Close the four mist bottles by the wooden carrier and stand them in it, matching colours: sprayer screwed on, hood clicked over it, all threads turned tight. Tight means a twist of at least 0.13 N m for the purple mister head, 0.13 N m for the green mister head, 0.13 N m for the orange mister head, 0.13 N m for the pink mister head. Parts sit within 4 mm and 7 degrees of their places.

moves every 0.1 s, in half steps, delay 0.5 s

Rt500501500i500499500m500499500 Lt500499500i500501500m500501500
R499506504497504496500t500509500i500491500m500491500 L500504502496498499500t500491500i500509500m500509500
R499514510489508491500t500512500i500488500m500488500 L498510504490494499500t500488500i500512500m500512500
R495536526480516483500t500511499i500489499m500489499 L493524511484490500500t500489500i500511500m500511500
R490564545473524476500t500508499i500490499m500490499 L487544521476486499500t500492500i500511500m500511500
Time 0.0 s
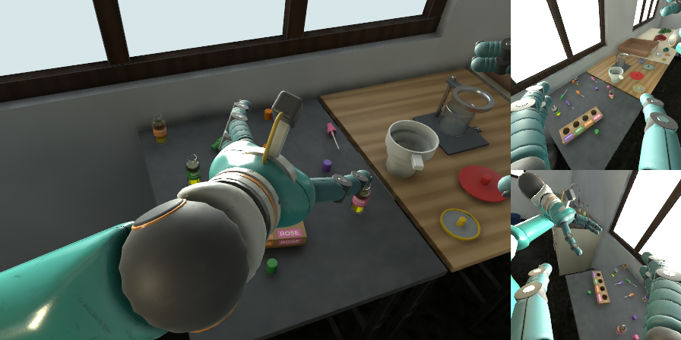C546 R562556327406529516507469595126t500425646i512574647m488574647e645588368 L514570330538539584587516453126t500575645i512426647m488426647e431591276

R488586563469530472500t500506500i500489500m500489500 L482564532470482498500t500494500i500511500m500511500
R487598571469532472500t500506500i500488500m500488500e510526499 L477580539468480500500t500494500i500511500m500511500
R487604573473532474500t500506500i500488500m500488500e506536503 L475588541470478500500t500494500i500511500m500511500
R487606573477532477500t500507500i500488500m500488500 L475590541472478500500t500493500i500511500m500511500
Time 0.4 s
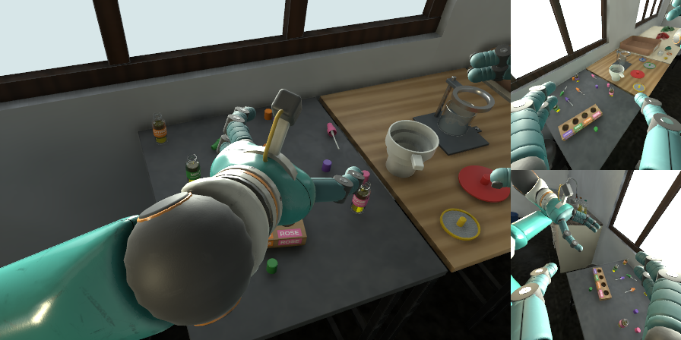C546 R562558329408535519510474596111t500435646i512563647m488563647e645586367 L514572330536543583588513455111t500565646i512436647m488436647e431590276

R487604573480532479500t500508500i500488500m500488500 L475590541474478501500t500492500i500511500m500511500
R487604573480530479500t500509500i500488500m500488500 L474590543476478501500t500492500i500511500m500511500
R487604573482532480500t500509500i500488500m500488500 L475590541476478501500t500491500i500512500m500512500
R487606573484534480500t500509500i500495500m500495500 L475590541475478503500t500491500i500511500m500511500
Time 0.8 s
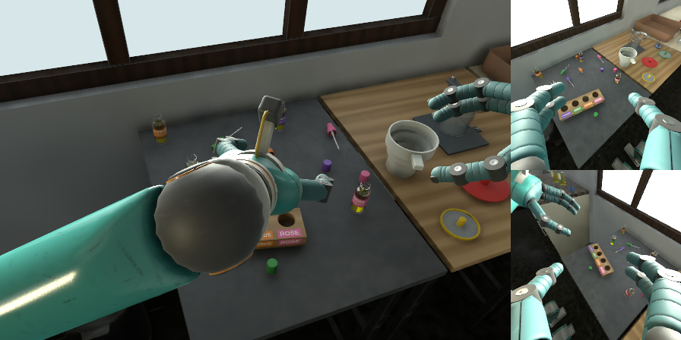C546 R559578343423557527528492596089t500444646i512550647m488550647e649589366 L509587338525560576594504466090t500557646i512449647m488449647e432591279

R487600571486534482500t500509500i500495500m500495500 L475582537477478503500t500491500i500505500m500505500
R488592565486534482500t500512500i500496500m500496500 L480570534479480503500t500489500i500504500m500504500
R489574551490530485500t500504500i500499500m500499500 L485552524484484502500t500489500
R492546533494524487500t500509498i500491498m500491498 L492532515490488503500t500496499i500506499m500506499
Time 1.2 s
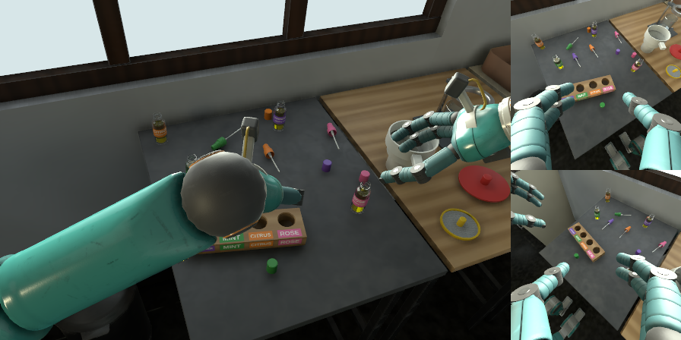C546 R557602359440573533549501587065t500453646i512536647m488536647e649598367 L503607347513574565598499481068t500548646i512462647m488462647e434597283

R496522516497514494500t500504500i500499500m500499500 L495516505494492501500t500486496i500513497m500513497
Rt500510498i500494499m500494499 Lt500497500i500500499m500500499
Rt500518495i500488497m500488497 Li500496501m500496501
Rt500500501i500502501m500502501
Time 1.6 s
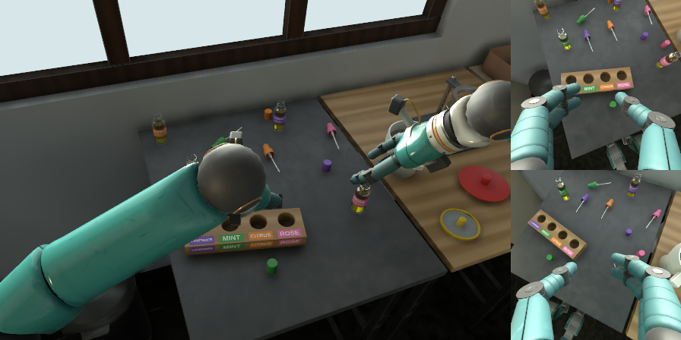C546 R555623374460584536569502572047t500465646i512529647m488529647e644606369 L498624355502585553600499497048t500535646i512470647m488470647e437603289

R500500500
Lt500501500i500499500m500499500 B505499499
B517497498
Rt500498500i500502500m500502500 B532494497
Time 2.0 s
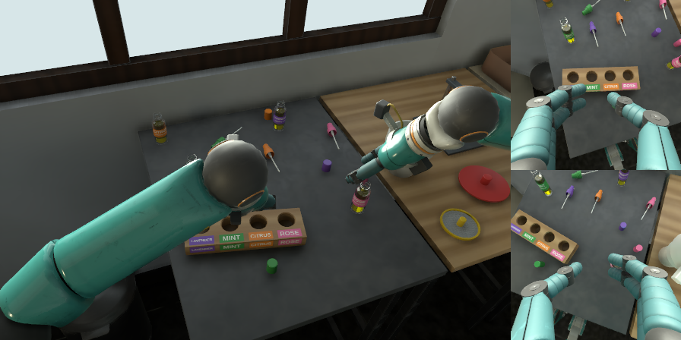C546 R554628378467587538575500566033t500474644i512524646m488524646e640608370 L497628356499587550600500502032t500526645i512477645m488477645e438605291

B545491495
B552490494
B552490494
B546491495
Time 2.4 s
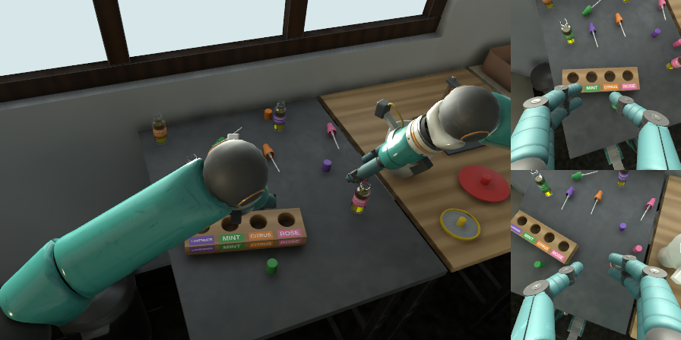C546 R554627378467586538575500566037t500472646i512527647m488527647e640608370 L497627357499587550600500502039t500529646i512472647m488472647e438605292

B534494496
L502498496 B519497498
hold
hold
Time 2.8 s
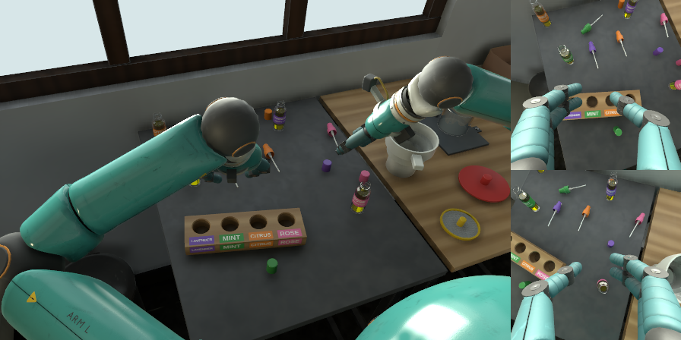C546 R552628399467587538576500564040t500471646i512528647m488528647e639608387 L495628378500587550600500500040t500529646i512472647m488472647e435605312

hold
hold
hold
hold
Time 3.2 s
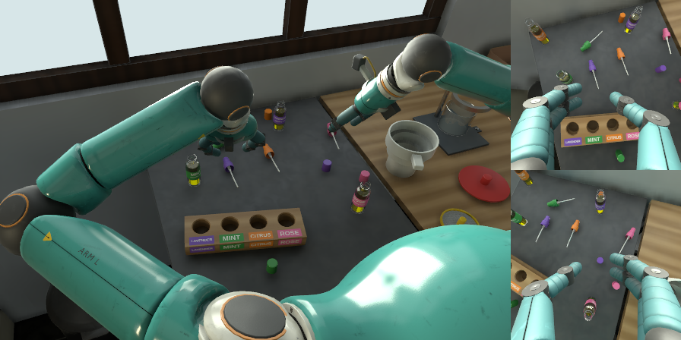C546 R551628413468587538577501564040t500471646i512528647m488528647e637608402 L494628393501587549600499499040t500529646i512472647m488472647e433605329

hold
R500500500500498498500t500498500i500502500m500502500 L500498500499492492500t500504500i500496500m500496500
R500500502501494496500 L502498500496480481500t500507500i500493500m500493500
R499502504501486492500 L506494501494462465500
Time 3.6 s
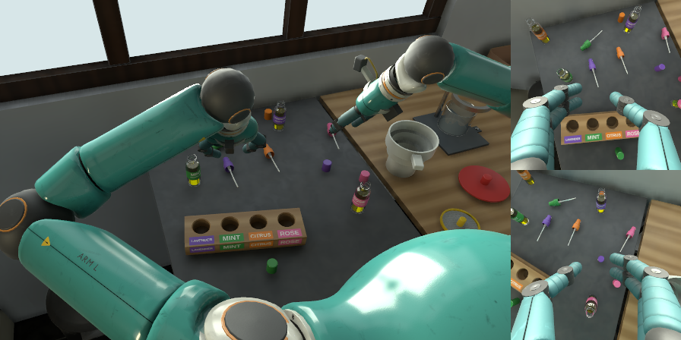C546 R551628412468587538577500564040t500471646i512528647m488528647e637608401 L494628391501587550600500499040t500529646i512472647m488472647e433605328

R501502504501480490500 L512490502490446450500
R501502508502474486500 L518484502483434439500
R500504514504466482500 L524482501478428435500
R502508518505460478500 L526482501474424434500
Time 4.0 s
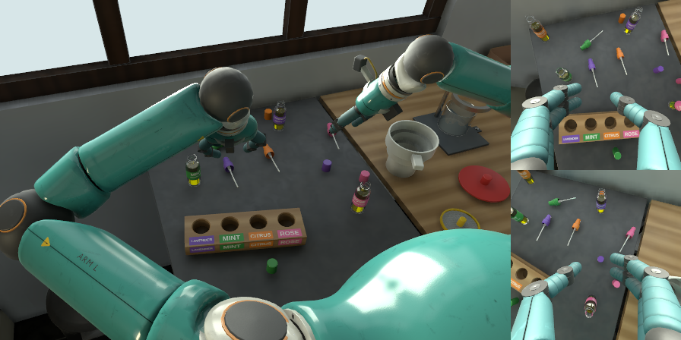C546 R551628412468587538576500565042t500470646i512529647m488529647e637608402 L494627391502587549600495504044t500531646i512470647m488470647e433605328

R503510523503454478500 L530482502468422433500
R503512525501450478500 L532484502462424437500
R504512529503448478500 L534484500457426438500
R504512531503448478500 L536486501453426442500
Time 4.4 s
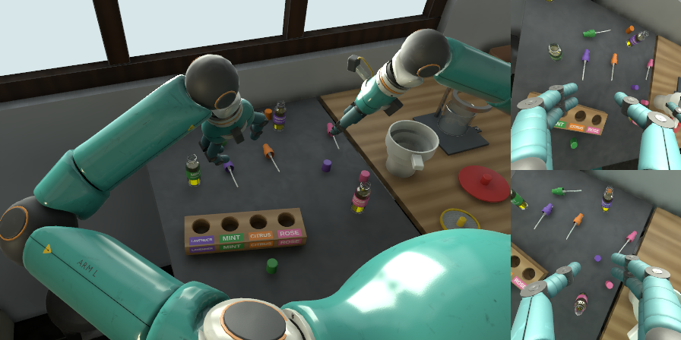C546 R551628413470589534564492577044t500469646i512530647m488530647e637607402 L498625391517588544580462546053t500536646i512466647m488466647e434608329

R504512531501448480500 L538488501449426445500
R504514533501446480500 L540490503444428447500
R504516535500446482500 L542492503440430448500
R504516535498446484500 L544496502436432450500
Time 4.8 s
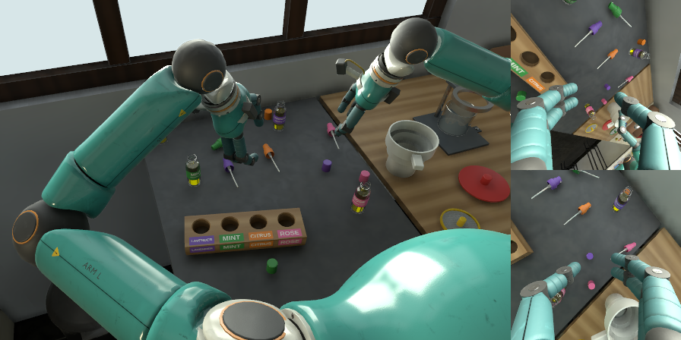C546 R552631418474593526531482593044t500469646i512530647m488530647e636606402 L505621391536586536519455587053t500536646i512466647m488466647e436613331

R505516537498446486500 L544498502431434453500
R505518537498446486500 L546498502427438456500
R505518539496446487500 L546500502423440458500
R505516539495444489500 L546500502420442462500
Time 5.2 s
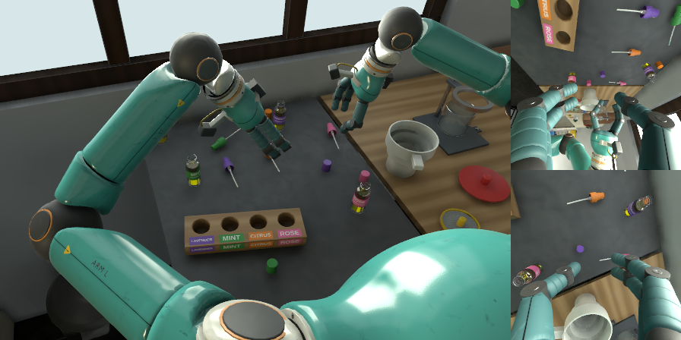C546 R553633425480596518489480597044t500469646i512530647m488530647e634605403 L514618391554580527457498590053t500536646i512465647m488466647e439616334

R505516539495444489500 L546502502418446465500
R505516539495446491500 L546502502413450467500
R505516537495448493500 L542504501415454471500
R505514527495456495500 L534506500430466479500e502496502
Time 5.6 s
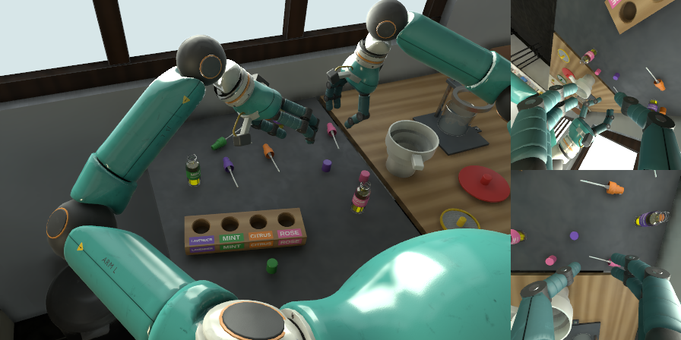C546 R554637433486599508450486585044t500469646i512530647m488530647e630605404 L525617391569571516431557546053t500536646i512465647m488465647e442619337

R502510518497468496500 L527506497447478485500e473440493
R502506516498474498500 L520506499457482489500e459398487
R502508514496476498500 L516506502459480489500e469396488
R502510518496472498500 L520518503449480489500e488406498
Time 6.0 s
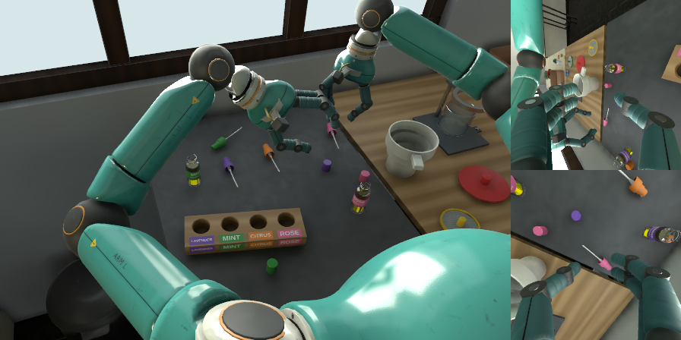C546 R556641441491600499419493558044t500469646i512530647m488530647e623604405 L535617391581558505445579474053t500536646i512465647m488465647e446623340

R501516520494464499500 L526536501435478488500e507420511
R503518523492460499500 L528550500429478487500e518444518
R503522523492462499500 L528576500433480489500e525478525
R502530518494464499500 L527604497440484492500e534508535
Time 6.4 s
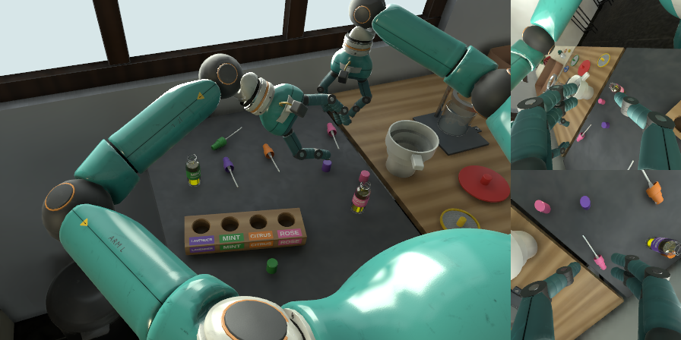C546 R556643446495600494407497537044t500469646i512530647m488530647e618603406 L541618391587549498461565435053t500536646i512465647m488465647e442612339

R500530512496472499500 L523608497458490495500e532524532
R501526506498482500500 L517596496476496497500e531524528
R502520502498492500500 L508570497488498498500e527514524
R500510502500496500500 L504540499494498501500e518500514
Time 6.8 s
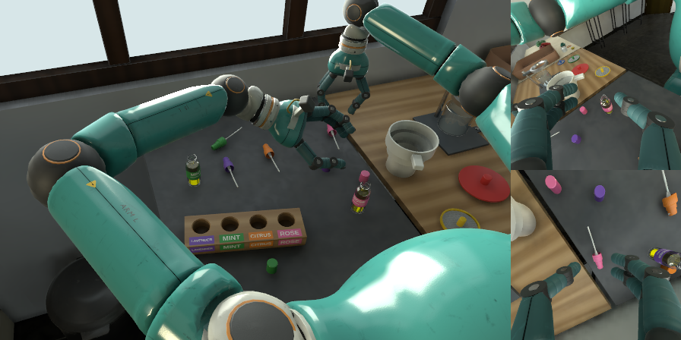C546 R557646450498599488401499511044t500469646i512530647m488530647e612603406 L547626391592539491479529407053t500536646i512465647m488465647e443595341

L502520498
R500502500 L500506500500500500500
L500500500
hold
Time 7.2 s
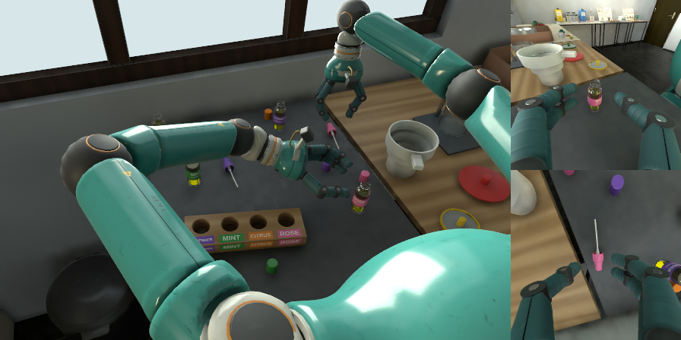C546 R557652453501599485400500493044t500469646i512530647m488530647e606604406 L551648391594532487485502401053t500536646i512465647m488465647e450598348

R500500500
hold
R498506502t500505500i500494500m500494500 L506504501t500495500i500505500m500505500
R496518501 L518510500
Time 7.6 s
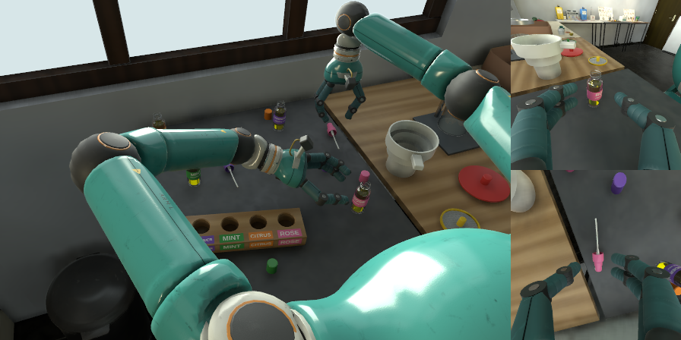C546 R557653453501599485400500492044t500469646i512530647m488530647e605604406 L551652391594532487486500401053t500536646i512465647m488465647e452599349

R494532501t500505500 L530516500t500495500i500505500m500505500
R494538503t500505500i500494500m500494500 L538518499t500494500i500505500m500505500
R496536503t500505500i500494500m500494500 L535518496t500494500i500505500m500505500
R498530500498500500500t500505500i500494500m500494500 L529516496t500494500i500505500m500505500
R500520498t500505500i500494500m500494500 L519512496t500494500i500505500m500505500
R500510500t500505500i500494500m500494500 L510506499t500494500i500505500m500505500
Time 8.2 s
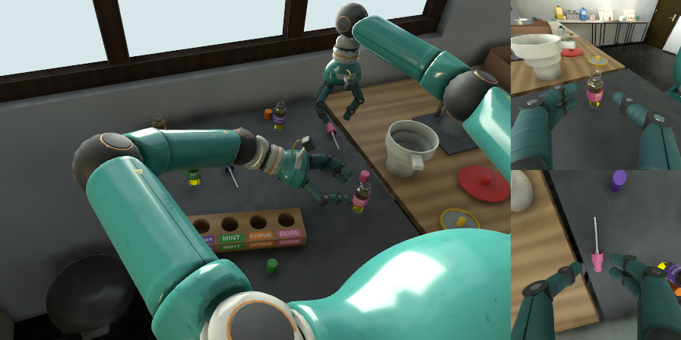C546 R557655453501599485400500492036t500472646i512526647m488526647e605605405 L553653391594532487486500401047t500533646i512468647m488468647e453600350

R500504500t500505500i500494500m500494500 Lt500494500i500505500m500505500
Rt500503500i500494500m500494500 Lt500499500i500501500m500505500
Rt500501499i500498499m500499499 Lt500496498i500503499m500502499
Rt500507497i500494497m500495498 Lt500489496i500508498m500507498
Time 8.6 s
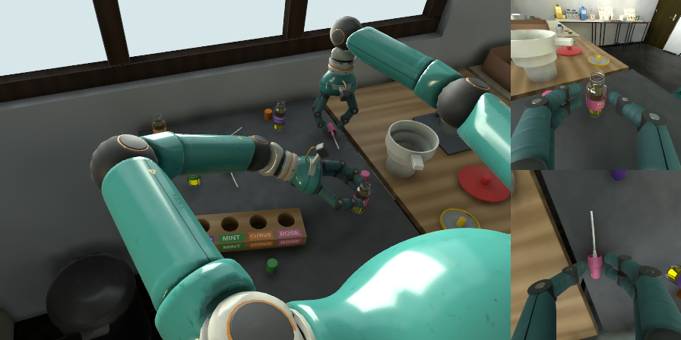C546 R556663453501599484400500492024t500478646i512520647m488520647e603609405 L560657390594532487486500401035t500526646i512474647m488474647e457603353

Rt500514495i500490496m500491496 Lt500483494i500512496m500511496
Rt500518493i500487495m500488495 Lt500483494i500513496m500513496
R500498500 Li500514496
R500486500502498502500t500516493i500487495m500488495 L500494500
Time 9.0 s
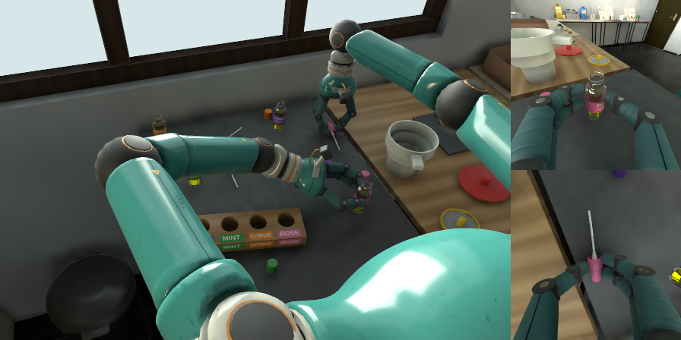C546 R556664453501599484400500492015t500482646i512515648m488514647e603609405 L562657390594532487486500401027t500522646i512477647m488478647e458604354

R498468500501496504500 L500486500e502478502
R497438494500490512500 L498470500500496500500e496462499
R492414485503482525500e554472507 L490460503500492500500
R486404470509470541500e586482503 L469458506500486500500
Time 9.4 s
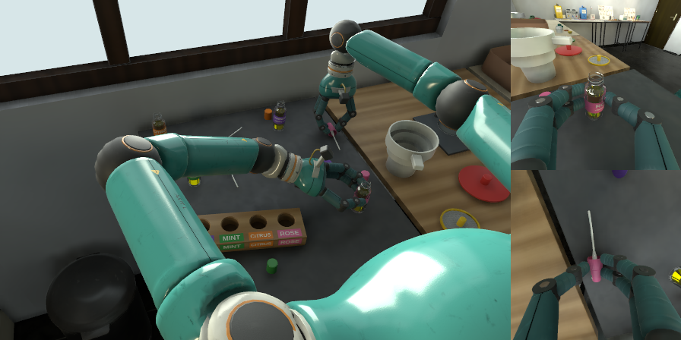C546 R556664453501599484400500492013t500483645i512514647m488513647e603609405 L562657390594532487486500401024t500520645i512478647m488478647e458604354

R476408453515458556500e603502495 L451462508500480500500e458456464
R469426440522452563500 L436476510500476500500
R464444431530452568500 L430488513500476500500
R461462425536454567500 L426498515500476500500
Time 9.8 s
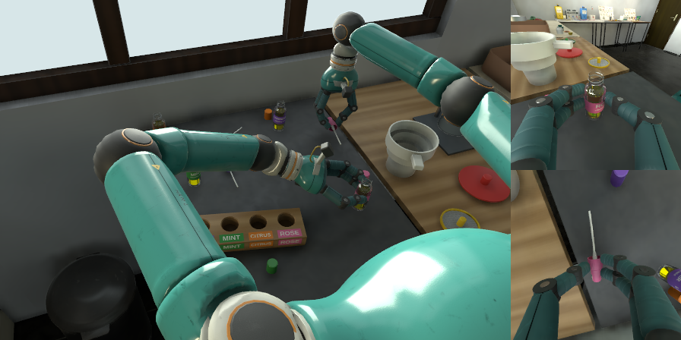C546 R555657453497599485401495488013t500484645i512514647m488513647e606607405 L562654390594532488487500401024t500520645i512478647m488479647e458600354

R458468418542456566500 L424498514500478500500
R453476413550460565500 L424498513500480500500
R451480413554466563500 L426500515500480500500
R451482413559472562500 L432512514500480500500
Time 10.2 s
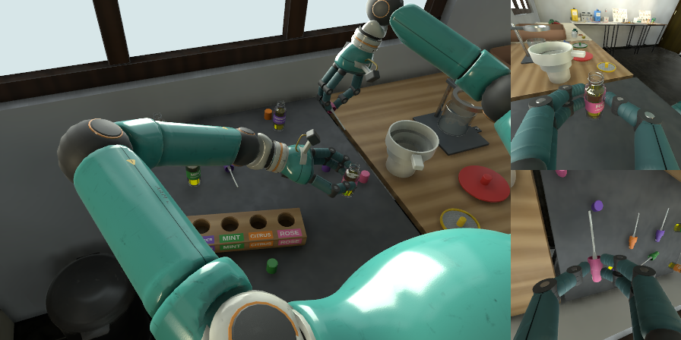C546 R550637443464593491417464458013t500484645i512514647m488513647e626607404 L552646392594533501502500400024t500520645i512478647m488479647e449591347

R451484413561478560500 L440524511500480500500
R454484418560486554500 L461534505500486500500
R461486428553492547500 L482540502500492500500
R472496450538496533500 L494532501
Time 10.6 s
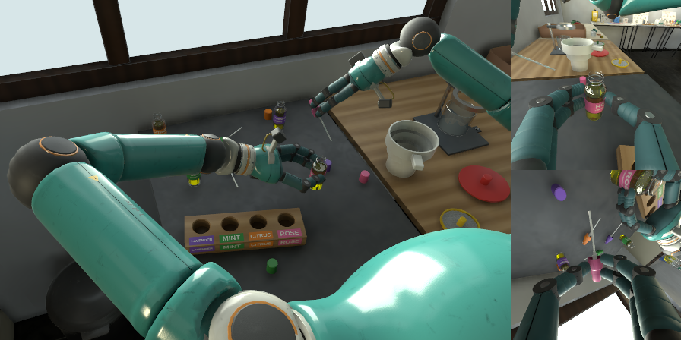C546 R540629425426567499458453422013t500484645i512514647m488513647e645620396 L535646396593533518519500402024t500520645i512478647m488479647e439590336

R484508470522500521500 L500520502
R492508487509500509500 L502510500
L500504500
R500500500500500500500
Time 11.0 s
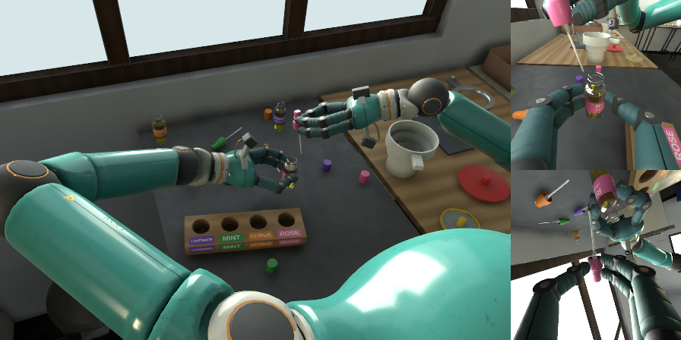C546 R529624407404528507488482402013t500484645i512514647m488513647e651638386 L523650398590533530532500405024t500520645i512478647m488479647e433594329

hold
hold
R502500498496500498500 L500502500
R504502497495500495500 L500506500
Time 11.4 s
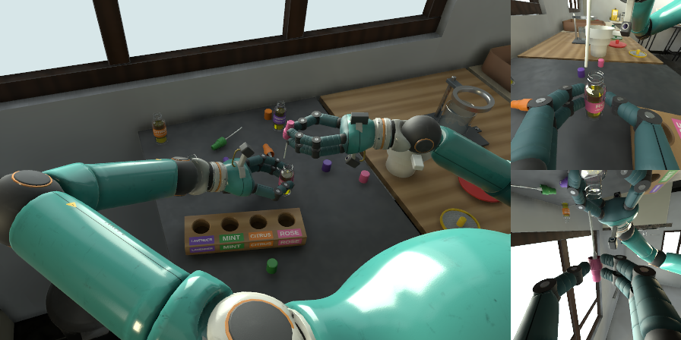C546 R525624399401509509491500400013t500484645i512514647m488513647e650649379 L522656399589533531533500406024t500520645i512478647m488479647e433597329

R506508497493500493500 L500510500
R509516495493500493500 L500510500
R506536497495500495500
R502556498
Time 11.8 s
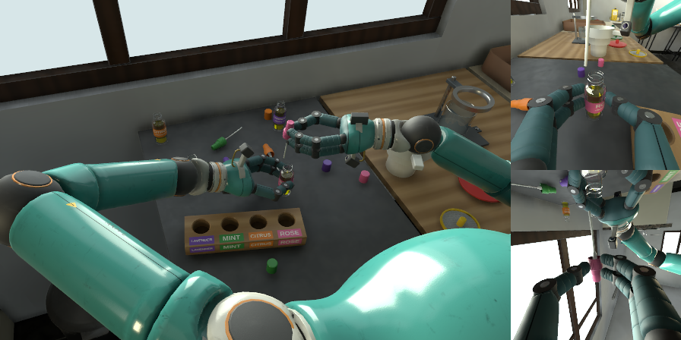C546 R525624399401509509491500400013t500484645i512514647m488513647e650649379 L522656399589533531533500406024t500520645i512478647m488479647e433597329

R500568498
R502568498500500498500
R502554500
R500534500
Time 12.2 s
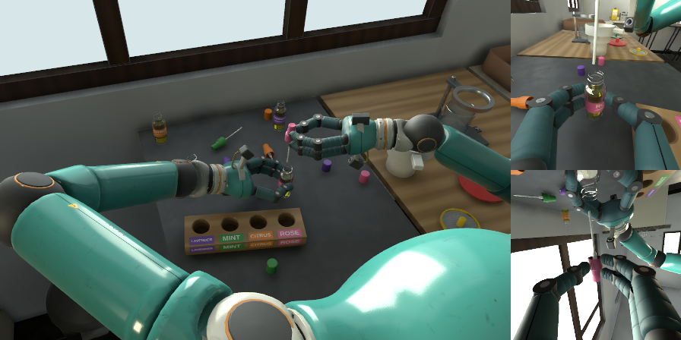C546 R526626398401514509491496401013t500484645i512514647m488513647e651648379 L522657399589533531533500406024t500520645i512478647m488479647e433599329

R500518500
hold
hold
hold
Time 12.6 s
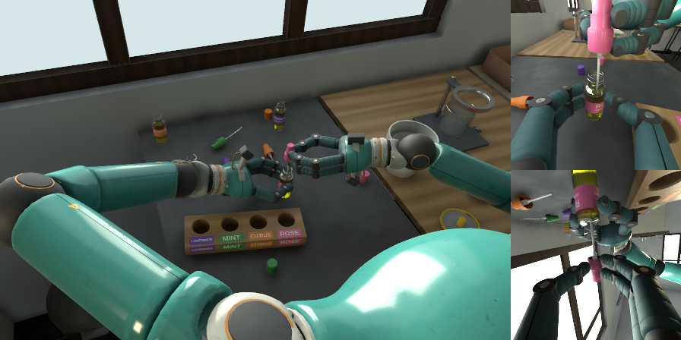C546 R526639398401515509490495401013t500484645i512514647m488513647e654651375 L522657399589533531533500406024t500520645i512478647m488479647e433599329

R502500500499498508500
R503504504498500514500
R503512504
R502514500499500504500
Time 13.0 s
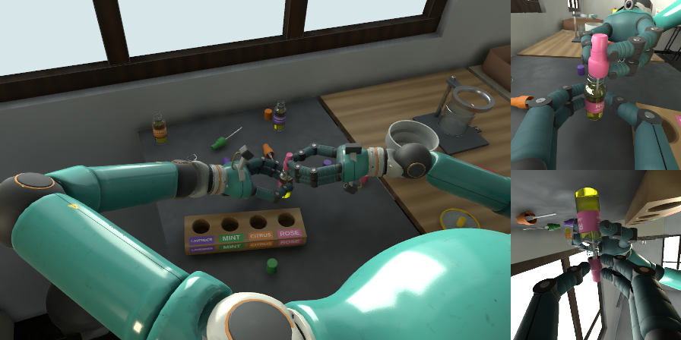C546 R526644398402515509490495401013t500484645i512514647m488513647e654652374 L522657399589533531533500406024t500520645i512478647m488479647e433599329

R500514500
R498518500
hold
R500514500
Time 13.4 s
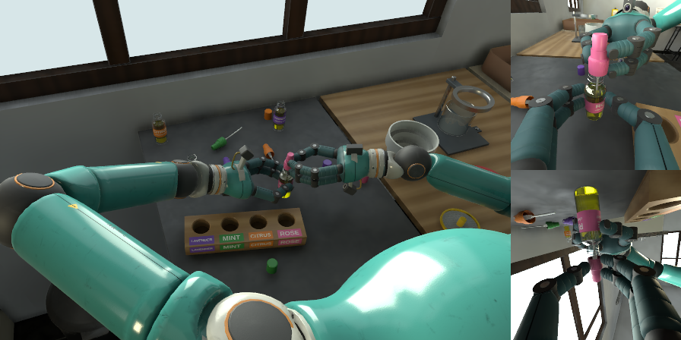C546 R527644399401510508491494401013t500484645i512514647m488513647e656651373 L522657399589533531533500406024t500520645i512478647m488479647e433599329

hold
hold
R498506500
R498500500
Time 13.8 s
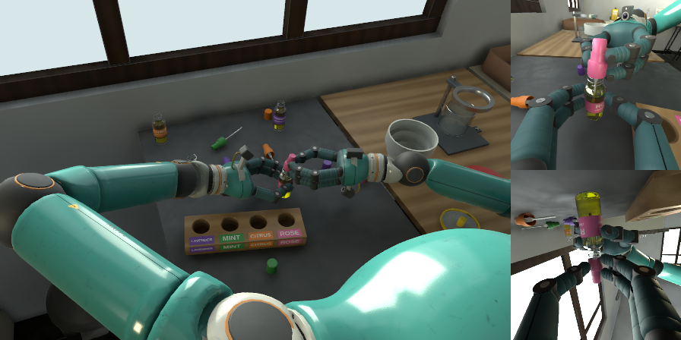C546 R527646399401507509491494401012t500484645i512514647m488513646e656651373 L522657399589533532533500406024t500520645i512478647m488479647e433599329

R500494502
R500492502
R500492500
Rt500515494i500486494
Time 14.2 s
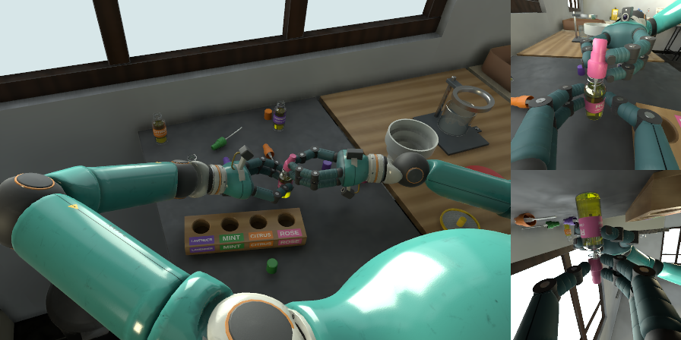C546 R527646399401507509491494401012t500484645i512514647m488513646e656651373 L522657399589533531533500406024t500520645i512478647m488479647e433599329

hold
hold
R496500499502500488500
R492500499505500478500
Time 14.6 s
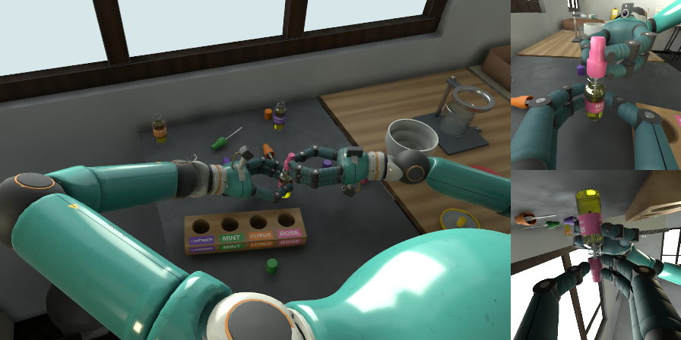C546 R527645399401508508491493401012t500484645i512514647m488513646e656650373 L522657399589533531533500406024t500520645i512478647m488479647e433599329

R494502501504500484500
R500510502
R502512500
R500514500
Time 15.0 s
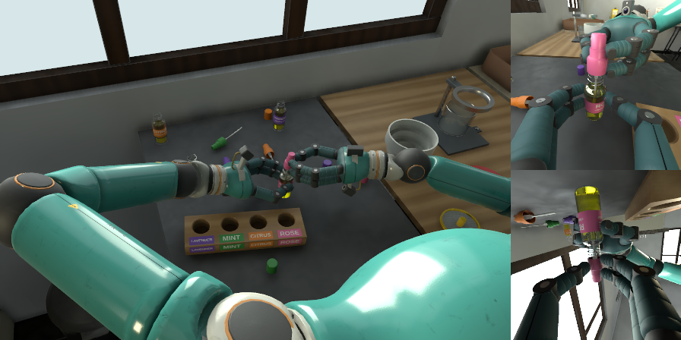C546 R527644399401509508491493401012t500484645i512514647m488513646e656650373 L522657399589533531533500406024t500520645i512478647m488479647e433599329

R500514500 L500502500
hold
hold
R502506502
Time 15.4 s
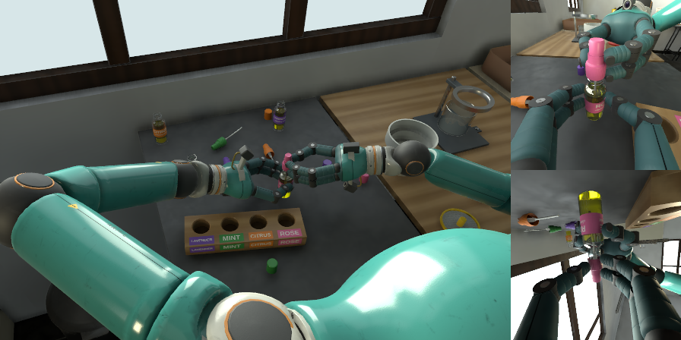C546 R526645399402518509491496400012t500484645i512514647m488513646e654650375 L522657399589533531533500406024t500520645i512478647m488479647e433599329

R502500502
R500496500
R500492500e496506499
R500490500
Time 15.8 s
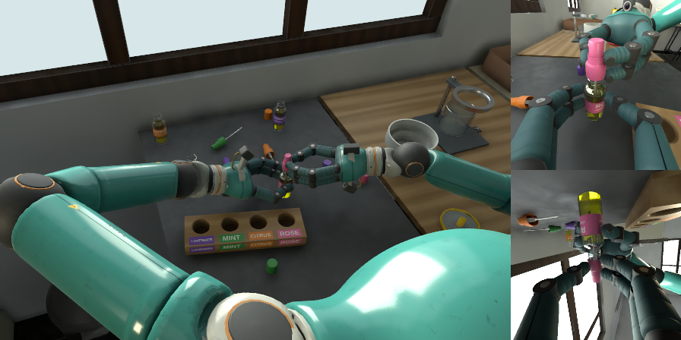C546 R526645398402518509491497400012t500484645i512514647m488513646e654650375 L522657399589533531533500406024t500520645i512478647m488479647e433599329

hold
hold
hold
R502502500500500502500
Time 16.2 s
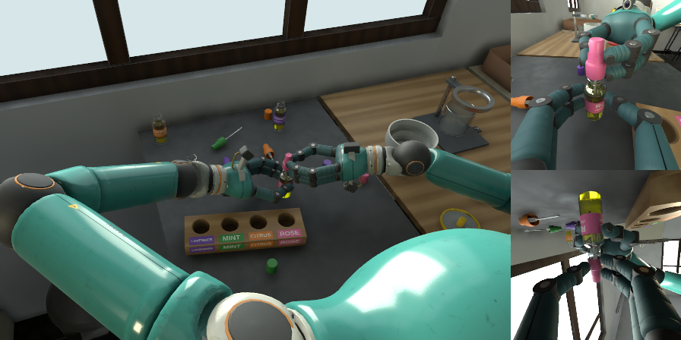C546 R526645399402519509491496401012t500484645i512514647m488513646e654650375 L522657399589533531533500406024t500520645i512478647m488479647e433599329

R502504500499500504500
R502508500
R500510498
R500512498
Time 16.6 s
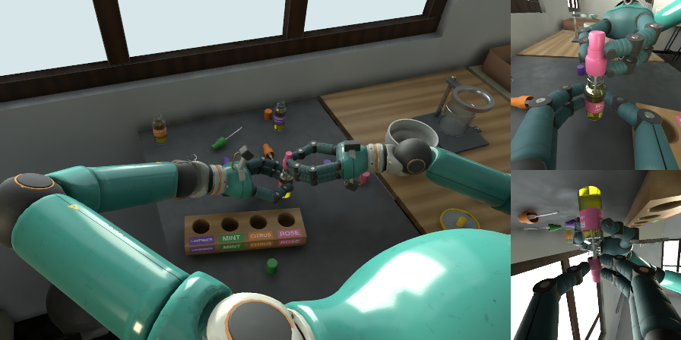C546 R526644399402519508491496401012t500484645i512514647m488513646e654651375 L522657399589533531533500406024t500520645i512478647m488479647e433599329

R500512500
hold
R500504500
hold
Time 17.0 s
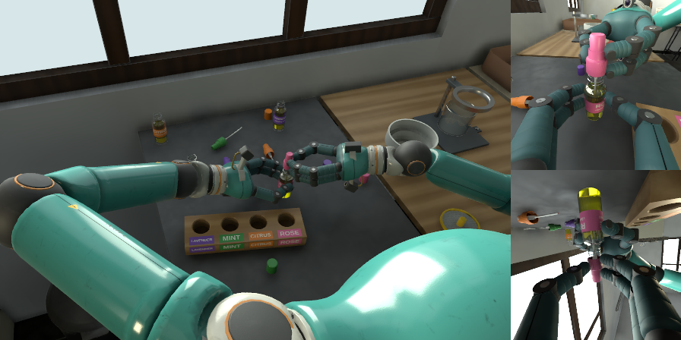C546 R526644399402517508491496401012t500484645i512514647m488513646e654651375 L522657399589533531533500406024t500520645i512478647m488479647e433599329

hold
R500502500
R500504500
hold
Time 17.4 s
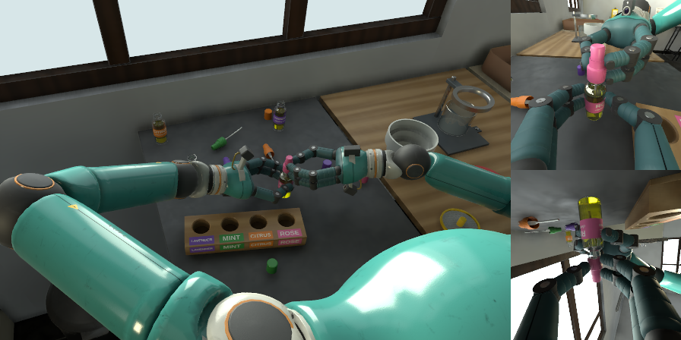C546 R526646398402517508491496401012t500484645i512514647m488513646e655651374 L522657399589533531533500406024t500520645i512478647m488479647e433599329

hold
hold
R500500500t500508497i500493498m500494498 Lt500476489i500519493m500519493
R500502500t500499500i500499500m500499500 Lt500472486i500523491m500523491
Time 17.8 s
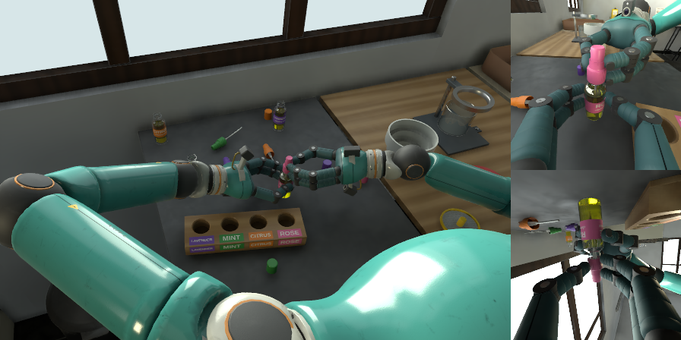C546 R526647398402517509491496401012t500484645i512514647m488513646e655651374 L522657399589533531533500406024t500520645i512478647m488479647e433599329

R500500500t500499500i500501500m500501500 Lt500471486i500524491
Rt500498500i500503500m500503500 Lt500472486
R500498502t500497500i500504500m500504500 Lm500523491
Rt500492500i500509500m500509500
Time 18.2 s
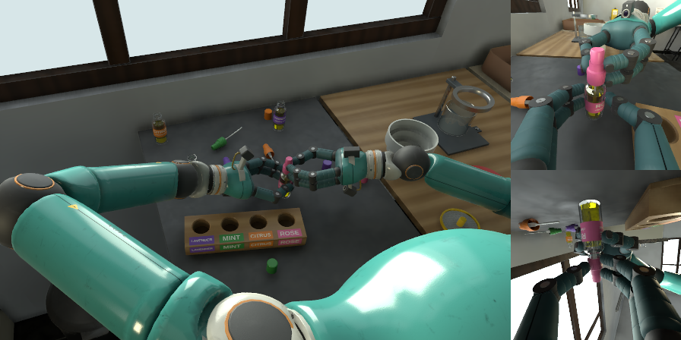C546 R526647398402517509491496401012t500484645i512514647m488513646e655651374 L522657399589533531533500406024t500520645i512478647m488479647e433599329

R500496500499500492500m500509500
R498492500498500482500t500496500
R496486499500500466500
R496482501500498450500
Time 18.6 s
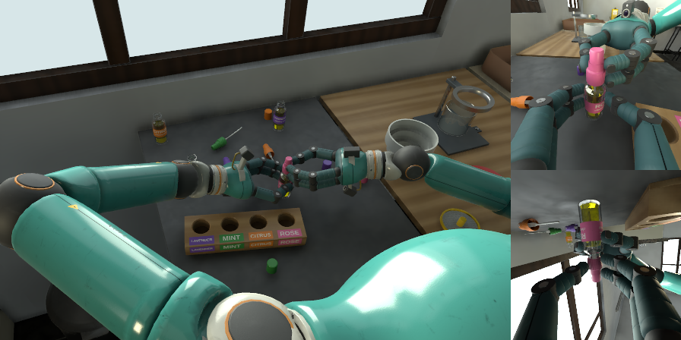C546 R526647398402517509491496401017t500481646i512516647m488515647e655651374 L522657399589533531533500406023t500519645i512478647m488479647e433599329

R496480503502496438500
R494482501505492430500
R494484501509486429500
R494484501513478427500
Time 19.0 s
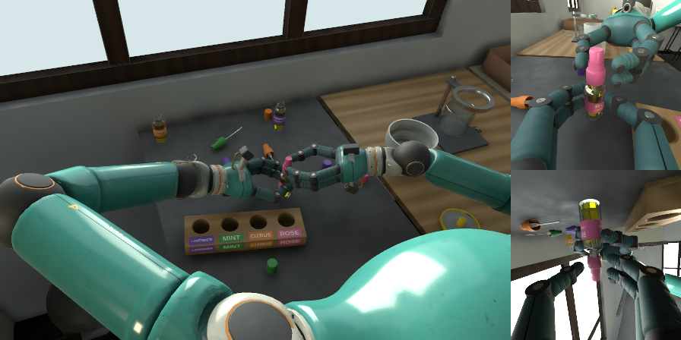C546 R526646398403523508491496401032t500474646i512524647m488523647e653650376 L522657399589533531533500406023t500519645i512478647m488479647e433599329

R492486501517466428500
R488488498517454430500
R488492498516438436500
R488496500515422443500e395432503
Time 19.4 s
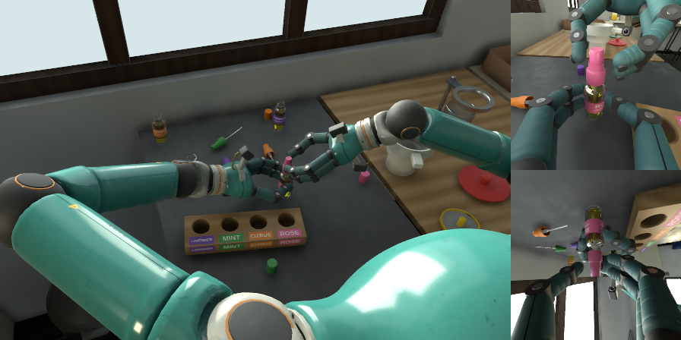C546 R525644398422562506493502400033t500474646i512524647m488525647e641634393 L522657399589533531533500406023t500519645i512478647m488479647e433599329

R490500501511410457500e422440496
R492502501507402473500e450442496
R494508501504404484500e472464496
R496512501503416492500e486490498
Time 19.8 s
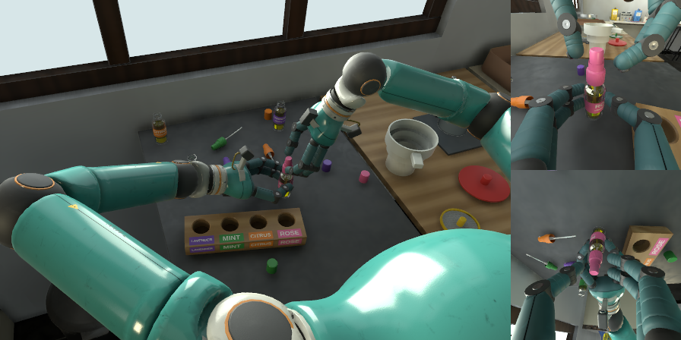C546 R525642398464593502522511403033t500474646i512524647m488525647e616613405 L522657399589533531533500406023t500519645i512478647m488479647e433599329

R498512502500438498500e496502499
R500510500500462500500
R500506500500482500500
hold
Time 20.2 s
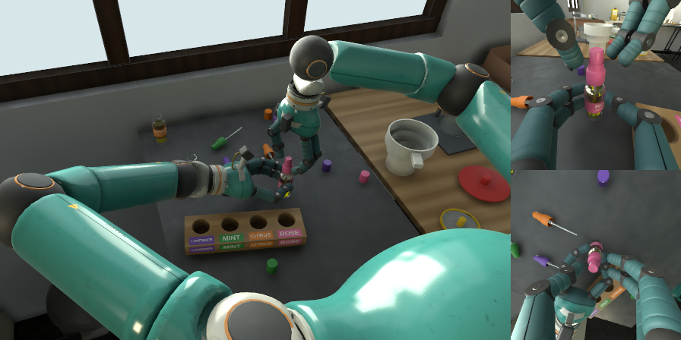C546 R523642399497600500579503438033t500474646i512524647m488525647e598599405 L522657399589533531533500406023t500519645i512478647m488479647e433599329

hold
hold
R498502502500500502500t500506500i500494500m500495500
R497504506
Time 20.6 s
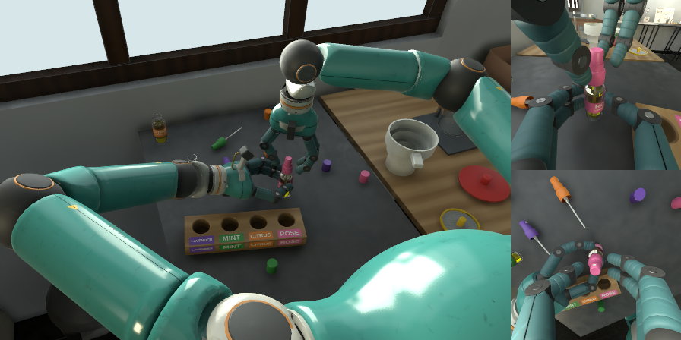C546 R523644399500600500598500482033t500474646i512524647m488525647e596598405 L522657399589533531533500406023t500519645i512478647m488479647e433599329

R499506504t500506500i500494500m500495500
R500506502t500506500i500494500m500495500
R500504500t500506500i500494500m500495500
R500502500t500506500i500494500m500495500
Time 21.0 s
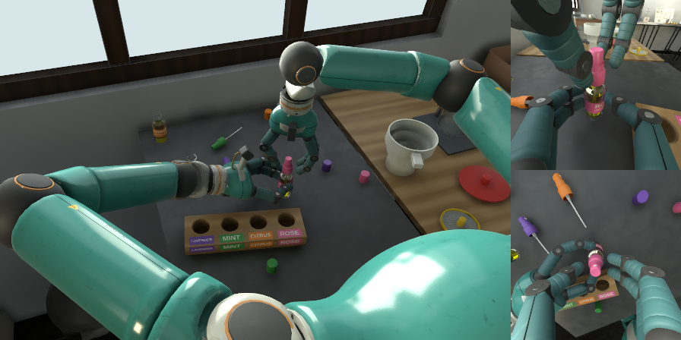C546 R523645399500600500599500484033t500474646i512524647m488525647e596599405 L522657399589533531533500406023t500519645i512478647m488479647e433599329

Rt500500499i500494500m500495500
Rt500502499i500497499m500499500
R500502500500506500500t500509497i500494497m500495498
R500502500500528500500t500516494i500490495m500491496
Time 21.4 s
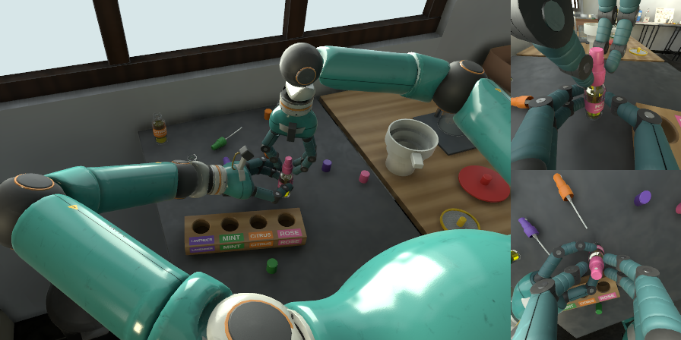C546 R523646399500600500599500484020t500481646i512518647m488519647e597599405 L522657399589533531533500406023t500519645i512478647m488479647e433599329

R500502502500554500500t500517493i500488495m500490496
R502500502500580500500m500490496
R502500500500598500500t500516493i500488495
R502500500500606500500m500489496e502498500
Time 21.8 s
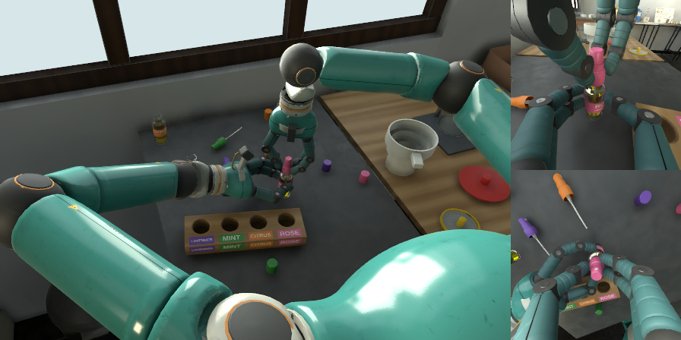C546 R523646399500600500599500484015t500482646i512514648m488515647e597599405 L522657399589533531533500406023t500519645i512478647m488479647e433599329

R502500500500608500500t500517493i500487495
R502500500500608500500
R502500500498608500500
R502500500498608500500t500517492m500488495e502496500
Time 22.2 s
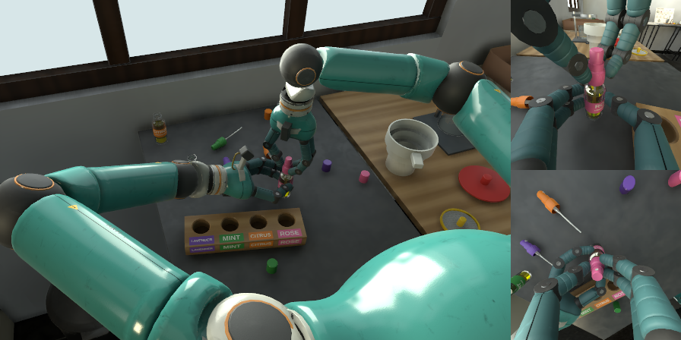C546 R523646400500600500586500449012t500485645i512513647m488515646e597600405 L522657399589533531533500406023t500519645i512478647m488479647e433599329

R502500500500608500500i500486494
R502500498500608500500
R500500498500608500500
R500500498500608500500
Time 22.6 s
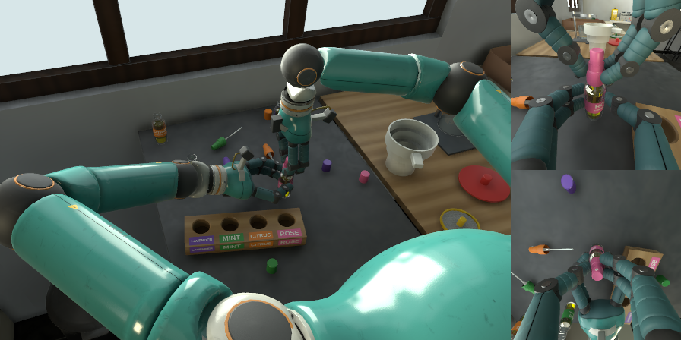C546 R523646400499600500522500403012t500485645i512513647m488515646e597600405 L522657399589533531533500406023t500519645i512478647m488479647e433599329

R500500498500610500500e500496500
R500500498500608500500
R500500498500608500500
R498500498498608500500
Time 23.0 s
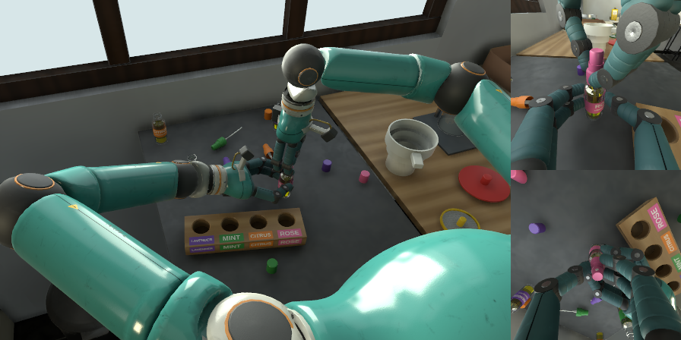C546 R524646399499600500445499417012t500485645i512513647m488515646e598600405 L522657399589533531533500406023t500519645i512478647m488479647e433599329

R498500500498608500500e500498500
R498500500500608500500
R498500500500608500500
R498500500500608500500
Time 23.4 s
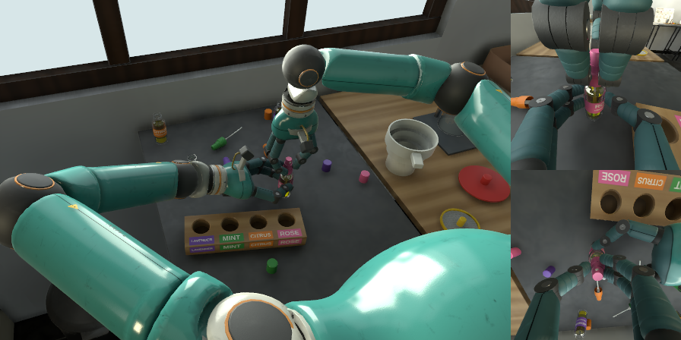C546 R524646399499600500401499483012t500485645i512513647m488515646e598600405 L522657399589533531533500406023t500519645i512478647m488479647e433599329

R500500500500608500500
R500500500500608500500e500496500 Lt500473487i500524490m500524490
R498500500500608500500
R498500502500608500500
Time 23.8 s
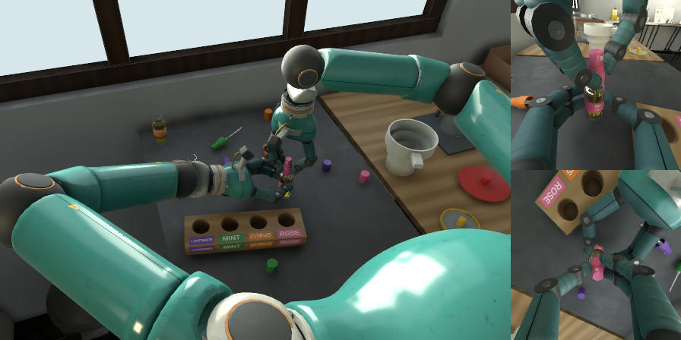C546 R523647399500600500420500560012t500485645i512513647m488515646e597601405 L522657399589533531533500406023t500519645i512478647m488479647e433599329

R498500502500608500500
R500500502500608500500e500498500
R500500502500604500500
R500500502500586500500
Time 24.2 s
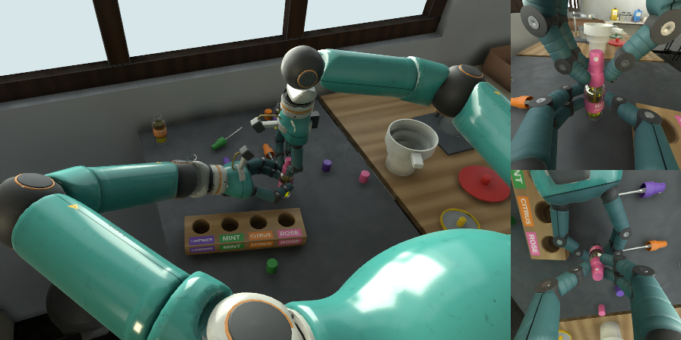C546 R523647399499600500488500599012t500485645i512513647m488515646e597601405 L522657399589533531533500406023t500519645i512478647m488479647e433599329

R500500500498560500500
R500500500500532500500
hold
R500500500500502500500
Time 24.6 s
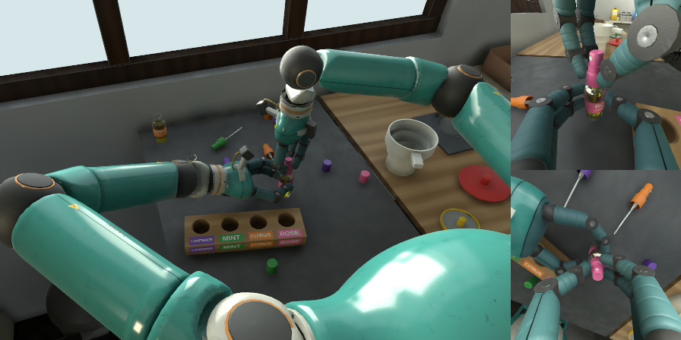C546 R523647399499600500564500577012t500485645i512513647m488515646e597601405 L522657399589533531533500406023t500519645i512478647m488479646e433599329

hold
Rt500513495i500489496m500490496
Rt500504499i500496499m500497499
R500498500t500499500i500501500m500501500
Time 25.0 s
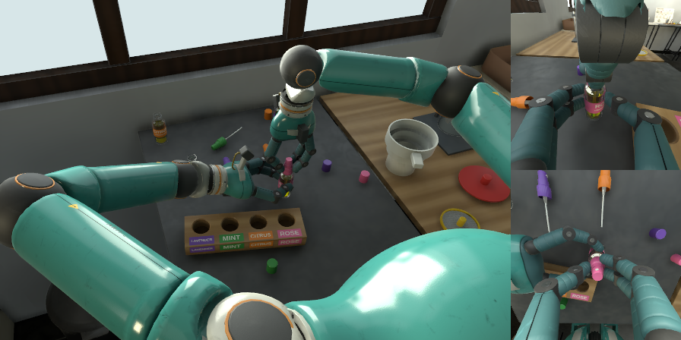C546 R523647399499600500592501539012t500485645i512513647m488515646e597602404 L522657399589533531533500406023t500519645i512478647m488479646e433599329

Rt500498500i500502500m500502500
R500498500500498500500t500497500i500503500m500503500
R500498500500494500500t500497500i500504500m500504500
R500498500500486500500t500495499i500507499m500506500
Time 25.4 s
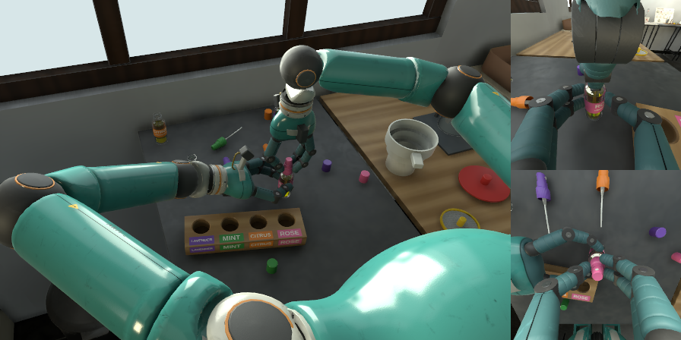C546 R523647399499600500592501538012t500485645i512513647m488515646e596602404 L522657399589533531533500406023t500519645i512478647m488479646e433599329

R500500500500466500500m500504500
R500500500500444500500t500497500m500502500
R502500498500422500500i500501500e502494500
R502500498500406500500
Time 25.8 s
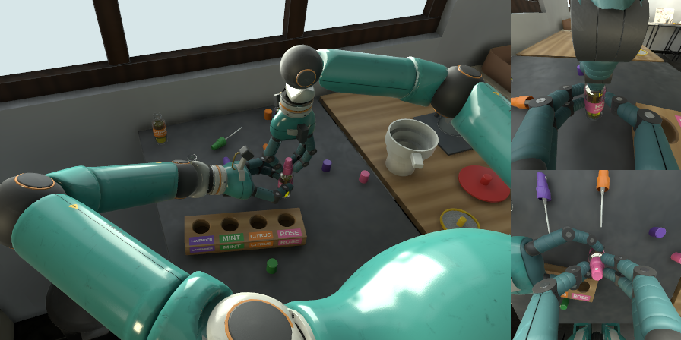C546 R523647399499600500592501539017t500482646i512516647m488517647e596602404 L522657399589533531533500406023t500519645i512478647m488479646e433599329

R502500500500398500500
R502502500500396500500
R500500500500396500500
R502500500500396500500
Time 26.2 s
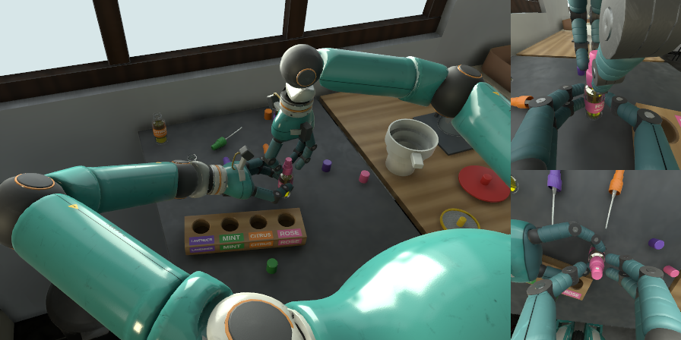C546 R523646399499600500579501561027t500477645i512522646m488522647e596602404 L522657399589533531533500406023t500519645i512478647m488479646e433599329

R502500500500396500500e504494501
R502500502500396500500
R502500502500396500500
R502502502500396500500
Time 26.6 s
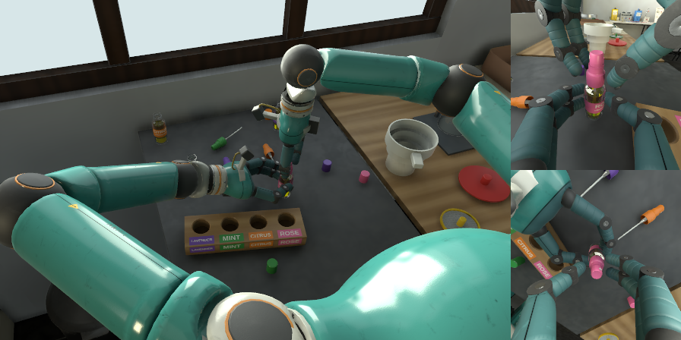C546 R523646399499600500518500598028t500477646i512522646m488522647e597601405 L522657399589533531533500406023t500519645i512478647m488479646e433599329

R500500502500394500500
R500500502500394500500
R500500502500396500500e502494502
R500500502500396500500
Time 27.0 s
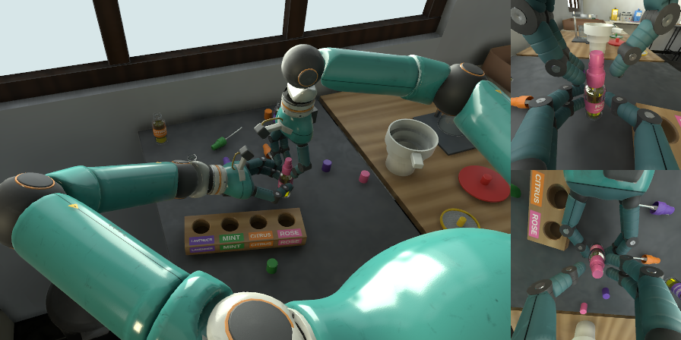C546 R523646399500600500443500582028t500477646i512522646m488522647e597601405 L522657399589533531533500406023t500519645i512478647m488479646e434599329

R500498502500396500500
R498498502500396502500
R500502502500396500500
R500502502500396500500e500494500
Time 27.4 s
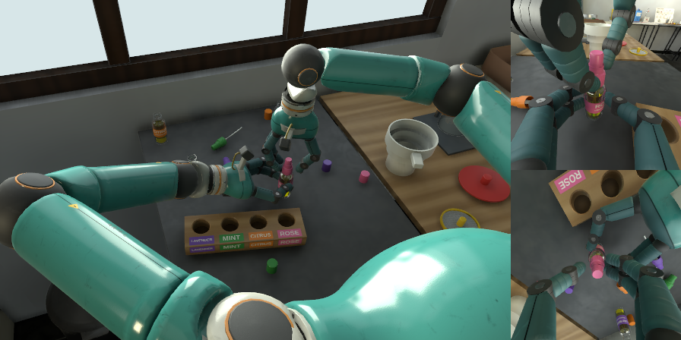C546 R524646399500600500402500517028t500477646i512522646m488522647e597601405 L522657399589533531533500406023t500519645i512478647m488479646e434599329

R498500502500394500500
R498500502500394500500
R498500500500396500500
R498500500500400502500
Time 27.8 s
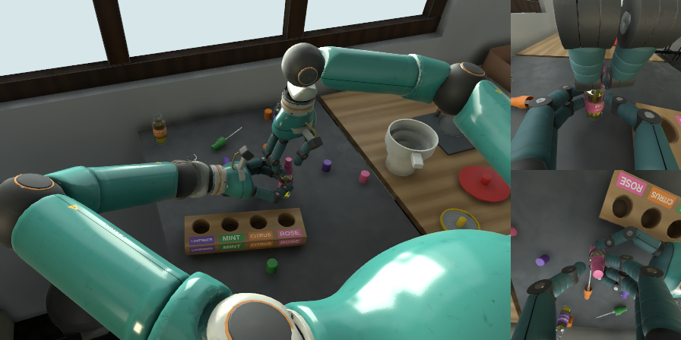C546 R523646400499600500418499443028t500477646i512522646m488522647e597601405 L522657399589533531533500406023t500519645i512478647m488479646e433599329

R498500500500418502500
R498500500502442500500
R498500500502470500500
R500500500500490500500
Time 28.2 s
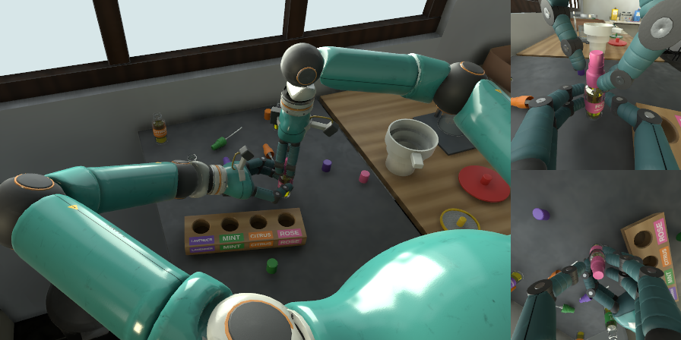C546 R523646400500600500483500401028t500477646i512522646m488522647e597600405 L522657399589533531533500406023t500519645i512478647m488479646e433599329

hold
hold
R500504498t500505500i500496500m500496500e500494500
R500506498500500498500m500495500
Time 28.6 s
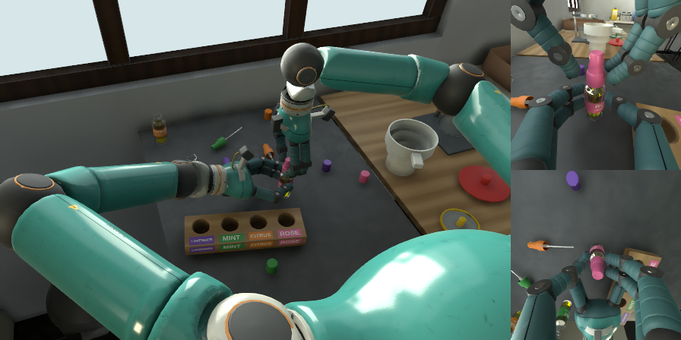C546 R523646400499600500542500409028t500477646i512522646m488522647e597601405 L522657399589533531533500406023t500519645i512478647m488479646e433599329

R500504498t500505500i500496500m500495500
Rt500505500i500496500m500495500
Rt500503500i500496500m500495500
Rt500500499i500496500m500495500
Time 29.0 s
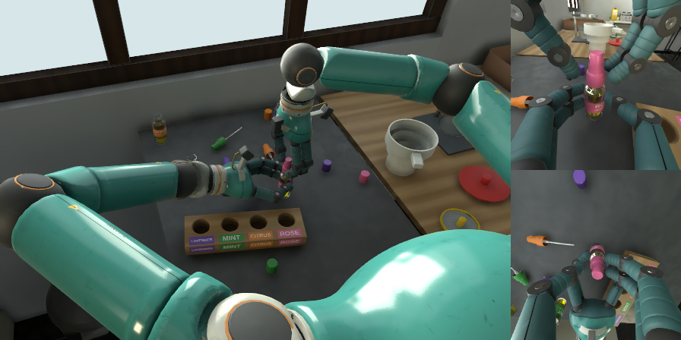C546 R523646400499600500547500412028t500477646i512522646m488522647e597601405 L522657399589533531533500406023t500519645i512478647m488479646e433599329

R500500500500504500500t500500499i500495500m500500499
R500500500500526500500t500508498i500497499m500495498
R500500502500554500500t500521491i500488495m500486494
R502500502500578500500t500527487i500483492m500480492
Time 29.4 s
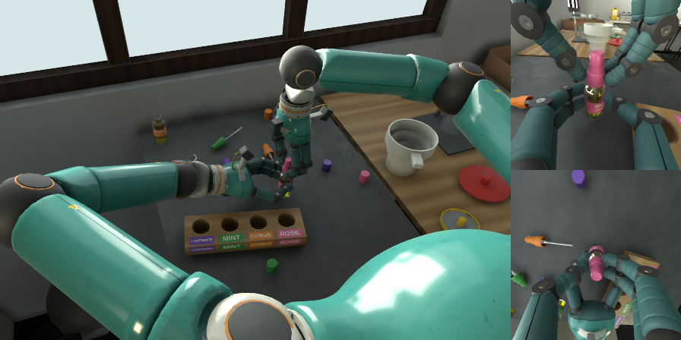C546 R523647399500600500547500412018t500482646i512517646m488517647e597600405 L522657399589533531533500406023t500519645i512478647m488479646e433599329

R502500500500596500500t500524488
R502500500502602500500
R500500498502604500500m500480492e500494500
R500500498500604500500
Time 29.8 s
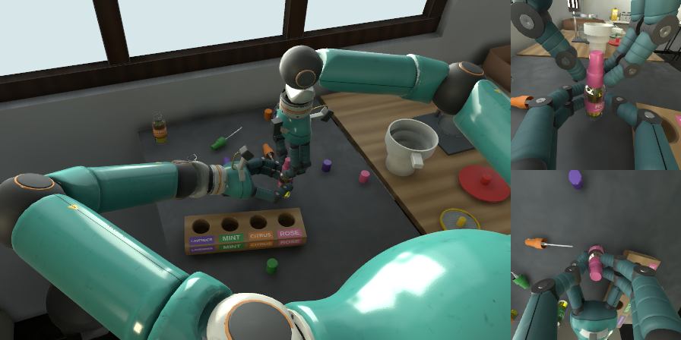C546 R523647399500600500539500408016t500482646i512514647m488515646e597600405 L522657399589533531533500406023t500519645i512478647m488479646e433599329

R502500500500604500500
R502500500500606500500
R502500498500606500500
R500500498500604500500e500496500
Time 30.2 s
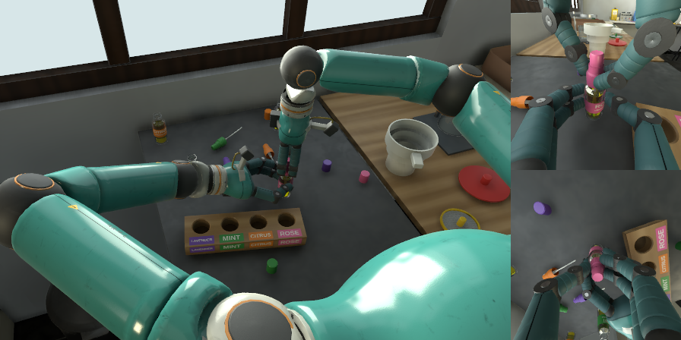C546 R523647400500600500474500404011t500485645i512513646m488514646e597601405 L522657399589533531533500406023t500519645i512478647m488479646e433599329

R500500500500604498500
R500500500500604500500
R500500498502604500500
R500500498500604500500
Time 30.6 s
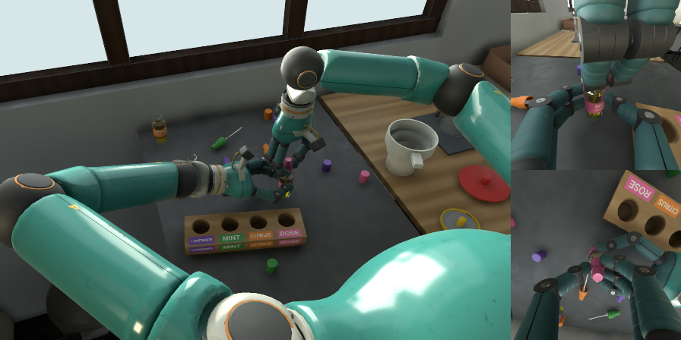C546 R524647399500600500413500451011t500485645i512513646m488514646e597601405 L522657399589533531533500406023t500519645i512478647m488479646e433599329

R500500500500606500500e500498500
R500500500500604500500
R500500500500604500500
R500500498500604500500
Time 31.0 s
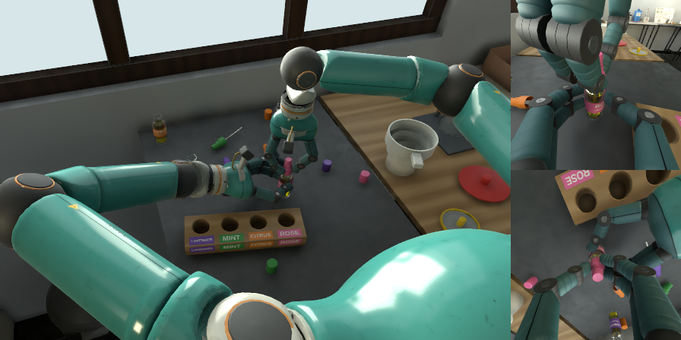C546 R523647399500600500404500526011t500485645i512513646m488514646e597601405 L522657399589533531533500406023t500519645i512478647m488479646e433599329

R498500500500602500500e498498500
R498500500500594500500 L498502500502498500500
R500500500500580500500t500525486i500481491m500478489
R500500500500562500500t500528485i500479490m500475488
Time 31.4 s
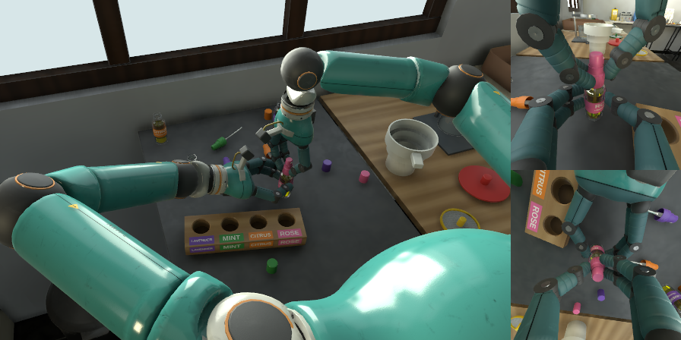C546 R523648399500600500450500587011t500485645i512513646m488514646e597602405 L522657399589533531533500406023t500519645i512478647m488479646e433599329

R500500500500544500500t500531482i500477488m500473486
R500500500500524500500 Lt500474488i500524490m500525489
hold
hold
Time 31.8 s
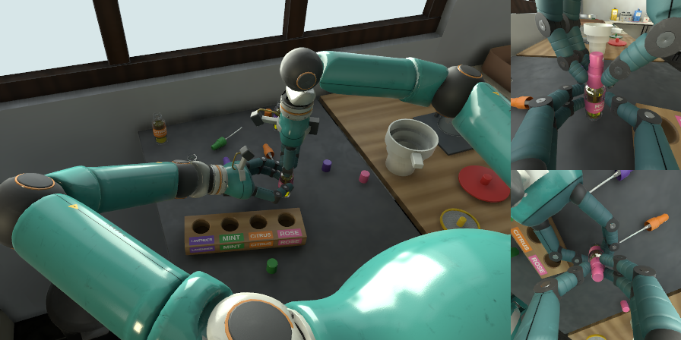C546 R523648399500600500523500597011t500485645i512513646m488514647e597602405 L522657399589532532533501406023t500519645i512478647m488479646e433599329

Rt500524487i500483492m500479490
R500498500t500508497i500494498m500492498
R500496500t500499500i500501500m500501500
R500494500t500498500i500502500m500502500
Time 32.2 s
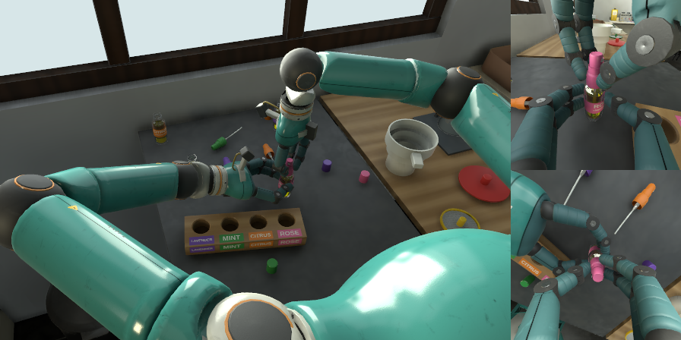C546 R523648399500600500554500584010t500486645i512513645m488514646e597602404 L522657399589532532533501406022t500518644i512478647m488478647e433599329

R500482500500498500500t500497500i500503500m500503500
R504468501502488498500t500497500i500504500m500503500e502472500
R520454505504464497500t500489500i500513500m500511500e516444502
R539448509507438495500e538426503
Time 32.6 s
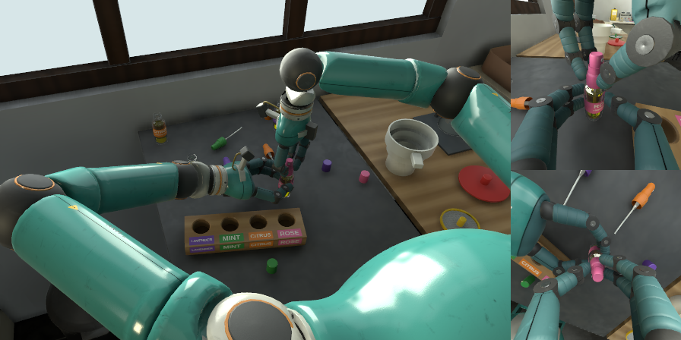C546 R523648399500600500554500584011t500485645i512513645m488515647e596602404 L522657399589532531533501406022t500518644i512478647m488478647e433599329

R566470516509416491500t500492500e558448505 L500500500500500500500
R588500523510402487500e578482506
R600520525508402485500e590502503
R603520527508404485500i500501501m500501500e599500496
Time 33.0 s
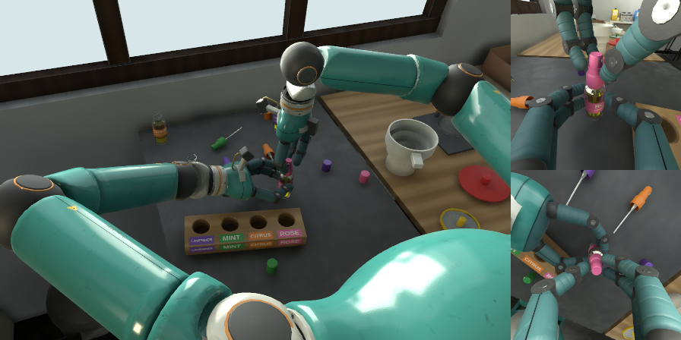C546 R523644399500600501550499586018t500481645i512516646m488518647e596600405 L522657399589532532534501406023t500519645i512478647m488479646e433599329

R608528526506406481500
R606526526505408478500
R592536522505414476500
R574544518505426478500
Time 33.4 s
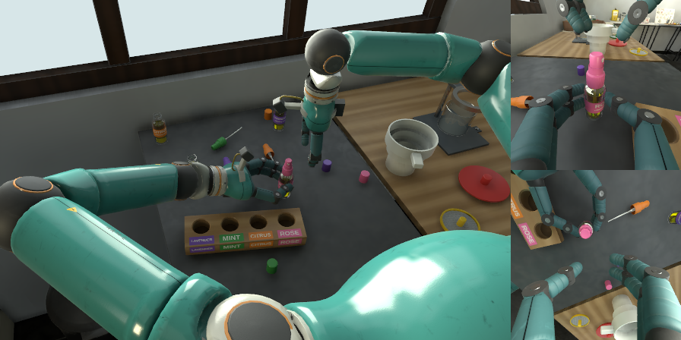C546 R537638402504600509493491599039t500471645i512528646m488527647e608589405 L522657399589532532534501406023t500519645i512478647m488479646e433599329

R543544511502452484500
R518536504501476492500
R504520502
R500506500
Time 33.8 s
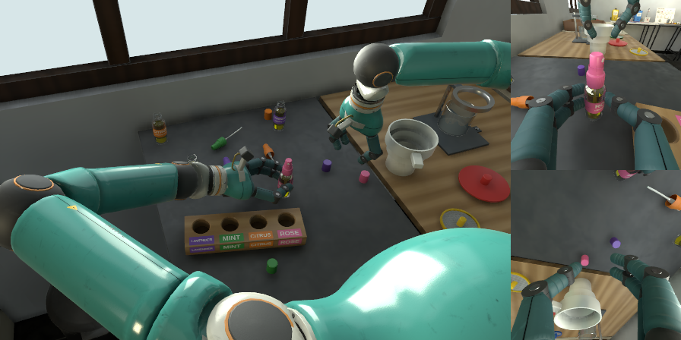C546 R560643408507598519429492570040t500471645i512529647m488528647e630590403 L522657399589532532534501406023t500519645i512478647m488479646e433599329

R498500500
hold
R500502500t500504500i500495500m500495500
R498512500t500505500i500494500m500494500
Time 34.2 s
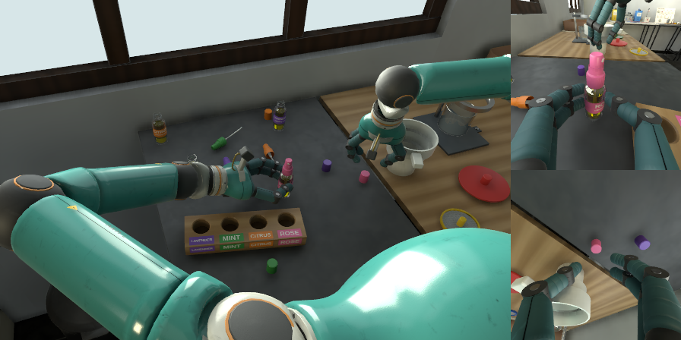C546 R571652410510597524407500538040t500471645i512529647m488528647e640593401 L522657399589532532534501406023t500519645i512478647m488479646e433599329

R498526500i500494500m500494500
R498538498498500500500t500505500i500494500m500494500
R498542498t500505500i500494500m500494500
R500536500t500505500i500494500m500494500
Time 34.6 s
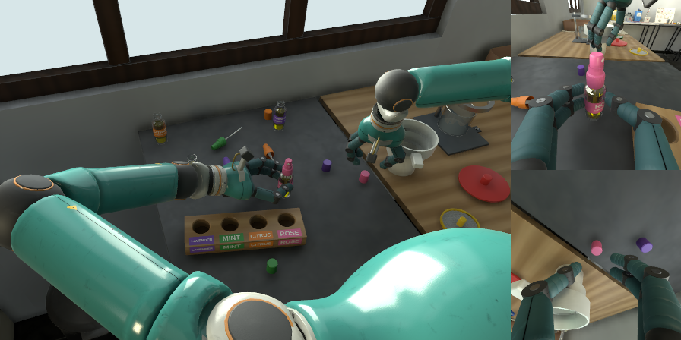C546 R571653410510596524407500537040t500471645i512529647m488528647e640594401 L522657399589532532534501406023t500519645i512478647m488479646e433599329

R500526500t500505500i500494499m500494499
R500516500t500504500i500494499m500494499
R500508500t500504500i500495500m500495500
Rt500499500i500496500m500501500
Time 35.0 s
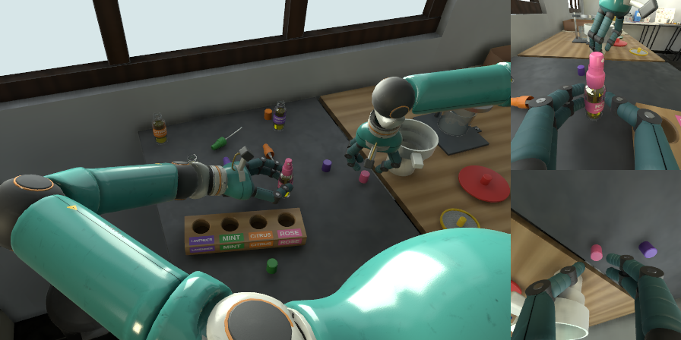C546 R571658410510597524407500537028t500476645i512522647m488522647e639596401 L522657399589532532534501406023t500519645i512478647m488479646e433599329

Rt500505498i500497499m500496499
Rt500518492i500488495m500486494
R500502500t500529485i500480490m500477489
Rt500523489i500484493m500481492e498492502
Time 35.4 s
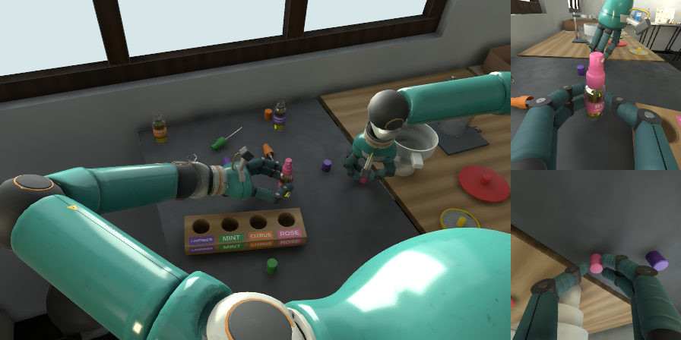C546 R570664410510597524407500537016t500482645i512515646m488515647e639600401 L522657399589532532534501406023t500519645i512478647m488479646e433599329

Rm500480492
R500494500500498500500t500525487i500480490m500477489
R500482500t500528484i500477488m500474487
R498456500500494500500t500523489i500481491m500478490
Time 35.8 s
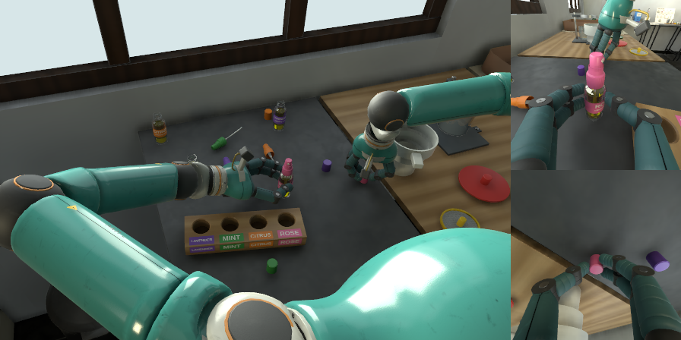C546 R570664410510597524407500537012t500484645i512512646m488514646e639600401 L522657399589532532534501406023t500519645i512478647m488479646e433599329

R494426499500488500500t500520490i500483492m500480491
R482408498498476500500
R467400492496462499500
R447408487494450497500
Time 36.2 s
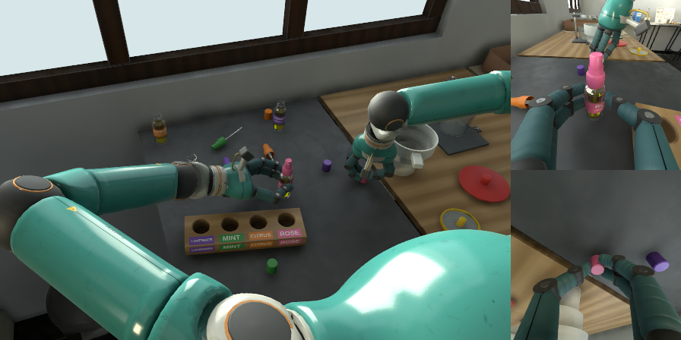C546 R570664410510597524407500537010t500486644i512512646m488514646e639599402 L522657399589532532534501406023t500519645i512478647m488479646e433599329

R430432483494442497500
R414456481494436499500t500520491e436480512
R404474478494436499500
R400486477494436499500
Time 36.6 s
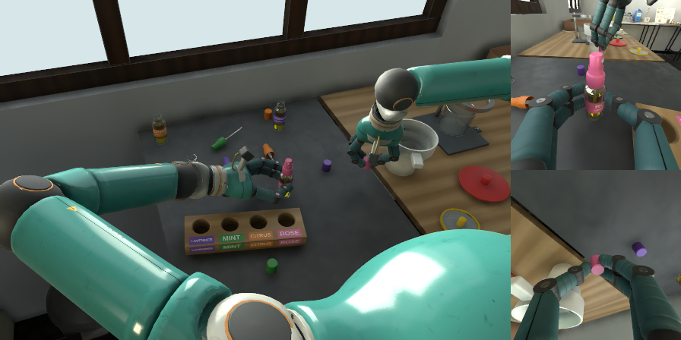C546 R569650410507597524404500527010t500486644i512512646m488514646e639592401 L522657399589532532534501406023t500519645i512478647m488479646e433599329

R400496477494436499500 L500502500
R406500478494438499500
R418506481496444499500
R439512486498454500500
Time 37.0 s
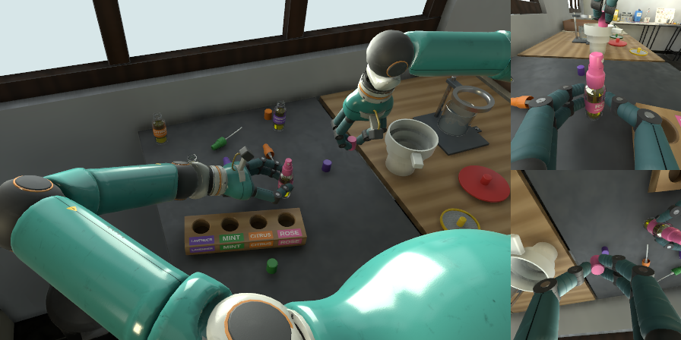C546 R554634406499598521401502485010t500486644i512512646m488514646e628586403 L522657399589532532534501406023t500519645i512478647m488479646e433599329

R467520492498470500500
R488518498498486500500
R498510500500496502500
R500502500
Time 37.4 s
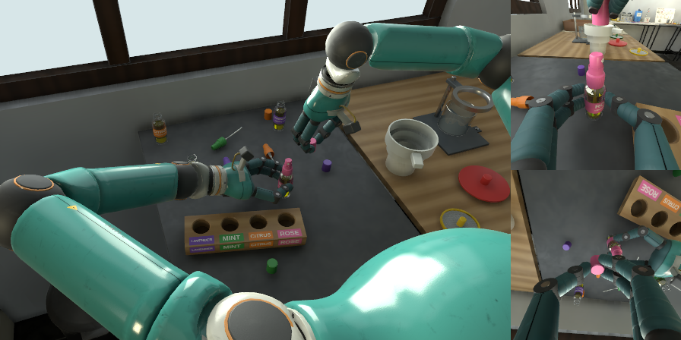C546 R532632401491599514419501441010t500486644i512512646m488514646e610587405 L522657399589532532534501406023t500519645i512478647m488479646e433599329

hold
hold
R504504501499500506500
R506508501497500512500
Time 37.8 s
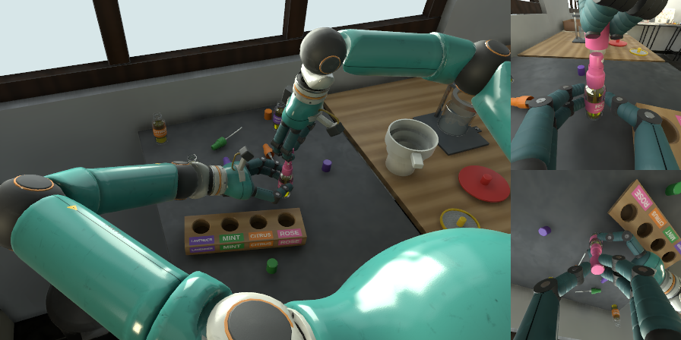C546 R523635399489599510436500423010t500486644i512512646m488514646e603590405 L522657399589532532534501406023t500519645i512478647m488479646e433599329

R506512501497500510500
R502516500
R498520500
R500524500
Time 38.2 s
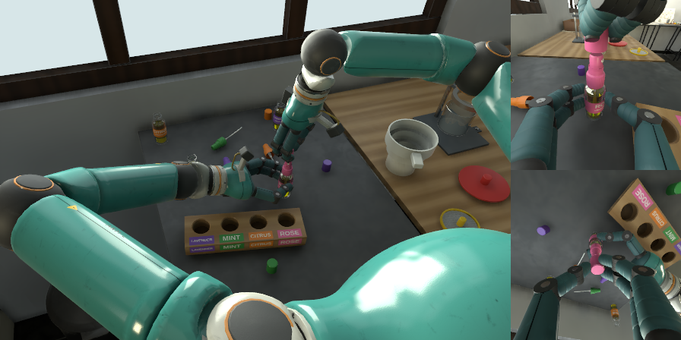C546 R523636399488599510436500423010t500486644i512512646m488514646e603590405 L522657399589532532534501406023t500519645i512478647m488479646e433599329

R502522500
R500518500e502500500
R498518500e500502500
R500520500t500521489i500482491m500478489
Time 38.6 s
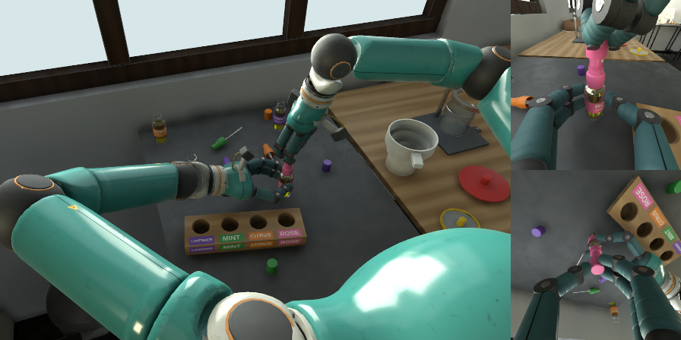C546 R524638399482598508436495423010t500486644i512512646m488514646e607593406 L522657399589532532534501406023t500519645i512478647m488479646e433599329

R502524500t500524488i500480490m500476488
R502528502t500527485i500477488m500474486
Rt500530482m500475487
Rm500475488
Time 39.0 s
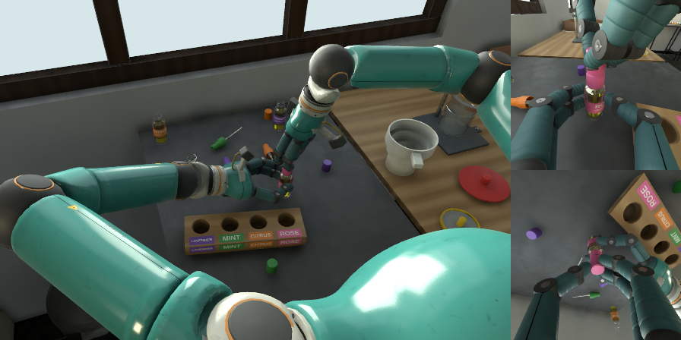C546 R524642399482598508436495423010t500486644i512512646m488514646e608594406 L522657399589532532534501406023t500519645i512478647m488479646e433599329

Rt500529483
hold
hold
R500516500
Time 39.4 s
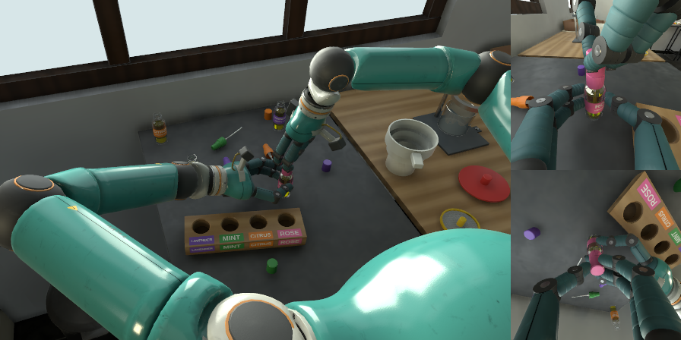C546 R524643399481598509436494423009t500486644i512512645m488513646e608595406 L522657399589532532534501406023t500519645i512478647m488479646e433599329

R500510500
R500502502
R502496500
R500496500
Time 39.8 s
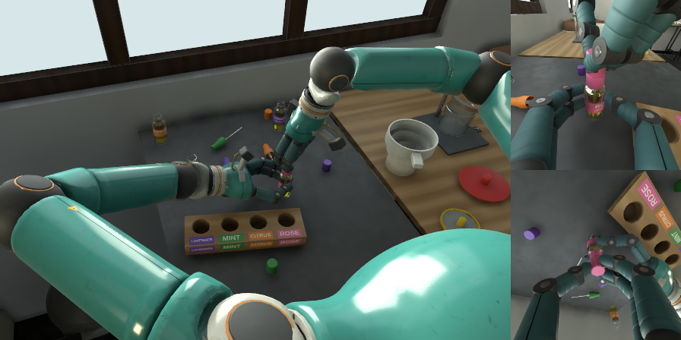C546 R524643399481598508436494423009t500487643i512512645m488514646e608595406 L522657399589532532534501406023t500519645i512478647m488479646e433599329

Rt500526485i500478489m500475488
Rt500521490i500482492m500480491
Rt500520491i500483493m500481492
Rt500515493i500487494m500485494
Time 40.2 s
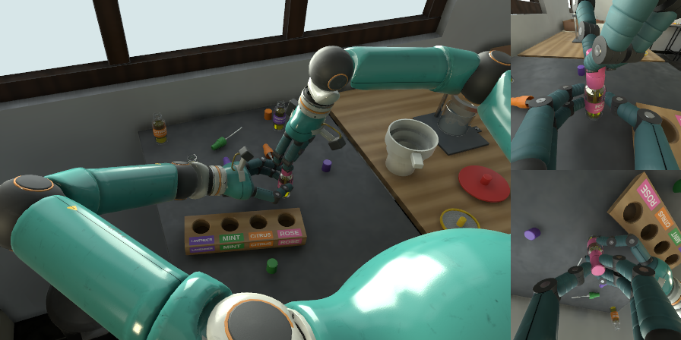C546 R524643399482598508436494423009t500487643i512512646m488514646e608595406 L522657399589532532534501406023t500519645i512478647m488479646e433599329

Rt500506497i500496498m500495498
R500496500t500500499i500501500m500501500
Rt500499499i500503500m500502500
R500494500t500498500i500504500m500503500
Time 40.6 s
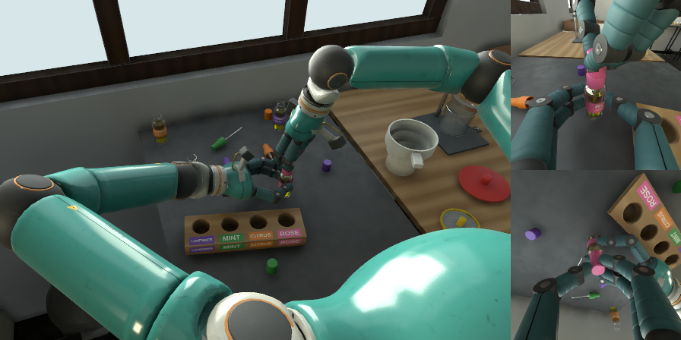C546 R524642399482598508436495423009t500487643i512512646m488514646e608594406 L522657399589532532534501406023t500519645i512478646m488479646e433599329

R500484500500506502500t500497500i500504500m500503500
R502474500500516502500t500487501i500514500m500512500
R506460503497536506500t500489501i500512500m500510500
R510450503493558509500
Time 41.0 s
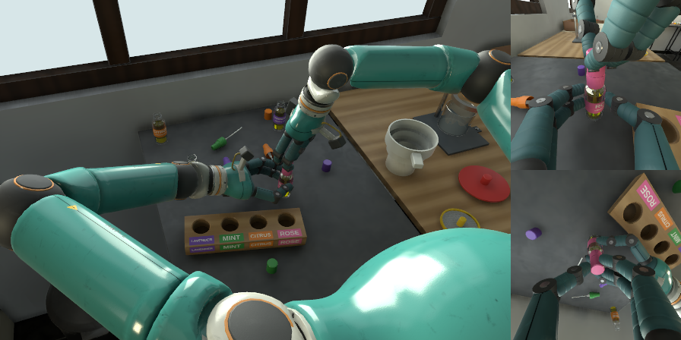C546 R524642399482598508436495423012t500485644i512513646m488516647e608594406 L522657399589532532534501406023t500519645i512478646m488479646e433599329

R515456506490578513500e518474498
R519470508490592515500e524480499 L500500500
R523484509490596519500t500499501e529486498 L500496500
R525492509487596521500 L500490500
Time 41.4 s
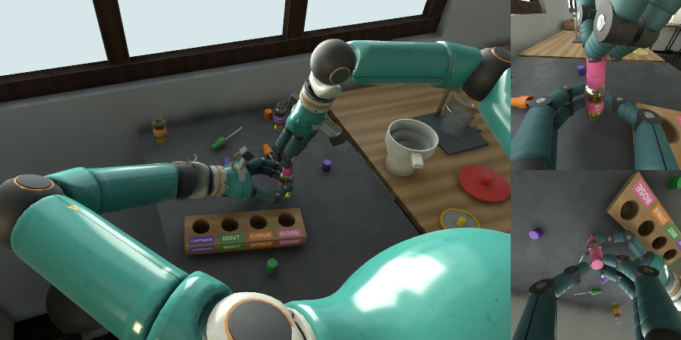C546 R524639399482598509432494427023t500479644i512519646m488521647e608593406 L522657399589532532534501406023t500519645i512478646m488479646e433599329

R529496512485596522500 L500478500500502500500
R532500514485596524500 L501472496
R532496514487596527500 L499456494500506500500
R535498512485594526500e543498495 L500452488500510500500
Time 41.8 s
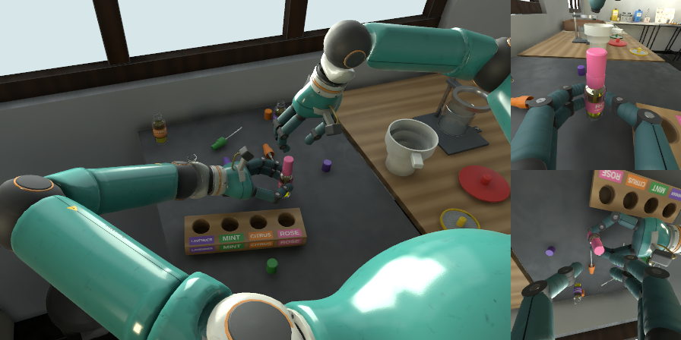C546 R527630401479597514405483474039t500472645i512528646m488528647e612588405 L522657399589532532534501406023t500519645i512478646m488479646e433599329

R534498514482594528500 L499454474500514500500
R534496514482594530500 L498464455500520500500
R534494514482592534500 L497478445500522500500
R534498514482592534500 L498494439500522500500
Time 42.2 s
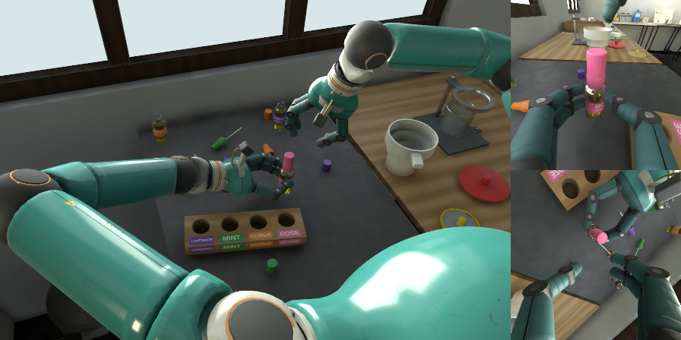C546 R533628403476595521416469545040t500471646i512528646m488528647e619588405 L522653398589532531533501406023t500519645i512478646m488479646e433595328

R532498514481592536500e544502489 L497502441500520500500
R531498512481588536500 L499508447500520500500
R527498509482580534500 L499516460500516502500
R521498509484568530500 L499520474498512502500
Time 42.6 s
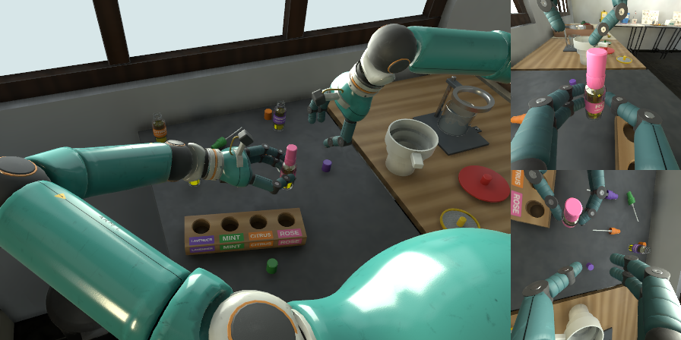C546 R541628406473592528474465590040t500471646i512528646m488528647e629588404 L522644392592532522523501403023t500519645i512478646m488479646e432588326

R513500506487548523500 L500518486498508500500
R506500503492530515500 L501514496
R502500502497514506500
hold
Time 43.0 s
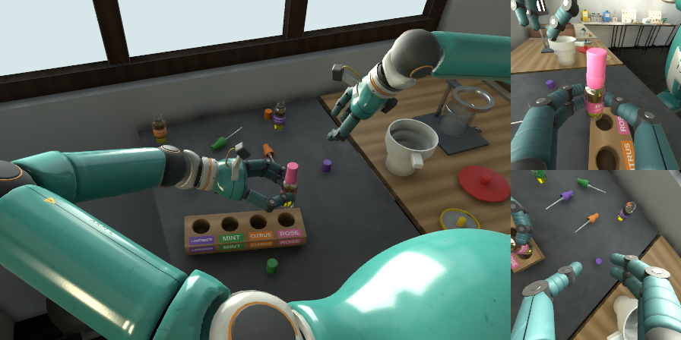C546 R548627409470589535544481588040t500471646i512528646m488528647e638589401 L521644379594533507507501400023t500519645i512478646m488479646e431586322

R500500500500500500500
hold
hold
L500504500
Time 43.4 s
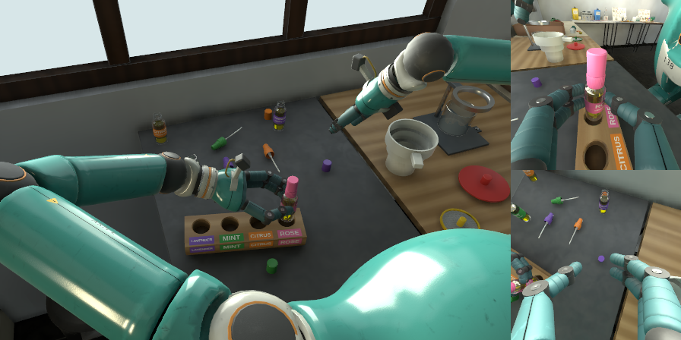C546 R551627411468587538576499565040t500471646i512528646m488528647e642591400 L521647375594533501501500400023t500519645i512478646m488479646e431588323

L500510500500500498500
L500520502
L500526502
L500528500
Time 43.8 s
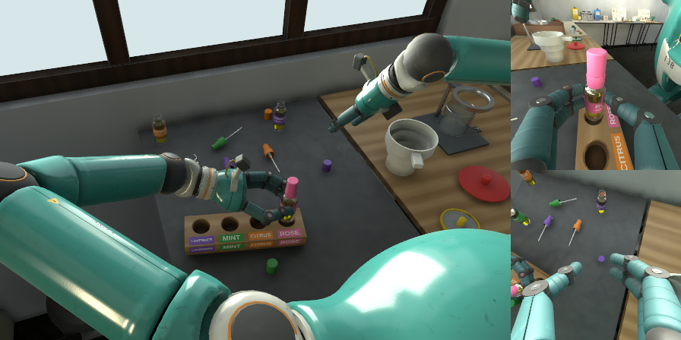C546 R551627411468587539577500564040t500471646i512528646m488528647e642591400 L521648375594533501501501400023t500519645i512478646m488479646e431588323

L500526498
L500518500
L500512500
L500506500
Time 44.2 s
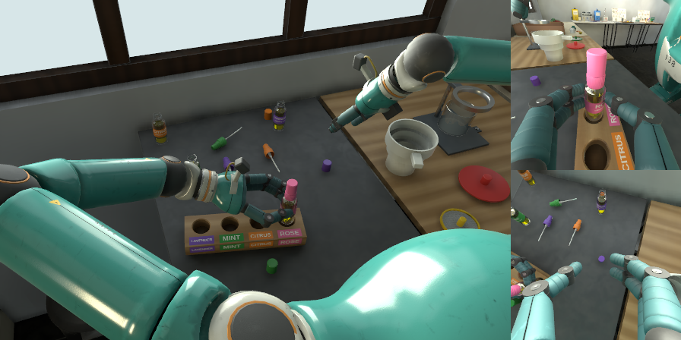C546 R551627411468587539577500564040t500471646i512528646m488528647e642591400 L521650376595532501501501400023t500519645i512478646m488479646e431590324

hold
hold
Lt500480492i500519493m500518493
L498500500t500493498i500507498m500507498
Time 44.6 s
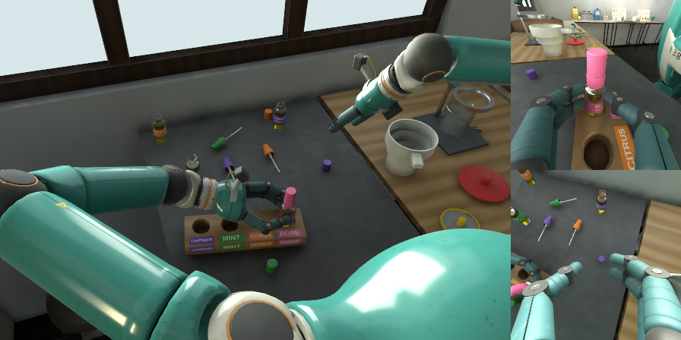C546 R551627411468587539577500564040t500471646i512528646m488528647e642591400 L521655376595532501501501400023t500519645i512478646m488479646e431593325

Lt500501500i500499500m500499500
L500502500t500502500i500498500m500498500
Lt500502499i500497500m500497500
L498498500t500503500i500497500m500497500
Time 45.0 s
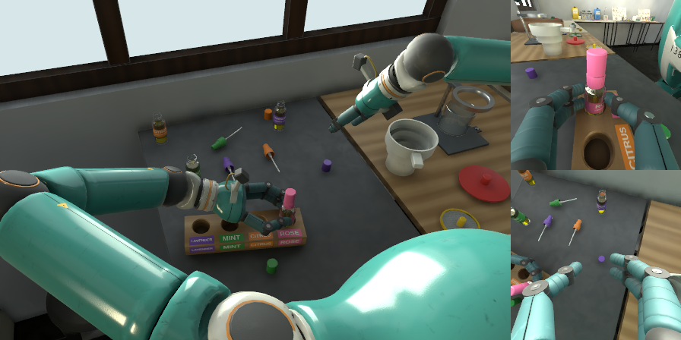C546 R551627411468587539577500564040t500471646i512528646m488528647e642591400 L521656376595532502501501400023t500519645i512478646m488479646e431594325

L488494500t500502500i500497500m500497500
L472486500t500503500i500499500m500499500
L448474499
L430458497500500502500t500502500
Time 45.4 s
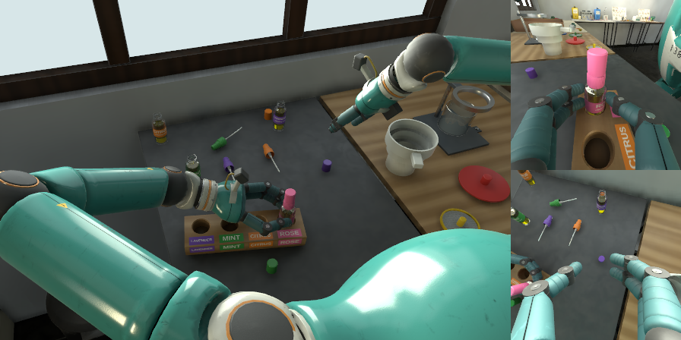C546 R551627411468587539577500564040t500471646i512528646m488528647e642591400 L521656376595532502501501400028t500522646i512476647m488477647e431594325

L428434499499500506500
L439414500499500508500t500501500
L468404500499500510500
L492408501498500512500e504444470
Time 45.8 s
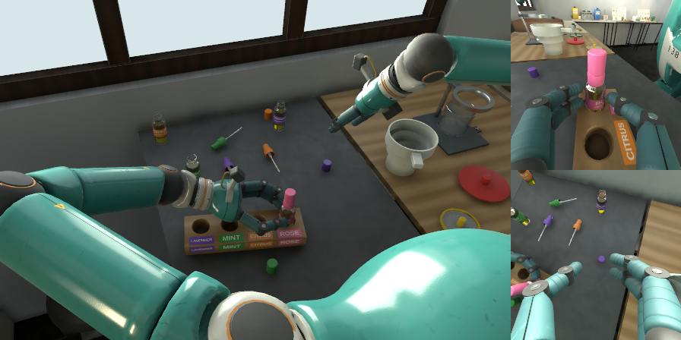C546 R551627411468587538577500564040t500471646i512528646m488528647e642591400 L518655376595532502501501400033t500525645i512473647m488474647e431592324

L500430500499500508500
L502460500499500506500
L500482500
hold
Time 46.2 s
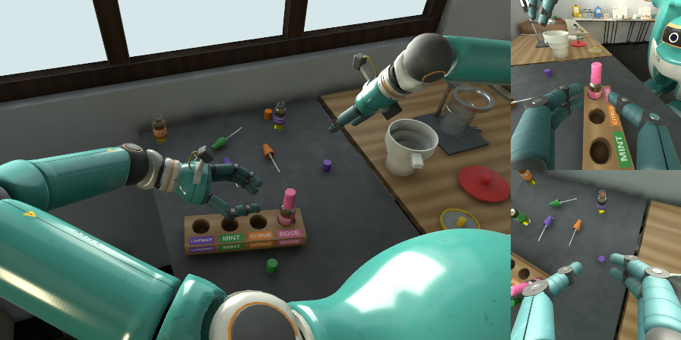C546 R551627411468587539577500564040t500471646i512528646m488528647e642591400 L503641375593536502502501400035t500526645i512474647m488474647e427583314

hold
hold
B499502502
B499507507
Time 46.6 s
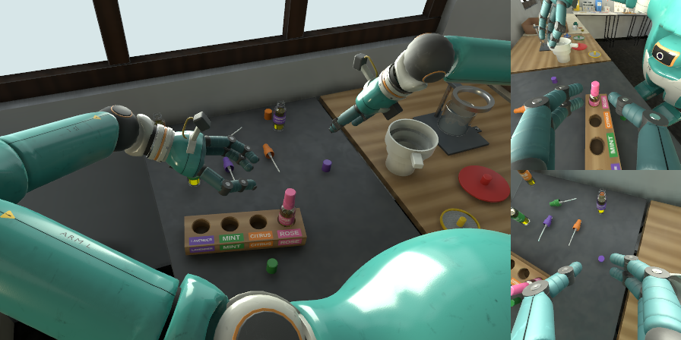C546 R551627411468587539577500564040t500471646i512528646m488528647e642591400 L502626375591542502502500400035t500527645i512474647m488474647e428574308

B498513515
B498520522
B497526528
B496531533
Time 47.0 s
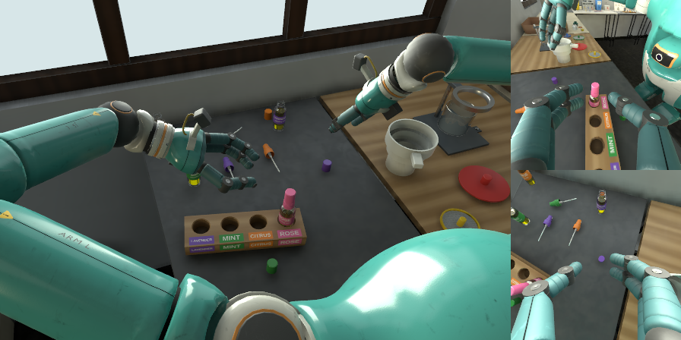C546 R551627411468587539577500564040t500471646i512528646m488528647e642591400 L502625375591542502502500400035t500527645i512474647m488474647e428574308

B495533535
B495533536
B496531535
B496528532
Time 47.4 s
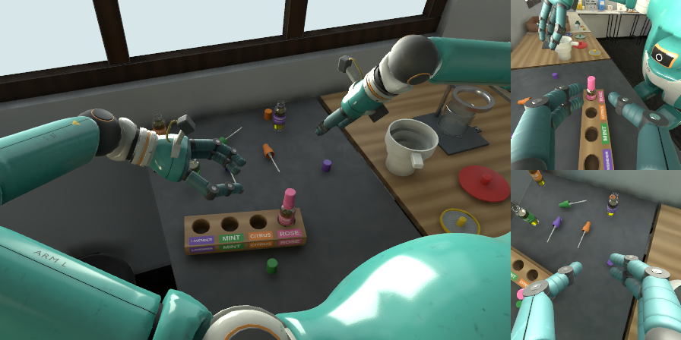C546 R541627408467587537574500567040t500471646i512528646m488528647e633591400 L494625370590542505506500400035t500527645i512474647m488474647e422574300

B497525527
B497520521
B498513514
B499505507
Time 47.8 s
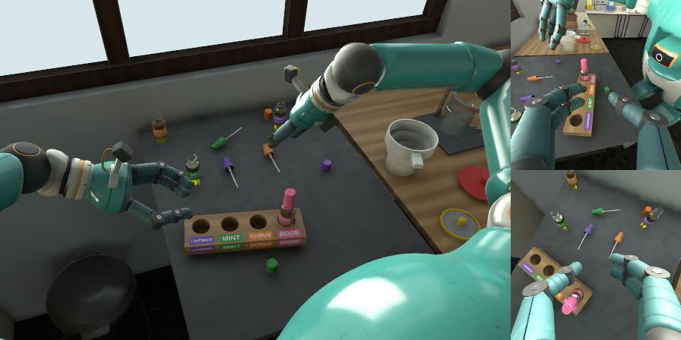C546 R516627398463587533567500574040t500471646i512528646m488528647e608591400 L473625355589542515516500401035t500527645i512474647m488474647e409574278

hold
hold
hold
hold
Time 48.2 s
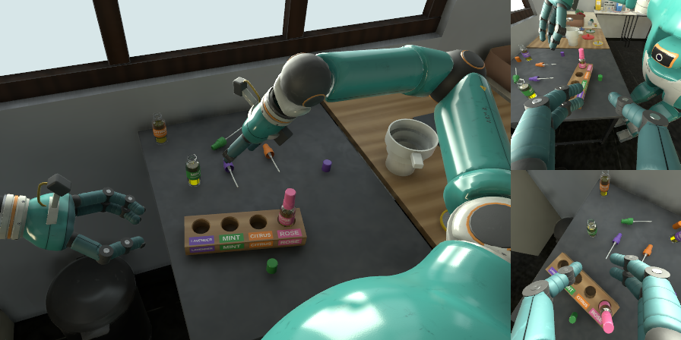C546 R496627388461587530561500580040t500471646i512528646m488528647e588591398 L457625342588542522525500403035t500527645i512474647m488474647e400574260

hold
hold
R502500502503490494500t500498500i500502501m500502500 L499502508500492502500t500503500i500498500m500497500
R501502506505478489500 L497504520500480502500t500509500i500491500m500491500
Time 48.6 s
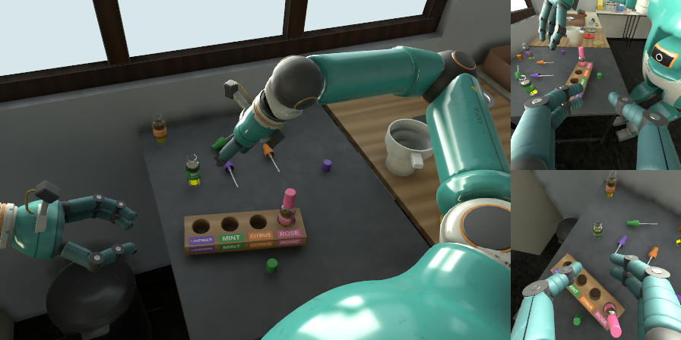C546 R494627387460587530560500580040t500471646i512528646m488528647e585591398 L456625340588542523526500403035t500527645i512474647m488474647e399574257

R506506515509460479500 L496510548500468502500m500491500
R513512528512440471500 L492518576499458504500i500494500
R517518540512426467500 L492522598501452504500e505494539
R522522549510416465500 L490524608502452502500e511482556
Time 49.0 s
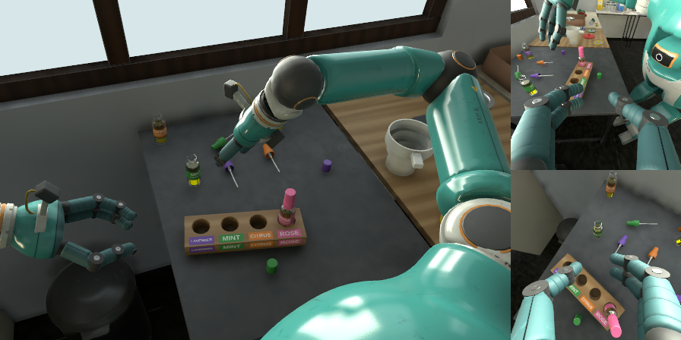C546 R494627387460587530559500580040t500471646i512528646m488528647e585591398 L455625340588542523526500403035t500527645i512474647m488474647e399574257

R525522556510410467500 L490524612502456500500e515486572
R527524560508410469500 L488526613504458501500e516500579
R530530564506410472500 L488528613504460501500e514518576
R530532566501408474500 L490528614504462499500e511542574
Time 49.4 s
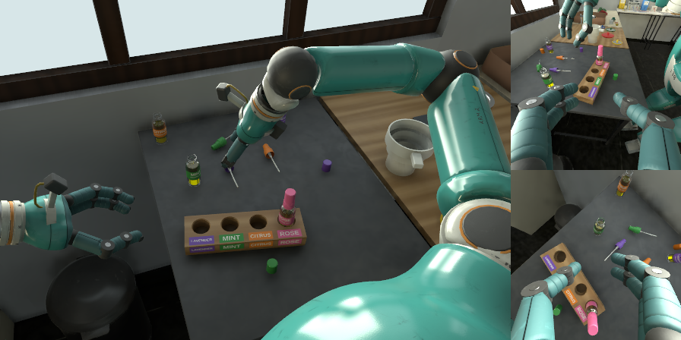C546 R496628390465591524533487594043t500469646i512530647m488530647e586590397 L454628351579544542546500411051t500535645i512466647m488466647e399574258

R532530569499408478500 L490526614506462497500e508562567
R531530571496406481500e490506501 L490526614506462497500e506586561
R532532569494406485500e475518505 L490530612506462497500
R528530564490406487500e463520505 L490528614509460495500
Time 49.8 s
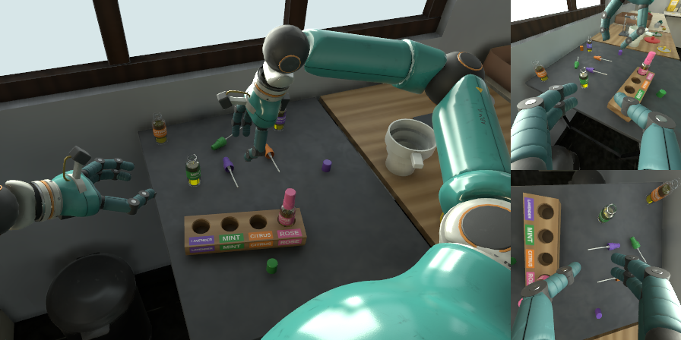C546 R501633401477597512466480592043t500469646i512530647m488530647e588591397 L452633375561544566573501431053t500536645i512465647m488465647e402572273

R525538558489412489500 L490532608511462495500
R522546547489422493500 L492542596511464495500
R516546532490440497500 L493544572508472497500e549618541
R508538517494466499500 L497540542504484499500e539582523
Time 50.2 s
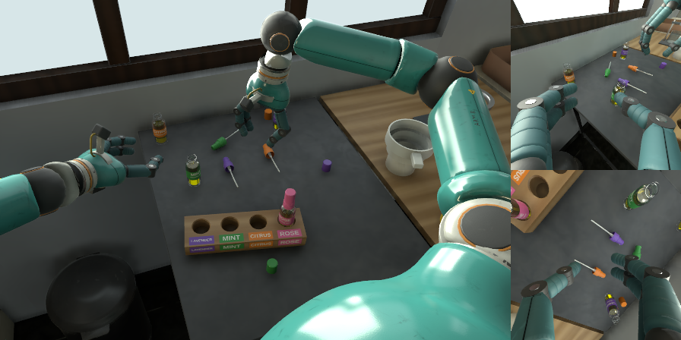C546 R508640416489599499413491548043t500469646i512530647m488530647e586593398 L449639400541541581589502454053t500536645i512465647m488465647e405584288

R501524506498486500500 L498526518502492498500e523546511
R500510500 L501510506e510520503
Le502506500
hold
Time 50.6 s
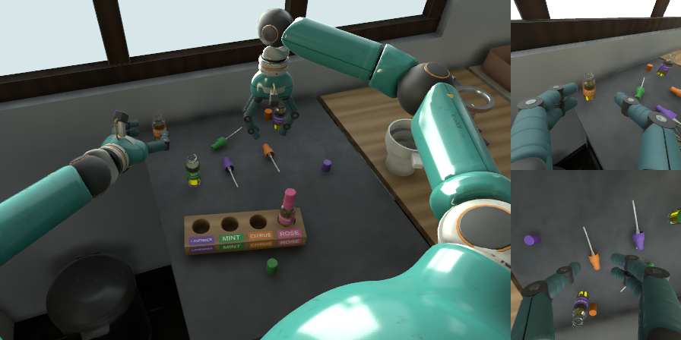C546 R514648428502599487401500486043t500469646i512530647m488530647e578598399 L447646424519535592598501479053t500536645i512465647m488465647e412610301

L500500500
R498506500t500506500i500494500m500495500 L499502506t500495500i500505500m500505500
R496518501500498500500 L500508518
R494532501t500506500i500494500m500495500 L504516531i500505500m500505500
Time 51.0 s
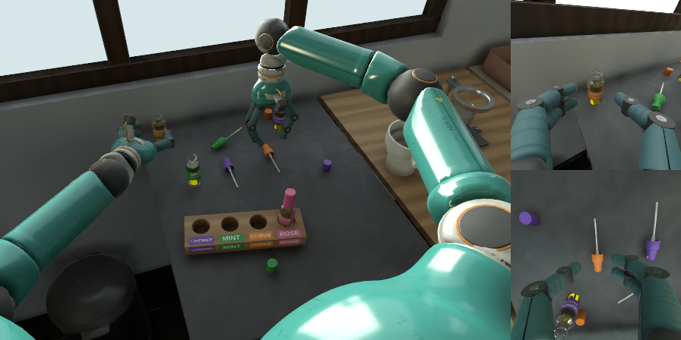C546 R515654430504599485404500470043t500469646i512530647m488530647e575601399 L447652429513533594599500487053t500536645i512465647m488465647e418621304

R496538501t500506500i500494500m500495500 L503520537502500502500t500495500i500506500m500505500
R498538502t500506500i500494500m500495500 L504518535i500506500m500505500
R498530502t500506500i500494500m500495500 L503516527t500496500i500506500m500505500
R500520500t500506500i500494500m500495500 L502512518t500496500i500506500m500505500
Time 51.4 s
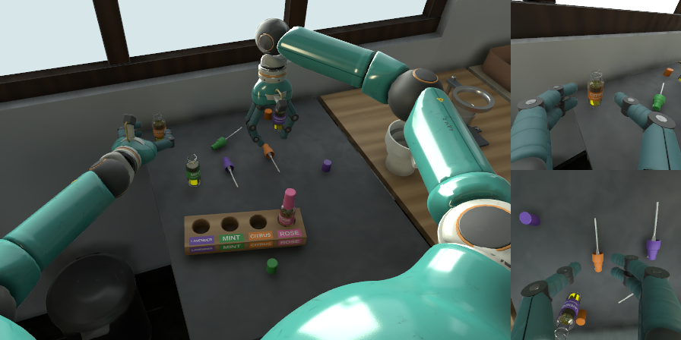C546 R515654431504599485404500471041t500470646i512529647m488529647e575601399 L447652430512533594599500487051t500535645i512466647m488466647e418621305

R500510500t500506500i500494500m500495500 L503506510t500496500i500506500m500505500
R500504500t500506500i500494500m500495500 L501502504t500496500i500506500m500505500
Rt500500499i500499499m500495500 Lt500496500i500502500m500505500
Rt500502499i500497499m500499500 Lt500501500i500500499m500505500
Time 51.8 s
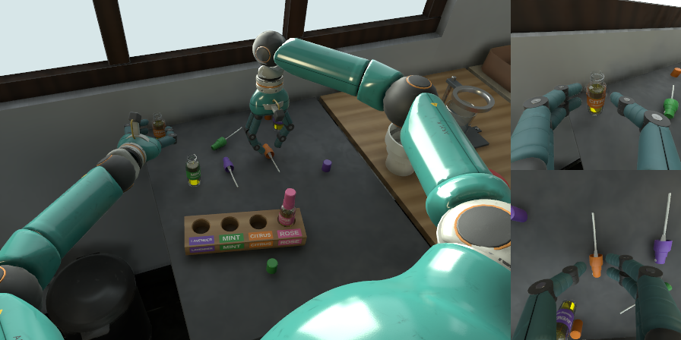C546 R514662431504599485405500470026t500479646i512521647m488523647e574605399 L447655437512532594599501487038t500529645i512473647m488472647e424622311

R500504500500500498500t500509497i500492497m500496498 L500500502t500499500i500502499m500501500
Rt500515495i500488496m500492497 Lt500493498i500507498m500504498
Rt500519492i500484494m500488495 Lt500486496i500511497m500508497
Rt500517492 Lt500482494i500514496m500512496
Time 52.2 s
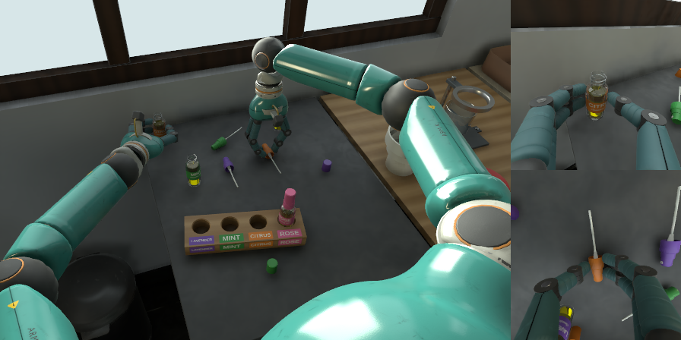C546 R514664431504599485405500470016t500484646i512517648m488517647e574606399 L448657440512532594599501487029t500525645i512479647m488478647e428622313

R500500500 L500498500
R500490500 L500488500i500514496
R500476498500498502500t500516493 L500472500
R500448498499498504500 L500446498500502500500
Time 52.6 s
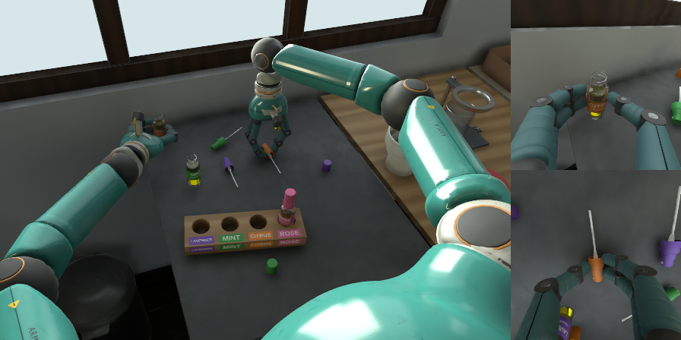C546 R514664431505599485405500470014t500485646i512516647m488516647e574606399 L448657440512532594599501487027t500524646i512479647m488480647e428622314

R498424498499496506500 L503422494500504500500
R497404496499492510500e512454500 L508404487500506500500e472410494
R495394493498488516500 L515402478498510500500
R494390487499482524500 L528416457500514500500
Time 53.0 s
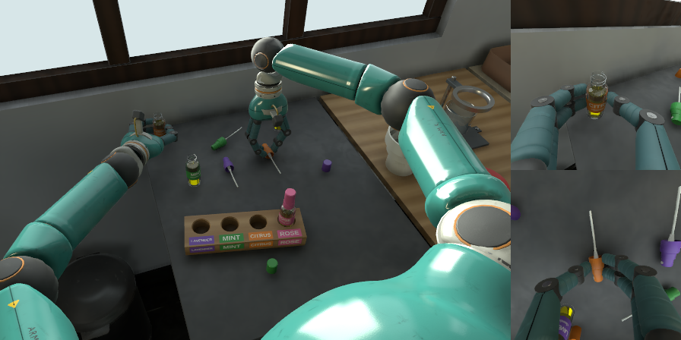C546 R514664431505599485405501470013t500486645i512516647m488516646e574606399 L448656440512532594599501487024t500523645i512481647m488481646e427621314

R488396480498474534500 L542440437500518500500
R482412469500464548500 L550466422500520500500
R475432459506458561500 L557482417500520498500
R472458452512456566500 L559494413500520498500e464500451
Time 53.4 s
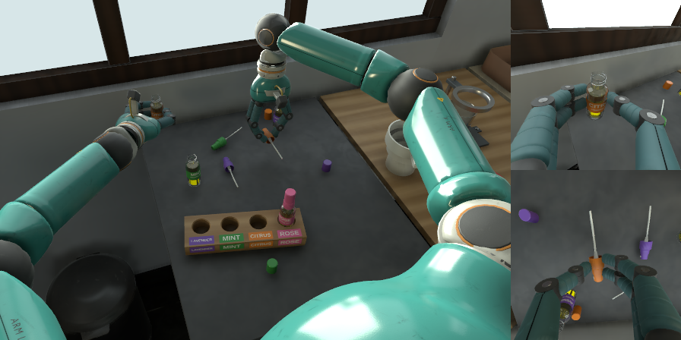C546 R514648430501599485406496466013t500486645i512516647m488516646e576599399 L449641439515532594599501484024t500523645i512481647m488481646e423608313

R468476448517454569500e585526481 L561496413500518500500e469500456
R465488443523458570500e588532475 L559500413500518500500
R461496439529462570500e578538474 L559506415500518500500
R460502436533466571500e568546472 L557520418500518500500
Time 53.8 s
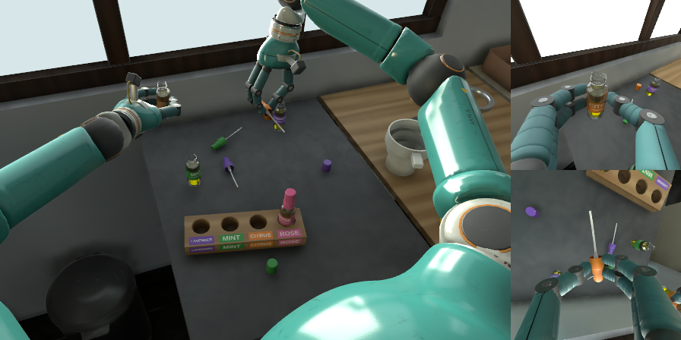C546 R510626426479596482419472449013t500486645i512516647m488516646e583593398 L457627426526532591596501472024t500523645i512481647m488481646e414596304

R458508436537470571500e558560471 L550542426500518500500
R456512436542476570500e544570473 L537568446500514500500
R456518436546484568500 L522590467500510498500
R461520443543490562500 L512596481500506498500
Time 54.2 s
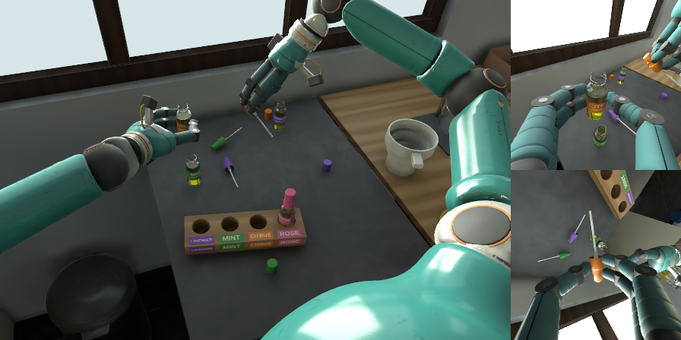C546 R503619414440578481461450422013t500486645i512516647m488516646e602598394 L470626406538532587591500460024t500523645i512481647m488481646e407597294

R470520452536494553500 L505584493500504500500
R480524469526498536500 L502564496
R488522484514502518500 L502538498
R495512493505500507500 L500518500
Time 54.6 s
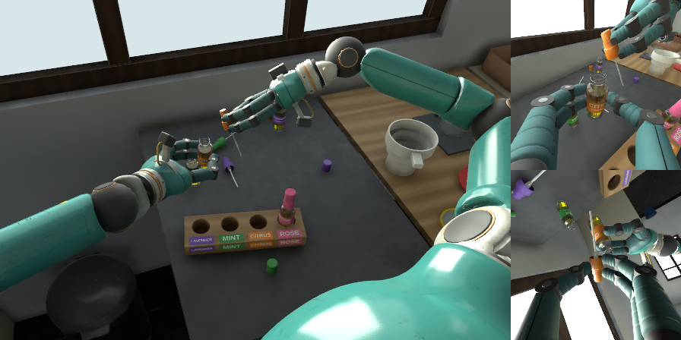C546 R493619400412543481504467406013t500486645i512516647m488516646e614610388 L481635390548532582586501449024t500523645i512481647m488481646e404606288

R498504498502500502500
R500502500
hold
hold
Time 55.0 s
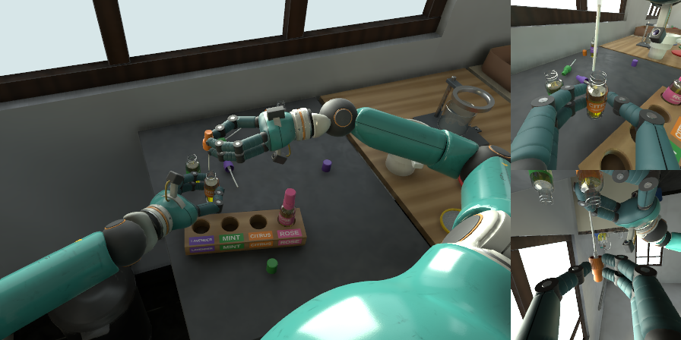C546 R486623390402512484516497401013t500486645i512516647m488516646e615632382 L483653388551532580584500446024t500523645i512481647m488481646e405621285

hold
R502500502497500496500 L500504500498500500500
R506500503493500491500 L500508502496500499500
R505506505493500489500 L500510502494500499500
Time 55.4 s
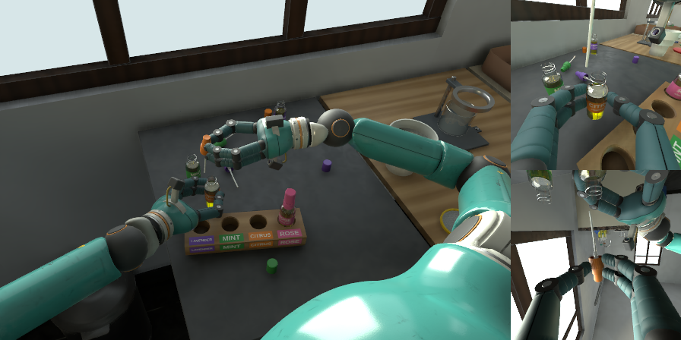C546 R485624389401509485515501401013t500486645i512516647m488516646e614635381 L483655388551532580584500446024t500523645i512481647m488481646e406623285

R506516503493500489500 L502510502
R506536503495500491500e504496499
R504554501497500494500 L500504500
R500566500
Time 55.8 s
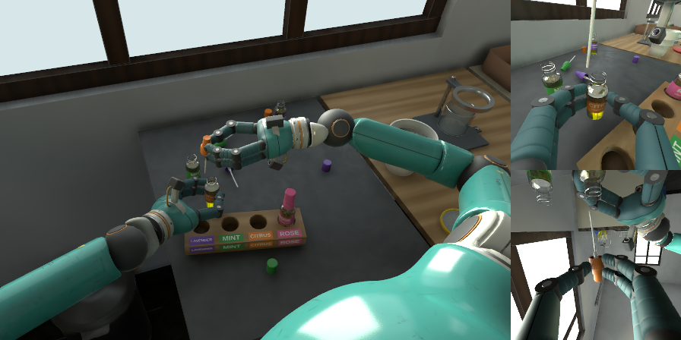C546 R485624389402510485515499401013t500486645i512516647m488516646e614634381 L483656388551533580584500446024t500523645i512481647m488481646e406623285

R500568500
R500554500
R500534500
R500516500
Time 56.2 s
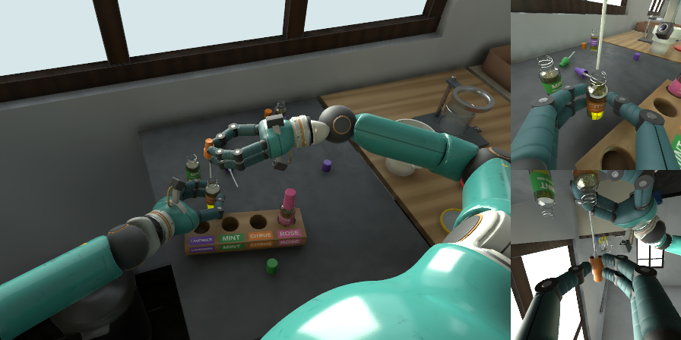C546 R487629390403516484515494401013t500486645i512516647m488516646e616631382 L483657388551534579584498446024t500523645i512481647m488481646e406623286

hold
R500500500
hold
R500500500
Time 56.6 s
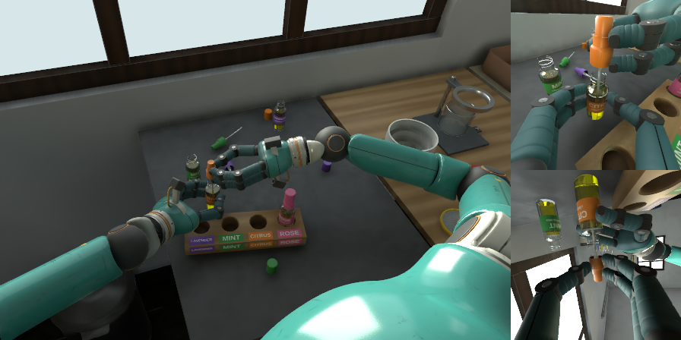C546 R487642390403517484515493401013t500486645i512516647m488516646e615640377 L483658388551534579584498446024t500523645i512481647m488481646e406623286

R500502500498500502500
R500504500
R500508500500500502500m500487495
R500512500
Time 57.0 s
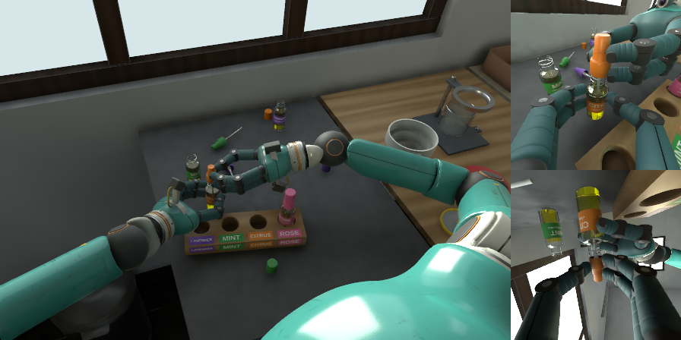C546 R487644390403517484515493401013t500486645i512516647m488516646e615641377 L483658388551534579584498446024t500523645i512481647m488481646e406623286

R500514500e499506496
R500518500e501506496
R500518500e501506496
Re500504498
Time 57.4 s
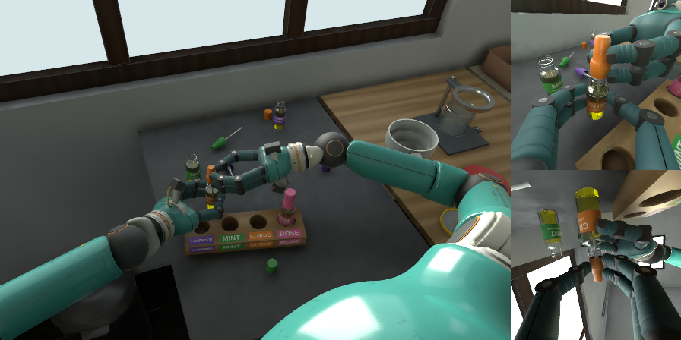C546 R487644390403517484515492401013t500486645i512516647m488516646e615643376 L483658388551534579584498446024t500523645i512481647m488481646e406623286

hold
hold
R502510502
R502504502
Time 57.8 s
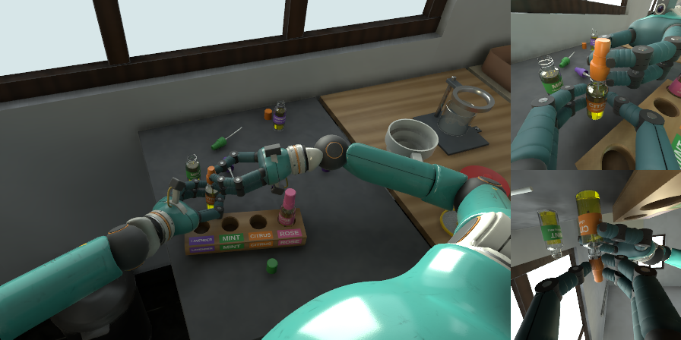C546 R487645389402515484515493401013t500486645i512516647m488516646e614644375 L483658388551534579584498446024t500523645i512481647m488481646e406623286

R500498502
R500494500
hold
hold
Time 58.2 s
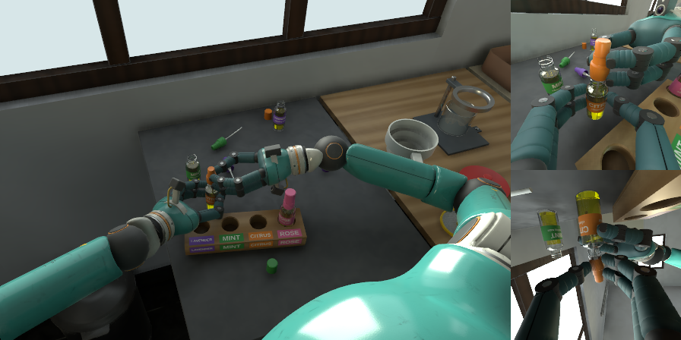C546 R487645389402515484515493401013t500486645i512516647m488516647e614644375 L483658388551534579584498446024t500523645i512480647m488481646e406623286

hold
R498500500502500498500
R498502502504500497500
R498506502
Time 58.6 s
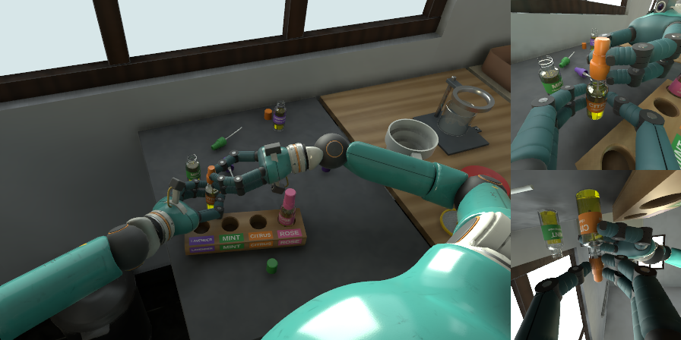C546 R487645390403516484515492401013t500486645i512516647m488516646e615643376 L483658388551534579584498446024t500523645i512481647m488481646e406623286

R498510500
R500512500
R500510500
R500506500
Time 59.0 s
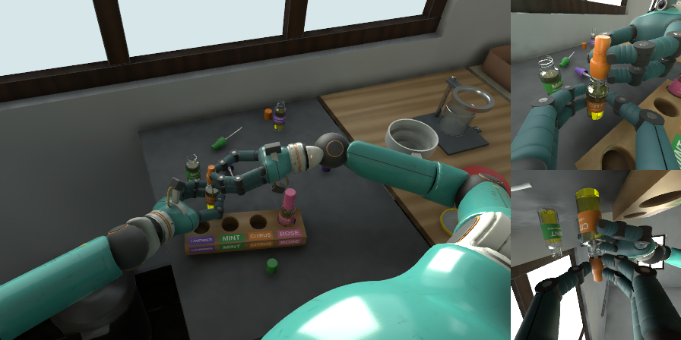C546 R487644390403517484515493401013t500486645i512516647m488516646e615642376 L483658388551534579584498446024t500523645i512481647m488481646e406623286

hold
hold
hold
R500502500t500508497i500492497m500493497 Lt500476489i500520492m500518493
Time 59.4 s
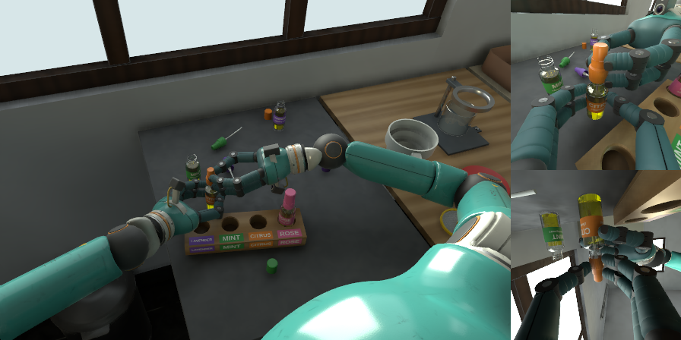C546 R486646390403518485515494401013t500486645i512516647m488516646e614643376 L483658388551534579584498446024t500523645i512481647m488481646e406623286

Rt500501500i500499500m500499500 Lt500471486i500524490m500522491
Rt500499500i500502500m500502500
R500500500t500498500i500503500m500503500 Li500524490
R500498500t500497500i500504500m500504500 Lm500522491
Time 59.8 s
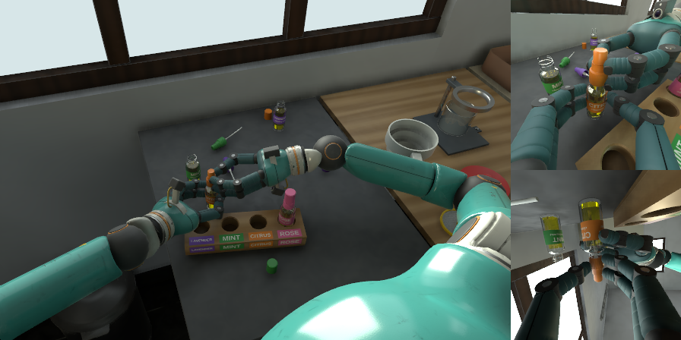C546 R487647390403518485515494401013t500486645i512516647m488516646e614643376 L483658388551534579584498446024t500523645i512481647m488481646e406623286

R500496500500498498500t500492500i500507500m500507500
R498494500501498490500t500491499i500506499e501460522
R498492502505500478500
R496486499509498461500t500497500
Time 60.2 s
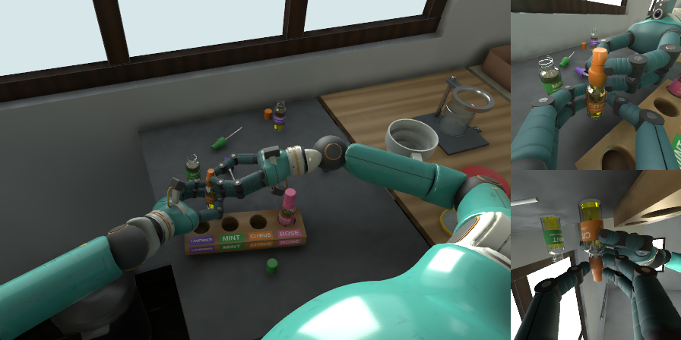C546 R487647390403518485515494401016t500484646i512517648m488517647e614644375 L483658388551534579584498446023t500522645i512481647m488481646e406623286

R496482498513496445500
R496480501520496434500
R494482503525492429500
R492482501529484427500
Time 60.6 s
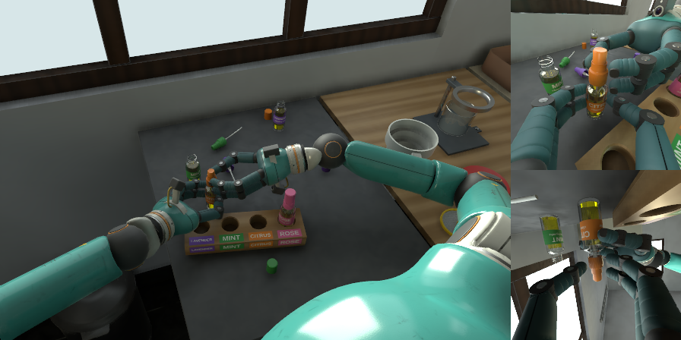C546 R486647389404521484515494401029t500477646i512523647m488523647e614640378 L483658388551534579584498446023t500522645i512481647m488481646e406623286

R490486499531474427500
R488488497533458428500
R487490494535442432500
R487494492529422443500
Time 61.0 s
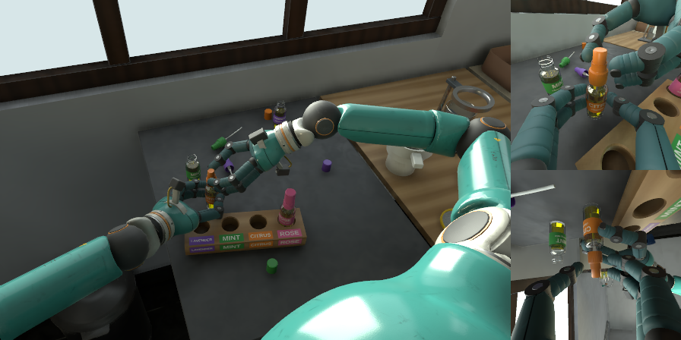C546 R486644389419557486516498401034t500474646i512525646m488525647e608616390 L483658388551534579584498446023t500522645i512481647m488482646e406623286

R489500493522406456500
R491508495513400473500
R494514497508406487500
R498514498503430494500
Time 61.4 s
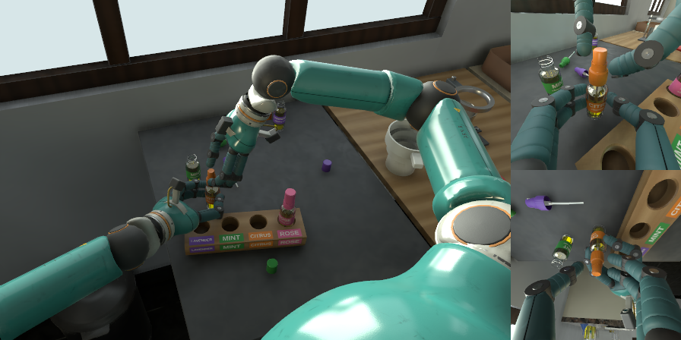C546 R485643390462592493537508408034t500474646i512525646m488525647e580605398 L483658388551534579584498446023t500522645i512481647m488482646e406623286

R498512500500456498500e496498499
R498508500500478500500
hold
hold
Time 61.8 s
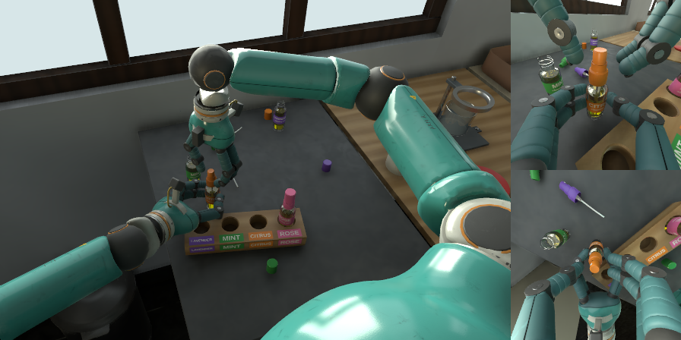C546 R484643389497600499588502452034t500474646i512525646m488525647e558599397 L483658388551534579584498446023t500522645i512481647m488482646e406623286

hold
R502502502t500506500i500495500m500495500
R501506504
R499506504t500506500i500495500m500495500
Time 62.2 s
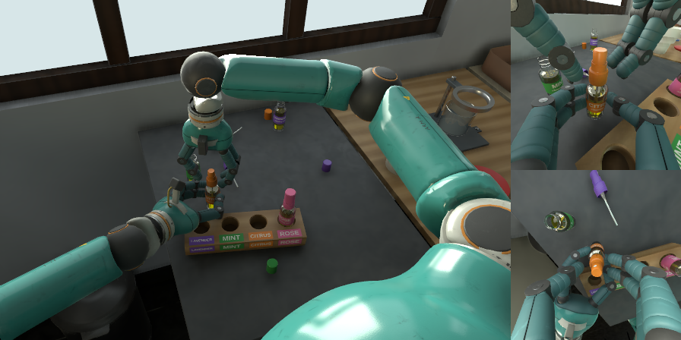C546 R483645388500600500599500488034t500474646i512525646m488525647e556599397 L483658388551534579584498446023t500522645i512481647m488482646e406623286

R500506502500500498500t500506500i500495500m500495500
Rt500506500i500495500m500495500
Rt500501500i500495500m500495500
Ri500495500m500495500
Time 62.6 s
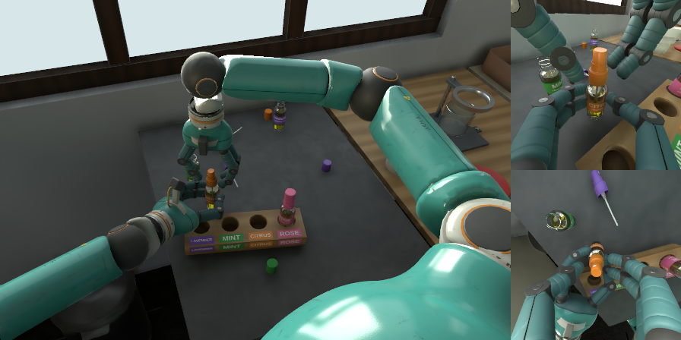C546 R483645388500600500599500488032t500475646i512524646m488524647e557599397 L483658388551534579584498446023t500522645i512481647m488482646e406623286

Ri500495500m500499500
R500500500500506500500t500506498i500498499m500498499
R500500500500528500500t500513495i500495497m500493497
R500502500500554500500t500518493i500491496m500489496
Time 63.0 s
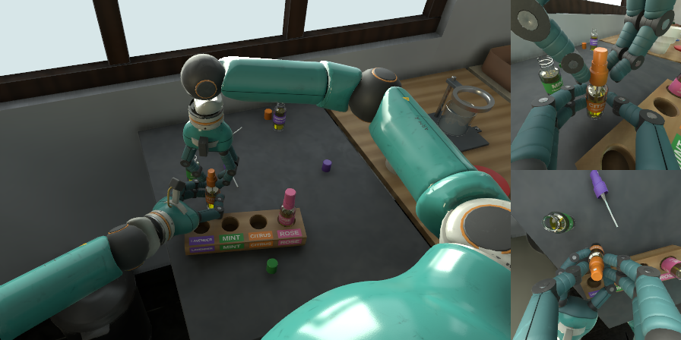C546 R483646389501600500599499488018t500482646i512518647m488517647e556600397 L483658388551534579584498446023t500522645i512481647m488482646e406623286

R500500502500580500500t500513495i500492497m500491497
R502500502502598500500
R502500500502606500500e504496501
R502500500502608500500t500512495i500491497m500490496
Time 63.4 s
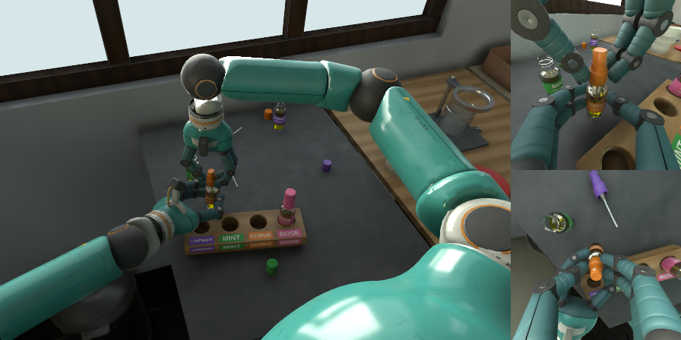C546 R483646389501600500599499486016t500481646i512515647m488515647e556600397 L483658388551534579584499446023t500522645i512481647m488482646e406623286

R502500500500608500500t500514494i500490496m500489496
R502500500500608500500t500516493i500489496m500487495
R502500500500608500500t500517493i500488496
R502500500502608500500e502496500
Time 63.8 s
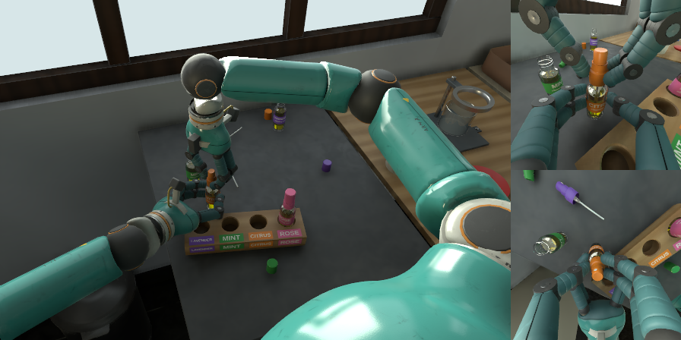C546 R483646389501600500577499436013t500484645i512515646m488515646e556601397 L483658388551534579584499446023t500522645i512481647m488482646e406623286

R502500500502608500500t500516493
R502500498500608500500
R502500498500610500500
R500500498500608500500e500496500
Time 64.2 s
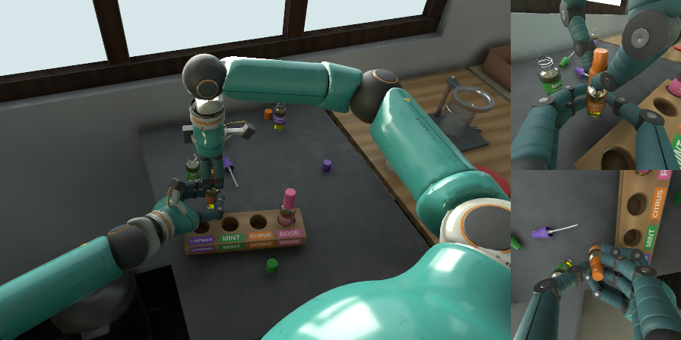C546 R484646389500600500506500400013t500484645i512514646m488514646e557601397 L483658388551534579584499446023t500522645i512481647m488482646e406623286

R500500498500608500500
R500500498500608500500
R500500498502608498500
R500500498502608498500e498496500
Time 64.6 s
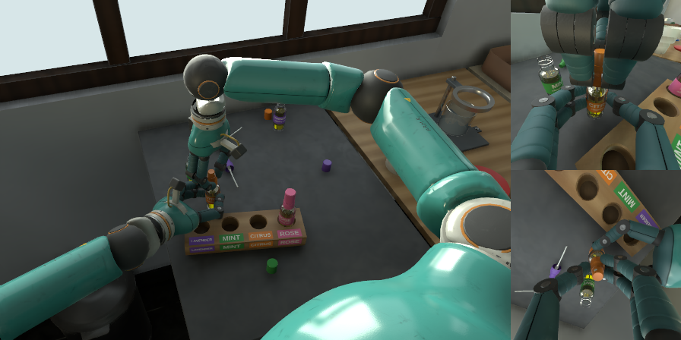C546 R484647389500600500432500427012t500485645i512514646m488515646e557601397 L483658388551534579584499446023t500522645i512481647m488482646e406623286

R500500500500608500500
R500500500500608500500
R498500500502608500500
R498500500502608500500t500514494i500489495m500488495e500498500
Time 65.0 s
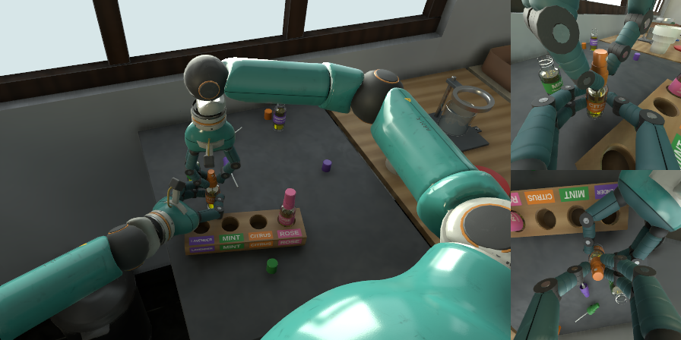C546 R484647389500600500400500499012t500485645i512514646m488515646e558601397 L483658388551534579584499446023t500522645i512481647m488482646e406623286

R498500500500608500500t500516493i500488495m500487495
R500500500500608500500
R500500500502608500500t500511496i500492497m500491497
R498500500502608500500t500512495i500490496m500489496e500496500
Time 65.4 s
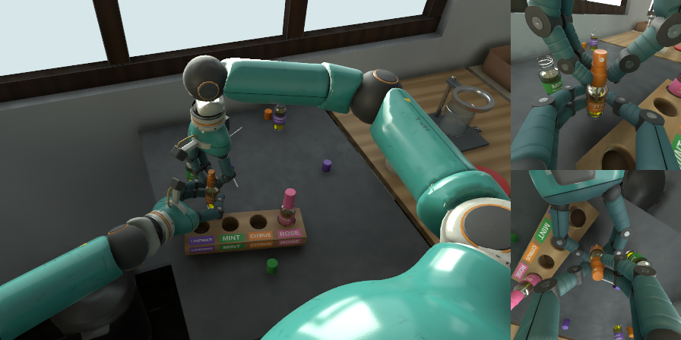C546 R484647389501600500431501572012t500485645i512514646m488514646e557601397 L483658388551534579584498446023t500522645i512481647m488482646e406623286

R498500500500608500500t500511496i500492497m500491497
R500500502500606500500
R500500502500586500500
R500500500500560500500
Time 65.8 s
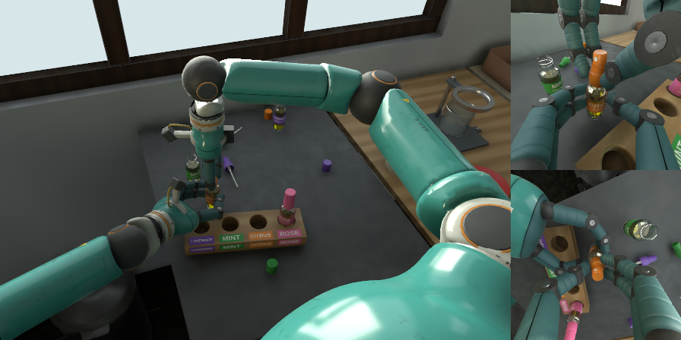C546 R484647388501600500505500600012t500485645i512514646m488514646e557601397 L483658388551534579584498446023t500522645i512481647m488482646e406623286

R500500500500532500500
hold
hold
Rt500509497i500494498m500493498
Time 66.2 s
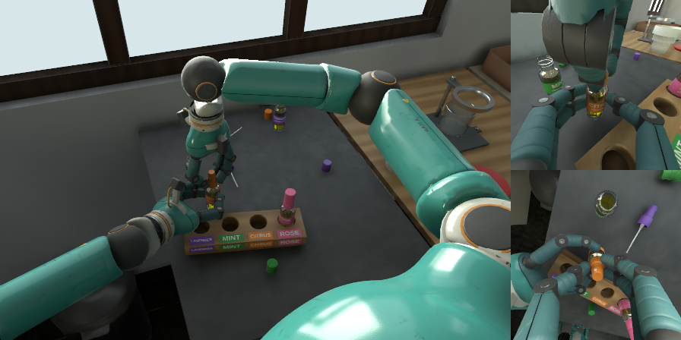C546 R483647389501600500575500566013t500484645i512514646m488514646e556601397 L483658388551534579584499446023t500522645i512481647m488482646e406623286

R500498500t500503499i500498499m500498499
R500496500t500499500i500501500m500501500
Rt500498500i500502500m500502500
R500498500500494500500t500497500i500503500m500503500
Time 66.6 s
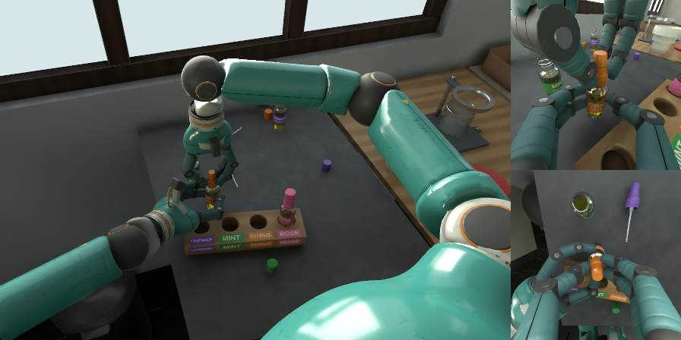C546 R483647389500600500591500542013t500484646i512514646m488514646e556602397 L483658388551534579584499446023t500522645i512481647m488482646e406623286

R500498500500486500500t500496500i500504500m500504500
R500498500500466500500t500496500i500505500m500505500e502492502
R500500498500446500500
R502500498500424500500
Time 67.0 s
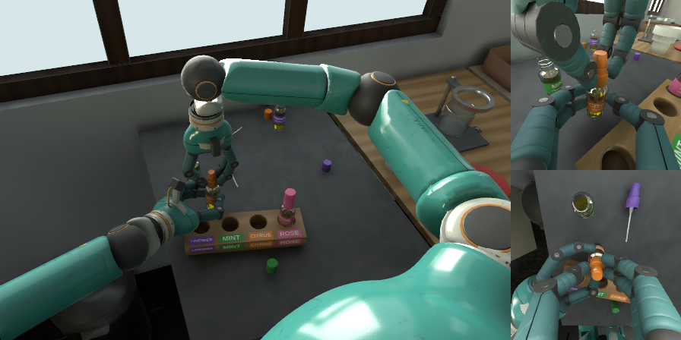C546 R483647389501600500591500542015t500483646i512515646m488515647e556602397 L483658388551534579584499446023t500522645i512481647m488482646e406623286

R502498500500406500500
R502502500498398500500t500500499
R500502500498396500500e502496500
R500500500500396500500
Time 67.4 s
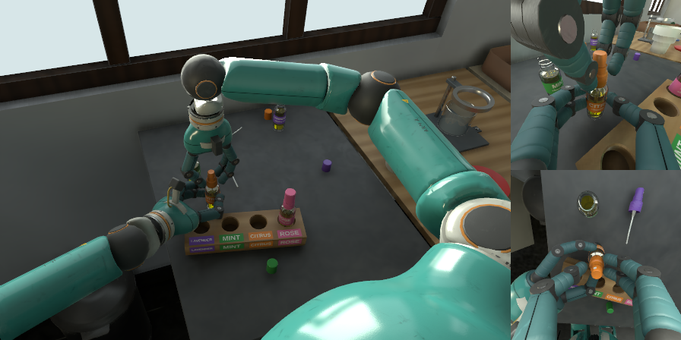C546 R483646389500600500584500554024t500478646i512519646m488519647e556601397 L483658388551534579584498446023t500522645i512481647m488482646e406623286

R502500500500398500500
R502502500498398500500 Lt500473487i500525489m500522490
R502500502498396500500
R502500502498396500500
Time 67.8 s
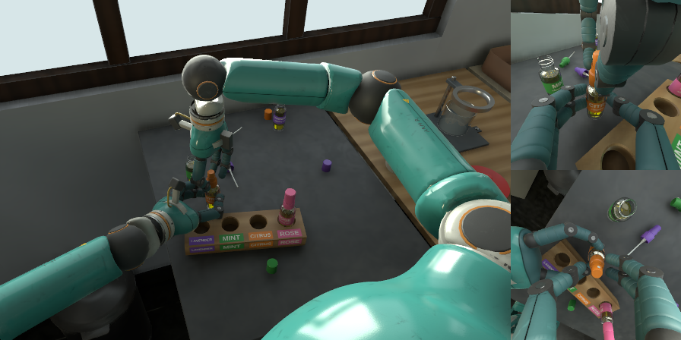C546 R484646388501600500534500594027t500477646i512522647m488522647e557601397 L483658388551534579584498446023t500522645i512481647m488482646e406623286

R502500502500398500500e502494500
R500500502500398500500
R500500500498396500500
R500502500498396500500
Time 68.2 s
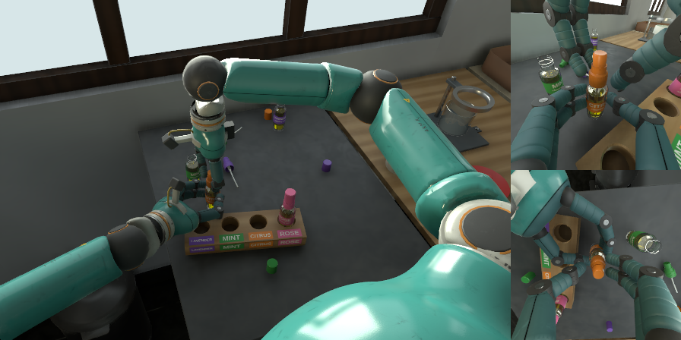C546 R484647388500600500458500591027t500477645i512522647m488522647e557601397 L483658388551534579584498446023t500522645i512481647m488482646e406623286

R500500502500396500500
R500500502500396500500e500494500
R500500502498396500500
R500500502498398500500
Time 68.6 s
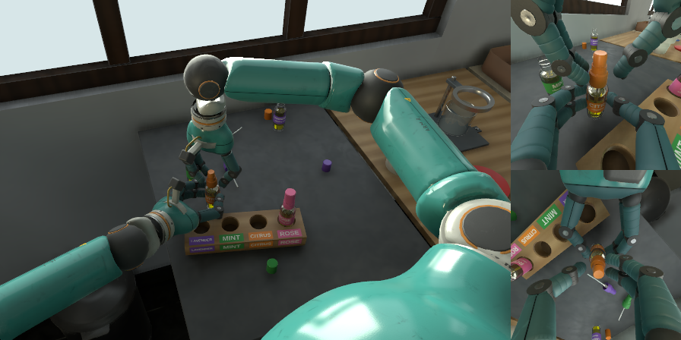C546 R484646389500600500406500535027t500477645i512522647m488522647e557600397 L483658388551534579584498446023t500522645i512481647m488482646e406623286

R498500502500398500500
R498500502500396500500
R498500502500396500500
R498500500498396500500e500494500
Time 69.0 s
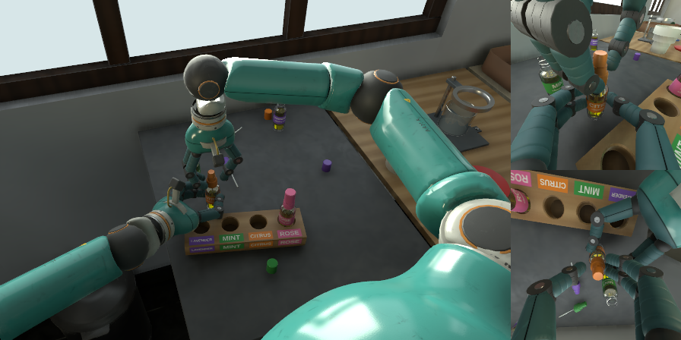C546 R484647389500600500409500459027t500477645i512522647m488522647e557600397 L483658388551534579584498446023t500522645i512481646m488482646e406623286

R498500500498400500500
R498500500500420500500
R500500500500442500500
R500500500500470500500
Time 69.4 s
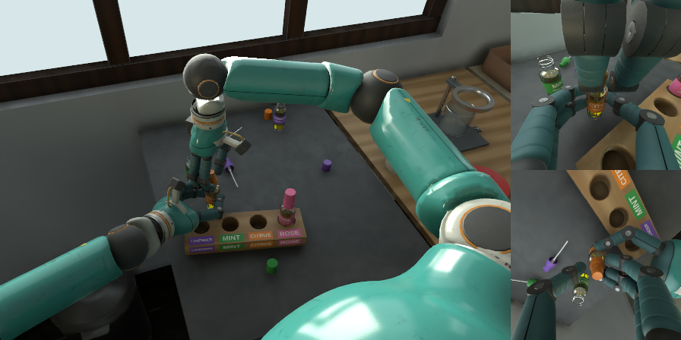C546 R484646389500600500464500407027t500477645i512522647m488522647e557601397 L483658388551534579584498446023t500522645i512481646m488482646e406623286

R500500500500490500500
hold
hold
R500504500t500503500i500496500m500495500
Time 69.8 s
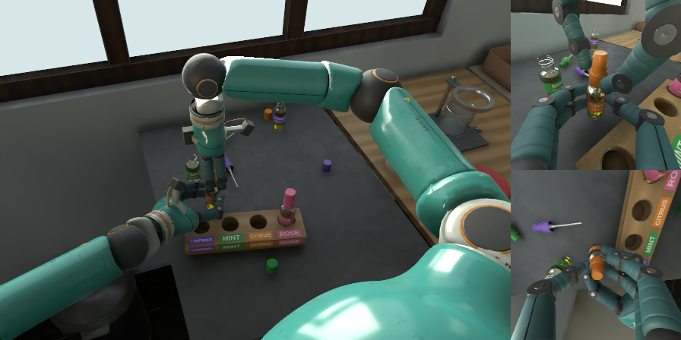C546 R484646389501600500533500406027t500477645i512522647m488522647e557600397 L483658388551534579584498446023t500522645i512481646m488482646e406623286

R500506500t500504500i500495500
Rt500504500i500495500m500495500
Rt500504500i500495500m500494500
Rt500504500i500495500m500494500
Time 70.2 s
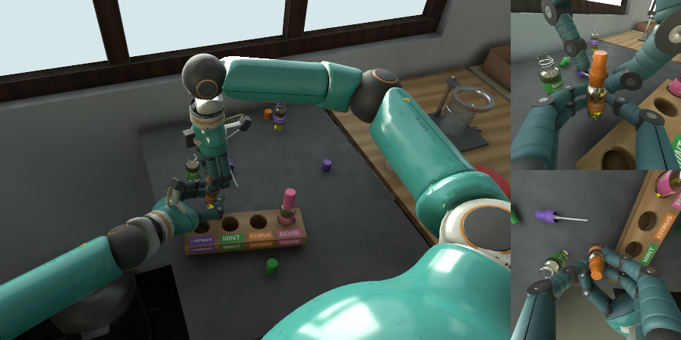C546 R484646389501600500546500411027t500477645i512522647m488522647e557600397 L483658388551534579584498446023t500522645i512481646m488482646e406623286

Rt500502500i500495500m500494500
R500500500500504500500t500499500i500495500m500500499
R500500500500526500500t500512495i500492496m500489495
R500502500500554500500t500525488i500483492m500480491
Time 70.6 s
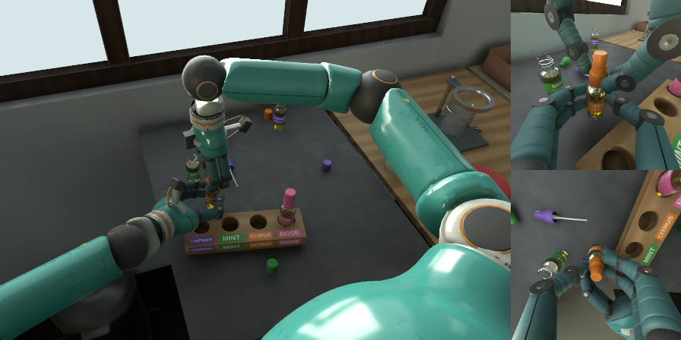C546 R484647389501600500546500411019t500481645i512518647m488517647e557601397 L483658388551534579584498446023t500522645i512481646m488482646e406623286

R500500500502578500500t500527486i500482491m500479490
R502500500502594500500t500523489i500485493m500481492e502494500
R502500500500602500500
R502500500500604500500
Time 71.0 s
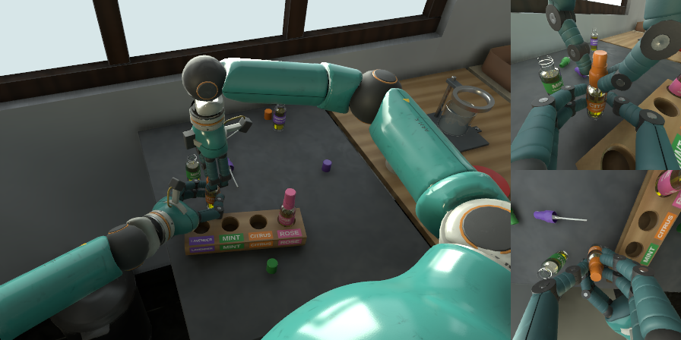C546 R484647389501600500545500411015t500481646i512513647m488514648e557601397 L483658388551534579584499446023t500522645i512481647m488482646e406623286

R502500500502604500500
R502500500502602500500t500525487i500482491m500478490
R500500500500602500500m500479490e500496500
R500500498500604500500t500522489i500484492m500481491
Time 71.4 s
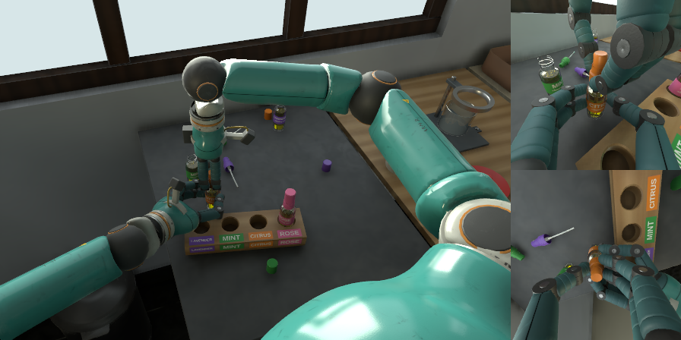C546 R484647389500600500493500400011t500484645i512512646m488513646e557601397 L483658388551534579584498446023t500522645i512481646m488482646e406623286

R502500498502604500500i500484493
R502500498502604500500
R500500498500604500500
R500500498500604500500t500525487i500482491m500478490e498496500
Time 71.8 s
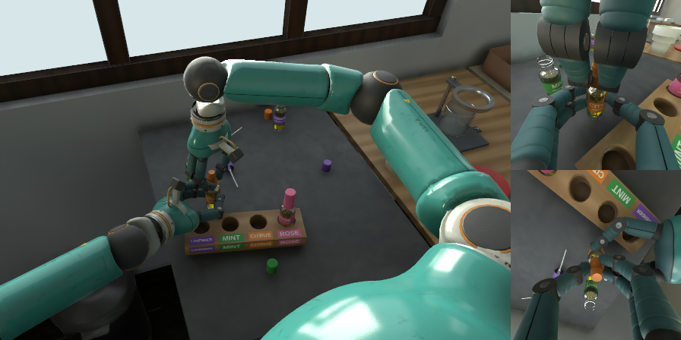C546 R484647389500600500425500434011t500484645i512512646m488513646e557601397 L483658388551534579584498446023t500522645i512481646m488482646e406623286

R500500498500602500500t500528485i500479490m500476489
R500500498500602500500t500531482i500477488m500474487
R500500498500604500500
R498500500500604500500t500530482
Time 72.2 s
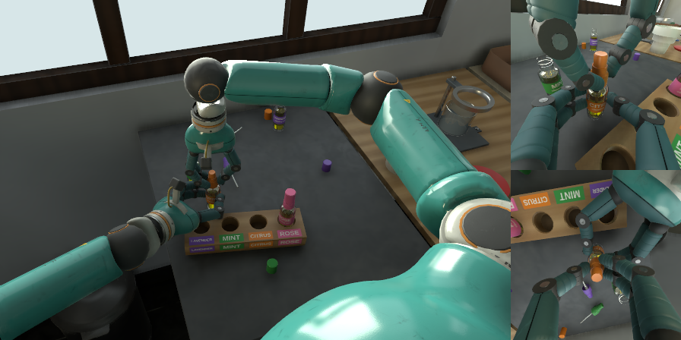C546 R484648389500600501400500506011t500484645i512512646m488513646e558601397 L483658388551534579584498446023t500522645i512482646m488482646e406623286

R498500500500602500500e498496500
R498500500500602500500
R500498500500592500500t500525487i500481491m500477490
R500500500500578500500t500523489i500483492m500479491
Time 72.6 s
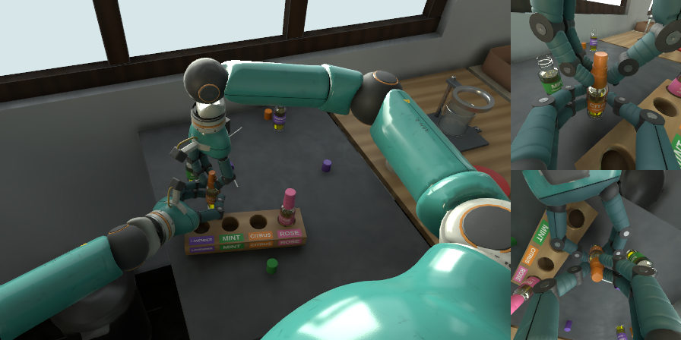C546 R484648388500600500433500574010t500485644i512512646m488513646e557602397 L483658388551534579584498446023t500522645i512482646m488482645e406623286

R500500500500560500500t500526486i500480491m500477489
R500500500500544500500t500529484i500478489m500474487
R500500500500524500500t500530482i500477488m500472486
hold
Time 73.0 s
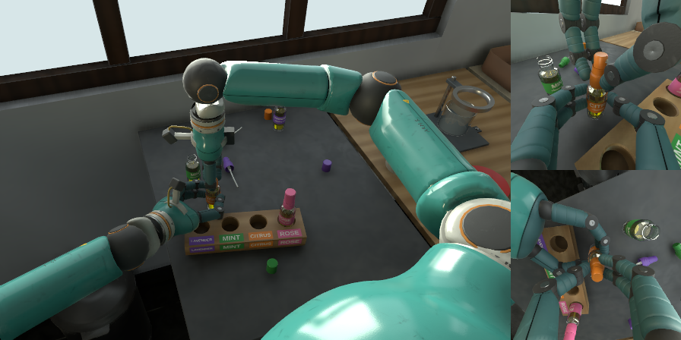C546 R484648388500600500504500600010t500485644i512512646m488513646e557602397 L483658388551534579584498446023t500522645i512482646m488482645e406623286

Lt500474489m500524490
R500500500500502500500
hold
Rt500523488i500483492m500479490
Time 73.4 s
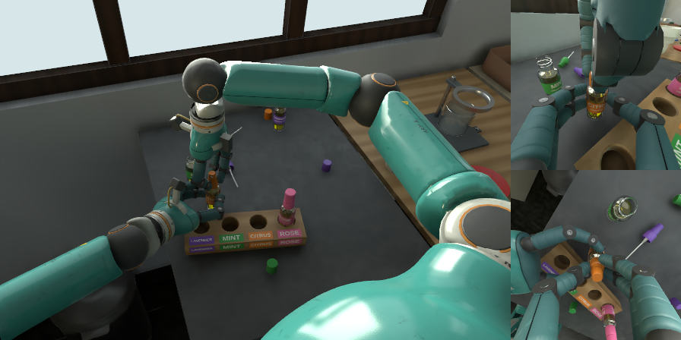C546 R484648388500600500548500588011t500485644i512512646m488514647e557602397 L483658388552534578584499446023t500521644i512481647m488481646e406622286

R500498498t500508497i500494498m500492498
Rt500499500i500501500m500501500
R500496500t500498500i500502500m500502500
R500494500t500497500i500503500m500502500
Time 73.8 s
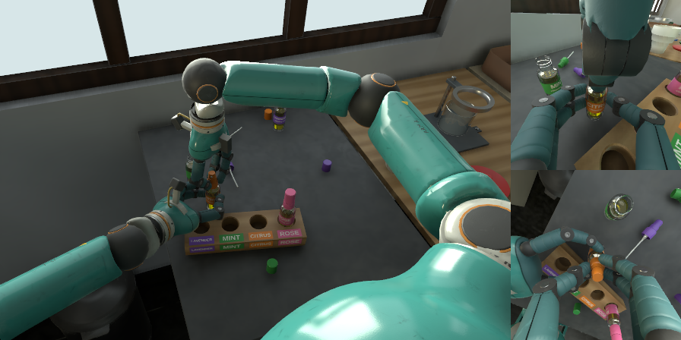C546 R484648388500600500551500586010t500485644i512512646m488514647e557602397 L483658388552534578584499445023t500521644i512481647m488481647e406622286

R502482500500494500500t500497500i500504500m500503500
R503466504502484500500t500488500i500515500m500512499
R509444521504462501500t500490500i500516499e512454502
R519430543506438501500i500510500m500508499e524434503
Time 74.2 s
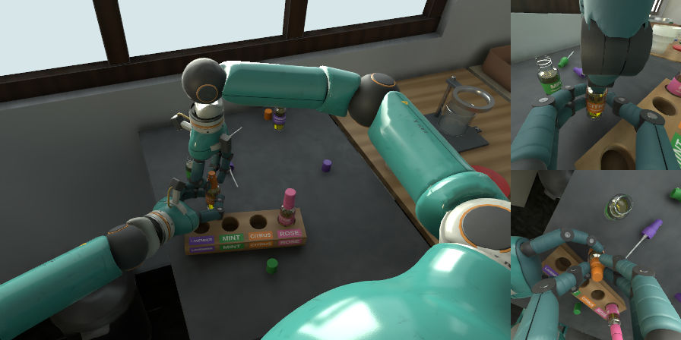C546 R484648388500600500551500586013t500483645i512513646m488515647e557602397 L483658388552534578584499445023t500521644i512481647m488481647e406622286

R528436566508418501500e532448504
R536454583508408499500e540474505
R540466596510406497500e544482504
R544480600511408495500e538486503
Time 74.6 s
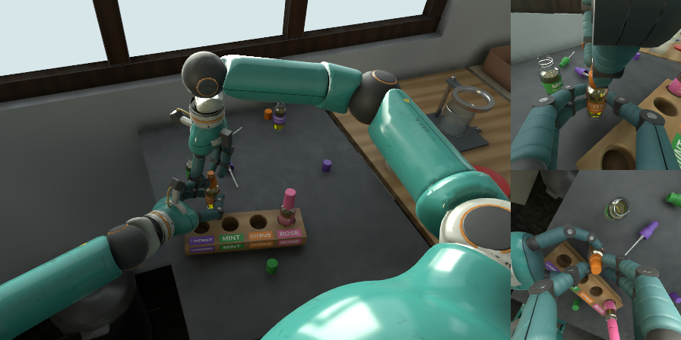C546 R484644389500600501547499588025t500478645i512519646m488521647e557600397 L483658388551534579584499446023t500522645i512481647m488482646e406622286

R545488607511410495500
R548496611513412494500
R548500615513414492500
R548504615513414490500
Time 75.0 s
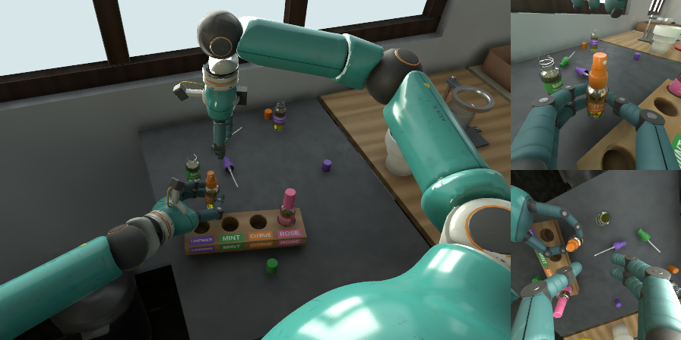C546 R490630402498600506492494599041t500471645i512529646m488528646e563590398 L483658388551534579584499446023t500522645i512481647m488482646e406623286

R546512611513416490500
R547518609515416490500
R544536600516416488500
R541558592516418486500
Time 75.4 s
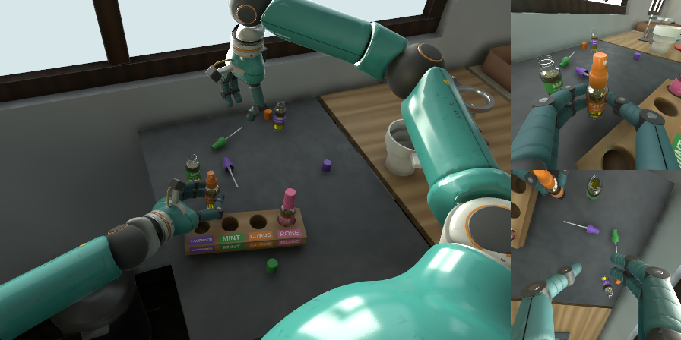C546 R499627425495599512432488572041t500471645i512529646m488528646e572588398 L483658388551534579584499446023t500522645i512481647m488482646e406623286

R529580570514434488500
R517594542509454491500
R508582519507474495500
R503556508504488499500
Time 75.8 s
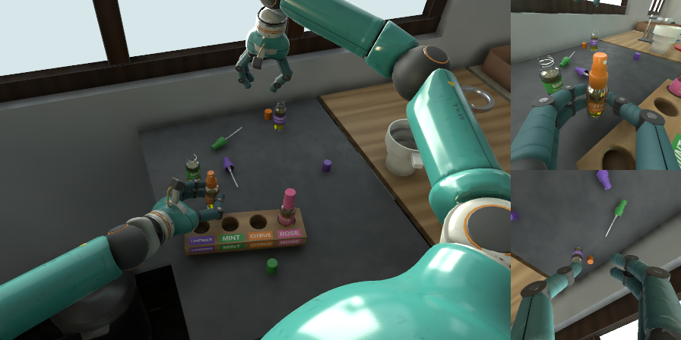C546 R510629450492598518402489516041t500471645i512529646m488528646e574590398 L483658388551534579584499446023t500522645i512481647m488482646e406623286

R500528502
hold
hold
hold
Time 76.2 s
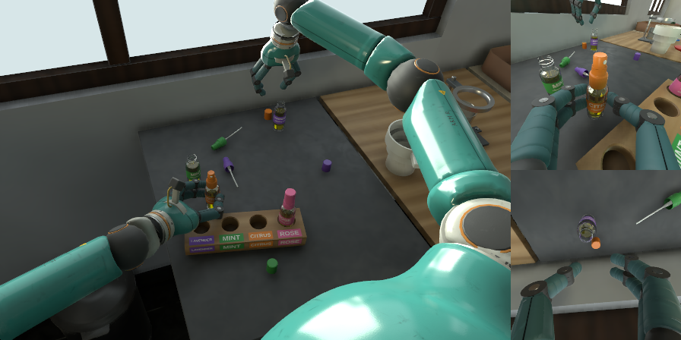C546 R517645466491597523405498468041t500471645i512529646m488528646e574597399 L483658388551535579584499446023t500522645i512481647m488482646e406623286

R494512499i500499500m500499500
R490526499t500504500i500496500m500495500
R490538499
R494540501500500498500i500496500m500496500
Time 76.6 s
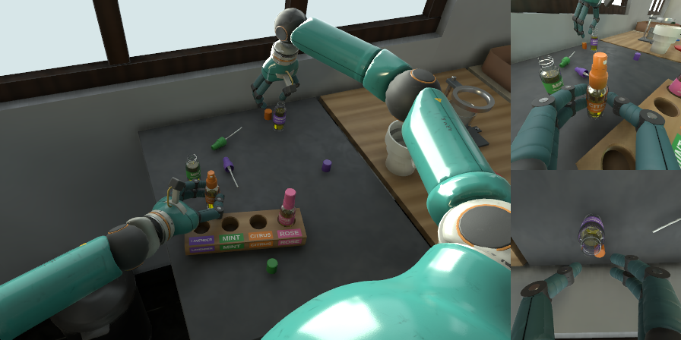C546 R517653467490597524407500463041t500471645i512529646m488528646e574601399 L483658388551535579584499446023t500522645i512481647m488482646e406623286

R498534502t500504500i500496500m500496500
R498524500i500496500m500496500
R500514500t500504500i500496500m500496500
R500508500t500503500i500496500m500496500
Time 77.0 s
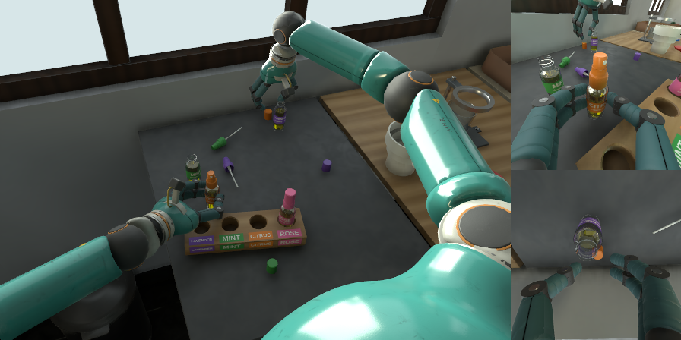C546 R516656467490597524407500463039t500471645i512528646m488527646e574602399 L483658388551534579584499446023t500522645i512481647m488482646e406623286

Rt500503500i500496500m500496500
Rt500503500i500496500m500496500
Rt500503500i500496500m500496500
Rt500503500i500496500m500496500
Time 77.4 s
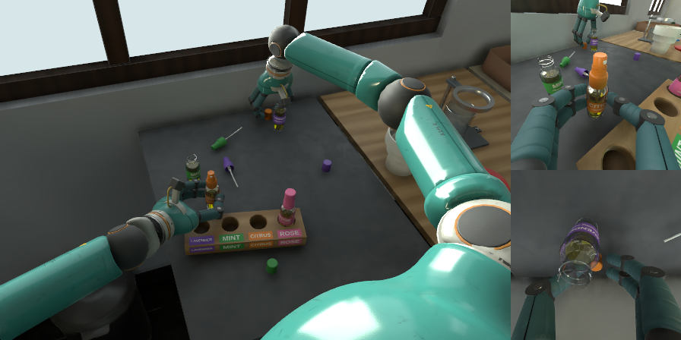C546 R515663467491597524407501463028t500477645i512523646m488522646e572606399 L483658388551534579584499446023t500522645i512481647m488482646e406623286

Rt500503500i500496500m500496500
Rt500503500i500496500m500495500
Rt500498500i500496500m500501500
Rt500503499i500498499m500496499
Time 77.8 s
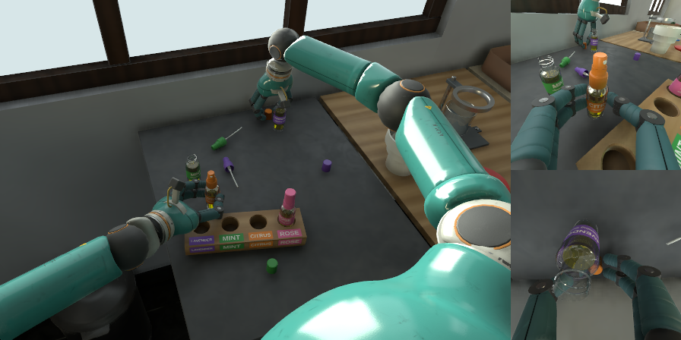C546 R515664467491597524407500463020t500480645i512518646m488517646e572606399 L483658388551534579584499446023t500522645i512481647m488482646e406623286

Rt500517493i500489495m500487494
Rt500525488i500484492m500481491
R500498500t500523489i500484493m500482492
R500486500m500482492
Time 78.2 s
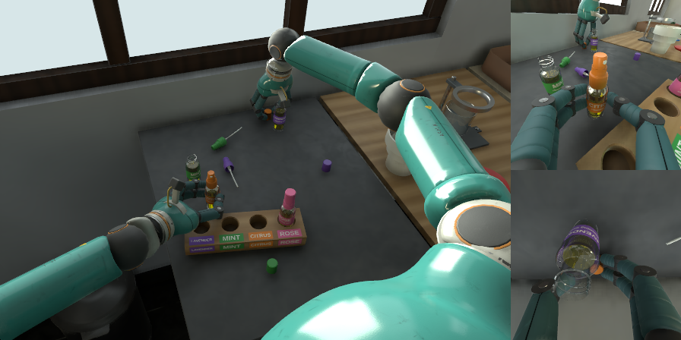C546 R515664467491597524407500463014t500483645i512514646m488514647e572606399 L483658388551534579584499446023t500522645i512481647m488482646e406623286

R498468498500498500500i500484493
R495438491498494500500e504464502
R490410481498490500500
R481398457498484498500
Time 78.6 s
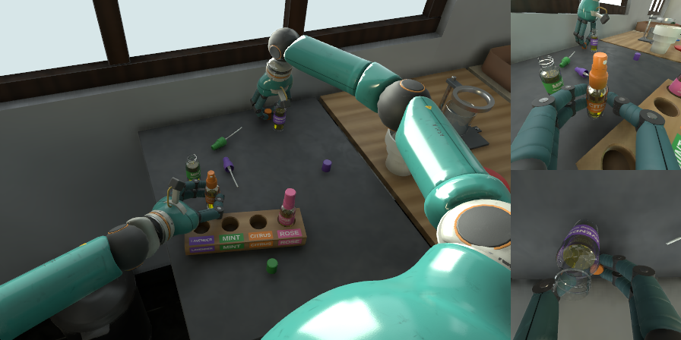C546 R515664467491597524407500463010t500485644i512512646m488512646e572606399 L483658388551534579584499446023t500522645i512481647m488482646e406623286

R471406430496478498500
R461428408496476498500t500523488i500483492m500480491
R455450393496474498500t500526486i500480491m500478490
R452468387494474497500t500528484i500478489m500476488e504482499
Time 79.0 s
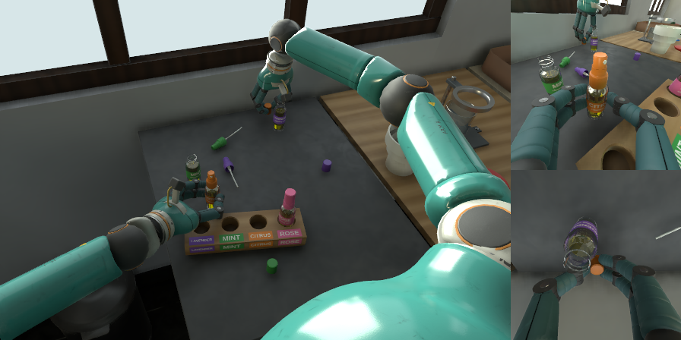C546 R514657466490597523408500461010t500485644i512512645m488512646e573602399 L483658388551534579584499446023t500522645i512481647m488482646e406623286

R448480383494476497500t500529483i500477489m500474487
R449490381496478498500
R449494381496478498500
R447496380494478497500
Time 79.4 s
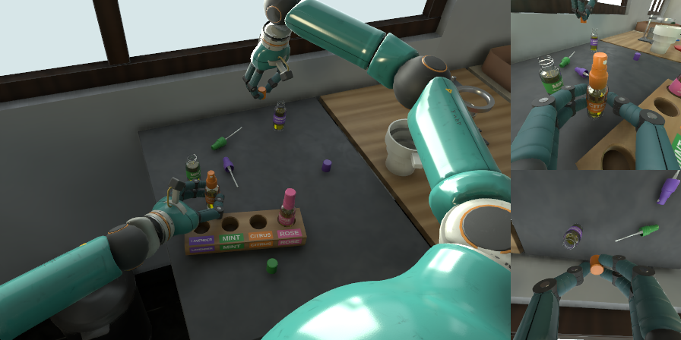C546 R509637451488597521415501448010t500485644i512512645m488512646e576594399 L483658388551534579584499446023t500522645i512481647m488482646e406623286

R449500381494476497500t500525487i500481491m500478489e456498498
R452506387496476498500t500520491i500484493m500481492e458496497
R459510398496478498500
R471516430496484499500t500520490
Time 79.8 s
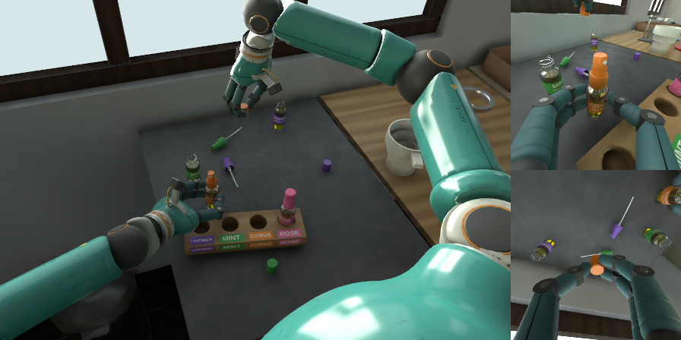C546 R498632426488598516426502433009t500486644i512512645m488512646e576591398 L483658388551534579584499446023t500522645i512481647m488482646e406623286

R483522462496490499500t500521490
R494516485498494500500
hold
hold
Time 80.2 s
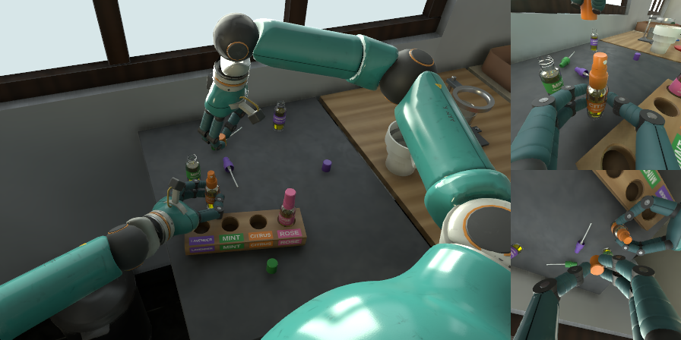C546 R487632400487598512439501421009t500486644i512512646m488513646e567591398 L483658388551535579584498446023t500522645i512481647m488482646e406623286

hold
hold
hold
R500500502
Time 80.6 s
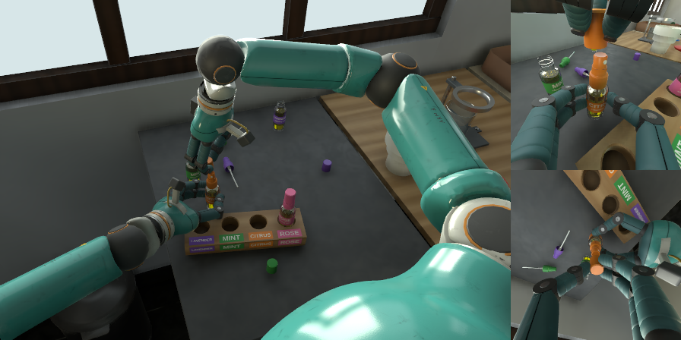C546 R483635389487599509446500416009t500485644i512512646m488512646e562593398 L483658388551534579584498446023t500522645i512481647m488482646e406623286

hold
R500500502
hold
hold
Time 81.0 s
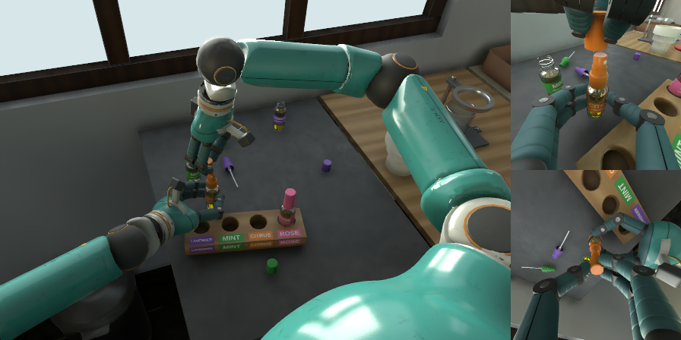C546 R483635389487599509446500416009t500485644i512512646m488512646e562593398 L483658388551534579584499446023t500522645i512481647m488482646e406623286

R502500498500500502500
R506502497499500504500
R506504497499500504500
R506506499499500504500
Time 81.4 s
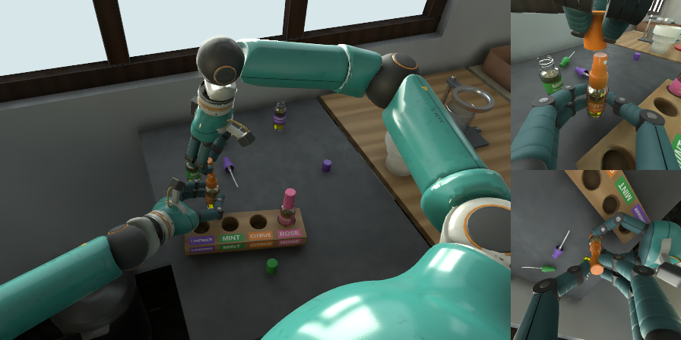C546 R483635389487599509446500416009t500485644i512512646m488512646e562593398 L483658388551534579584499446023t500522645i512481647m488482646e406623286

R504514499
R502520500
R500524500
R500524500
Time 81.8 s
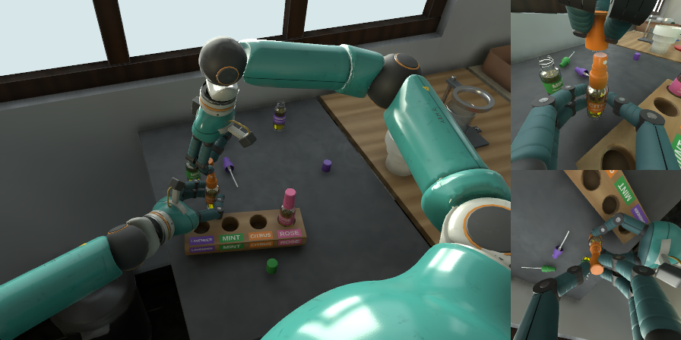C546 R483635389486599508446499416009t500485644i512512646m488512646e564593398 L483658388551534579584498446023t500522645i512481647m488482646e406623286

R500522500
R500518500
R500516500
R500520500t500522489m500480491
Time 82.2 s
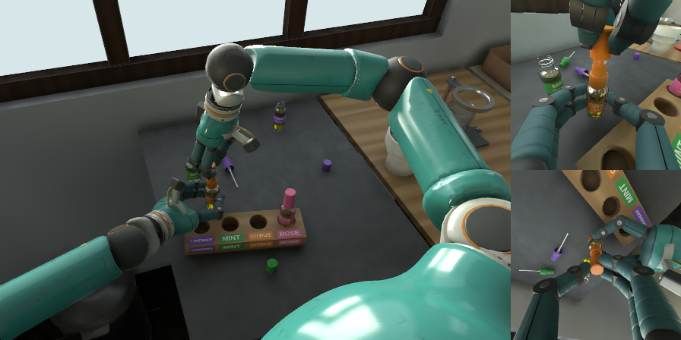C546 R484638389484598508446498416009t500485644i512512646m488512646e566595398 L483658388551534579584499446023t500522645i512481647m488482646e406623286

R502524502t500525487i500481491m500478489
R502528502t500528484i500479489m500475487
Rt500530483i500477489
hold
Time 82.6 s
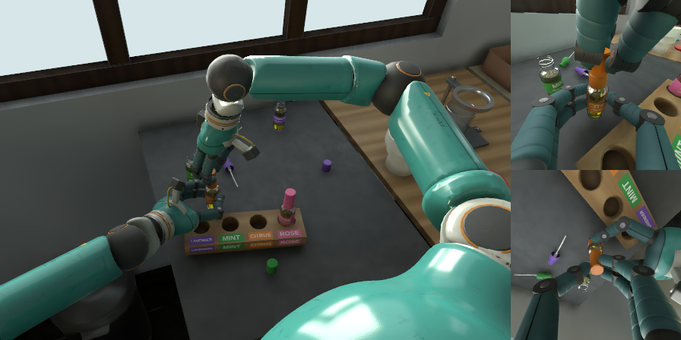C546 R484642389484598508446498416009t500485644i512512646m488512646e566597398 L483658388551535579584499446023t500522645i512481647m488482646e406623286

Rt500529483
hold
hold
R500518502
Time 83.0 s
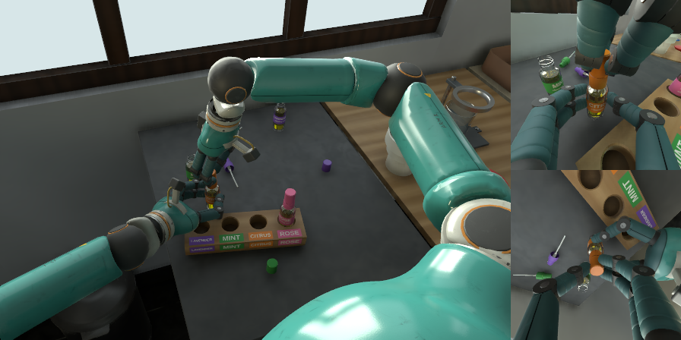C546 R484643389483598509446498416009t500485644i512512645m488512646e567598398 L483658388551535579584499446023t500522645i512481647m488482646e406623286

R500510502
R500504502
R500498500
R500498500
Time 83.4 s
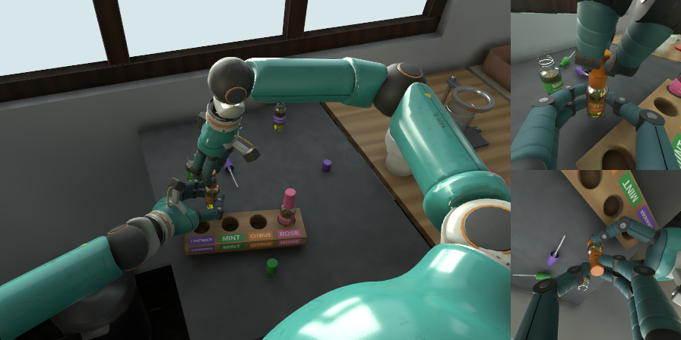C546 R484643389483598509446498416009t500486644i512512645m488512646e567598398 L483658388551534579584499446023t500522645i512481647m488482646e406623286

R500498502t500527485i500479490m500476489
Rt500522489i500483492m500481491
Rt500520490i500484493m500482492
Rt500516493i500488495m500486494
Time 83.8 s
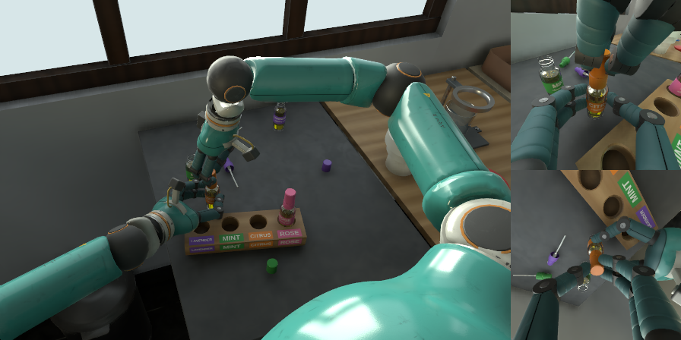C546 R484643389483598508446498416009t500486644i512512645m488512646e566598398 L483658388551534579584498446023t500522645i512481647m488482646e406623286

R500498500t500506498i500496499m500495499 Lt500474489i500525488m500523489
R500496500t500500499i500501500m500501500
Rt500499500i500502500m500502500
R500494500t500498499i500503499m500503499
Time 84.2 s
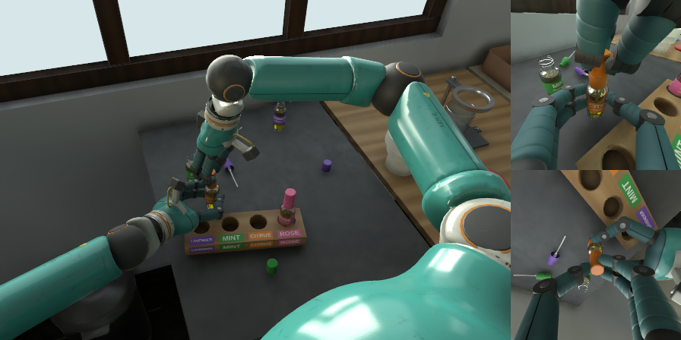C546 R484642389484598508446498416009t500486644i512512645m488513646e566597398 L483658388551534579584498446023t500522645i512481647m488482646e406623286

R500486502500506502500t500497499i500503499m500503499
R500474502499516504500t500487500i500513500m500513500
R501458504497536508500t500488501i500515500 Lt500472488i500523490m500521491
R505448509495558511500t500493502i500511501e510472499
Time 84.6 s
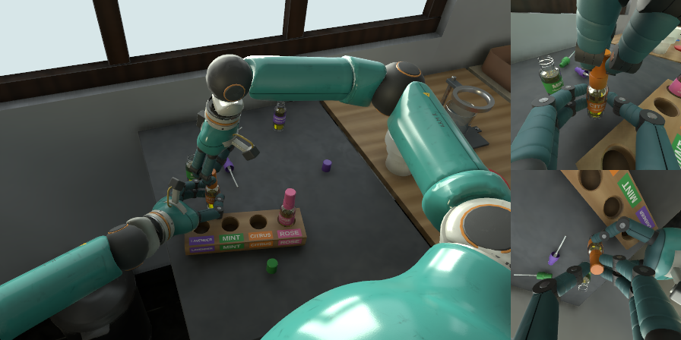C546 R484642389484598508446498416012t500484644i512513646m488514647e566597398 L483658388551534579584498446023t500523645i512482646m488483645e406622286

R508456515494578517500t500498501i500504501e518478500
R509470521491590521500i500500501e524488501 L500500500
R511482526487594525500e528496502 L500496500
R510488530487594527500i500499500e530500502 L500488502
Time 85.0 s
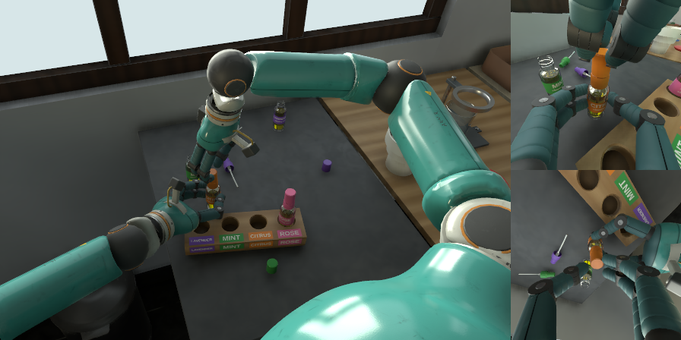C546 R484639389483598509442497419023t500479644i512519646m488519646e566596398 L483658388551534579584498446023t500523645i512483646m488484645e406623286

R512494532484594528500e532504500 L500474500e495470505
R514494534482594530500e532504500 L502462498500502500500e495458507
R514494536482592532500e534508500 L511452495500506502500
R514498536480590534500e536508499 L520452488500508502500
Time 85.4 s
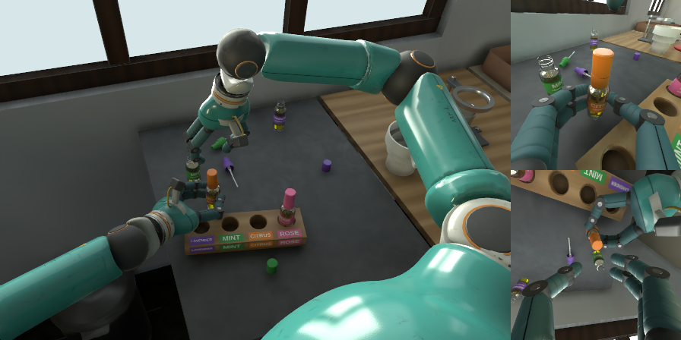C546 R485630392477596515409485461040t500471645i512529647m488528647e570592398 L483658388551534579584498446023t500523645i512483646m488484645e406623286

R515494538477590537500e537506497 L535454480500510500500
R515494538477590537500 L548468472500514500500
R515500538473588539500 L557488465498514500500
R513494538473586541500 L559492465500514500500
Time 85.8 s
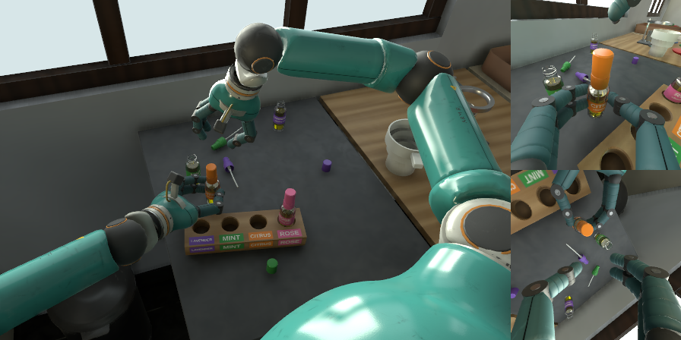C546 R488627400470593522412464531040t500471645i512528647m488528647e577592398 L483652388551534579584499446023t500523645i512483646m488484645e405617287

R516494536472584543500 L557502465500512500500
R514494534472582543500 L552506468500512500500
R511496528473574541500e527508495 L541512475500510502500
R509498521475564537500 L528518483500508502500t500471487m500520492
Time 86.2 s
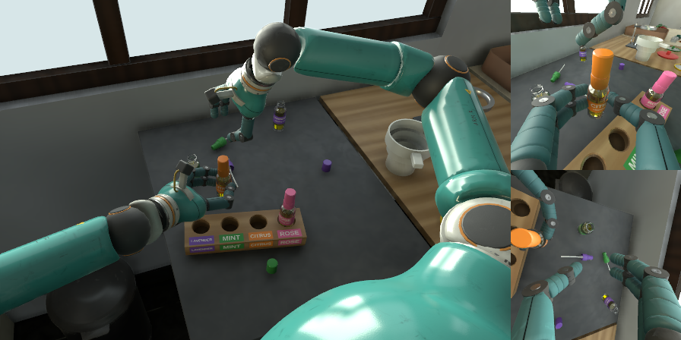C546 R491626408464588530464457583040t500471645i512528647m488528647e584594398 L490644383557535574580499439023t500523645i512483646m488484645e405609289

R506500515483544526500 L515518490500506500500
R501500506488526517500 L506514497
R500500502495512507500
R500500500500504502500 L500502500
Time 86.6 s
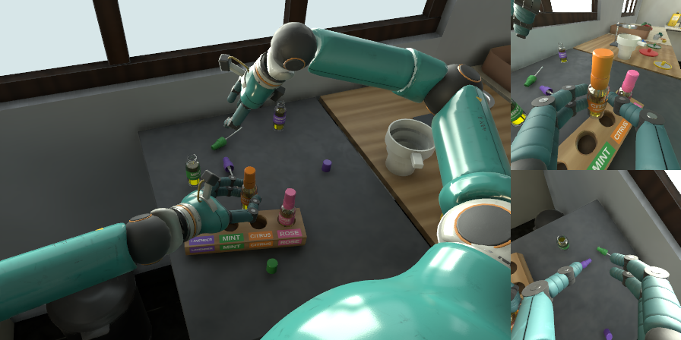C546 R494625416458583537532476592040t500471645i512528647m488528647e591597397 L503644376564536568574499432023t500523645i512483646m488484645e406611292

hold
hold
R500500500
hold
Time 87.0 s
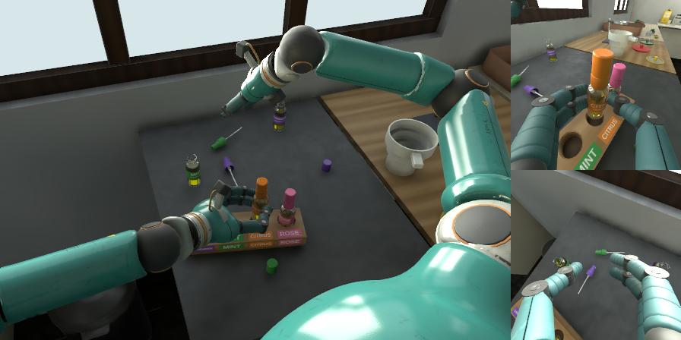C546 R495624419454579540565499576040t500471645i512528647m488528647e594599396 L507647373566536566571499429023t500523645i512483646m488483645e408614293

L498504500496500499500
L498510500494500501500
L498520500494500501500
L498528500
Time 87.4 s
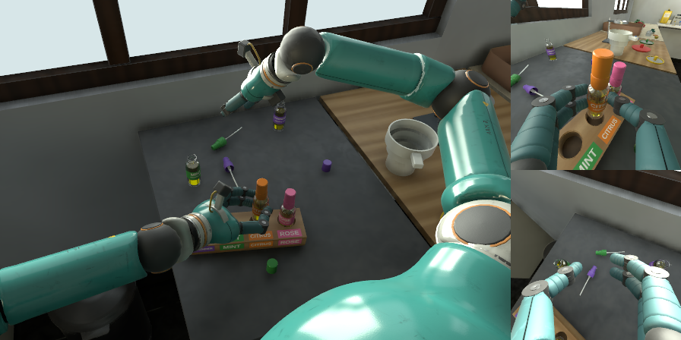C546 R495624419454579541567500575040t500471645i512528647m488528647e594599396 L507647373566536566571499429023t500523645i512483646m488483645e408614293

L498530500
L500528500i500522491
L502520500
L500514498
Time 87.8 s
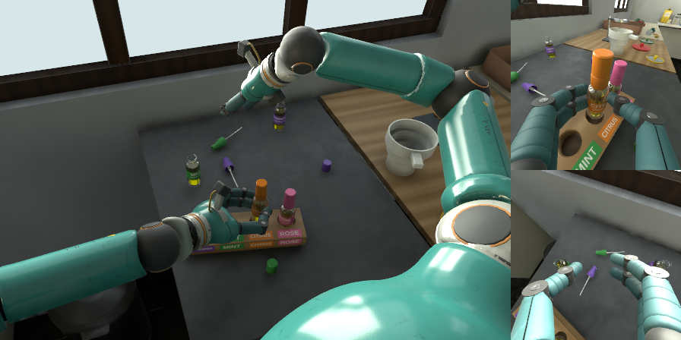C546 R495624419454579541566500575040t500471645i512528647m488528647e594599396 L507648373566538565571498429023t500523645i512483646m488483645e408613293

L500506500
Le499496504
hold
hold
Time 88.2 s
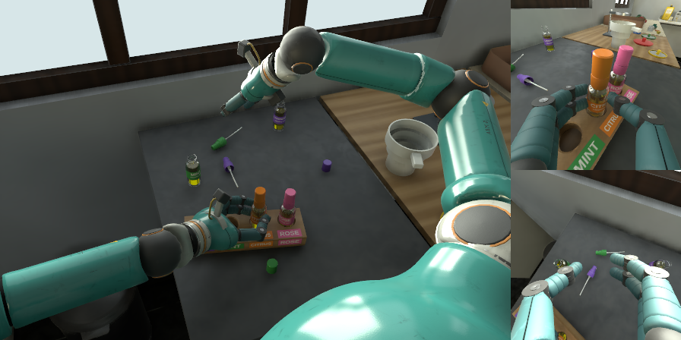C546 R495624419454579541566500575040t500471645i512528647m488528647e594599396 L506654373566539564571497429023t500523645i512483646m488483645e408617293

Rt500498500i500502500m500502500 Lt500477491i500517494m500515494
L498500500t500492498i500506499m500505499
Rt500498500 Lt500501500i500499500m500499500
L500502500t500502500i500498500m500498500
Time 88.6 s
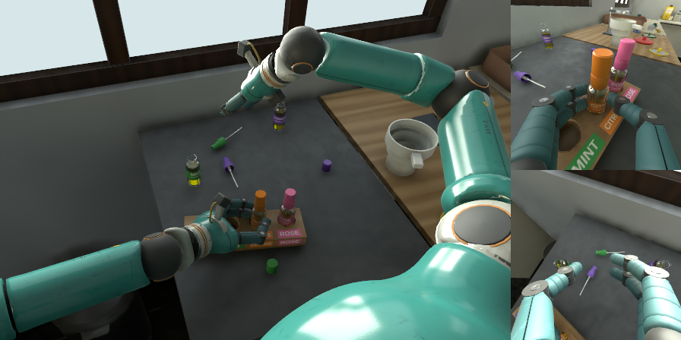C546 R495624419454579541566500575040t500471645i512528647m488528647e594599396 L507656373566539564570497429023t500523645i512483646m488483645e409618293

Lt500502500i500497500m500497500
R500502500500498498500 L498500498t500503500i500496500m500496500
R498502502501490490500 L489492489500498500500t500512499i500486500m500486500
R495506505505480478500 L476484479t500510500m500486501
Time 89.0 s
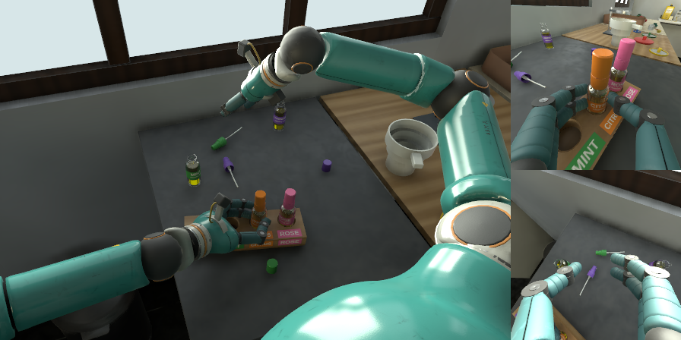C546 R495624419454579541566500575042t500470645i512530647m488529647e594599396 L506656373566539564571497429024t500524646i512482646m488483645e408618293

R490516515509460461500 L450470461500492500500t500506500i500490500
R483528524511438445500 L427458456502484500500t500501500
R476540531510424437500 L416462493502470500500i500498500e472488434
R471548539504416434500 L416474540504458501500m500499500e492512469
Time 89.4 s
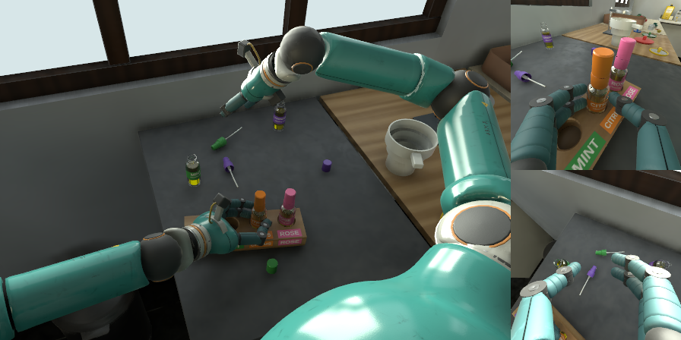C546 R495625419454579541566499575044t500469645i512530647m488530647e594599397 L506656373566539564571497429031t500527646i512479646m488480646e408618293

R470554543498414437500 L422484573506454501500m500499500e509546495
R470556543493414443500 L426490587506456501500e520564515
R475558539488420450500 L437502587506460501500e531576526
R480560534485428458500 L448514580506462499500e538578531
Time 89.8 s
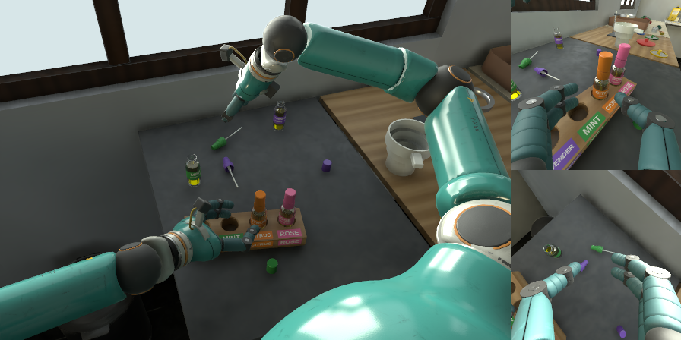C546 R493628423467588534538480590044t500469645i512530647m488530647e585598398 L496650366561539569575497434052t500536646i512466646m488466647e402614281

R487556525486444470500 L463522566504470499500e543576526
R494548513492466483500 L483530542504482501500e536564515
R499534506497486494500 L497528522e523540507
R500516502500496498500 L503514508
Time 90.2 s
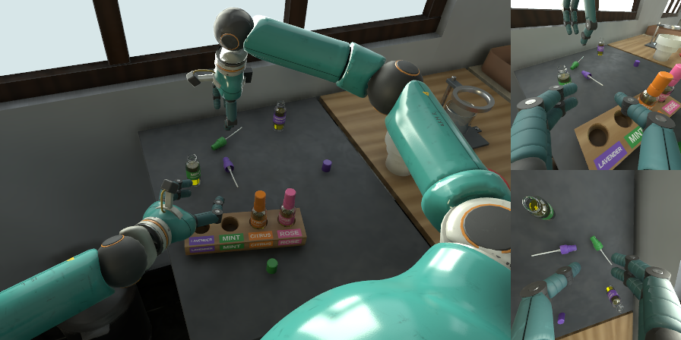C546 R487640431493598520467479592044t500469645i512530647m488530647e562597398 L478646379536536586592500461053t500536646i512466646m488465647e402621278

hold
R500500500
hold
R500506502t500505500i500495500m500495500 L501504506t500495500i500505500m500505500
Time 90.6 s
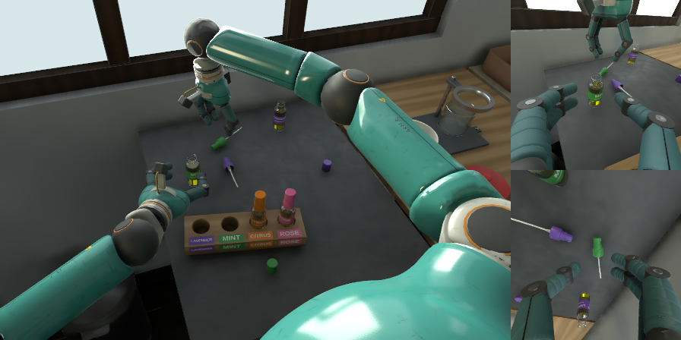C546 R484652436510599511430499571044t500469645i512530647m488530647e543599393 L469650394518533593598500481053t500536646i512466646m488465647e410636283

R498518504 L504510517
R496530503t500505500i500495500m500495500 L505514527t500495500i500505500m500505500
R496538503t500505500i500495500m500495500 L506518535t500495500i500505500m500505500
R498538502t500505500i500495500m500495500 L508520535t500495500i500505500m500505500
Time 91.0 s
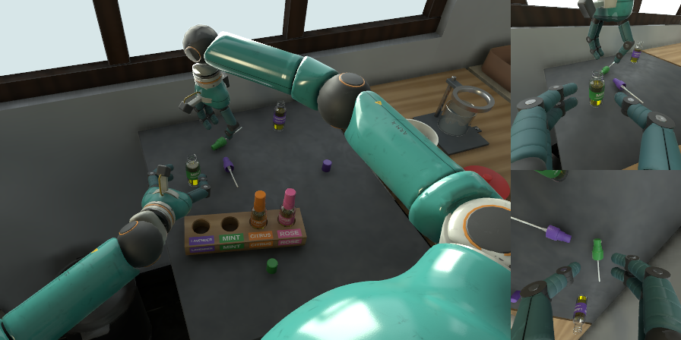C546 R484654436511599511428500570044t500469645i512530647m488530647e543600393 L470652395517533593598500482053t500536646i512466646m488465647e411638284

R500530500t500505500i500495500m500495500 L507518527t500495500i500505500m500505500
R498520500t500505500i500495500m500495500 L504512519t500495500i500505500m500505500
R500512500t500505500i500495500m500495500 L503506510t500495500i500505500m500505500
R500506500t500505500i500495500m500495500 L501504504t500495500i500505500m500505500
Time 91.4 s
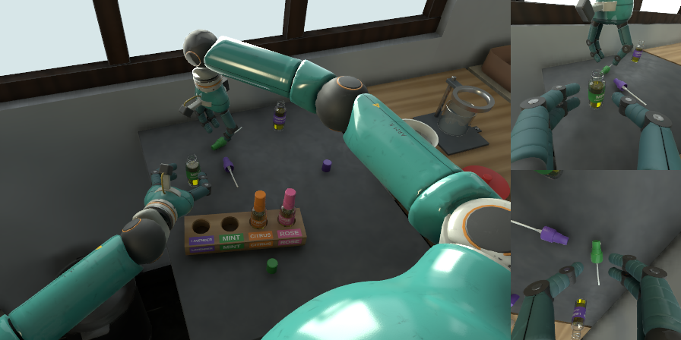C546 R484657437511599511428500570035t500474645i512526647m488526647e542602392 L470654398517533593598500482044t500532646i512470647m488470647e413639286

Rt500505500i500495500m500495500 Lt500495500i500505500m500505500
Rt500499500i500494500m500499500 Lt500499500i500501500m500501500
Rt500503499i500497499m500497499 Lt500494498i500504499m500504499
Rt500510496i500494497m500492497 Lt500487495i500509497m500509497
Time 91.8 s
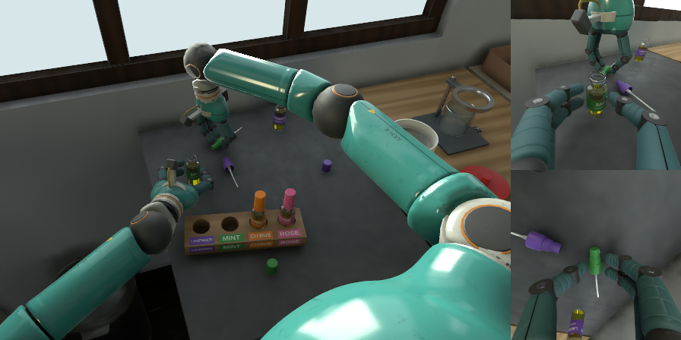C546 R484664437511599511428500570023t500480645i512520647m488520647e541605392 L471657404517533593598500482033t500526646i512476646m488475647e417641290

Rt500517493i500491495m500488495 Lt500483493i500513495m500513495
Rt500517493i500489495m500488495
R500502500i500488495m500487495 Lt500484494i500513496m500513496
Ri500488496 Lm500512496
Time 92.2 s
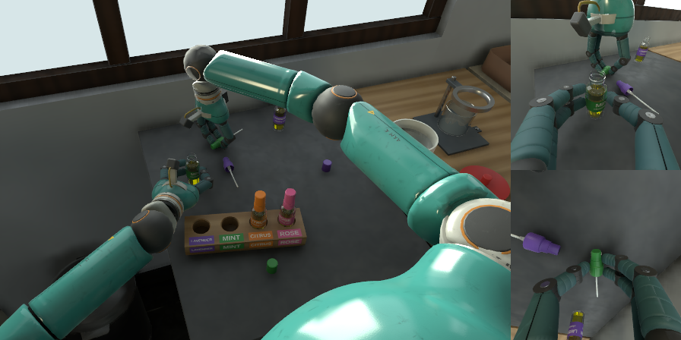C546 R484664437511599511428500570017t500483646i512516647m488517647e541606391 L472657405517532593598500482027t500523646i512479647m488479647e417641290

hold
hold
R500488500498502502500 L500498500
R500470498498502504500 L500494500
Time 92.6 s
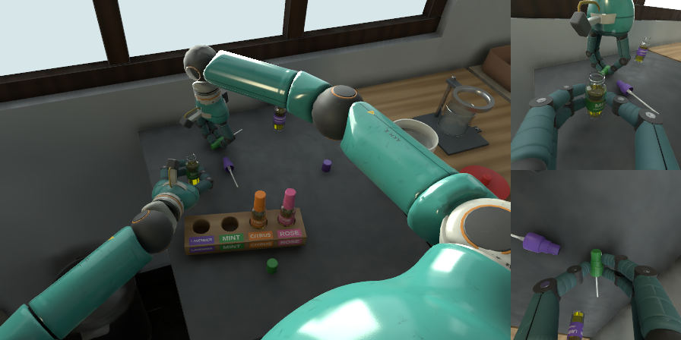C546 R484665437511599511428500570014t500484645i512515646m488516646e541606391 L472658405517532593598500482024t500521645i512480646m488480646e418641290

R499440494493500509500 L498488500
R498416488486500516500 L499484496500498498500
R493404477476502529500e540462515 L498484488
R491408463466504542500e556474519 L497486479e487488488
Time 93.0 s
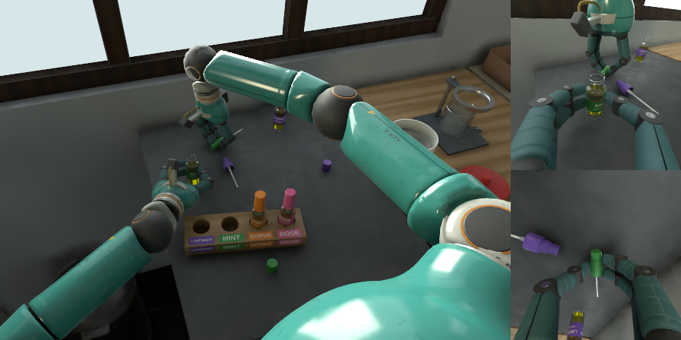C546 R484665437511599511428500570014t500484645i512515646m488516646e541606391 L472658405517532593598500482024t500521645i512480646m488480646e418641290

R488424450459506549500e568498521 L493490473
R485442442455506551500 L492494467500498502500
R482460433453504553500 L491502459
R479466429453504554500 L489498456500498500500
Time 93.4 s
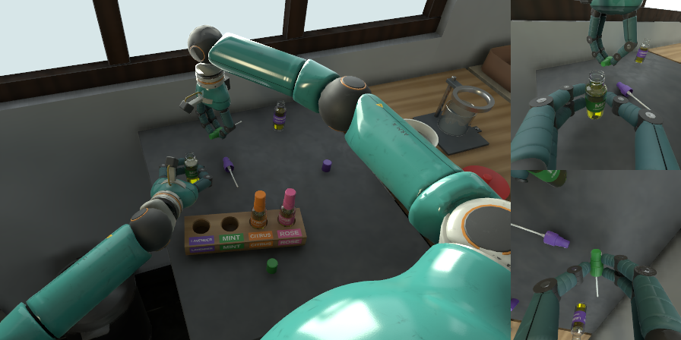C546 R483653436504600505429499570014t500484645i512515646m488516646e544601393 L471656405516533593598500483024t500521645i512480646m488480646e417641290

R477476425453504553500 L489500458
R476480422453502553500 L491500463
R474482420451502552500 L492502469500498500500
R474484420451502550500e535592478 L493502473e493500477
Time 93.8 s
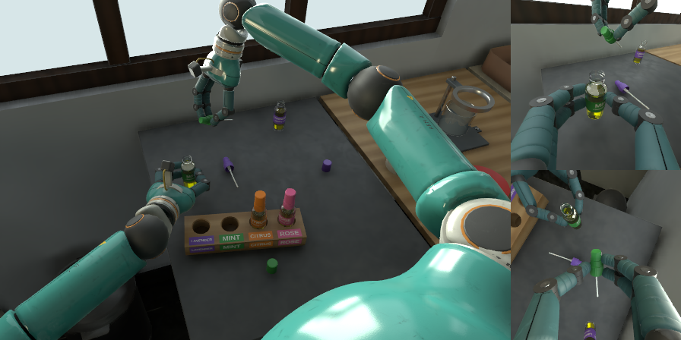C546 R480636424470593478433495574014t500484645i512515646m488516646e558600397 L470654399516533593599500484024t500521645i512480646m488480646e414640286

R477486425456500547500 L497506479e494500481
R480488435460500541500 L498510486e498504486
R485500456472500529500 L497510494e501506492
R491508475484500516500 L498506498e501504496
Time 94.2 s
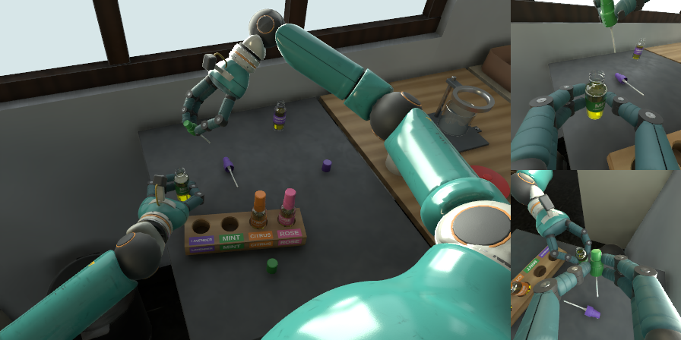C546 R474628407438562452436495577014t500484645i512515646m488516646e571615397 L468654389515533593599500484024t500521645i512480646m488480646e411641279

R496506487493500507500 Le500502500
hold
hold
hold
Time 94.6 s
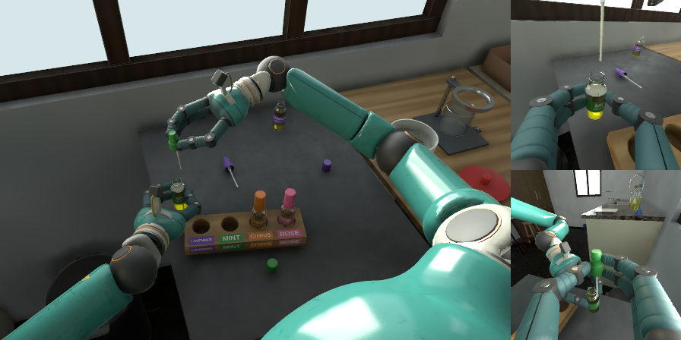C546 R469623391423519439438499578014t500484645i512515646m488516646e577634392 L467655385514533593599500485024t500521645i512480646m488480646e410641274

R504508501504498497500 L500504500
R508518501511498495500 L500508500
R506536501509500495500 L502510500
R504554499504500497500 L502510500498500502500
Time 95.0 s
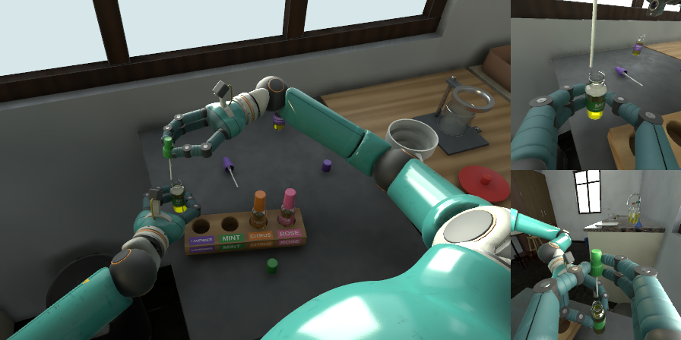C546 R468624388422509438438500578014t500484645i512515646m488516646e577640389 L467656385514533593599500485024t500521645i512480646m488480646e409642274

R502566498
R500566500502500500500
R500552500
R500534500
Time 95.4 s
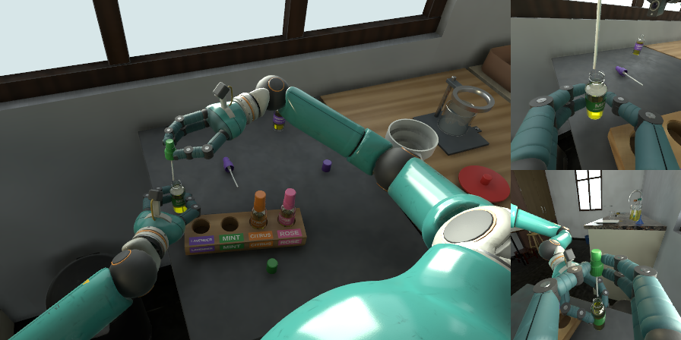C546 R468626388423512438437498578014t500484645i512515646m488516646e577639389 L467657385514533593599500485024t500521645i512480646m488480646e410642274

R500518498
hold
hold
hold
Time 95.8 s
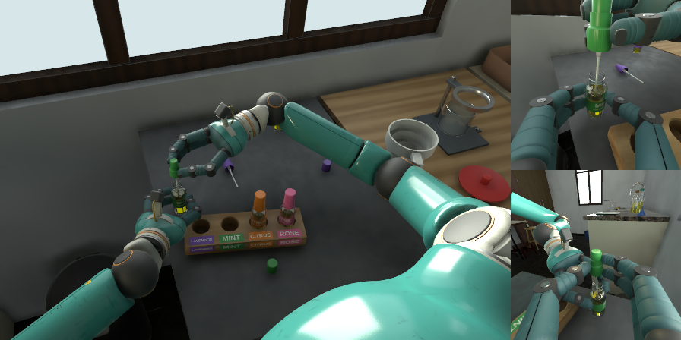C546 R469639388423515438437497578014t500484645i512515646m488516646e578644386 L467658385514534593599501485024t500521645i512480646m488480646e410643274

hold
hold
R500498502
hold
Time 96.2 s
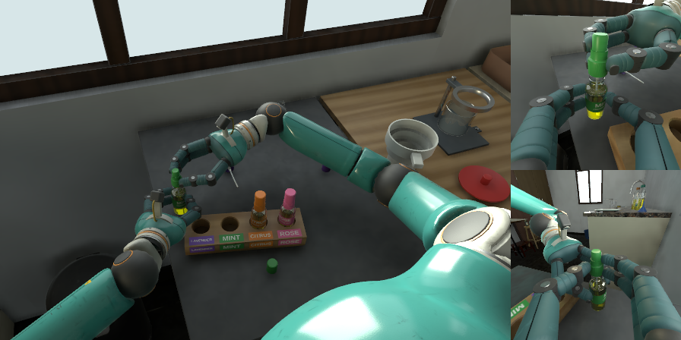C546 R469644387423515438437497578014t500484645i512515646m488516646e578646385 L467658385514534593599501485024t500521645i512480646m488480646e410643274

hold
hold
hold
R498504500502500500500
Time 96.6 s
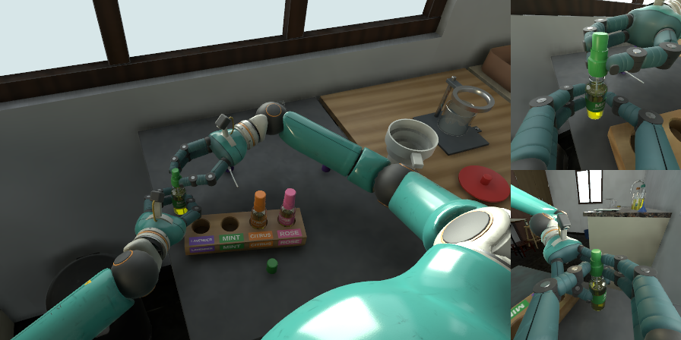C546 R469644387423515438437497578014t500484645i512515646m488516646e578646385 L467658385514534593599501485024t500521645i512480646m488480646e410643274

R498508500
R500512500
R500514500
R500516500
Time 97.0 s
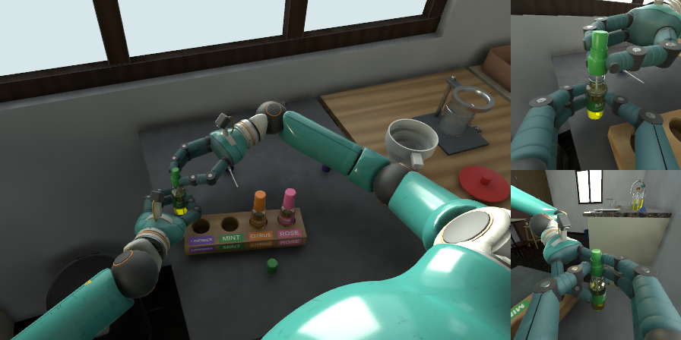C546 R469643388423515438437497578014t500484645i512515646m488516646e578646385 L467658385514534593599501485024t500521645i512480646m488480646e410643274

hold
hold
hold
R500500500t500508497i500494498m500494498 Lt500476489i500518493m500518493
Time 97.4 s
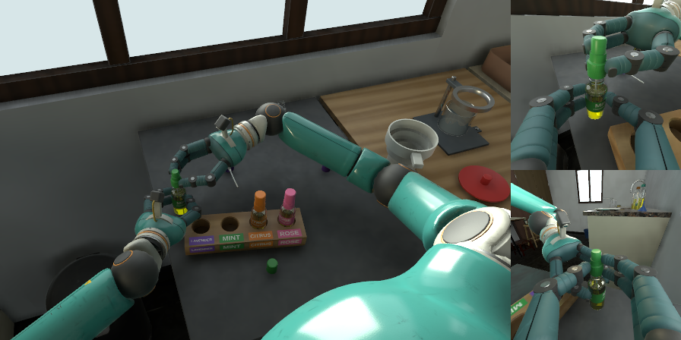C546 R469645388423515439437496578013t500484645i512515646m488516646e577646385 L467658385514534593599501485024t500521645i512480646m488480646e410643274

R500502500t500499500i500499500m500499500 Lt500472486i500522491m500522491
Rt500498500i500501500m500501500 Lt500472486
R500500500t500498500i500503500m500503500 Li500523491
R500498500t500497500i500504500m500504500 Lm500522491
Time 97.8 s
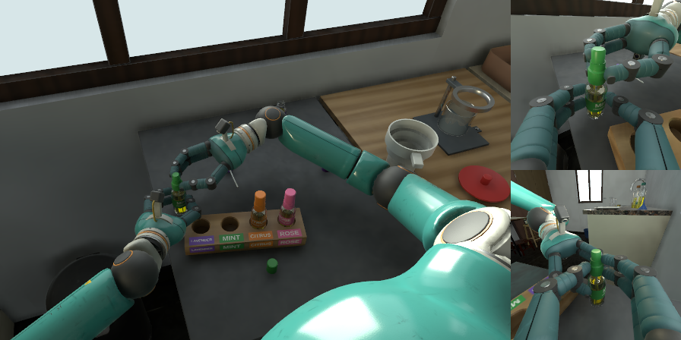C546 R469647388423515439437496578013t500484645i512515647m488516646e577647384 L467658385514534593599501485024t500521645i512480646m488480646e410643274

R500496500500500498500t500493500i500508500m500508500
R500494502505500493500t500493500m500506500
R498492502514500486500e507464521
R498488500530498474500
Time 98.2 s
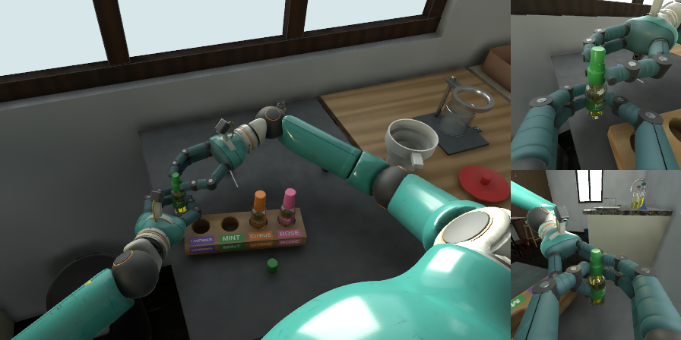C546 R469647388423515439437496578017t500482645i512516647m488517647e577647384 L467658384514534593599501485022t500520644i512480646m488480646e410643274

R498484498545494465500
R496480498559486463500
R494482497569478464500
R494484499576464471500
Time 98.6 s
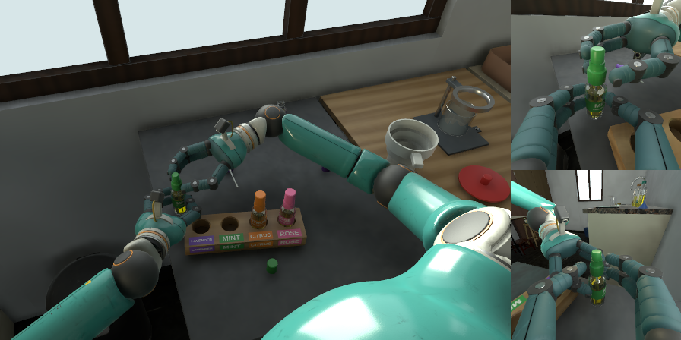C546 R469646388423518439437496578029t500476645i512523647m488524647e577646385 L467658385514534593599501485022t500520644i512480646m488480646e410643274

R494488497578448476500
R493490495573432481500
R492492497566420486500
R492496497558408489500e433446491
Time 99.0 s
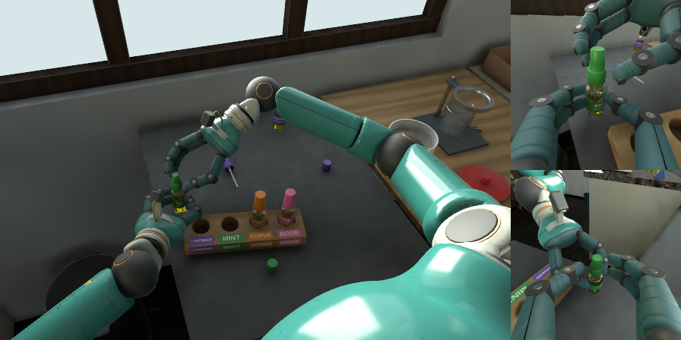C546 R468644387434553447432487572033t500474645i512525647m488525647e576630393 L467658385514534593599501485022t500520644i512480646m488480646e410643274

R495498495550402490500
R495498495539398491500
R494500497531394492500
R494500497525392493500
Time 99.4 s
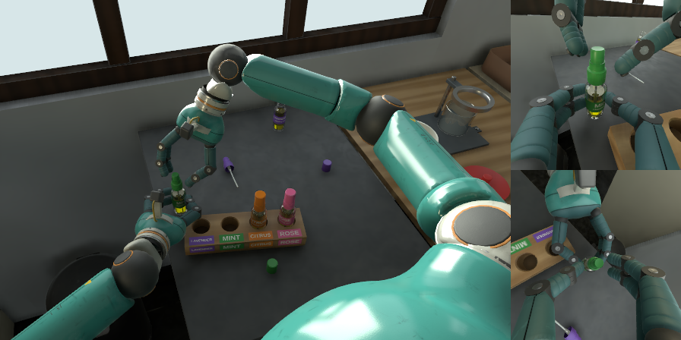C546 R468642387463588469409471528033t500474645i512525647m488525647e561612397 L467658385514534593599501485022t500520644i512480646m488480646e410643274

R494500497519390494500
R496502498515388496500
R496504498510388497500e487484494
R496504499506388497500
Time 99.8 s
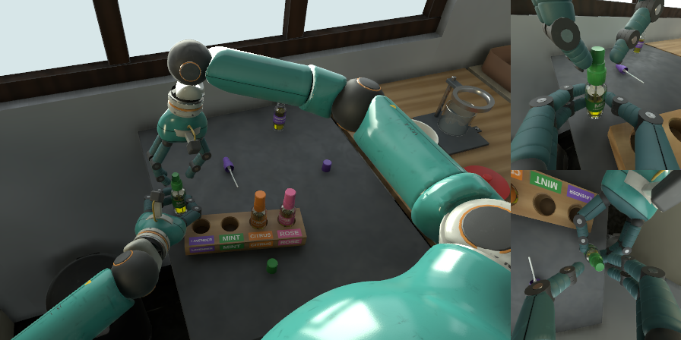C546 R467642387485598488415481451033t500474645i512525647m488525647e548603395 L467658385514534593599501485022t500520644i512480646m488480646e410643274

R498502500504388497500
R498506498502388498500
R498506500502390500500
R498508500502396500500
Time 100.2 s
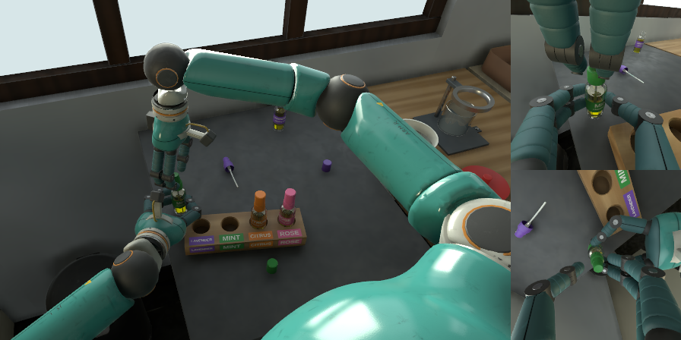C546 R466642387496600496479496402033t500474645i512525647m488525647e542600392 L467658385514534593599501485022t500520644i512480646m488480646e410643274

R498510500500406500500
R500510500498432500500
R500506500500458500500
R500502500500480500500
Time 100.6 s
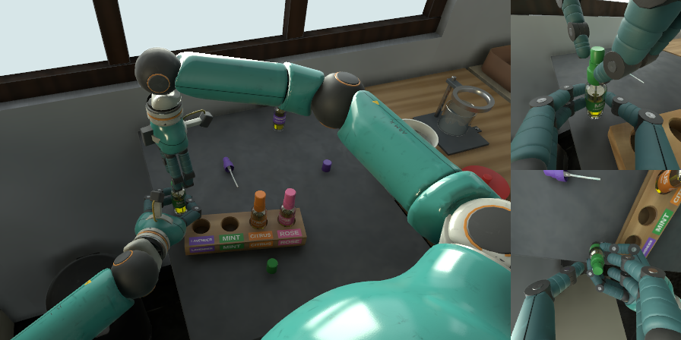C546 R466643387500600499559499419033t500474645i512525647m488525647e539599391 L467658385514534593599501485022t500520644i512480646m488480646e410643274

hold
hold
R502502498t500504500i500495500m500495500
R502504496t500505500i500494500
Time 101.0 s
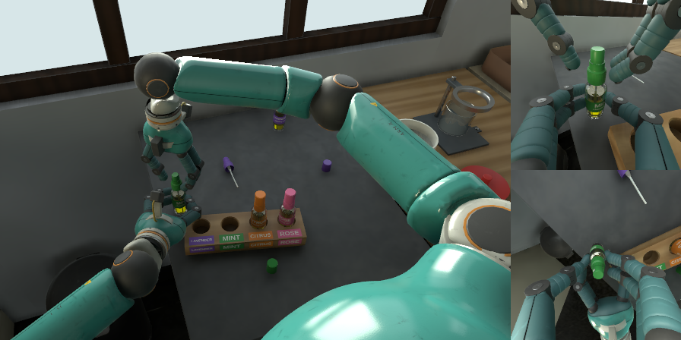C546 R466645387500600500596500473033t500474645i512525647m488525647e539600391 L467658385514534593599501485022t500520644i512480646m488480646e410643274

R502504498t500505500i500494500m500494500
R500504500t500505500i500494500m500494500
Rt500505500i500494500m500494500e502494500
Rt500505500i500494500m500494500
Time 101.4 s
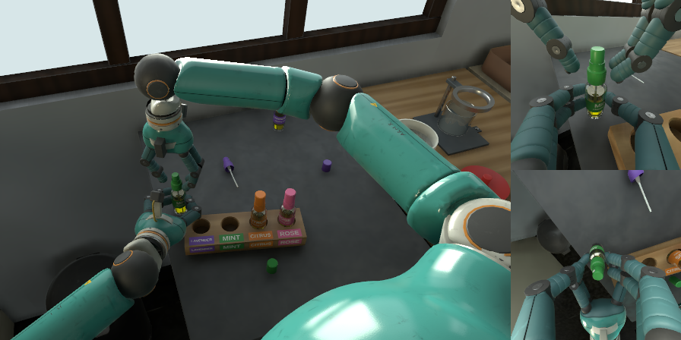C546 R466645387500600500598500482033t500474645i512525647m488525647e539600391 L467658385514534593599501485022t500520644i512480646m488480646e410643274

Rt500499500i500494500m500494500
Rt500504499i500497499m500497499
Rt500511496i500493497m500493497
Rt500518493i500489495m500489495
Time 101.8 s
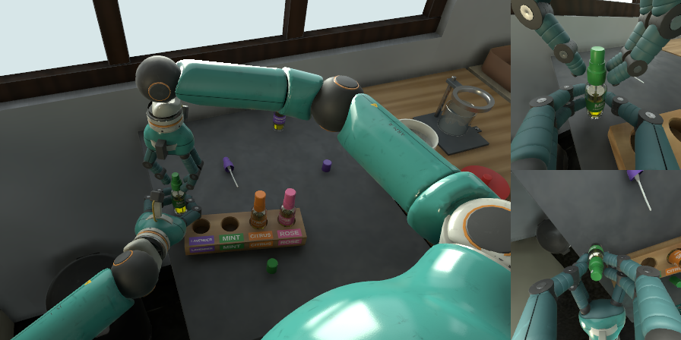C546 R466646386500600500598500482021t500480645i512518647m488519647e539601391 L467658385514534593599501485022t500520644i512480646m488480646e410643274

R500500500502514500500t500518492i500488494m500487494
R500500500502540500500t500518492i500487494m500486494
R500500500500568500500i500487495
R502500500500592500500
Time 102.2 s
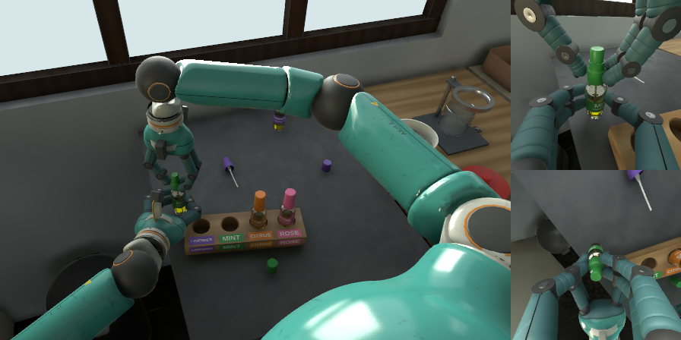C546 R466646386500600500598500482016t500481646i512513647m488515648e540600391 L467658385514534593599501485022t500519644i512480646m488480646e410642274

R502500500500604500500
R502500500500606500500e500500500
R500500500502608500500
R502500500502608500500
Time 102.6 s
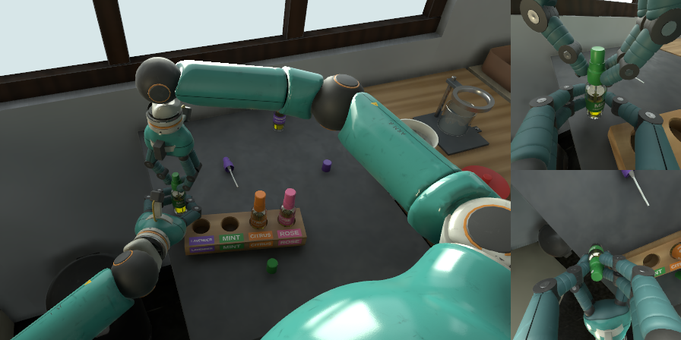C546 R466646386500600501595500469012t500484645i512513646m488514647e540600391 L467658385514534593599501485022t500519644i512480646m488480646e410642274

R502500498500608500500e502500502
R502500500500608500500
R500500500500608500500
R500500498502608500500
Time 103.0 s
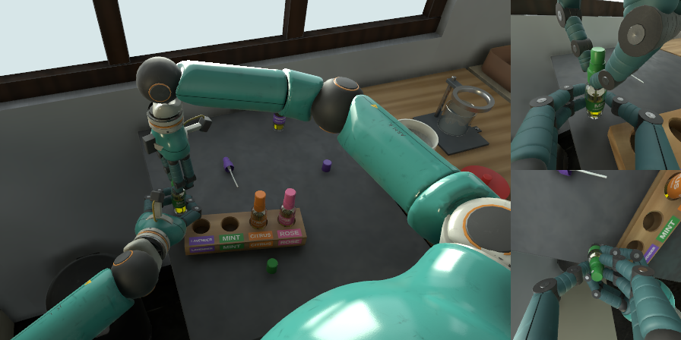C546 R466646386500600500549500413012t500484645i512513647m488514647e540601391 L467658384514534593599501485022t500520644i512480646m488480646e410642274

R500500498502610500500
R500500498500608500500e500500500
R500500500500608500500
R500500500500608500500
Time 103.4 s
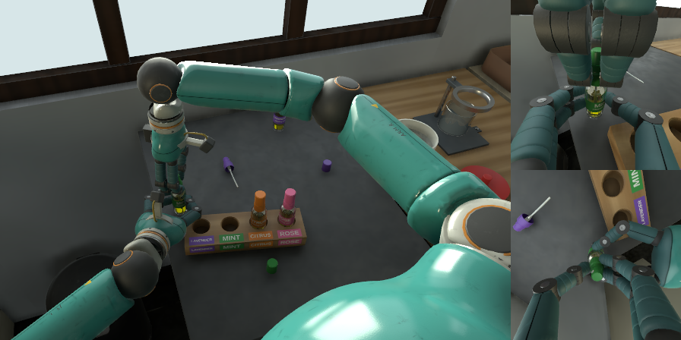C546 R467647386500600500471500404012t500484645i512513647m488514647e540601391 L467658385514534593599501485022t500520644i512480646m488480646e410643274

R500500498500608500500
R500500498502608500500
R498500500502608500500e502486500
R498500500500608500500e504476502
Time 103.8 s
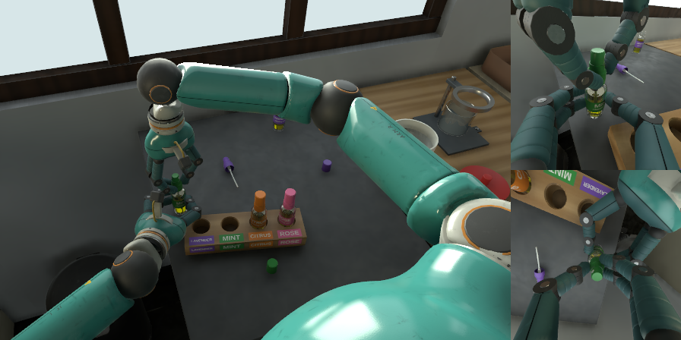C546 R467647386500600500410500456012t500484645i512513647m488514647e540602391 L467658384514534593599501485022t500519644i512480646m488480646e410643274

R500500500500608500500
R500500500500608500500
R498500500502608500500 Lt500474488i500523490m500523491
R498500500502608500500
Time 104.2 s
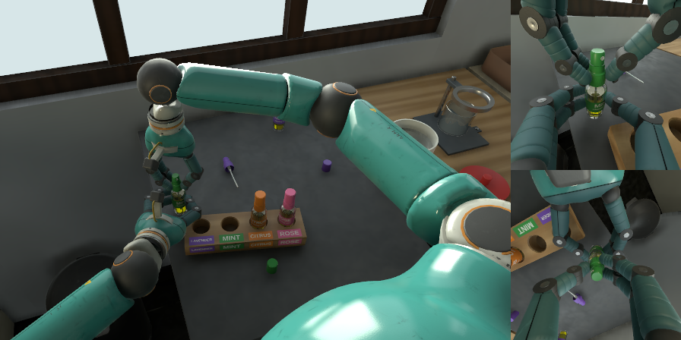C546 R467647386500600500406500535012t500484645i512513647m488514647e539604391 L467658384514534593599501485022t500519644i512480646m488480646e410643274

R498500500500608500500e500502498
R500500502500610500500
R500500502500608500500
R500500500502608500500e500502500
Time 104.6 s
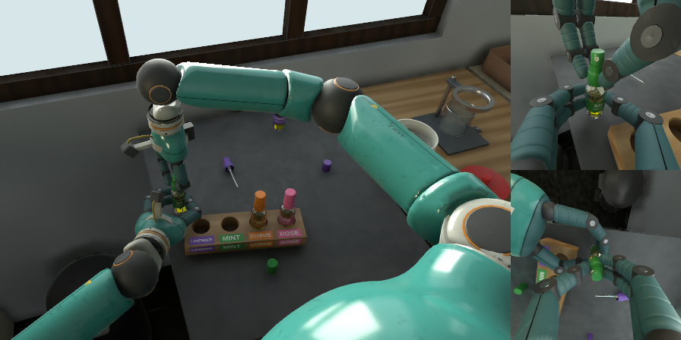C546 R466647386500600500460500592012t500484645i512513647m488514646e540602391 L467658385514534593599501485022t500519644i512480646m488480646e410643274

R500500500502596500500
R500500500500574500500
R500500502500546500500
hold
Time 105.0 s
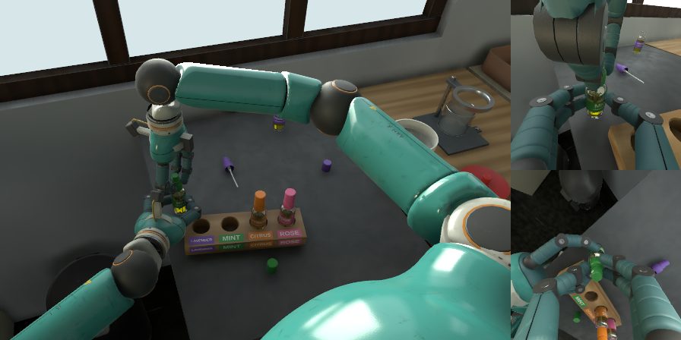C546 R466647386500600500540500592012t500484645i512513647m488514646e539603391 L467658385514534593599501485022t500520644i512480646m488480646e410642274

R500500500500504500500
hold
hold
R500498500t500509497i500494498m500493498
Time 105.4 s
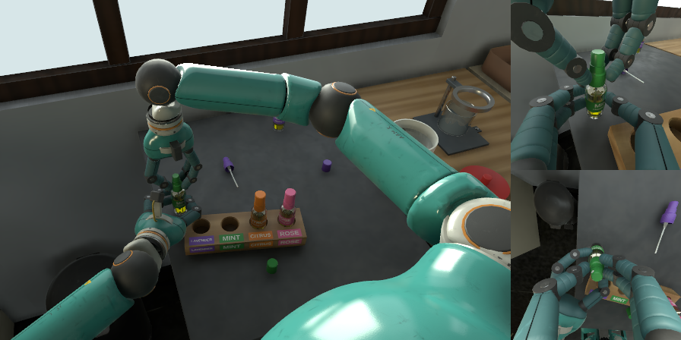C546 R466647386500600500589500545012t500484645i512513647m488514646e539604391 L467658385514534593599501485022t500520644i512480646m488480646e410642274

Rt500499500i500499500m500499500
R500496500t500499500i500501500m500501500
Rt500498500i500503500m500503500
R500498500500494500500t500497499i500504499m500504499
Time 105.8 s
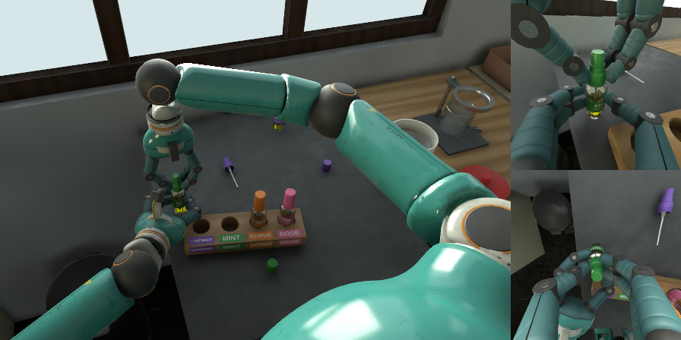C546 R466647386500600500593500537012t500484645i512513647m488514646e539604391 L467658385514534593599501485022t500520644i512480646m488480646e410642274

R500498500500486500500t500495499i500508499m500506499
R500498500500466500500t500496500i500507500m500505500
R500500498500444500500t500498500
R500500498500422500500i500502500
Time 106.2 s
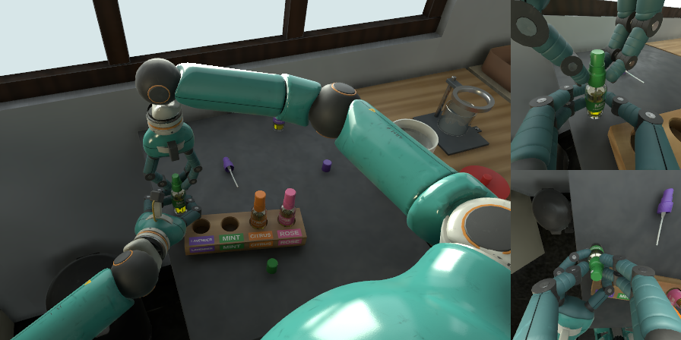C546 R466647386500600500593499537015t500482646i512514647m488515647e539604391 L467658385514534593599501485022t500520644i512480646m488480646e410642274

R502500500498406500500e504490502
R502500500498398500500
R502500500500396500500
R502502500500396500500
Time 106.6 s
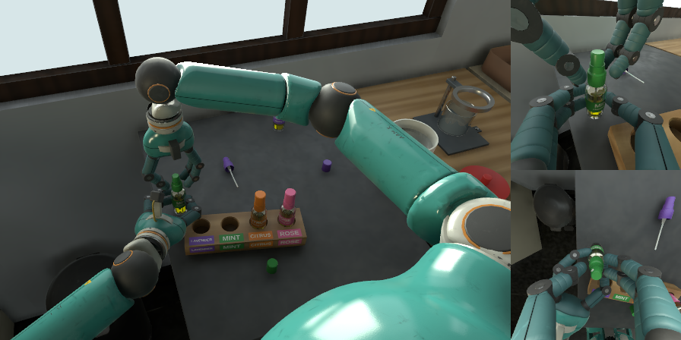C546 R466646386500600500587500549026t500477645i512520646m488520646e539603391 L467658385514534593599501485022t500520644i512480646m488480646e410642274

R502502500498396500500
R502500500498396500500
R502500502500396500500e504490502
R502500502500396500500
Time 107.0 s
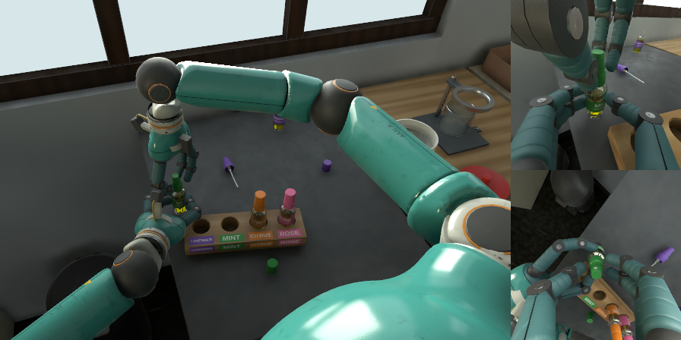C546 R466646386500600500538500592028t500477645i512522646m488522647e539602391 L467658385514534593599501485022t500520644i512480646m488480646e410642274

R500500502500396500500
R500500502500396500500
R500500502498396500500
R500500502498396498500
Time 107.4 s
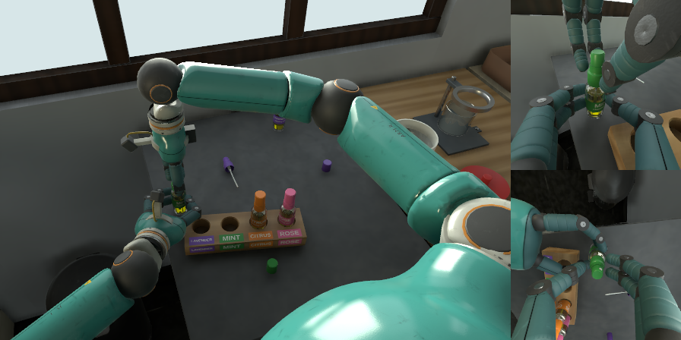C546 R467646386500600500462500592028t500477645i512522646m488522647e540602391 L467658385514534593599501485022t500520644i512480646m488480646e410642274

R500500502500396500500e500494500
R500500502500396500500
R500500502500396500500
R500500500500396500500
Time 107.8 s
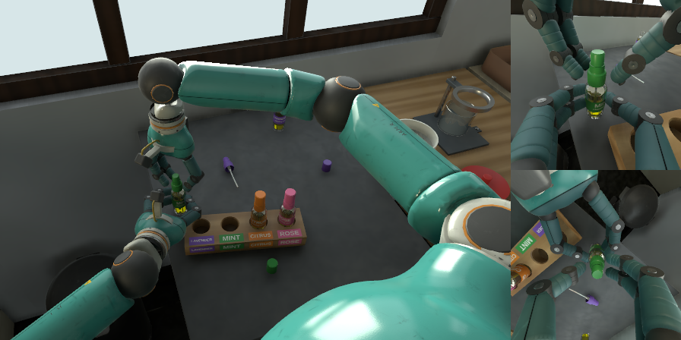C546 R467646386500600500408500539028t500477645i512522646m488522647e540601391 L467658385514534593599501485022t500520644i512480646m488480646e410642274

R498500500500396500500
R498500502500396500500e498494500
R498500502498396498500
R498500502500396498500
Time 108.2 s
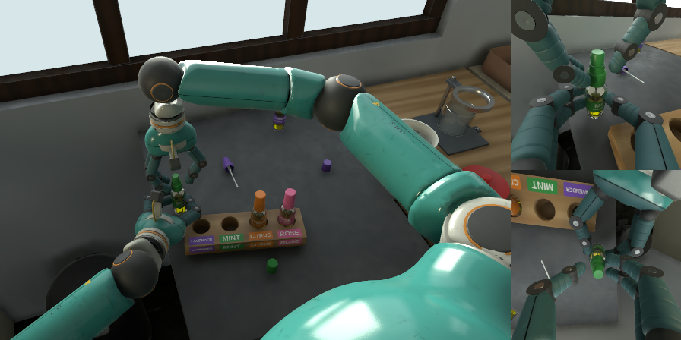C546 R467646386500600500407500462028t500477645i512522646m488522647e540600391 L467658385514534593599501485022t500520644i512480646m488480646e410642274

R498500500500400500500
R498500498498420500500
R500500500498442500500e500496500
R500500500500468500500
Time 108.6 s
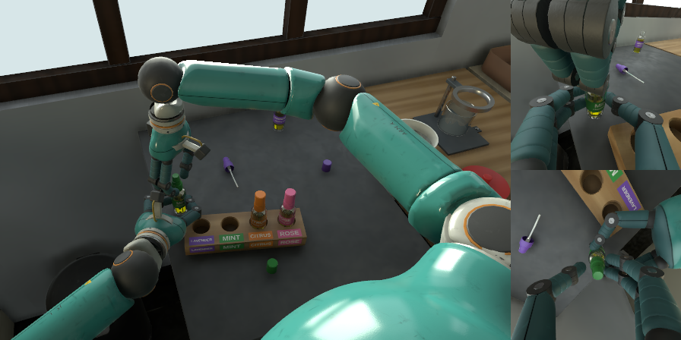C546 R467646386500600500461500408028t500477645i512522646m488522647e540600391 L467658385514534593599501485022t500520644i512480646m488480646e410642274

hold
hold
R498504498t500503500i500496500m500496500
R497506496502500500500t500504500m500495500
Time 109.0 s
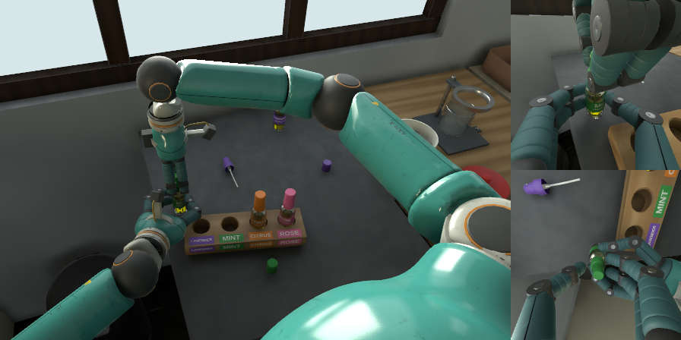C546 R466646387500600500530500405028t500477645i512522646m488522647e540600391 L467658385514534593599501485022t500520644i512480646m488480646e410642274

Ri500496500m500495500
Rt500504500i500496500m500495500
R500500500t500504500i500496500m500495500
Ri500496500m500495500
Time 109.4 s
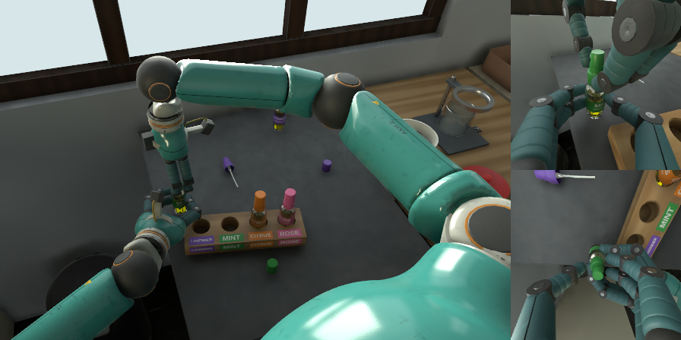C546 R466646387500600500544500410028t500477645i512522646m488522647e540599391 L467658385514534593599501485022t500520644i512480646m488480646e410642274

R500500500500504500500t500499500i500500501m500498500
R500500500500526500500t500512495i500491496m500491496
R502502500500554500500t500524488i500482492m500482491
R502502500500578500500t500528485i500479490m500479489e502498502
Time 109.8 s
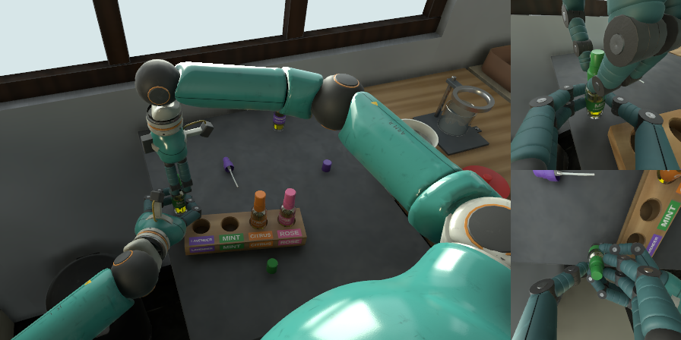C546 R466647386500600501544501410019t500481645i512518646m488516647e540599391 L467658385514534593599501485022t500520644i512480646m488480646e410642274

R502500500500594502500i500479491m500479490
R502500500502602502500t500527486
R502500502502604500500t500527485i500479490m500478489
R502500500500604500500i500478490
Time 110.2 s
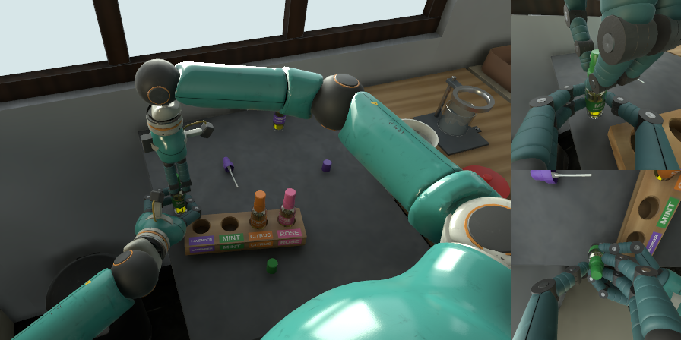C546 R466647386500600501536501407014t500483645i512516647m488513647e539600391 L467658385514534593599501485022t500520644i512480646m488480646e410642274

R502500498500604502500t500528484i500477489m500477489e502500500
R502500498502604500500
R502500500500604500500t500529483i500476488m500476488
R502502498500604502500
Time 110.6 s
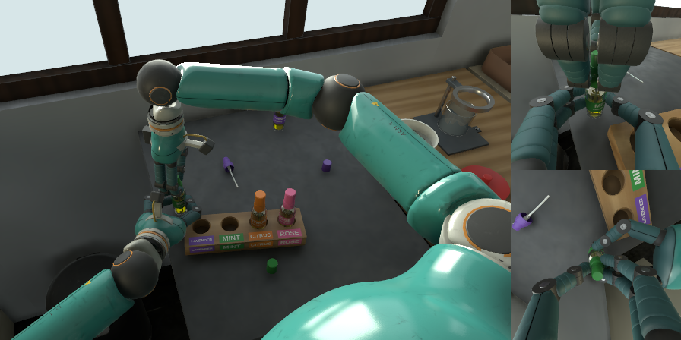C546 R466647386500600501471501404011t500485644i512514646m488512646e540600391 L467658384514534593599501485022t500520644i512480646m488480646e410643274

R502500498502604500500e502502500
R500500498500604500500
R498500498500604500500
R501500496500604500500e500500500
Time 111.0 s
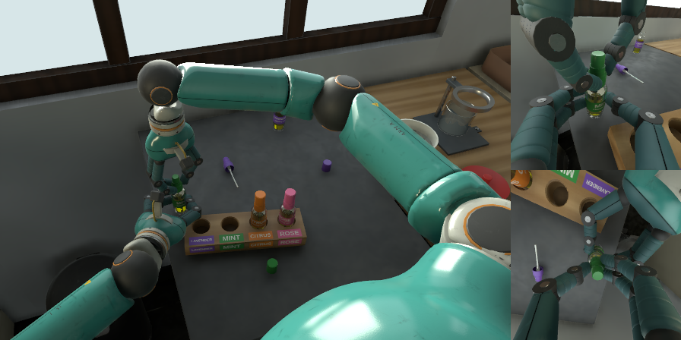C546 R467647386500600501412501452011t500485644i512514646m488512646e540601391 L467658385514534593599501485022t500520644i512480646m488481646e410642274

R501500496502604500500
R498500498502604500500
R498500498500604502500
R498500498500604502500e500502500
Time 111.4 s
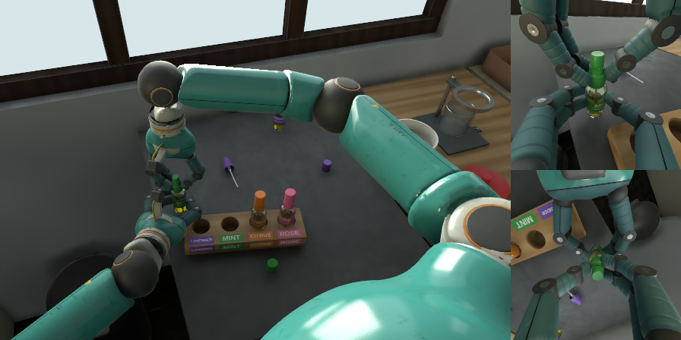C546 R467648386500600501404500528010t500485644i512514646m488512646e540602391 L467658385514534593599501485022t500520644i512480646m488481646e410642274

R498500500500602500500
R498500500500592500500
R498500500500580502500
R498500500500560500500
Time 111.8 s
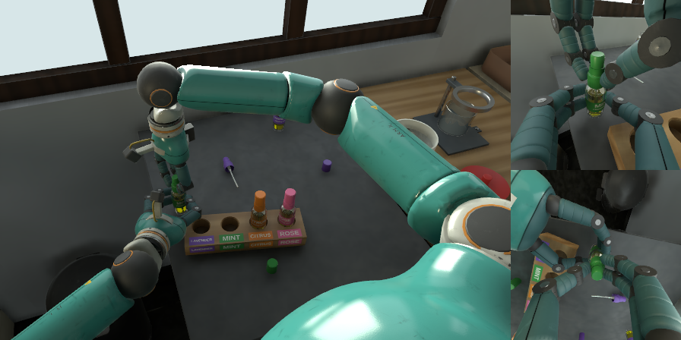C546 R467648385501600501452499588010t500485644i512514646m488512646e540602391 L467658385514534593599500485022t500520644i512480646m488481646e410642274

R498500500500542500500 L500502502500498500500
R498500500500524500500
R500500498500510500500 Lt500476490i500525489m500524489
hold
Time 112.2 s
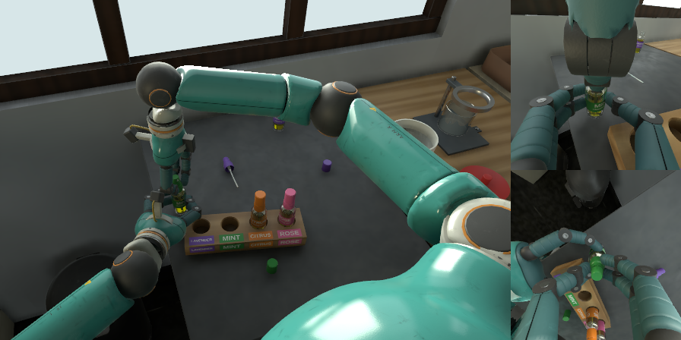C546 R466648385501600501524499597010t500485644i512514645m488512646e539603391 L467658384514534593599500485022t500520644i512480646m488480646e410642274

hold
R500498500t500523488i500482492m500481491
Rt500508497i500494498m500493498
R500496500t500499500i500501500m500501500
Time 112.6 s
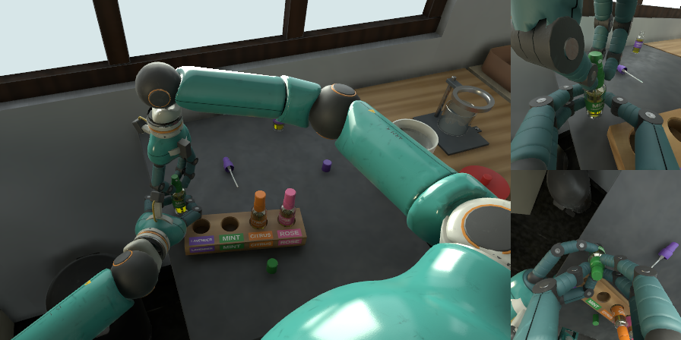C546 R466648385500600501554499584010t500485644i512514645m488512646e539604391 L467658384514534593599500485022t500518644i512479647m488479647e410642274

R500494500t500498500i500502500m500501500
R500486500498498500500t500497500i500504500m500502499e502484502
R502470498498492502500t500497500i500505500m500502499e505466505
R513444492498478502500t500489500i500512500m500512499e517452508 Lt500473488m500522491
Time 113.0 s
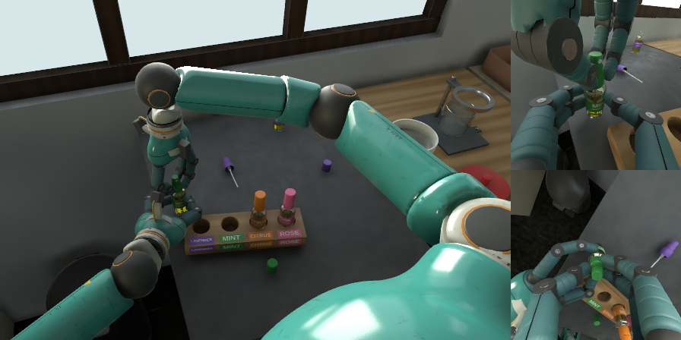C546 R466648385501600501554499584010t500485644i512514645m488512646e539604391 L467658384514534593599500484022t500518644i512479647m488479647e410642274

R526428485496458503500t500490501e527444511
R546432470491436505500i500508501m500509501e544450516
R566444456489420509500t500497501e564472522
R579462448489416511500t500498500
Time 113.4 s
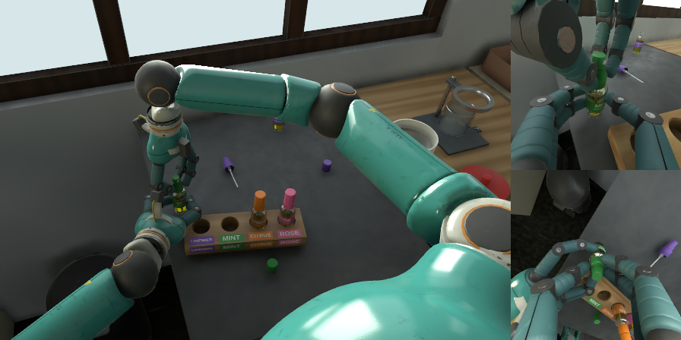C546 R466646385501600500554499584017t500482644i512516646m488517647e539603391 L467658385514534593599501485022t500520645i512481646m488481646e410643274

R588480443491416511500
R592490439492420513500t500499500
R595502437492422513500
R593512437492424515500
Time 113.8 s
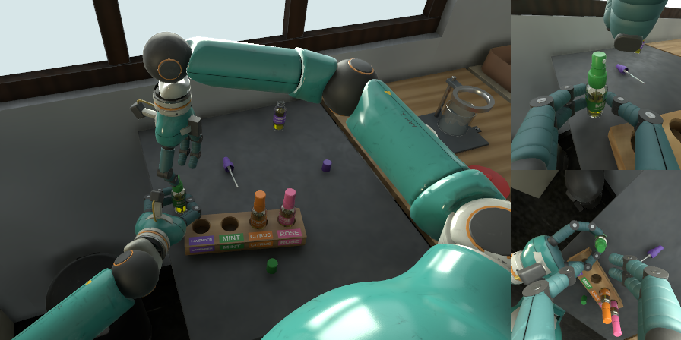C546 R472633381498600497526504597037t500472645i512527646m488527646e545592393 L467658385513534593599500486022t500520645i512481646m488481645e410643274

R588524439494424517500
R577552447494430515500
R562578459496440514500
R538592475497460510500
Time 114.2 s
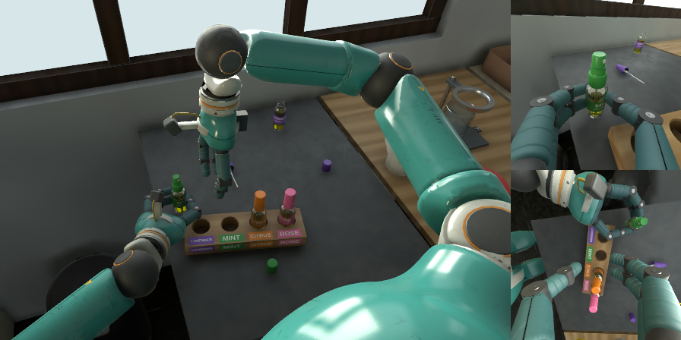C546 R490627368493599488464509593041t500471645i512528647m488529647e562593398 L467658385513534593599500486022t500520645i512481646m488481645e410643274

R520588488497478506500
R507568495498488504500
R502542498
R500520500
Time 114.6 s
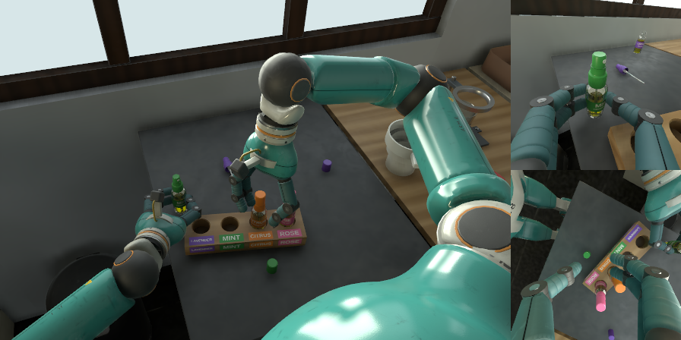C546 R509633355490598480419504559041t500470645i512528647m488529647e578600399 L467658385513534593599500486022t500520645i512481646m488481645e410643274

hold
hold
hold
R500512502t500505500i500495500m500494500
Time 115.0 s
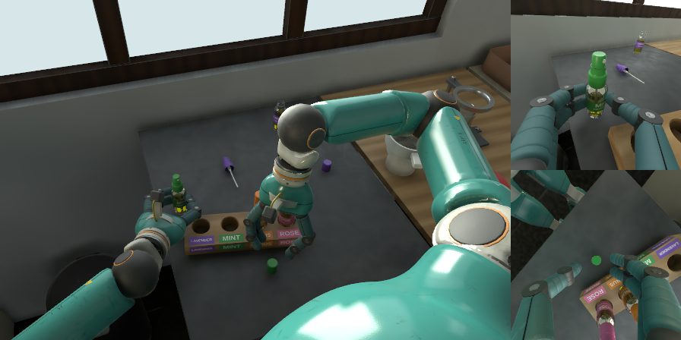C546 R515651351489597476408500540041t500470645i512528647m488529647e586611397 L467658385513534593599500486022t500520645i512481646m488481645e410643274

R502526502502500498500
R502536502t500505500i500495500m500494500
R502540500t500505500i500495500m500494500
R502534500t500505500i500495500m500494500
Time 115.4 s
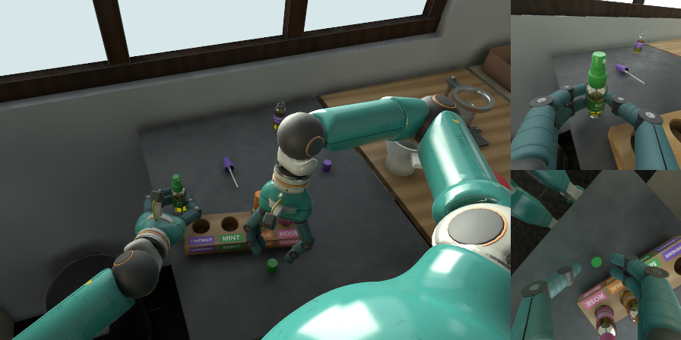C546 R515653351489596476408500540041t500470645i512528647m488529647e587613397 L467658385513534593599500486022t500520645i512481646m488481645e410643274

R500526500t500505500i500495500m500494500
R500516500t500505500i500495500m500494500
R500508500t500505500i500495500m500494500
Rt500505500i500495500m500494500
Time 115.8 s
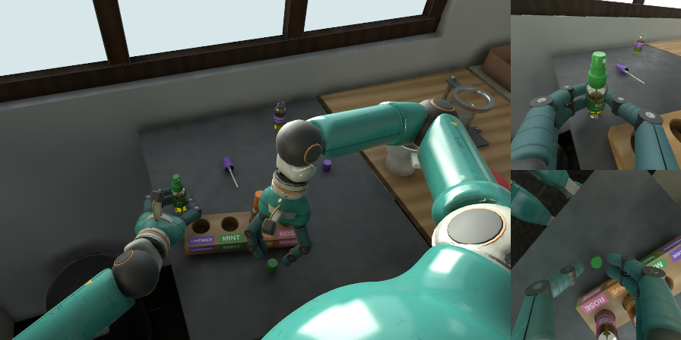C546 R515658351490597477408500540031t500475645i512524647m488523647e587615397 L467658385513534593599500486022t500520645i512481646m488481645e410643274

Rt500499500i500495500m500499499
Rt500506498i500495498m500494498
Rt500519491i500486494m500485493
Rt500526487i500483491m500481491
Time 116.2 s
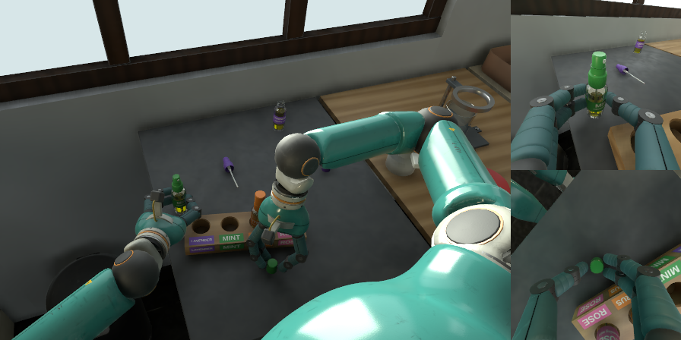C546 R515664351490597477408500540019t500481645i512518647m488516647e588619396 L467658385513534593599500486022t500520645i512481646m488481645e410643274

Rt500523488i500483492m500482492 Lt500473487i500522490
R500494500
R500480500i500482492e500482502
R496454503500504500500
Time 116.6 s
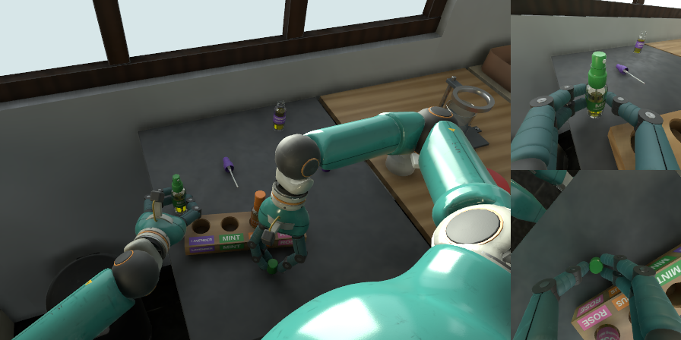C546 R515664351490597477408500540014t500482646i512514647m488513647e589619396 L467658385513534593599500486022t500520645i512481646m488481645e410643274

R491426505500510500500
R480408512500518498500
R465398524502526496500
R445410539502534496500t500521490
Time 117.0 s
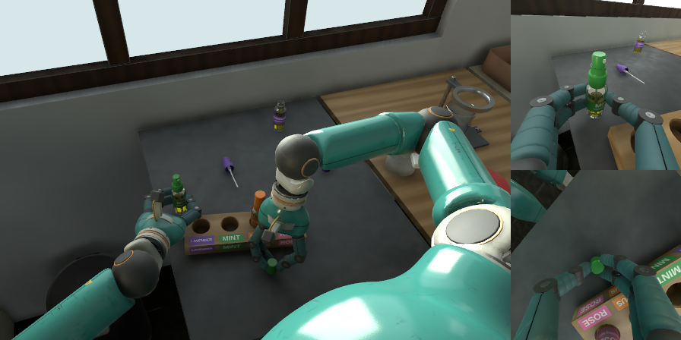C546 R515664351490597477408500540009t500486644i512514646m488512646e588619396 L467658385513534593599500486022t500520645i512481646m488481645e410643274

R425434553502542496500
R414456562502544496500
R407476567504542497500t500523488i500481491m500481491
R403488568504542497500t500526486i500478490m500479490
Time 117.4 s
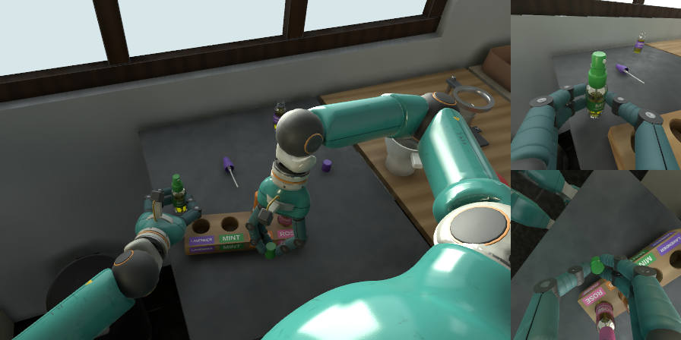C546 R513649353489597478412500547009t500486644i512514646m488511646e585610397 L467658385513534593599500486022t500520645i512481646m488481645e410643274

R400496570504542497500t500529484i500476488m500476488
R407502567506542497500t500530482i500475487m500475487
R416508560506540497500t500529483
R436514546504532499500
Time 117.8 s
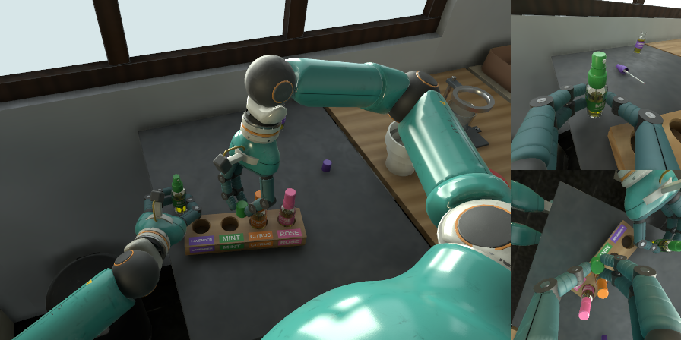C546 R498634364486598484429502570009t500486644i512514646m488511646e572601399 L467658385513534593599500486022t500520645i512481646m488481645e410643274

R462522527504520501500
R484520512504510501500e492500497
R496510503502504500500t500527485i500476488m500476488
R500502502t500521489i500480491m500481491
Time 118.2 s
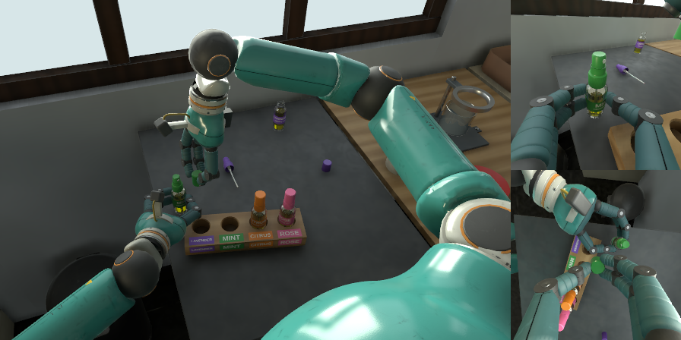C546 R477632379486599491455502589009t500487644i512514646m488512646e555598397 L467658385513534593599500486022t500520645i512481646m488481645e410643274

Rt500520490i500481492m500482492
hold
R500502498506500503500
R499504494517500508500
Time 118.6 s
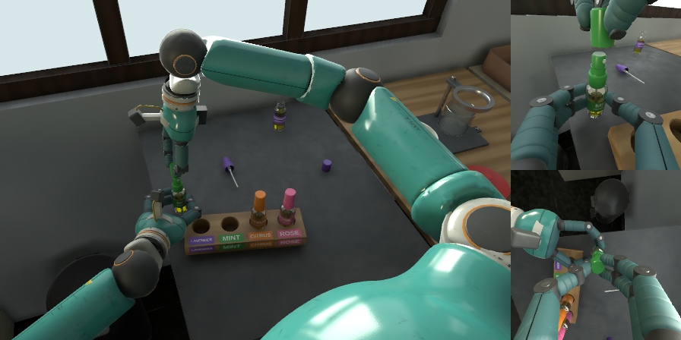C546 R468635386486599495470500596009t500487644i512514646m488512646e548598394 L467658385513534593599500486022t500520645i512481646m488481645e410643274

R499510494519500508500
R500518498
R500524500502500500500
R500524502
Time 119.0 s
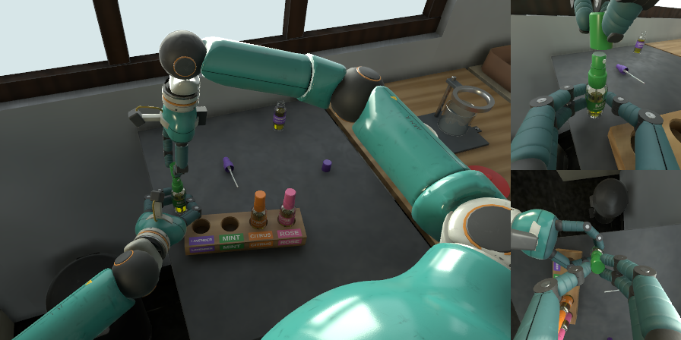C546 R468635386486599496471500596009t500486644i512514646m488512646e548598394 L467658385513534593599500486022t500520645i512481646m488481645e410643274

R500522500
R500520500
R500518500
R500518500t500522489i500479490m500481491
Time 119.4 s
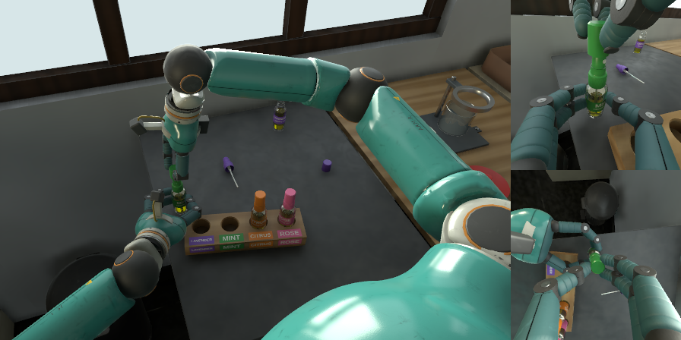C546 R467638385481598506471489595009t500486644i512514646m488512646e550599395 L467658385513534593599500486022t500520645i512481646m488481645e410643274

R500524502t500524487i500477489m500478489
R500528502t500527485i500475487m500476488
R502530500t500529483i500475488m500475487
hold
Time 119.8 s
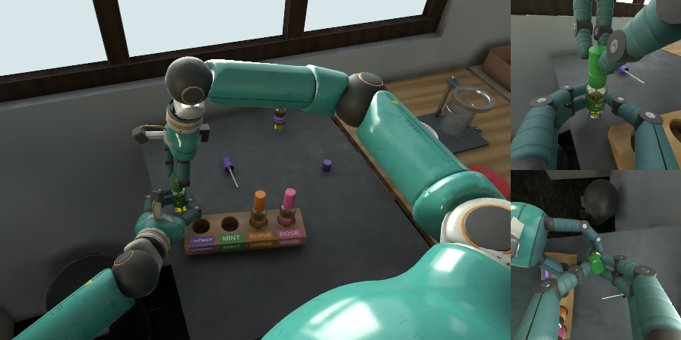C546 R467642385481598506471488595009t500486644i512514646m488512646e550601395 L467658385513534593599500486022t500520645i512481646m488481645e410643274

hold
R500518500
R500510500 Lt500472487i500522491m500521492
R500504500
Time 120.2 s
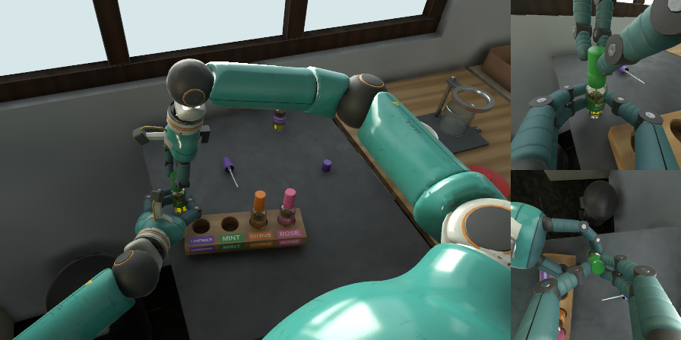C546 R467643385480598507471488595008t500487643i512514646m488512646e551602395 L467658385513534593599500486022t500520645i512480646m488481645e410643274

R500498500
R500496500
hold
Rt500524487i500478490m500478489
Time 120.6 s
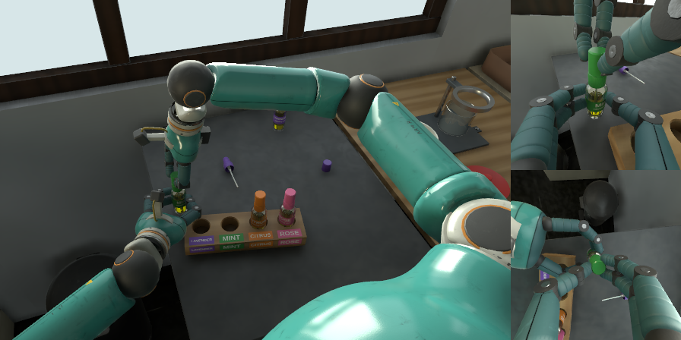C546 R467643385480598507471487595008t500488643i512515646m488512646e551602395 L467658385513534593599500486022t500520645i512480646m488481645e410643274

Rt500520490i500481492m500482492
Rt500516493i500485494m500485494
Rt500506497i500495498m500495498
R500498500t500500499i500501500m500501500
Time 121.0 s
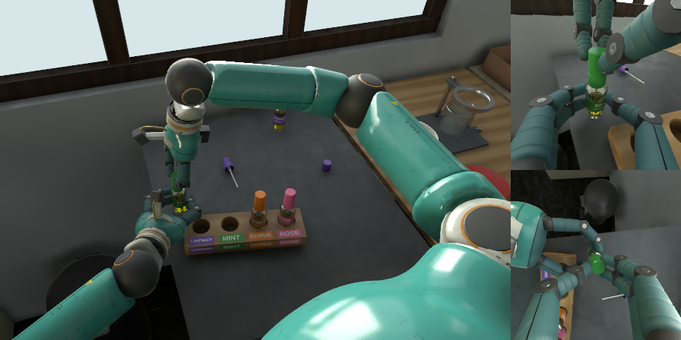C546 R467643385481598506471488595008t500488643i512515646m488512646e550602395 L467658385513534593599500486022t500520645i512480646m488481646e410643274

R500496500t500499499i500502500m500502500
R500494500t500498500i500503500m500503500
R500488500t500497500i500504500m500504500
R502478500502504500500t500487501i500511500m500515500
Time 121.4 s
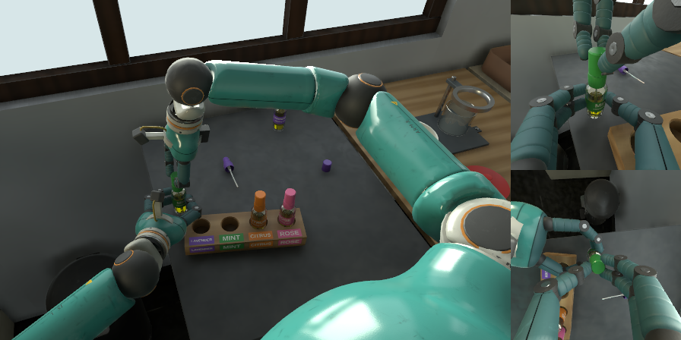C546 R467642385481598506471489595009t500487644i512515646m488512646e550602395 L467658385513534593599500486022t500520645i512480646m488481646e410643274

R508460503501514504500m500513500
R519444506501524508500i500507500m500509500e521468507 L500500500
R546448516502540514500t500497501 L500490500
R574462523503556521500 L500478500500502500500
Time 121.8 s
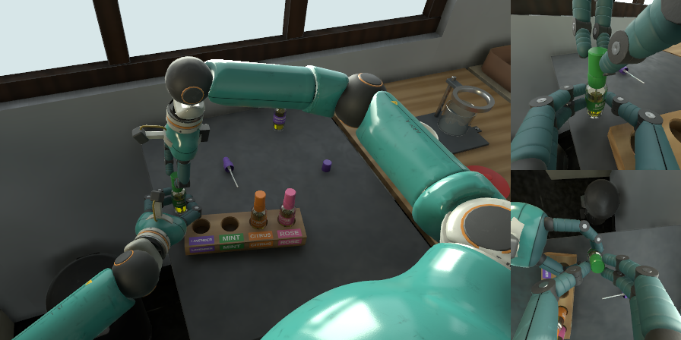C546 R467642385481598506471489595015t500484644i512518647m488515647e550601395 L467658385513534593599500486022t500520645i512480646m488481646e410643274

R591476530501562522500 L506454499502506500500e483460510
R597484530499558524500 L515438494500512500500e476444513
R597488530499554526500 L537442480500522500500e477444509
R595490530499552526500 L558456469500532500500
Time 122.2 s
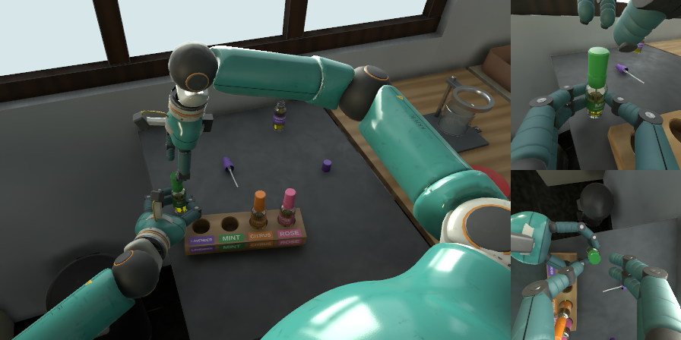C546 R469633386479597509481487597038t500472645i512527647m488527647e552597396 L467658385513534593599500486022t500520645i512480646m488481646e410643274

R585492527497546524500 L574476461500536500500
R570494523497540522500 L580492458500534500500
R544496516498530516500 L573508463498530500500
R525498509497518510500 L560516471498526500500e500492512
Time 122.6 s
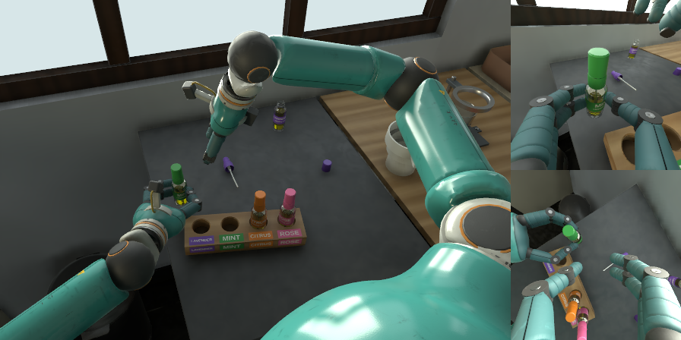C546 R487627392469593522526486596039t500471645i512528647m488528647e574595399 L468649384518534592598500481022t500520645i512480646m488481646e407635276

R510500503497508506500 L537520480500518498500e499496504
R504500501 L515520490500510498500e500502498
R500500500 L504514497500504500500e500502498
hold
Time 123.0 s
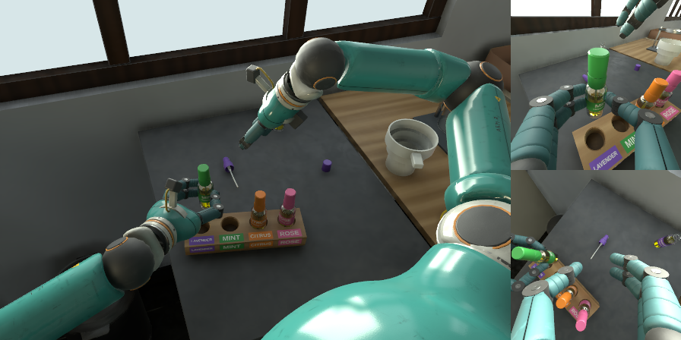C546 R506625398462586533559496581039t500471645i512528647m488528647e599594395 L484643375539534585591501458022t500520645i512480646m488481646e404628277

hold
hold
hold
L498504502496500503500
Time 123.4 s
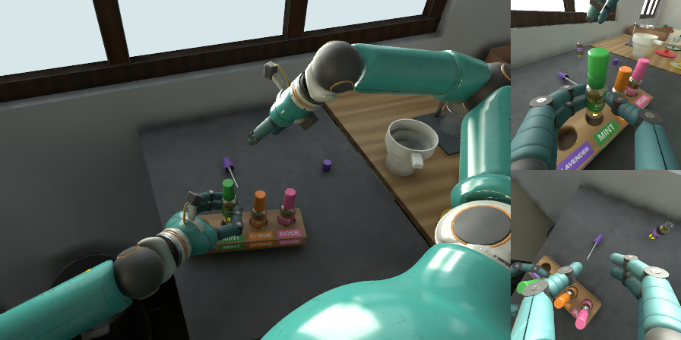C546 R509625399460585535566500575039t500471645i512528647m488528647e604593393 L493647371551534579584500446022t500520645i512480646m488481646e405628278

L498508502493500505500
L500518500494500503500
L500528500496500501500
L500528500
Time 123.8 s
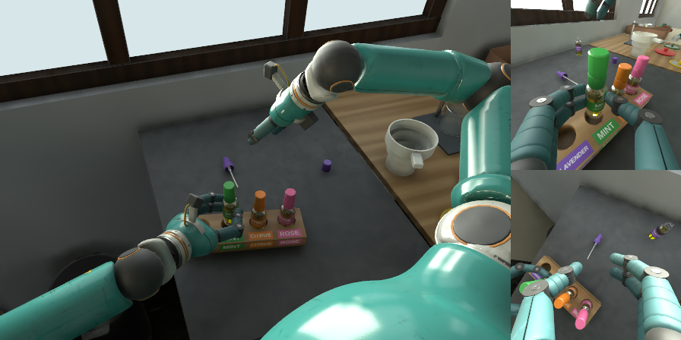C546 R509625399460585535566500575039t500471645i512528647m488528647e604593393 L493648370551534579584500445022t500520645i512480646m488481646e405628278

L500526498
L500520498
L500512500
L500506500
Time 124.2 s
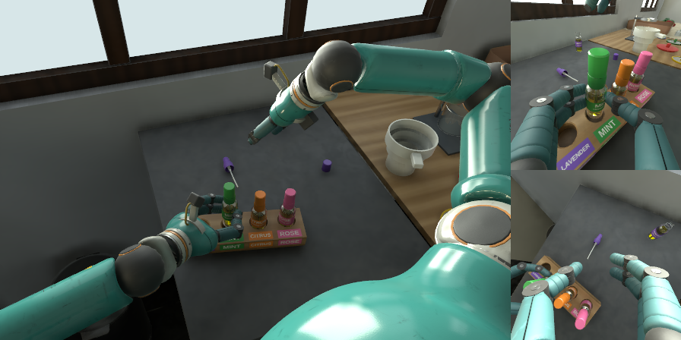C546 R509625399460585535566500575039t500471645i512528647m488528647e604593393 L493650371551538577584500445022t500520645i512480646m488481646e405627279

hold
hold
Lt500485494i500512496m500511496
Lt500501500i500501500m500501500
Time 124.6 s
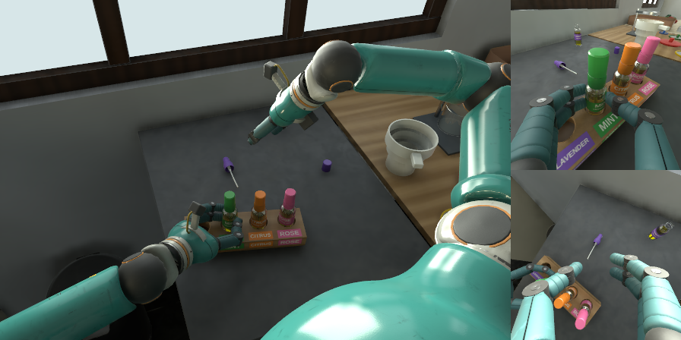C546 R509625399460585535566500575039t500471645i512528647m488528647e604593393 L493656371551539577584500445022t500520645i512480646m488481646e406630278

Lt500501500i500499500m500499500
Lt500502500i500498500m500498500
Lt500502500i500496500m500496500
L498500498t500502500
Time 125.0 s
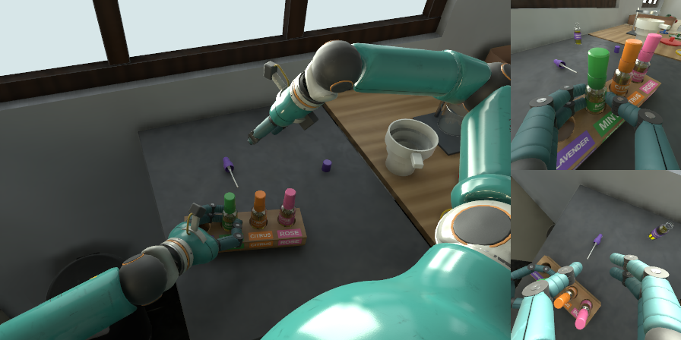C546 R509625399460585535566500575039t500471645i512528647m488528647e604593393 L493656371551539577584500445022t500520645i512480646m488481646e406631278

L493494489498500500500t500502500
L485486478t500502500
L469472460494496501500t500502500i500499500m500499500
L453462444488490502500m500499500
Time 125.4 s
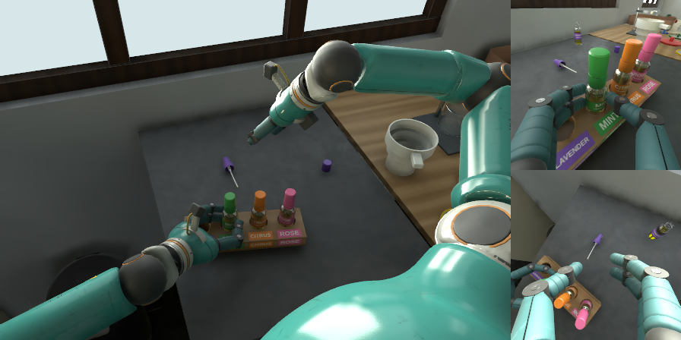C546 R509625399460585535566500575039t500471645i512528647m488528647e604593393 L493656370550539577584500445027t500523645i512478646m488479646e406631278

L435450441477480503500m500499500e464406449
L421444452465470504500
L411442473457462505500m500499500
L404444492455454506500
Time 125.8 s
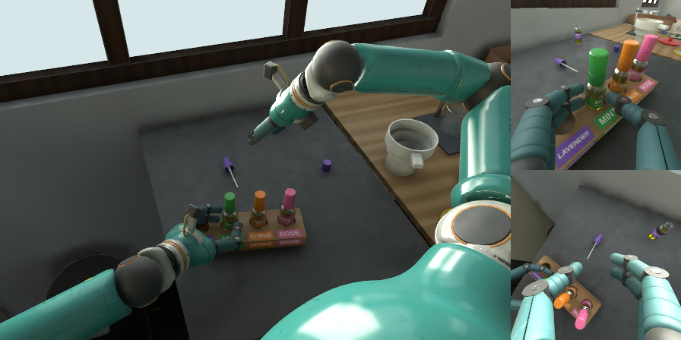C546 R509625399460585535566500575039t500471645i512528647m488528647e604593393 L491655368550540577584499445033t500525645i512475646m488476646e404629276

L401442502457450509500
L403442502461452509500
L411448501466454510500e509440521
Re502500500 L423456502470456510500e512452530
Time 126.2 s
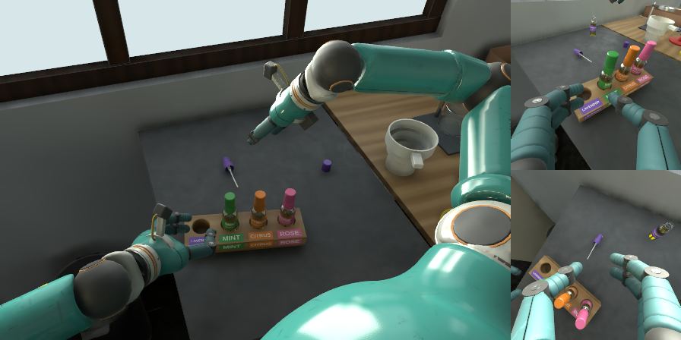C546 R509624399460585535566500575039t500471645i512528647m488528647e604593393 L477645356538554575591493459035t500527645i512475646m488475646e397610265

L447470503479466509500
L471484502487478506500
L488494502493488505500
hold
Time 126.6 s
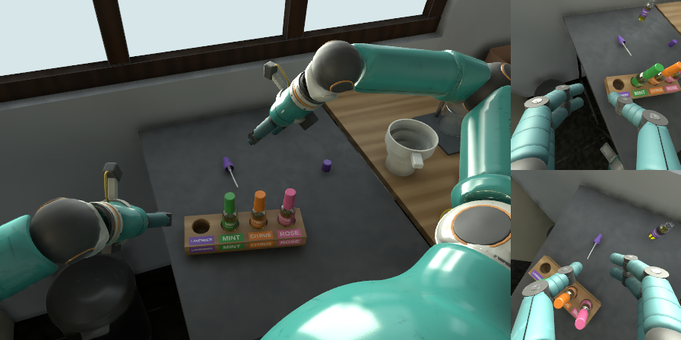C546 R509625399460585535566500575039t500471645i512528647m488528647e604593393 L456634355510577563600491495035t500527645i512475646m488474646e397591266

hold
hold
B500499495
B500498482
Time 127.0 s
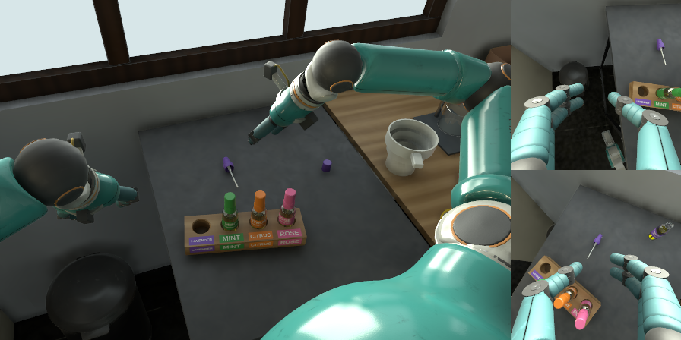C546 R509625399460585535566500575039t500471645i512528647m488528647e604593393 L443627355490586549598499522035t500527645i512474646m488474646e399584271

B500497464
B500495449
B500494442
B499495444
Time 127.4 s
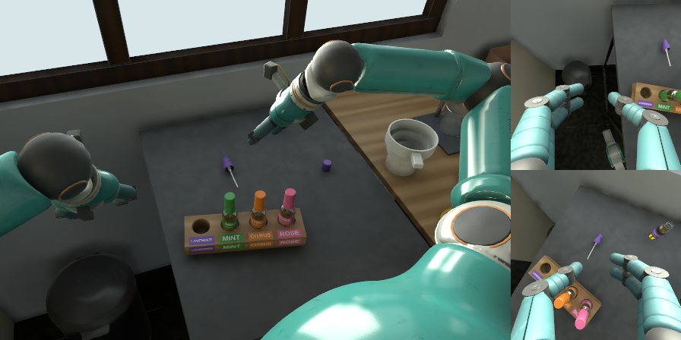C546 R509625399460585535566500575039t500471645i512528647m488528647e604593393 L442627355488587548597501523035t500527645i512474646m488474646e399584272

B499496454
B500497470
B500499486
B500499487
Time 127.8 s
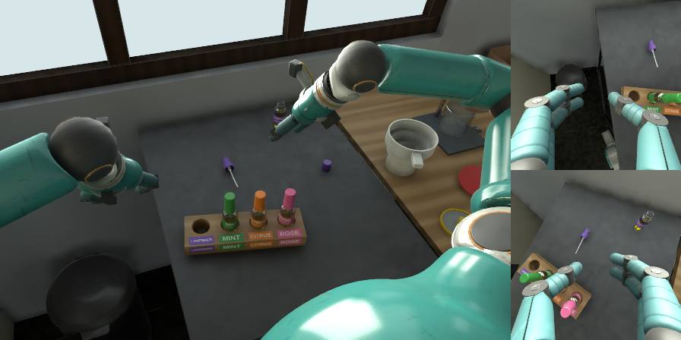C546 R523625402464585538573500569039t500471645i512528647m488528647e617593387 L452627365493587549599500514035t500527645i512474646m488474646e402584286

B501497473
B501495454
B501495443
B501495441
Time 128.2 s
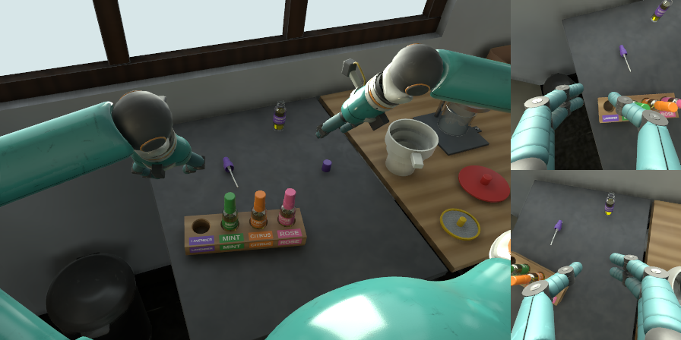C546 R544624403469585543582500558039t500471646i512528647m488528647e635593375 L469627376499587550600501500035t500527645i512474646m488474646e408584306

B501495447
B501496461
B501498479
L498500500
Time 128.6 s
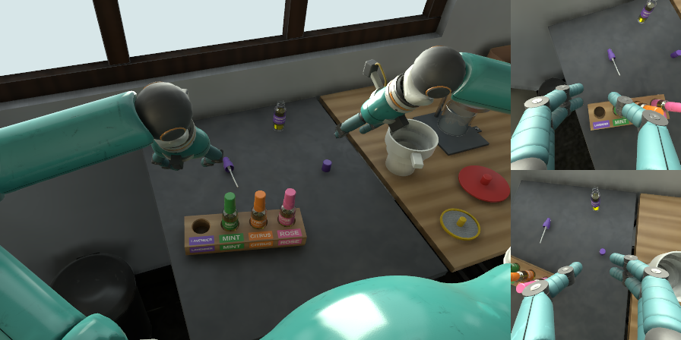C546 R556625403473585546586500551039t500471646i512528647m488528647e644593368 L479627383504587550600500492035t500527645i512474646m488474646e412584318

hold
hold
hold
hold
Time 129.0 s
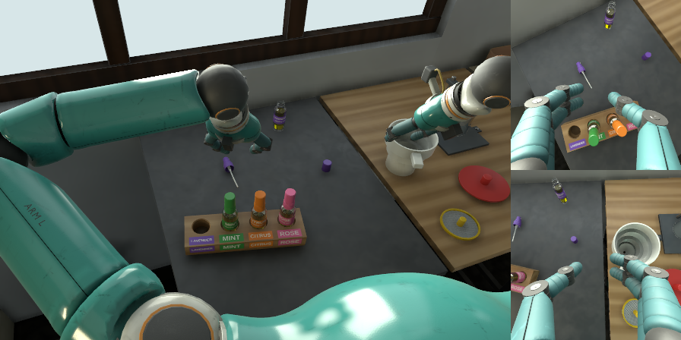C546 R579625400480585549593500537039t500471646i512528647m488528647e661593351 L500627392511587548597501476035t500527645i512474646m488474646e423584338

hold
Rt500499500 L500500500500502500500t500501500i500499500m500499500
R496502503504498502500t500492500i500507500m500507500 L500500502499510506500t500504500i500496500m500496500
R489506511509496505500 L498502504497520512500t500504500
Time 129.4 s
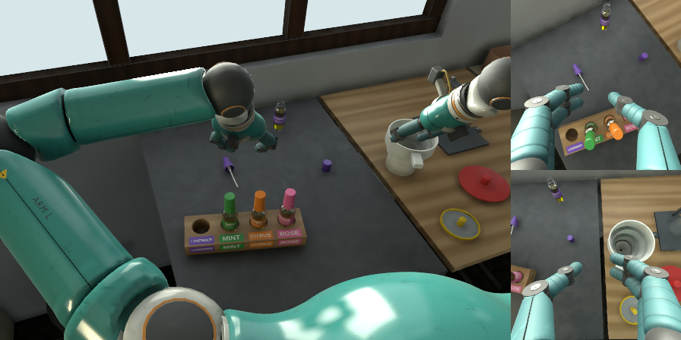C546 R580625400481585549593500536039t500471646i512528647m488528647e661593350 L501627392512587548597501475035t500527645i512474646m488474646e424584339

R475514525515494508500 L497506510493540521500i500497500
R457520537521492513500t500498500 L494512517490560531500
R443528551525490513500 L491518523487578537500
R434532558525490513500 L490520529485590536500
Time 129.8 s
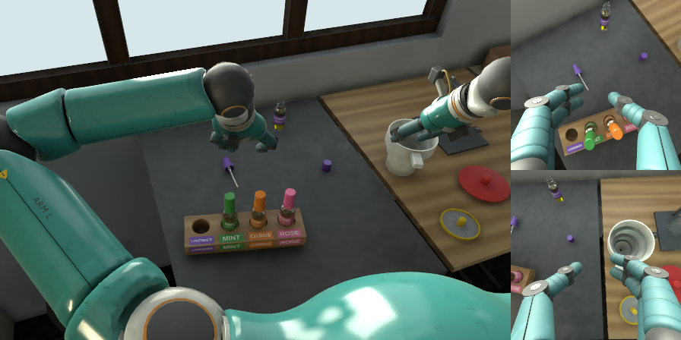C546 R580625400481585549593500536040t500471645i512528647m488528647e661593350 L501627392512587548597501475035t500527645i512474646m488474646e424584339

R428532561525490513500 L486524534486596532500
R427534563525492513500 L485528538486596529500e525506523
R427534563523492511500 L483530540485598526500e531510528
R427532565523492511500 L483530542485600522500e536514533
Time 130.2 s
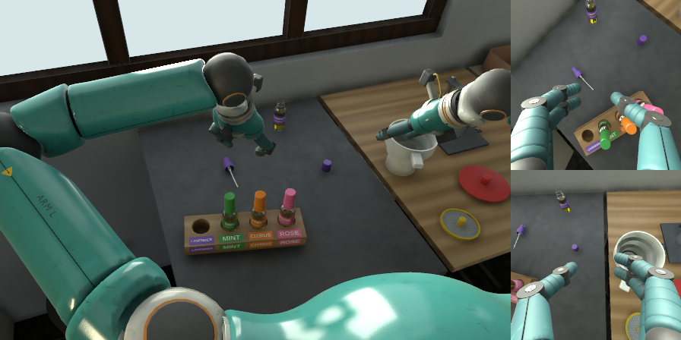C546 R575627405473578557592502540053t500464645i512535647m488535647e661597352 L500628394511591541584513448043t500531645i512471646m488470646e426584341

R429534566523494511500 L482534544484600516500
R429536564523494511500e443556521 L482532544485600510500
R429534564523494511500 L483530542485600506500
R432540560523492511500 L483536538484598502500
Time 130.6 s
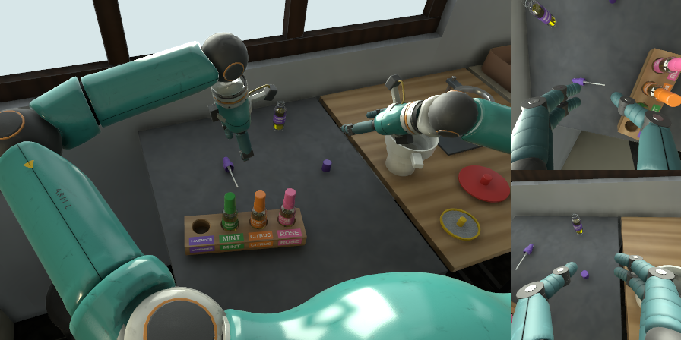C546 R559634419462563567588503547053t500464645i512535647m488535647e652610359 L497633401510597523527519406043t500531645i512471646m488470646e430586346

R445546551519494510500 L488544533484590498500
R461546539513496508500 L491548525486576496500
R477536525510498503500 L494542513492548499500
R488522513 L497532506498524500500
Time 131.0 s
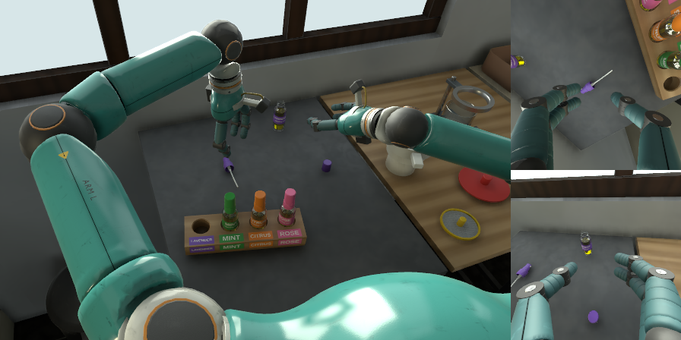C546 R543640433454548574585502552053t500464645i512535647m488535647e640622365 L494640411508600504453507412043t500531645i512470646m488470646e439590354

R497512506 L498516502
R500504502e500498500 L500504500500502500500
Re502494502 L500500500
hold
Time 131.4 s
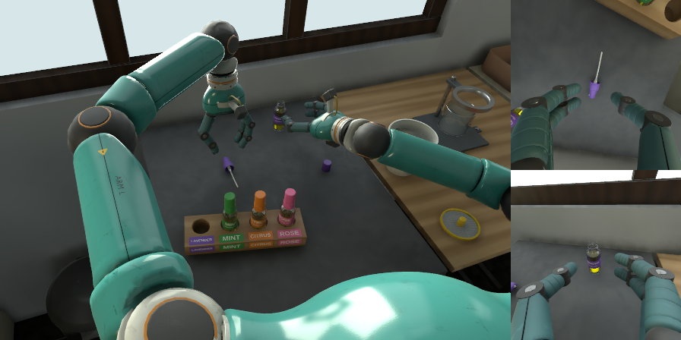C546 R531649445447535578583501556053t500464645i512535647m488535647e628634366 L491649417506599487409500459043t500531645i512470646m488470646e451596360

hold
R493504511500500502500t500504500i500496500m500496500 L502510502t500496500i500504500m500504500
R483510522t500505500i500495500m500495500 L505524505t500495500m500505500
R478516527t500505500i500495500m500495500 L505536505t500495500i500505500
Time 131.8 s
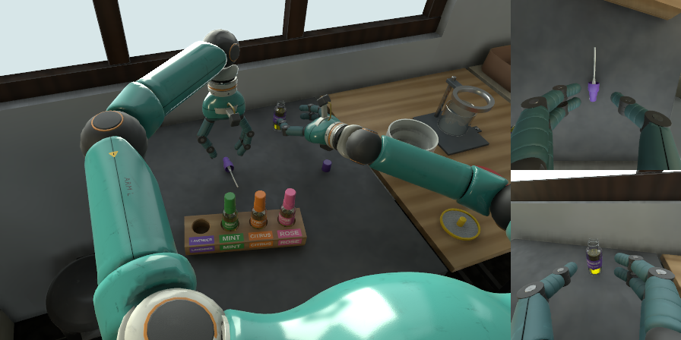C546 R529653446447533578583500556053t500464645i512535647m488535647e626637365 L490653418505599485405500470043t500531645i512470646m488470646e452599361

R478518529t500505500i500495500m500495500 L504538502502500498500t500495500i500504500m500504500
R481516526t500505500i500495500m500495500 L502532500t500495500i500504500m500504500
R486512518t500505500i500494500m500494500 L500524500t500495500i500504500m500504500e498504500
R493508511t500505500i500494500m500494500 L500514500t500495500i500504500m500504500
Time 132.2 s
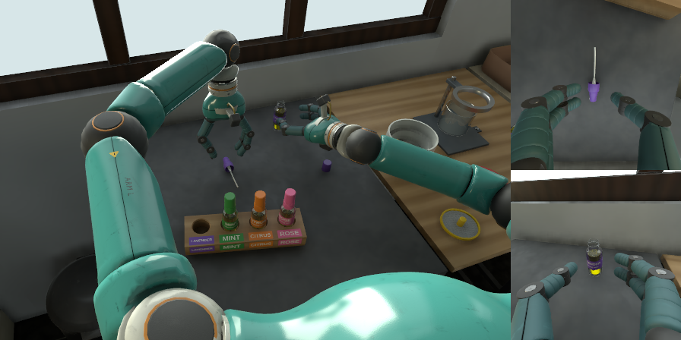C546 R529653447447533578583500556052t500465646i512534647m488534647e625637366 L491654418505599485405500470042t500530645i512471646m488471646e453599361

R495504505t500505500i500494500m500494500 L500506500t500495500i500504500m500504500
Rt500505500i500494500m500494500 Lt500495500i500504500m500504500
Rt500505500i500494500m500494500 L500502500t500495500i500504500m500504500
Rt500501500i500499500m500499500 Lt500495500i500504500m500504500
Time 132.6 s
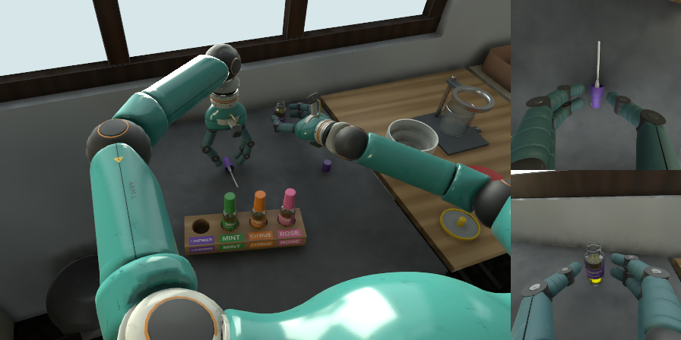C546 R524656453447532578583500556040t500471646i512528647m488528647e618638368 L491662419505599486405501469030t500523645i512477646m488476646e453603361

Rt500507498i500495498m500495498 Lt500501500i500499500m500504500
Rt500513495i500490496m500491496 Lt500496498i500503499m500502499
Rt500518493i500486495m500487495 Lt500490496i500508498m500506498
Ri500487496m500488496 Lt500484493i500512496m500510496
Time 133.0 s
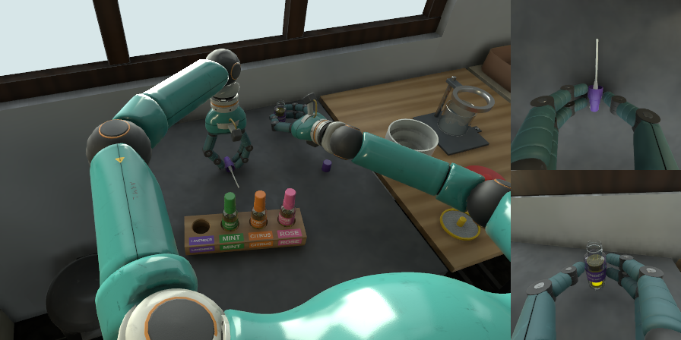C546 R523657455447532578583500556028t500476646i512522647m488521647e616638368 L491664419505599486405501469019t500517645i512481646m488481646e453603361

R498502500 Lt500484493i500512496m500511496
Li500513495m500512495
R500500500 Lm500512496
hold
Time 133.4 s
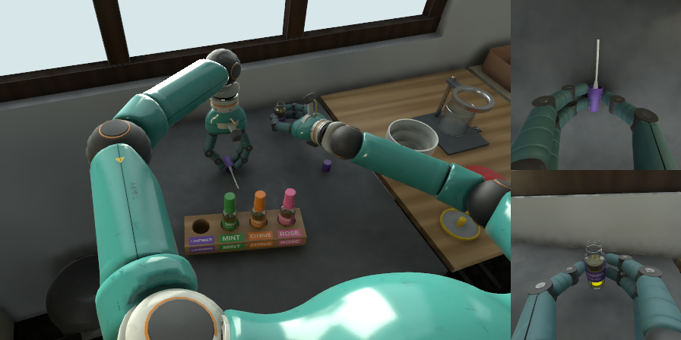C546 R523657455447532578583500556026t500477646i512521647m488520647e616638368 L491664419505599486405501469016t500516646i512482647m488483647e453603362

hold
R500488500 L500486500
R502474496500498500500e513476508 L502464498502502496500
R515454480500492500500 L509432495511508489500
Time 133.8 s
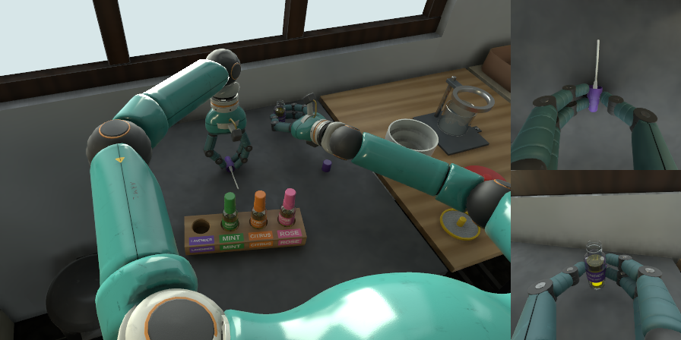C546 R523658455447532578583500556024t500478645i512521647m488519646e616638368 L492664419505599486405501469013t500514645i512483647m488484646e453603362

R530448457500486500500 L521408491520516482500
R545462433500482500500 L540402483534526472500
R555480418500480500500e599472470 L562410476547534464500
R559492413500480500500e600474460 L576428469555536463500
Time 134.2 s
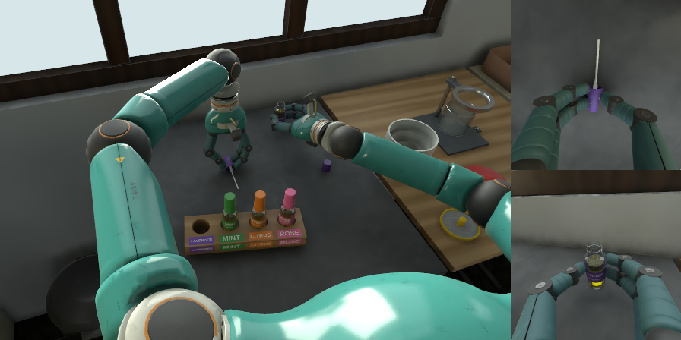C546 R523657455447533578583500556024t500478645i512521647m488519646e616638368 L491663419505599486405501469013t500514645i512483646m488484646e453603362

R560496411500482502500e595476452 L587444465563538466500
R560498411500482502500e587474447 L596458460568536470500
R557498413500484500500e582470444 L600468458568532472500
R557500415500484500500e576468441 L602478459567528478500
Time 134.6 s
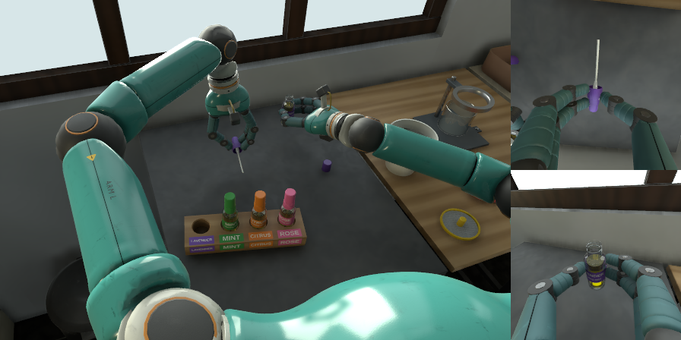C546 R529648446440532573577500563024t500478645i512521647m488519646e629631367 L497645417518598500403518483013t500514645i512483646m488484646e443596357

R555500418500486500500e570464440 L602482460567524482500
R552502420500486500500 L600484460567520484500e523590511
R550504424500486500500 L596484462566516488500e547636512
R547514431500486500500 L591484465566510490500e572660505
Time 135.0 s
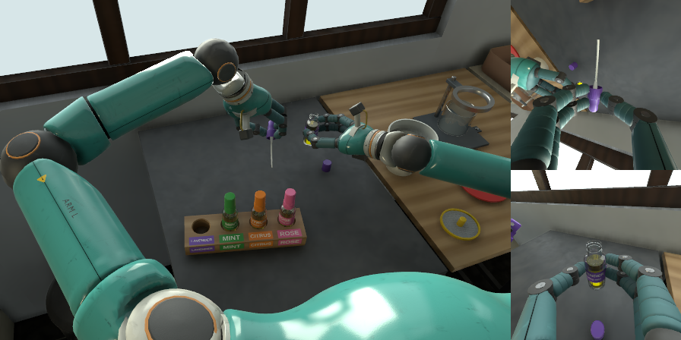C546 R541646426430532564568500573024t500478645i512521647m488519646e650625357 L516632410546582534411540523013t500514645i512483646m488484646e430598347

R540534441500486500500 L589484469566504490500e585648499
R530546455500488500500 L576490475557500493500e578614492
R515540478 L551500482539498495500
R505526495 L527506491523498497500
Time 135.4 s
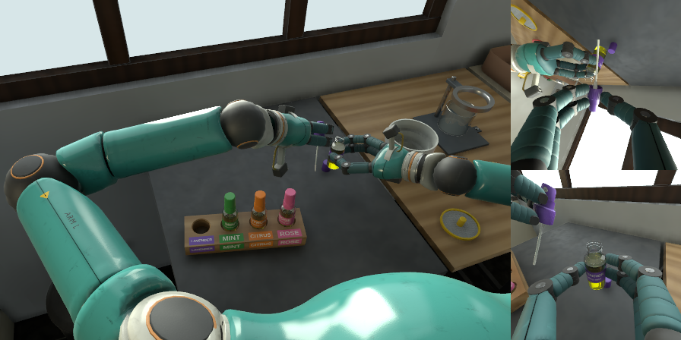C546 R553646407424532557560500580024t500478645i512521647m488519646e665618344 L538627401564550558424531557013t500514645i512483646m488484646e430610347

R500514500 L510508497
hold
hold
hold
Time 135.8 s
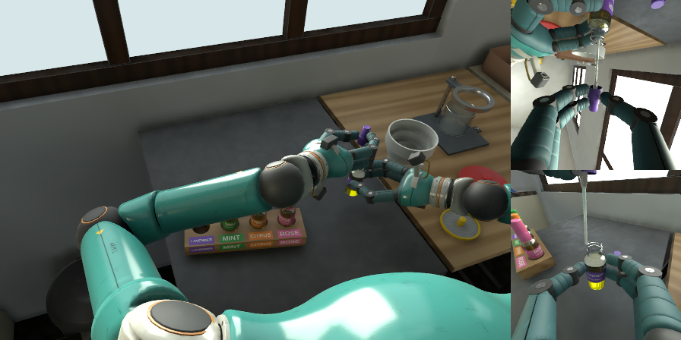C546 R562653394419532549552500585024t500478645i512521647m488519646e673615332 L557623394570516570429506570013t500514645i512483646m488484646e446640347

hold
hold
L498500502
hold
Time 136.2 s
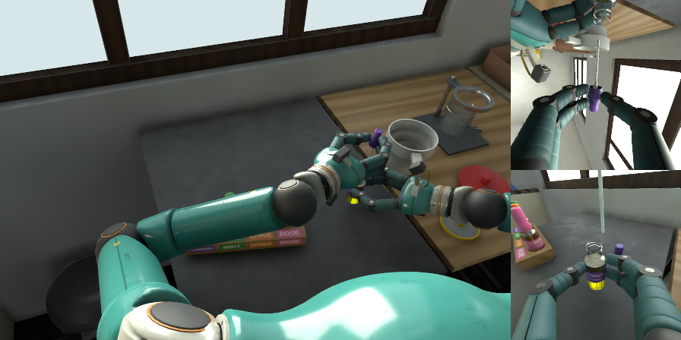C546 R562656393419532549551500586024t500478645i512521647m488519646e673617330 L561623393570507571428500570013t500514645i512483646m488484646e450646345

hold
hold
R500502500 L496508499494500503500
R500506500498498500500 L490520499489500505500
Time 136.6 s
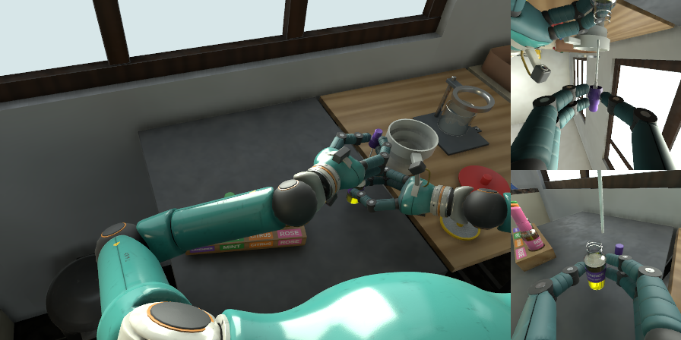C546 R562656393419532549551500586024t500478645i512521647m488519646e673617330 L561624393570507571428500570013t500514645i512483646m488484646e450646345

R500510500 L492538499492500503500
R500510502 L496556499494500501500t500486494m500512495
R500508500 L498568498
L498568498
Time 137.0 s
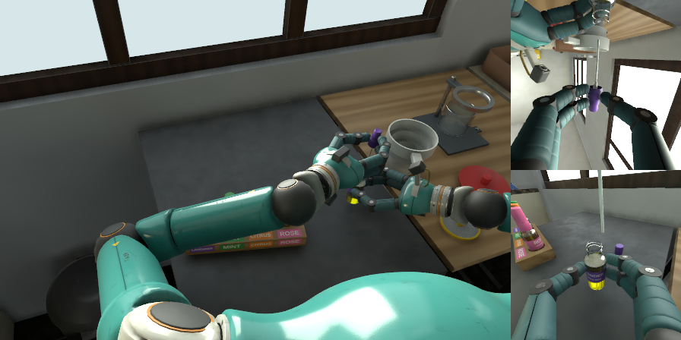C546 R562656393419532549551500586024t500478645i512521647m488519646e673617330 L560624393570508571428500570013t500514645i512483646m488484646e450646345

L500556500
L500538500
L500518500
hold
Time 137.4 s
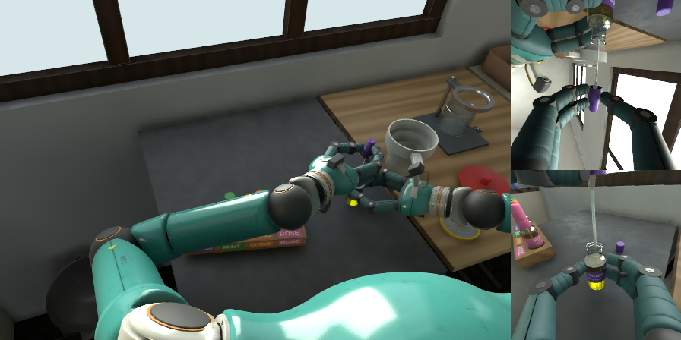C546 R562658394418533548551501586024t500478645i512521647m488519646e673618331 L559632393569514571428503570013t500514645i512483646m488484646e448647342

hold
L500500500500500502500
L502502500
L502508500
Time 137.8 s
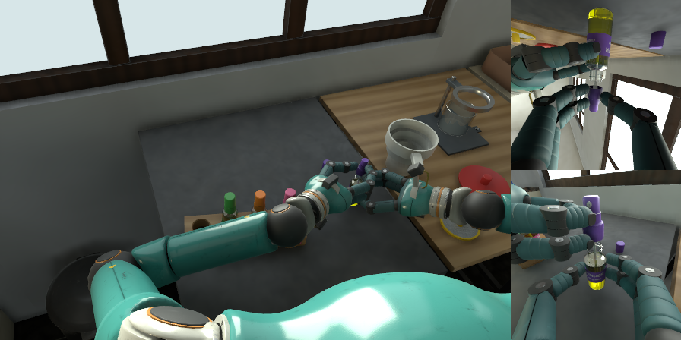C546 R562658393418532548551501586024t500478645i512521647m488519646e673618331 L559644393569514571428503570013t500514645i512483646m488484646e448654336

L500514500
L500514500
L500514500
hold
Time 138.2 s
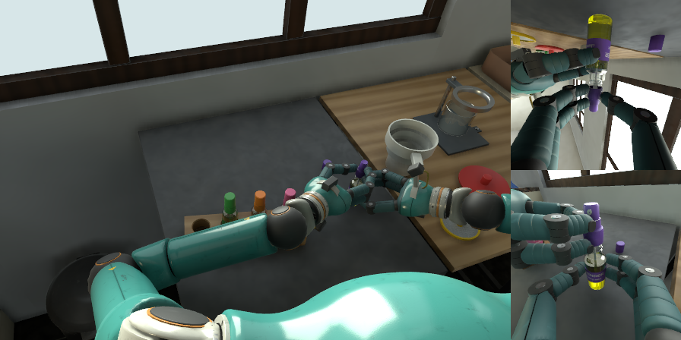C546 R562658393418532548551501586024t500478645i512521647m488519646e673618331 L559644393569514571428503570013t500514645i512483646m488484646e448654336

hold
L500502500
hold
Rt500520492i500484494m500485495 Lt500490496i500510496m500509496
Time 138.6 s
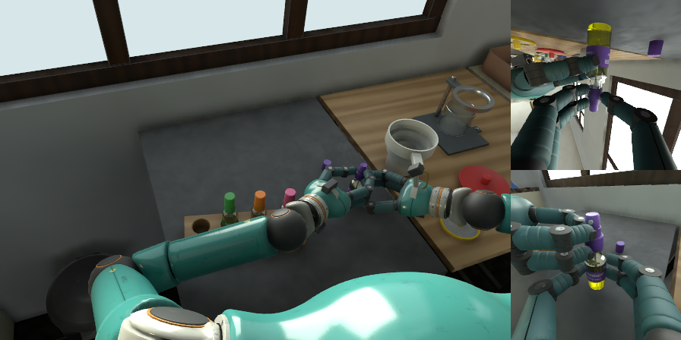C546 R562658393418532548551501586024t500478645i512521647m488519646e673618331 L559646393569514571428503570013t500514645i512483646m488484646e448656335

Rt500528487i500478491m500479491 Lt500496499i500503499m500503499
Rt500529486i500477491m500478491 L500504500t500501500i500499500m500499500
L500502500t500502500i500498500m500498500
Rm500478491 Lt500503500i500497500m500497500
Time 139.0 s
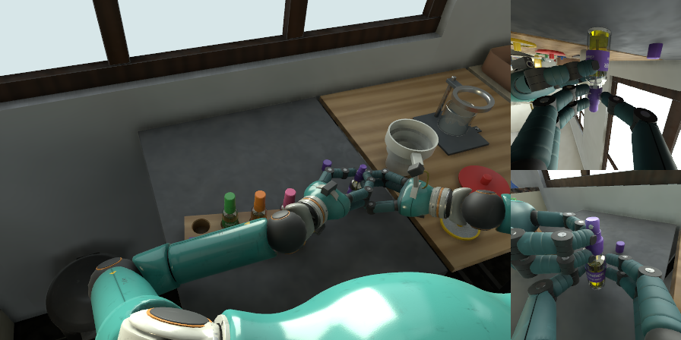C546 R562658393418532548551501586024t500478645i512521647m488519646e673618331 L559647393569514571428503570013t500514645i512483646m488484646e448656334

Lt500504500i500496500m500496500
L500496502498500502500t500509500i500494500m500494500
L500492502493500505500m500495500
L502490502484500512500m500496500
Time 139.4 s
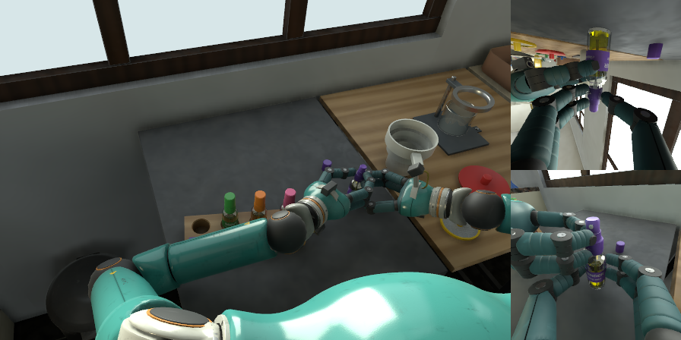C546 R562658393418532548551501586023t500479645i512520646m488519646e673618331 L559647393569514571428503570015t500515645i512482646m488483646e448656334

L502488502467498522500i500499500
L503482504452494528500
L503480504436488528500
L505482505424478527500
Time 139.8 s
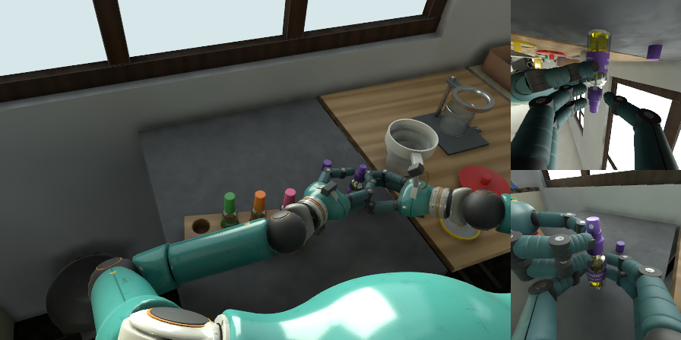C546 R562658393418532548551501586023t500479645i512520646m488519646e673618331 L559647393569515571428503570025t500521645i512478647m488479646e448656335

L508484501419464520500e586416567
L508488501418448514500
L506490503422432508500
L506492503429420505500
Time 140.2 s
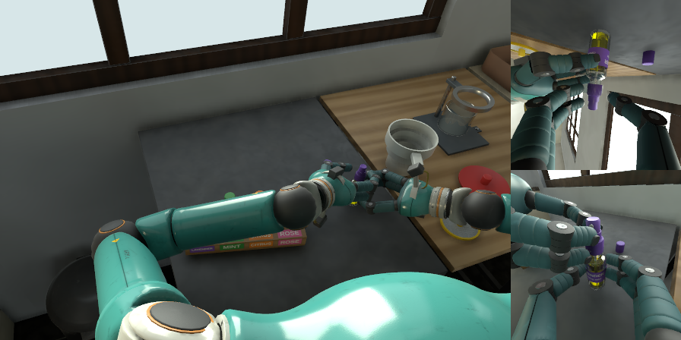C546 R562658393418533548551501586023t500479645i512520646m488519646e673618331 L559645394564540566426507567033t500526645i512475647m488475646e450642348

L508496501439410504500e568444519
L506500503449402504500e548428516
L503498506461396503500e537432511
L503500504467392504500e533442506
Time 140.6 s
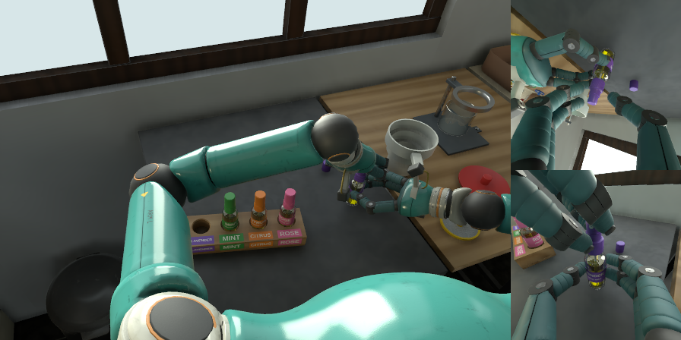C546 R562658393418532548551501586023t500479645i512520646m488519646e673618331 L560643394540581542410526534033t500526645i512475647m488475646e468624362

L503500504473390503500e530454504
L505502505482390502500e526468501
L504502502486390502500
L504502502490388503500e518480498
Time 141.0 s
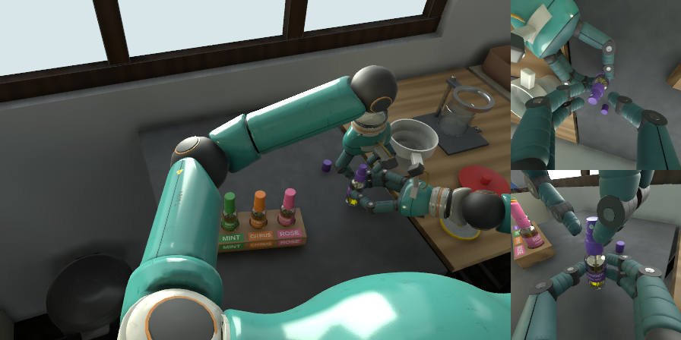C546 R562658393418533548551501586023t500479645i512520646m488519646e673618331 L560642394517597518412523459033t500526645i512475647m488475646e483613366

L504504502492388501500e512478500
L502504502496388501500
L500506502498388502500
L502506502498388502500
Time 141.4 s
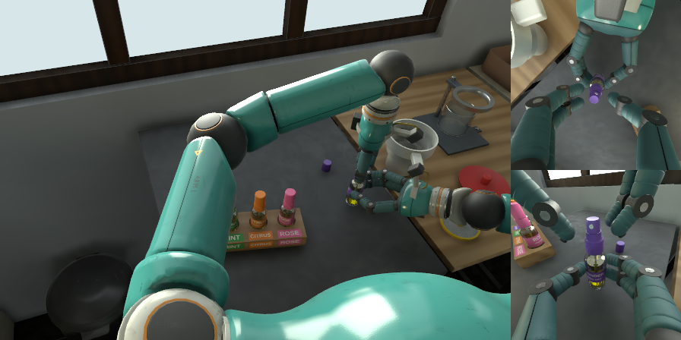C546 R562658393418532548551501586023t500479645i512520646m488519646e673618331 L561642394505600506471507405033t500526645i512475647m488475646e490602367

L502510500498394500500e502508498
L502510500500408500500e502502500
L500508502502432500500
L500506500500458500500
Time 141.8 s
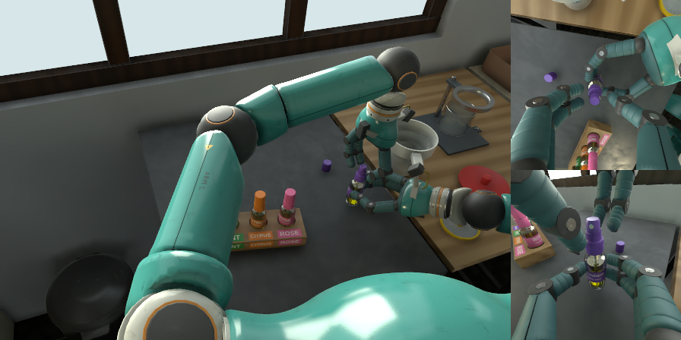C546 R562658393418533548551501586023t500479645i512520646m488519646e673618331 L562643395501600501552501414033t500526645i512475647m488475646e494599367

L500502500500480500500
hold
hold
L498502500t500496500i500504500m500503500
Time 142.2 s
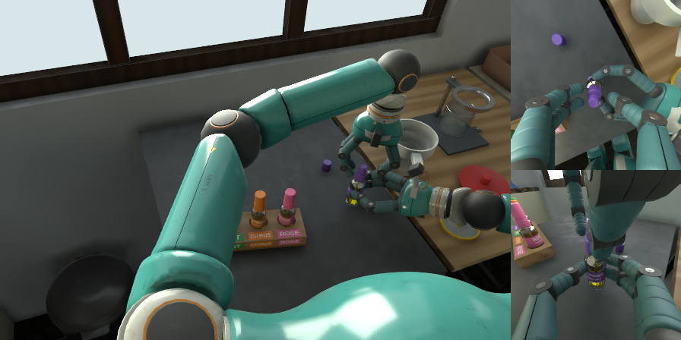C546 R562658393418533548551501586023t500479645i512520646m488519646e673618331 L562644395500600500597500475033t500526645i512475647m488475646e495601366

L496504501t500495500i500505500m500504500
Lt500495500i500505500m500504500
L500504500t500495500i500505500m500504500
Lt500495500i500505500m500504500
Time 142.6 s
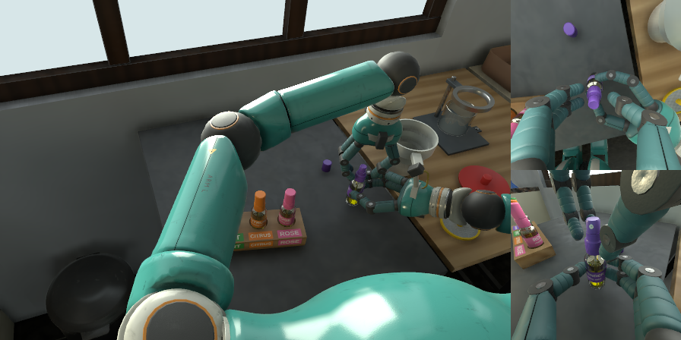C546 R562658393418533548551501586023t500479645i512520646m488519646e673618331 L562645395500600500600500495033t500526645i512475647m488475646e495602366

Lt500495500i500505500m500504500
Lt500501500i500505500m500504500
Lt500501500i500505500m500504500
L498500500498504502500i500500499m500504501
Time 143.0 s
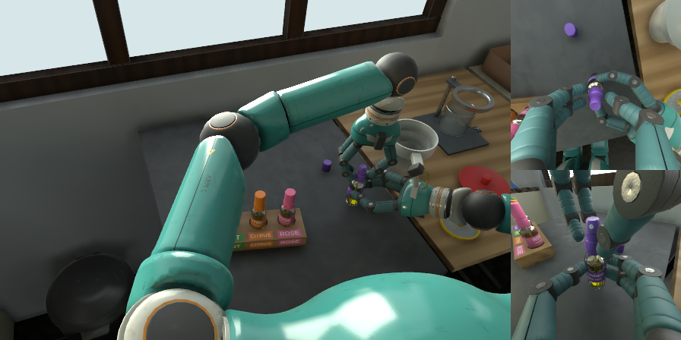C546 R562658393418533548551501586023t500479645i512520646m488519646e673618331 L561645395500600500600500495025t500521645i512479647m488478646e494602367

L500500500498526502500i500499500m500504501
L500500500500554500500m500505500
L500500500500580498500t500494498i500506499m500504498
Ri500476490 L500502500500598498500t500490496i500509497m500506497
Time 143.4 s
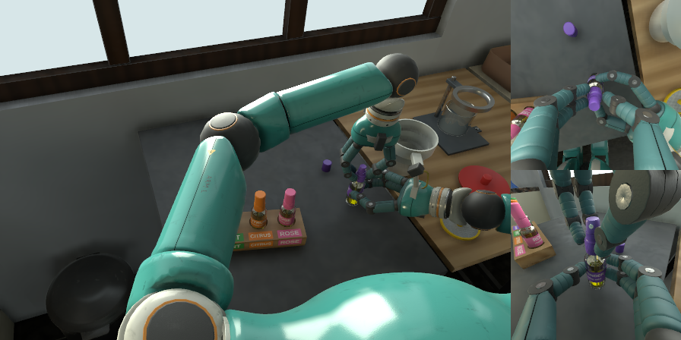C546 R562658393418532548551501586023t500479645i512520646m488519646e673618331 L562646395500600500600500495017t500518646i512484647m488483646e494602367

L500502498498606500500t500492497i500507498m500504498
L500500498498608500500t500491497i500507498m500505498e498490500
L500500498500608500500t500490496i500509497m500506497
L498500500500608500500t500489496m500507497
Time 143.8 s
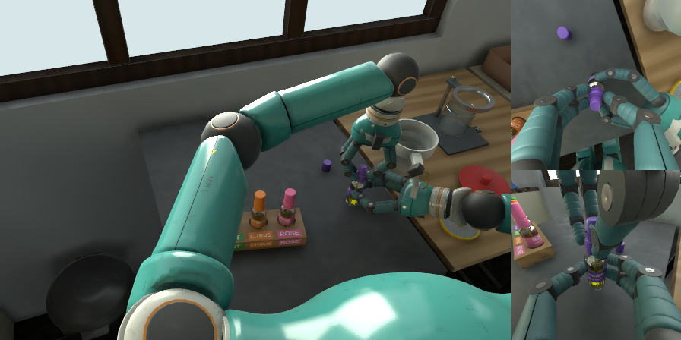C546 R562658393418532548551501586023t500479645i512520646m488519646e673618331 L561646395499600500597501474017t500519646i512484647m488487647e495602366

L498500500498608500500t500490496i500510496
L498500500498608500500
L498500500498608500500
L498500500498608500500e498488502
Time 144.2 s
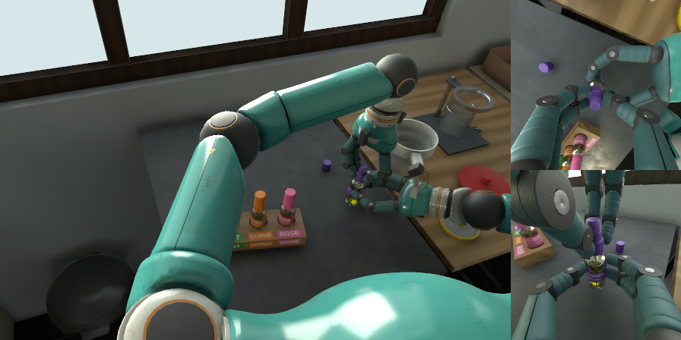C546 R562658393418533548551501586023t500479645i512520646m488519646e673618331 L561646395499600500552500414013t500517645i512486647m488488646e494601367

L498500500498608500500t500488496i500511496m500508497
L498500500498608500500t500487495i500512495m500510496
L498500500498608500500t500485494i500514495m500511496
L498500502500608500500i500514494
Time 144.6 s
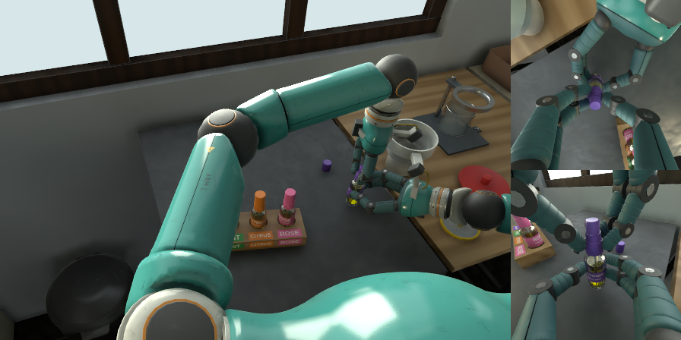C546 R562658393418532548551501586023t500479645i512520646m488519646e673618331 L561646395499600500474500404012t500517645i512486647m488488646e493601367

L498500502500608500500
L498500502498608500500m500511495
L498500502498608500500e500492500
L500500502500608500500
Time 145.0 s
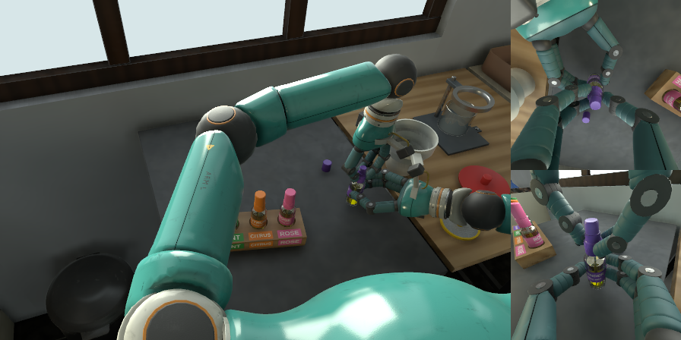C546 R562658393418532548550501586023t500479645i512520646m488519646e673618331 L561646395499600500412499453012t500516645i512486646m488488646e493599367

L500500502500608500500
L500500500500608502500
L500500502500608502500
L500500502498608500500
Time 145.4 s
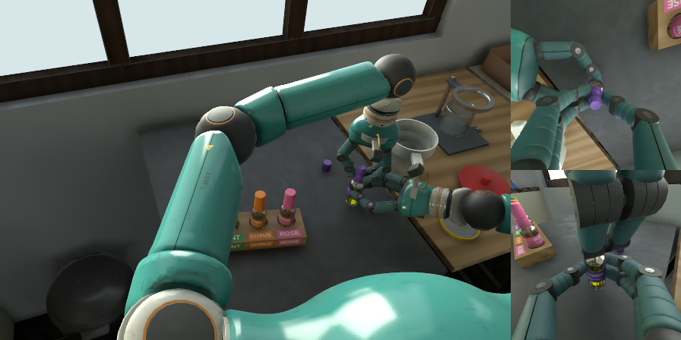C546 R562658393418532548550501586023t500479645i512520646m488519646e673618331 L561646395500600500405500531012t500516645i512486646m488488646e493600367

L500500502498608500500e498492500
L500500500500608500500
L500500500500608500500
L500500502500604500500
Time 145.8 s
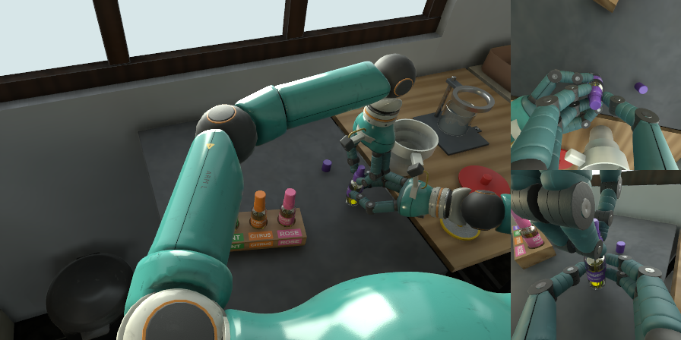C546 R562658393418532548550501586023t500479645i512520646m488519646e673618331 L561646395499600500458500591012t500516645i512486646m488488646e493599367

L500500502500584500500
L500500500500560500500
L500500500500532500500
hold
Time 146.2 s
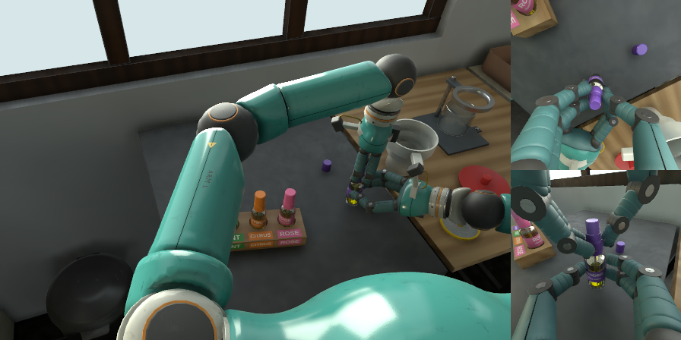C546 R562658393418532548551501586023t500479645i512520646m488519646e673618331 L561647395499600500537501593012t500516645i512486646m488488646e493598367

Li500514494m500510496
hold
Lt500489496i500511496m500507498
L500498502t500496499i500504499m500503499
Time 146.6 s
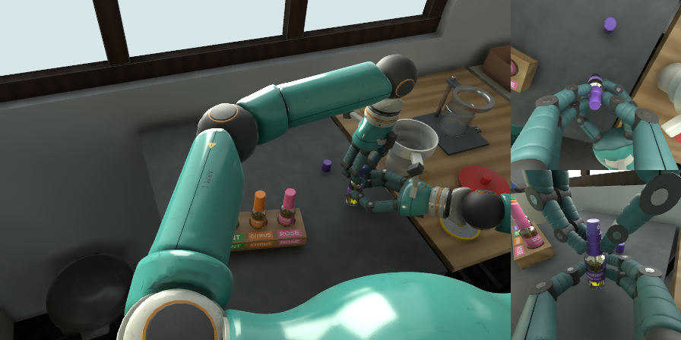C546 R562658394418532548551501586023t500479645i512520646m488519646e673618331 L561647395499600500584501553012t500516645i512486646m488488646e493598367

Lt500501500i500499500m500499500
L500498500t500502500i500498500m500498500
L500496500t500503500i500497500m500497500
L500496502500496500500t500504500i500496500m500496500
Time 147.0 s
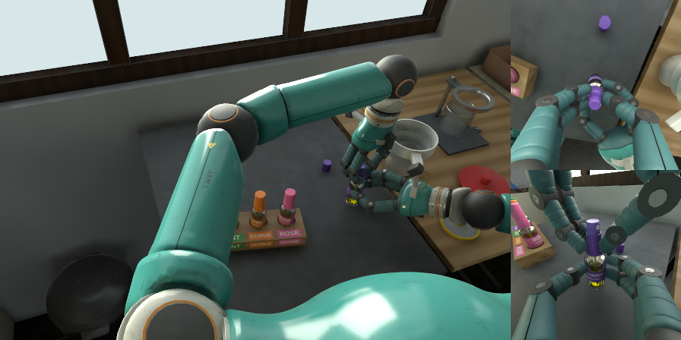C546 R562658394418532548551501586023t500479645i512520646m488519646e673618331 L561647395499600500587500550012t500516645i512486646m488488646e493598367

L500500502500486500500t500505500i500495500m500493500
L500502500500466500500t500503500i500496500m500494500e500494500
L500500500500446500500
L500498500500424500500
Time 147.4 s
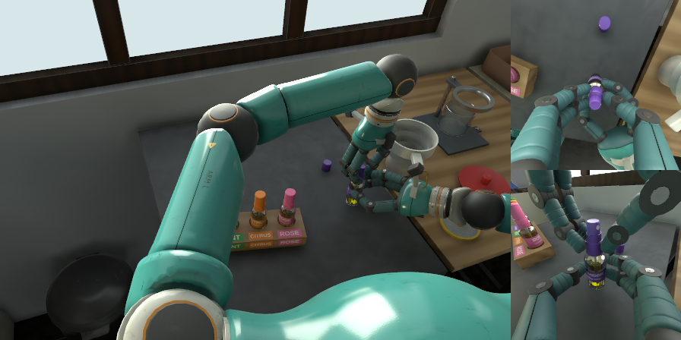C546 R562658394418532548551501586023t500479645i512520646m488519646e673618331 L561646395499600500587501550016t500518645i512484647m488486646e493598367

L500502500500406500500
L500502502500398500500
L498500502500396500500e496498499
L498500500502396500500
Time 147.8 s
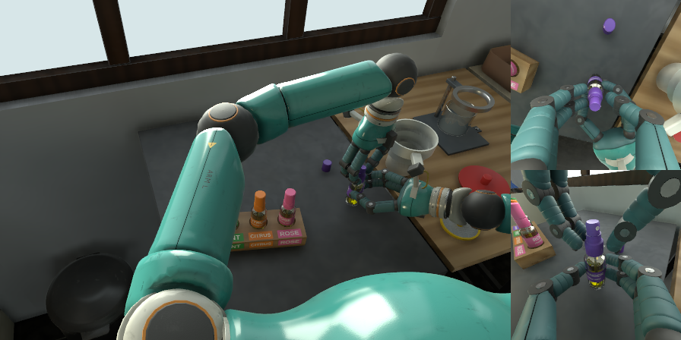C546 R562658393418533548551501586023t500479645i512520646m488519646e673618331 L561646395499600500579501561026t500523645i512480647m488480646e493597367

L498500500502398500500
L498500498500396500500
L498500500500396500500e502500502
L500500500500396500500
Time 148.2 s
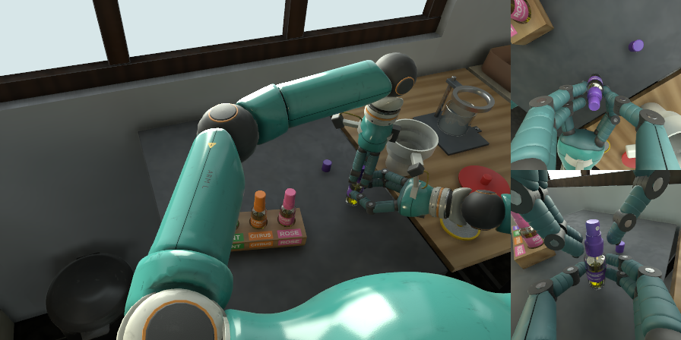C546 R562658393418533548551501586023t500479645i512520646m488519646e673618331 L561646396499600500526500597027t500523645i512479647m488478647e494598367

L498500500500396500500
L498500498500398500500
L500500498502398500500e500498500
L500500498502396502500
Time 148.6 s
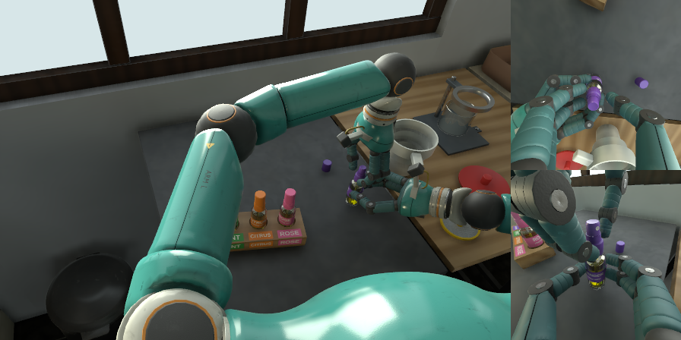C546 R562658393418533548551501586023t500479645i512520646m488519646e673618331 L561646395500600500450500587027t500523645i512479647m488478647e493599367

L500500498500396500500
L500502498500398500500
L500500500500398500500e498502500
L502500500502396500500
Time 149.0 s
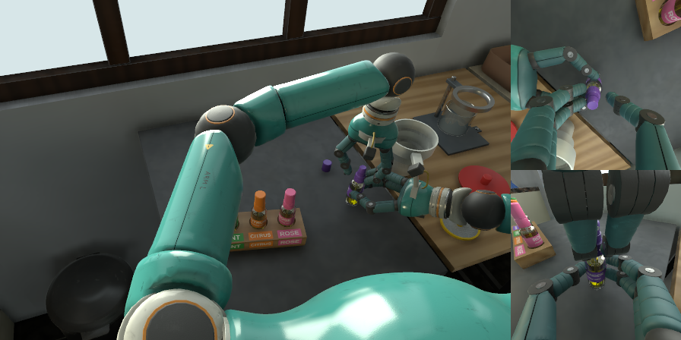C546 R562658393418533548551501586023t500479645i512520646m488519646e673618331 L560646395500600500404500527027t500523645i512479647m488478647e493599367

L502500500502396500500
L502500498500398500500e502500500
L502500498500396500500
L502500500502396500500
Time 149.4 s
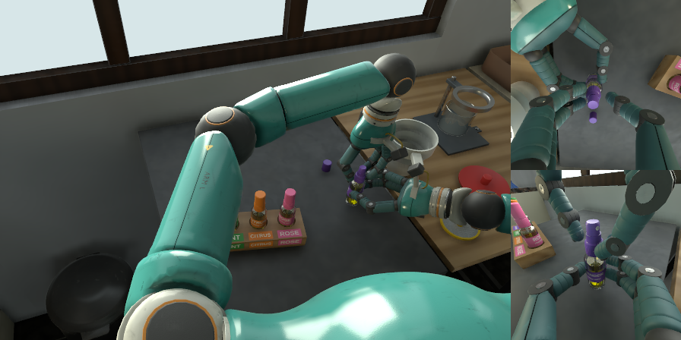C546 R562658393418533548551501586023t500479645i512520646m488519646e673618331 L560646395499600500412499452027t500523645i512479647m488478647e493600367

L502502500500400500500
L500500500500420500500
L500500500500442500500e500496500
L502500500500470500500
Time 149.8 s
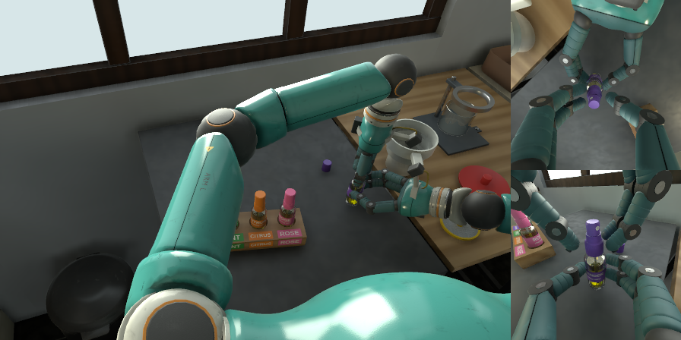C546 R562658393418532548551501586023t500479645i512520646m488519646e673618331 L561646395499600500471500404027t500523645i512479647m488478647e493600367

L500500502500490500500
hold
hold
L502502502502500500500t500496500i500505500m500504500
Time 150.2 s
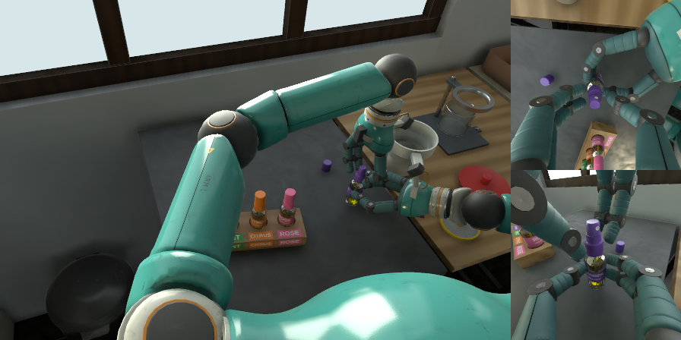C546 R562658393418533548551501586023t500479645i512520646m488519646e673618331 L561646395499600500541500409027t500523645i512479647m488478647e494602367

L502504502t500495500i500506500m500505500
L500504502t500495500i500506500m500505500
Lt500495500i500506500m500505500
Lt500501500i500506500m500505500
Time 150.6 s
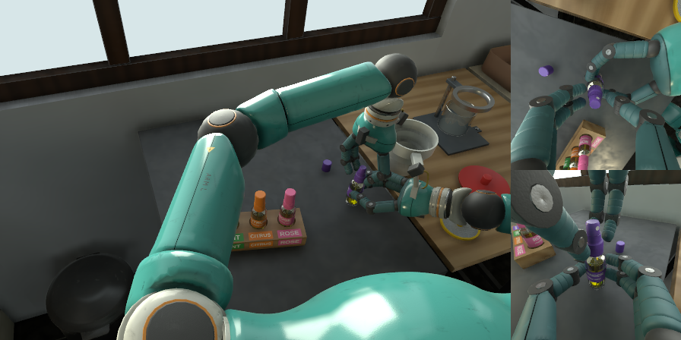C546 R562658393418532548551501586023t500479645i512520646m488519646e673618331 L561646395500600499553500415027t500523645i512479647m488478647e494601367

Lt500501500i500501500m500505500
L500500500500506500500m500505500
L500502500500526500500t500491497i500507497m500504498
L500502500500552500500t500479491i500517493m500512494
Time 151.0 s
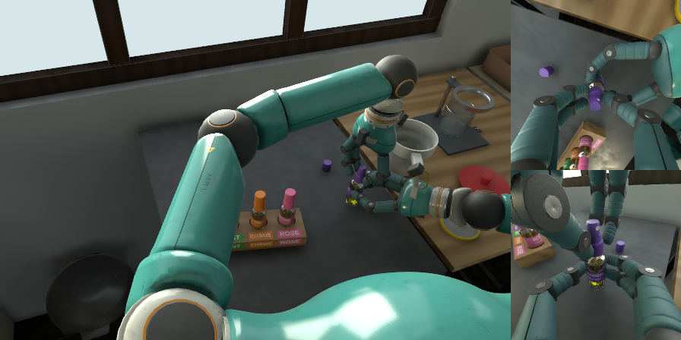C546 R562658393418533548551501586023t500479645i512520646m488519646e673618331 L561647395499600500553500415019t500519646i512484647m488482647e494601367

L500500500500578500500t500474488i500521491m500516492
L498500500500594500500
L498500500498600502500
L498500500498604502500i500520491
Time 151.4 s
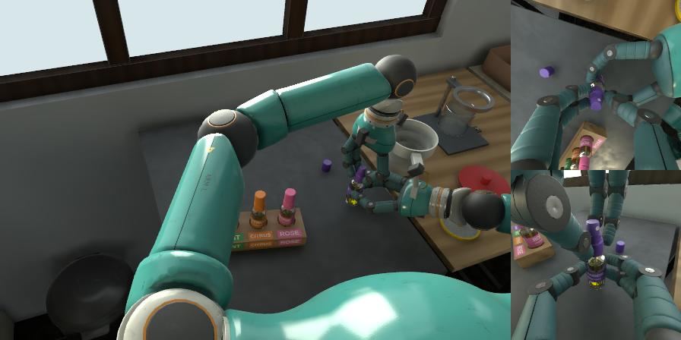C546 R562658393418533548551501586023t500479645i512520646m488519646e673618331 L561646395499600500552501414017t500520646i512485647m488487647e494601367

L498500502500604500500e496490501
L498500502500604500500
L498500502498602500500
L498500500498602502500
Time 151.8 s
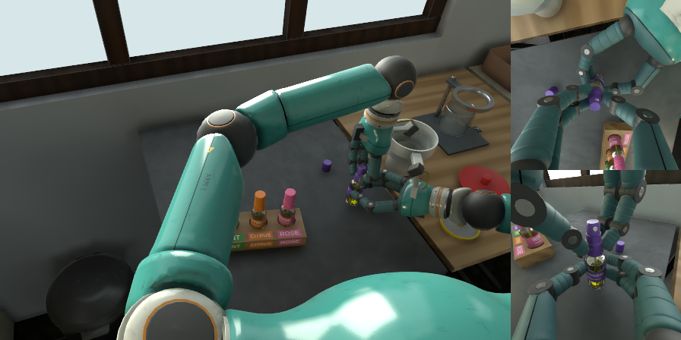C546 R562658393418533548551501586023t500479645i512520646m488519646e673618331 L561647395500600501501501400011t500517645i512487647m488488646e493601367

L498500502500604502500
L498500502500604500500t500475486i500523489m500518491
L498500502498604500500t500472484i500526487m500521490e496494499
L498500502500604502500t500469482i500528486m500523488
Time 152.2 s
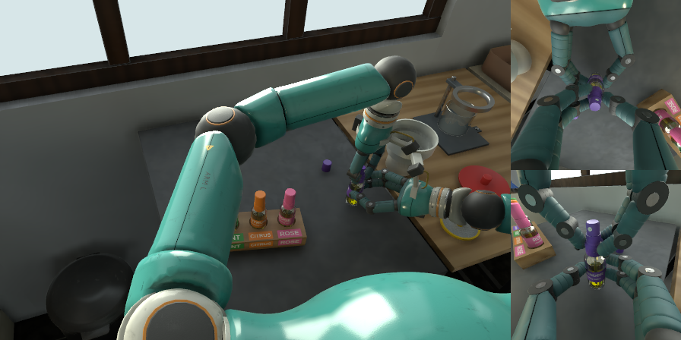C546 R562658393418532548551501586023t500479645i512520646m488519646e673618331 L561647395499600501430500428011t500516645i512487647m488488646e493600367

L500500502500602502500
L500500502500602502500
L500500502500604502500i500528485
L499500504500604502500e502492500
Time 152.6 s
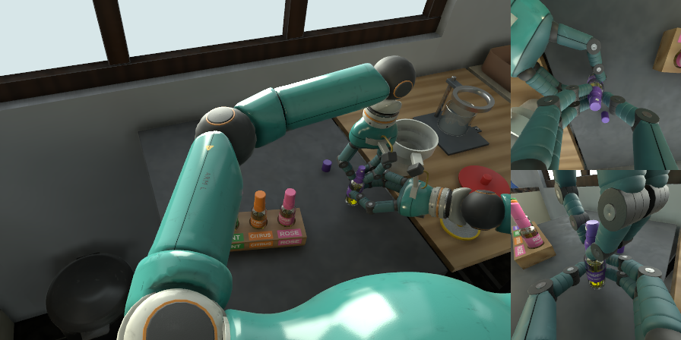C546 R562658393418532548551501586023t500479645i512520646m488519646e673618331 L561647395500600501400500497011t500516645i512487647m488488646e492600367

L499500504500602502500
L498498502500602500500
L500498502500592500500
L500500502500578500500
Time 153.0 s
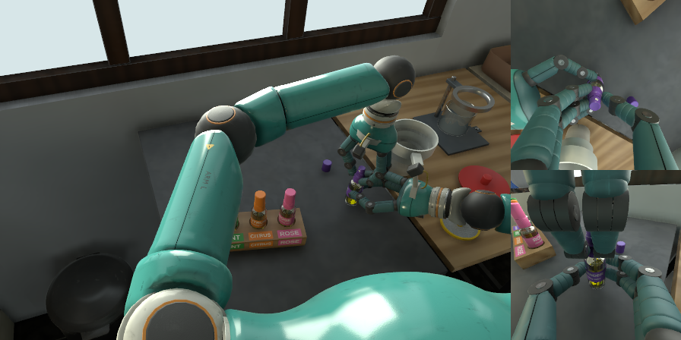C546 R562658393418532548551501586023t500479645i512520646m488519646e673618331 L561647395500600500427500568010t500515644i512487647m488489645e493599367

L500500502500560500500
L498498502502542500500
L498498502502522502500
hold
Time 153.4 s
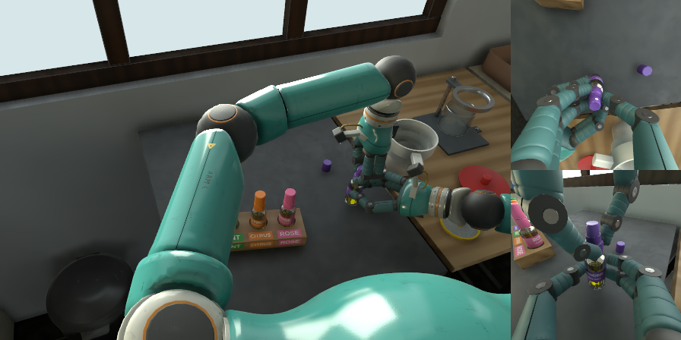C546 R562658394418532548551501586023t500479645i512520646m488519646e673618331 L561647395500600500496500600010t500515644i512487647m488489645e493599367

hold
hold
L498498504500514500500e498492500
L499500504500528500500
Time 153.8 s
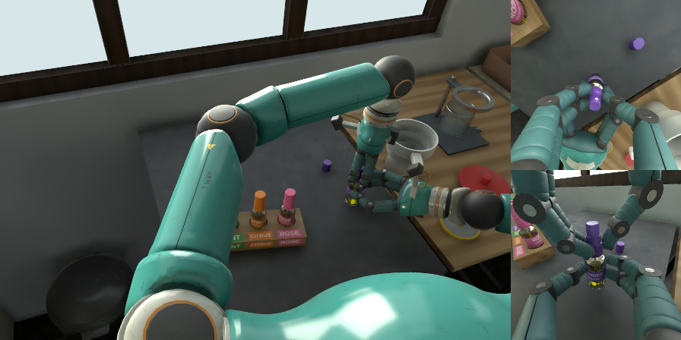C546 R562658394418532548551501586023t500479645i512520646m488518646e673618331 L561647395500600500541500591010t500515644i512487647m488489645e493599367

L500500502502532500500
L500500502502530500500
L498498504502520500500
hold
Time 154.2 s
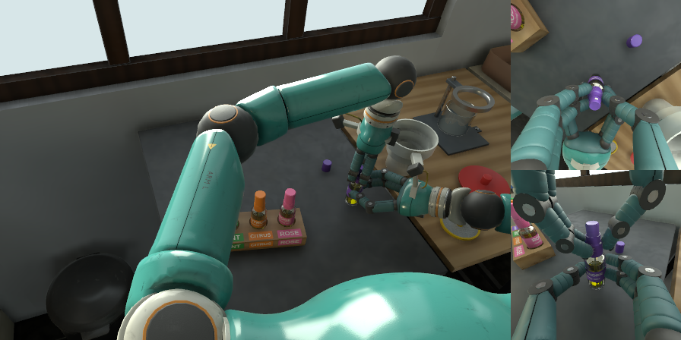C546 R562658394418533548551501586022t500479645i512520646m488518646e673618331 L561647395499600500544500590010t500516644i512487647m488489645e493599367

hold
hold
Lt500484493i500515494m500511495
Lt500501500i500501500m500501500
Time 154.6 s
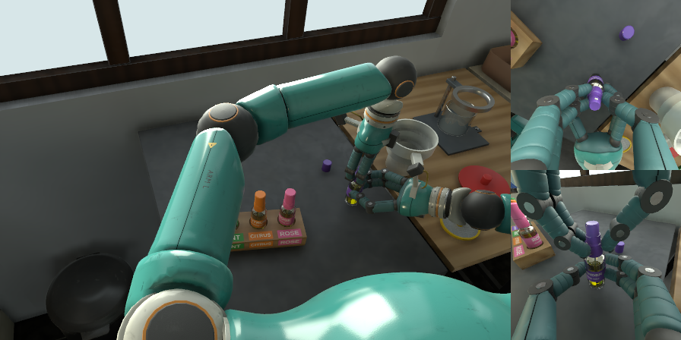C546 R562658394419533548551501586022t500479645i512520646m488518645e673618331 L561647395499600500562501578010t500515644i512487647m488489645e493598367

L500496502t500501500i500499500m500499500
L500494502t500502500i500498500m500497500
L500484502500496500500t500502500i500497500m500496500
L498470504500492498500t500508500i500491499m500490500
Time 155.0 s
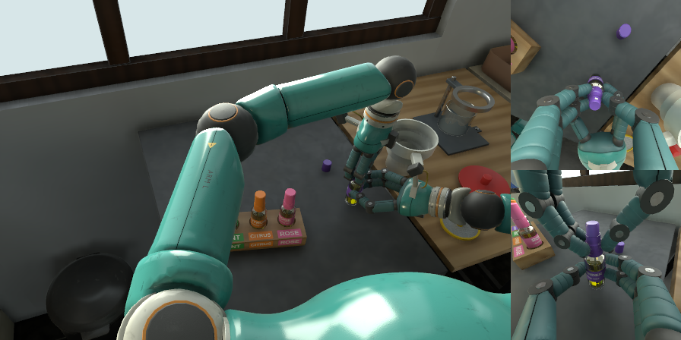C546 R562658394419533548551501586022t500479645i512520646m488518645e673618331 L561647395499600500565500576010t500515644i512487647m488489645e493598367

L495454511503474494500t500511500i500487499m500484500
L487448523503454490500t500508500i500490499m500488500
L476472543504432484500
L466508560503414480500t500502500m500498500e453510502
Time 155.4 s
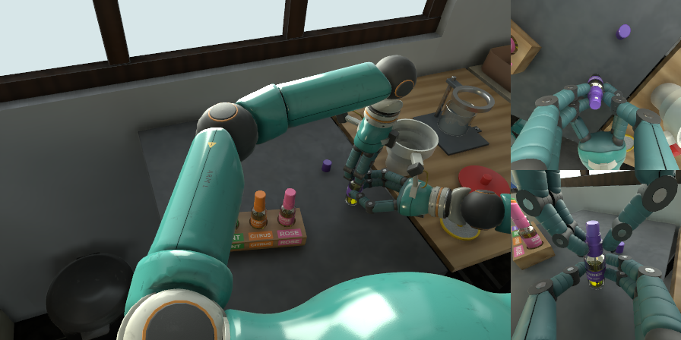C546 R562658394419533548551501586022t500479645i512520646m488518645e673618331 L561647395499600500565500576016t500518645i512484648m488487646e493598367

Rm500480493 L461530572501406476500e449524502
L460536576499410476500e456530500
L466546564495422477500
L474552547494438481500
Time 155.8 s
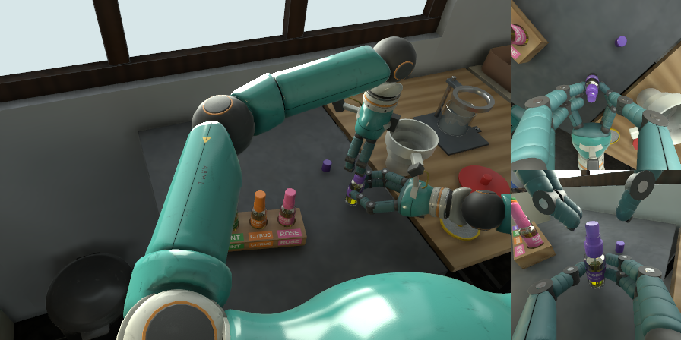C546 R562658394418533548551501586022t500479645i512520646m488518645e673618331 L560638398503600502549497587037t500528645i512473646m488473646e491594367

L485546524497464490500
L495534507501486496500
L500518500500496498500
L500506500
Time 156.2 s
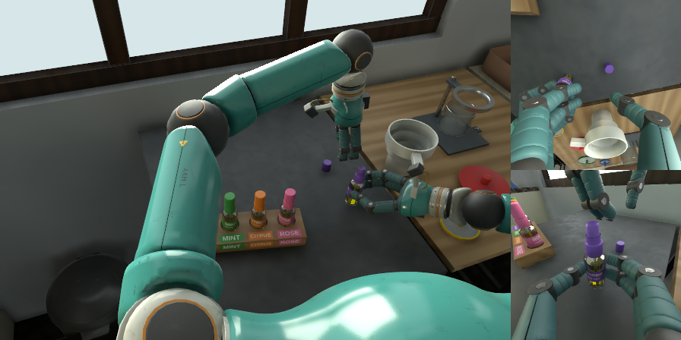C546 R562658393418533548551501586022t500479645i512520646m488518646e673618331 L552642413516598509484494598041t500530645i512471646m488471646e481598367

hold
hold
hold
hold
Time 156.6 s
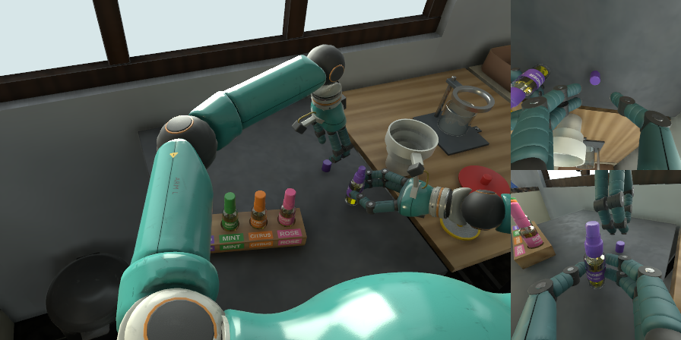C546 R562658393418533548551501586022t500479645i512520646m488518646e673618331 L549651420523597512454500589041t500530645i512471646m488471646e478605367

L502500500
hold
hold
hold
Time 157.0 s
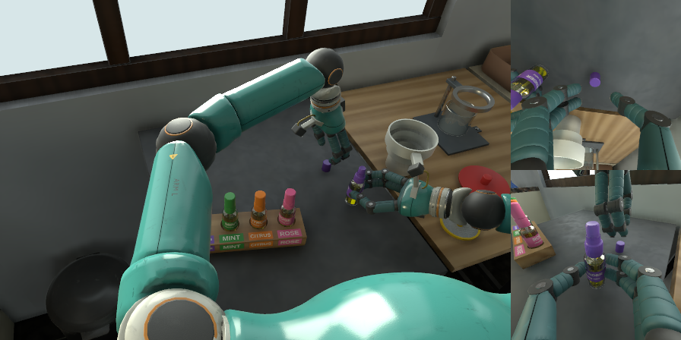C546 R562658393418533548551501586022t500479645i512520646m488518646e673618331 L549652420523597512454500589041t500530645i512471646m488471646e477606367

L502512498t500496500i500504500m500504500
L502526498
L502538498t500496500i500504500
L502540500t500496500i500504500m500504500
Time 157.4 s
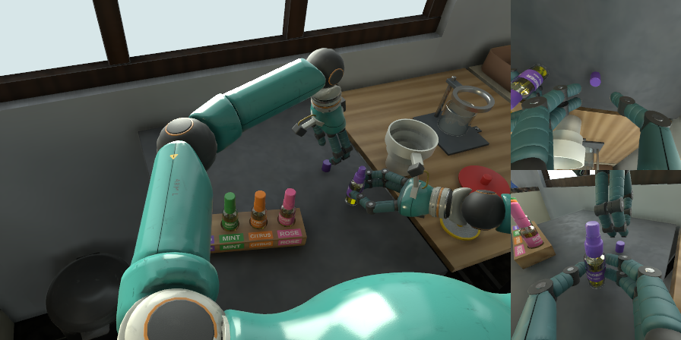C546 R562658393418533548551501586022t500479645i512520646m488518646e673618331 L549652420523597512454500589041t500530645i512471646m488471646e478606367

L500534500t500496500i500504500
L500526500t500496500i500504500m500504500
L500516500t500496500i500504500m500504500
L500508500t500496500i500504500
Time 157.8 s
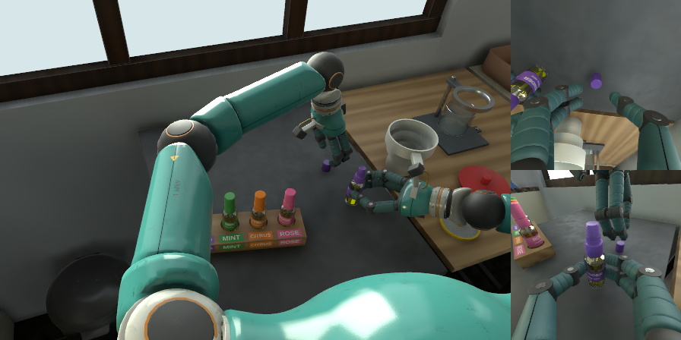C546 R562658393418533548551501586022t500479645i512520646m488518646e673618331 L549655419523597512454500589036t500527645i512474646m488474646e478607367

Lt500496500i500504500m500504500
Lt500496500i500504500
Lt500496500i500504500m500504500
Lt500496500i500504500
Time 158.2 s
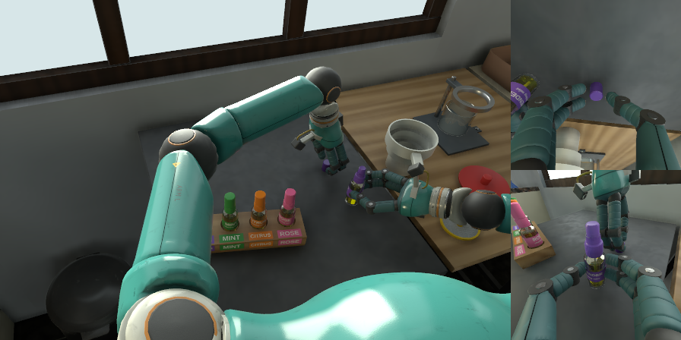C546 R562658393418533548551501586022t500479645i512520646m488518646e673618331 L550662419523597512454500589027t500522645i512478646m488478646e478611366

Lt500501500i500501500m500504500
Lt500496499i500503499m500502500
Lt500483493i500512495m500511496
Lt500472485i500521491m500519491
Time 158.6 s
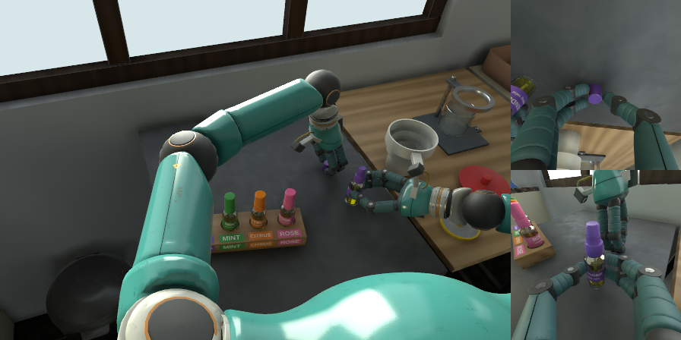C546 R562658393418533548551501586022t500479645i512520646m488518646e673618331 L550663419523597512454500589018t500518645i512483646m488482646e478612366

Lt500473485i500521490m500521490
Li500522490m500522490
L500488500
L500472500500498500500
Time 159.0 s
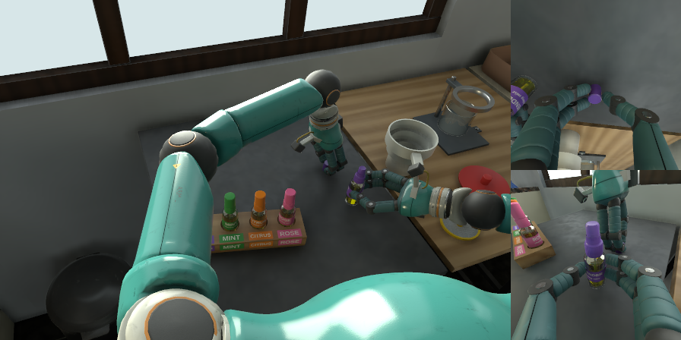C546 R562658393418533548551501586022t500479645i512520646m488518646e673618331 L550663419523597512454500589015t500517645i512485646m488484646e478612366

L502444500500496500500
L502416496500494502500e503448504
L508398485498488502500e505436505
L516392472496480503500
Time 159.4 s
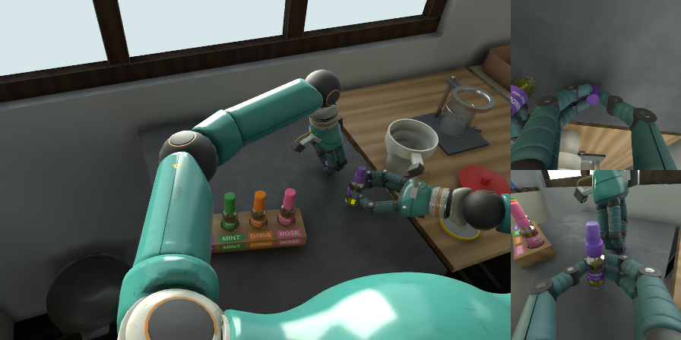C546 R562658393418533548551501586022t500479645i512520646m488518646e673618331 L550663419523597512454500589009t500512644i512487646m488485646e478612366

L527412445495470505500
L540434420495460507500
L543468413493458507500t500473484i500523489m500525488
L541494418493460505500t500472483i500524488m500526487
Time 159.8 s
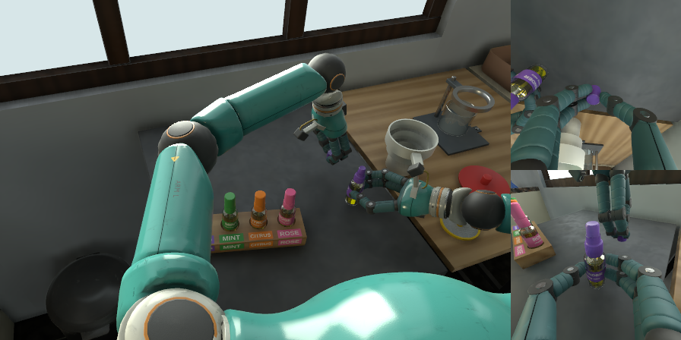C546 R562658393418533548551501586022t500479645i512520646m488518646e673618331 L550652419522597513451499587009t500512644i512487646m488485646e478605367

L527516445494472503500
L513522473496484503500e510502499
L503518492
L502506498
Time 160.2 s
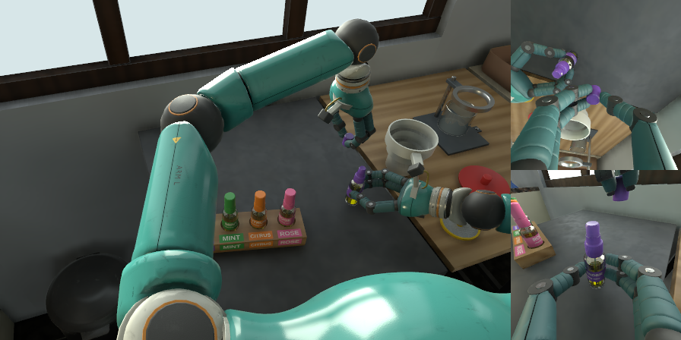C546 R562658393418533548551501586022t500479645i512520646m488518646e673618331 L555632407515598514434500575009t500512644i512487646m488485646e481594367

hold
hold
L496502503497500492500
L491506505494500485500
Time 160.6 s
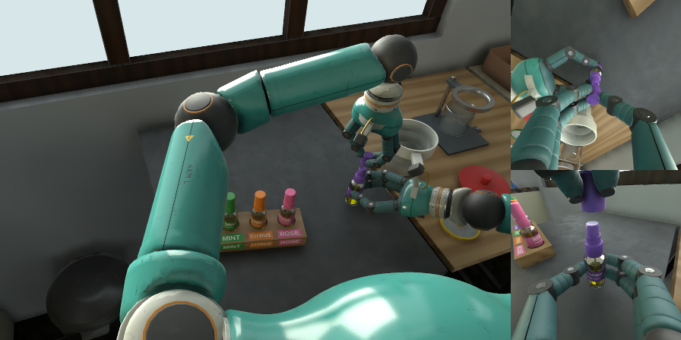C546 R562658393418533548551501586022t500479645i512520646m488518646e673618331 L561634395509599513419500559009t500512644i512487646m488485646e486593367

L492516503495500489500
L498522502499500496500
L500524500
L500524500
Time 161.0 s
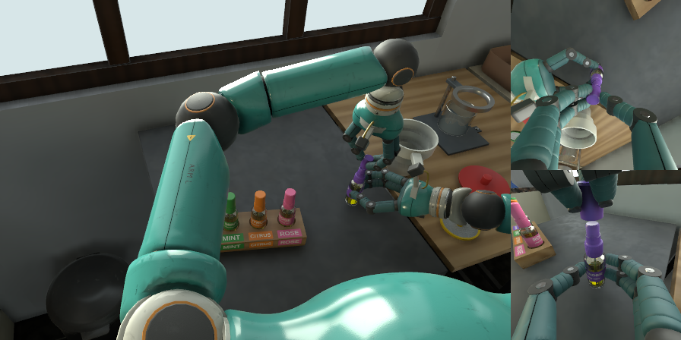C546 R562658393418533548551501586022t500479645i512520646m488518646e673618331 L561635394509599513419500558009t500512644i512487646m488485646e486593367

L500522500
L500520500
L500516500
L500520500
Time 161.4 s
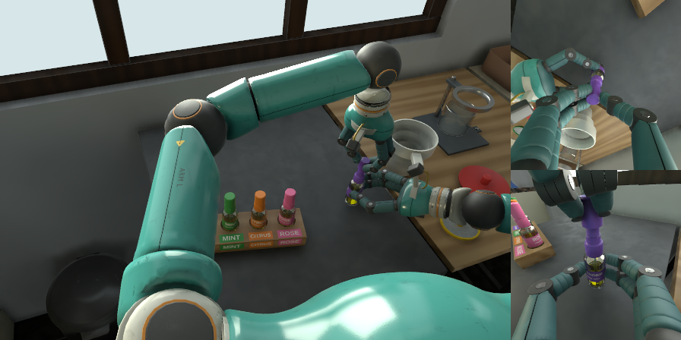C546 R562658393418533548551501586022t500479645i512520646m488518646e673618331 L560638395516598510419507558009t500512644i512487646m488485646e482597367

L500524500
L500528500t500472483m500525488
hold
hold
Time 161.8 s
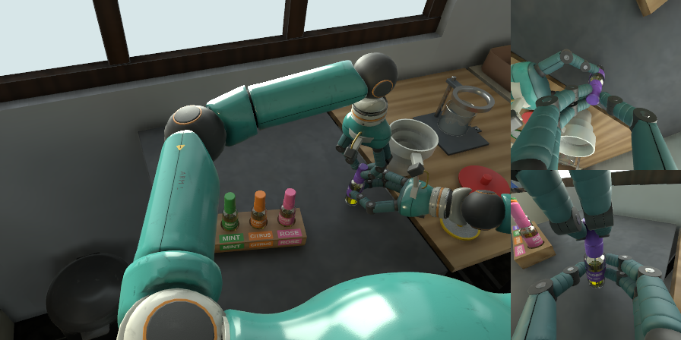C546 R562658393418533548551501586022t500479645i512520646m488518646e673618331 L560642395516598510419507558009t500512644i512487646m488485646e481600367

L500526502
hold
hold
L500518500
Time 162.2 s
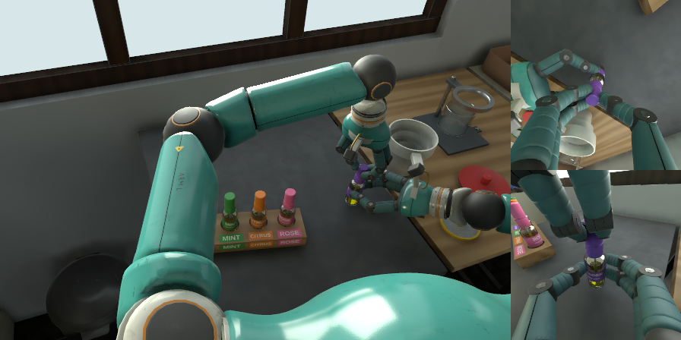C546 R562658393418533548551501586022t500479645i512520646m488518646e673618331 L560642395517598511419508558008t500511643i512487645m488485646e481601367

L500510500
L500504500
L500498500
L500498500
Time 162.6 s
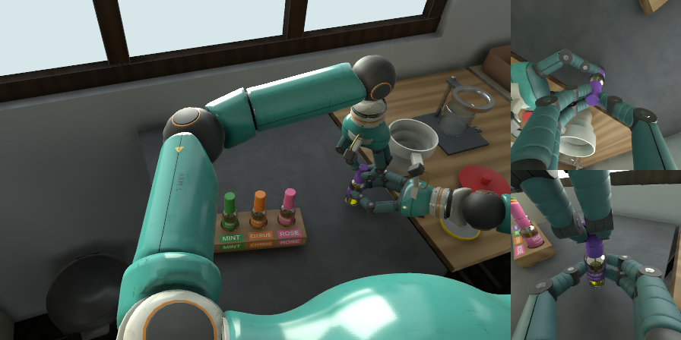C546 R562658393418533548551501586022t500479645i512520646m488518646e673618331 L560642395517598510419508558008t500511643i512486646m488485646e481601367

hold
L500498500
hold
hold
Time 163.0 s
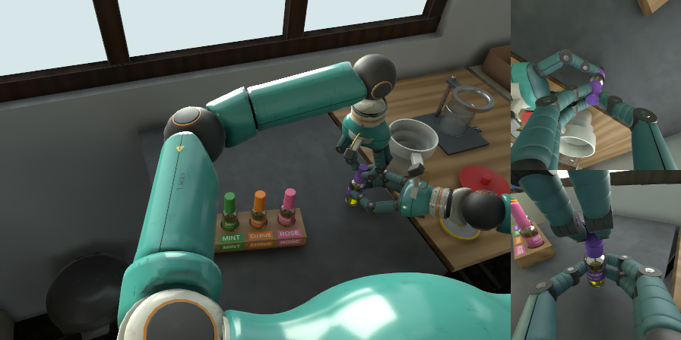C546 R562658393418533548551501586022t500479645i512520646m488518646e673618331 L560642395516598510419507558008t500511643i512486646m488485646e481600367

hold
Lt500485493i500513495m500513495
L500496500t500501500i500501500m500501500
Lt500501500i500499500m500499500
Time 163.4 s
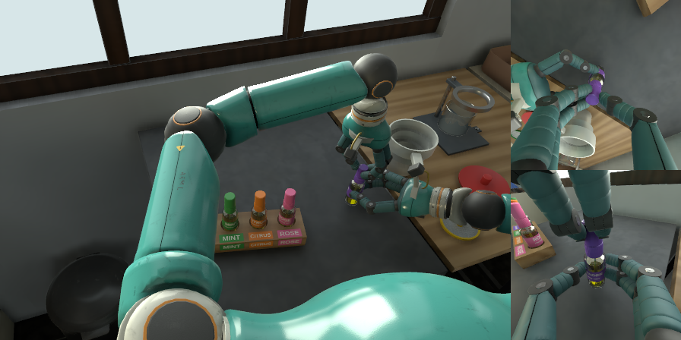C546 R562658393418533548551501586022t500479645i512520646m488518646e673618331 L560642395516598510419507558008t500511643i512486646m488485646e481600367

L500494502t500502500i500497500m500498500
L500486502500494500500t500502499i500497499m500497499
L498476500498486498500t500508500i500492499m500492499
L492462499499466496500t500513501i500488500m500490500
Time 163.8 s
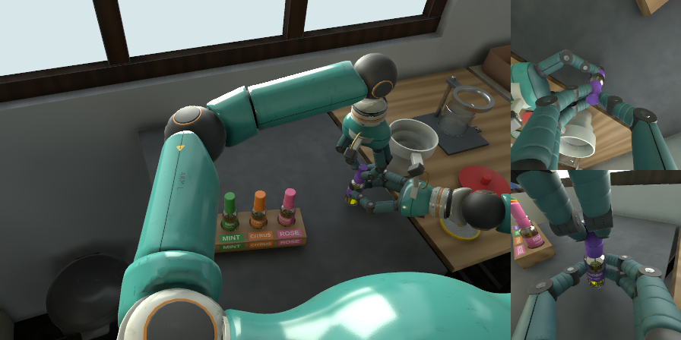C546 R562658393418533548551501586022t500479645i512520646m488518646e673618331 L560642395516598510419507558009t500512643i512486646m488484646e481600367

L484454498497446494500i500490501
L472456498497426492500i500495501e472476496
L462468497496412487500t500503501e464482497
R500498500 L456482496496406485500e452494494
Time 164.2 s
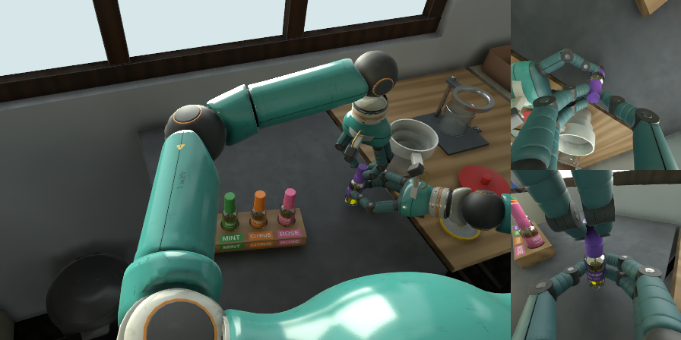C546 R562658393418533548551501586022t500479645i512520646m488518646e673618331 L560640395516598510418507557016t500515644i512483646m488482646e481599367

R500492500 L452492496496406483500
R500484502 L448492495497408479500
R498478500 L444500493495408479500
R498468500 L440498494495408477500
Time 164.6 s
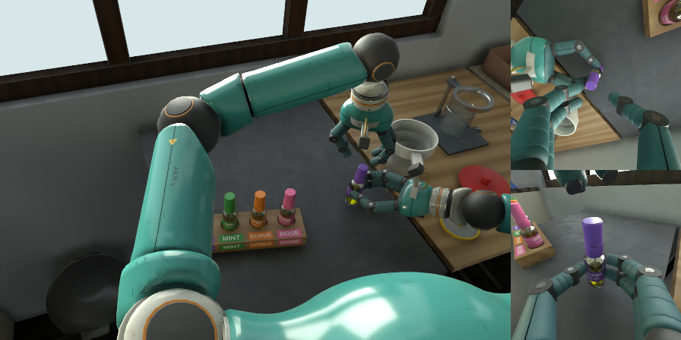C546 R562658393418533548551501586022t500479645i512520646m488518646e673618331 L557631395516598514403512522037t500527645i512472647m488472646e478595367

R500460500 L438498494497408475500
R500452500 L436498494497408473500e438508480
R500446500 L434498494496410471500
R500442502 L432498495496412469500
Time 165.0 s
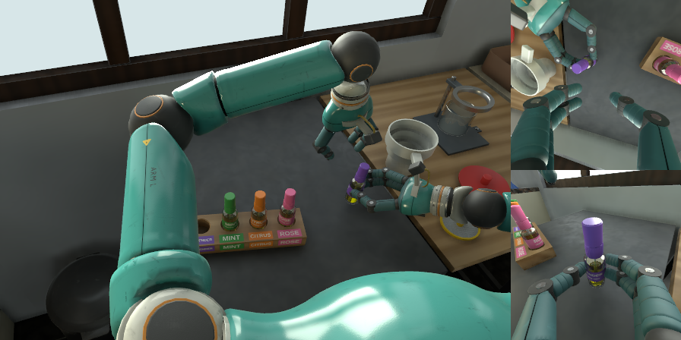C546 R562656394418533548551501586022t500479645i512520646m488518646e673616331 L546628394516596523414525455039t500529645i512472647m488472646e467595366

R498438502 L432498495498412467500
R500440500500500502500 L434498494496412467500
R500444500 L436498494496412465500
R500450502 L440498494499412462500
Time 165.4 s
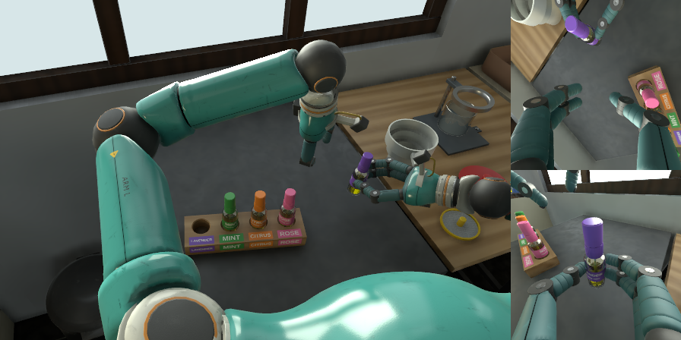C546 R562648393418533548551501586022t500479645i512520646m488518646e674609332 L533628393515594531469534411039t500529645i512472647m488472646e455598362

R500458500 L444500495499416462500e448510461
R500466500 L452500496499424464500e460508467
R500474500 L462498497498436469500
R500484500 L476500499497456477500
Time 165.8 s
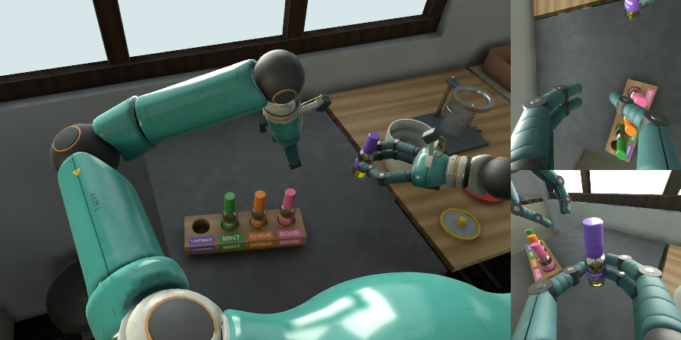C546 R562635393418533548551501586022t500479645i512520646m488518646e674597332 L518627392514591539538531413039t500529645i512472647m488472646e441601356

R500490502 L488500498500474486500
R500496502 L496500499501488494500
hold
hold
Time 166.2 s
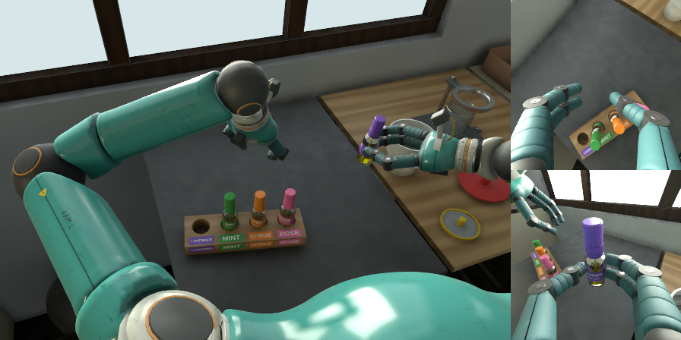C546 R562626394418532548551501586022t500479645i512520646m488518646e674589330 L506627391513588546588511453039t500529645i512472647m488472646e431604348

hold
B499501500
Ri500478491 B496504500
B491509500
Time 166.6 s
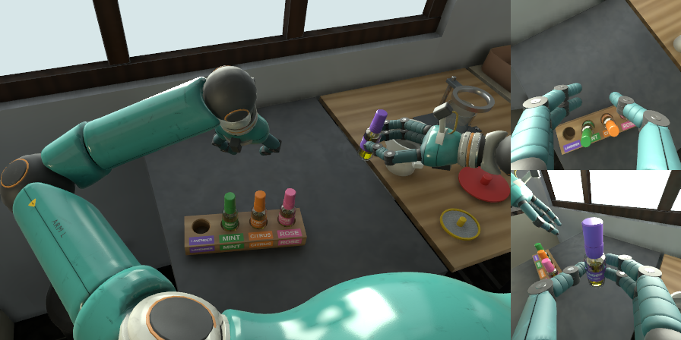C546 R562623394418532548551501586022t500479645i512520646m488518646e673587330 L502627391513586549597500475039t500529645i512472647m488472646e428606345

B485515500
B480520500
B477523500
R498498498 B474527500
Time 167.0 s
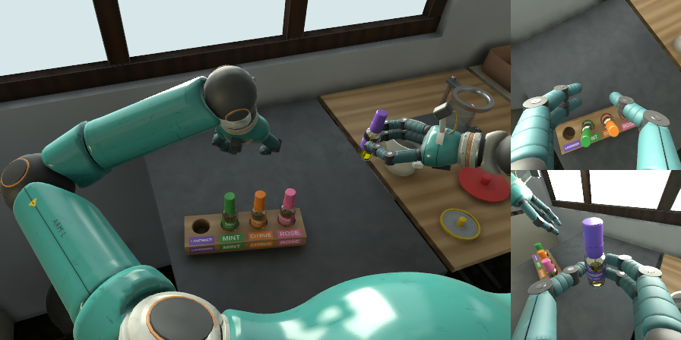C546 R562623394418532548551501586022t500479645i512520646m488518646e673587330 L502627391513586549597500475039t500529645i512472647m488472646e428606345

B470530500
B467532500
B465534500
B464536500
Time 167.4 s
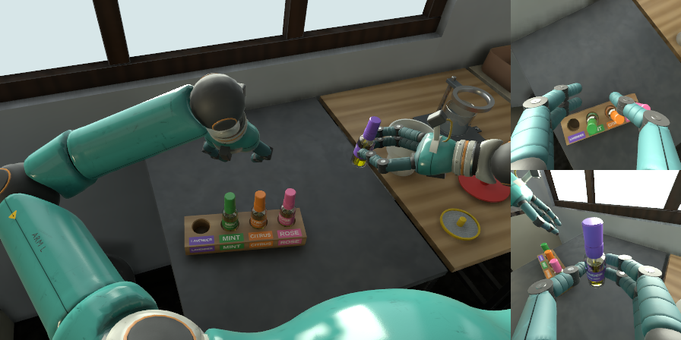C546 R557623387418532547551501586022t500479645i512520646m488518646e668587323 L497627384513586549597500475039t500529645i512472647m488472646e423606339

B464537500
B464537500
B465536500
B466534500
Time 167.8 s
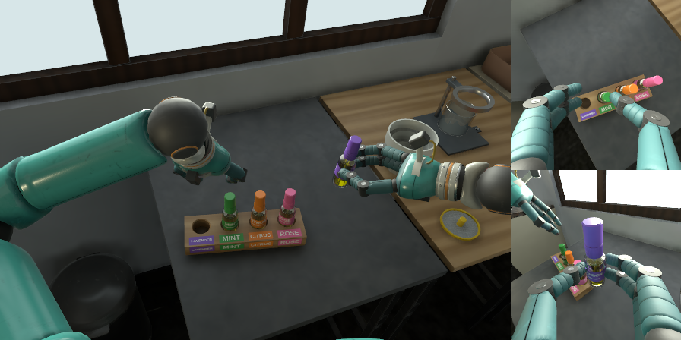C546 R545623373418532548551501586022t500479645i512520646m488518646e657587309 L485627370513586549597500475039t500529645i512472647m488472646e411606325

B468532500
B470530500
B473526500
B477522500
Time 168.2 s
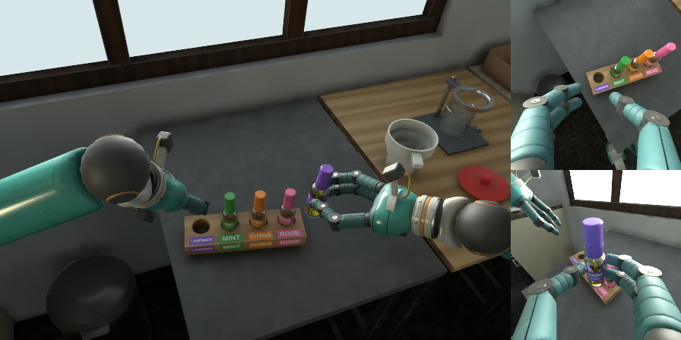C546 R531623356418532548551501586022t500479645i512520646m488518646e642587292 L471627353513586549597500475039t500529645i512472647m488472646e397606308

B481519500
L502502502 B486514500
B491509500
B496505500
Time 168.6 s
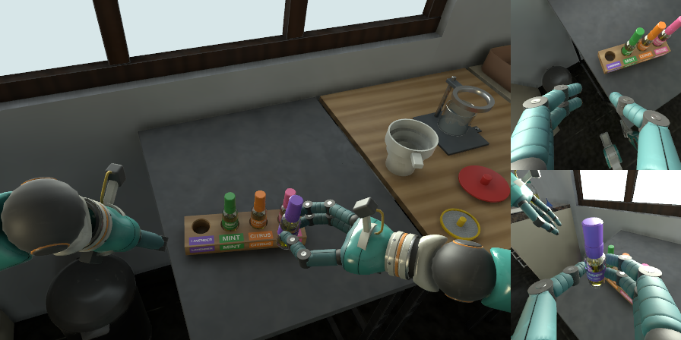C546 R518623340418532548551501586022t500479645i512520646m488518646e629587276 L458627337513586549597500475039t500529645i512472647m488472646e384606292

hold
hold
hold
hold
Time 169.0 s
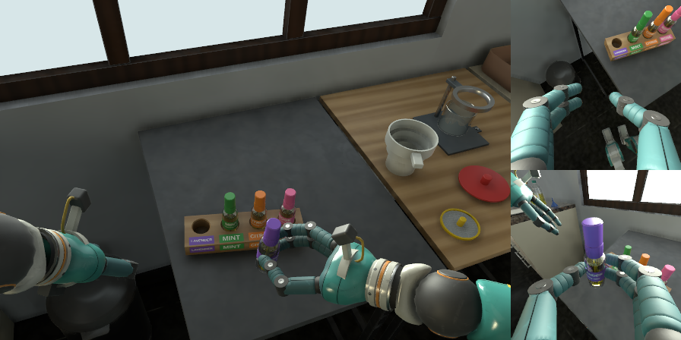C546 R510623330418532548551501586022t500479645i512520646m488518646e622587267 L450627327513586549597500475039t500529645i512472647m488472646e377606282

hold
hold
R500486500
R496474503
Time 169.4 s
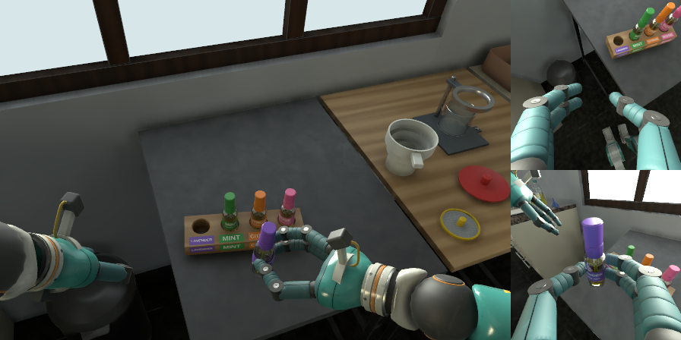C546 R509623329418532548551501586022t500479645i512520646m488518646e621587266 L449627327513586549597500475039t500529645i512472647m488472646e375606281

R478474515500506500500
R458484531500514500500
R440516545498520500500
R431548552498528500500
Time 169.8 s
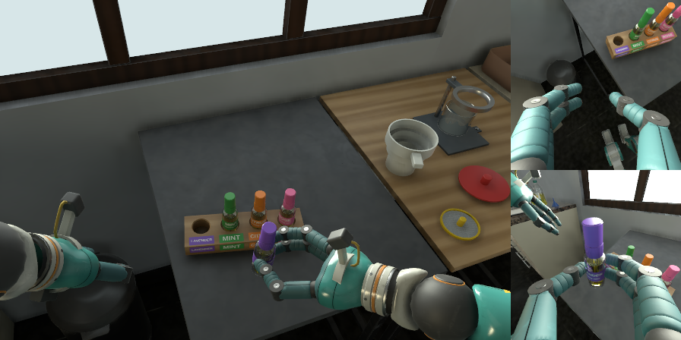C546 R509623329418532548551501586022t500479645i512520646m488518646e621587266 L449627327513586549597500475039t500529645i512472647m488472646e375606281

R429562551500540500500e414628602
R431562550500550500500
R436560542498560498500
R445560535496568498500e338610570
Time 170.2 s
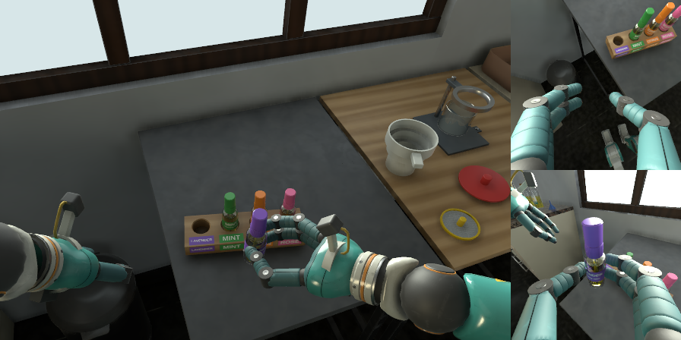C546 R505619333421533551555501584022t500479645i512520646m488518646e618590271 L449627326513586549597500475039t500529645i512472647m488472646e375606281

R453554538498572498500e327598547
R460552547500572498500e325598516
R470546559498560498500e350588489
R482538566498546498500e384568475
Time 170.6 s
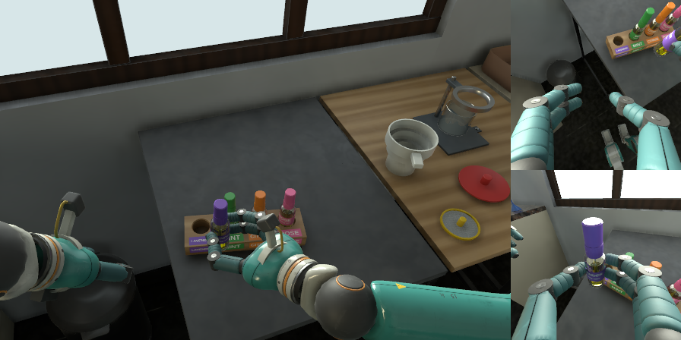C546 R490630345438534571575502566022t500479645i512520646m488518646e601615293 L450627327513586549597500475039t500529645i512472647m488472646e375606281

R493526558498528498500e427544475
R499514540500512498500e462528481
R501506520e485516490
Re497506496
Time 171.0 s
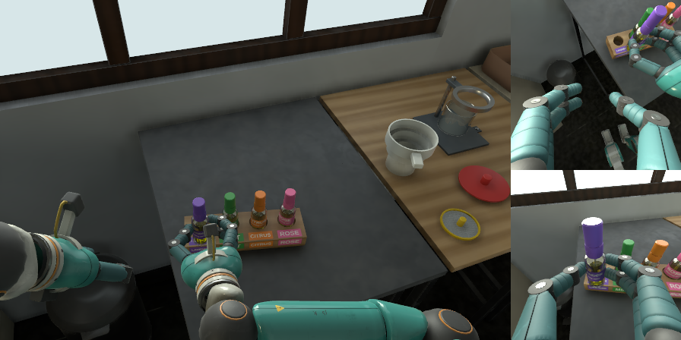C546 R481642355481536591598502520022t500479645i512520646m488518646e565638303 L449627327513586549597500475039t500529645i512472647m488472646e376606281

R502500502
hold
R500502500500502500500
R498504500
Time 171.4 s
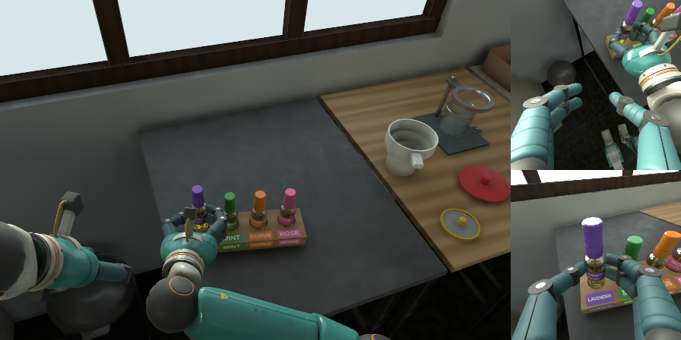C546 R479648367503537593600501497022t500479645i512520646m488518646e547649299 L449627327513586549597500475039t500529645i512472647m488472646e375606281

R498508502498500500500e493512491
R500518502e492526481
R500524502e491532475
R500526500e493528475
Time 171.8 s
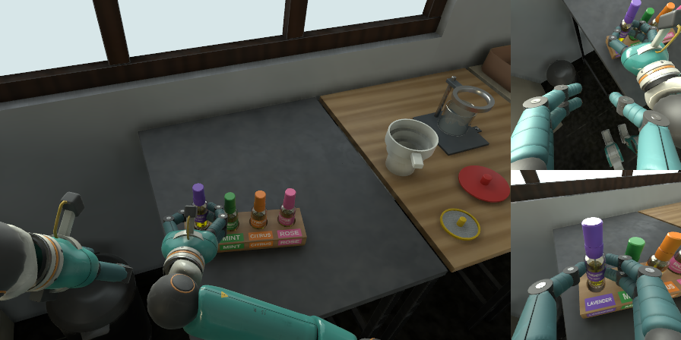C546 R479648368503537593600501497022t500479645i512520646m488518646e547649298 L449627327513586549597500475039t500529645i512472647m488472646e375606281

R498526498i500478492m500479491e495524479
R500522500e496520481
R500514500e494516483
hold
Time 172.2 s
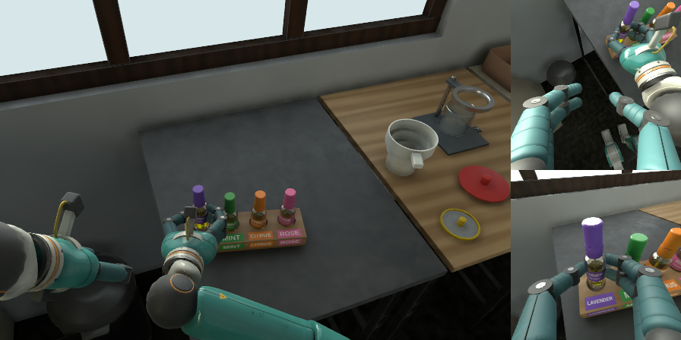C546 R479650368503538593600501496022t500479645i512520646m488518646e545652296 L449627327513586549597500475039t500529645i512472647m488472646e375606281

R500502500
R500502500
hold
Rt500523490i500482494m500483494
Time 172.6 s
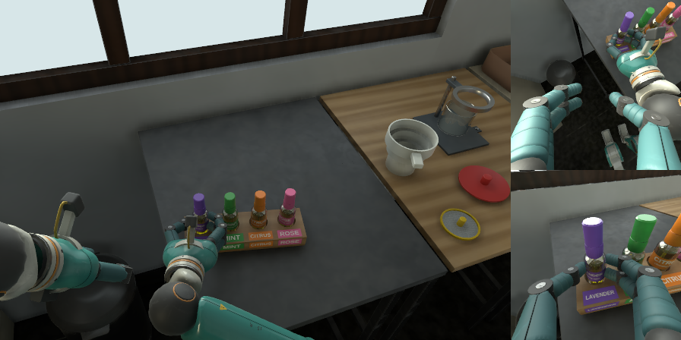C546 R479656368503538593600501496022t500479645i512520646m488518646e544658291 L449627327513586549597500475039t500529645i512472647m488472646e375606281

Rt500509497i500493498m500493498
R500502498t500499500i500501500m500501500
R500502500t500498500i500502500m500502500
Rt500498500i500503500m500503500
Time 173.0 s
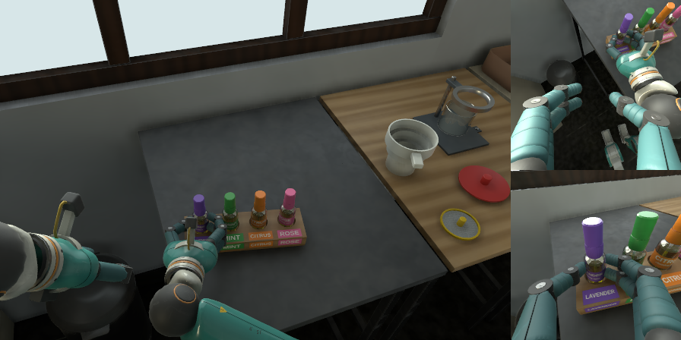C546 R479656368503537593600501496022t500479645i512520646m488518646e543659290 L449627327513586549597500475039t500529645i512472647m488472646e375606281

Rt500497500i500503500m500503500
R500498498
R500492488i500502500m500503500
R502486472500498500500m500503500
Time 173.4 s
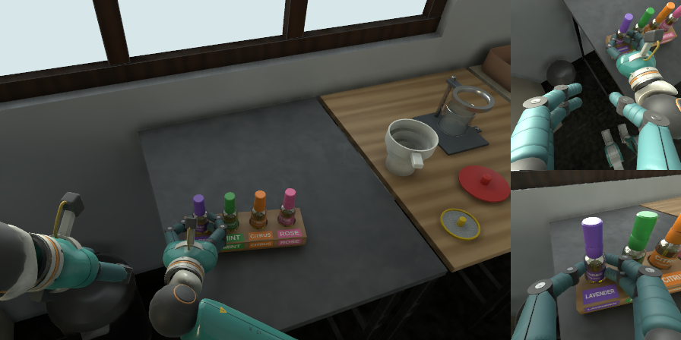C546 R479656368503537593600501496025t500478645i512521647m488519646e543659290 L449627327513586549597500475039t500529645i512472647m488472646e375606281

R505470446498494500500i500501500
R514454425496490499500t500499500m500502500e509522477
R541442429494482499500e535520480
R571434447490472497500
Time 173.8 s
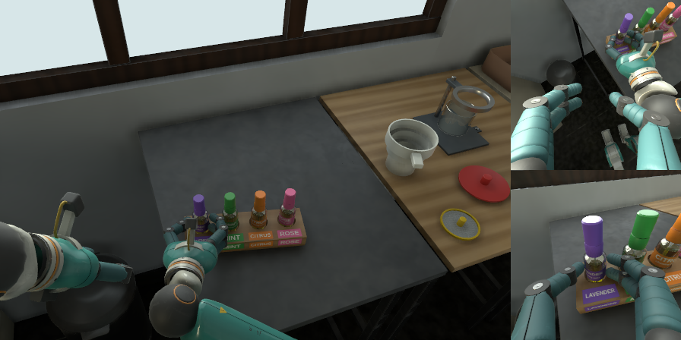C546 R479656368503538593600501496032t500474645i512524647m488522646e543659290 L449627327513586549597500475039t500529645i512472647m488472646e375606281

R598432474490468497500
R611434496490468497500e616472507
R615434502492468497500e630454506
R613432502492468499500e626450496
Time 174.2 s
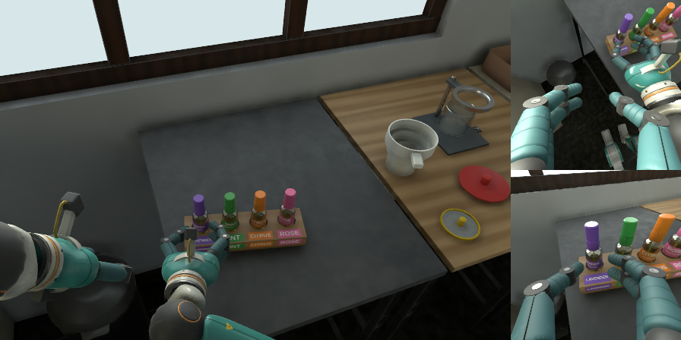C546 R480650357499539592600501501034t500474645i512525647m488525646e545662287 L449627327513586549597500475039t500529645i512472647m488472646e375606281

R607438501494470499500e607456483
R593446502494472499500e588462477
R568460501496478499500e561472480
R542474501498484502500e536484486
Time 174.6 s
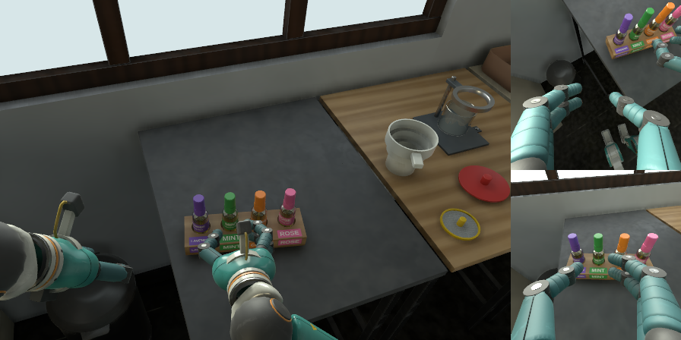C546 R499636350480545587597499523035t500473645i512526647m488526646e564660286 L449627327513586549597500475039t500529645i512472647m488472646e375606281

R520490501
R506496501500498500500
hold
hold
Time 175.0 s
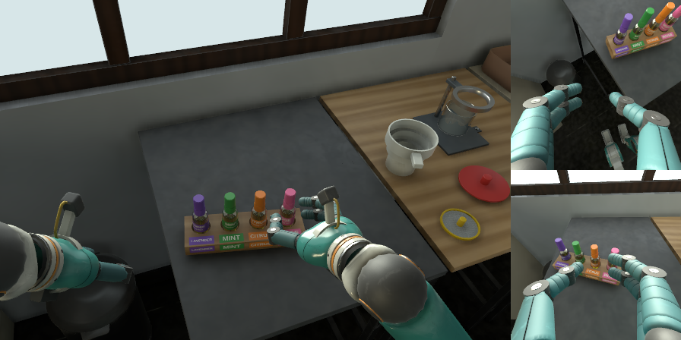C546 R521623350462549578590499544035t500473645i512526647m488526646e588651283 L449627327513586549597500475039t500529645i512472647m488472646e375606281

hold
hold
R500502500
hold
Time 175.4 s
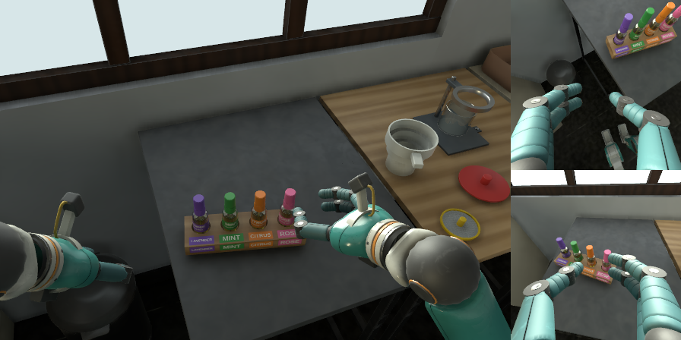C546 R527619350456550575586500551035t500473645i512526647m488526646e593648281 L449627327513586549597500475039t500529645i512472647m488472646e375606281

R500502500
hold
hold
hold
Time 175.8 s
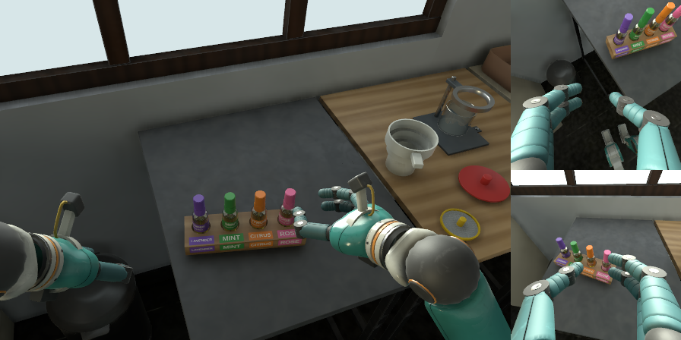C546 R527619350456550575586500551035t500473645i512526647m488526646e593648281 L449627327513586549597500475039t500529645i512472647m488472646e375606281

hold
hold
hold
hold
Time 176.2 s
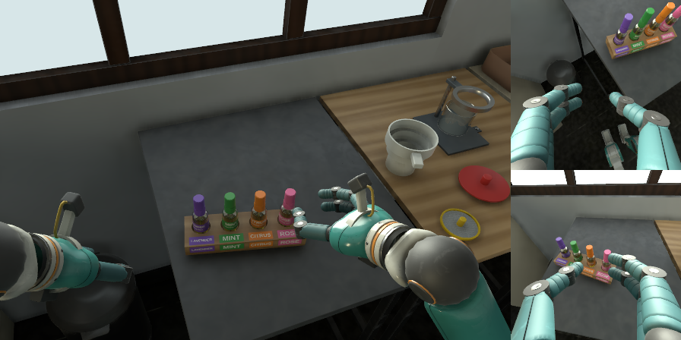C546 R527620350456550575586500551035t500473645i512526647m488526646e593649281 L449627327513586549597500475039t500529645i512472647m488472646e375606281

hold
hold
hold
hold
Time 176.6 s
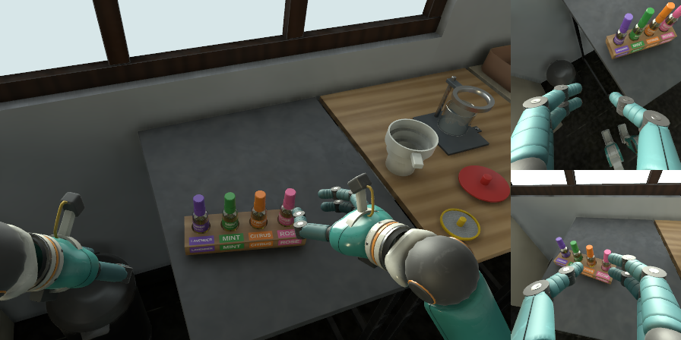C546 R527620350456550575586500551035t500473645i512526647m488526646e593649281 L449627327513586549597500475039t500529645i512472647m488472646e375606281

hold
hold
hold
hold
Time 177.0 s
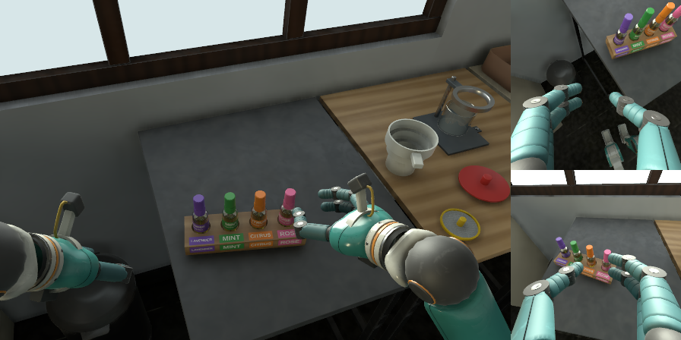C546 R527620350456550575586500551035t500473645i512526647m488526646e593649281 L449627327513586549597500475039t500529645i512472647m488472646e375606281

hold
hold
hold
hold
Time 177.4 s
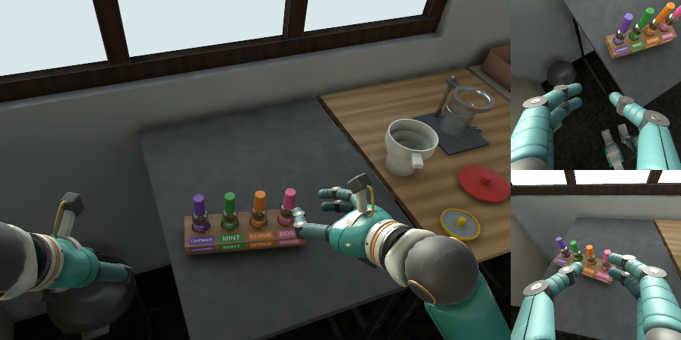C546 R527620350456550575586500551035t500473645i512526647m488526646e593649281 L449627327513586549597500475039t500529645i512472647m488472646e375606281

hold
hold
hold
hold
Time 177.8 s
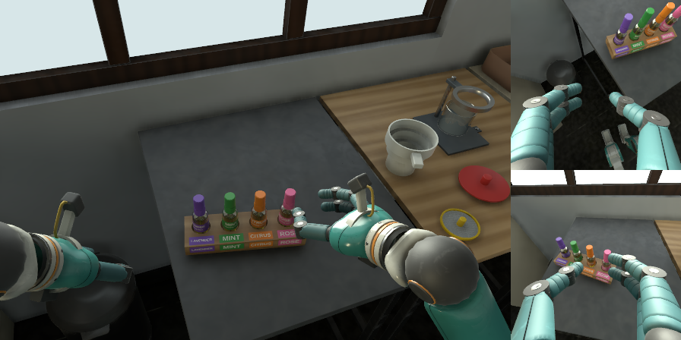C546 R527620350456550575586500551035t500473645i512526647m488526646e593649281 L449627327513586549597500475039t500529645i512472647m488472646e375606281

done
